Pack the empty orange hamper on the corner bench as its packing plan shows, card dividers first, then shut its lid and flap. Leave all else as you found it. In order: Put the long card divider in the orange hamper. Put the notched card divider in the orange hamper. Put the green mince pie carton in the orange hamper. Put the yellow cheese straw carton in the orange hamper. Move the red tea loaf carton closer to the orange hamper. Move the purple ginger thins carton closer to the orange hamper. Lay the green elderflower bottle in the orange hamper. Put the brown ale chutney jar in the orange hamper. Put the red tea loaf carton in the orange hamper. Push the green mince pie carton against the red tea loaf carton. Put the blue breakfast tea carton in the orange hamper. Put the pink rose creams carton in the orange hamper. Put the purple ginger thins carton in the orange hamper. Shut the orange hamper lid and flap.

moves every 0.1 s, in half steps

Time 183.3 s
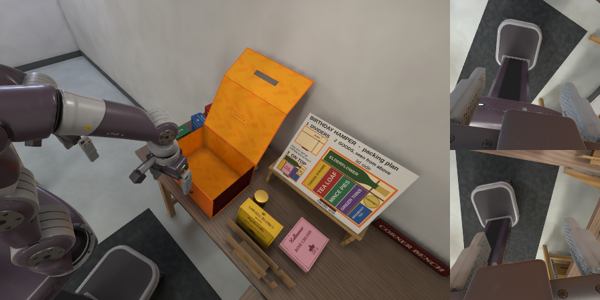C550 R473642331499600499590500457094e424551297 L398640357501600500590500457094e341551335

R497502500 L497502500
B503499498
B511496493
B521491486
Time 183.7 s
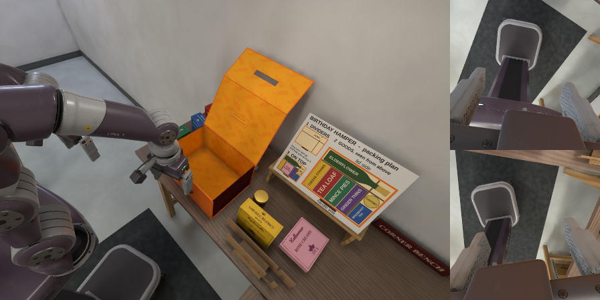C550 R475641330500600500590500456094e425551298 L400640357501600501590500456094e343551336

B532486479
B542482472
B550479467
B556476463
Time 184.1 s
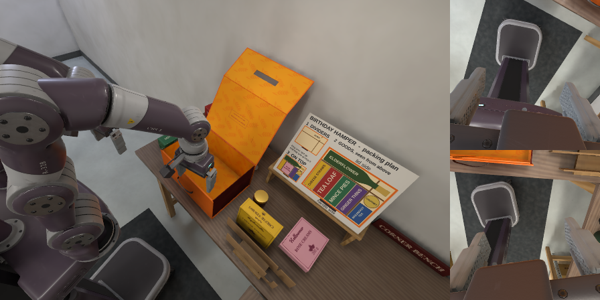C550 R490642334499600499586500449094e439551305 L418640366501600500586500449094e360551349

B560473460
B562472458
B562473458
B560474459
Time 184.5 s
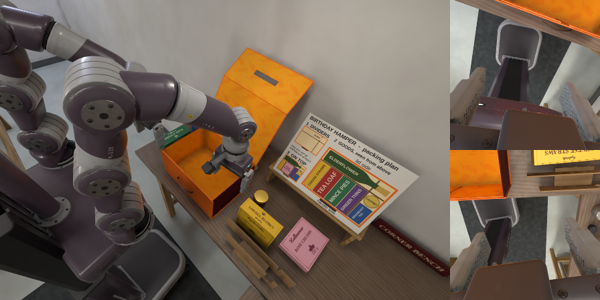C550 R516642336499600499580500439094e461551313 L448640377501600500580500439094e388551367

B555475463
B550478467
B543482472
B534486477
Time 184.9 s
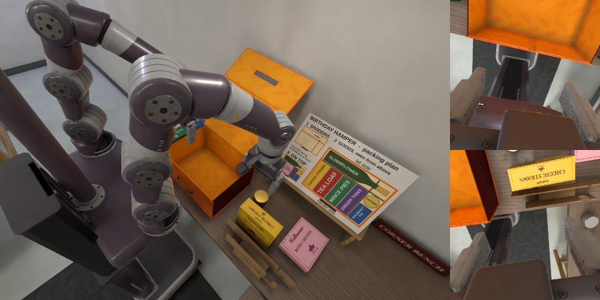C550 R538642335499600499573501432094e480551317 L474641382500600500573500432094e413551378

R493498499 B523490484
B512495492
hold
hold
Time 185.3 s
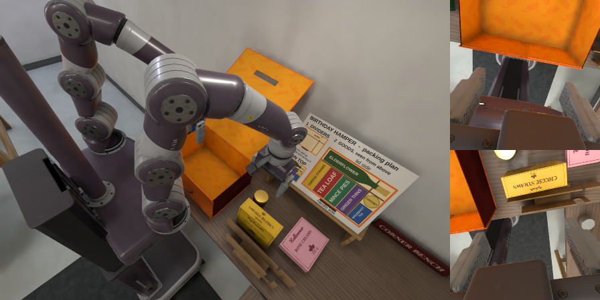C550 R544642334499600500571500430094e485551318 L481640383500600500571500430094e420551381

hold
hold
hold
hold
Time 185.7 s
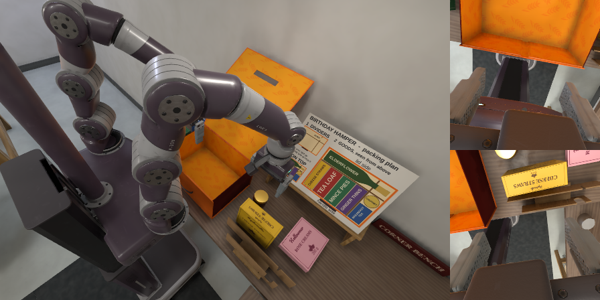C550 R544642334499600500571500430094e486551319 L481641383500600500571500430094e420551381

hold
hold
L494504500
R497506497507498499500 L496524499
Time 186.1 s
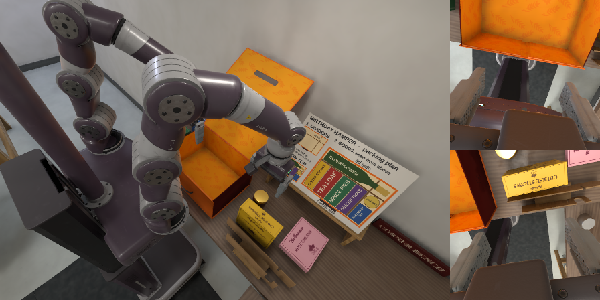C550 R544642334499600500571500430094e486551319 L481641383501600500571500430094e420551381

R500514494514498497500 L499548499499500501500
R504520490521496493500 L501574496
R508520486527496490500 L503592494500500503500
R511520483527498484500 L503600494
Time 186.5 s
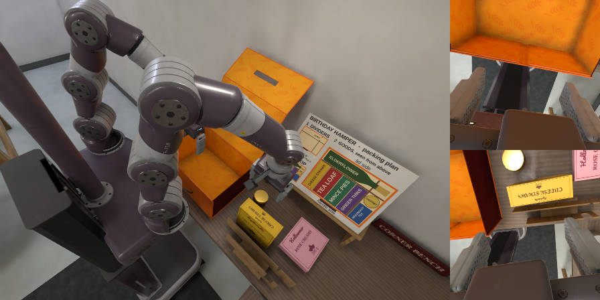C550 R545646332504598517573509432094e485551316 L482657383498600500571501430094e430554381

R511520480525500480500 L503598494500502497500
R510520479522502477500 L501582496
R510518479517504477500 L497558497
R513518476513506476500 L496532499
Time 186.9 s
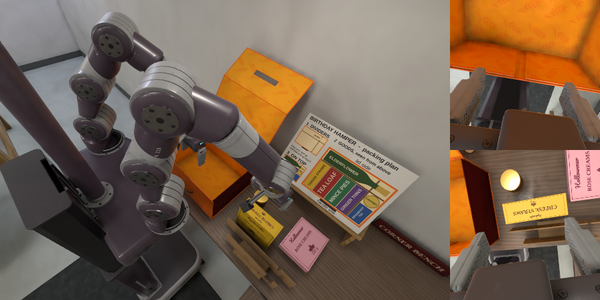C550 R548650328520593531573507432094e484551314 L483672382499600500571500429094e441560381

R513518473510506476500 L497512500500500497500
R507516476507506479500
R504512482503506483500
R501506490
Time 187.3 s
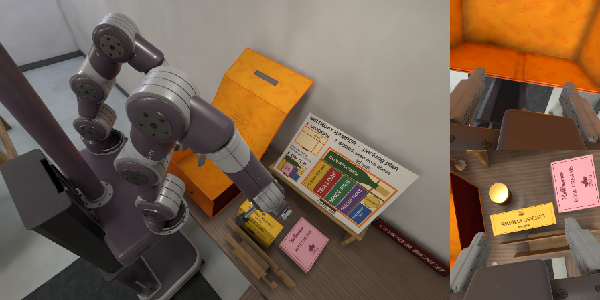C550 R551652324533588534571501430094e484552312 L483673382500600500571500429094e442560381

hold
hold
hold
hold
hold
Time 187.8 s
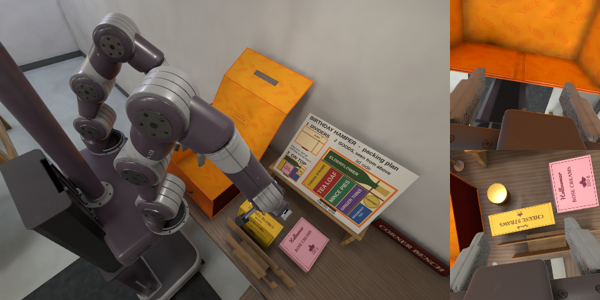C550 R551653323534588534571500429094e484552312 L483673382500600500570500429094e442560381

R493502501 L494502500
L494504500
hold
R497502500
hold
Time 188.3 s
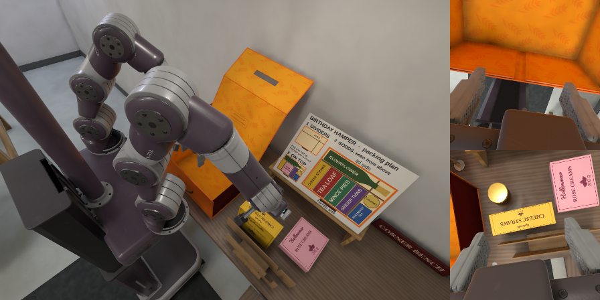C550 R550653323534588534571500429094e483552312 L483673382500600500570500429094e442560381

R497502500500498500460 L496502504
R492506500501492507460 L485508518499500501500
R483510500503484517465 L471514538499500504500
R475516494500478531500 L457522561499500507500
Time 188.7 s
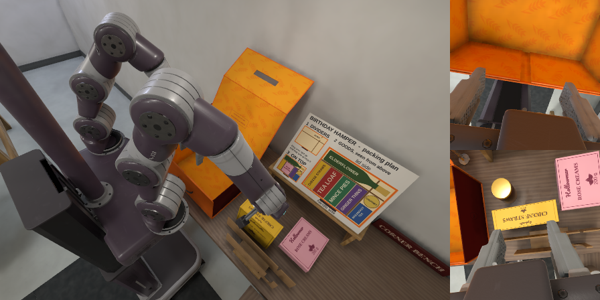C550 R549654323527589537575505434050e486553311 L480674386499600499570500429094e442561384

R469522486495476540500 L445526578497500509500
R472530478485484541500 L438526585497500509500
R476534476476494536500 L435526588497500506500
R486534480472506528500 L434524587497498503500
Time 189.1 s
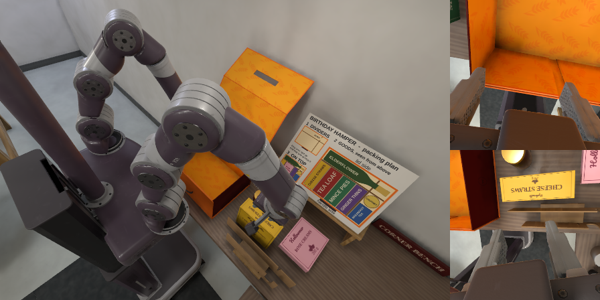C550 R544659319497595530578521441050e497555310 L469680403494600496570501429094e441562394

R493534484472518523500 L434524587
R497536486472526520500 L434524584500496500500
R497536483473532521500 L434522584501496499500
R497538480475538520500 L434524584504496496500
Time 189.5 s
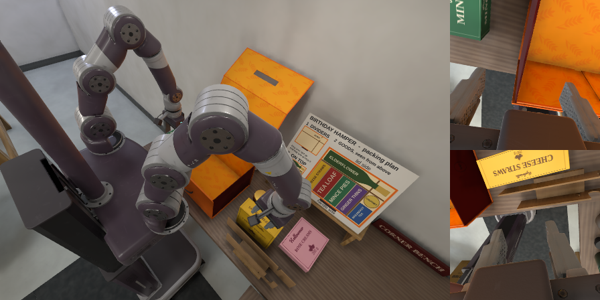C550 R543665316486598514566520428050e506559312 L458684418494600494572500431094e437564407

R500542477476544516500 L434528584506498494500
R503542480480548509500 L434534581506500494500
R504542482482550502500 L435540574507504496500
R507540487483552497500 L447538560508506497500
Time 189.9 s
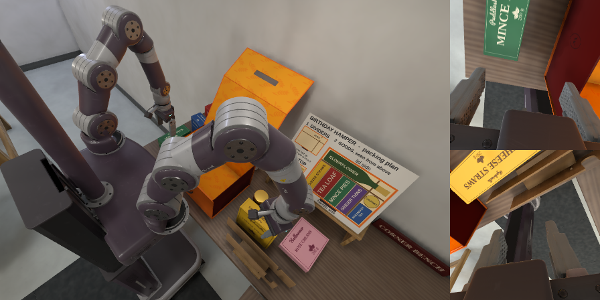C550 R544675312479598504533511406050e514564312 L443691438499600496572498431094e430569421

R510540490484552493500 L459530544508504497500
R514538491487552490500 L479518524
R514538491490554487500 L492508509
R514536491490554487500
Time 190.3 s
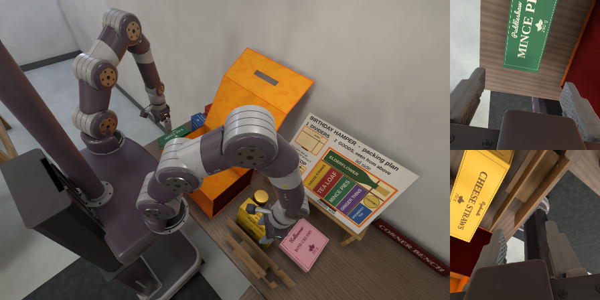C550 R547682310484599501500501400050e518568311 L438695444501600499571499429094e428572426

R513536493491554489500
R513534493494554489500
R513536493496554490500
R511536491496554490500
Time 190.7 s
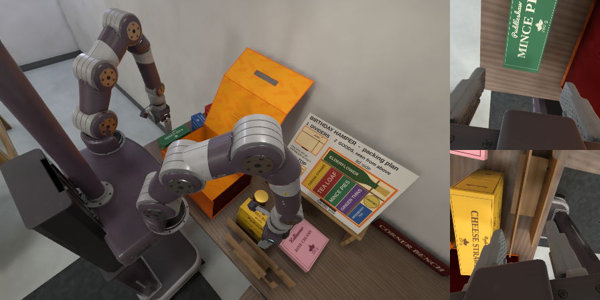C550 R550690308492600500457497410050e522572310 L438695444500600500571500429094e428572426

R511534491496552490500
R508528494499542490500
R507520496499530493500
R500510497499516496500
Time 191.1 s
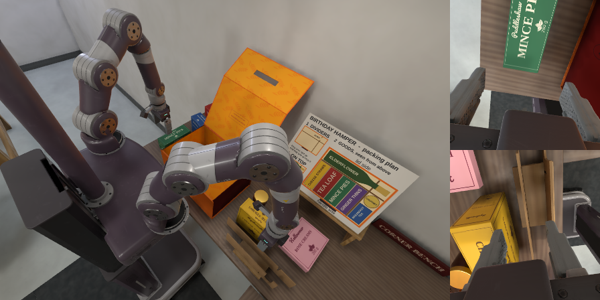C550 R553696307498600500433498426050e526575310 L438695444500600500571500429094e428572426

hold
R497500500
hold
hold
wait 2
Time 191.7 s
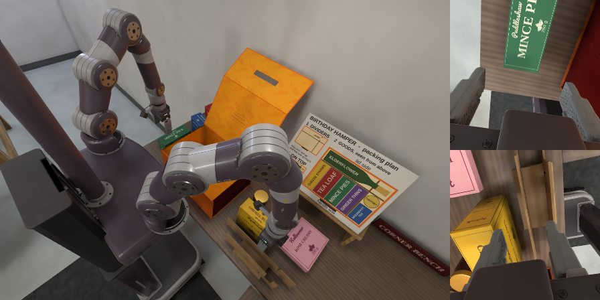C550 R553696307499600499429499429050e526575310 L438695444500600500571500429094e428572426

R499502499
hold
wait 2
R504516490500500500493
R514536480
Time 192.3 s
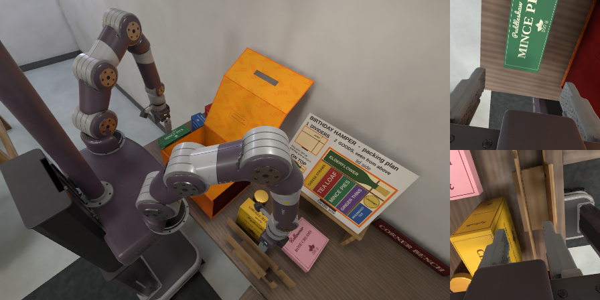C550 R554699306499600499429499429043e527576309 L438695444500600500571500429094e428572426

R527558467501500499493
R535570462
R532576462500500500493
R527572467
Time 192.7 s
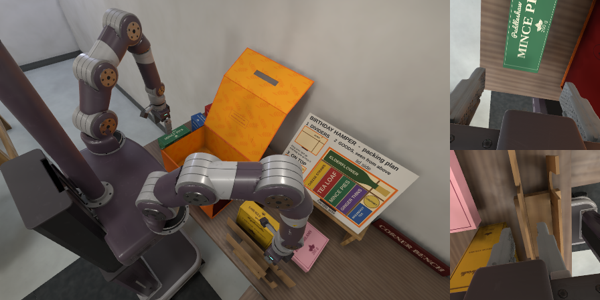C550 R561713299498600500430499429030e535589303 L438695444500600500571500429094e428572426

R515564482500502497496
R504556493
R499542499
R497530500
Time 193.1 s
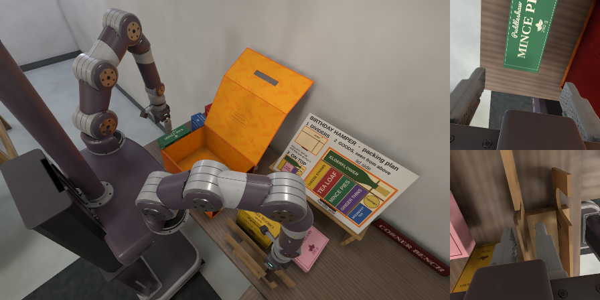C550 R562723297499600500429500430026e540600301 L438695444500600500571500429094e428572426

R499516499
R497508500
hold
R497500500500498500493
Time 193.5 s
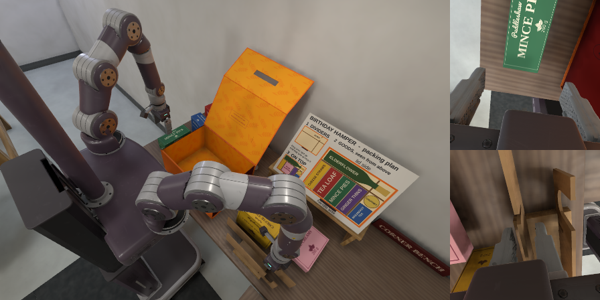C550 R562725297499600500429500430024e541602301 L438695444500600500571500429094e428572426

hold
R497500500500500500493
hold
R497500500500500500496
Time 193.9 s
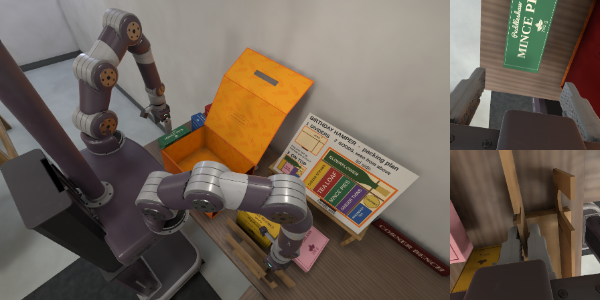C550 R562725297499600500429499429012e541602301 L438695444500600500571500429094e428572426

hold
R497500500500500500497
hold
hold
hold
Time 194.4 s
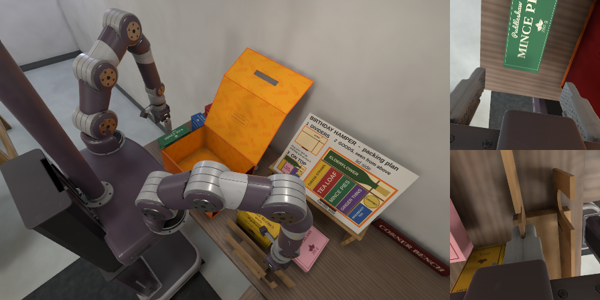C550 R562725297499600500429499429003e541602301 L438695444500600500571500429094e428572426

R500484500500500500497
R499462501
R494438503500502503500
R489420509501506510504
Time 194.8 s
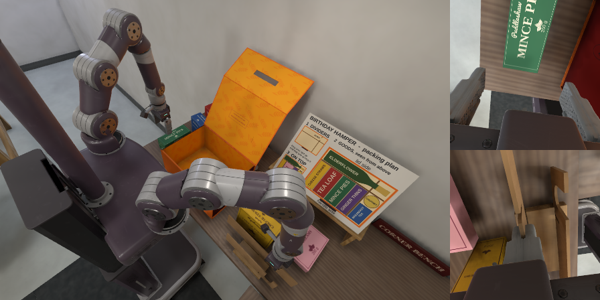C550 R562717297498600500429499430003e538595302 L438695444500600500571500429094e428572426

R485410518503508520500
R479410527503510528500
R475408540500506528500
R471408553496498524500
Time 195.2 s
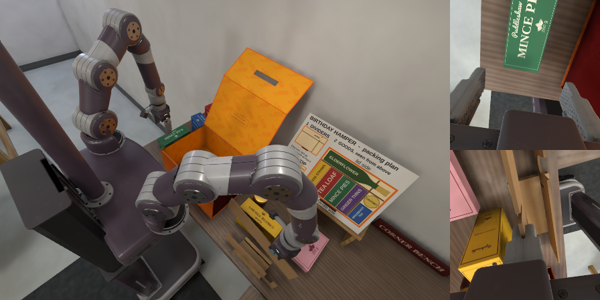C550 R559698303483599501426488434003e532583306 L438695444500600500571500429094e428572426

R465416567493490518500
R459426578492488511500
R458444588489488506500
R458462596487490501500
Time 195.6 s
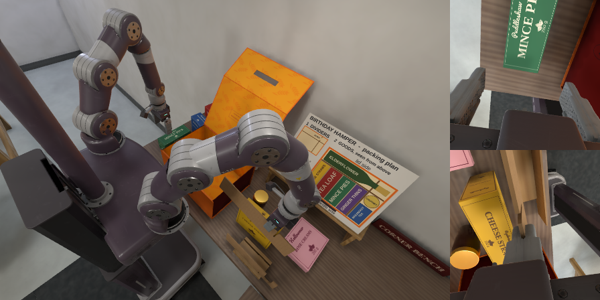C550 R552683318475597493433477430003e524572319 L438695444500600500571500429094e428572426

R455476602489492500500
R454484604491494497500
R453490605493494496500
R451492606494492494500
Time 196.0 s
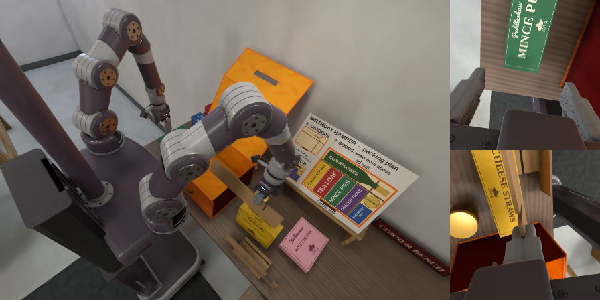C550 R543678339479596483436473428003e516569333 L438695444500600500571500429094e428572426

R450494605497490494500
R447494605499488493500
R447494605500488492500
R448494604501488490500
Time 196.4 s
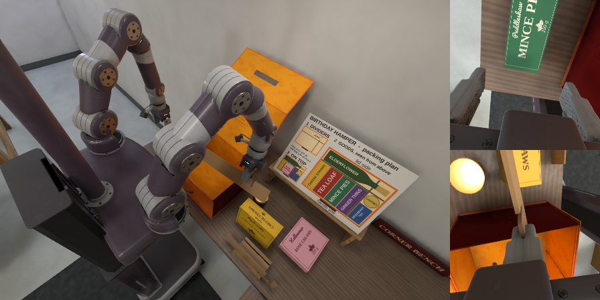C550 R533677361486597478441474424003e507568346 L438695444500600500571500429094e428572426

R447494602504488487500
R445494604510488484500
R445496604514490483500
R447496602517492483500
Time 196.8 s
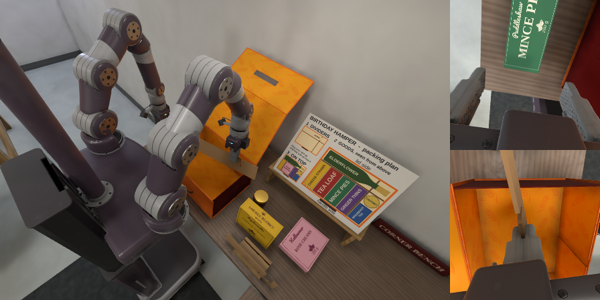C550 R523675383499598482445484418003e497568355 L438695444500600500571500429094e428572426

R457496587518494487500
R468498564515496490500
R482500533510498496500
hold
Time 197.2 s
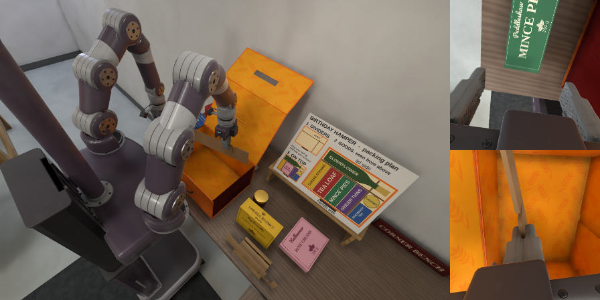C550 R516674397507599491447496415003e491568358 L438695444500600500571500429094e428572426

hold
hold
hold
hold
R501502499
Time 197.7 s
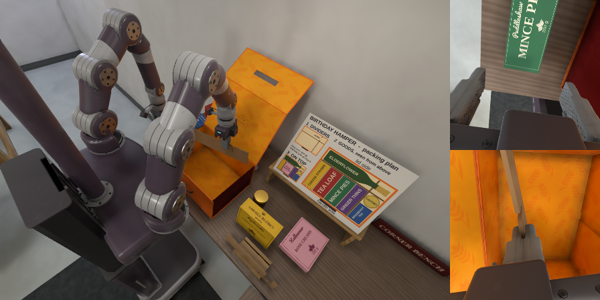C550 R516674397507599491447496415003e491568358 L438695444500600500571500429094e428572426

hold
hold
hold
R501522496504502501500
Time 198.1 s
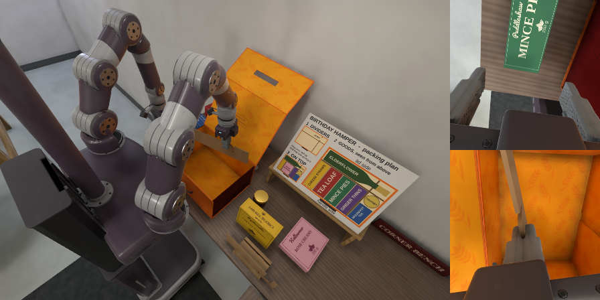C550 R516675397507599492447497415003e491568358 L438695444500600500571500429094e428572426

R503546494507506504500
R506572494509510508500
R507590496511512508500e540540534 Le497498497
R506598494510516507500
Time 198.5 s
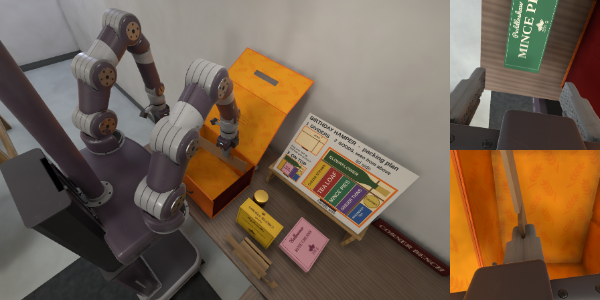C550 R517688397501600496442498419003e497574363 L438695444500600500571500429094e428572426

R501596493507522504500
R499594493504522501500
R497590494503518500500 L497500497
R497590494501512499500
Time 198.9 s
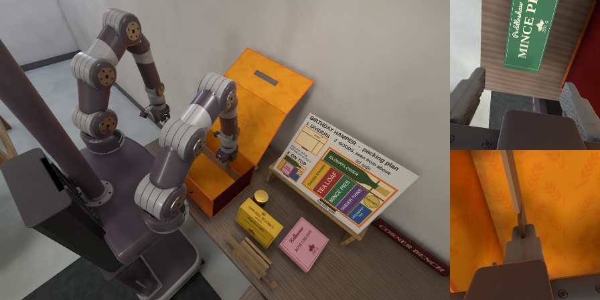C550 R517708396499600499431498428003e503587371 L438695444500600500571500429094e428572426

R499584499
R500568500
R499552499
R499536499
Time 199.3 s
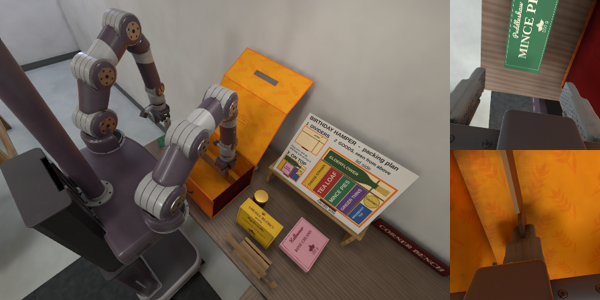C550 R517722396499600499429499430003e506599376 L438695444500600500571500429094e427572426

R499522499
R499510499
hold
R500502497
hold
R500502497500500500519
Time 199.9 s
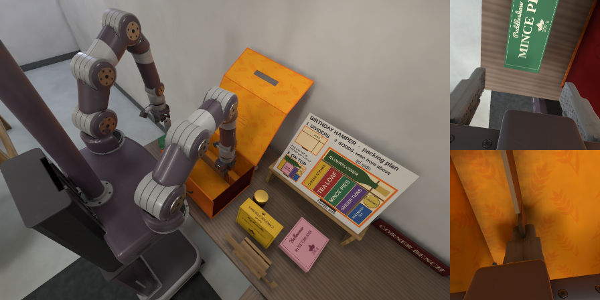C550 R517725395500600499429499430003e506602377 L438695444500600500571500429094e428572426

hold
hold
hold
hold
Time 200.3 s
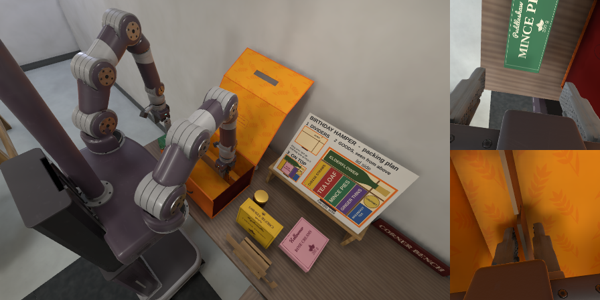C550 R517725395500600499429499430022e506602377 L438695444500600500571500429094e428572426

hold
hold
hold
R499478499
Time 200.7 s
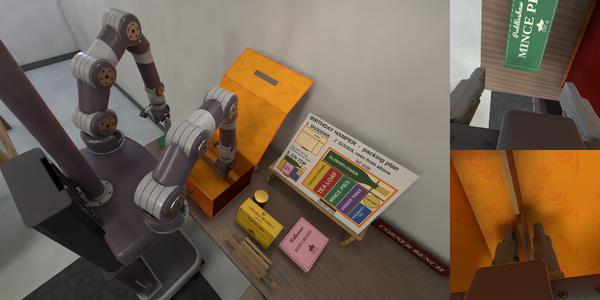C550 R517725395500600499429499430022e506602377 L438695444500600500571500429094e427572426

R500452497
R501424496
R503406489501500499528
R513400476504498499500
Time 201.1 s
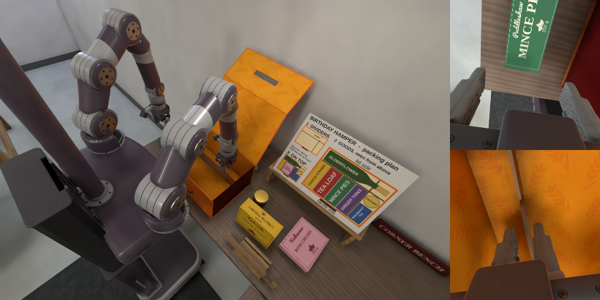C550 R518710395500600500429500430031e504589371 L438695444500600500571500429094e427572426

R521410462506496497500
R527428456507486496500
R527444456510474493500
R527460456508466491500
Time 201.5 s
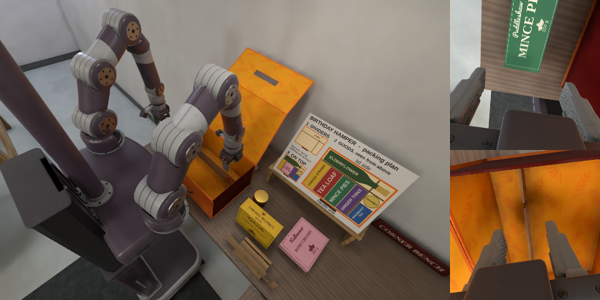C550 R522695388503600506434506425050e503574358 L438695444500600500571500429094e427572426

R525468455506462489500
R527476450503460489500
R525480443500460489500
R528488429494462494500
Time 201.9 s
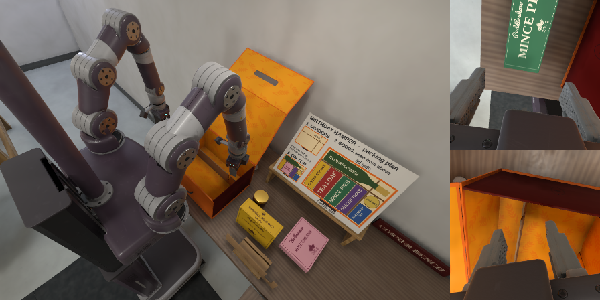C550 R528688377508599512461514409050e503568348 L438695444500600500571500429094e428572426

R531496415492466500500
R530508398489482509500
R529516385487504513500
R522520387489528514500
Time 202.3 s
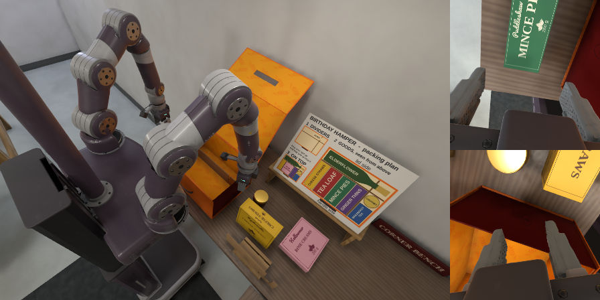C550 R534688358502600507473508404050e509568338 L438695444500600500571500429094e428572426

R515520394492546511500
R509520400493556507500
R506520402494558503500
R505520395496552501500
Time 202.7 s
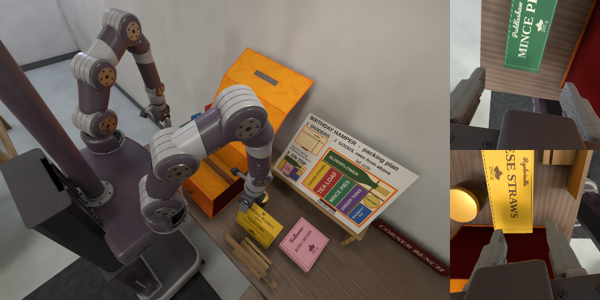C550 R537691337498600504441502420050e515569328 L438695444500600500571500429094e428572426

R502520384496542501500
R502522376494522500500
R502520378493504499500
R499518398493496499500
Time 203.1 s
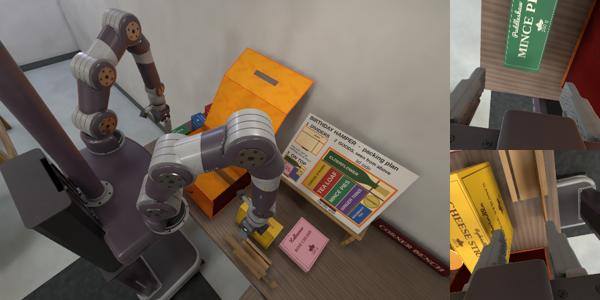C550 R538695313498600503427500431050e519571312 L438695444500600500571500429094e428572426

R498512425494494497500
R498508459
hold
R497502497
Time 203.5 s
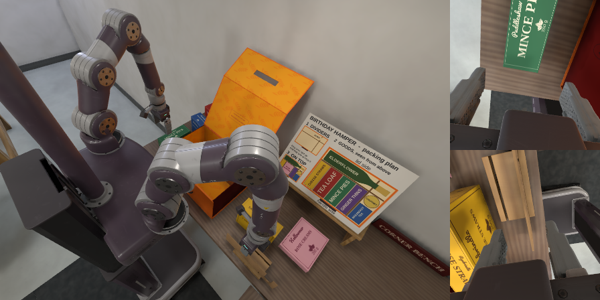C550 R538697303499600501429500429050e520573306 L438694444500600500571500429094e428572426

hold
hold
hold
R496502499
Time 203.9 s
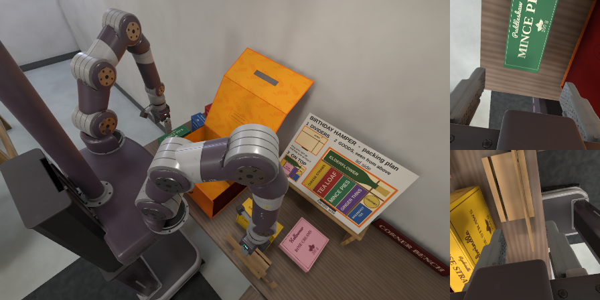C550 R538697303499600500429500429050e520573306 L438695444500600500571500429094e428572426

hold
hold
hold
R501518496500500500493
R507538493
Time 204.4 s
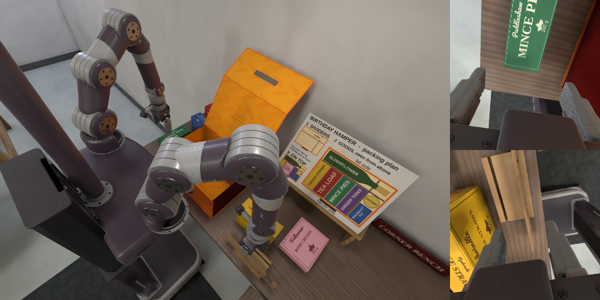C550 R538697303499600500429500429050e521574306 L438695444500600500571500429094e428572426

R513562487499500499493e549548487 Le497498497
R517574483e532530493 Le504496504
R515576484499500499493e544566484 Le501496504
R510570490e537562486
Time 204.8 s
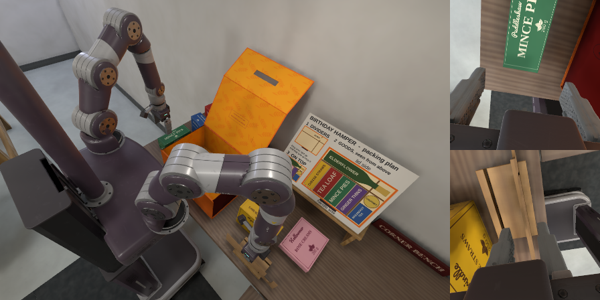C550 R542712300499600500429499429031e530586303 L438694444500600500571500429094e428572426

R503562494500500500495e521554493 Le500500497
R500550497e503546497 Le500496503
R499536499500500497500
R497526500
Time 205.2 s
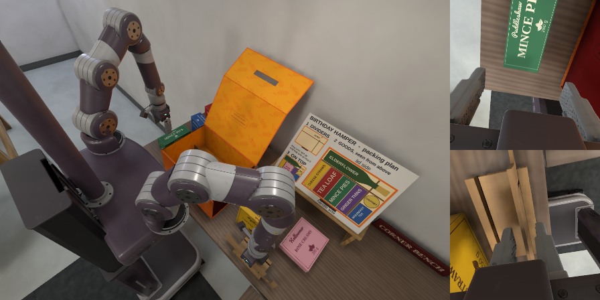C550 R542723300499600500429499429026e533597301 L438694444500600500571500429094e428571426

R497514500
hold
hold
R499500499500500500493
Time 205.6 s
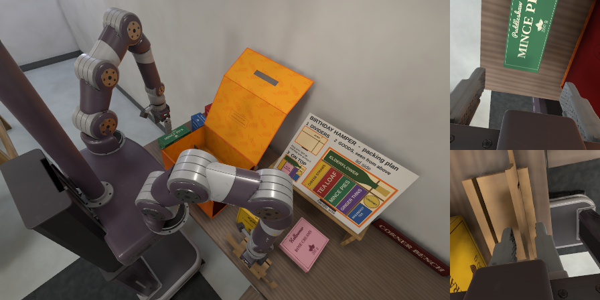C550 R542725300499600500429499429026e533598301 L438695444500600500571500429094e428571426

hold
hold
R497502500500500500493
hold
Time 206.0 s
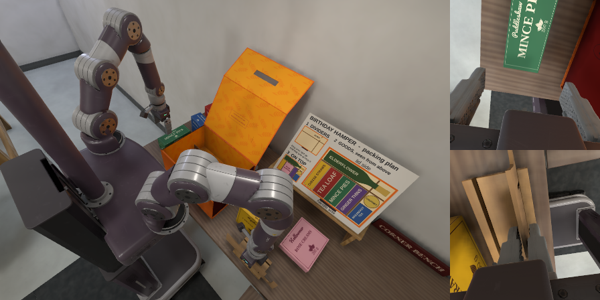C550 R542724299499600500429499429012e533598301 L438695444500600500571500429094e428572426

R497502500500500500496
hold
R497500500500500500497
hold
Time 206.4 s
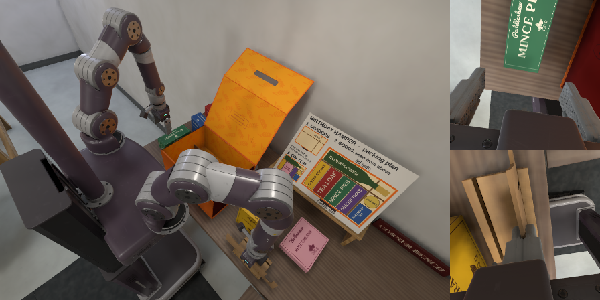C550 R542724300499600500429499429003e533598301 L438695444500600500571500429094e428571426

hold
hold
R499502499499500499497
hold
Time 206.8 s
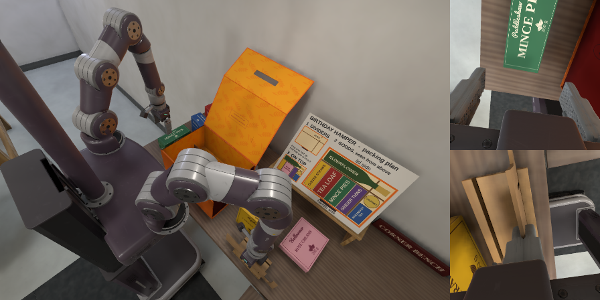C550 R542724300499600499429499429003e532599302 L438695444500600500571500429094e428571426

hold
R500502500500500500504
hold
hold
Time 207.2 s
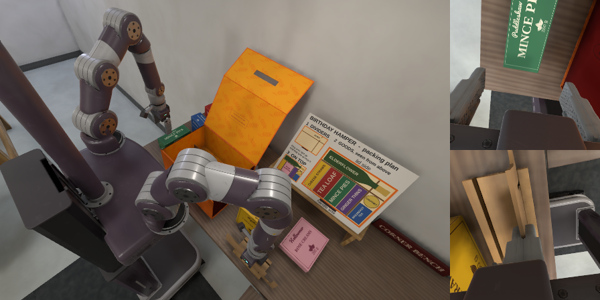C550 R542725300499600500429499429003e532599302 L438695444500600500571500429094e428572426

R497482500
R497460500e500456500 Le497498497
R497432506500496500500e500428506 Le496498496
R496414516500490503500
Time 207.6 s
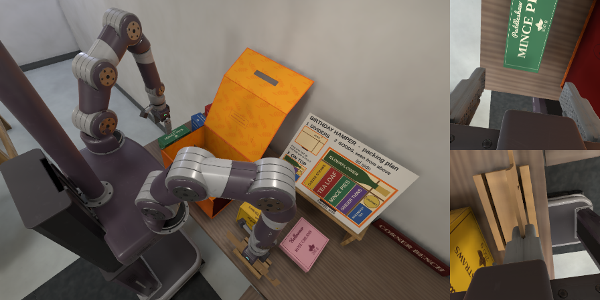C550 R542714300499600499431499428003e532590302 L438694444500600500571500429094e428572426

R496400530499480504500
R493396544500470506500
R492396559500462506500
R488404572500458506500
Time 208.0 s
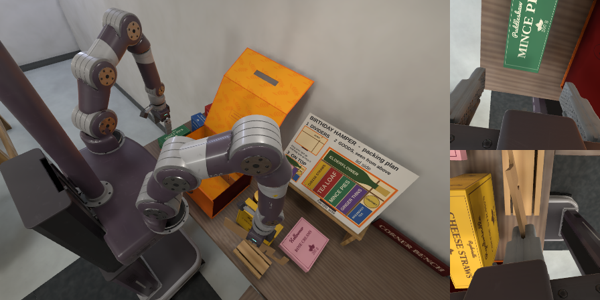C550 R542695308497600498445497416003e521572311 L438695444500600500571500429094e428572426

R482418584501452507500
R477432592503448508500
R472446599503444511500
R468460601503442511500
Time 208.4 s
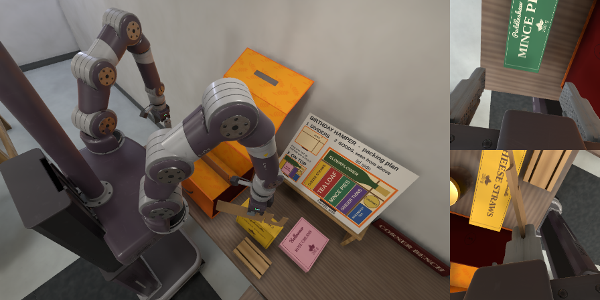C550 R537678329493600495484494401003e509562322 L438695444500600500571500429094e428572426

R465474595504442510500
R464482591503442508500
R462488586503442508500
R461492582503440508500
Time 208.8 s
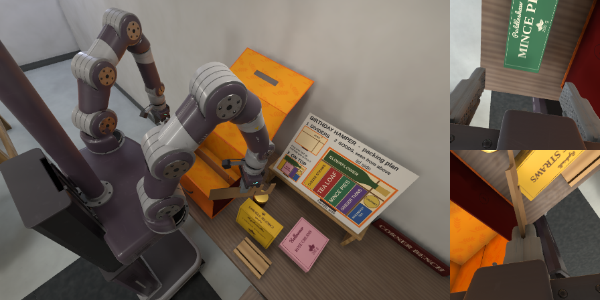C550 R530675348490599492526495404003e503560332 L438695444500600500571500429094e428572426

R461498579503440506500
R459502578506442503500
R459504575506442500500
R457508575508442497500
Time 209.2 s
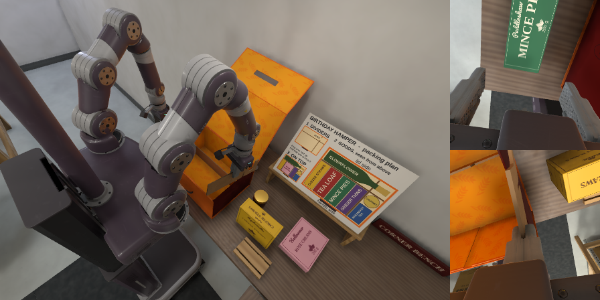C550 R523675364493599490564497423003e499561341 L438695444500600500571500429094e428572426

R454514578511444494500
R451522578514450494500
R457538567514462494500
R469554548513476496500
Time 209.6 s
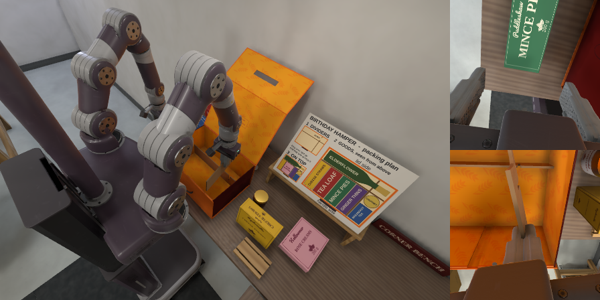C550 R515679377499600496583499445003e494563349 L438695444500600500571500429094e428572426

R486570526508496497500
R497582506504512499500
R503584494501524499500
R504576493501530499500
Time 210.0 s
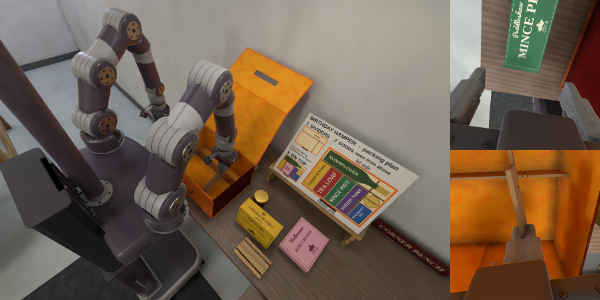C550 R514697380500600498579499438003e499573359 L438695444500600500571500429094e428572426

R503558494501528499500
R501542496501520501500
R500524497501510501500
R500510497500504500500
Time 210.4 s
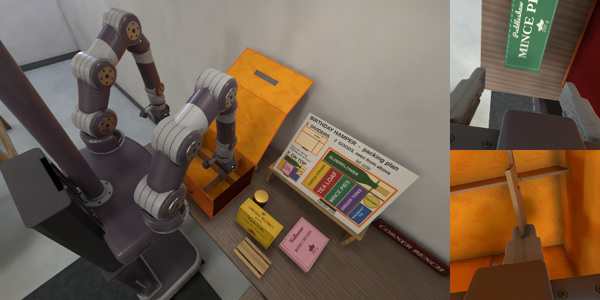C550 R514704380500600499571500429003e503580363 L438695444500600500571500429094e428572426

hold
hold
R499506499
R499514499
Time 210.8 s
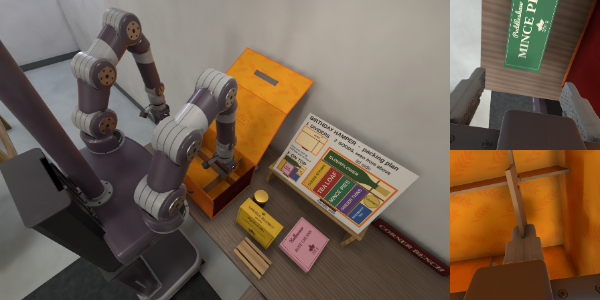C550 R514704380500600499570499429003e503580363 L438695444500600500571500429094e428572426

R501522499
R501528499
R500530500
R500532500
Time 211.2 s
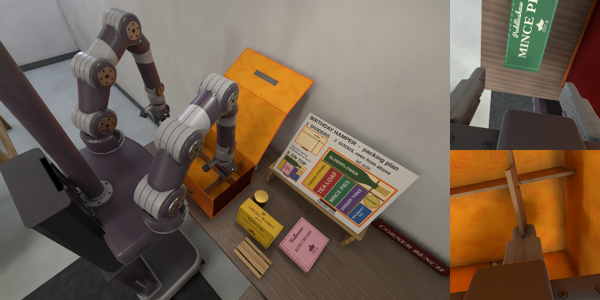C550 R514709380500600499571499429003e504585366 L438695444500600500571500429094e428572426

R500540497
R500548497
R499552499
R499550499
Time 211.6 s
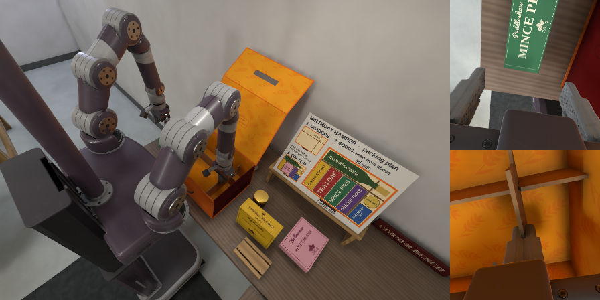C550 R514719380500600499570499429003e507593369 L438695444500600500571500429094e428572426

R500542497
R500532497
R499518499
hold
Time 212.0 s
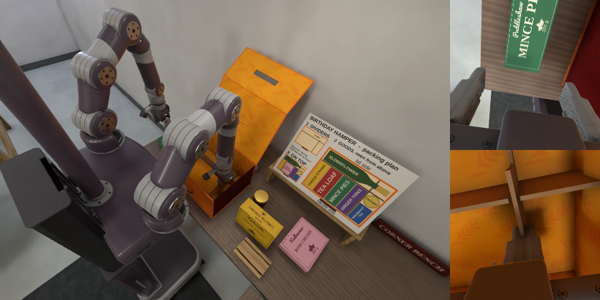C550 R514725380500600499570499429003e508599371 L438695444500600500571500429094e428572426

hold
hold
R500504497500500500521 L511516511500500500495
L524534524
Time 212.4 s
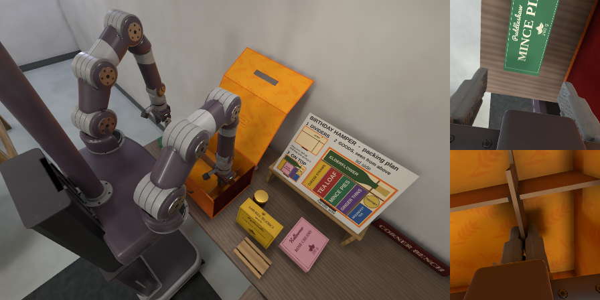C550 R514725380500600499570499429022e508599371 L439697445500600500571500429089e429573427

L538554538500502500500
R499498499 L546566548
R499478499e500474500 L546570548e521540524
R499454499e496450493 L538568538
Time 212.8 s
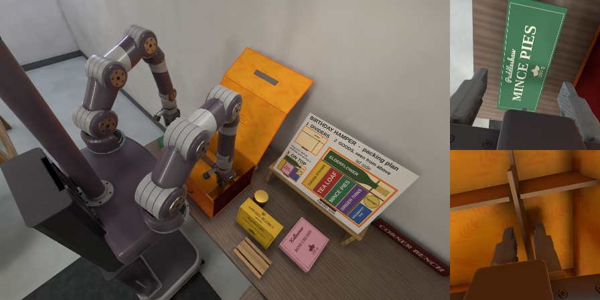C550 R514723380500600499571499429024e508597371 L448708454500600499570500429089e436586435

R497424497501500499500 L523566522
R500400500504500499540 L509560508
R503388503506502497540 L500548500
R509390506508502494540 L500534497503500500494
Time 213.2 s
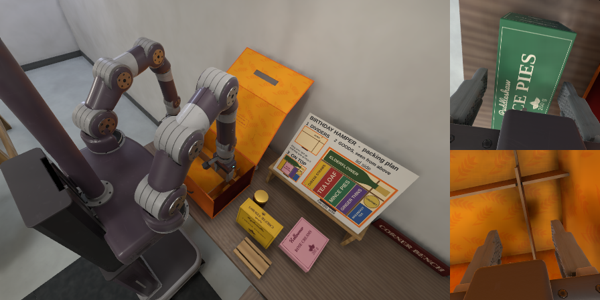C550 R515701381502600503570501428072e503580363 L451721457500600499570500429089e439598440

R521400501507498493521 L499518496
R535416493507496493500 L500506497501500499500
R538446481507516496500 L500502500501500499494
R534474474506540500500 L500500500
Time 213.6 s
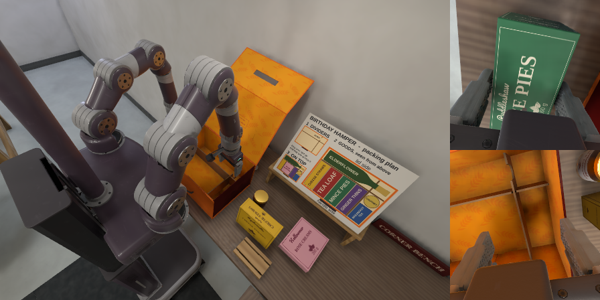C550 R521686380506599508568502427084e499567351 L451723457500600500570500429077e440600440

R527494473506554503500 L499500499500500500494
R520502474506558503500
R515504473504558501500 L499502499500500500494
R513504473503558503500
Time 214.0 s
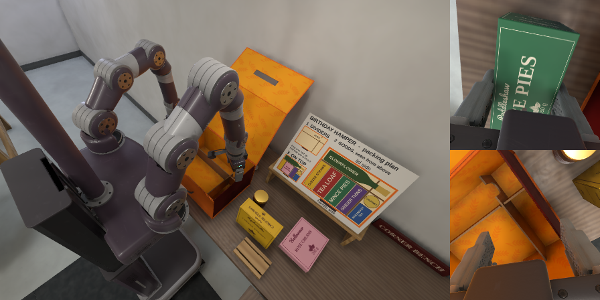C550 R525686375508599509533506406084e501566348 L451723457500600500570500429069e440599440

R514506472504558504500 L500502497500500500494
R515506470504558504500
R515504467504558504500
R517502466501558504500
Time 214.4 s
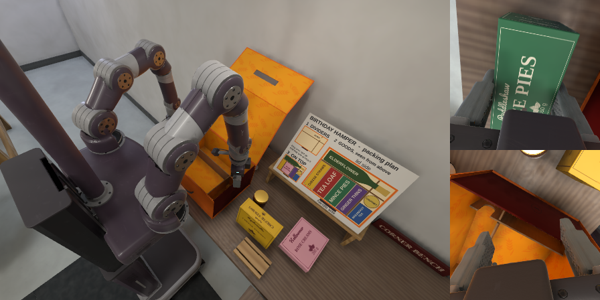C550 R529686368509599508485509402084e503566345 L451723457500600500570500429068e440599440

R515500462500558506500
R515500462499558507500
R512498462497558509500 L499502499
R511496463496558510500
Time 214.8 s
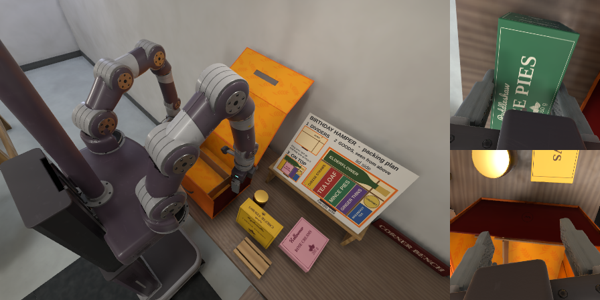C550 R532686360505600503445506417084e506566341 L451723457500600500570500429068e440600440

R507496467496556513500e503498489 Le507494510
R504494470494554511500
R505492463492548509500
R508492455486534503500
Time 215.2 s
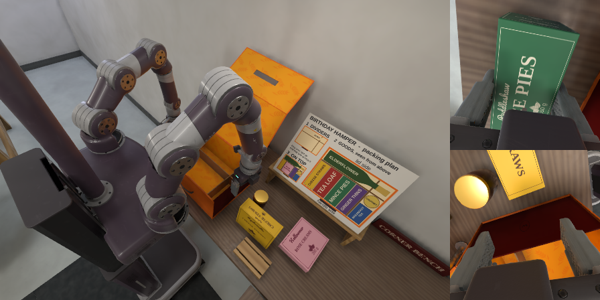C550 R534684353498600498418497442084e507565338 L451723457500600500570500429068e441599441

R511494455486504494500
R514496460487474485500
R511498474490464485500
R506498486494468489500
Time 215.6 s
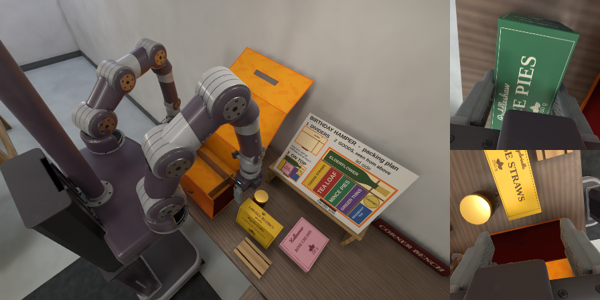C550 R536683347506599491425499433084e506564336 L451723457500600500570500429068e441599441

R503500494497480494500
hold
hold
hold
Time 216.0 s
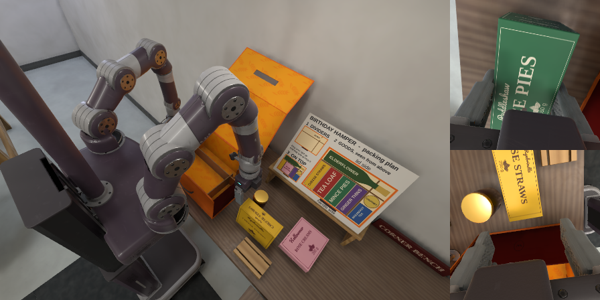C550 R537683346509599490431499427084e505564336 L451723457500600500570500429068e441599441

hold
R511512486500500500494 L499484499
R527524470 L500464500
R546536453 L506434497500494500500
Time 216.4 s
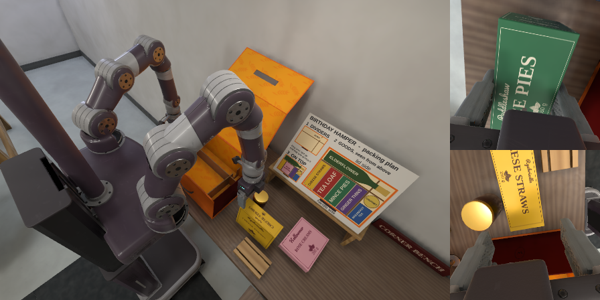C550 R540686342509599490431499427084e508566335 L451718458500600500570500429068e440596440

R559544443 L513412490496486501500
R559550443 L521396484494478500500
R549552453 L528390480493476501500
R528552472 L535390473494484500500
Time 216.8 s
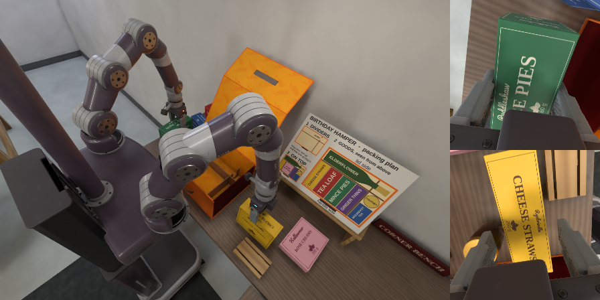C550 R551695333508599491431499427078e521574330 L455699455500600497579498439068e438580431

R510552487 L542394469494496500500
R501544496500498497500 L549404459494506497500
R500532500500498497494 L555414447493512499500
R500516500 L563428433492516500500
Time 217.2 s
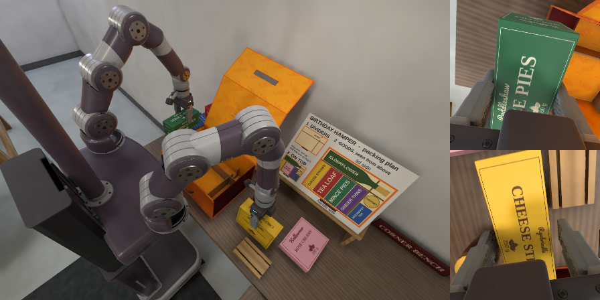C550 R552705332509599491432499427072e525582330 L467676444500600493577495436068e436567418

R499506499 L570446423492518503500
R499502499500500500494 L573466415493520504500
L572480410492520506500
R497502500500500500494 L570494406493518507500
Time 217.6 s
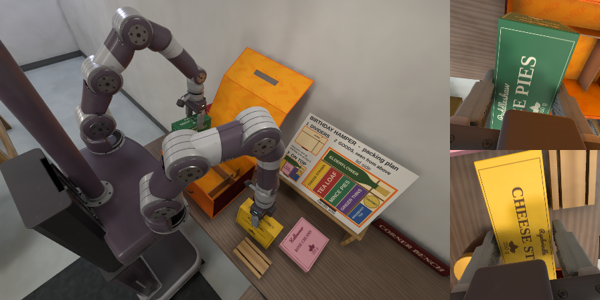C550 R552705331509599491432499427060e525582330 L482669426494599488568495427068e442565407

L567504403493516507500
R497500500500500500494 L566510402497510506500
R496500499 L564514401499504504500
L562516401501494501500
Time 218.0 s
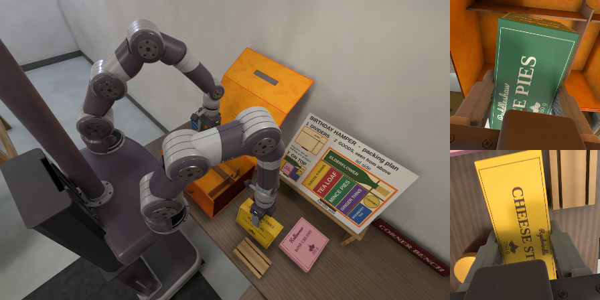C550 R552705331509599490432499427057e525582331 L496672406489599488564498423068e452569398

R496500499500500500494 L559520406503486500500
L543536430500486503500
L525554455497490506500
L508572480493494507500
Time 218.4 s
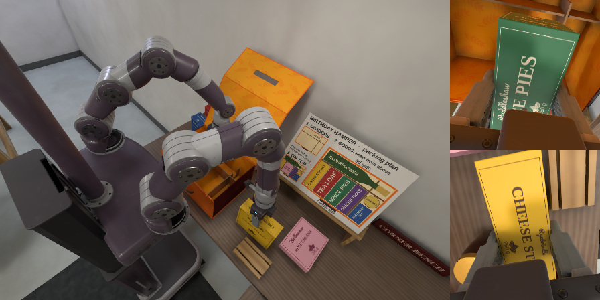C550 R552705331509599490432499427057e525582331 L505680393487598487570500429068e461576391

L494580494490498507500
L480572494492500506500
L473556487
L474544483
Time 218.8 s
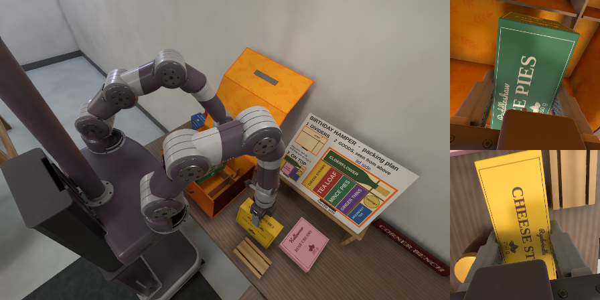C550 R552705332509599490432499427057e525582331 L501694391484597483570499429068e468585393

L479540485
L487538493
L491536497500500500500
L493532499506500494500
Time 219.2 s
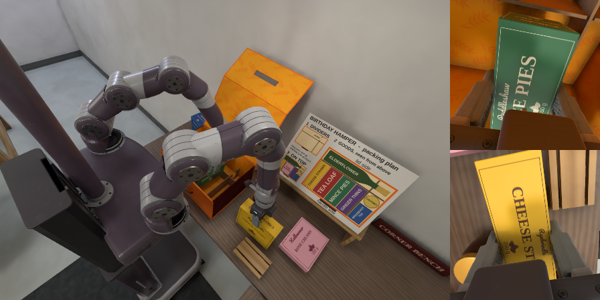C550 R552705331509599490432499427057e525582331 L500702390485597484571499429068e470589393

L493528496511500489500
L491526494517500483500
L491524494518500482500
L491526494515500484500
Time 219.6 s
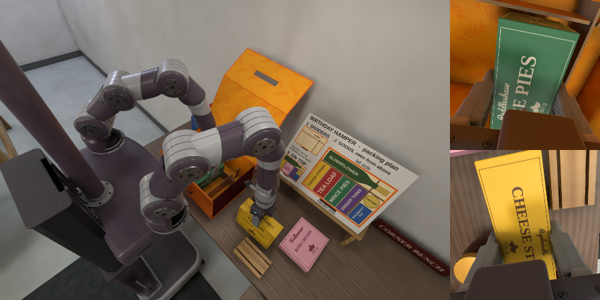C550 R552705331509599491432499427057e525582330 L499708389497600495571499429068e470589388

L494528497511500489500
L497534500506500494500
L497538503
L497540503
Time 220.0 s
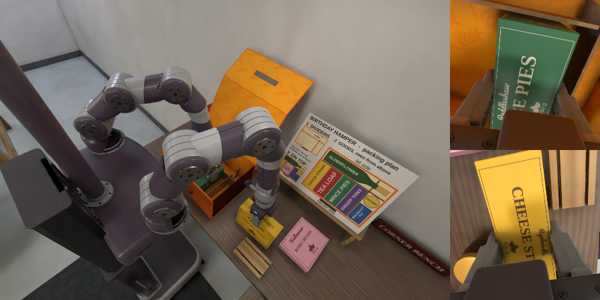C550 R552705331509599490432499427057e525582331 L499716389500600499571499429068e472594387

L500538503
L499532501
L499522501
L497510500
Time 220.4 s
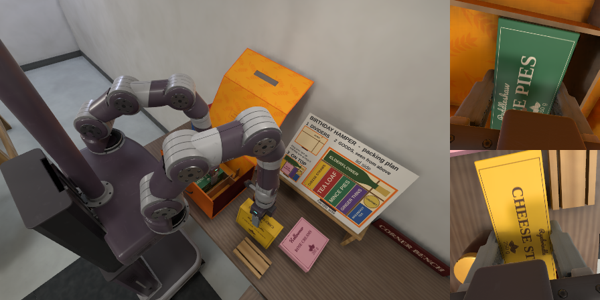C550 R552705331509599490432499427057e525582331 L499722389500600499571499429068e475600387

hold
L497502500
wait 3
R496500501
hold
R496498501
hold
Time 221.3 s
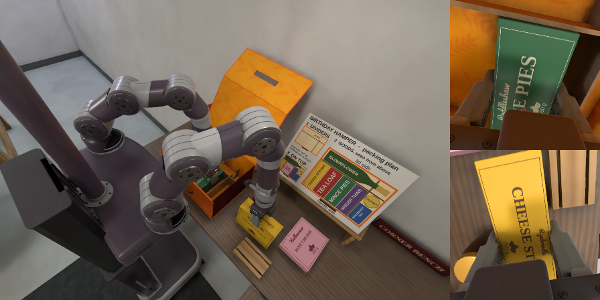C550 R552705332509599490432499427057e525582331 L499722389500600499571499429068e475600387

R497500500
hold
R497490500 L497504500500500500514
R494474500 L497504500500500500507
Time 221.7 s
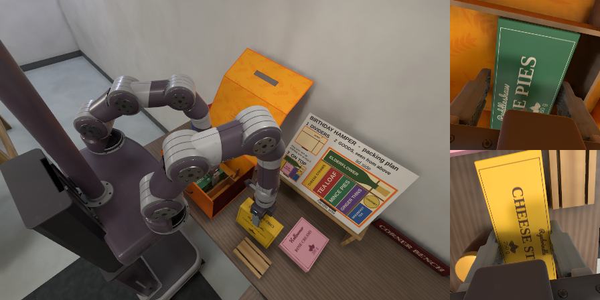C550 R552704332509599490432499427057e525582331 L499722389500600499571500429082e475600387

R496456501500506500500
R494440503500516506500
R492434509500524511500 L497494500
R489436520502530516500 L497484500
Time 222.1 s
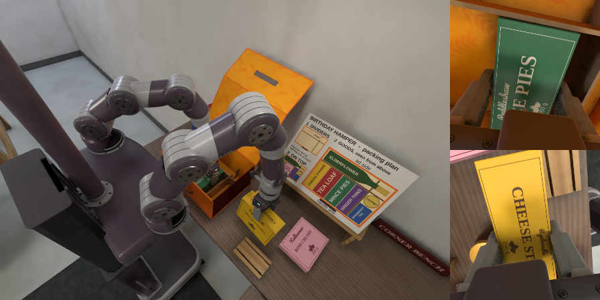C550 R552691333502599490424495436057e521573330 L499721389500600499571499429075e475600387

R487432533503518520500 L497470500
R486422545504490518500 L497458500
R488422544501462513500 L497440500
R490432533499448507500 L497422500
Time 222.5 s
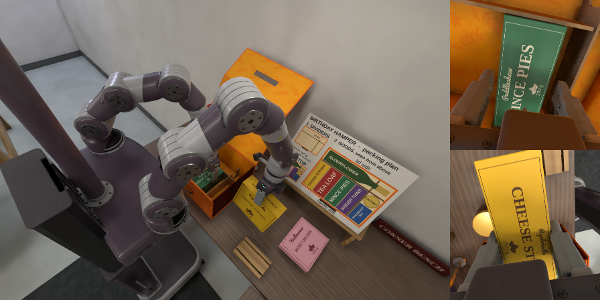C550 R550676341492599490433487427057e514566331 L499710389500600499571499429075e471592387

R494444523496444501500 L494412503500504500500
R497448520494442497500 L487412510500510503500
R493450527494442497500 L475426523499520507509
R485448541494442497500 L459448541497532511500
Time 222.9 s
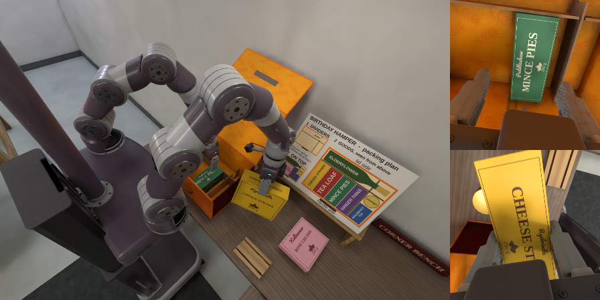C550 R549666345497599484464484408057e507561332 L497695391499600499565500424084e462578388

R469452560500446497500 L444466560496536513500
R450456580506454500500 L431472575493534513500
R436462591510464501500 L424474582490530513500
R424470597514472503500 L420476587489526511500
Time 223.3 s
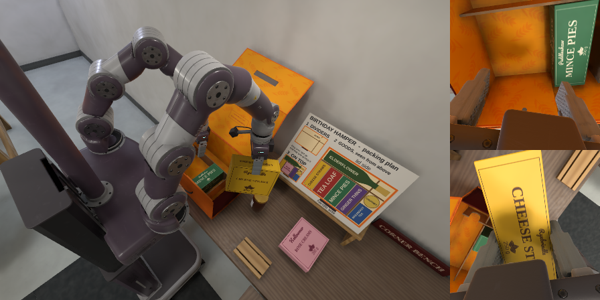C550 R541657360504599487497487401057e496557335 L484688406490599495545500411084e455573397

R417482595514478506500 L421476585489522506500
R413490594511482506500 L424476582490520499500
R411494592510484504500 L427478582491512489500
R410498588510482504500 L428480584493502482500
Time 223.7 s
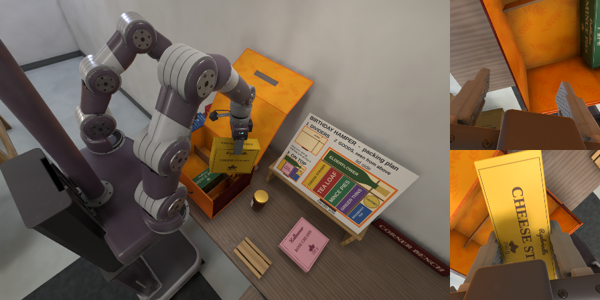C550 R522654382503600496513495401057e489555339 L468682426493599488533491406084e444568409

R407500585509478506500 L428480584493492479500
R403504584506472506500 L427480582490480479500
R401504580506466506500e486508523 L434482581491470475500e428488550
R399504577507460504500e471510538 L448486581497464469500
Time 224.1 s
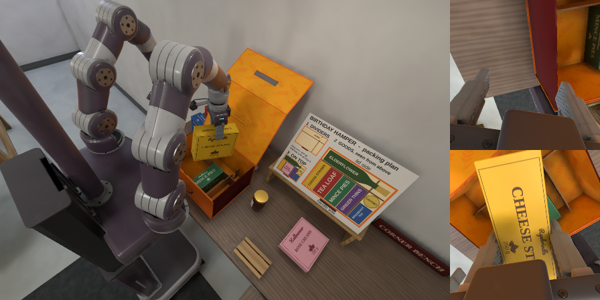C550 R502655400500600500535500407057e483557346 L454677444514597482544478413084e428565419

R399504574509456506500e469510537 L467492577510464467500
R394504570510452507500e469512537 L486496574527466470500
R403512561509454511500e478518537 L495500568539468480500
R421526551509460514500e483522545 L493500561547468490500
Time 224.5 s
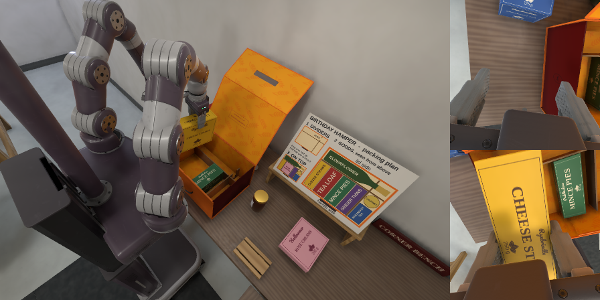C550 R482656415494600504564507424057e477560354 L451676459534594506560483422084e419564422

R448550539503474514500 L490502547544472498500
R478574523496488513500 L486502531535478501500
R490580510493496510500 L487500516523486503500
R487572496496500507500 L493500504511494503500
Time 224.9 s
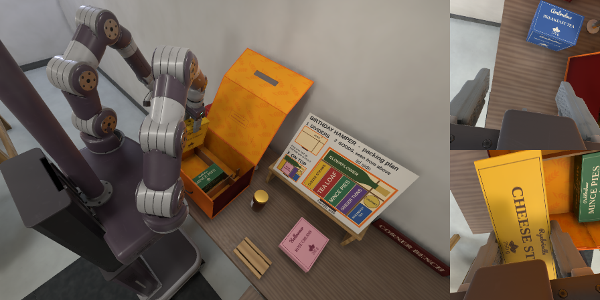C550 R476671419486599501571511430057e477568365 L449676466532590531570499429084e416567413

R479558487
R476548485499502501500
R482542487 L499502496
R491538492
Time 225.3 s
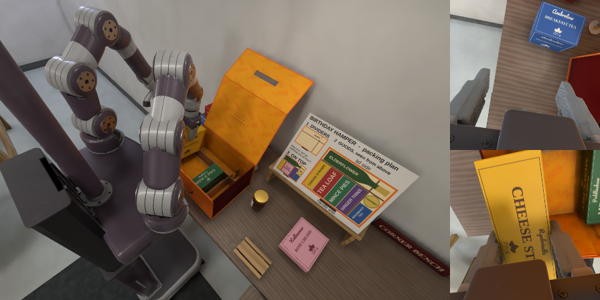C550 R472681417485599500570510429057e476572370 L449676466531590531570500429084e416567412

R496536493504500499500
R493532490508502494500
R486530486513502487500
R482528482517502483500
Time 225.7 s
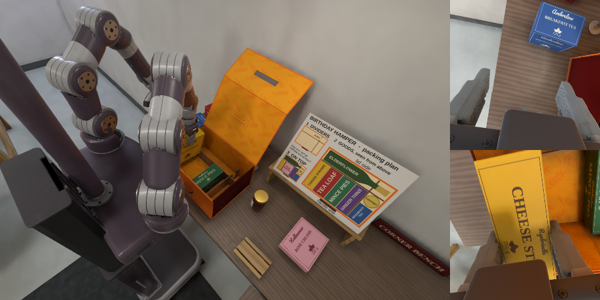C550 R471687416490599506570511429057e474574371 L449676466531590531570500429084e416567412

R480528480517502483500
R483528483515502484500
R487532487511502491500
R493536493
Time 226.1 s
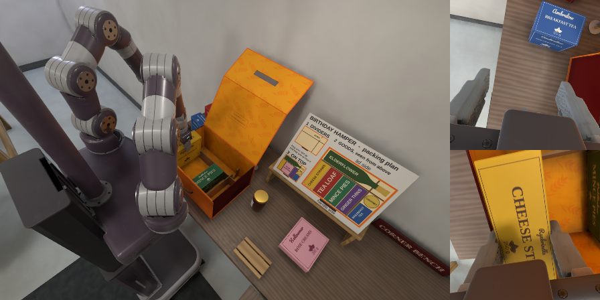C550 R467693413502599517570510430057e468575371 L449676466531590531570500429084e416567413

R499540499
R500542500
R500536500
R499528499
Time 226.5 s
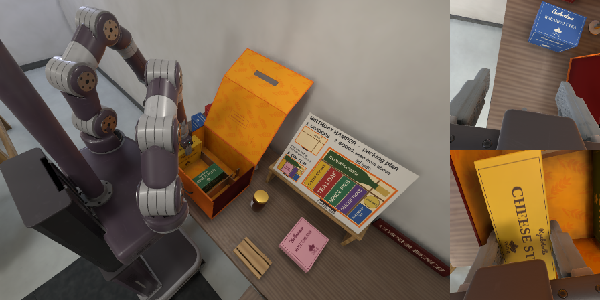C550 R468702413502599516570510430057e468581376 L449676466531590531570500429084e416567412

R499518496
hold
hold
R499502499
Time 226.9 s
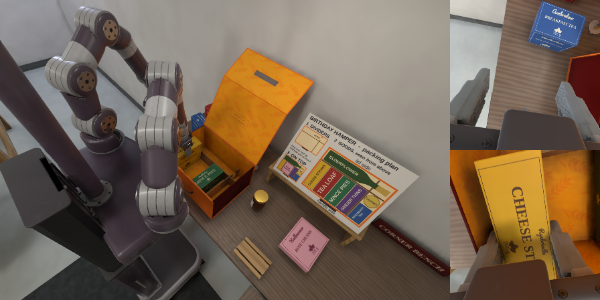C550 R468704413502599516570510430057e468583377 L449676466531590531570500429084e416567412

hold
hold
hold
L501502493
hold
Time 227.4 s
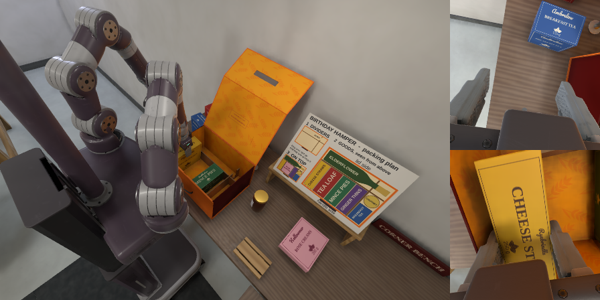C550 R468704413502599516570510430057e468583377 L449676465531590531570500429084e416567412

hold
hold
R499504499503500500514 L501502493494506492500
R499502499503500500507 L507502487487514482500
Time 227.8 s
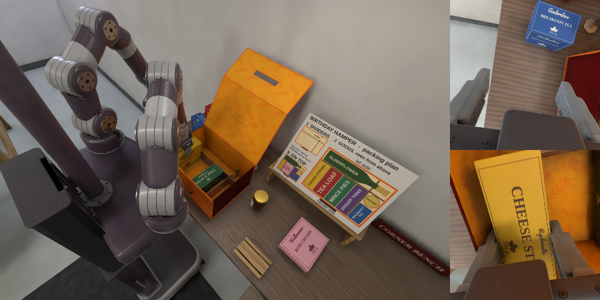C550 R468704413502599516570510430067e467583377 L450676465536589528568495427084e416567413

L508500477476522473500
L505494469466524469500
R501492496 L498488456457518472500
R500478492 L490484445452508480500
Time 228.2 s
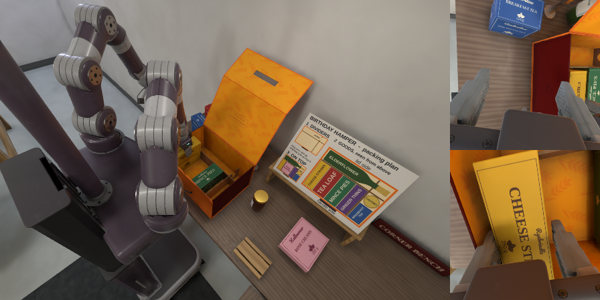C550 R467703413502598517570511430064e468583376 L450675458554584499554464424084e412568421

R500462489 L484486442449498495500
R501450484 L483490449452490509500
R517444480496500499500 L486496460459484519500
R538444476490498499520 L488500469466480526500
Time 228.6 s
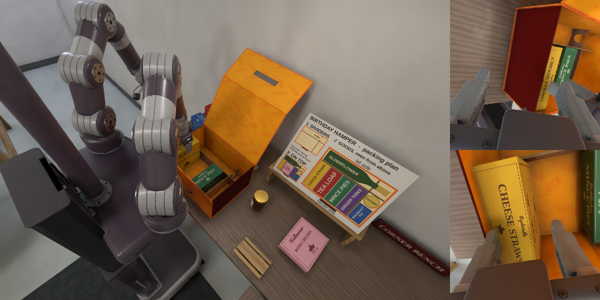C550 R470692410502599516570510430064e468574370 L446673449550584477563447443084e411568425

R571462466484494499500 L493504479476478530500
R597478456482494499500 L497504486482476533500
R610488448482496499500 L503504491489474531500
R616490446483500500500 L506504494495472531500
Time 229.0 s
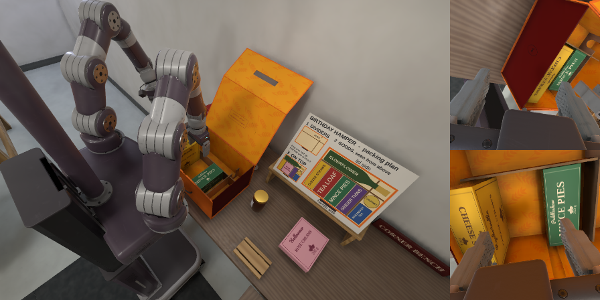C550 R489686401501600504573502432084e479569365 L446673447535590474583458463084e414566424

R614490444487502501500 L510502499500474531500
R613488446490502501500 L513500501504476530500
R613488446493502501500 L517498503510482527500
R613488446 L521498501513492527500
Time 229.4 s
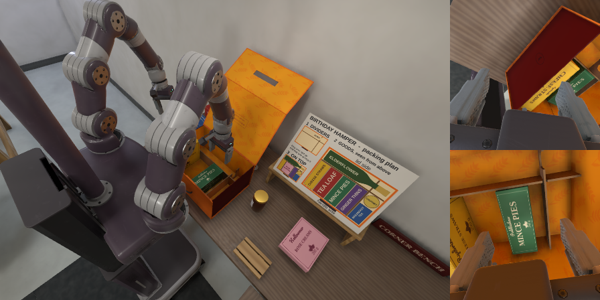C550 R513684391498600499572500431084e493568359 L449673447518597483594478475084e420564420

R613486443499502499500 L518498498516512527500
R609486447501504499500 L511500494514532525500
R592488456 L501502493510546521500
R565492466501502496500 L496506496507552516500
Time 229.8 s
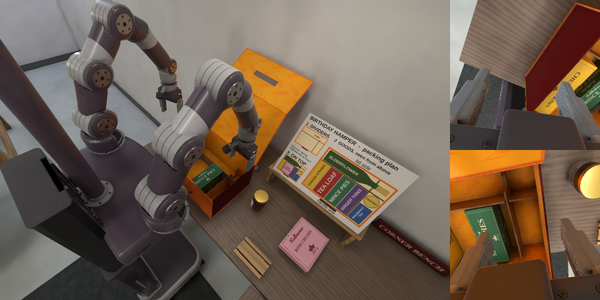C550 R533681381498600500571502429084e504568351 L451673447498599490588497452084e427563416

R534496483 L507514501514548503500
R510498493 L524518504523538491500
L542516508531522477500
L557512511535506467500
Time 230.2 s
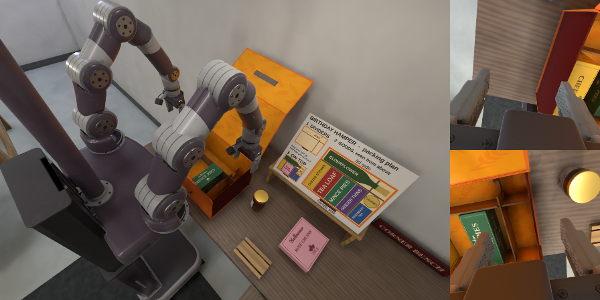C550 R536680380499600500570501429084e506568349 L456676448503600504574501433084e429563413

L565508514537502463500
L567506512535506464500
Re501500501 L554504511528506472500e493522473
L537502508521504479500
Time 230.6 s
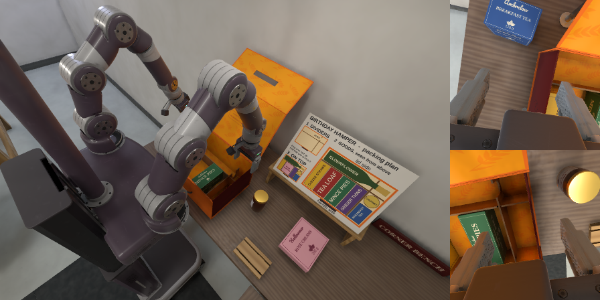C550 R536680380500600500570500429084e506568350 L471678451528592528572500430084e430565409

L518500501511502489500
hold
hold
hold
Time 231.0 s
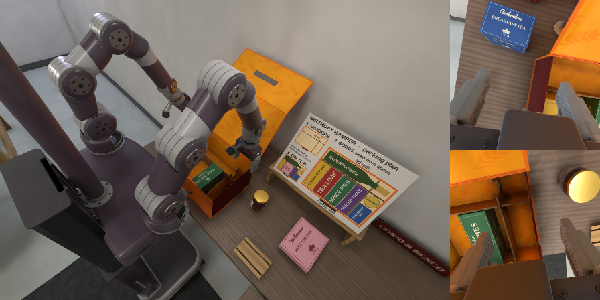C550 R535680379500600500570500429084e506568350 L472677451531590531571500430084e427569405

hold
R499502499
L497502500
R500502497 L494502500
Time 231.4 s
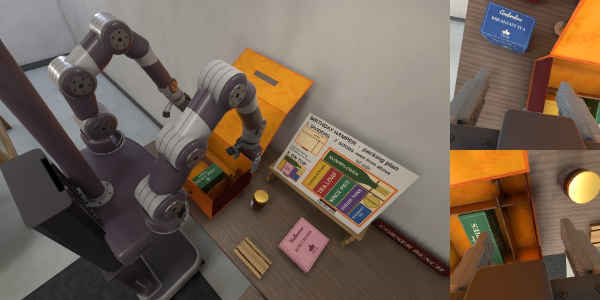C550 R536680380500600500570500429084e506568350 L473677451531590531571500430084e427569405

hold
hold
R499502499
hold
L499502499 B497502498
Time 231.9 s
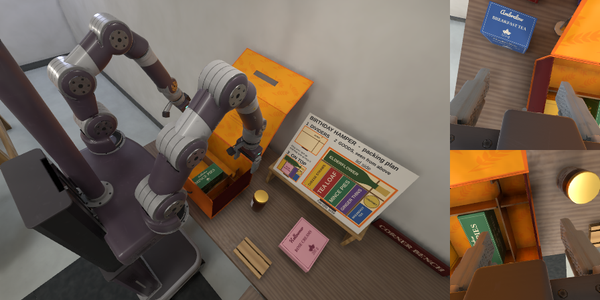C550 R536680380500600500570500429084e506568350 L472677451531590531571500430084e427569405

B489507492
B478514483
B468522474
B458528466
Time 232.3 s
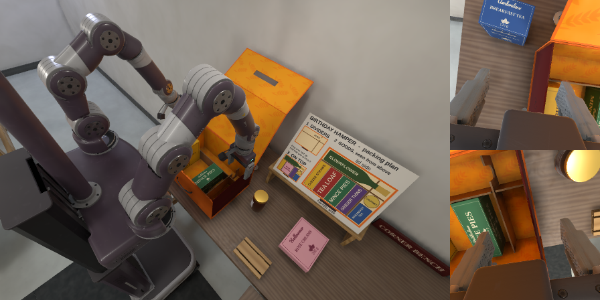C550 R527681370499600500566501425084e497568344 L467677446532590529567500426084e420569403

B452533461
B448535458
B448536458
B450534459
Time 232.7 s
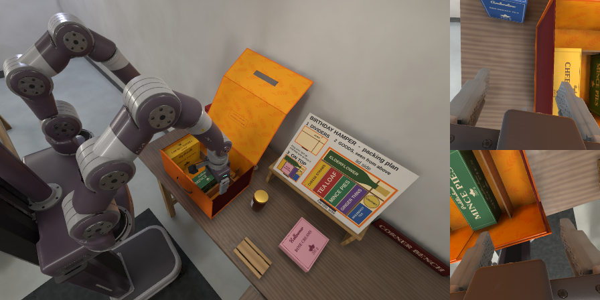C550 R503680354500600500557500418084e472568331 L454677436536590525558500418084e404569399

B454531463
B461525469
B472518477
B483511486
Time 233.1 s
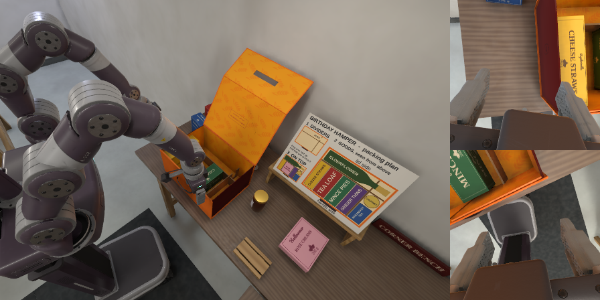C550 R486680344500600500550500413084e452568323 L443677430538590522551499414084e390569397

B493505494
B498505495
B498511490
B496518482
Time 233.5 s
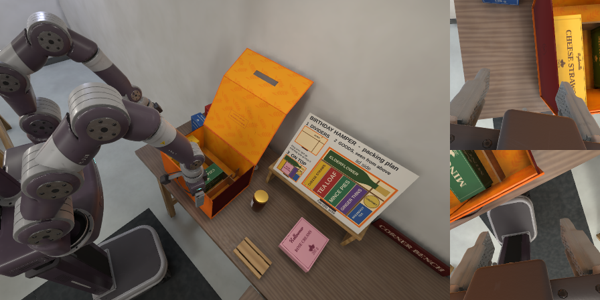C550 R486681343499600500548501412084e449568323 L445677430538590521548500412084e388569398

B494525475
B492531468
B491538462
B490543456
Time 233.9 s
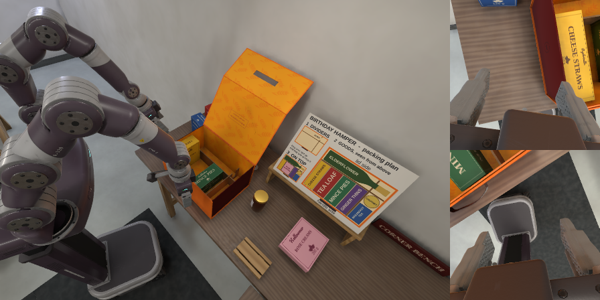C550 R476680342500600500539501408084e439568326 L444677432540590517540500408084e385569406

L500504503 B489549450
B487554446
B487559442
B486563437
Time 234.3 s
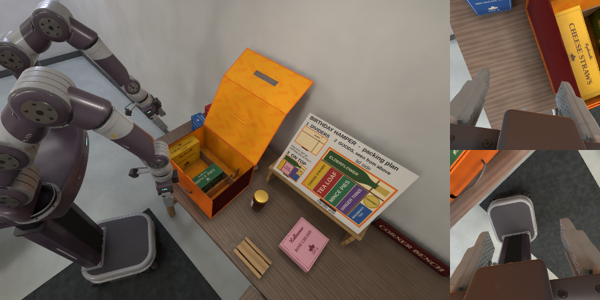C550 R460680343500600501523501403084e422568332 L443677437543590510524500403084e382569420

B486566433
B485569431
B485571428
B484573426
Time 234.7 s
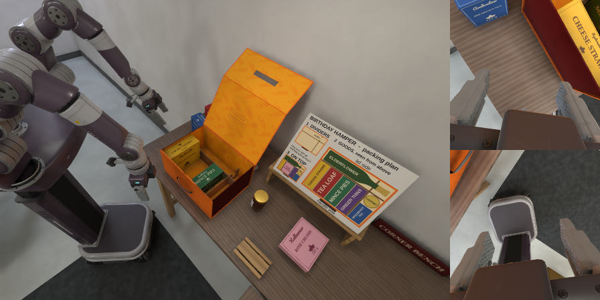C550 R443680347500600500506500400084e403569343 L443677444544590502506499400084e382569438

B484574425
B485574426
B485574427
B484573427
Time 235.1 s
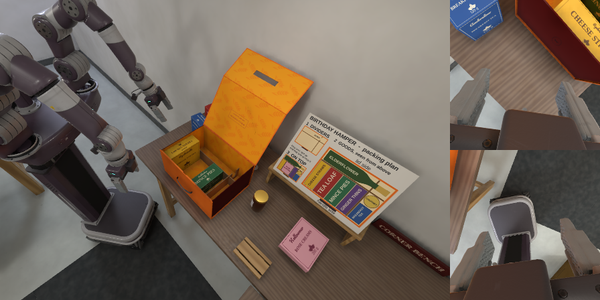C550 R422680356500600500481500402084e385569360 L445677450543590492482500402084e385569457

L508500494500500500500 B485571428
B486568432
B486565435
B487561438
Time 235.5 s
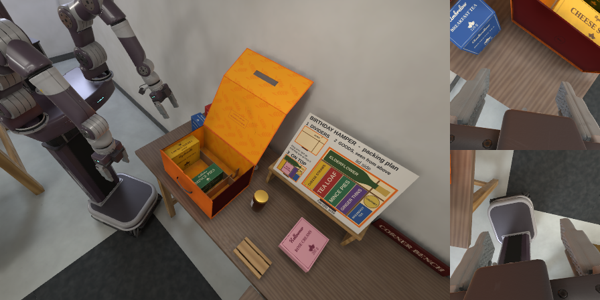C550 R409680368500600500462500407084e371569379 L450678455541590483463499407084e391569474

B488557442
B488553446
B489548452
B490542458
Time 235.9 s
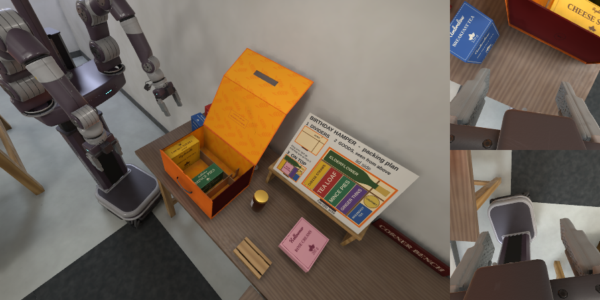C550 R399680377500600500450500413084e364569396 L452678457538590478451499413084e398569486

L503496489 B491536464
B492530470
B494523477
B496516483
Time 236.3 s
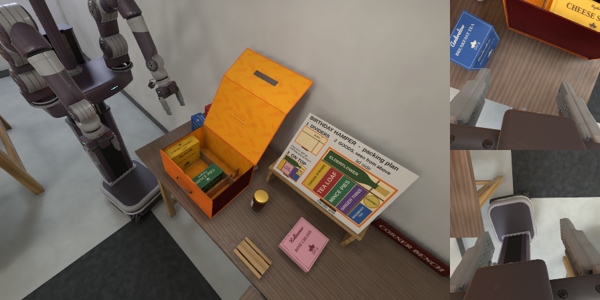C550 R394680384500600500442500419084e360569406 L455678459536590474442499418084e403568493

B498509490
B500505496
B502508497
B506518494
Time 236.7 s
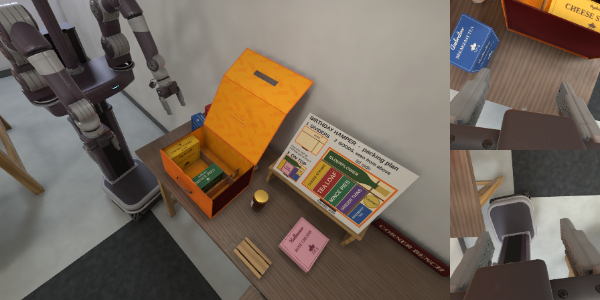C550 R394681385500600500440501420084e361569408 L456677459536590474441500419084e405569495

B509530490
B513541487
L508504500 B516550484
B519556482
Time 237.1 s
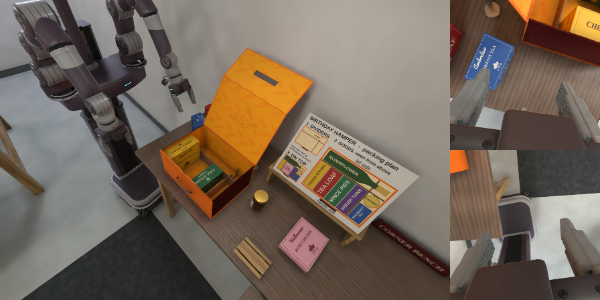C550 R406680395500600500437500422084e372569418 L471678466534590472438499422084e419569502

L501500493 B520560480
B521564479
B521565478
B521563479
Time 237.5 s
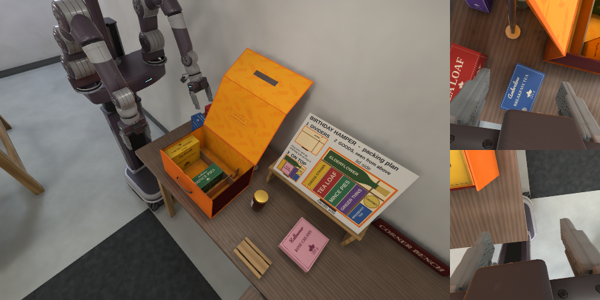C550 R423681405500600500432500426084e390568431 L492678473532590470433500426084e442569514

B520559480
B518555482
B515547485
L493496504 B512538488
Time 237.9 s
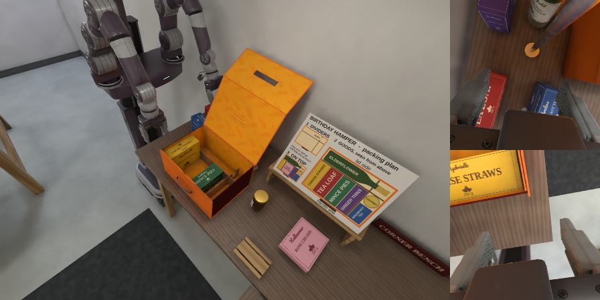C550 R439681415500600500429500430084e406568444 L511678479531590468430499429084e461569523

B508527491
B505516494
hold
hold
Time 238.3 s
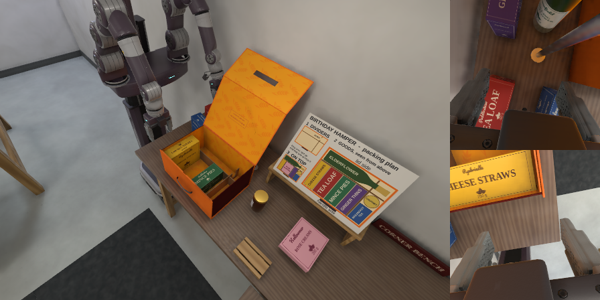C550 R442681417500600500428500431084e412568447 L515678480530590468429499430084e469569525

hold
hold
hold
hold
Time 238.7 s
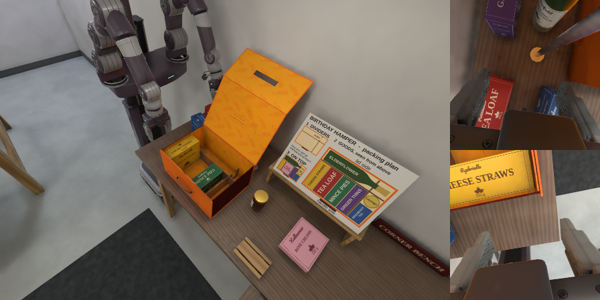C550 R441681417500600500428500431084e412568447 L514678480531590468429500430084e469569526

hold
hold
hold
hold
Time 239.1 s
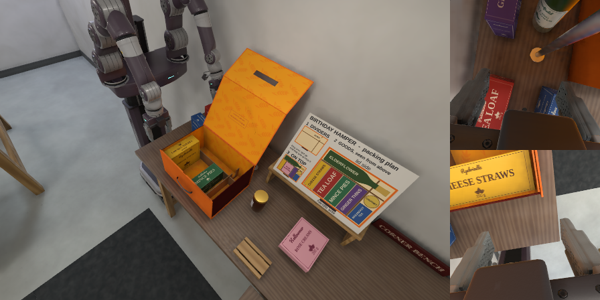C550 R441681417500600500428500431084e412568447 L514678479531590468429500430084e469569526

R475502497501500501500 L499500504503510497500
R448506493504498504500 L499502507507522493500
R415508484507498504500 L496502507513534490500
R392508478506498503500 L494498506515544487500
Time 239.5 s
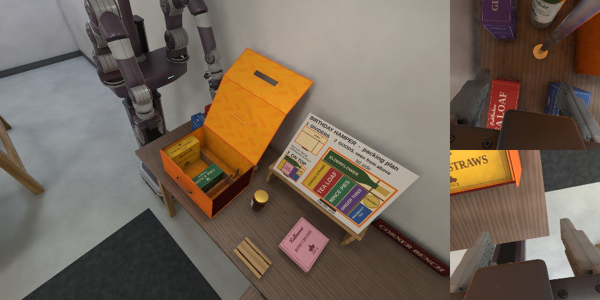C550 R432682415498600503429501430084e408567444 L514678480530590468419506441084e468570526

R381508475504498501500 L494498506518548487500
R380506477 L496498510520548489500
R381504478501500501500 L499498513521548487500
R381504478499500501500 L499496516521548490500
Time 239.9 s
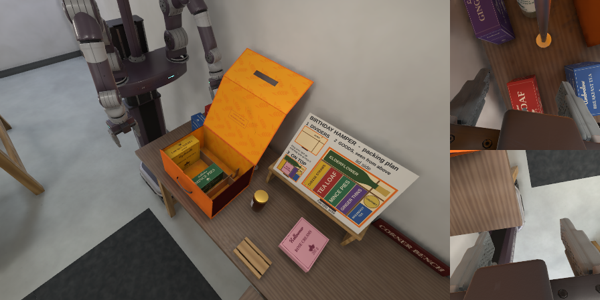C550 R405684409499600506429504429084e395566439 L513678482528592472405522479084e468569527

R380504480496502501500 L497496523521538496500
R383502482494502500500 L497494528520524503500
R402498485492502500500 L492492528514496511500
R429498489493500501500 L487490527506468520500
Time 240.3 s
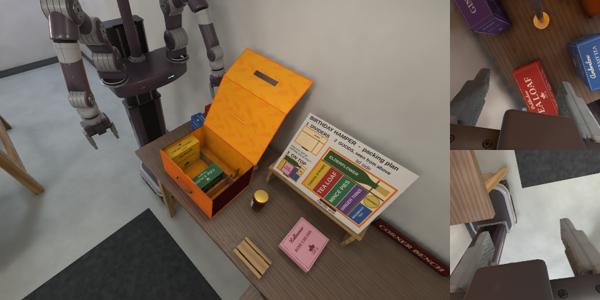C550 R383684406501600502429502430084e381565437 L512676487521596481402520490084e468568527

R462498496 L486490528503456523500
R487498499497500503500 L486488534506456523500
L486484551511462520500
L486480568514468520500
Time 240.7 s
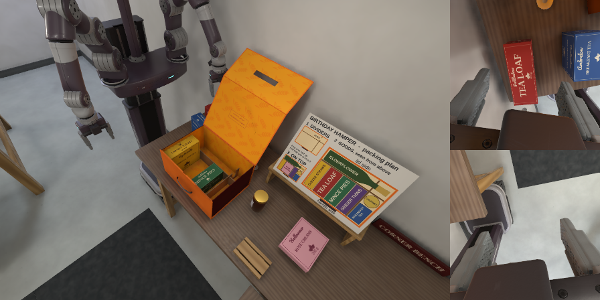C550 R380684405500600501429501430084e379565438 L510674493512599489406507465084e468566530

L485478572513464518500
L485478564510460515500
L486482551507466513500
L490488538506476508500
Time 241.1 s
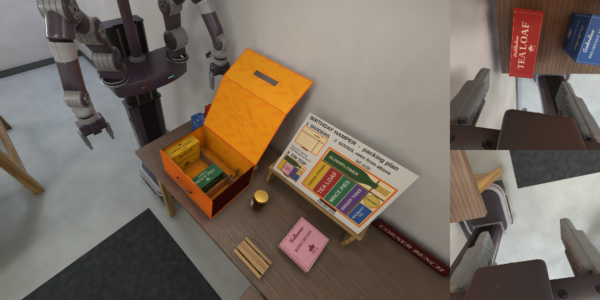C550 R380684405500600501429501430084e379565438 L507670506502600497418500443084e467563535

Re499500501 L496494521504486504500e504490501
hold
hold
hold
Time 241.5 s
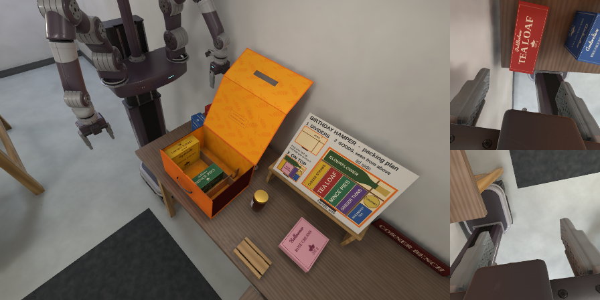C550 R380684405500600501429500430084e379565438 L507669509500600499421500438084e467561535

hold
hold
R499496504 L499498504
L499496504
R500496503 L500496503
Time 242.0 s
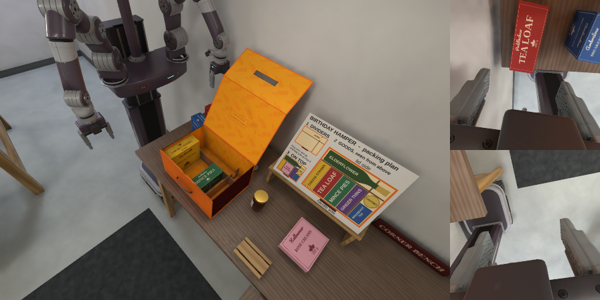C550 R380684405500600501429500430084e379565438 L506669509500600499421500438084e467561535

hold
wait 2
R499502501 L499502501
R499510501e500510497 L499510501e500512500
R500522503e501522499 L500522503e500526500
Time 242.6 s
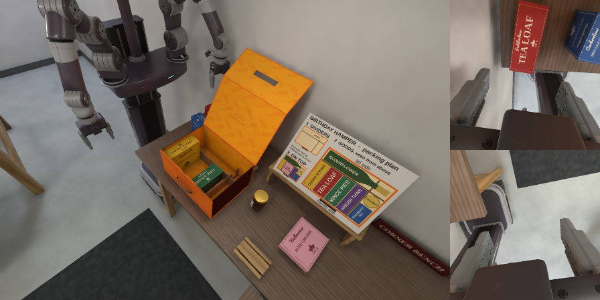C550 R380685405500600501429500430084e379566438 L506670509500600499421500438084e467562535

R500534503e500534497 L500534503e501534499
R500542503e500540494 L500542503e506538497
R499540501e500538494 L499542501e504538499
R499534501e499534499 L499534501e501536499
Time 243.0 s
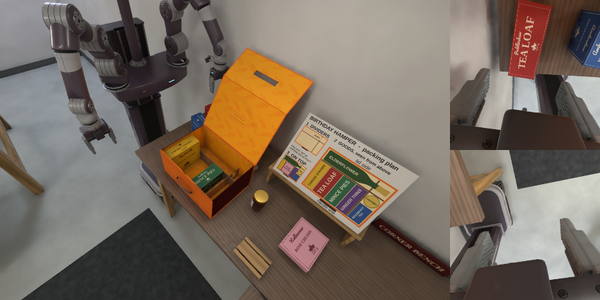C550 R380693405500600501429501430084e379574436 L506679509500600499421500438084e468570534

R500530503e500532500 L500530503e500534500
R500530503e500532500 L500532503e500534500
R500532503e500534500 L500534503e501534499
R499530501e499534501 L499532501e500532500
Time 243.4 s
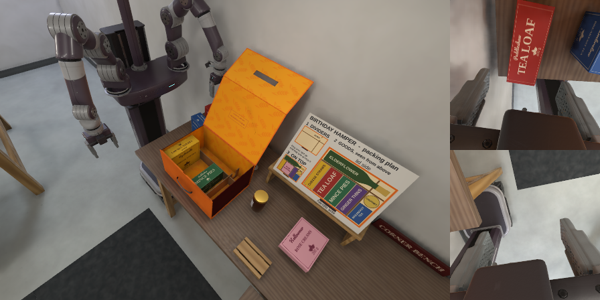C550 R380700405500600501429501430084e379581436 L506686509500600499421500438084e468577534

R499532501e500534500 L499532501e500534500
R499534501e499534499 L500532503e500534500
R500532503e500534500 L500530503e500534500
R500530503e500532500 L500532503e500534500
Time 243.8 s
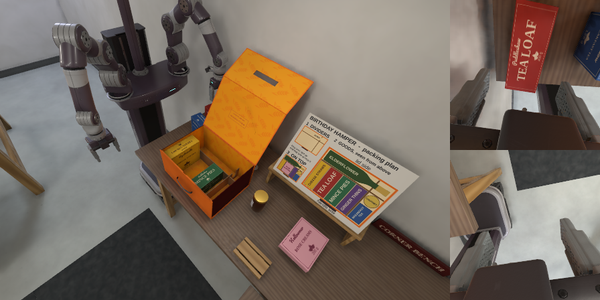C550 R380708405500600501429500430084e379588436 L506693509500600499421500438084e468584534

R500528503e501530501 L499530501e500532500
R500530503e500532500 L499530501e500532500
R499530501e500532500 L499530501e500532500
R499530501e500532500 L500530503e500532500
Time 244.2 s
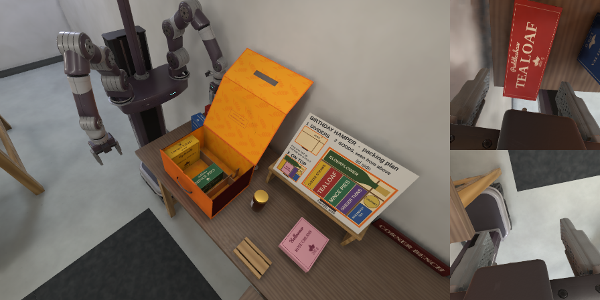C550 R380714405500600501429500430084e379594436 L506699509500600499421500438084e468591534

R499528501e499532501 L500530503e500532500
R500530503e500532500 L500532503e500534500
R500530503e500532500 L499530501e500532500
R500530503e500532500 L499530501e500532500
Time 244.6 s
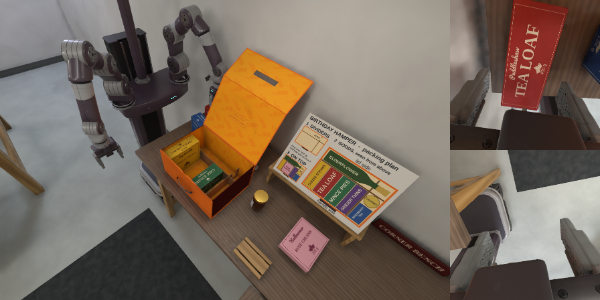C550 R380721405500600501429500430084e379601436 L506706509500600499421500438084e468597534

R499526501e500530503 L499528501e499530501
R499520501e500526508 L500520503e496528504
Re500514508 Le493516504
hold
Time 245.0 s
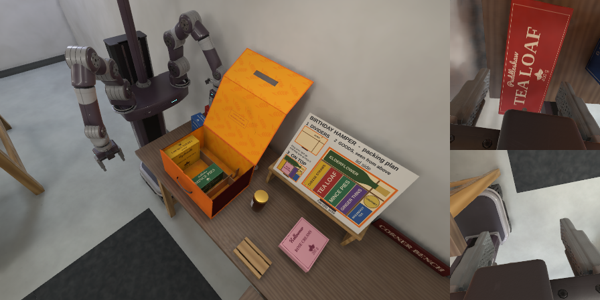C550 R380725405500600501429500430084e379606438 L506710509500600499421500438084e467603535

hold
hold
hold
L499508501
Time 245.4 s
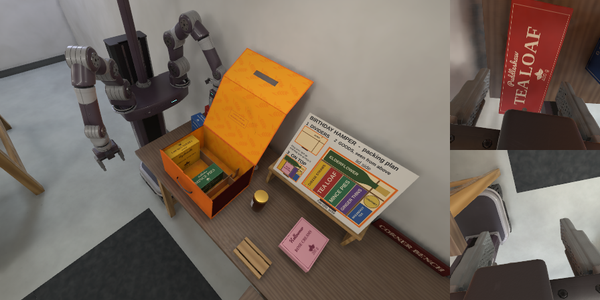C550 R380725405500600501429500430084e379606438 L506710509500600499421500438084e467603535

L499516501
L499528499
L499536499
L499538499
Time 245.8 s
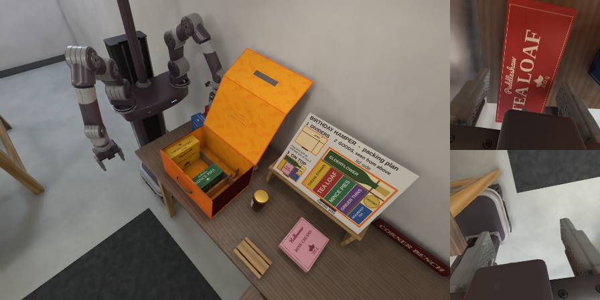C550 R380725405500600501429500430084e379606438 L506716508500600499421500438084e470605533

L499536499
L499530499
L497522500500500500500
L497512500
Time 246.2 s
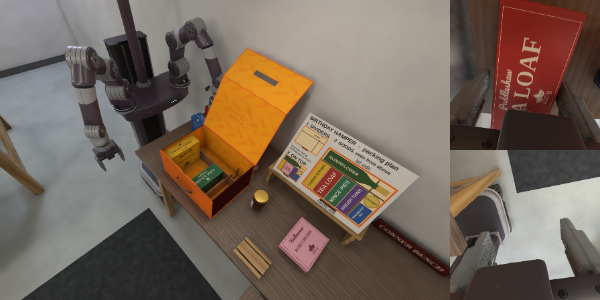C550 R380725405500600501429500430084e379606438 L506722508500600500421500438084e474608530

hold
hold
L500498503500500500493
hold
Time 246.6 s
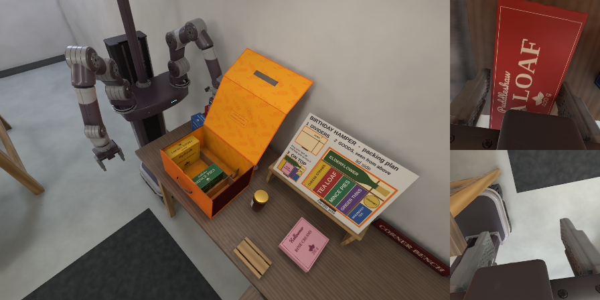C550 R380725405500600501429500430084e379606438 L506723507500600500421500438077e474609530

L500498503500500500493
hold
L499498501500500500493
hold
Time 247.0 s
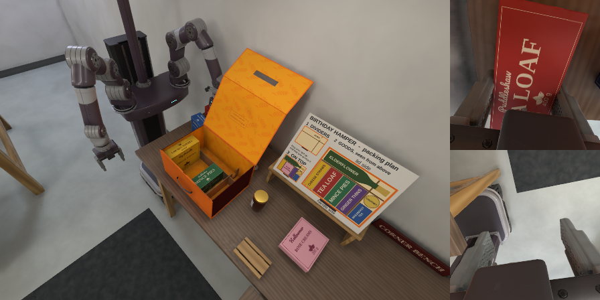C550 R380725405500600501429500430084e379606438 L506723508500600500421500438069e474608530

hold
hold
L499490501500500500493
L500478500499502499504
L500460494496516499500
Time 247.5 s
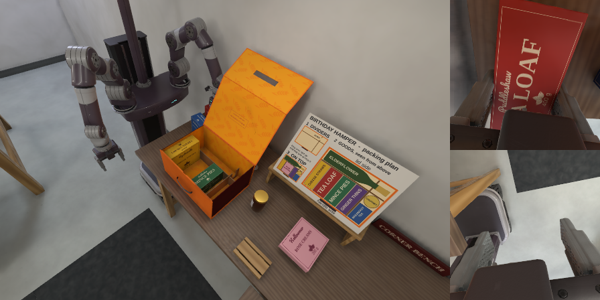C550 R380725405500600501429500430084e379606438 L506721507500600500421500439068e473608530

L499448490496530499500
L500440483496542499500
L498438479499544499500
L497432472500540500500
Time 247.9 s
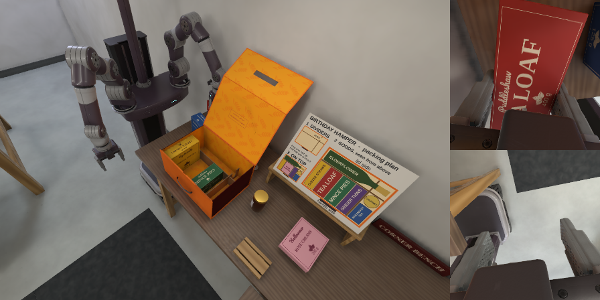C550 R380725405500600501429500430084e379606438 L506710504500600498408499462068e467603533

L496426467499530501500
Re499500501 L488424458484508507500e479474513
L476426451473490513500
L460434449469488514500
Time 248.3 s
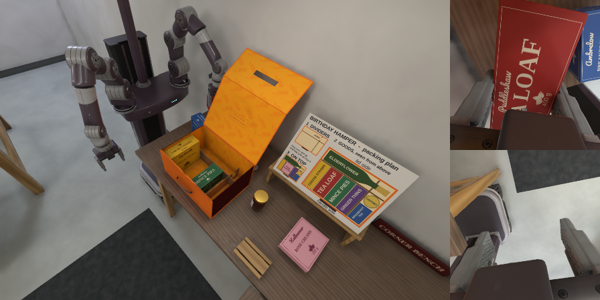C550 R380725405500600501429500430084e379606438 L504697496497600491404494472069e462598536

L447444448473496513500
L433458451482502510500
L426470458493502507500
L428482468504494504500
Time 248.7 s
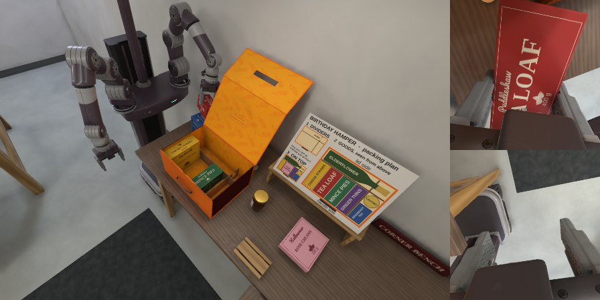C550 R380725405500600501429500430084e379606438 L490687485489596476406482471069e455595540

L435488472510484504500
R500498503 L445494473511478503500
L452496475510474501500
L456496473508472500500
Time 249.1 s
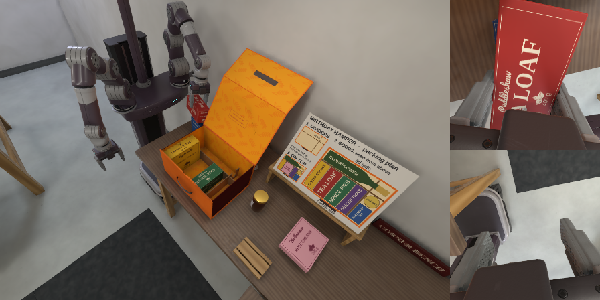C550 R380725405500600501429500430084e379606438 L478686479491598483411484457069e451595539

L457498472508470500500
L456502465508470500500
L453508459508470500500
L447514451507472501500
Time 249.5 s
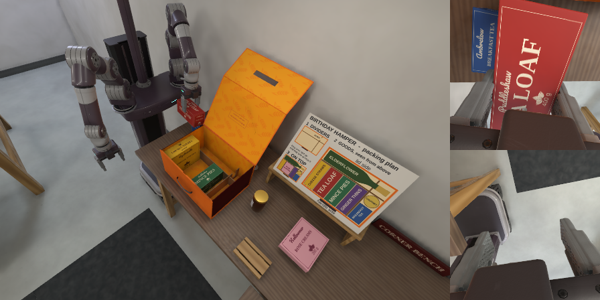C550 R380725405500600501429500430084e379606438 L470686473494599488421488440069e451595534

L443520447507478504500
L443528444507486504500
L443536444507492501500
L443540447506500500500
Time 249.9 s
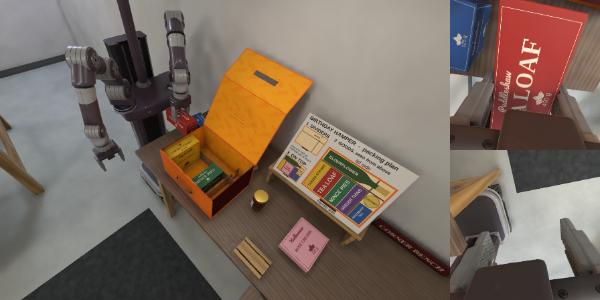C550 R380725405500600501429500430084e379606438 L457693459495600494431492428069e450599520

L445542451506508497500
L445546454504514493500
L445546456503516491500
L449548461500506494500
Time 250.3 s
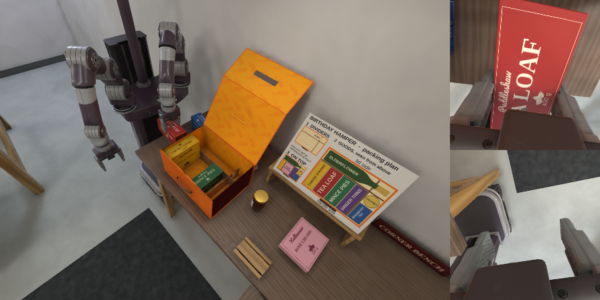C550 R380725405500600501429500430084e379606438 L446702450498600499426498433069e445607506

L453550465500492497500
L464554476500488500500
L477556486500492503500
L489550494
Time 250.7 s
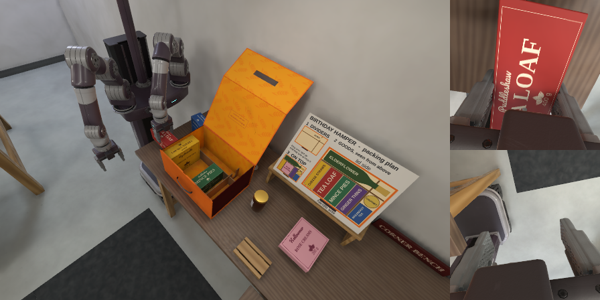C550 R380725405500600501429500430084e379606438 L437715443500600500429500430068e441615497

L497542500499498501500
L500528503
L501516504
L500504503
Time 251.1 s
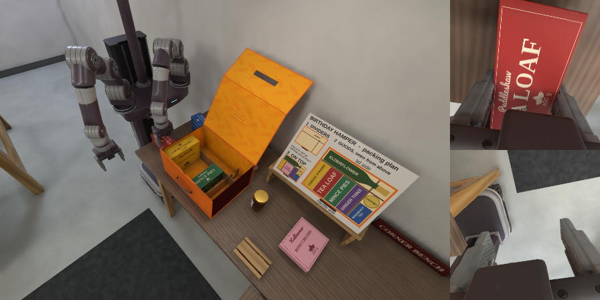C550 R380725405500600501429500430084e379606438 L437722442499600499429499429068e441618494

hold
hold
L500500503500500500517
hold
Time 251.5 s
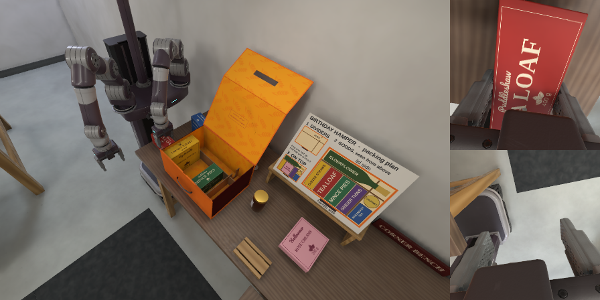C550 R380725405500600501429501430084e379606438 L437723442499600499429499429071e441619494

hold
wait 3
L500490503
L500474503
L503454506
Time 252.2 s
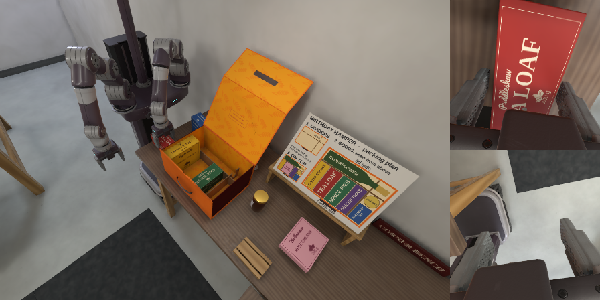C550 R380725405500600501429501430084e379606438 L437721442499600499429499429086e441618495

L507436510
L521432524500500500493
L541436544
L558444560501500499500
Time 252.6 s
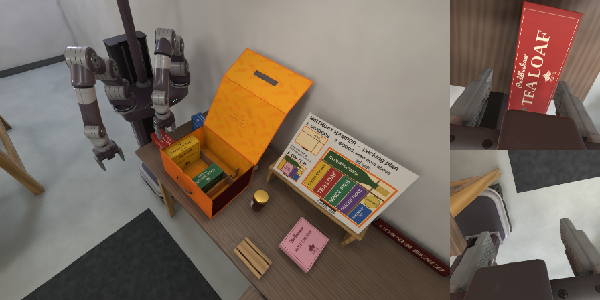C550 R380725405500600501429501430084e379606438 L440709446499600499429499429079e443609503

L568450570500500497496
L573458575
L577466576500500497500
L580474576500500497500
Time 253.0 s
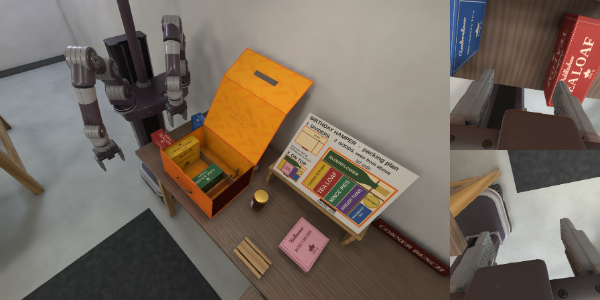C550 R380725405500600501429501430084e379606438 L454700459500600498429498429075e449601518

L581484574499500496500
L585490576497500494500
L588496576497500494500
Re499500501 L588498576497500492500e513484541
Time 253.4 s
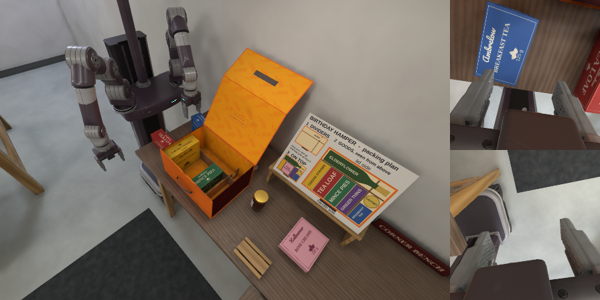C550 R380725405500600501429501430084e379606438 L472697474502600495429498430075e452597530

L587498574497500492500e510488535
Re499500504 L587498574496500493500e513486530
L587500569496498493500
L587500557496498490500
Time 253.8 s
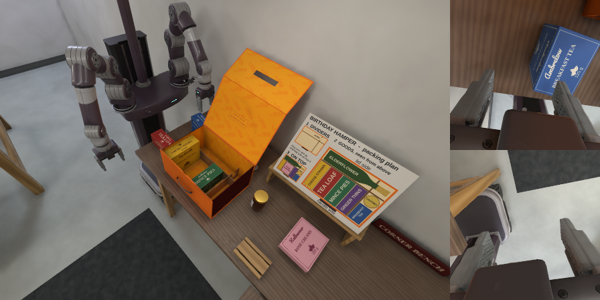C550 R380725405500600501429501430084e379606438 L490696489506599491429498430075e455594537

L585500542496500490500
L585498522493500487500
L583500501490500487500
L583500481489500486500
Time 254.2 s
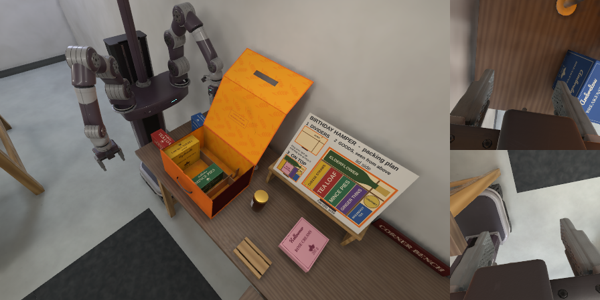C550 R380725405500600501429501430084e379606438 L510696495513598485429499430075e461596537

L580500464487500485500
L579500451486502483500
L577502444484502482500
L575502442484500482500
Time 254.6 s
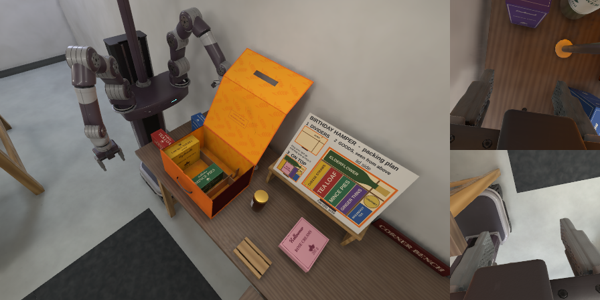C550 R380725405500600501429500430084e379606438 L526697486523594475428499430075e469599532

L572502442484500482500
L566502444483502483500
L562504446482502482500
L560504447482500482500
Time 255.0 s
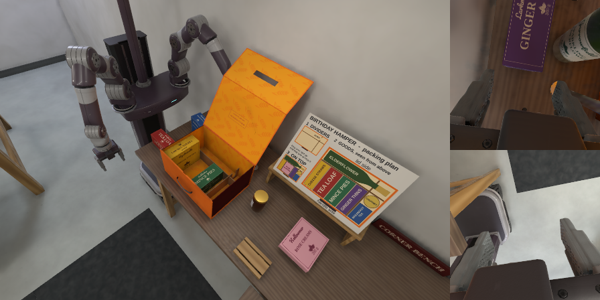C550 R380725405500600501429500430084e379606438 L538697475532589466428500431075e477604526

L558506447483500483500
L552504453484500485500
L539502463487500487500
L525500477491500492500
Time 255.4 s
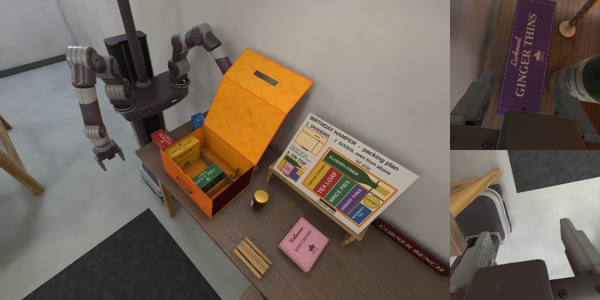C550 R380725405500600501429500430084e379606438 L550699464541581457428500431075e482611522

hold
L501498499
L500498500
hold
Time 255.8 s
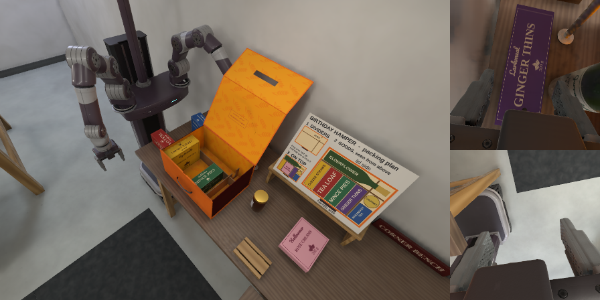C550 R380725405500600501429500430084e379606438 L552698462543578455427500431075e483612521

L503504500
L504508496
L508516491500502500500
L513524487
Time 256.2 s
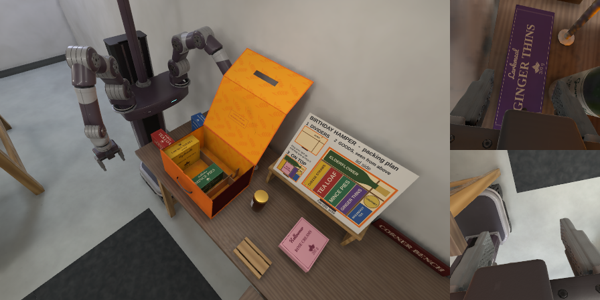C550 R380725405500600501429500430084e379606438 L553700461542578455427500432075e484614520

L515530484
L517530483
L514526486
L511518489
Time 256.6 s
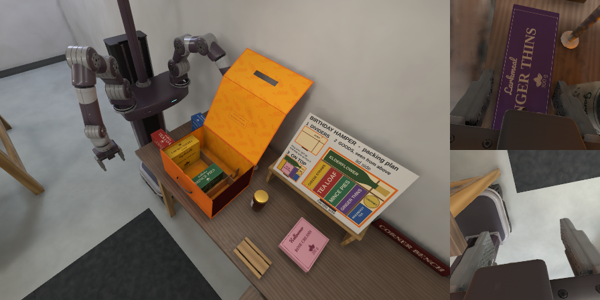C550 R380725405500600501429500430084e379606438 L556706457542579455427500432075e488620517

L507510493
hold
hold
hold
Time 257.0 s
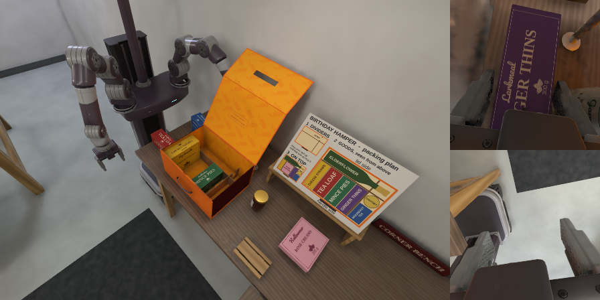C550 R380725405500600501429500430084e379606438 L558709456542579455427500432075e489622516

L500498503500500500494
hold
L500498503500500500494
hold
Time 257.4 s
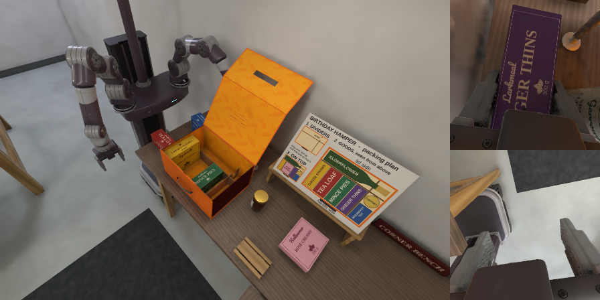C550 R380725405500600501429500430084e379606438 L558709456542579455427500432063e489622516

L499498501500500500494
hold
hold
hold
L497498503500500500494
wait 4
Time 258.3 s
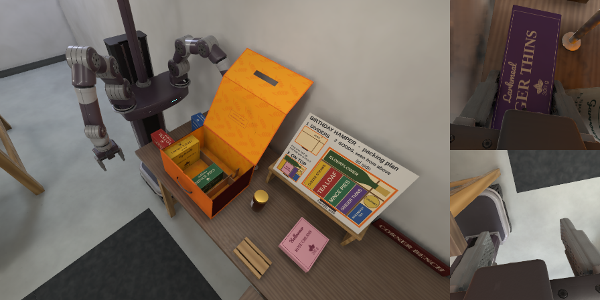C550 R380725405500600501429500430084e379606438 L558709456542579455427500432062e489621515

L499488504
L496478507
L476470524501500501500
L455470546503498506500
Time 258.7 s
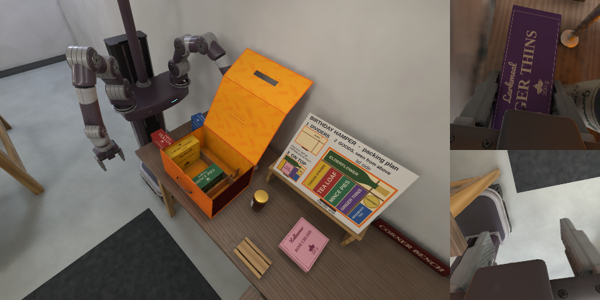C550 R380725405500600501429500430084e379606438 L556706458542579456427500432062e487618517

L438472563506498508500
L433476568509498508500
L431478567509498508500
L431476567509498508500
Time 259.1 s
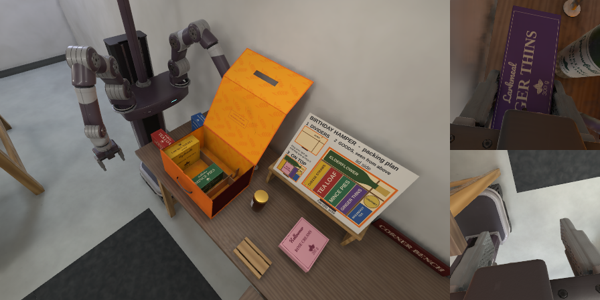C550 R380725405500600501429500430084e379606438 L542701471538583460428500430062e478608525

L433470565509498508500
L433460565507498507500
L431452564506500508500
L431444564506500508500
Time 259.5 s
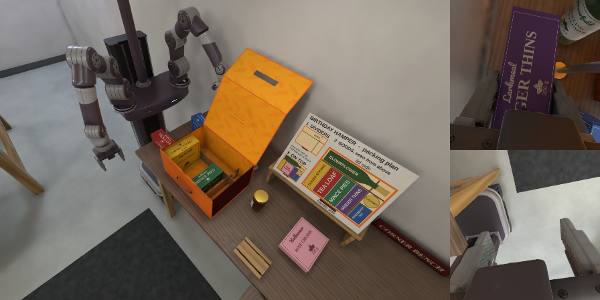C550 R380725405500600501429500430084e379606438 L527692486533588465429499430062e466598535

L433440563507500507500
L434438561507500507500
L432438557506500506500
L432438551506500506500
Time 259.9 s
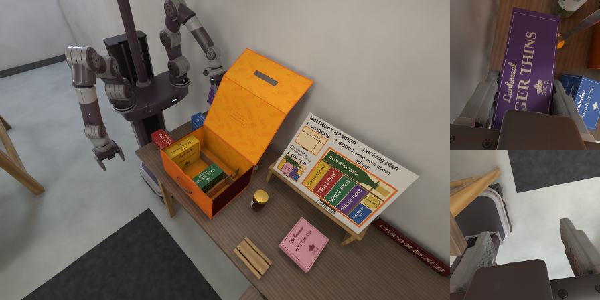C550 R380725405500600501429500430084e379606438 L512680498530590469429499430062e448593547

L429444534506500506500
L427452512
L424462483503500503500
L421470461
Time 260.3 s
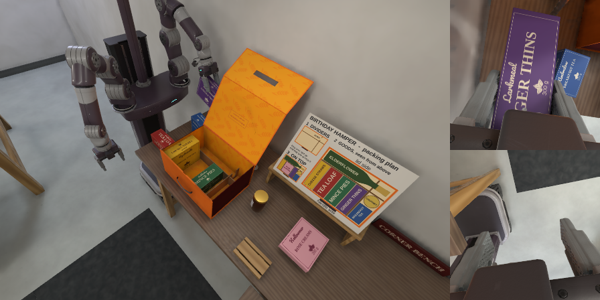C550 R380725405500600501429500430084e379606438 L497671499529592472430500429062e435591558

L419476443500502503500
L418480433
L418488427497502500500
L419492426494502497500
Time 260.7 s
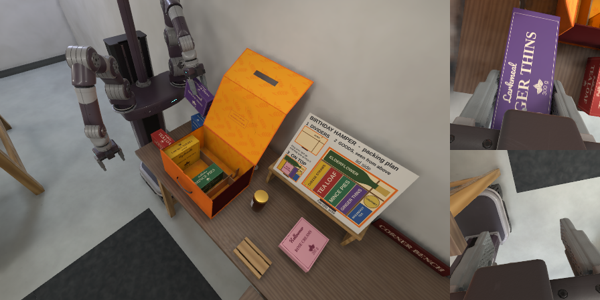C550 R380725405500600501429500430084e379606438 L480668485530591471429501429062e439591561

L420500427491502497500
L422504428491502497500
L425510431491502494500
L430516434490502493500
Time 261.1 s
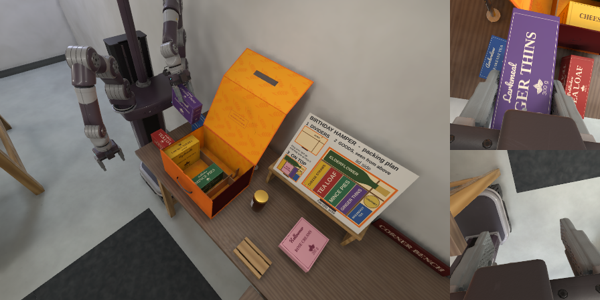C550 R380725405500600501429500430084e379606438 L465669470534588466429500429062e445590553

L443532449490502493500
L459550468491502494500
L476568485490500493500
L487582496491500492500
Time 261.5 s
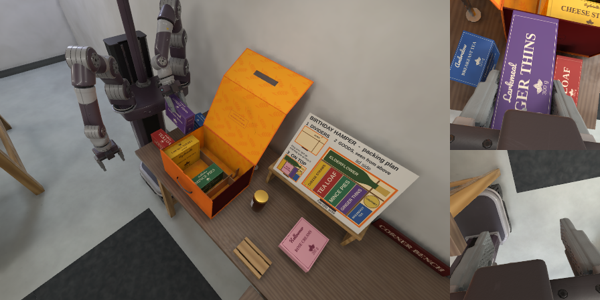C550 R380725405500600501429500430084e379606438 L458679463538584461429499429062e444591542

L492590503491502492500e487520436
L493588504493502493500e484526434
L493584504494500494500e481530434
Re500498494 L496576504e484538442
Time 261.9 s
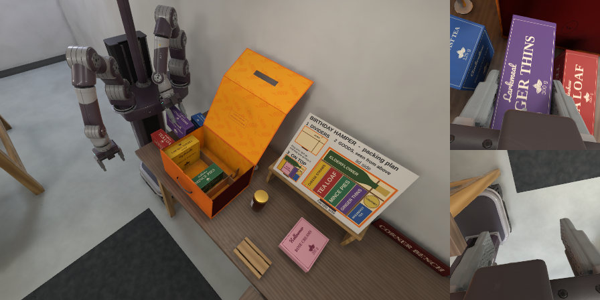C550 R380725405500600501429500430084e379607439 L456698462543579456429499429062e440597528

L497562506
L499548504
L500530506
L500518506
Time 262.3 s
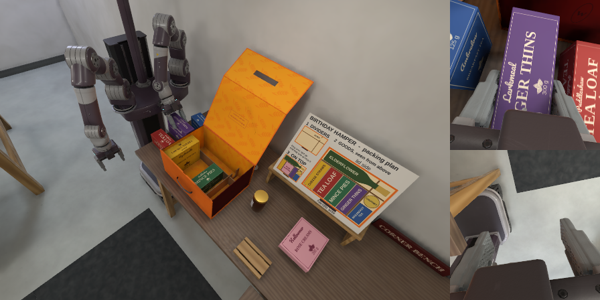C550 R380725405500600501429500430084e379606438 L456709462543579456429499429062e438603521

L500508503
hold
hold
L501502501499500501514
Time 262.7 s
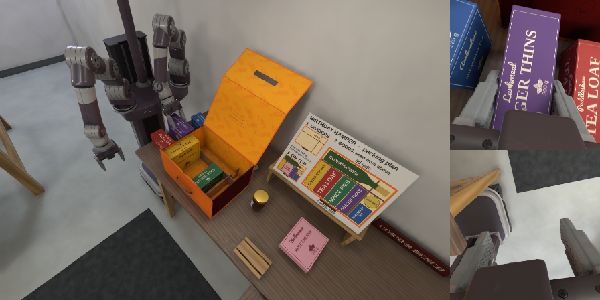C550 R380725405500600501429500430084e379606438 L456709463543579456429499429064e438603520

L501502501499500501513
hold
hold
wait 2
L500496503
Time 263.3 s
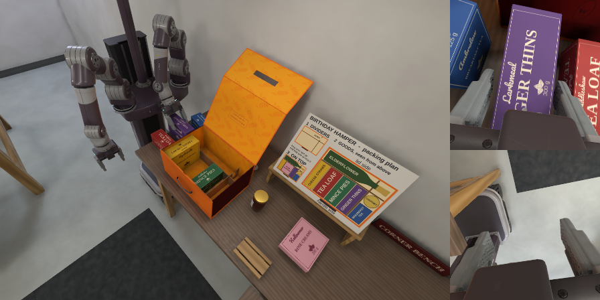C550 R380725405500600501429501430084e379606438 L456710462543579456429499429075e438604520

L500484503
L500466503
L503446503
L510434507504502501500
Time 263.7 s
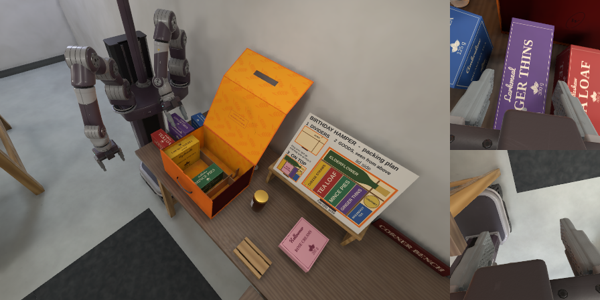C550 R380725405500600501429501430084e379606438 L456701463542579456429499430075e439600525

L534436520511502508500
L560444534517502517500
L577452542518502518500
L585456545516502515494
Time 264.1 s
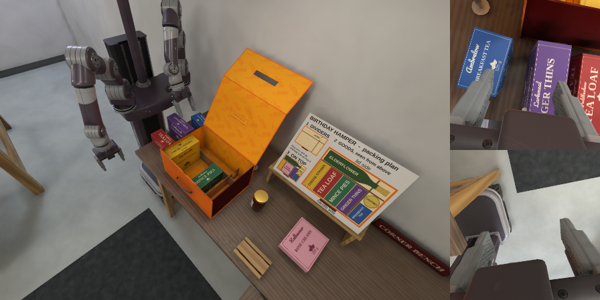C550 R380725405500600501429501430084e379606438 L467691468534587463428499431075e445591538

L591464548
L594472550499496499494
L596478553494492492500
L601480555491492489494
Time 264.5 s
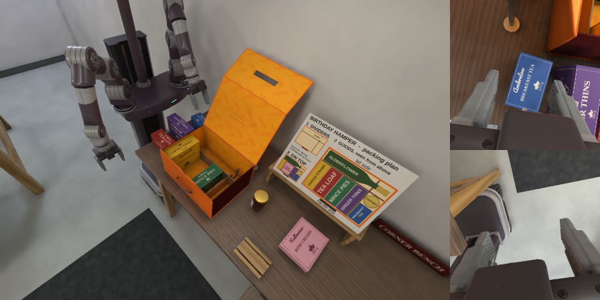C550 R380725405500600501429501430084e379606438 L486686478532588464428498430064e446590546

L599480550489492486500
L598478546489492483494
L592476535486492480500e497506506
L586472524483492477496
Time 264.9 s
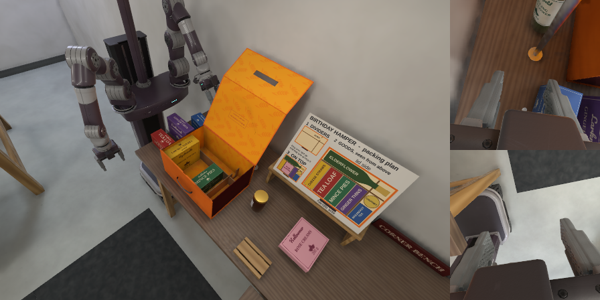C550 R380725405500600501429501430084e379606438 L507682486545579457432499427049e446590548

L576470508479494476500
L566468498477494472500
L564468490474492466500
L564466487473492462500
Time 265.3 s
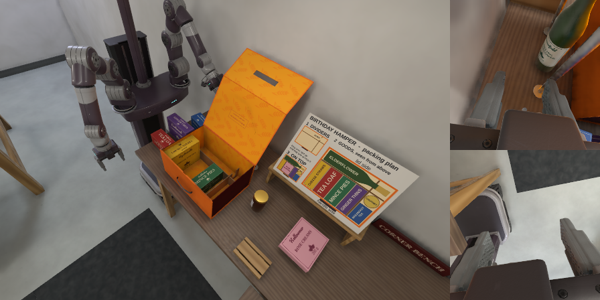C550 R380725405500600501429501430084e379606438 L520676484560560447434499424048e447593547

L559466480471494463500e539506469
L555468476472498466500e551508463
L549472470470504468500
L541476467472510469500
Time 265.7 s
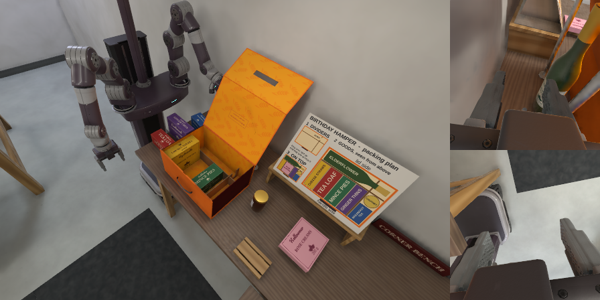C550 R380725405500600501429500430084e379606438 L531669478571532437434499425048e457594540

L529478464472518472500
L521482462472526475500
L514488457476530479500
L508492455480534483500
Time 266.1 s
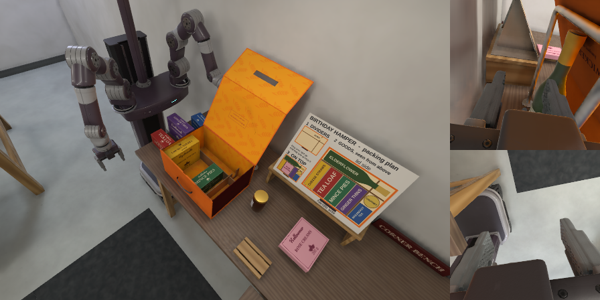C550 R380725405500600501429500430084e379606438 L536666469561509421421499439048e470601534

L505492449483536489500
L500494446487536493500
L497496452491532494500
L497498463494526497500
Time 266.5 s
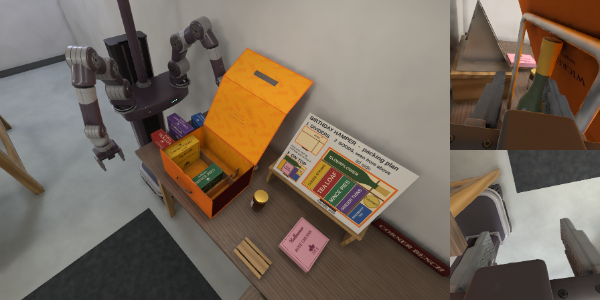C550 R380725405500600501429500430084e379606438 L536665458541500409409500459048e480606530

L497500480497516500500
hold
hold
L499498493500504500500
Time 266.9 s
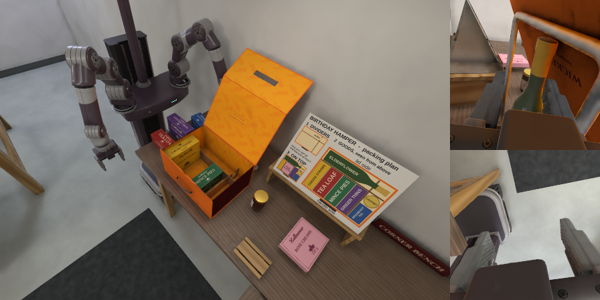C550 R380725405500600501429500430084e379606438 L536665457537499407407499463048e482608529

L498496484501510499500
L500496475500514497500
L498498470500518500497
L497498466500520500500
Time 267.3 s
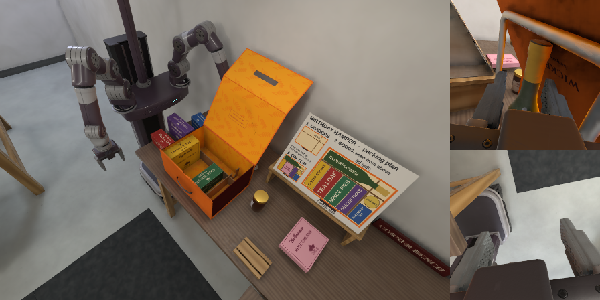C550 R380725405500600501429500430084e379606438 L536665451528499404404500472046e485610527

L496496467500520500500
L496498470500518500500
L498496473500514500497
L498496473500510500500
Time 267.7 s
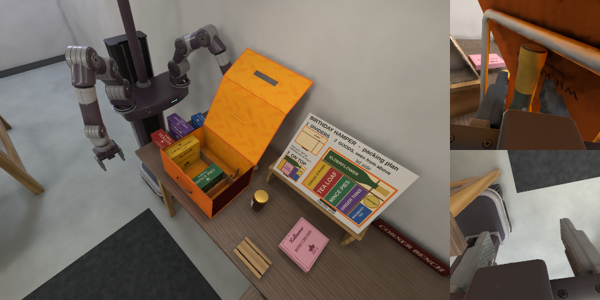C550 R380725405500600501429500430084e379606438 L535664444516500401401500484042e489612524

L498498476500506500500
L500496480499504499500
L500498486
L500498494500502500500
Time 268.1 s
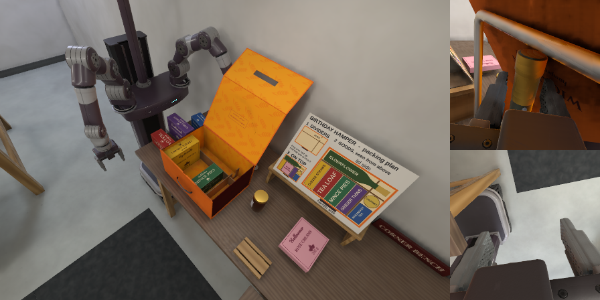C550 R380725405500600501429500430084e379606438 L536664439512499401401501488042e490614522

hold
hold
L499498501500500500460
L499498501500500500460
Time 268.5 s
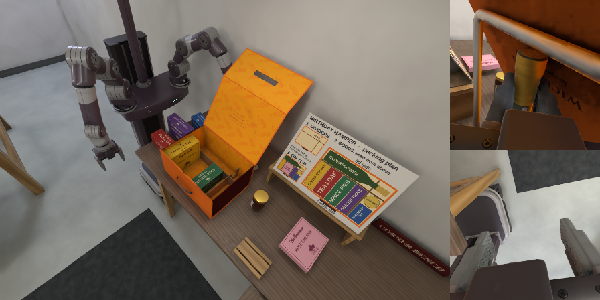C550 R380725405500600501429500430084e379606438 L536664439512500401401500488027e490614522

L499498501500500500473
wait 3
L500494506
L501492510500498500500
L509490523500490500500
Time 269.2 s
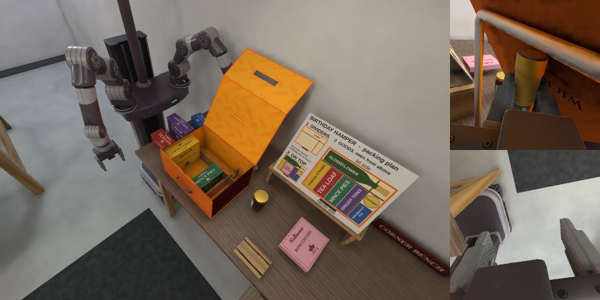C550 R380725405500600501429500430084e379606438 L536664440513499401401500487027e490614522

L514488540500480500500
L516484552500472500500
L515480559497470500500
L507480564496470499500
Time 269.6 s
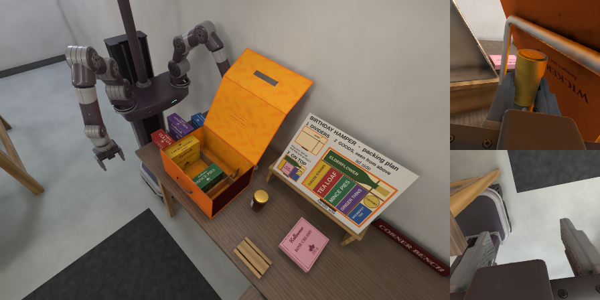C550 R380725405500600501429500430084e379606438 L539663449530500405405500470027e485609526

L496478566497470500500
L482480569497474500500
L468482572496478499500
L461486574494480497500
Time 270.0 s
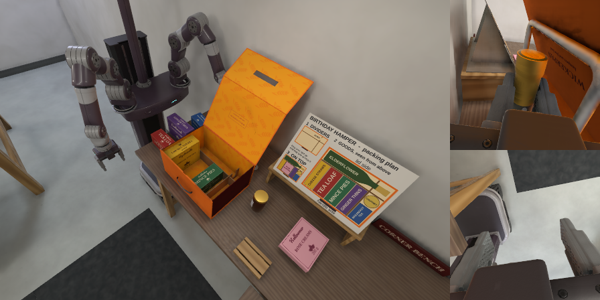C550 R380725405500600501429500430084e379606438 L535661466549501413413501451027e476603533

L459486572496482499500
L466488560496486499500
L475490543494490497500
L487490521
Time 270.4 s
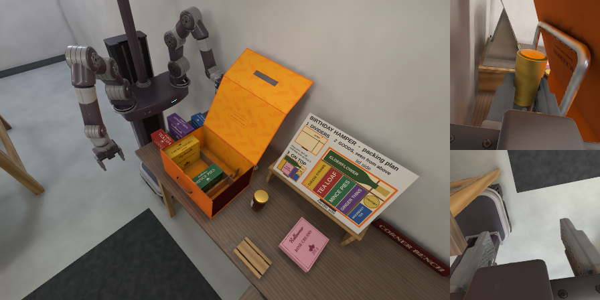C550 R380725405500600501429500430084e379606438 L529660476557500418418500443027e468600538

L496492507
hold
hold
hold
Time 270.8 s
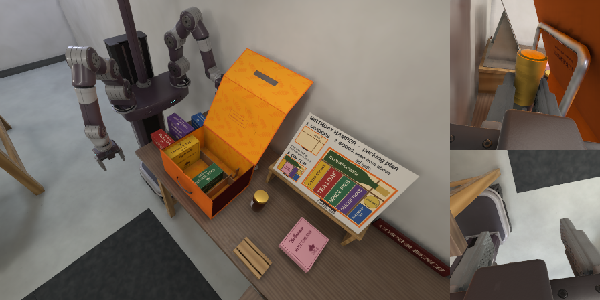C550 R380725405500600501429500430084e379606438 L529660477557499418418500443027e468600539

hold
L497492503
L496492501
hold
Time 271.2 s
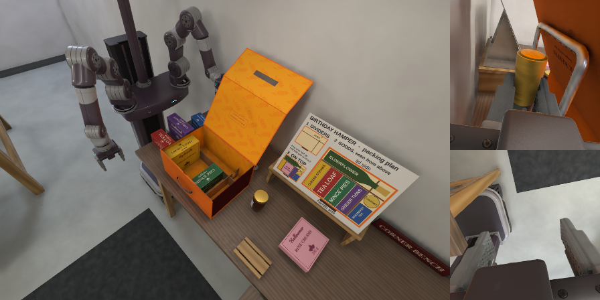C550 R380725405500600501429500430084e379606438 L529660477557500418418500443027e467600539

L499492501
hold
hold
L497494503 B496500500
B484500500
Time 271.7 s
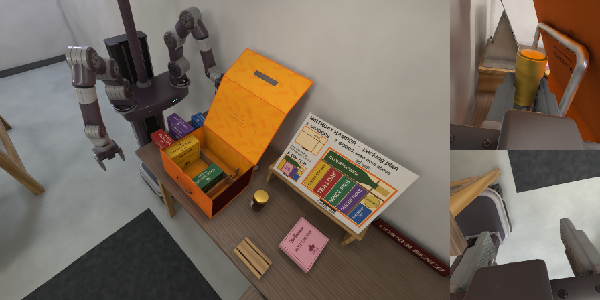C550 R380725405500600501429500430084e378606438 L529660477557500418418500443027e467600539

B468500500
B455500501
B447500501
B446500500
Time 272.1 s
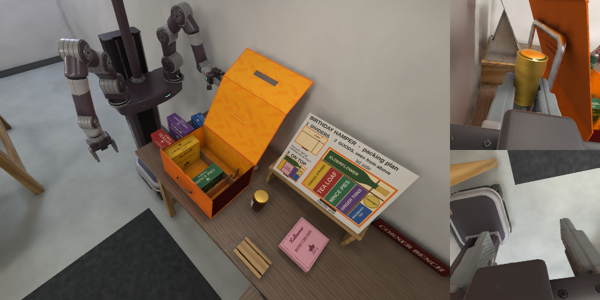C550 R366725420500600501429500430084e366606451 L514659493557499418418500443027e454599552

B452500500
B465500500
B482500500
hold
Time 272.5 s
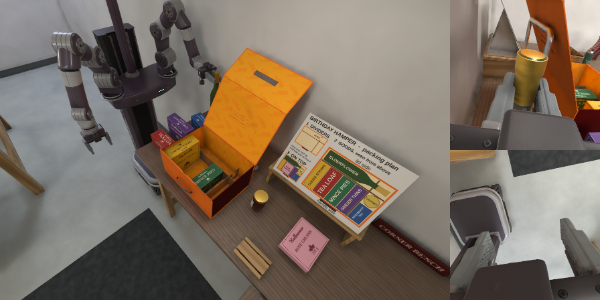C550 R357725429500600500429500430084e356606461 L505659502557499418418500443027e444599562

hold
hold
hold
hold
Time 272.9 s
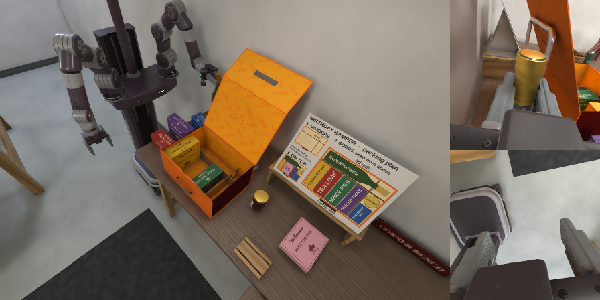C550 R358725428500600501429500430084e356606461 L506660500557499418418500443027e445600562

hold
hold
hold
R499498501 L499494501
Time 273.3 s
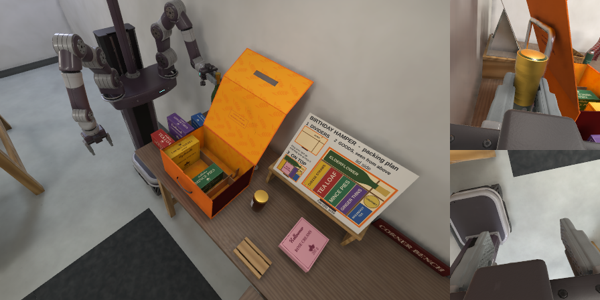C550 R358725428500600501429500430084e356606461 L506660500557499418418500443027e444600562

R497490503e500492500 L496486504e496490501
R497480503e500482500 L496476504e496480501
R497468503e501470499 L497464503e500468500
R499460501e500462500 L499456501e500460500
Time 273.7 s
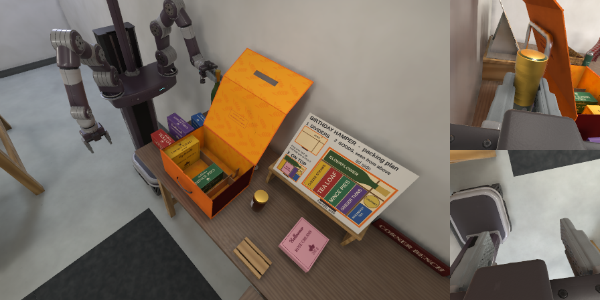C550 R357721428500600501429500430084e356603461 L506656500557500418418500443027e444596562

R499450501e501454504 L500446503e494452503
R499446501e500452508 L499442501e490450504
R499448501e500454506 L497444503e493454504
R497454503e500458500 L497450503e499456501
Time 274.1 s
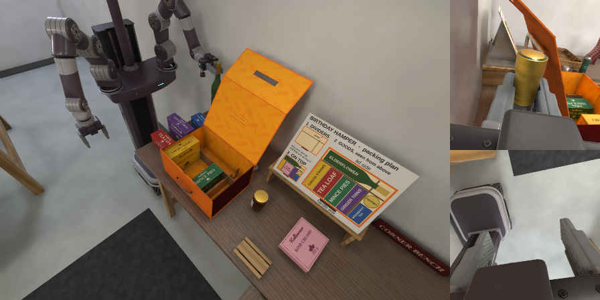C550 R358710428500600501429500430084e356593463 L506645500557499418418500443027e442586563

R497458503e500458497 L497454503e500456500
R499456501e501458499 L499452501e499454501
R499458501e501460499 L499452501e500456500
R499460501e500460497 L499454501e501458499
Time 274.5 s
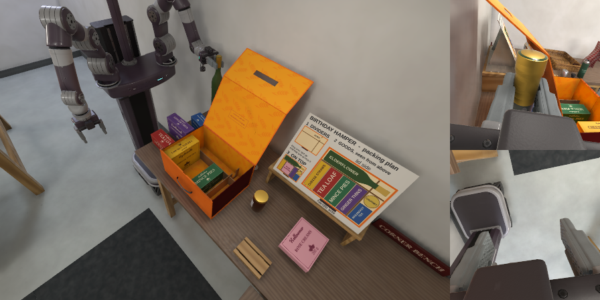C550 R358701428500600501429500430084e356584462 L506636500557499418418500443027e442578563

R497458503e500460497 L497454503e500456500
R497454503e500456500 L497452503e499454501
R499454501e500456500 L499450504e499454501
R499456501e500458500 L499450504e500456500
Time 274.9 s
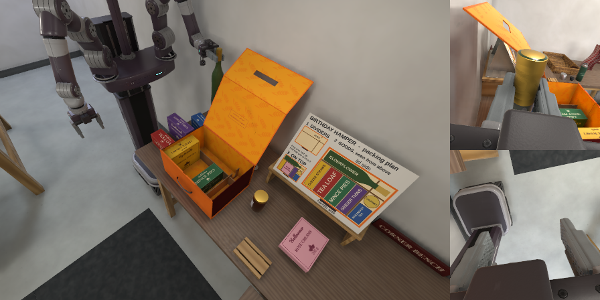C550 R358693428500600501429500430084e356575462 L506628500557500418418500443027e442569563

R500456503e500458500 L497452503e499456501
R497458503e501458499 L499454501e501456499
R497458503e500460497 L499454501e501458499
R499456501e500458500 L497452503e499456501
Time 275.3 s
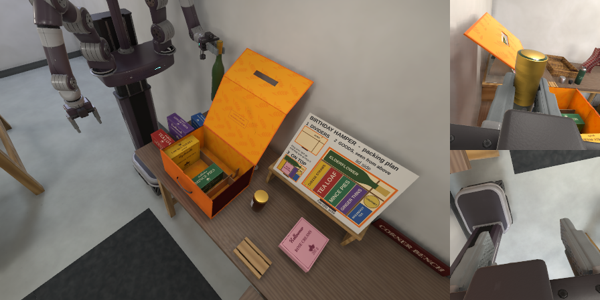C550 R358683428500600501429500430084e356566462 L506618500557500418418500443027e443560563

R499458501e501458499 L497454503e499456501
R497460503e500460497 L497454503e501458499
R497464503e500464494 L497460503e507460496
R499472501e500470492 L497470503e508466497
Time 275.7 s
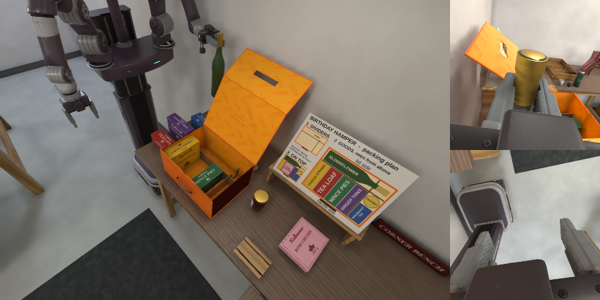C550 R358676428500600501429500430084e356558462 L506610500557499418418500443027e443551563

R499486501e501484493 L497482503e510482496
Le501494499
hold
hold
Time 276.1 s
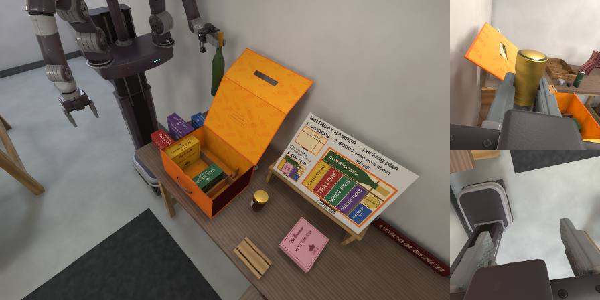C550 R358675428500600501429500430084e356556461 L506610500557500418418500443027e444549562

hold
hold
B500497501
B501489504
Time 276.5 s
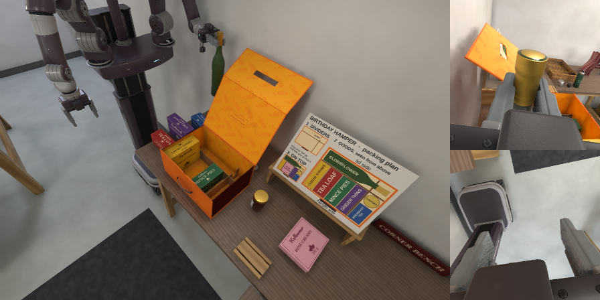C550 R358675428500600501429500430084e356556461 L506609500557499418418500443027e444549562

L497494500 B503478508
B504466511
B505456514
B506448517
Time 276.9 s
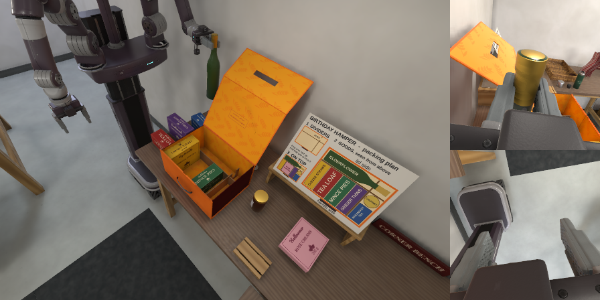C550 R353675415500600501431500427084e351556450 L498610493560499420420500440027e436549553

B508442520
B508438522
B508435523
B508435522
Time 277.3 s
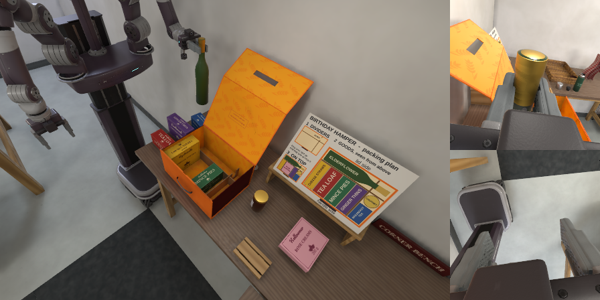C550 R346675396500600501436500423084e341556428 L487610481565499424424500435027e420549537

B508437521
B508441520
B507447519
B507456516
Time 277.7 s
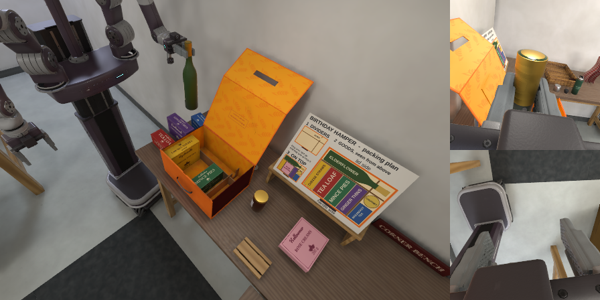C550 R338674374500600500441500420084e333556406 L473609469569499428428499431027e405549519

B506465513
B504476508
B501487504
B500495503
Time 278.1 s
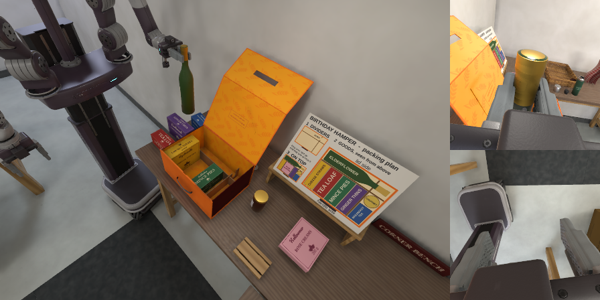C550 R338675364500600501442501418084e331557395 L471609461571499430430499429027e400549511

B501494506
B503488512
B505481519
B507474525
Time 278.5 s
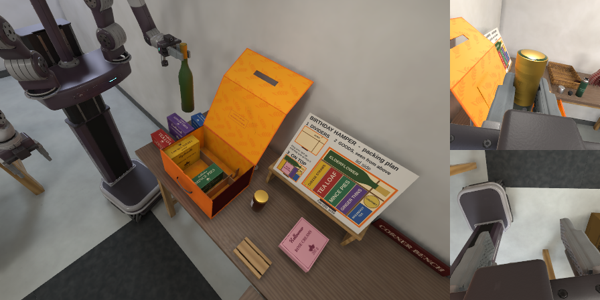C550 R340674362500600500445500416084e332557390 L470609464573499432432500427027e397549508

B510467532
B512461538
B514456543
B516452548
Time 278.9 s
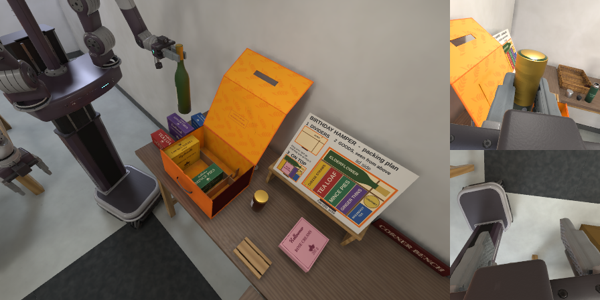C550 R348674346500600500454500411084e338557375 L467609461580499440440500420027e389549499

B517448553
B519442558
B520438561
B522436564
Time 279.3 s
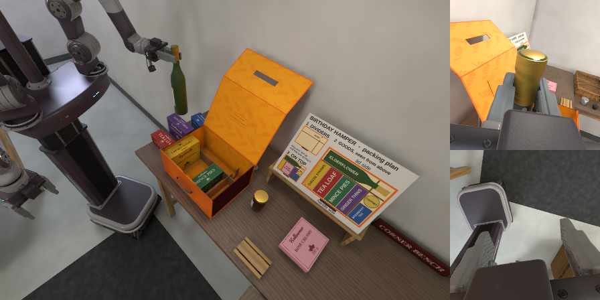C550 R368674323500600500472500404084e350557352 L462609459590499456456500410027e381549483

B523433567
B524431569
B524429571
B525429572
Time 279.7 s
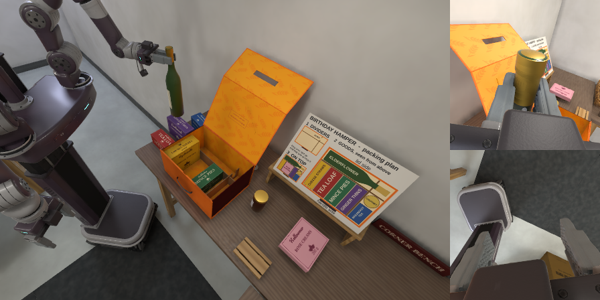C550 R393674304499600500492500400084e369557329 L458608455597499475475500403027e374549464

B525427573
B525428571
B524430570
R500502497 B524432569
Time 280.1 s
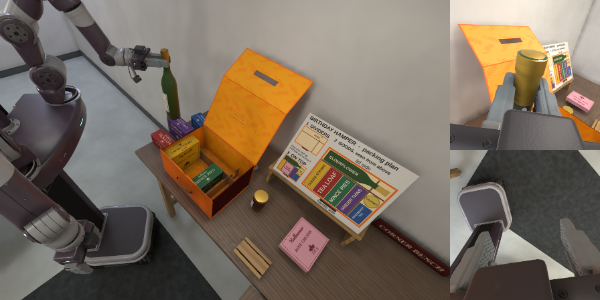C550 R422674288499600500513500401084e394557308 L454609450600499496496500400027e370549441

B523434566
B522437563
B520440559
B519444555
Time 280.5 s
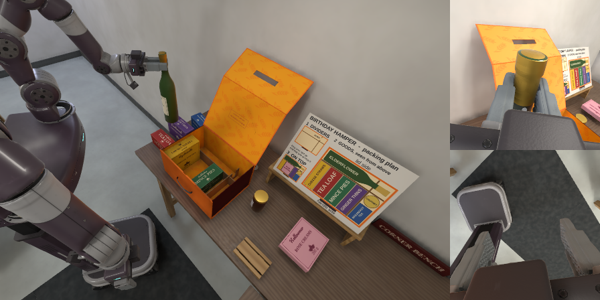C550 R451675280499600500530501405084e418556295 L454609445599500514514500401027e371549421

B517448551
B515454547
B513459541
B511465535
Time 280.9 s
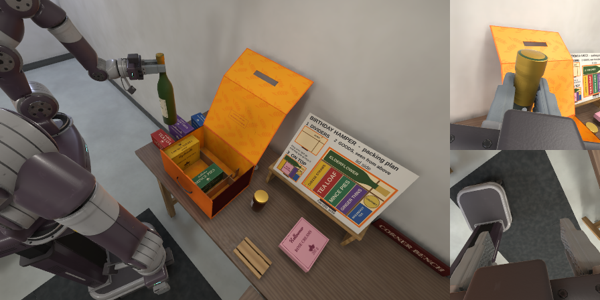C550 R469674279499600500541500409084e438556289 L452609443597500526526500403027e374549407

B509470529
B507476524
B505483517
B503490510
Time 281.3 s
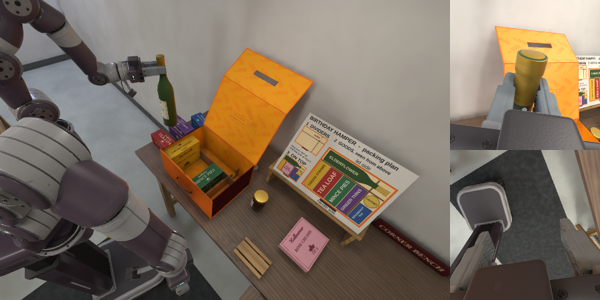C550 R482675278499600500548501412084e449556286 L453609440594500533533500406027e376549399

B502495505
B507495507
B518489516
B531481526
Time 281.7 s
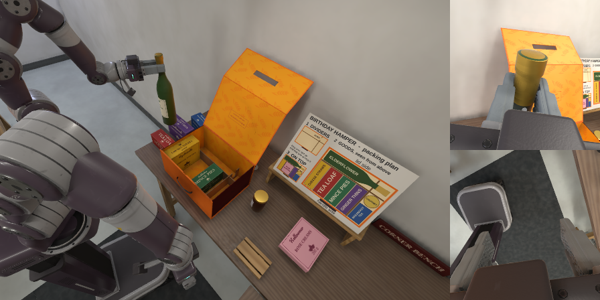C550 R487673282500600500551500414084e455556287 L452609443593499536536499407027e379549398

B541474535
B548470541
B552468544
B553468545
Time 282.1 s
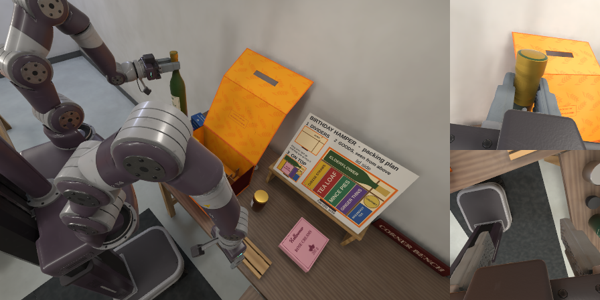C550 R515675293499600500560501420084e482556297 L464609450589500546546500411027e394549398

B550470543
B544473538
B534479530
B523485520
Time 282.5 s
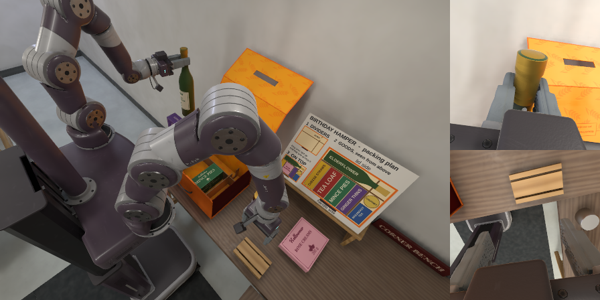C550 R542675311499600500569501428084e506556309 L473609461583500556556500417027e408549400

B510493509
hold
hold
hold
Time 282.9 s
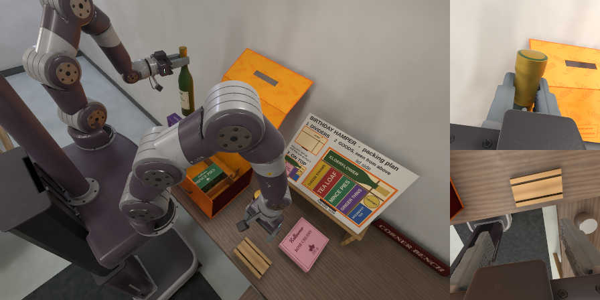C550 R542674311499600500569500428084e510556310 L471609460582499557557500418027e409549400

hold
hold
hold
hold
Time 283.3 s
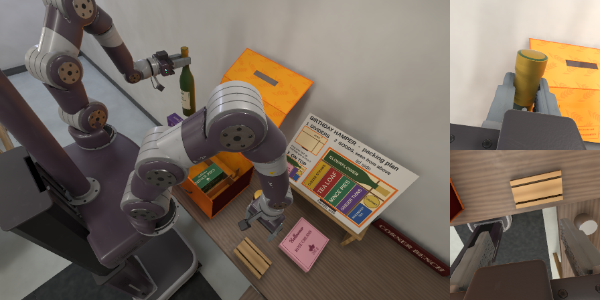C550 R543674312499600500570500428084e510556311 L473609461583500556556500417027e410549400

hold
hold
hold
R492504520504490501506 L513502484501512499500
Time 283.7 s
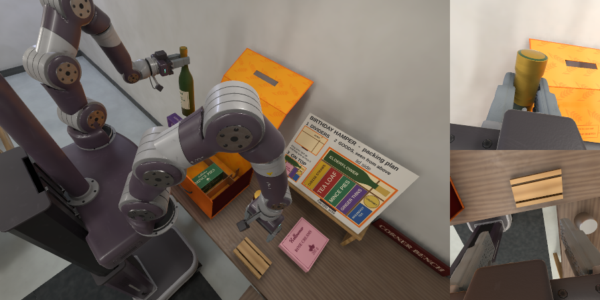C550 R542674312499600500570501428084e510556310 L472609461583499556556500417027e410549400

R480504545507476504500 L527506467503524497500
R468502569511462503500 L542508449501538499500
R460500589516454501500 L553506432503548500500
R455498596520448500500 L555506422504554501500
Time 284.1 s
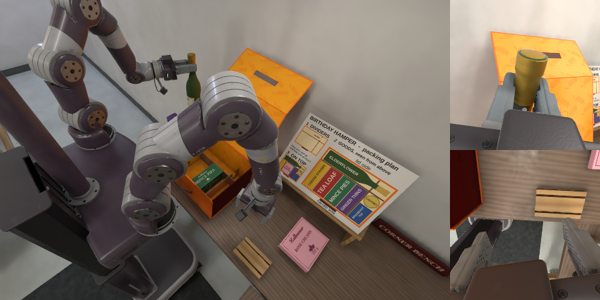C550 R536674328496600508587507451090e508555316 L482611449595498530530500405027e412551404

R454496598521446498500 L556506418506556500500
R455494596521446496500 L560508416504554501500
R455494596521446493500 L566512416501550501500
R455492596523446491500 L558528430500542503500
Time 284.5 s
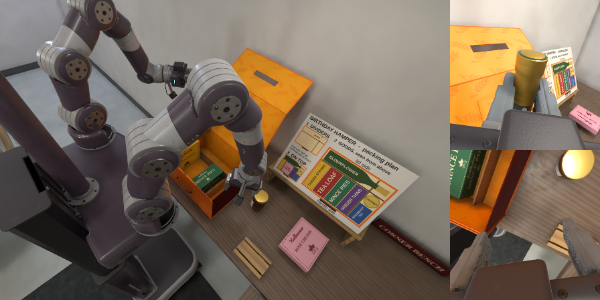C550 R527673348495598519599508489090e503555324 L496614433600498493493501400027e418555409

R457490592523450491500 L542544449500530503500
R462492575520458491500 L520562472500516503500
R472494554516470493500 L503576489
R483496528510484496500 L493580499
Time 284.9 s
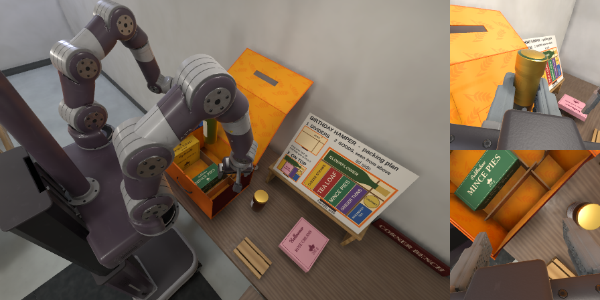C550 R521672362494596528599502516090e497555329 L500628428598498483483501402027e427564417

R493498510506494497500 L492572500
R497500500 L494554500
L496538499
L497518497
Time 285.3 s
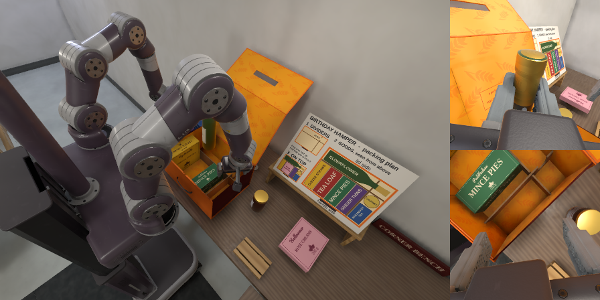C550 R521672363494595530599501517090e496556329 L500638429598500483483501402027e431573423

hold
hold
hold
hold
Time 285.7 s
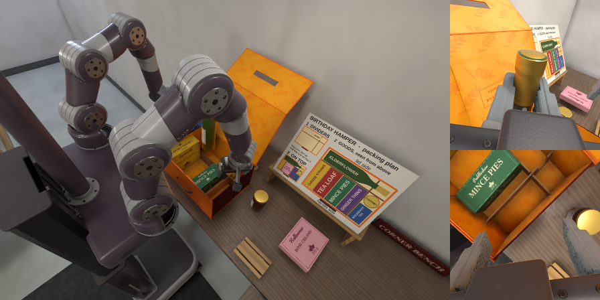C550 R521672363494595530599501517090e496556329 L500639429599500483483500401027e431574424

L499500499
R500504497 L499502499
L499500499499500499500
hold
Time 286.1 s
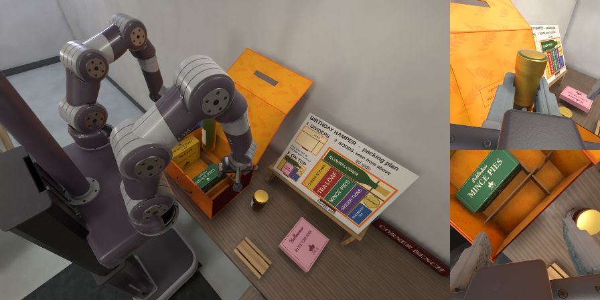C550 R521672363494595530599501517090e497556329 L500639429598500483483500402027e432574424

L497498497
hold
R494502497500496503500 L496498499
R491504497501490510500 L494500503
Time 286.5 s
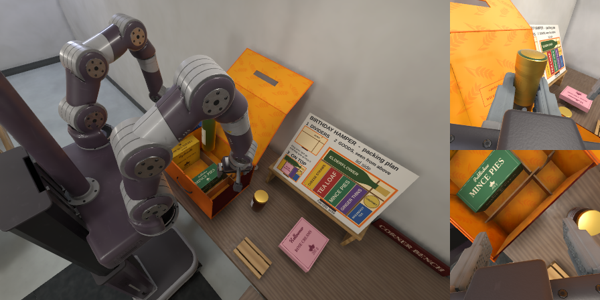C550 R520672363492595530598502519090e497556329 L500639429599500483483500401027e432575424

R490504496503480520500 L489504509
R489500486503468528500 L483510514
R489498475499460530500 L482512518
R494500460492458526500 L482512518
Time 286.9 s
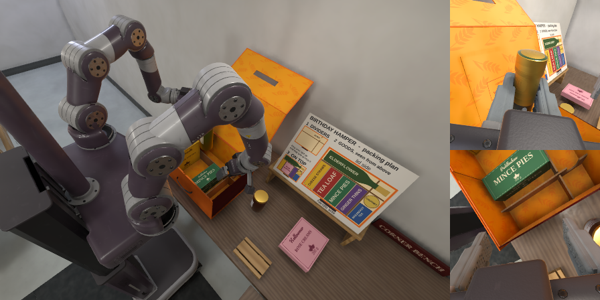C550 R519672361471592527591518538090e505559329 L497642432598500483483500402027e430577427

R504506456482458513500 L480512517500500497500
R520514466472464495500 L480512517
R538524476466474483500 L482518516
R558534476465492482500 L489532509
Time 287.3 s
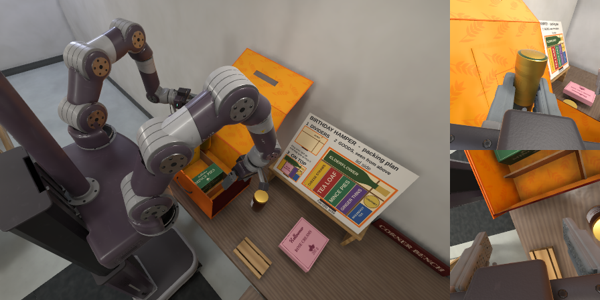C550 R523674353466594502579528555090e509563334 L494645436598499482482500402027e428580431

R569544473467510482500 L494548503
R572548481481528476500 L499560496
R573550491494538469500 L501562490500500503500
R578548490500542463500 L506552483503500506500
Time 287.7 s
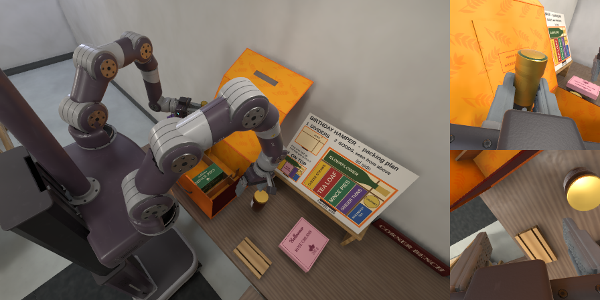C550 R538684350479597492590522537090e516570336 L494657436598499482482501402027e430592436

R573542491504542465500 L517536474509500511500
R552532498510544473500 L535520456514500517500
R533524507514548483500 L553510440521500521500
R521518510517552489500 L563510430524500524500
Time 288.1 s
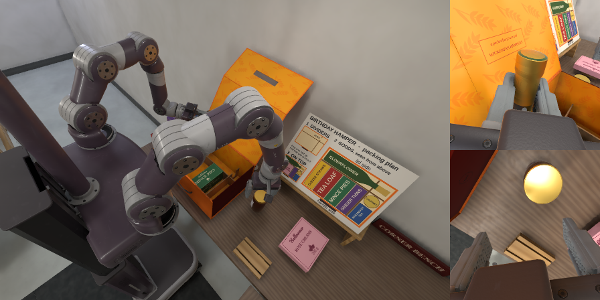C550 R550691350497600502600503502090e520574334 L503664427597516484482512402027e437589429

R514514508517554491500 L567514426527502527500
R511510506516554493500 L565522426528502528500
R510508504513550496500 L563528430530500530500
R507506501510538496500 L559538435531500531500
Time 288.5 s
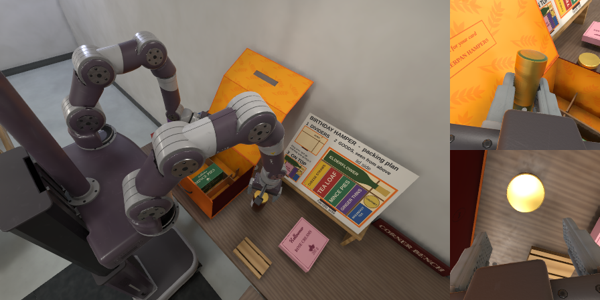C550 R553693351503599511595501469090e521575332 L516668414593536489479526406027e449582412

R503504500507526499500 L555548439531500531500
R500502500 L548560446533500532500
R499502501501504499500 L541568453531502531500
L534576460528502534500
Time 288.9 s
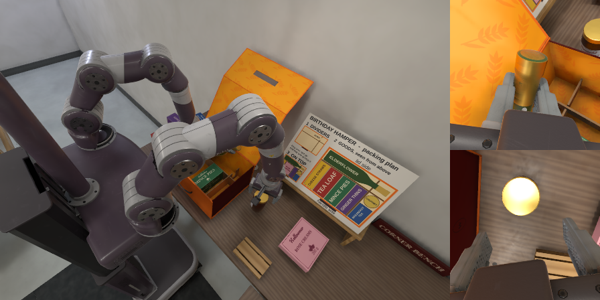C550 R554694351506599513591501458090e521575332 L529682401580560502469543415027e458582395

L528580466526504534500
L520582472520506537500
L515580476513510538500
L510576479504512538500
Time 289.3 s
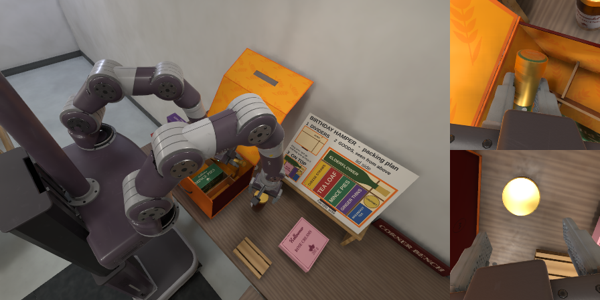C550 R554694352506599513591500458090e521575332 L534699395559580508452543424027e466591387

L507576484499512538500
L503574489497510537500
L500570492499506535500
L497566489499506533500
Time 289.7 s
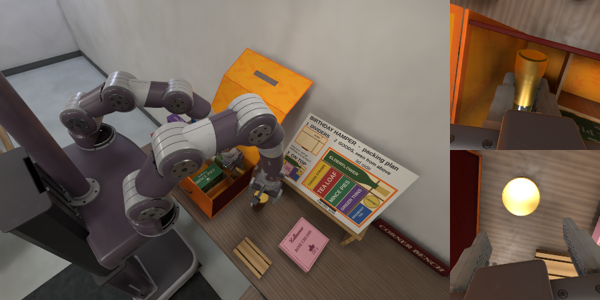C550 R554694352506599513591500458090e520575332 L536713393534594506437527428027e473603386

L496560487497506528500
L493550493500502520500
L493544499504500513500
L493540501507498510500
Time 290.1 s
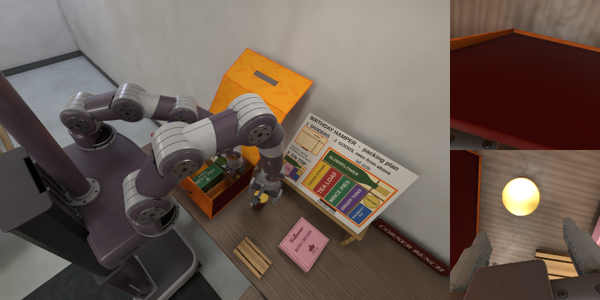C550 R554694351506599513591500458090e520575332 L535723392518598509431519430027e476616384

L494536503507498507500
L496528501506498503500
L494520503501500501500
R496500499 L496510501499500499500
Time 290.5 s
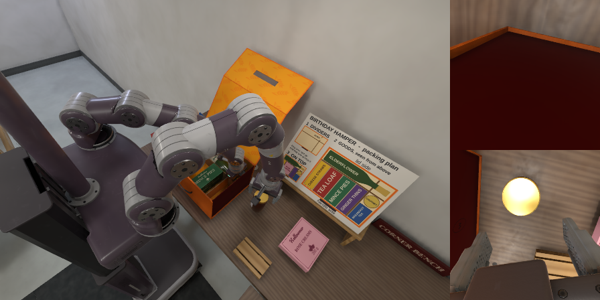C550 R554694351506599513591501458090e520575332 L535728392514598513430519431027e477624382

hold
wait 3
R496500501
R494498503
hold
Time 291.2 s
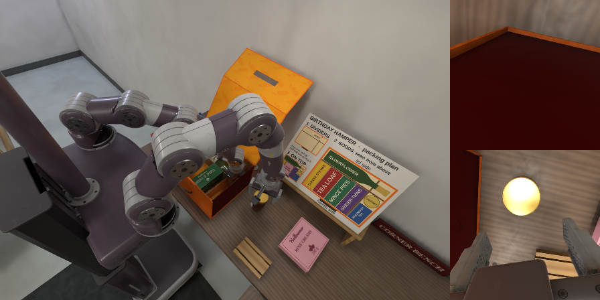C550 R554694352506599513591501458090e520575332 L535729392514598514430519431027e477625382

R496500501
hold
hold
R501520513500500500496 L496502501499500499514
R509542525 L496502501499500499505
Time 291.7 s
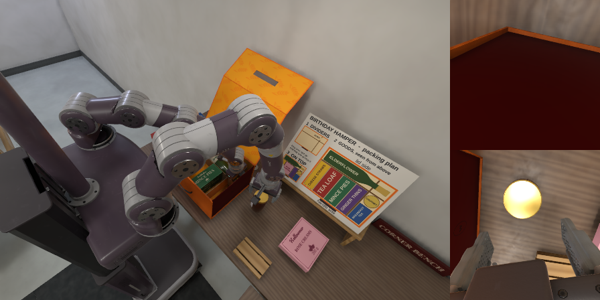C550 R554696353505599513591501458086e521576333 L535728393514598514430520431040e477625382

R514566540 L496502501
R517580542 L496500501
R512580531 L496488499
R503570514 L493472496499498499500
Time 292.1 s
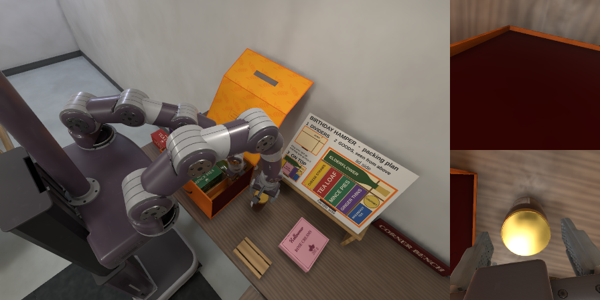C550 R558712361505599513591501458086e527590339 L535727392514598513431519431032e477623382

R499552504 L489452494
R496536501501500499493 L484436493
R497518500 L482424493
L479418490499500501500
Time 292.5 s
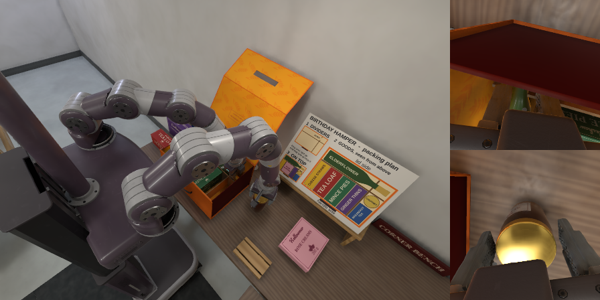C550 R558718361505599513591501458079e529598340 L532713391515598513431520430032e476609381

R496502499500500500493 L474410489
L467406487499498501500
R497502500500500500493 L465412487497490500500
R497500500 L463426489496482501540
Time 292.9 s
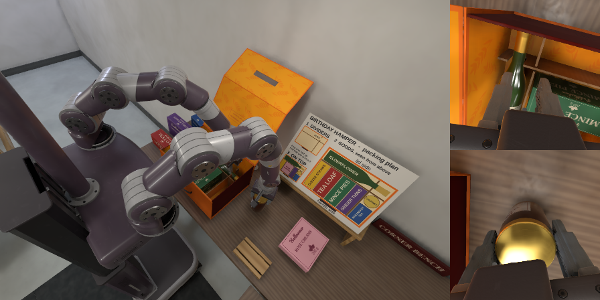C550 R558718361505599513591501458065e529598340 L526694388516598512435519427032e470590380

R497500500500500500493 L462444493492468500540
L458462495489454500540
L450474496489446500540
L445478496489446503540
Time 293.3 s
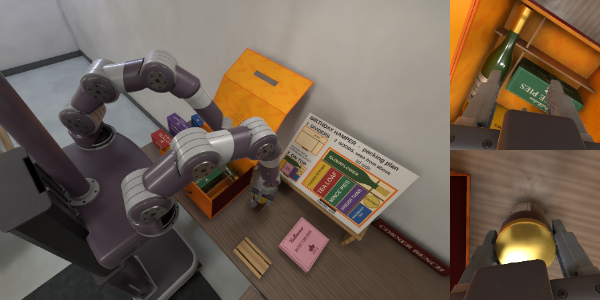C550 R558718361505599513591501458065e529598340 L517686387513599509462513409071e464579380

L441478498489446503519
L439478496490446504500
L438480495490444504500
L436482496490444504500
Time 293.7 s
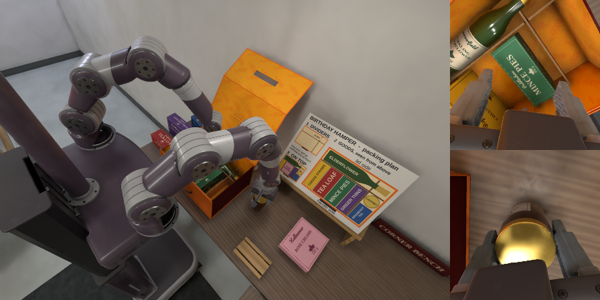C550 R558718361505599513591501458065e529598340 L505681386509599505500505400078e458572380

L436482496492444506500
L438482498492446506500
L438480498493446504500
L436480496493444504500
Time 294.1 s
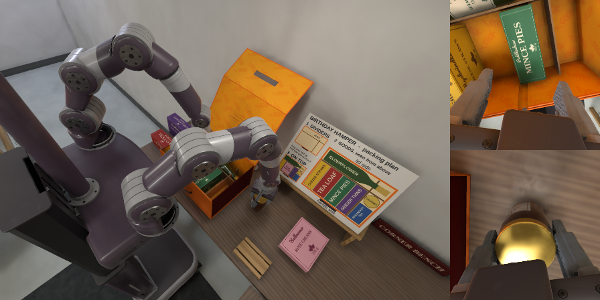C550 R558718361505599513591501458065e529598340 L493677385504600502538500407078e451565381

L436482496494444506500
L439482496494446506500
L449486497496456504500
L462490496497468503500
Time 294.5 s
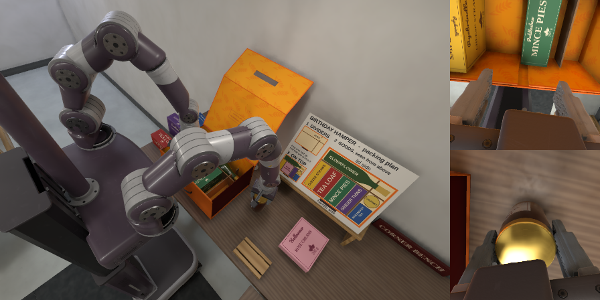C550 R558718361505599513591501458065e529598340 L483674385502600500565498424078e443559381

L477496497497482503500
L492500500499494501500
L496502501
hold
hold
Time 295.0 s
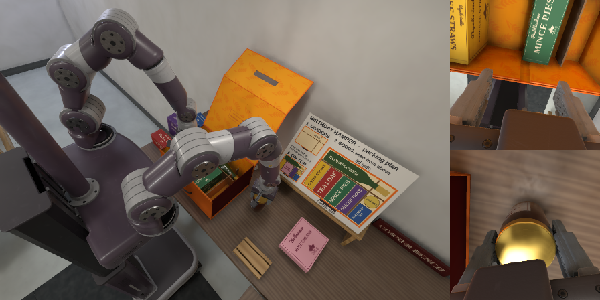C550 R558718361505599513591501458065e529598340 L480673384501600499571498430078e442558381

hold
L496502501
hold
L496502501
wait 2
R497484500 L489508514500488500516
R494462500 L480516528500476500500
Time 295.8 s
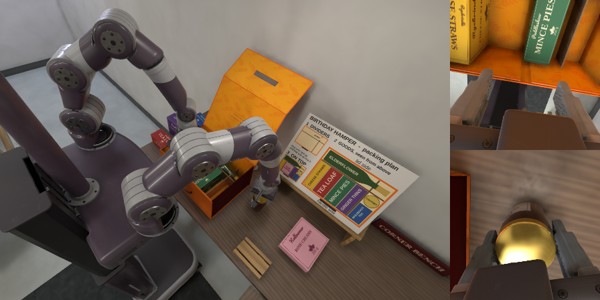C550 R558717361505599513591501458065e529597340 L480674386501600499573499432087e442558382

R490430501497500503500 L472524545500460500500
R484404502493502510500 L466526557500450500500
R477388503492508517500 L462526561501446501500
R472386506489516520500 L462526561501444501500
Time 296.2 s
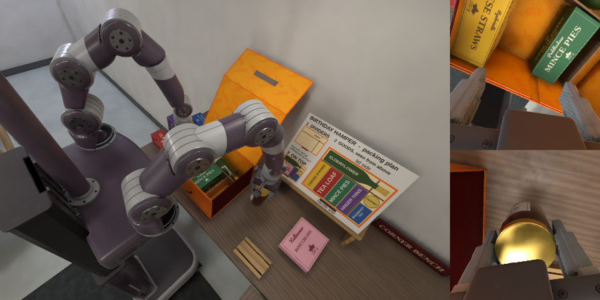C550 R556702361500599510590504456065e524583339 L475678395501600498589499455094e442560389

R466386514490530516500 L464526560501444499500
R462392521493542510500 L465524558503444497500
R458404526496550504500 L464520557503444497500
R455418523494552503500 L464518557503444497500
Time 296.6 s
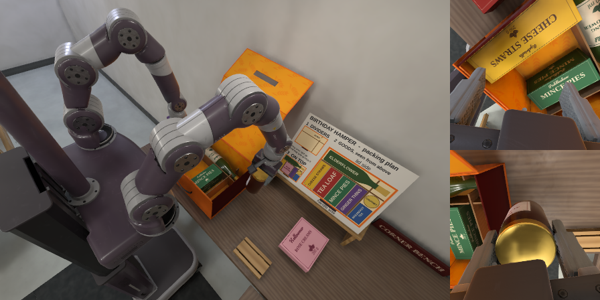C550 R548678365492600505573509432065e514567339 L467683409502600499600498499094e441563398

R456436519493552501500 L464514554504444496500
R460448514492550500500 L465512553504444496500
R463460509490548501500 L462514550504444496500
R465468504489548500500 L459516550503444497500
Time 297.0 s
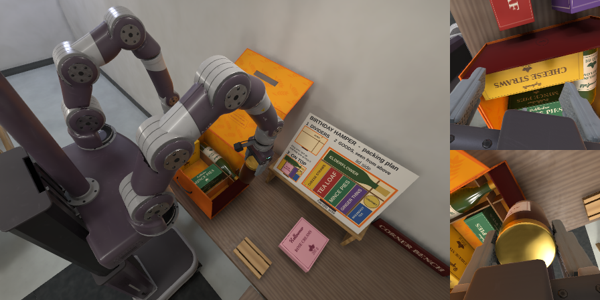C550 R540666368494600501544504410065e504560339 L460686420505600502592495539094e438564405

R465476504487548499500 L452524548500446500500
R462482504487550499500 L447532548499450504500
R460486506489550500500 L448536541497464506500
R460492506487550499500 L458534531496478507500
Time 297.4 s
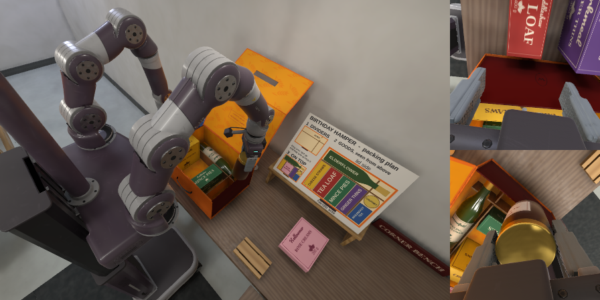C550 R534663369494600495513496401065e499557340 L451691429503600502575497566094e435569415

R460496506489550497500 L475522517
R460500506490552496500
R462506504491552494500
R465510504491550492500
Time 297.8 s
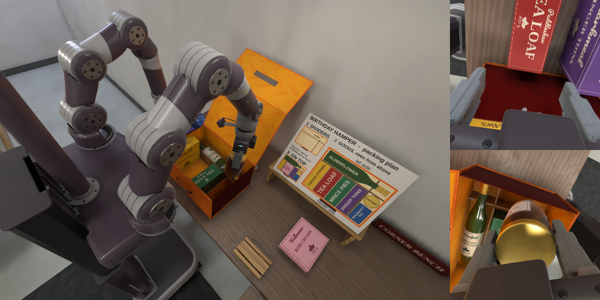C550 R526662371494599489476488404065e495556342 L447694433501600500571500571094e434571418

R469516509493548490500
R472520511496548487500 L499502499500500500500
R477522511498542484500
R483524509503536480500
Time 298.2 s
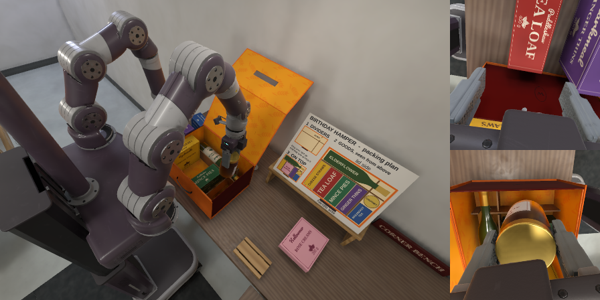C550 R520667373500599485441488420065e492557346 L447694433500600500570500571094e434571418

R490528504506530480500
R494536500506524483500
R501552496506514489500
R508568491503506494500e527536535 Le499498499
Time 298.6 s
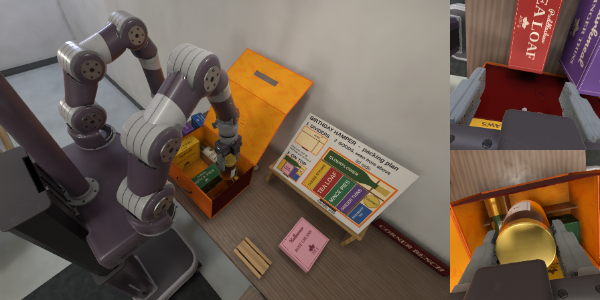C550 R519675374510599488427499432065e492561350 L447694432500600500571500571094e434571418

R510574490e520520523 Le504496504
R510568490e531546531 Le503496503
R508564491
R507558490
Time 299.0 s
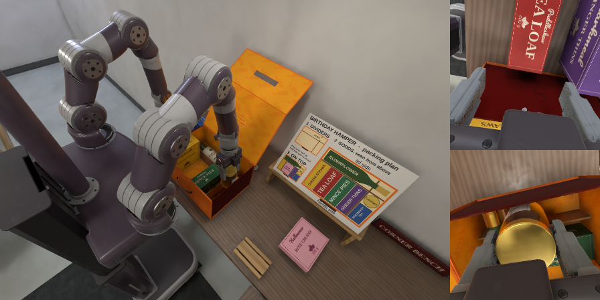C550 R521690373510599488426500432065e498570356 L447694433500600500571500571094e435571419

R503550491
R503542494
R501538496 L499500499
R501540496
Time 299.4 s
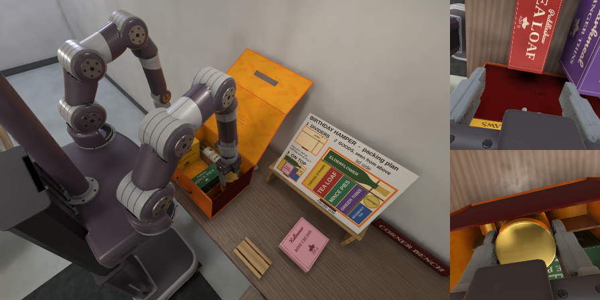C550 R522700372510599488426500432065e502578360 L447694433500600500570500571094e435571419

R503544497
R500548497
R501552499
R501550501
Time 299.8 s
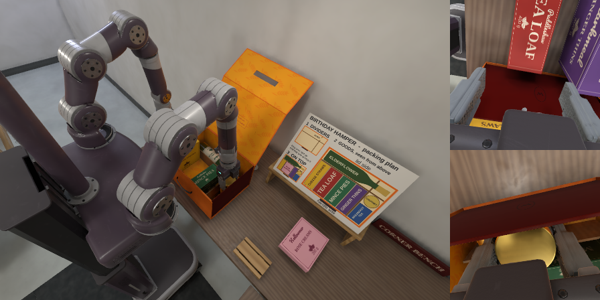C550 R522711372510599488426500432065e504588363 L447694433500600500571500571094e435571419

R503538503
R506524506
R506516506
R504510504
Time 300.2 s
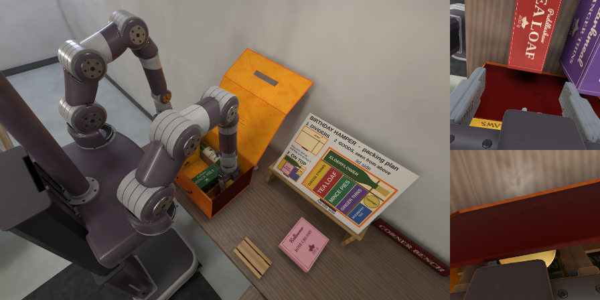C550 R523717374510599488426500432065e505594364 L447694433500600500571500571094e435571419

hold
R500502500 L499502499
hold
hold
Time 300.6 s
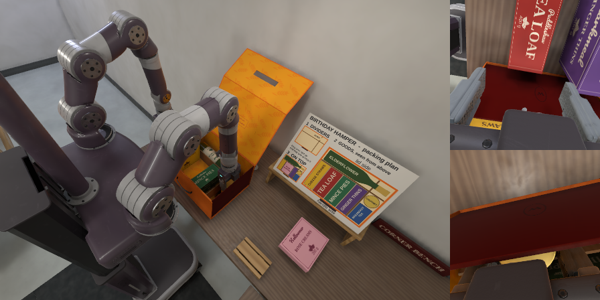C550 R523717374510599488426500432065e505594365 L447694433500600500571500571094e435571419

hold
hold
L501500499
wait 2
L500502497
hold
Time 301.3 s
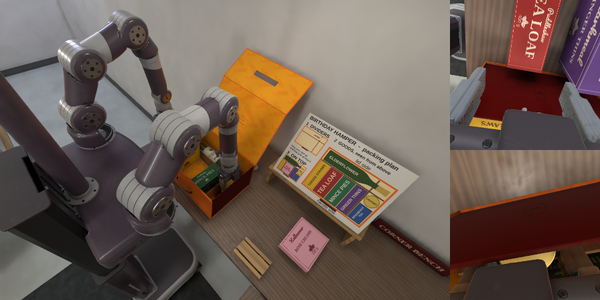C550 R523717374510599488426500432065e505594365 L447694433500600500571500571094e435571419

R500506500500500500514 L497504500500500500495
R499506499500500500507 L487516510
L476534521
R499500499 L462554536
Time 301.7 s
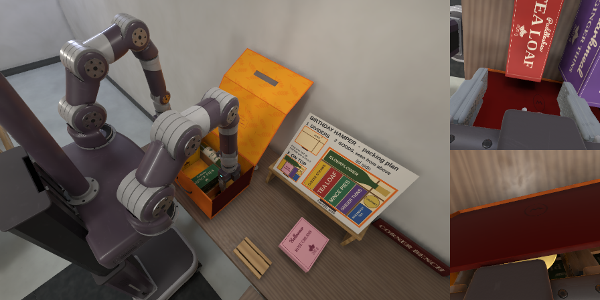C550 R524718374510599488426500432072e505595365 L444699436500600500571500571089e434574422

R499498499 L452566548
R497488500 L452572548
R496476499 L458572540
R494460500 L473566521
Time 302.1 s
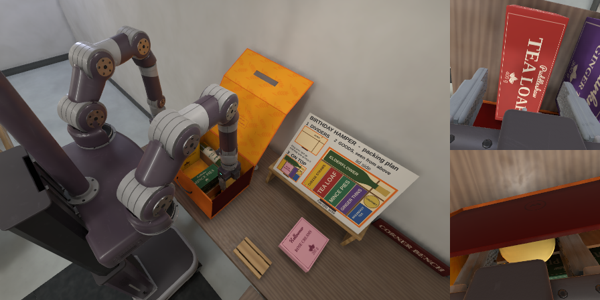C550 R523714375511599488426500432072e505592364 L435714446500600499571500571089e430587434

R494446500 L487558507
R492428506500502500500 L497546500e500544506
R486418509499504501500 L500534497501500499493
R482432507497512509500 L500518497
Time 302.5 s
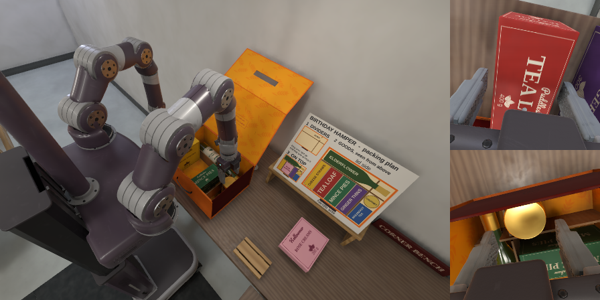C550 R521699376510599488425500434072e500580361 L435722446500600500571500571082e430597437

R483454503499522516500
R486474500500522523500 L500502497500500500493
R486484497500512525500
R487490493503490523500 L500502497500500500493
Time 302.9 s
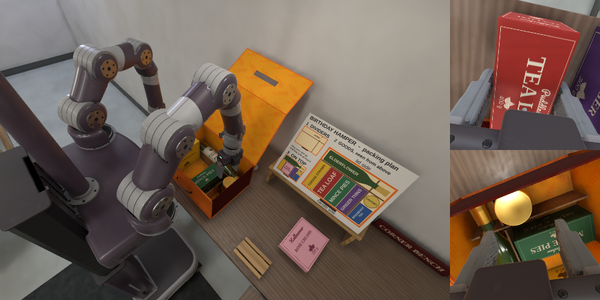C550 R518693377494599487419488442072e502575359 L435723446500600500571500571069e430597436

R491490486506468517500
R494490477506452511500 L497502497501500499493
R496490473506444506500
R496490476506442503500 L500502497500500500493
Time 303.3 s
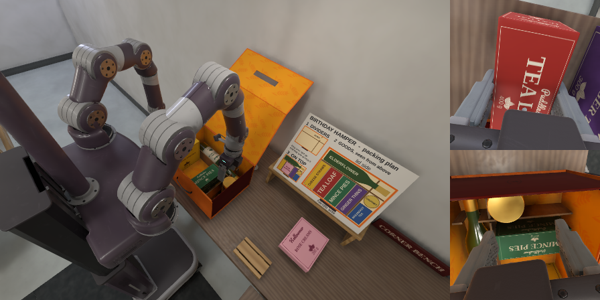C550 R517691373491599489441485421072e502572355 L435723446500600500571499571068e429597436

R494490475506442503500 L500502497500500500504
R493486476507444504500
R493484473509444503500
R491484472509442503500
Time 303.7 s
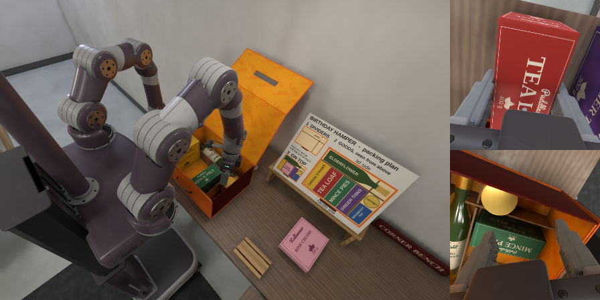C550 R516687368493599491479490403072e501568351 L435723446500600500571500571068e429597436

R491484472507442501500
R493484470506442500500
R493484470507444499500
R491482469507444499500
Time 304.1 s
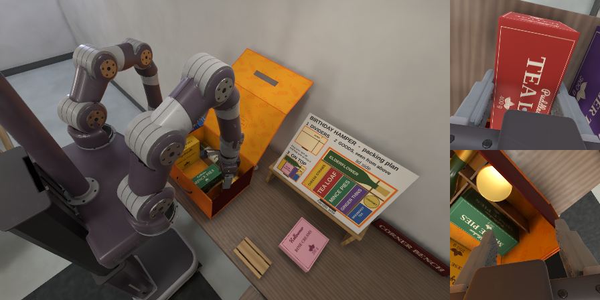C550 R514684363495600494521496402072e498563346 L435723446500600500571500571068e429597436

R491480469507442499500
R490480468504442499500
R490480468503444497500
R493482473503454497500
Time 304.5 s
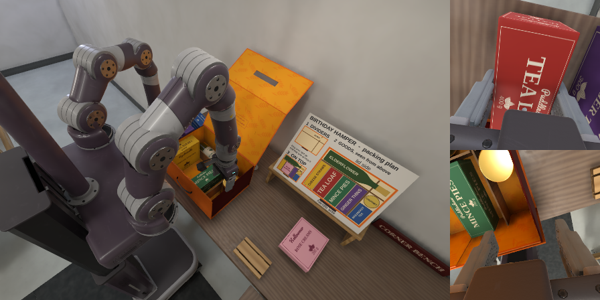C550 R512679356499600498562499422072e495558340 L435723446500600500571500571068e429598436

R494488480503468497500
R496494490501484499500
R499500496500494500500
hold
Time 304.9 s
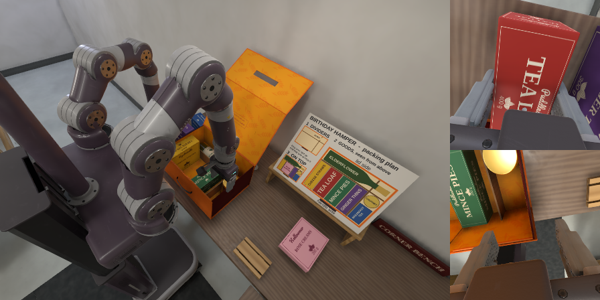C550 R512677354500600499571500429072e493556337 L435723446500600500571500571068e429598436

hold
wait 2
R500502494
hold
hold
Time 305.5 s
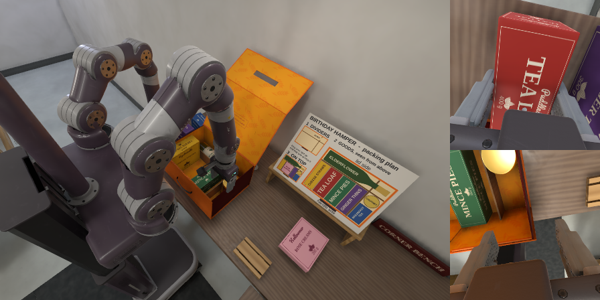C550 R512677354500600499571500429072e493556337 L435723446500600500571500571068e429598436

R500502497
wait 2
Re497498497 L500484500e499480501
Re496498496 L500466500e500462503
Re496498496 L501442499494504503500e503440500
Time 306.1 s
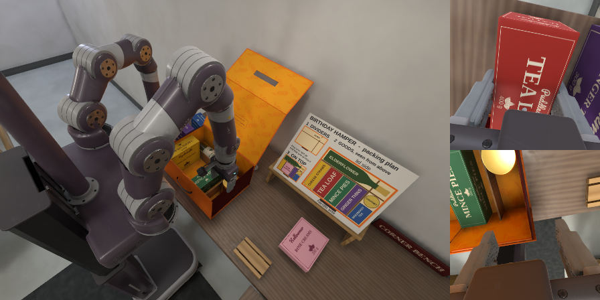C550 R512677354500600499571499429072e493556336 L435718446500600500571500571068e430594436

L501424493489512509500
L501418490483520514500
L501424487479528519500
L503434489480540517500
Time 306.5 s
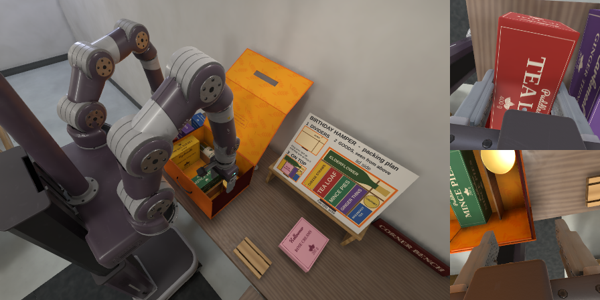C550 R512677354500600499571499429072e493556336 L435702444488599488581516557069e431581433

L506442491482548513500
L504448493483552511500
L506450491485554510500
L511450491486554509500
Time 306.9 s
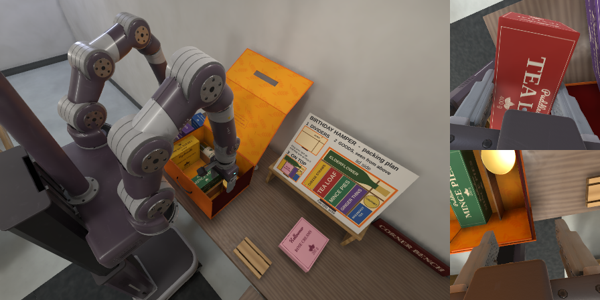C550 R512677354500600499571499429072e493556336 L436691443475595484594528520069e434575428

L517446489486554506500
L532442479487548501500
L554436469490540496500
L575442456497520489500
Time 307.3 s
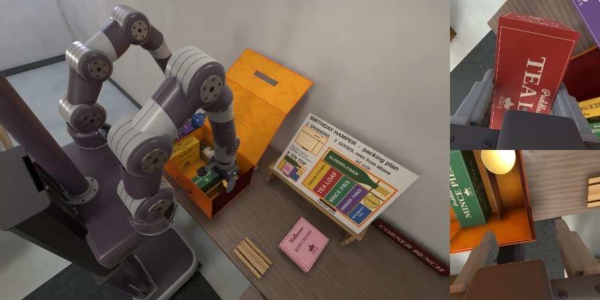C550 R512677354500600499571499429072e493556336 L445678438470595487595528487068e437568420

L590454446501502482500
L597466439500498480500
L600476436497504483500
L597486433494520486500
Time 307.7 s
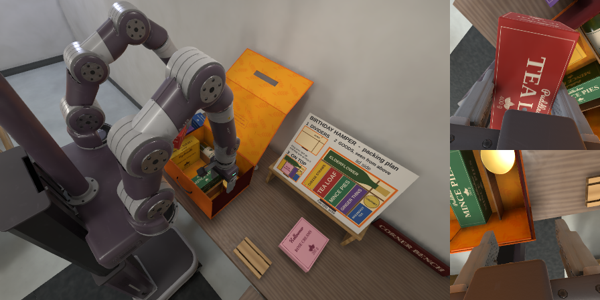C550 R512677354500600499571499429072e493556336 L466672425482597487597516484068e441562409

L593494432491536489500
L584502434490548487500
L573508440493552484500
L559512452494552483500
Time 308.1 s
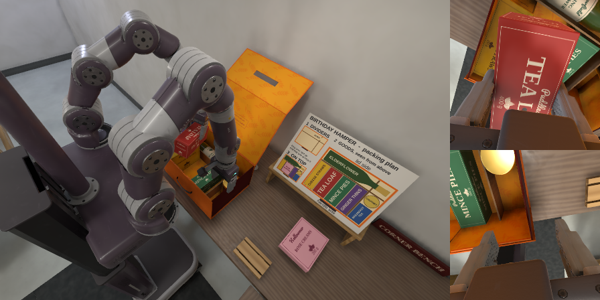C550 R512677354500600499571500429072e493556336 L483672412486598488587506451068e448564401

L548516460496550484500
L534532474494540492500
L518550484491528497500
L504570496489514503500
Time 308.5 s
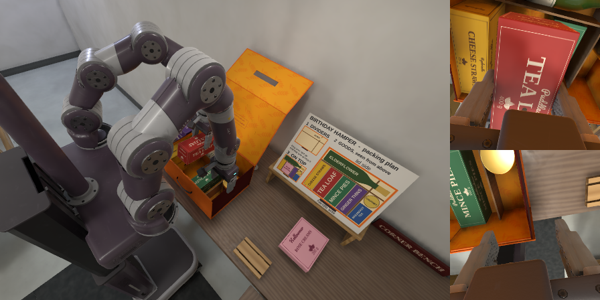C550 R512677353500600499571500429072e493556336 L489679407488598487572500431068e454570399

L494580500490504507500
L482570496
L473554487497500503500
L472542483
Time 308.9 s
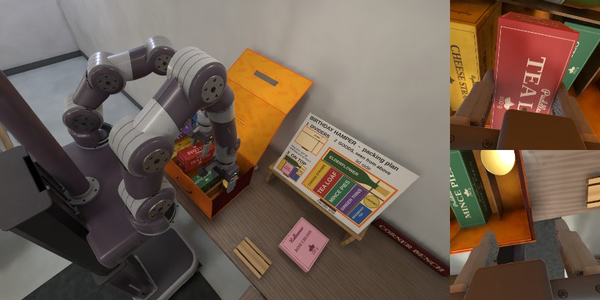C550 R512677354499600499571500429072e493556336 L486694406484597483570499429068e460580402

L479540485
L489538492500498500500
L494536497501498499500
L493532496506500494500
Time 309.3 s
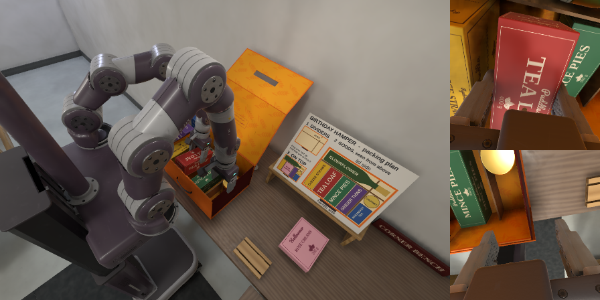C550 R512677354499600499571500429072e493556336 L484701405485597484571499429068e462585402

L491528494511500489500
L491524494515500484500
L491522494517500483500
L493524493515500484500
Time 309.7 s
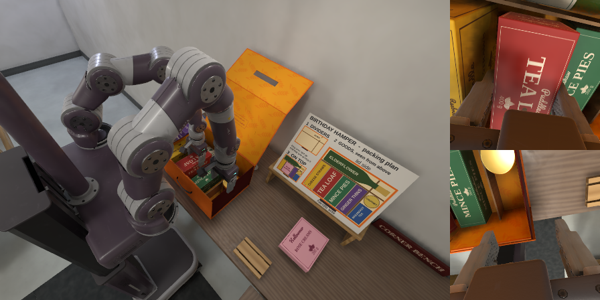C550 R512677354500600499571500429072e493556336 L483707404496600494570499429068e462586399

L494528494511500489500
L497534500506500494500
L497538500
L499538501
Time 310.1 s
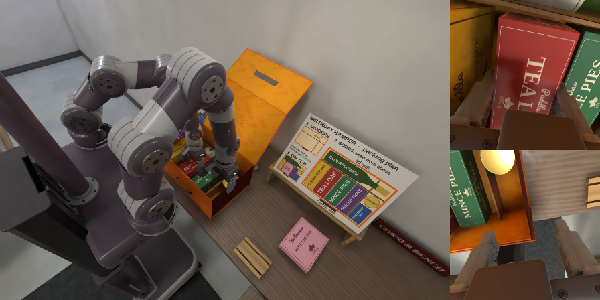C550 R512677354499600499571500429072e493556336 L483716404501600500570499429068e464591398

L500536500
L499530499
L496522499
L497510500
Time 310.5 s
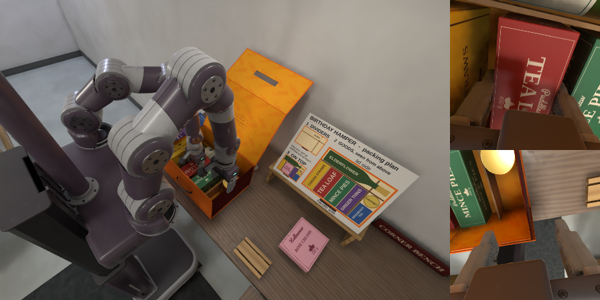C550 R512677354500600499571500429072e493556336 L483722404501600500570499429069e466598399

hold
hold
R497502500500500500493 L499504499500500500514
L499504499500500500506
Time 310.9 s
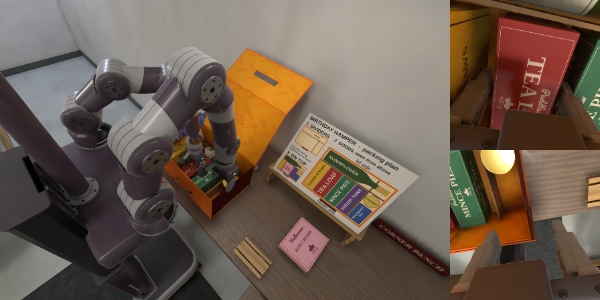C550 R512677354499600499571500429065e493556336 L483722404501600500570499429080e466598399

R497502500500500500493
hold
R499500499500500500493
hold
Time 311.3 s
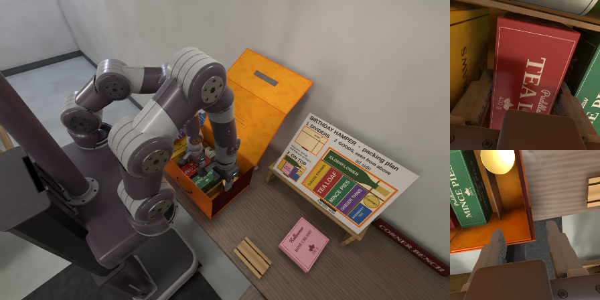C550 R512677354499600499571500429051e493556336 L483722404501600500570499429074e466598399

R497500500500500500493
hold
R497502500501500499493
hold
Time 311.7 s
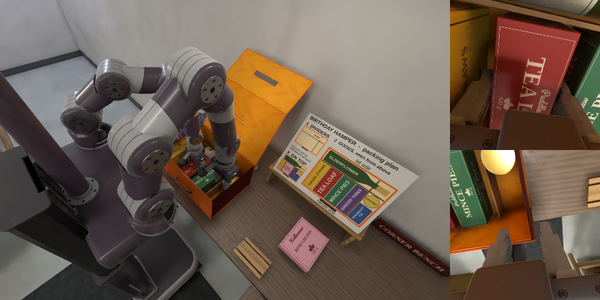C550 R512677354500600499571500429037e493556336 L483722404501600500570499429074e466598399

R499502499500500500493
hold
R497500500500500500493
hold
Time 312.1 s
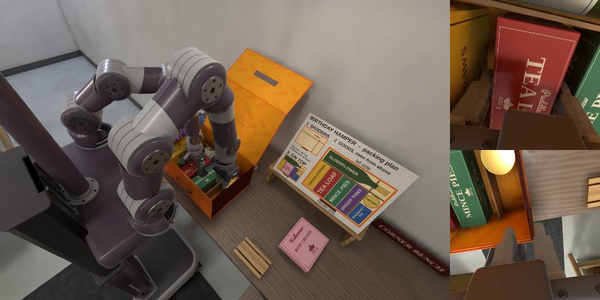C550 R512677354499600499571500429023e493556336 L483722404501600500570499429074e466598399

R497500500500500500493
hold
R499502499500500500494
hold
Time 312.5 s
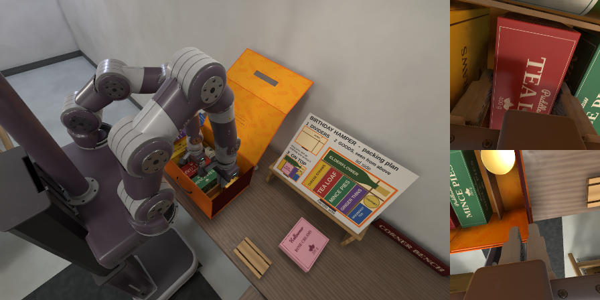C550 R512677354499600499571500429010e493556336 L483722404501600500570499429074e466598399

R496502499500500500497
hold
R497500500500500500497
hold
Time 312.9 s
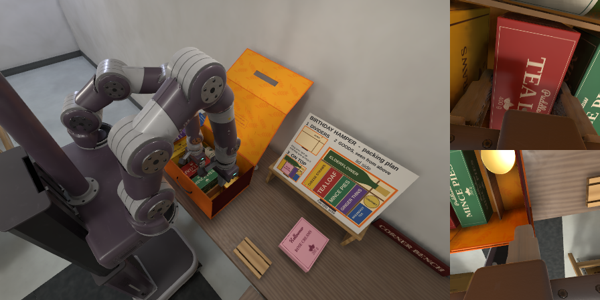C550 R512677354499600499571500429000e493556336 L483722404501600500570499429074e466598399

hold
hold
L497494500
L497484500
L497470500
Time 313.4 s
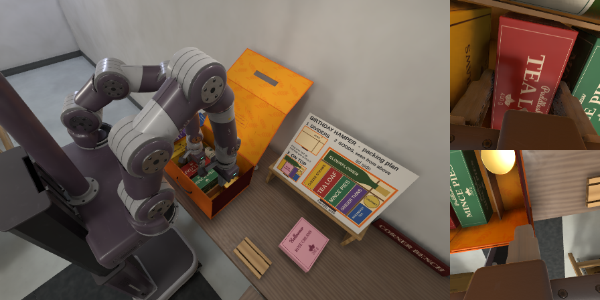C550 R512677354499600499571500429000e493556336 L483720404501600500570499429074e466597398

L499458499
L499440499
L499422499
R492508509 L499414501500504500500
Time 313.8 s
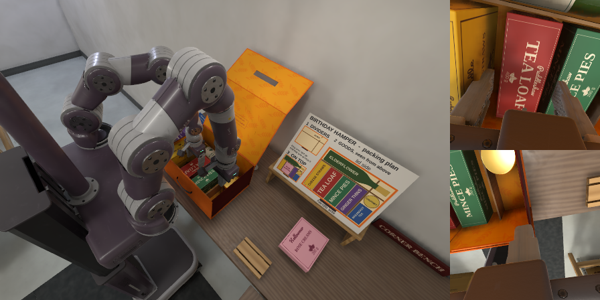C550 R512677354499600499571500429000e493556336 L483705404501600500570499429074e462585397

R483520528497498500500 L497416506500510503500
R472534554 L493434513499522504517
R464546577 L492458523499538507500
R458556585503500500500 L488476538499550510500
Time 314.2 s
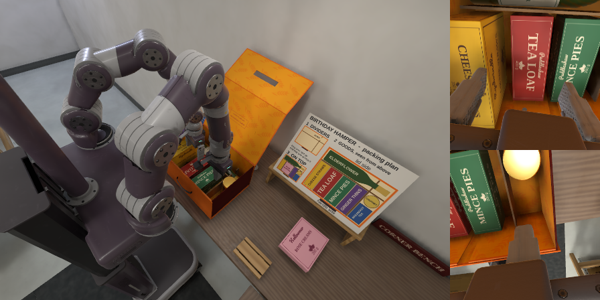C550 R507685366499600497571499430000e493561346 L482693407498600500554501416091e456574397

R461562579 L483480551499556510500
R471570555503502500500 L481478562500556508500
R483580526 L479476569501556507500
R492588506 L482480575503556506500
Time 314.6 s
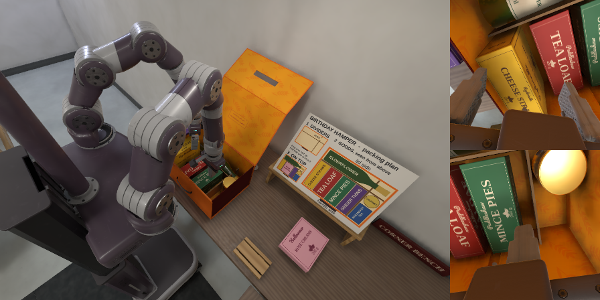C550 R502698376499600497571499429000e493574360 L479688419493600501521503402091e452571403

R499590499 L486484574501554504500
R500582497 L491490572499552501500
R499568499 L493494572497548500500
R499554499 L495494574499546499500
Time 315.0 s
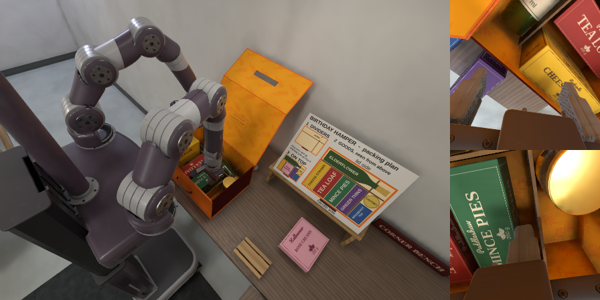C550 R502716376499600498571499429000e497589367 L477685436493600503479501402091e449572411

R499548499 L493496575499544499500
R493536501 L496496581497540497500
R485520510501500499500 L499498589497538497500
R479506519 L499498595497536497500
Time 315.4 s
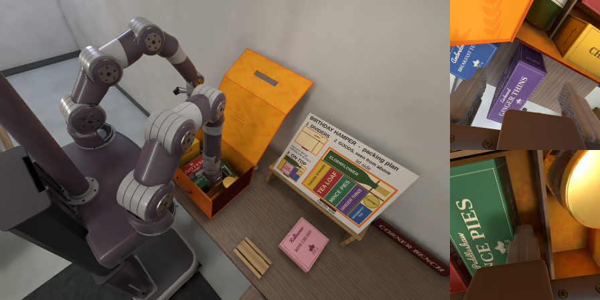C550 R500722377499600499571500429000e497596369 L476684454495600502452499412091e446575420

R476502521 L498498599496536496500
R476502521 L498498599496540496500
R476502521 L501498596497544494500
R479502519 L502498583500540494500
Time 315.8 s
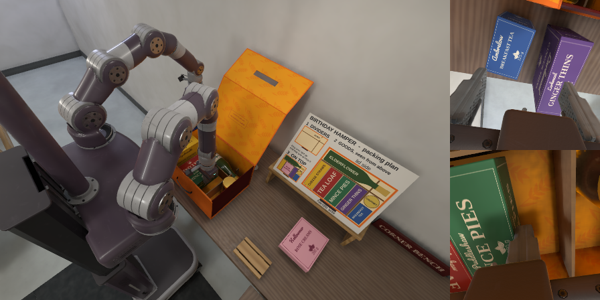C550 R496722382500600498571499429000e492596372 L476683472498600499431498428091e443583431

R483500514 L500498565503532494500
R489500509 L499500541503520494500
L499500516503508497500
hold
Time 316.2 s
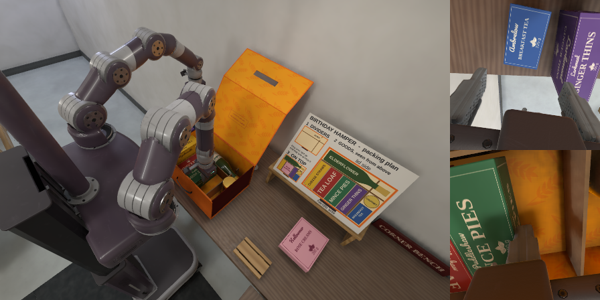C550 R494722384500600498571499429000e490596373 L477683482500600500420500440091e442588436

hold
hold
R499490499 L504518493500500500496
R500476494 L510538487
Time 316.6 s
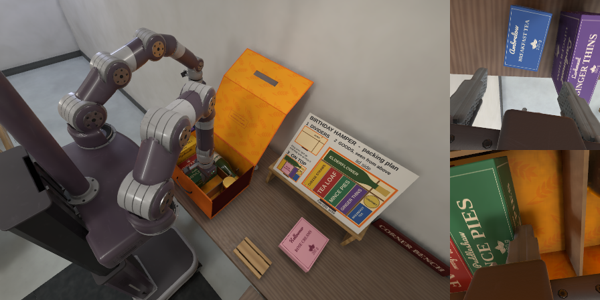C550 R494721384500600498571499429000e490596373 L477685481500600500420500440087e442588436

R501456493503500500500 L517560480500500500496
R501436493503500500540 L521572476
R501416493500500500540 L518574479503498500500
R500402494500498500540 L514570483
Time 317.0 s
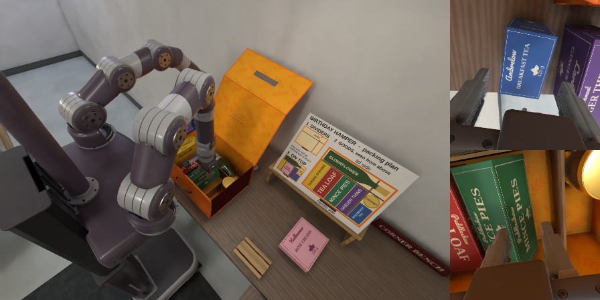C550 R495706383500600499571500429053e488583368 L482700478500600501420500440086e447598436

R493396487500500500530 L507560490
R489398480 L501552496
R479400470 L500540497
R473408465 L500528497501500499496
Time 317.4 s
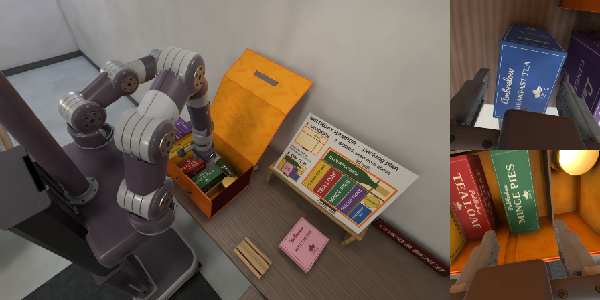C550 R492684379500600500571500429070e483565356 L482709477500600501420500439086e449606437

R476426465 L499514496
R481446473 L499506499500500500496
R490472485
L500502500500500500496
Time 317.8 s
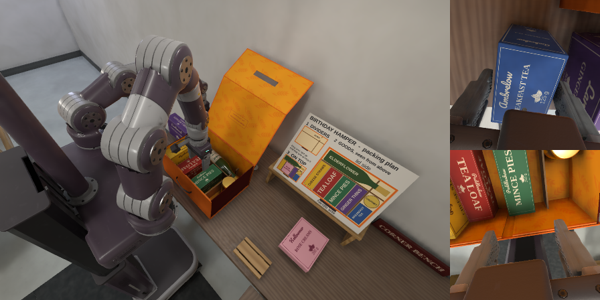C550 R489674375500600500571500429070e478555346 L482711477500600501420500439074e449608437

hold
L500500497500500500496
hold
L499500496501500499496
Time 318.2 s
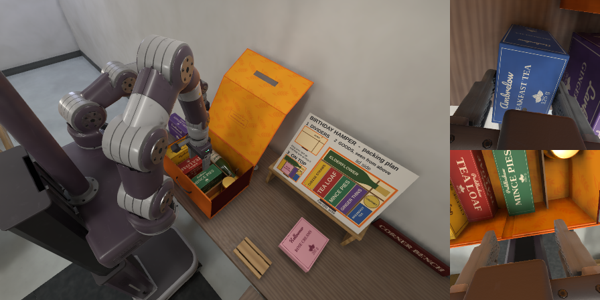C550 R489674375500600499571500429070e478555346 L482711477500600501420500439066e449608437

hold
L499500499500500500496
hold
hold
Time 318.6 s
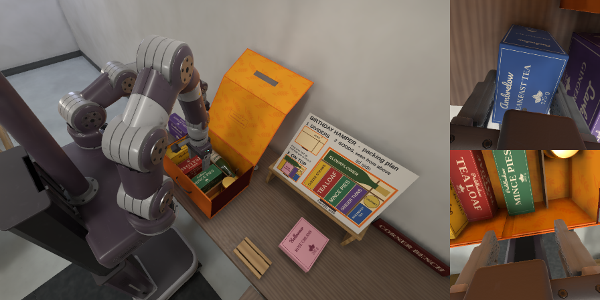C550 R489674375500600499571500429070e478555346 L482711477500600501420500439065e449608437

R507512496500500500492
R517526494 L499500499500500500496
R527542496500500500492
R535554496 L500500497
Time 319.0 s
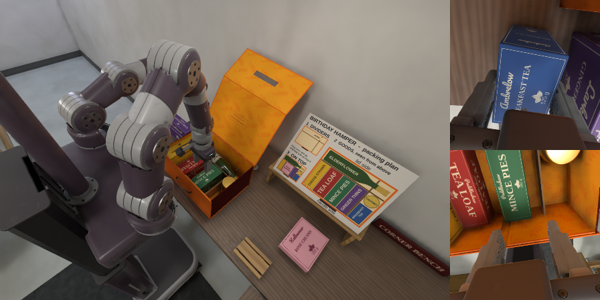C550 R493681374500600499571500429054e481558349 L482711477500600501420500439064e449608437

R537558494500500500492
R532560493
R524560493500500500492
R516560496
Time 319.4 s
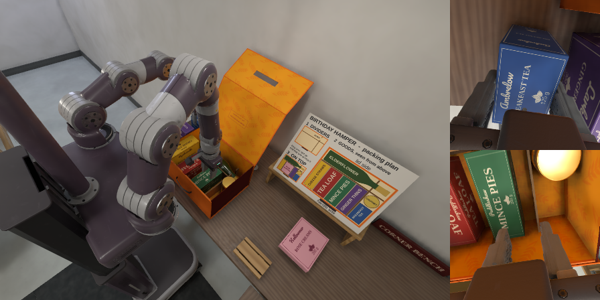C550 R499693374499600498570500429038e489568356 L482711477500600501420500439064e449608437

R506560497501500499492
R500562497
R500562497501500499492
R500560497
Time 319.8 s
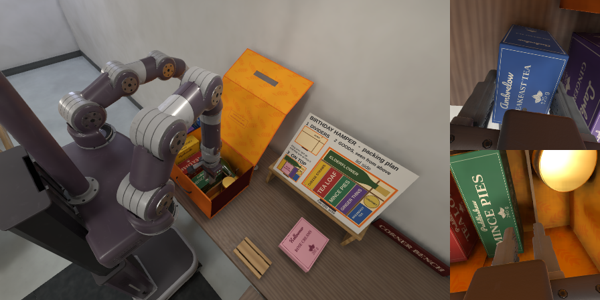C550 R500706373499600498571500429022e493579362 L482711477500600501420500439064e449608437

R500558497501500499492
R497556497
R499550499501500499494
R499544499
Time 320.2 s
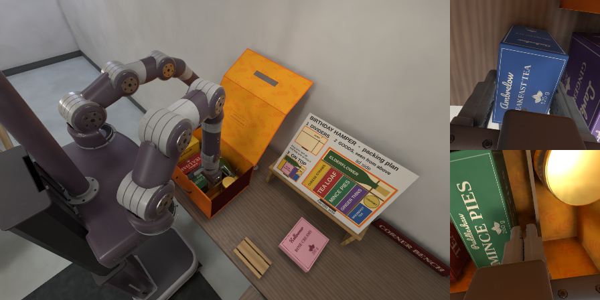C550 R500716373499600499571500429006e496589366 L482711477500600501420500439064e449608437

R497536500500500500497
R493530501
R490518510
R487506516
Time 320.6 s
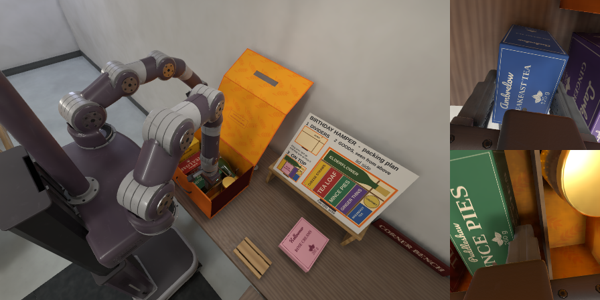C550 R499722375499600498571499429000e496595369 L482711477500600501420500439064e449608437

R483500520
R480500520
R478500523
R478500523
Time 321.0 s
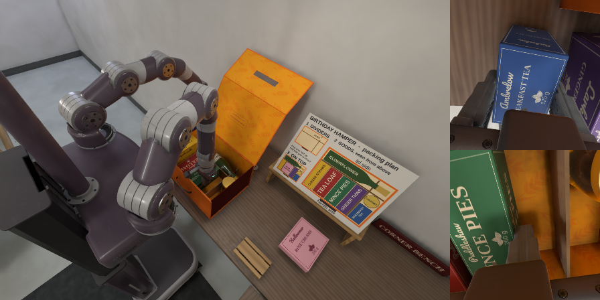C550 R495722379499600498570499429000e492595371 L482711477500600501420500439064e449608437

R482500518
R487502510
R497500503
R506496494
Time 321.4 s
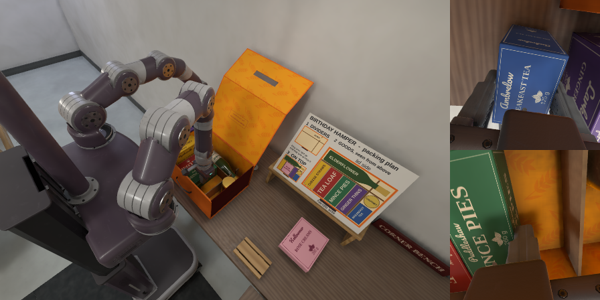C550 R493722382499600498570499429000e489596373 L482711477500600501420500439064e449608437

R508482489
R508466489
R506452491
R501440496
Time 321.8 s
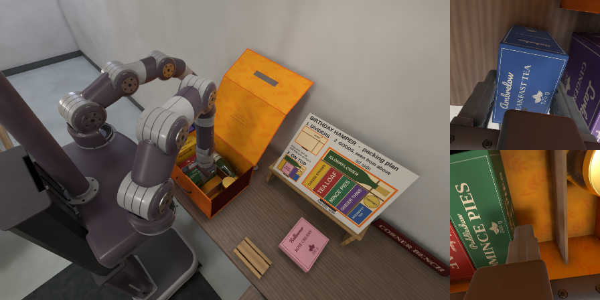C550 R494713380499600499571500429000e490589370 L482711477500600501420500439064e449608437

R499424496
R499410496500500500500
R494404492
R487402487499500501540
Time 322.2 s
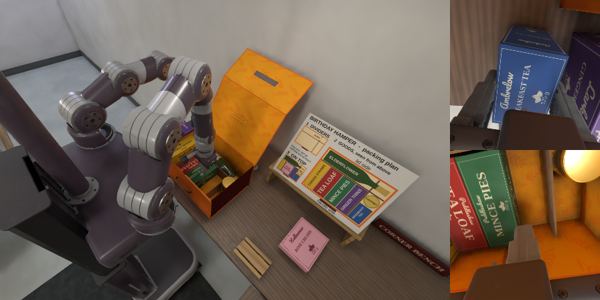C550 R494694379500600500570500429003e486573362 L482711477500600501420500439064e449608437

R480404480499500501540
R476408476499500501540
R479426476497500500530
R483448480
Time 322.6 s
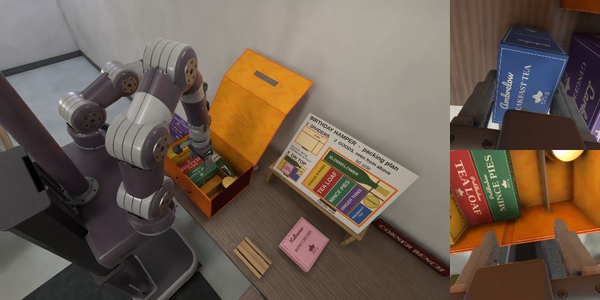C550 R490676375500600499570500429070e479557349 L482711477500600501420500439064e449608437

R490474490
R496492496
hold
hold
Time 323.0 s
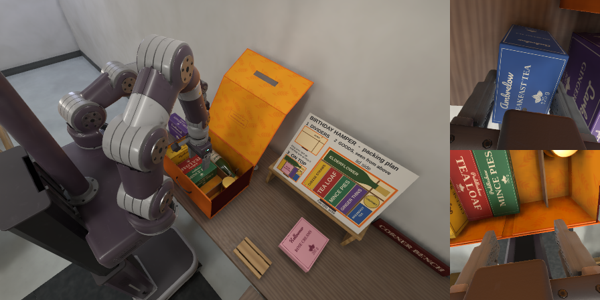C550 R489674375499600498570499429070e478555346 L482711477500600501420500439064e449608437

R511510491503512500492 L499484499
R525518486504524499500 L499466499
R544524479510538496500 L499450496500488500500
R558528473514548494500 L499444493500474500500
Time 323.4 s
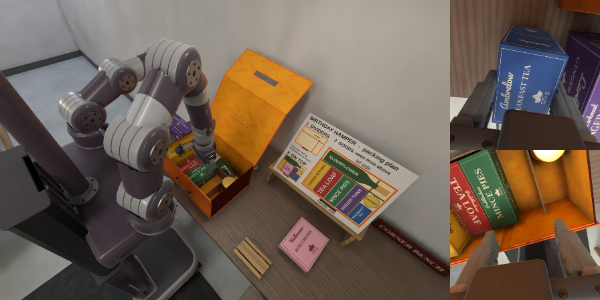C550 R496678372501600503554502416070e481556346 L482703477500600501424501435064e448602436

R568530468518554490500 L499448493497460500500
R575530467521554487492 L497454492497450500500
R576530466523552486492 L494446492497446500500
R580530461523550486500 L490428490499448499500
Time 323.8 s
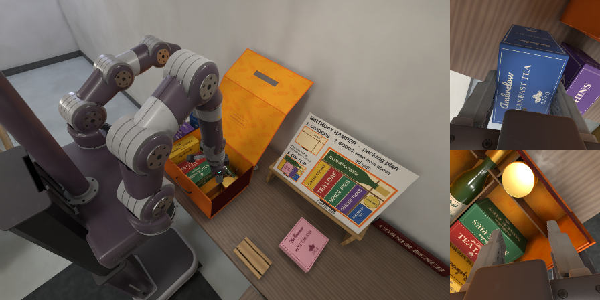C550 R510684366512598515519513403054e490560343 L481692476501600499452500412064e446593434

R585530454524550484500 L484408485501466499500
R583530453524550481500 L480394475506486500500
R582530451524552481500 L476396459509492503500
R582532449524552481500e566544484 L473408445506488506500e484444468
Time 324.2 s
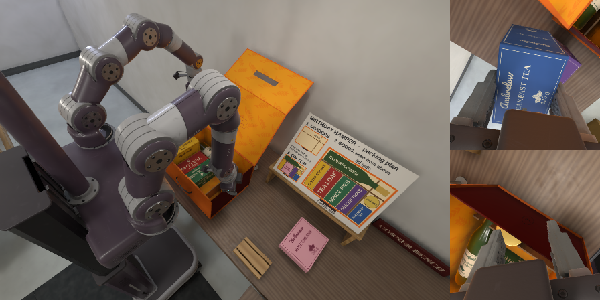C550 R526689359527593524490527404054e501567338 L478673471502600504463504407064e441575427

R582538446525550483500 L474434435504472507500e480434446
R585544443525548483500 L480458435503456506500e488446452
R586548439528546483500 L490476434501450504500e497458460
R583552433531542483500 L495488431500450506500
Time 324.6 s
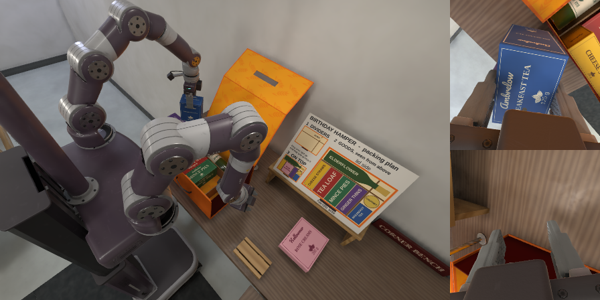C550 R545699346548583528461549422054e518581331 L474663456496600506494505400064e438563416

R582552429534536480500 L505494424501454504500
R579552423537530480500 L512500414501458504500
R572548419539526477500 L525506401501468501500
R566544413542524474500 L538512391503478500500
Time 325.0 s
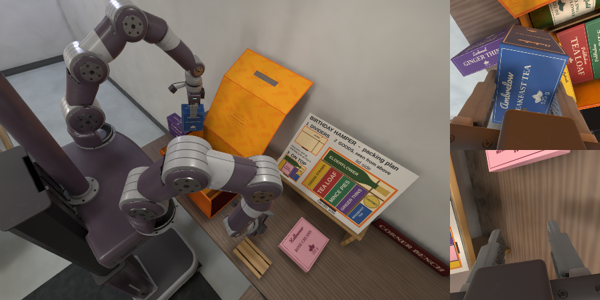C550 R562710330566566537456573448054e529601311 L478663438493600506522508403064e440560407

R553536409542524471500 L543514388503490497500
R540526405542524469500 L546514388499496496500
R525516398541526467500 L546514388497498494500
R512510394537526466500 L546512388496496493500
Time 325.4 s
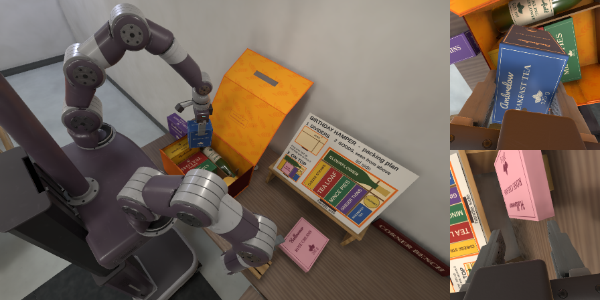C550 R570714313582542539465591477054e528622287 L487665417495600507526508404064e445559396

R504504408527520470500 L543508388494490492500
R500502429517514477500 L546504385493484490500
R497500460507508487500 L546498385490476490500
L545494387487468490500
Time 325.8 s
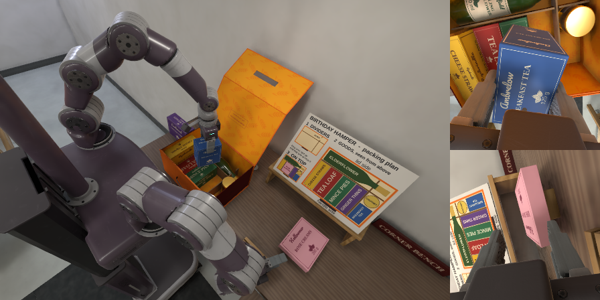C550 R571715298591522535479597493054e521634275 L497666393500600503537502407064e449560385

L543490388486458492500
L540492394486454492500
L533504409489458492500
L524522428490466493500
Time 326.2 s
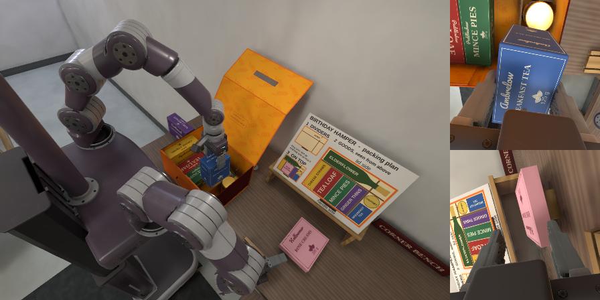C550 R571715298591522534479598493054e521634275 L506665370507600494566491425064e451561376

L510546450493480496500
L498564470
L491568480
L489566480
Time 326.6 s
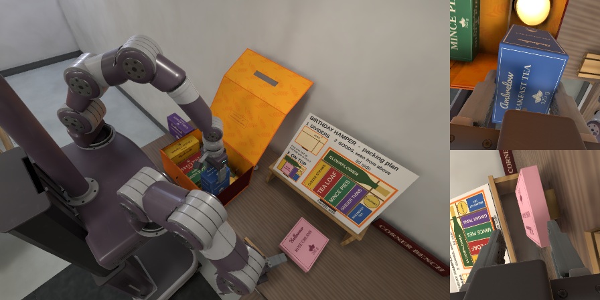C550 R571715298591522534479597493054e521634275 L506677363508599492570489430064e456568372

L491562486
L494562492
L496556496
L496552499
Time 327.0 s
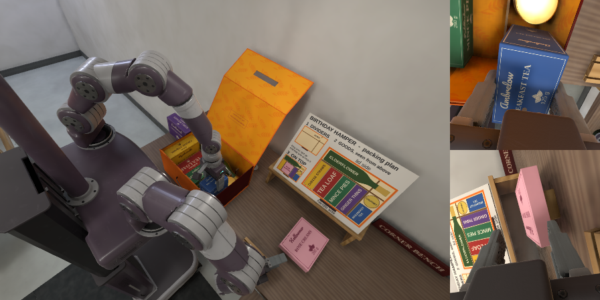C550 R571715298591522534479597493054e521634275 L506690361508599492570489429064e461576370

L497546500
L497544500
L496546501
L496550501
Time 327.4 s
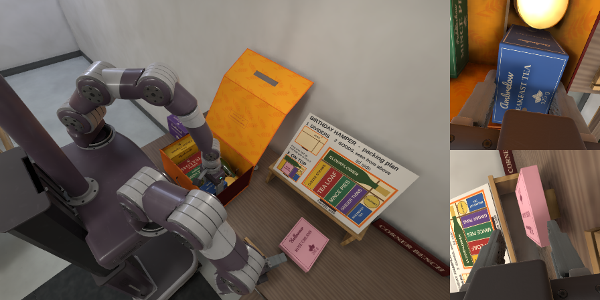C550 R571715298591522534479597493054e521634275 L506699361508599492570489429064e465583370

L497550500
L497548500
L497542500
L497530500
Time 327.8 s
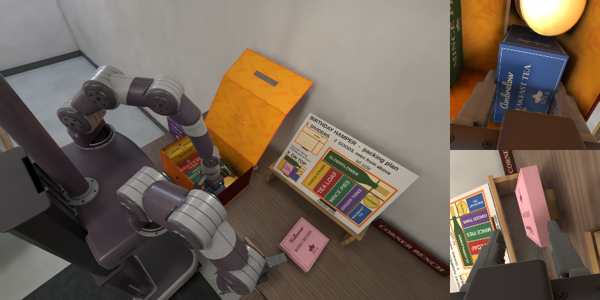C550 R571715298591522534479597493054e521634275 L506709361508599492570489429064e468591370

L497516500
L497506500
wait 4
R499500501
R497500503
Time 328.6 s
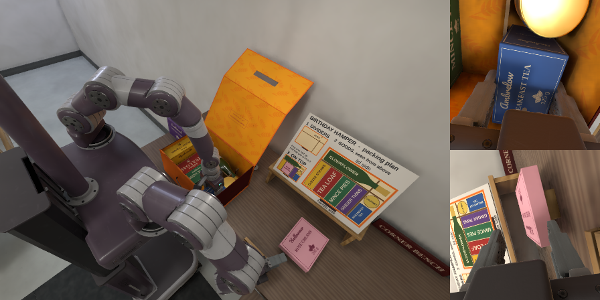C550 R571715298591522534479598493054e521634275 L506709361508599492570489429064e469592370

hold
hold
hold
R509508503 L497504500500500500514
R520518508501502499500 L497504500500500500506
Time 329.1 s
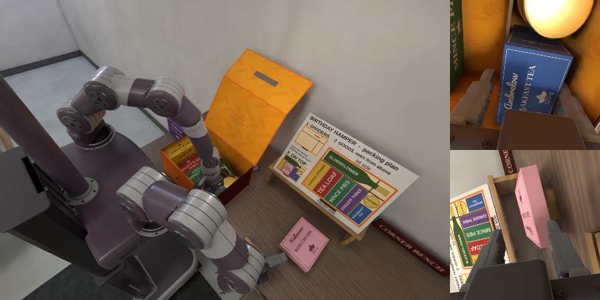C550 R571715298591522534479598493054e521634276 L505710362508599492570489429074e469592370

R533528515
R543534517
R544530518499502499500 L496496501
R541524518 L494488503
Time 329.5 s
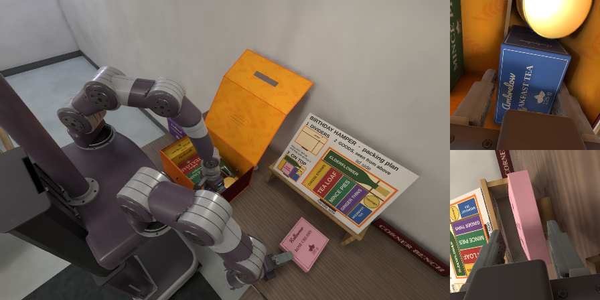C550 R581722302592521533480598493054e524641282 L506709361508599492570489429070e469592370

R540518517 L493470504
R538512515500500500500 L492454506
R530508513 L490438507
R521506510500500500494 L487428510
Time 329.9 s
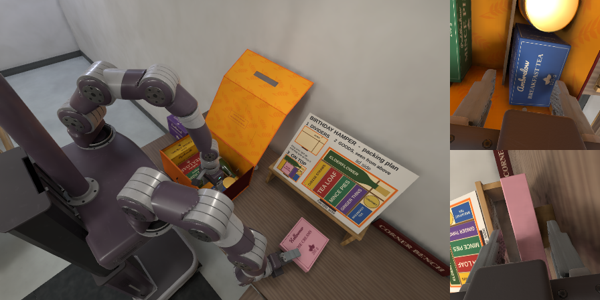C550 R588725305592521533481598493054e527645288 L505700362509599492570488429070e465584371

R509504506 L476418519501500501500
R501500501500502500494 L462410530504500504508
L441414546507500507500
R497500500500500500494 L428428556509500511500
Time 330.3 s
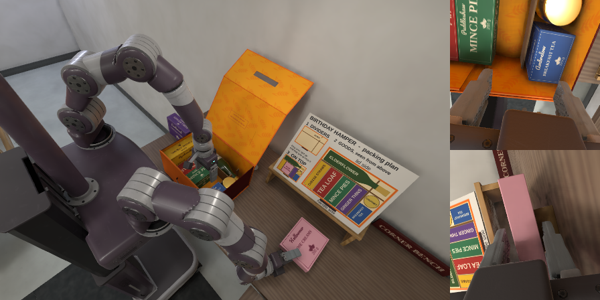C550 R590725305592521533480598493043e527645289 L498682368507600495570491429078e455568374

L434446553509500511500
R499500499500500500494 L449462540507500510500
R499500499 L470482521
L487496507504498504500
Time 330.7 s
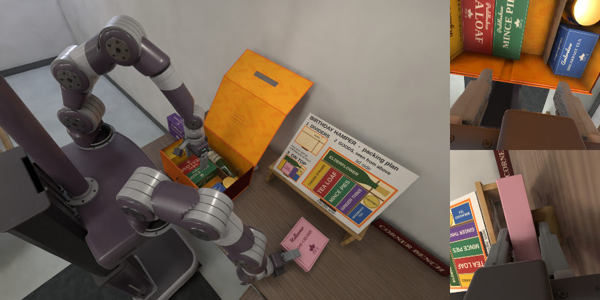C550 R590725305592520533481598494034e527645289 L487673377501600499570498429078e447560377

hold
R497502500499500501494
hold
hold
hold
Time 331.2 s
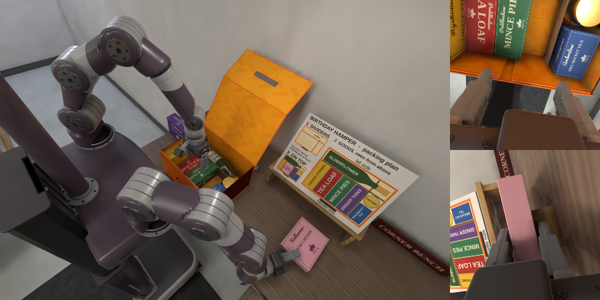C550 R590725305592520533481598493034e527645289 L487674377500600500571500429078e447560377

L496502501
R497504500
L496502501
hold
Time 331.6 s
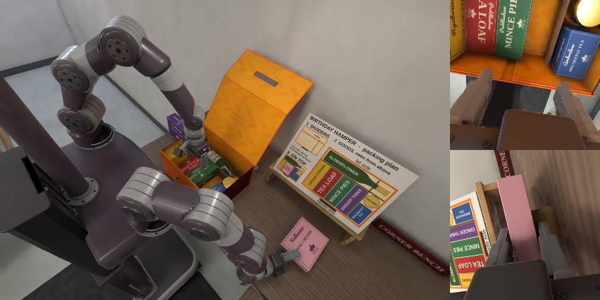C550 R590725305592520533482598494034e527646289 L487674377500600500571500429078e447560377

hold
hold
L492506520501490501506
L488512541501478504500
L483518565503464506500
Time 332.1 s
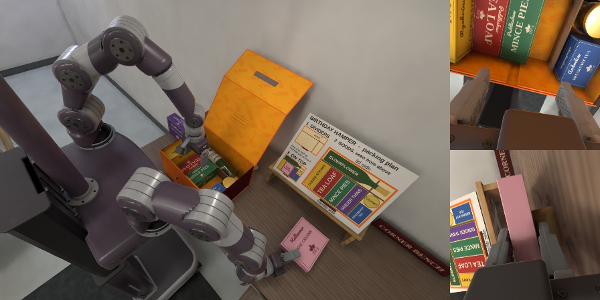C550 R590725305592519533482598494034e527646289 L486675381499600501576501435084e448561379

L481520582504452507500
L478520591506446508500
L477518592507446507500
L478518591509446506500
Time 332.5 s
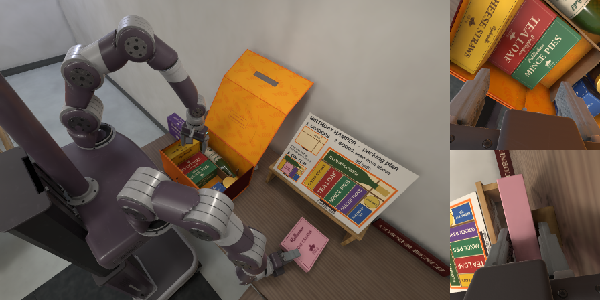C550 R590725305592520533482598494034e527646289 L482678399493600502594507466084e450564390

L479518586510446504500
L479516584510446501500
L479514581510448501500
L479514578510448499500
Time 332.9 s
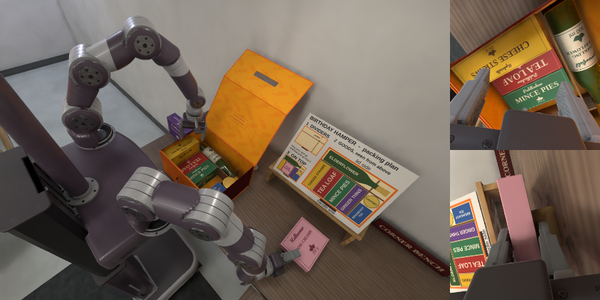C550 R590725305592520533482598494034e527646289 L478682419489599504599510510084e450567400

L481512576510446499500
L481512576511446497500
L482512578511446497500
L482514578513446496500
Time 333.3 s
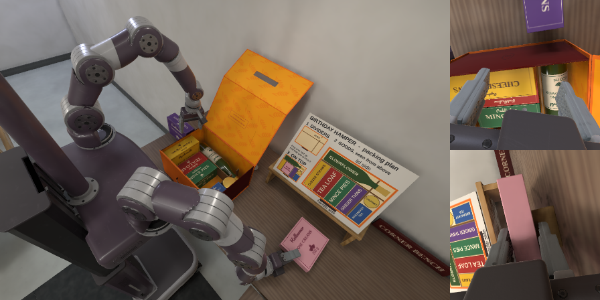C550 R590725305592520533482598494034e527646288 L474684435489599506588507548084e448571409

L482512575511450494500
L483510562511458494500
L488506544508470494500
L493504524506484497500
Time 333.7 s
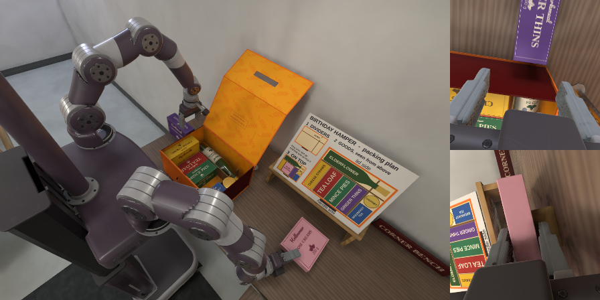C550 R590725305592520533482598494034e527646288 L472686446491599509573501569084e446574416

hold
hold
L497502500500500500500
L497502500
hold
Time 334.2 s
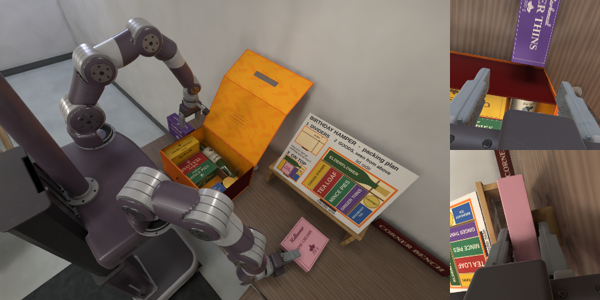C550 R590725305592519533482598494034e527646288 L472686447491599509571500571084e446574416

L496502501500500500494
L485510513
L470522530
L452536551501500499500
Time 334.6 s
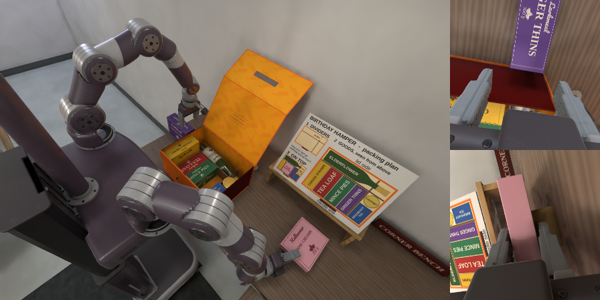C550 R590725305592519533482598494034e527646288 L469688450490599509571500571078e445575419

L440546564
L438552563
L448554553
L468556533503498500500
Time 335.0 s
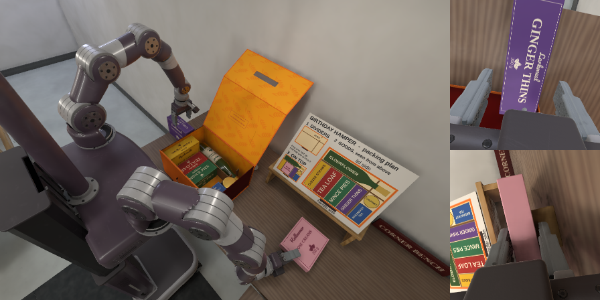C550 R590725305592520533481598494034e527646288 L458698463491599509571500571078e440583429

L485556513
L494546503
L497534500
L499520499
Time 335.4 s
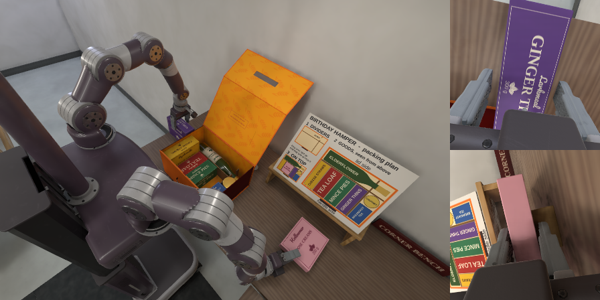C550 R590725305592520533482598494034e527646288 L456707465491599510570500571078e441591432

L499508499
hold
L497500500500500500494
hold
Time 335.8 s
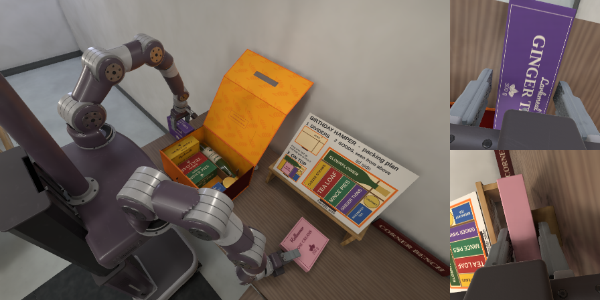C550 R590725305592520533482598494034e527646288 L456708464491599510570499571078e441591432

hold
L497502500500500500494
hold
L497502500500500500494
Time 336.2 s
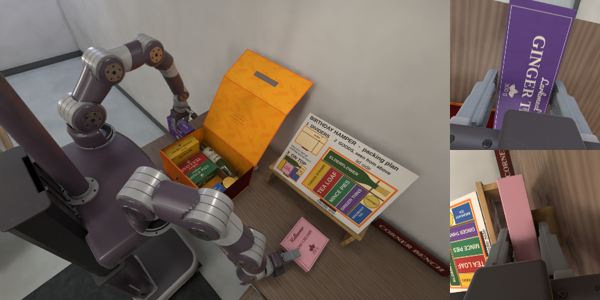C550 R590725305592520533482598494034e527646288 L456708464490599510570499571066e441592432

hold
L499502499500500500494
hold
L499502499500500500494
hold
L497502500500500500494
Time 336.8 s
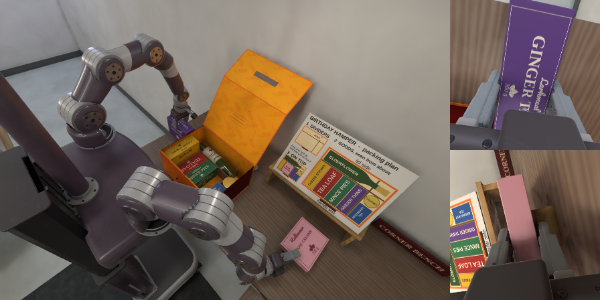C550 R590725305592520533482598494034e527646288 L456708464490599510570499571057e441592432

hold
hold
L499484501
L497464500499502499500
L499434499499510499500
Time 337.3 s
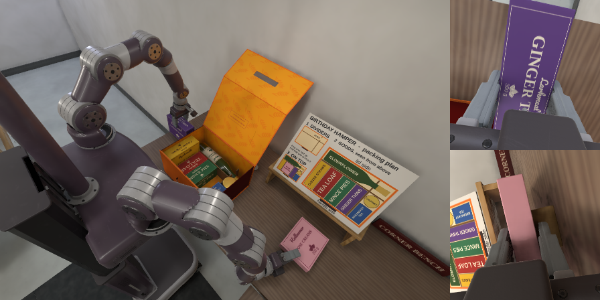C550 R590725305592520533482598494034e527646288 L456703464491599510571500570057e441589432

L496408493497522503500
L494390486496536504500
L494386480493546504500
L496394476492552506500
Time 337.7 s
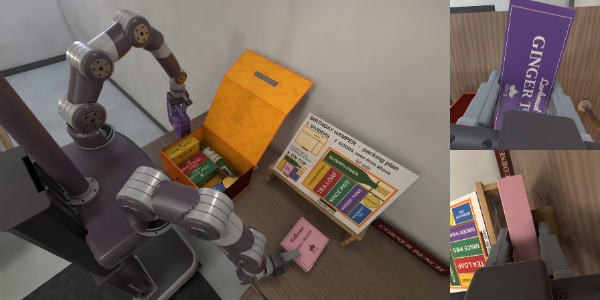C550 R590725305592520533482598494034e527646288 L455681461491599509588504548057e435572424

L497406475493556504500
L501422470496556504500
L507434465497558503500
L518448456499558501500
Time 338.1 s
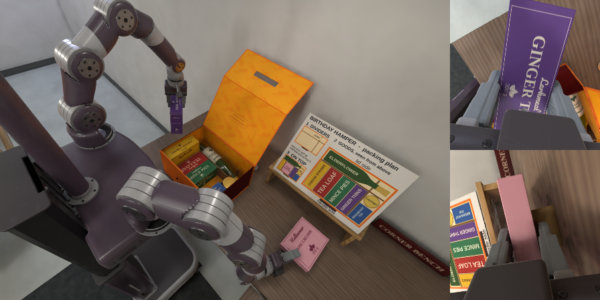C550 R590725305592520533481598494034e527646289 L456665454492599510599507509057e431560415

L531460446500558500500
L548472429501554499500
L559482415501548496500
L567492406500540494500
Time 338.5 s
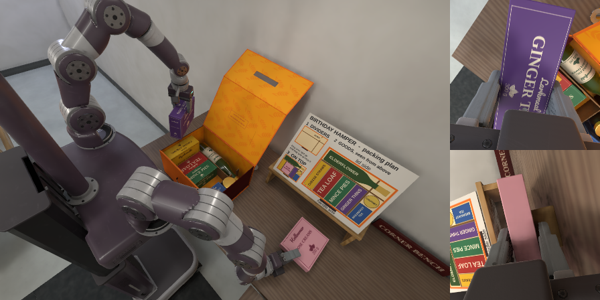C550 R590725305592520533482598494034e527646289 L467660439498599514596506472057e431554404

L570498403499532493500
L574502402497526492500
L573504403497522492500
L574504405496518493500
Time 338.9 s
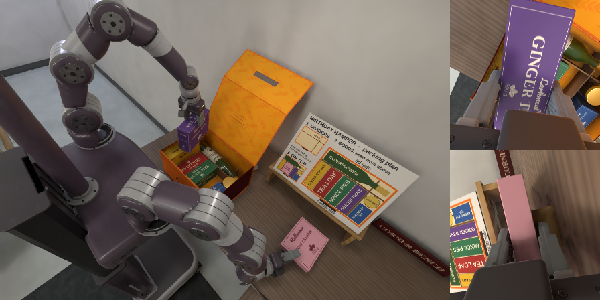C550 R590725305592519533482598494034e527646288 L481661421504599513590502457057e436554394

L577502405494516494500
L577500405493516496500
L574500402491520497500
L567496406490526501500
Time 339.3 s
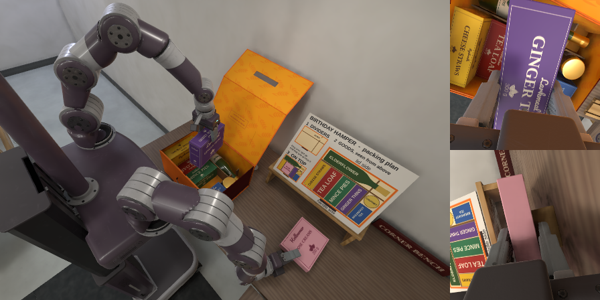C550 R590725305592519533482598494034e527646289 L499661398507600507583498444057e444557387

L559496412489532509500
L543512433486530511500
L529534456486524511500
L514560483487514510500
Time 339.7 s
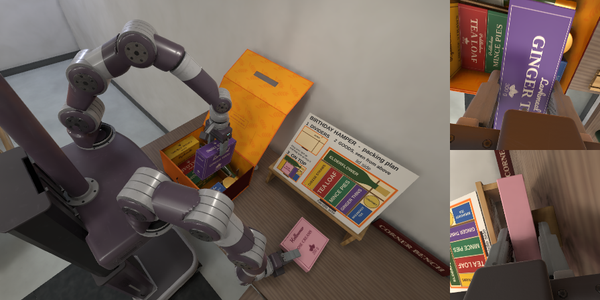C550 R590725305592519533482598494034e527646289 L507663387499600498572499430057e453564383

L501576499490504510500
L487572499493500507500
L479556487
L476546482
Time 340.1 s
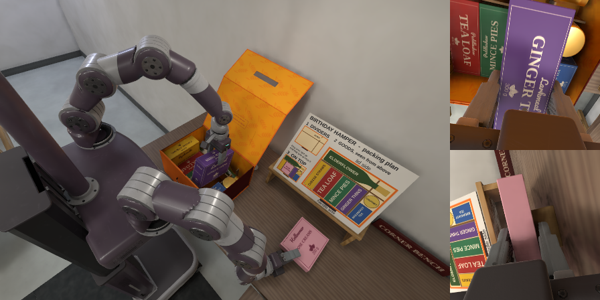C550 R590725305592520533482598494034e527646288 L505679385494600493570499429057e460572384

L480542483
L487540490
L491536497
L489532494504500496500
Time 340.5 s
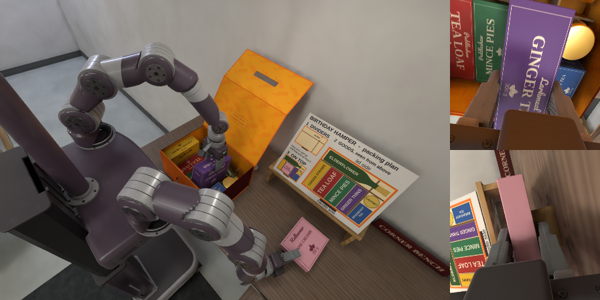C550 R590725305592519533482598494034e527646288 L504687383495600494571499429057e462576383

L484532490510500490500
L483530486515500484500
L482526485518500484500
L483526486515500484500
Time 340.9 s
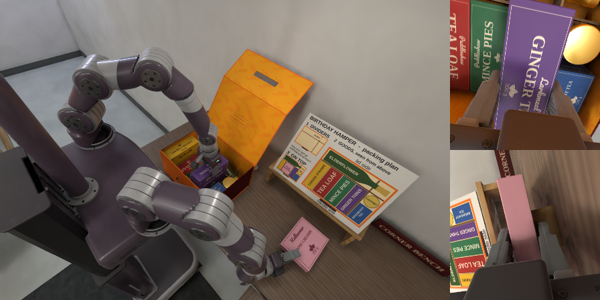C550 R590725305592519533482598494034e527646289 L501693381507600506571500429057e462577378

L489530489513500487500
L494536492
L499538496
L500540497
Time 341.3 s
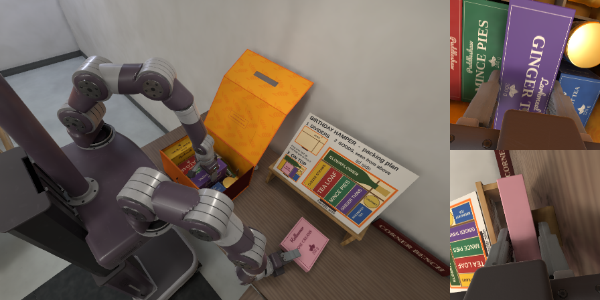C550 R590725305592519533482598494034e527646289 L500701379510599510571500429057e463582375

L500538497
L500530497
L499522499
L499510499
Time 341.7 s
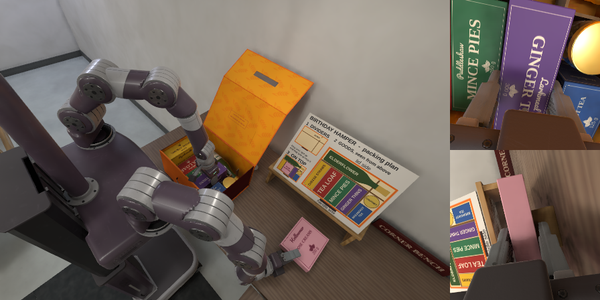C550 R590725305592519533482598494034e527646289 L501707379510599510571500429057e465588374

hold
hold
L497500500
R497500500 L497502500499500499514
R497488500 L497502500499500499507
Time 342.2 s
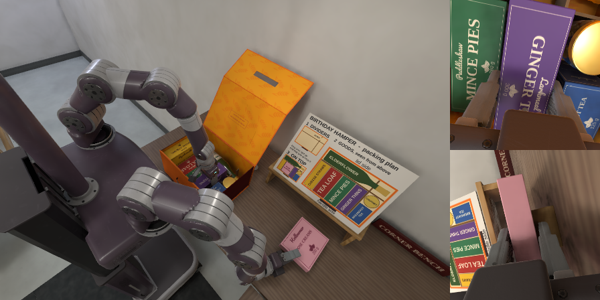C550 R590725305592520533482598494034e527646289 L501707379511599510571499429058e465589375

R496470501
R497450503493500501504
R497434506484500502504 L497498500
R497424514470502502500 L496490499
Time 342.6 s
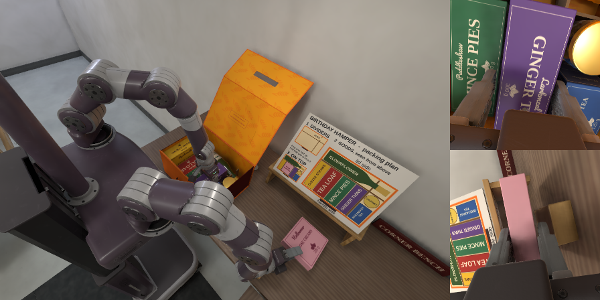C550 R589718305592524532479597489032e530633289 L501708379511599509571499429070e465588375

R494420523458502500500 L494478497
R490422530449498503500 L491464497
R486428534446494506500 L491452497
R483434537446492509500 L493448499499494499500
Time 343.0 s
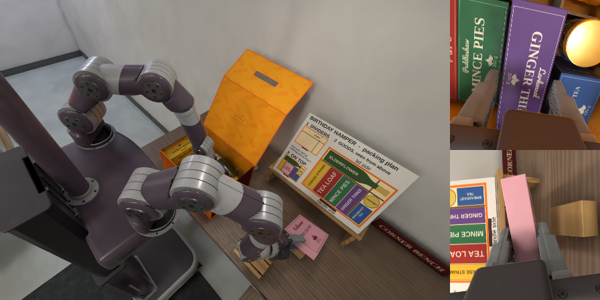C550 R587701311590538521474585455032e531610299 L500700378511599509571499429064e462582374

R483442534449490509500 L496450501496488496500
R490462524469492506504 L497468503
L497488503499496499500
R501498501499498499500
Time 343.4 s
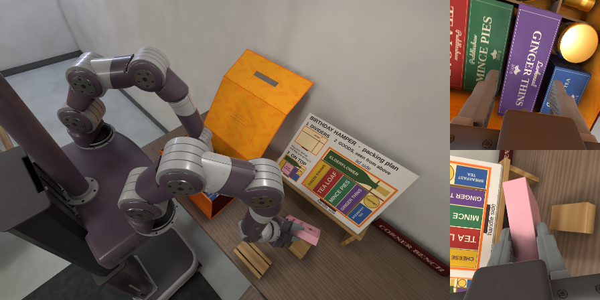C550 R585693316586548515473571435030e528597307 L500693379513599508574496433064e459576375

L499502499
R497498500 L497502500500500500494
R489482514486494500500 L497504509493486496500
R480462531466484503500 L502508518484466487494
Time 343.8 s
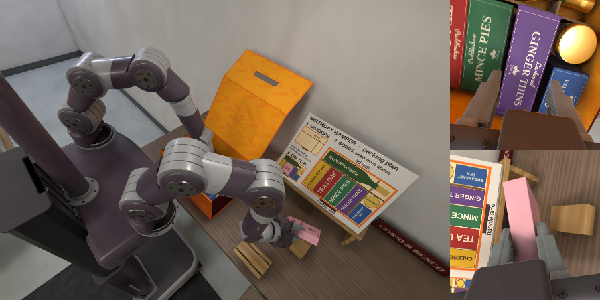C550 R585692316586549515474567431029e528595308 L500693379513599507577494436058e459576376

R478450545455476506500 L510510541484460476500
R478452551455472506500 L516512561490464468494
R480460545462472504500e510438535 L519510564497476466500e455526534
R485470535472476503500e533452527 L513506555503490472500e425540522
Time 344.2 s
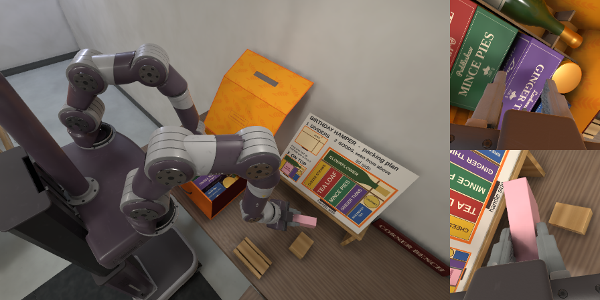C550 R581683326580558514486541410029e525581316 L504695390531595503587473458046e456579384

R486478528477478503500e521476515 L509504548508498477500e414548510
R487478527479480502500e504480513 L507502547511502477500e421548509
R482472535475476503500e496482510 L505500555514508472500e427546512
R475464551469466506500 L506496571520516463497e446534523
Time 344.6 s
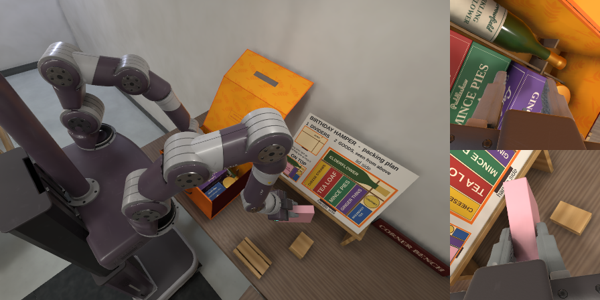C550 R578679330577562516498527404029e526573321 L506696398545589508582463456046e441588386

R471462564466458509500 L501490582521520459500
R466460568466456509500 L493482583521520456500
R461458571469454509500 L481476579517518455500
R451454572472452511500 L469468574508516452500
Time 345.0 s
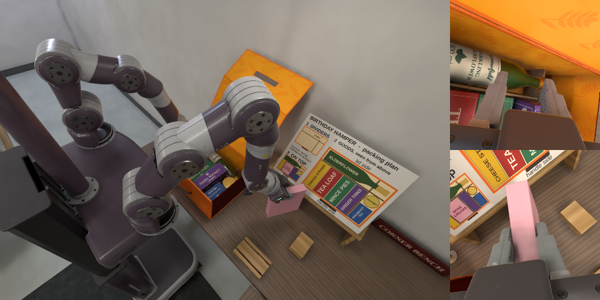C550 R572670345565573521530501405029e517561327 L506692417573568511559447439043e434593396

R442452575473452516504 L459462570498512453500
R434448578475452517504 L454456567491510455500
R441456565482462516500 L459462555491506463500
R458472543489476511500 L472476537494504477500
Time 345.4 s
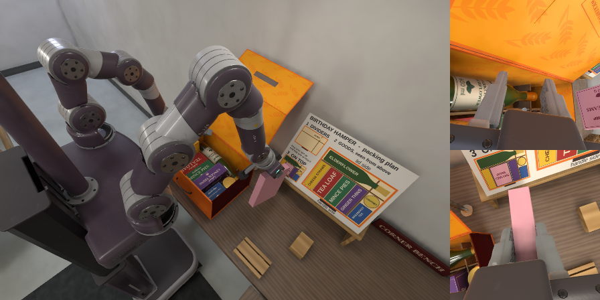C550 R560660360548584526559491420027e503551330 L497684431590543503536430438043e427596409

R470484524493484507500e467492496 L485486521497504486500e509494554
R477488517494486506500e475494497 L489488514497504489500
R479486519494488506500e480492500 L487488516496502490500
R476486516493490504500e487486504 L486486517496502487500
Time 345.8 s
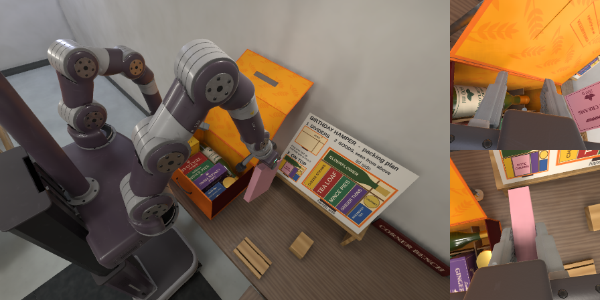C550 R555657365541587526567490426027e497549330 L495681435593536501529427439043e427596418

R475488511492490503500 L483488517496504487500
R466486520493486507500 L482484524496506487500
R442480536487472513500 L478472548496510479500
R420476544480458520500 L475462577497518469500
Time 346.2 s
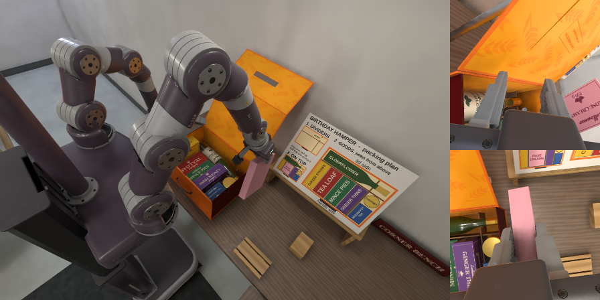C550 R549654368535591524574489434027e493546331 L491677440596528496520422440043e423599424

R414476544477450520500 L484462596500524463500
R418482537479448519500 L499466600500526460500
R424490529482448516500 L520466588497526458500
R428496522483448517500 L536464569497526455500
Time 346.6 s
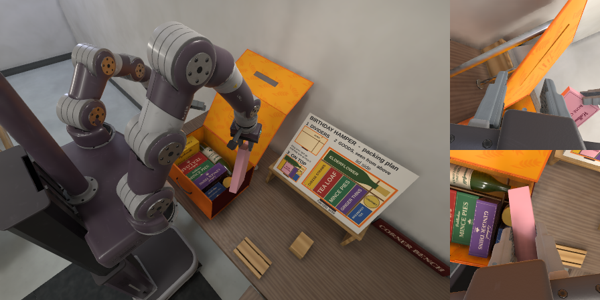C550 R531649378513598516595492470027e488545333 L490669462597498476484420442043e420615438

R432500517486446517500 L540462545501526453500
R434504516489446517500 L534462525508526452500
R434504516492446517500 L524464513521524456500
R431506516497446517500 L513468507531520463500
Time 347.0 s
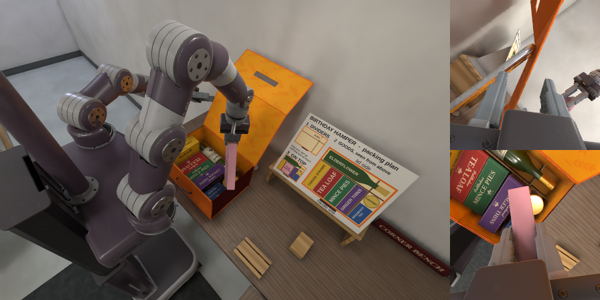C550 R519649381498600510600501503027e486546336 L497662469587473458452432445043e426638444

R427508517502446518500e499506510 L506474500531512474500e516550510
R422510519504446518500e500506508 L503482497525506483500e510518510
R418510520509448523500
R410512523511452525500 L501496499504498496500
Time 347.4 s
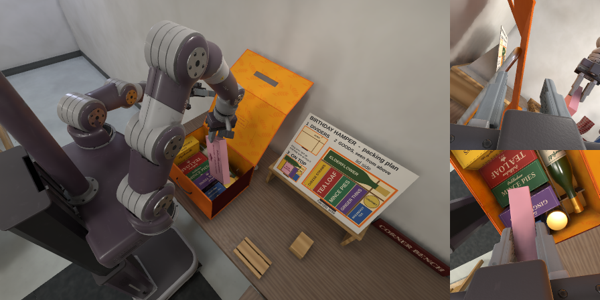C550 R503651386483598508590513541027e485547340 L498657469577470444437453439043e428646445

R400514527514458531500
R394514530517466534500
R412512526514480528500 L500500497500500500500
R438508517511492520500
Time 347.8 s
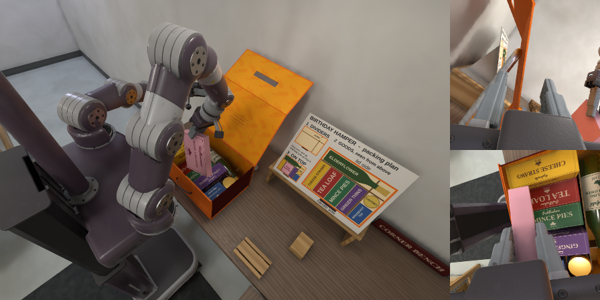C550 R481654393458590511570525567027e484550346 L498657470577469445437454438043e428646445

R469504506
hold
hold
R500502497
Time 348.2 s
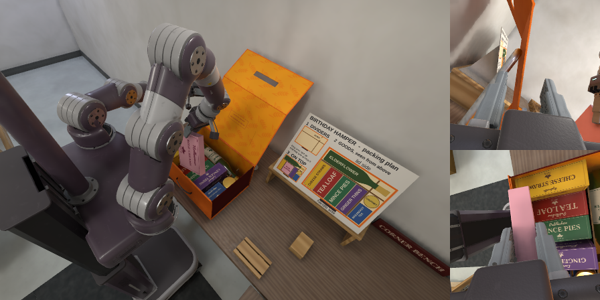C550 R477654394454588513569526568027e484550347 L498657470577469445437454438043e428646445

hold
hold
R500500494 L500500494
R501500493 L503500491
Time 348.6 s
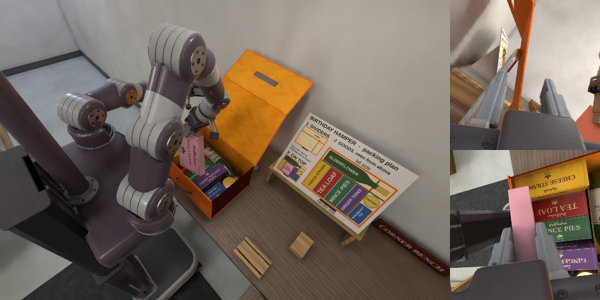C550 R477654394454588513569526568027e484550347 L498657470577469445437454438043e428645445

hold
L500500494
hold
hold
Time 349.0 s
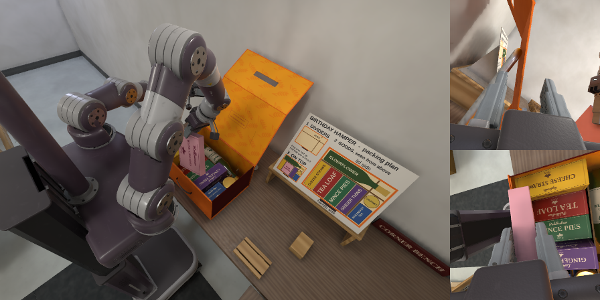C550 R478654394454588513569526568027e484550347 L499657469577469445437454438043e428645445

R499502496501502504500
R499502496506502506500
R500502494510504510500
R500502494511504511500
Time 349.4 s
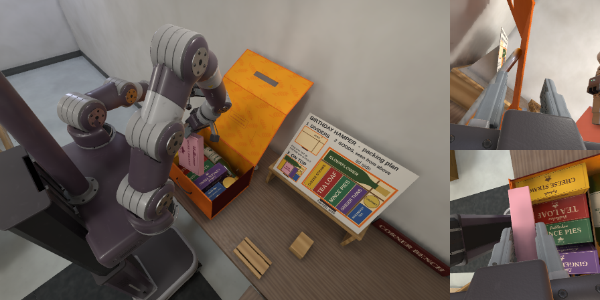C550 R477655394451585518569526568027e485551347 L498657469577469445437454438043e428645445

R499502493513504513500
R500502494513504513500
R500502494513504513500
R500504494511506511500
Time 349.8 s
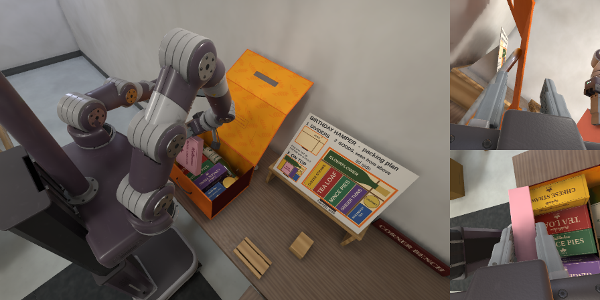C550 R477655394443578527568526568027e489552346 L498657469577469445437454438043e428645445

R500504494511506511500
R501502493511504511500
R500502494510504510500
R500500494509502508500
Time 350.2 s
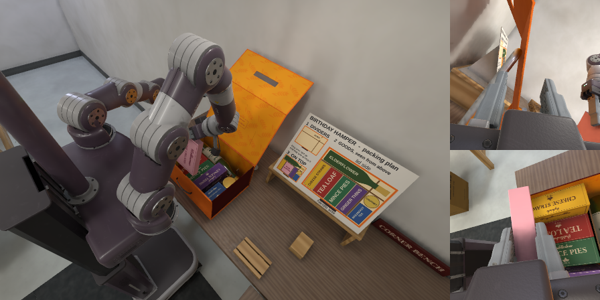C550 R477655393439570536569525568027e493554346 L499657469577469445437454438043e428645445

hold
hold
hold
R497510497
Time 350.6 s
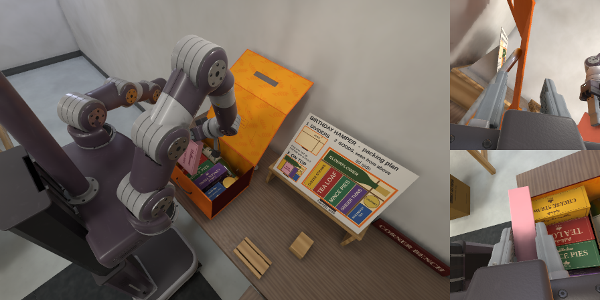C550 R477655393438569537569525568027e494555346 L499657469577469445437454438043e428645445

R497522497
R499534496499502501500
R500540497496502504500
R501544499494500506500
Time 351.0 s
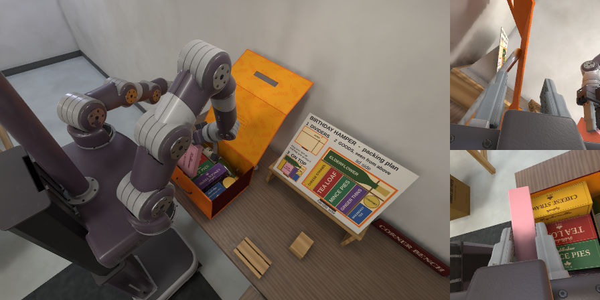C550 R477661393437568537569527567027e497559350 L498657469577469445437454438043e428645445

R504544501493500507500
R504542501493502507500
R504538501493502507500
R504532501493500507500
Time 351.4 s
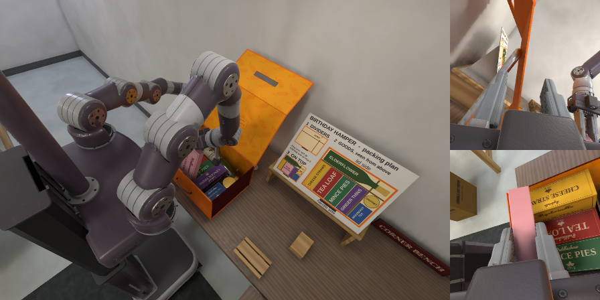C550 R478669394434567534567533566027e502567356 L499657469577469445437454438043e428645445

R504526501493500507500
R506524503494500506500
R506526503494500506500
R504526501494500506500
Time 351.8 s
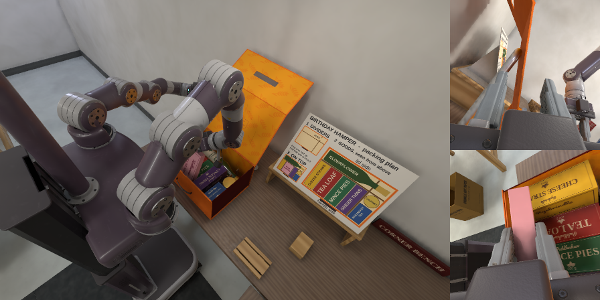C550 R479675395431565531566539564027e505573359 L499657469577469445437454438043e428645445

R504524501494500506500
R504520501496502504500
R503514500497502503500
R501508499
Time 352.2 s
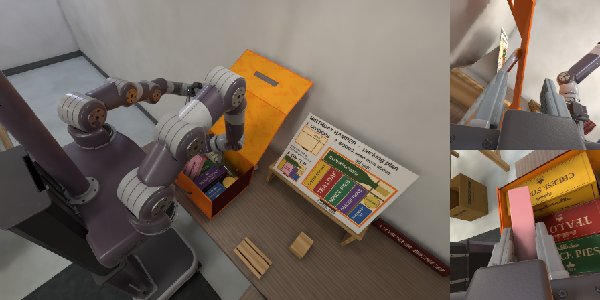C550 R480680396428564529564544563027e508578361 L499657469577469445437454438043e428645445

R500504497500500500514
R500504497500500500507
hold
hold
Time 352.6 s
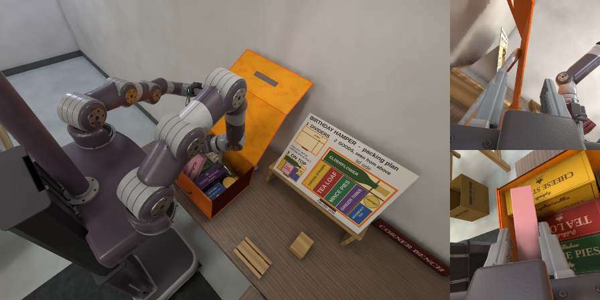C550 R480680396428563528564545562034e508579362 L498657469577469445437454438043e428645445

hold
hold
R497500497499498499500
R497502497496498496500
R499504496494496494500
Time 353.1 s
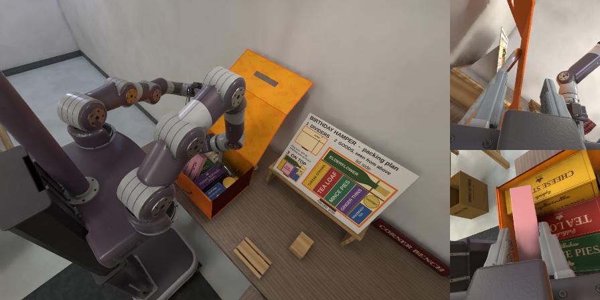C550 R480680396429565527564545562034e507578362 L499657469577469445437454438043e428645445

R499506496490492490500
R497506494487490487500
R497508494486490483500
R497508494486488483500
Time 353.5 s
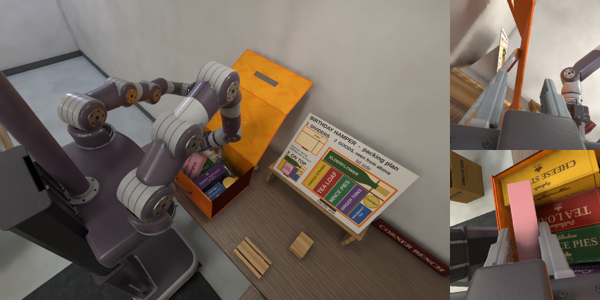C550 R480682395434574515564544562035e503576364 L499657469577469445437454438043e428645445

R497508494484488485500
R497506494486490486500
R497506494489492489500
R499506496491494492500
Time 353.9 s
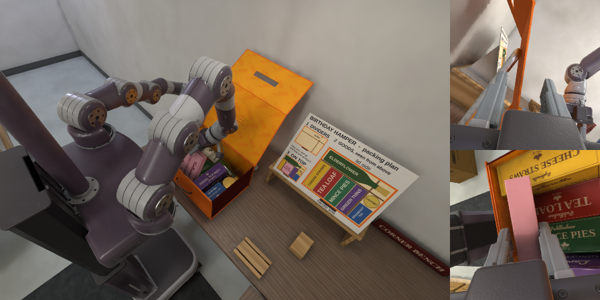C550 R480682395441581503564544563035e499574366 L499657469577469445437454438043e428645445

R497504497494496494500
hold
hold
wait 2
R499502496
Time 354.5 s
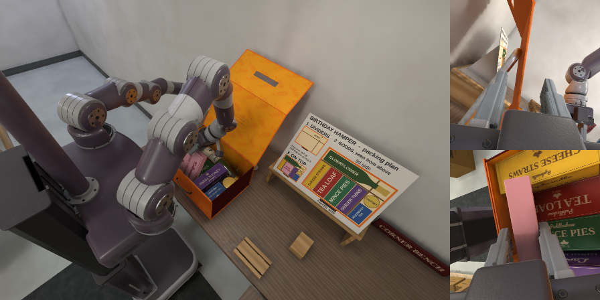C550 R480683395442582501564544563035e498574366 L499657469577469445437454438043e428645445

R499502496500500503512
R500502494
R500504494500500503523
R497504494500500500500
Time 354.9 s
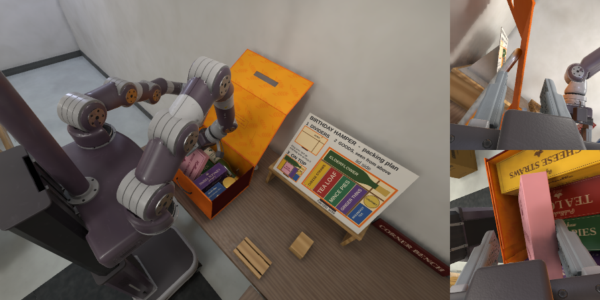C550 R480683395441581501563545563070e498575366 L498657469577469445437454438043e428645445

R504512501501500499524
R517530514
R530544524501500499500
R534550528503500497500
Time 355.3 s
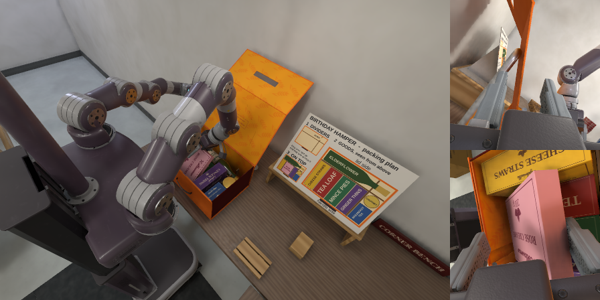C550 R484689398442581501564544563094e500580369 L498657469577469445437454438043e428645445

R533552527
R528554522503500497500
R521554518
R517550514
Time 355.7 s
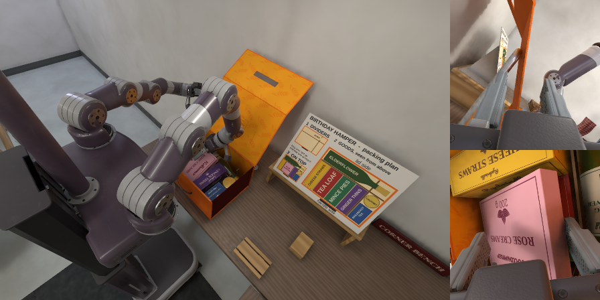C550 R489700403443582502564543564094e504592373 L499657469577469445437454438043e428645445

R514548511
R514546508
R516538510
R517524514
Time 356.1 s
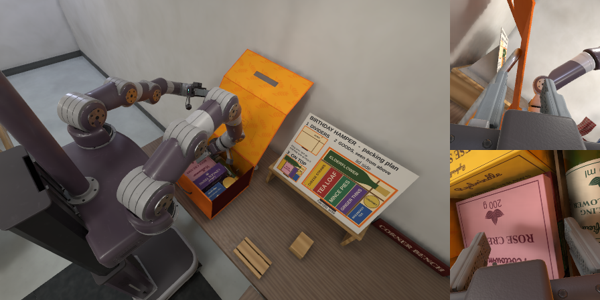C550 R492709406443582502564543564094e506601375 L499657469577469445437454438043e428645445

R516512513
hold
hold
hold
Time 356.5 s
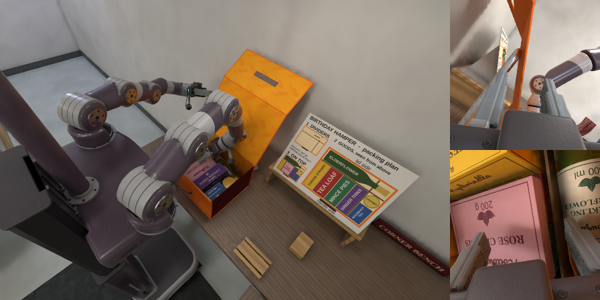C550 R494709407443582502564543564094e507603375 L499657469577469445437454438043e428645445

R499502499
hold
R500490497503500497500
R500468497507500493500
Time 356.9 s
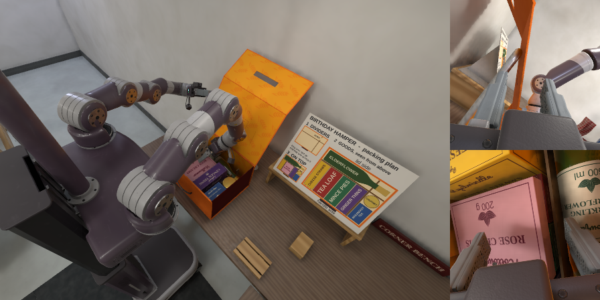C550 R494708407444583504565541564094e507602375 L499657469577469445437454438043e428645445

R499444496510502487500
R499426493511506483500
R497430489501514482500
R496448484487524485500
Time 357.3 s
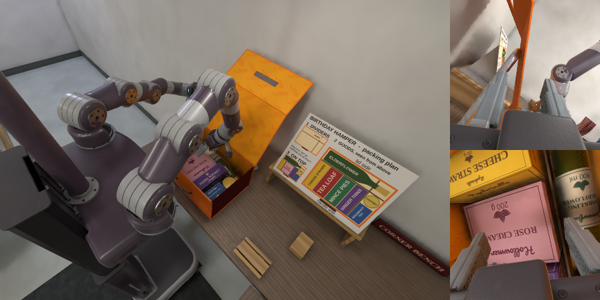C550 R494695407454588510572530563094e502585370 L498657469577469444437454438043e428645445

R494470480477532486500
R493480476473536487500
R491482472473540487500
R488482469474540486500
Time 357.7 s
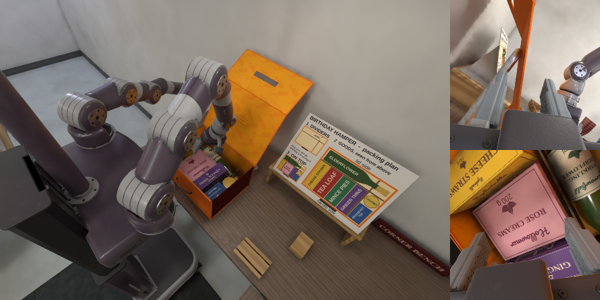C550 R492689401466594504590531532094e496576368 L499657469577469445437454438043e428645445

R487482468477540486500
R487482468480540486500
R487482468483540486500
R487482468484540485500
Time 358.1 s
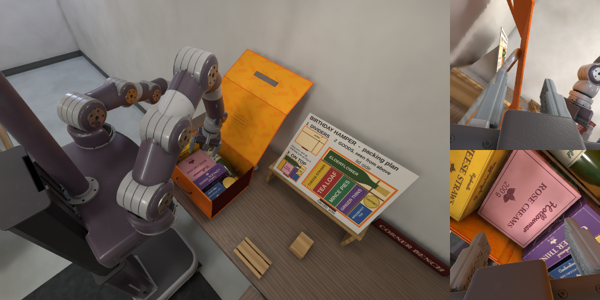C550 R490685395477597499597523500094e490569366 L498657469577469445437454438043e428645445

R486482466486540486500
R487484465489540486500
R486484466491540486500
R487484468493542487500
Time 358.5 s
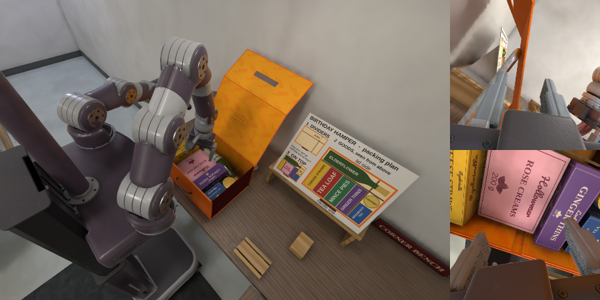C550 R487681389488599497595511471094e484562362 L498657469577469445437454438043e428645445

R487482468494542489500
R487482468496542487500
R486484469499540487500
R486484469501540490500
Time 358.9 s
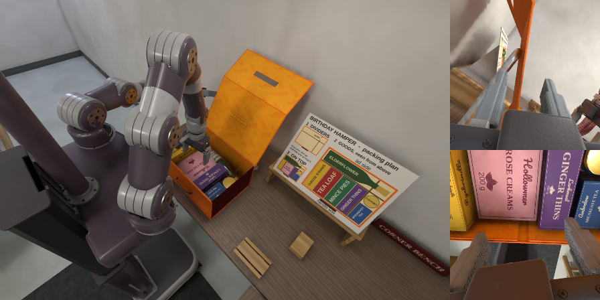C550 R485677384495600498584503446094e479557358 L498657469577469445437454438043e428645445

R487486470501536493500
R490490476501530493500
R493494484501518496500
hold
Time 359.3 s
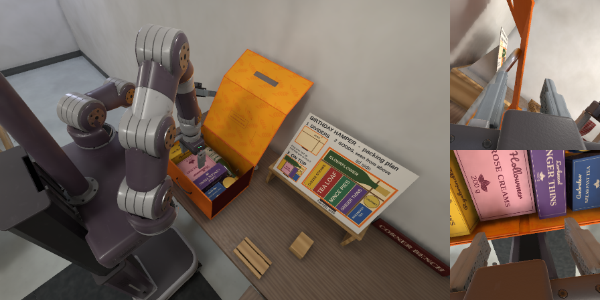C550 R482675379500600500571500429094e476553353 L498657469577469445437454438043e428645445

R499502496500502500500
R500502497
hold
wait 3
R501500496
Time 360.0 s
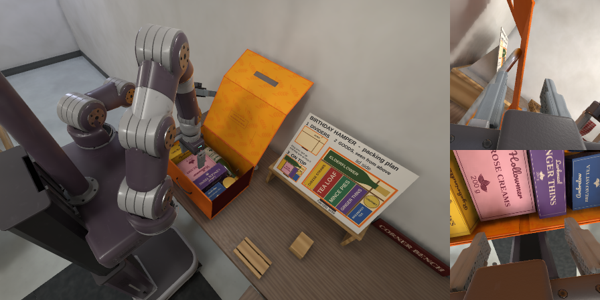C550 R482675379500600500571500429094e475553353 L498657469577469445437454438043e428645445

hold
hold
hold
R517506477494500503500 L515494484
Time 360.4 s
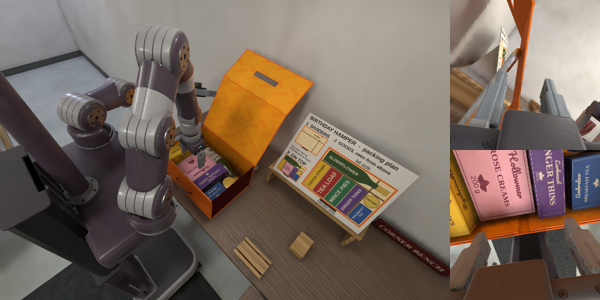C550 R483674379500600499571500429094e476553353 L499657469577469445437454438043e428645445

R537508457490500504500 L532486473
R562508432487500507500 L542482466500500503500
R577506413486500509500 L541484467500500503497
R584504403487502510500 L525490477
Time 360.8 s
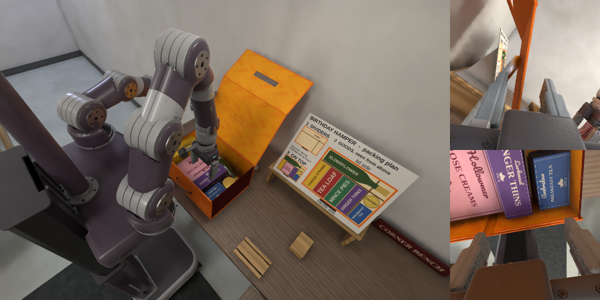C550 R496676364493599490571498429094e485554350 L507653463578469445437453438040e433637443

R583502405492502509500 L507498490500500500497
R581500406497504509500 L497500497500500500497
R580500408500504506500 L496502499500500500497
R581498406503504503500 L497500497501500499497
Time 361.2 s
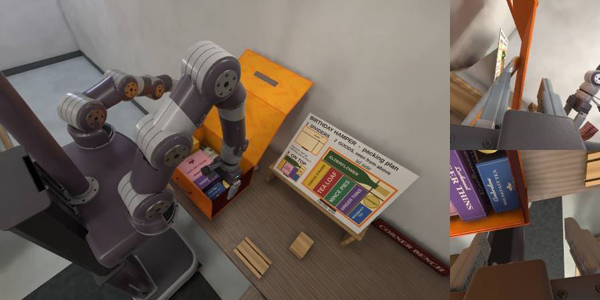C550 R513675346486599491569503427094e500554338 L507653463578469445437453438034e434636443

R583498405504502499500 L500500497501500499497
R581496403506502494500 L500500497500500500497
R581496403507500490500 L499500496500500500497
R581494403506500486500 L497500497500500500497
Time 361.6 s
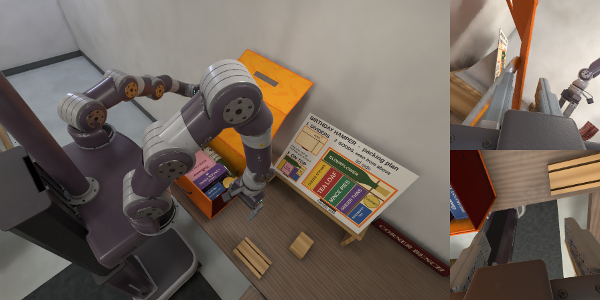C550 R530674327489599498568506427094e508554323 L507653463578469445437453438028e434637443

R580492405504498484500 L497502497500500500497
R565492420501498484500 L497502500500500500497
R546496442501498487500 L499500499500500500497
R527498467 L497500500500500500497
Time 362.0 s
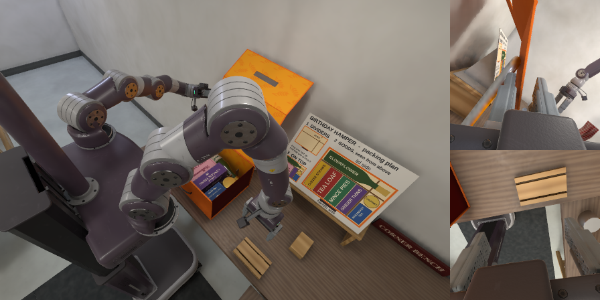C550 R542673312497600501569502428094e511554311 L507653462578469445437453438022e434637443

R508500486499500496500 L497502500500500500497
R500500497 L497502500500500500497
L497500500500500500497
L499500499500500500497
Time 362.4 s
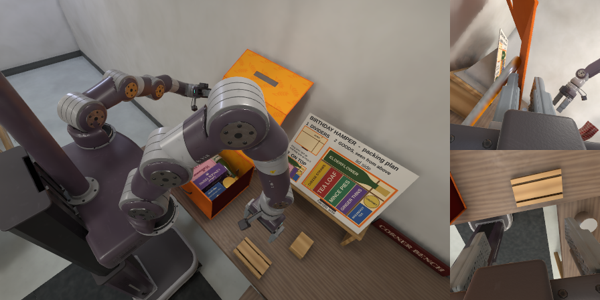C550 R543673312499600500569501428094e511554310 L507653463578469445437453438018e434637443

L497502497500500500497
R497502500 L497502497500500500497
hold
L497500497500500500497
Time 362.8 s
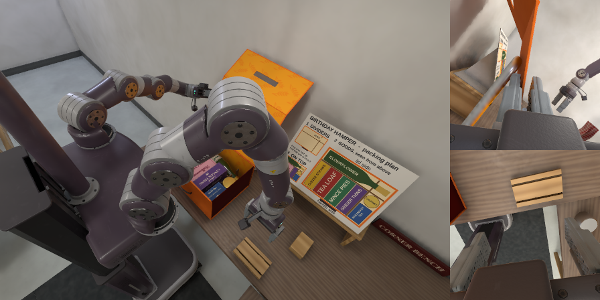C550 R543673312499600500569501428094e511554311 L507653463578470445437453438014e434637443

R496500499
L497500497500500500497
hold
L497500497501500499497
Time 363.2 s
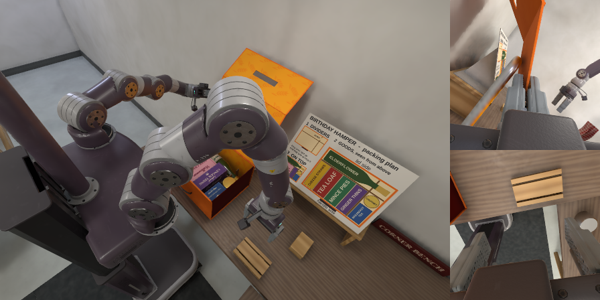C550 R542673312499600500569501428094e510554311 L507653463578470445438453438007e434636443

L493498496506502500500
L486494489514504500500
L477488480527508498500
L466482472538510498500
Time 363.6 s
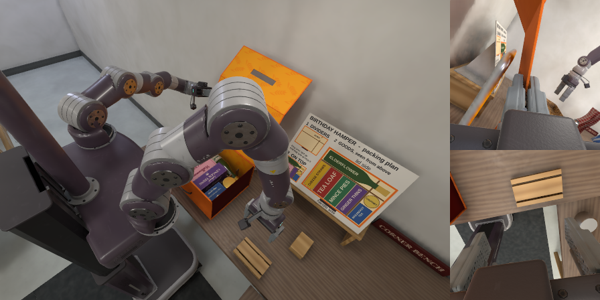C550 R543673312499600500569501428094e510554311 L505652460575477438435462434007e433633443

L460480466544510498500
L457480466547510498507
Re499498501 L457480469548510500500e480428483
L457480469550508501500
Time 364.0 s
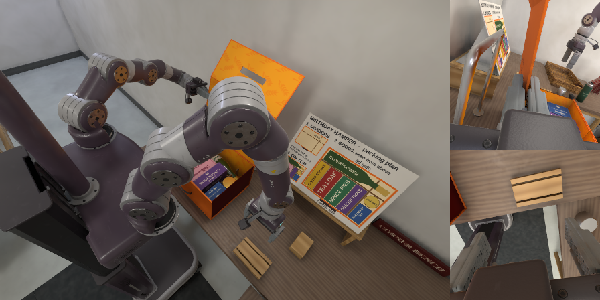C550 R542673312498600500569501428094e510554311 L497650452572499430431485429008e430618441

L457484466550506501500
L456488465550504501500
R497502497 L457494461550502501507
L459504456548500500507
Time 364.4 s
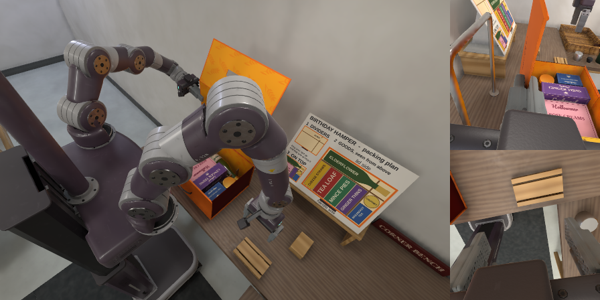C550 R542673312499600500569501428094e510554311 L490648446571521433431507428004e424601432

L459508454547500493507
L457514449542498486500
L456516448538498479500
Re497498500 L460520449534498477500e471468461
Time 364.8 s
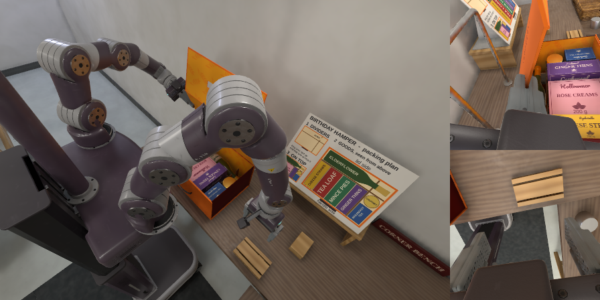C550 R542673312499600500569501428094e511554311 L479652437576533444435540435003e416592420

Re496498499 L466520455528500477500e480470477
L473518459524500481507e484478485
Re501496499 L477518463520498483500e487484490
Re499498499 L480518466518498484500e490488496
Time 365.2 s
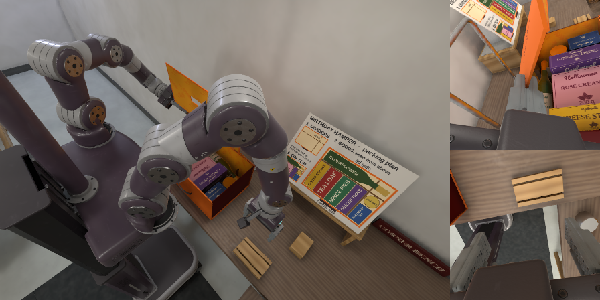C550 R542673312499600500569501428094e511554311 L473656431581531450443558442003e412587417

Re496500499 L484516470517500486500e493494499
Re496500499 L490510476513500490500e496494499
L496504482507500493500
hold
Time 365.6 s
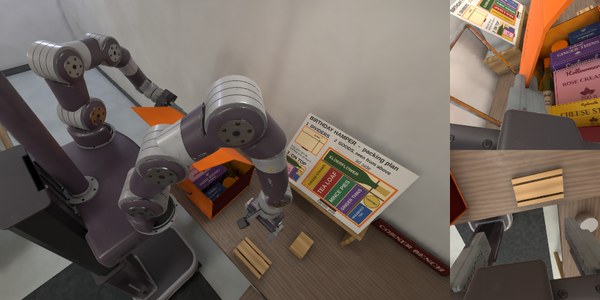C550 R542673312499600500569501428094e510554311 L470659428583529453447566447003e410587417

hold
hold
hold
L496508484508500491500
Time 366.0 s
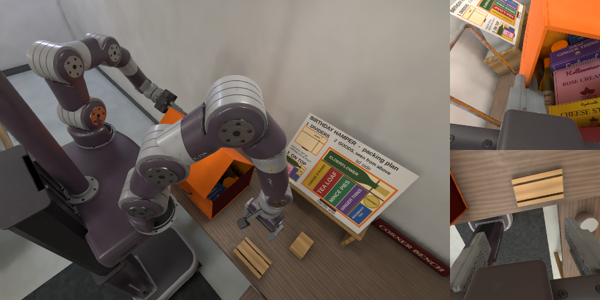C550 R542673312499600500569501428094e510554311 L470659428583529453447566447003e410587417

Re499500501 L486522475517498486500e494506506
L479538465527498476500e490514513
L474550461532498470500e489530523
L474560461537496466500e486550534
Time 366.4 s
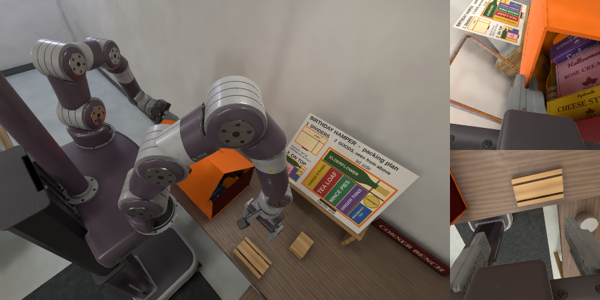C550 R542673312499600500569501428094e510554311 L465668423589522459461584461003e408591420

Re499498501 L477566463537496466500e486564537
Re499498501 L483566469535496467500e489576537
Re500498503 L489564475534498469500e492580537
Re500498500 L493558479530498473500e495578531
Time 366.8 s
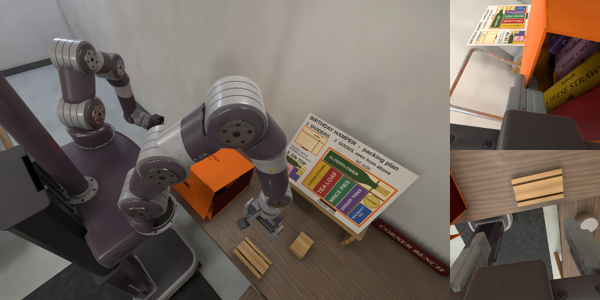C550 R542673312499600500569501428094e511554311 L460680419592511463480596480003e405607428

L496550484524498476500
L500538486518498482500
L501528487513498487500
L503516489507498493500
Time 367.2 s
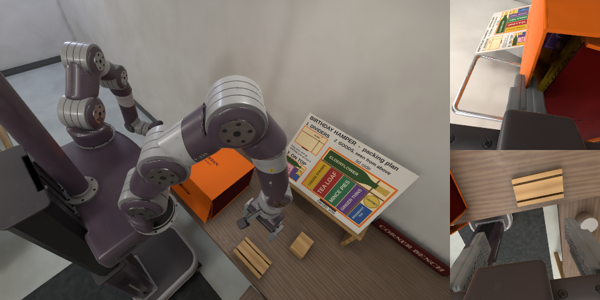C550 R542673312499600500569501428094e511554311 L459689417594503465494600494003e404619431

hold
hold
hold
L497498497500500497514
L490498504500500497507
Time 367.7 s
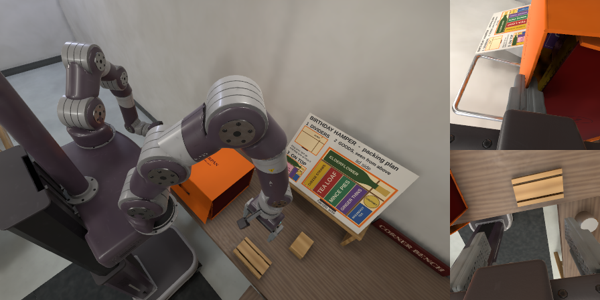C550 R542673312499600500569501428094e511554311 L459689417593503465494600495012e403620431

L480500517
L470502527
L465500533
L463494534500500500531
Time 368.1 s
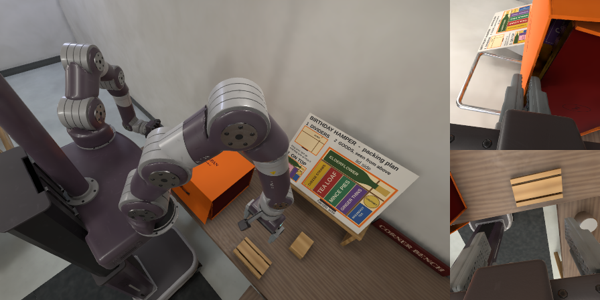C550 R542673311499600500569501428094e511554311 L454689422594503465495600495010e399621432

L461478537
L459460538
L458448540
L458446540
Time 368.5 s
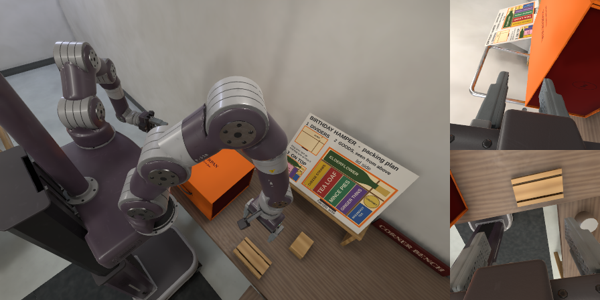C550 R542673312499600500569501428094e511554311 L446681430594504465494600495041e392614434

L465456533
L473468524
L486484511
hold
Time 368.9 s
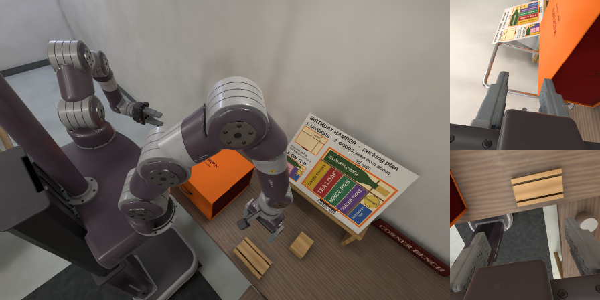C550 R542673312499600500569501428094e511554311 L440674435594504465494600495041e389609434

L500500500
hold
hold
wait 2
L499502501
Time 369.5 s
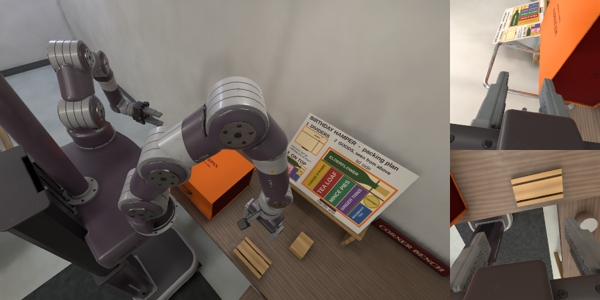C550 R542673312499600500569501428094e511554311 L440674436594503465495600495041e389609434

hold
L499502499
hold
hold
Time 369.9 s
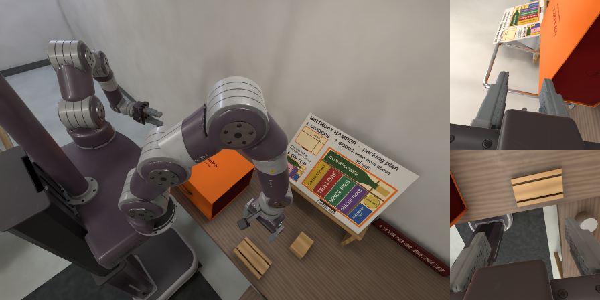C550 R542673312499600500569501428094e511554311 L440674436594503465495600495041e389609434

hold
hold
hold
hold
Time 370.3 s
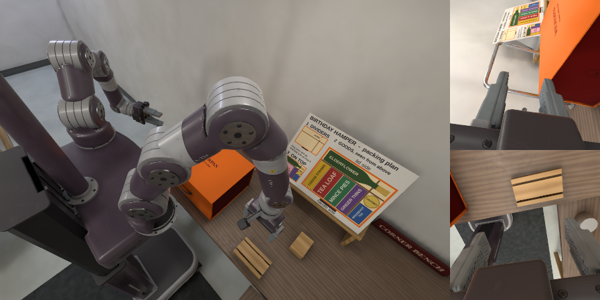C550 R542673312499600500569501428094e511554311 L440674436594503465495600495041e389609434

done
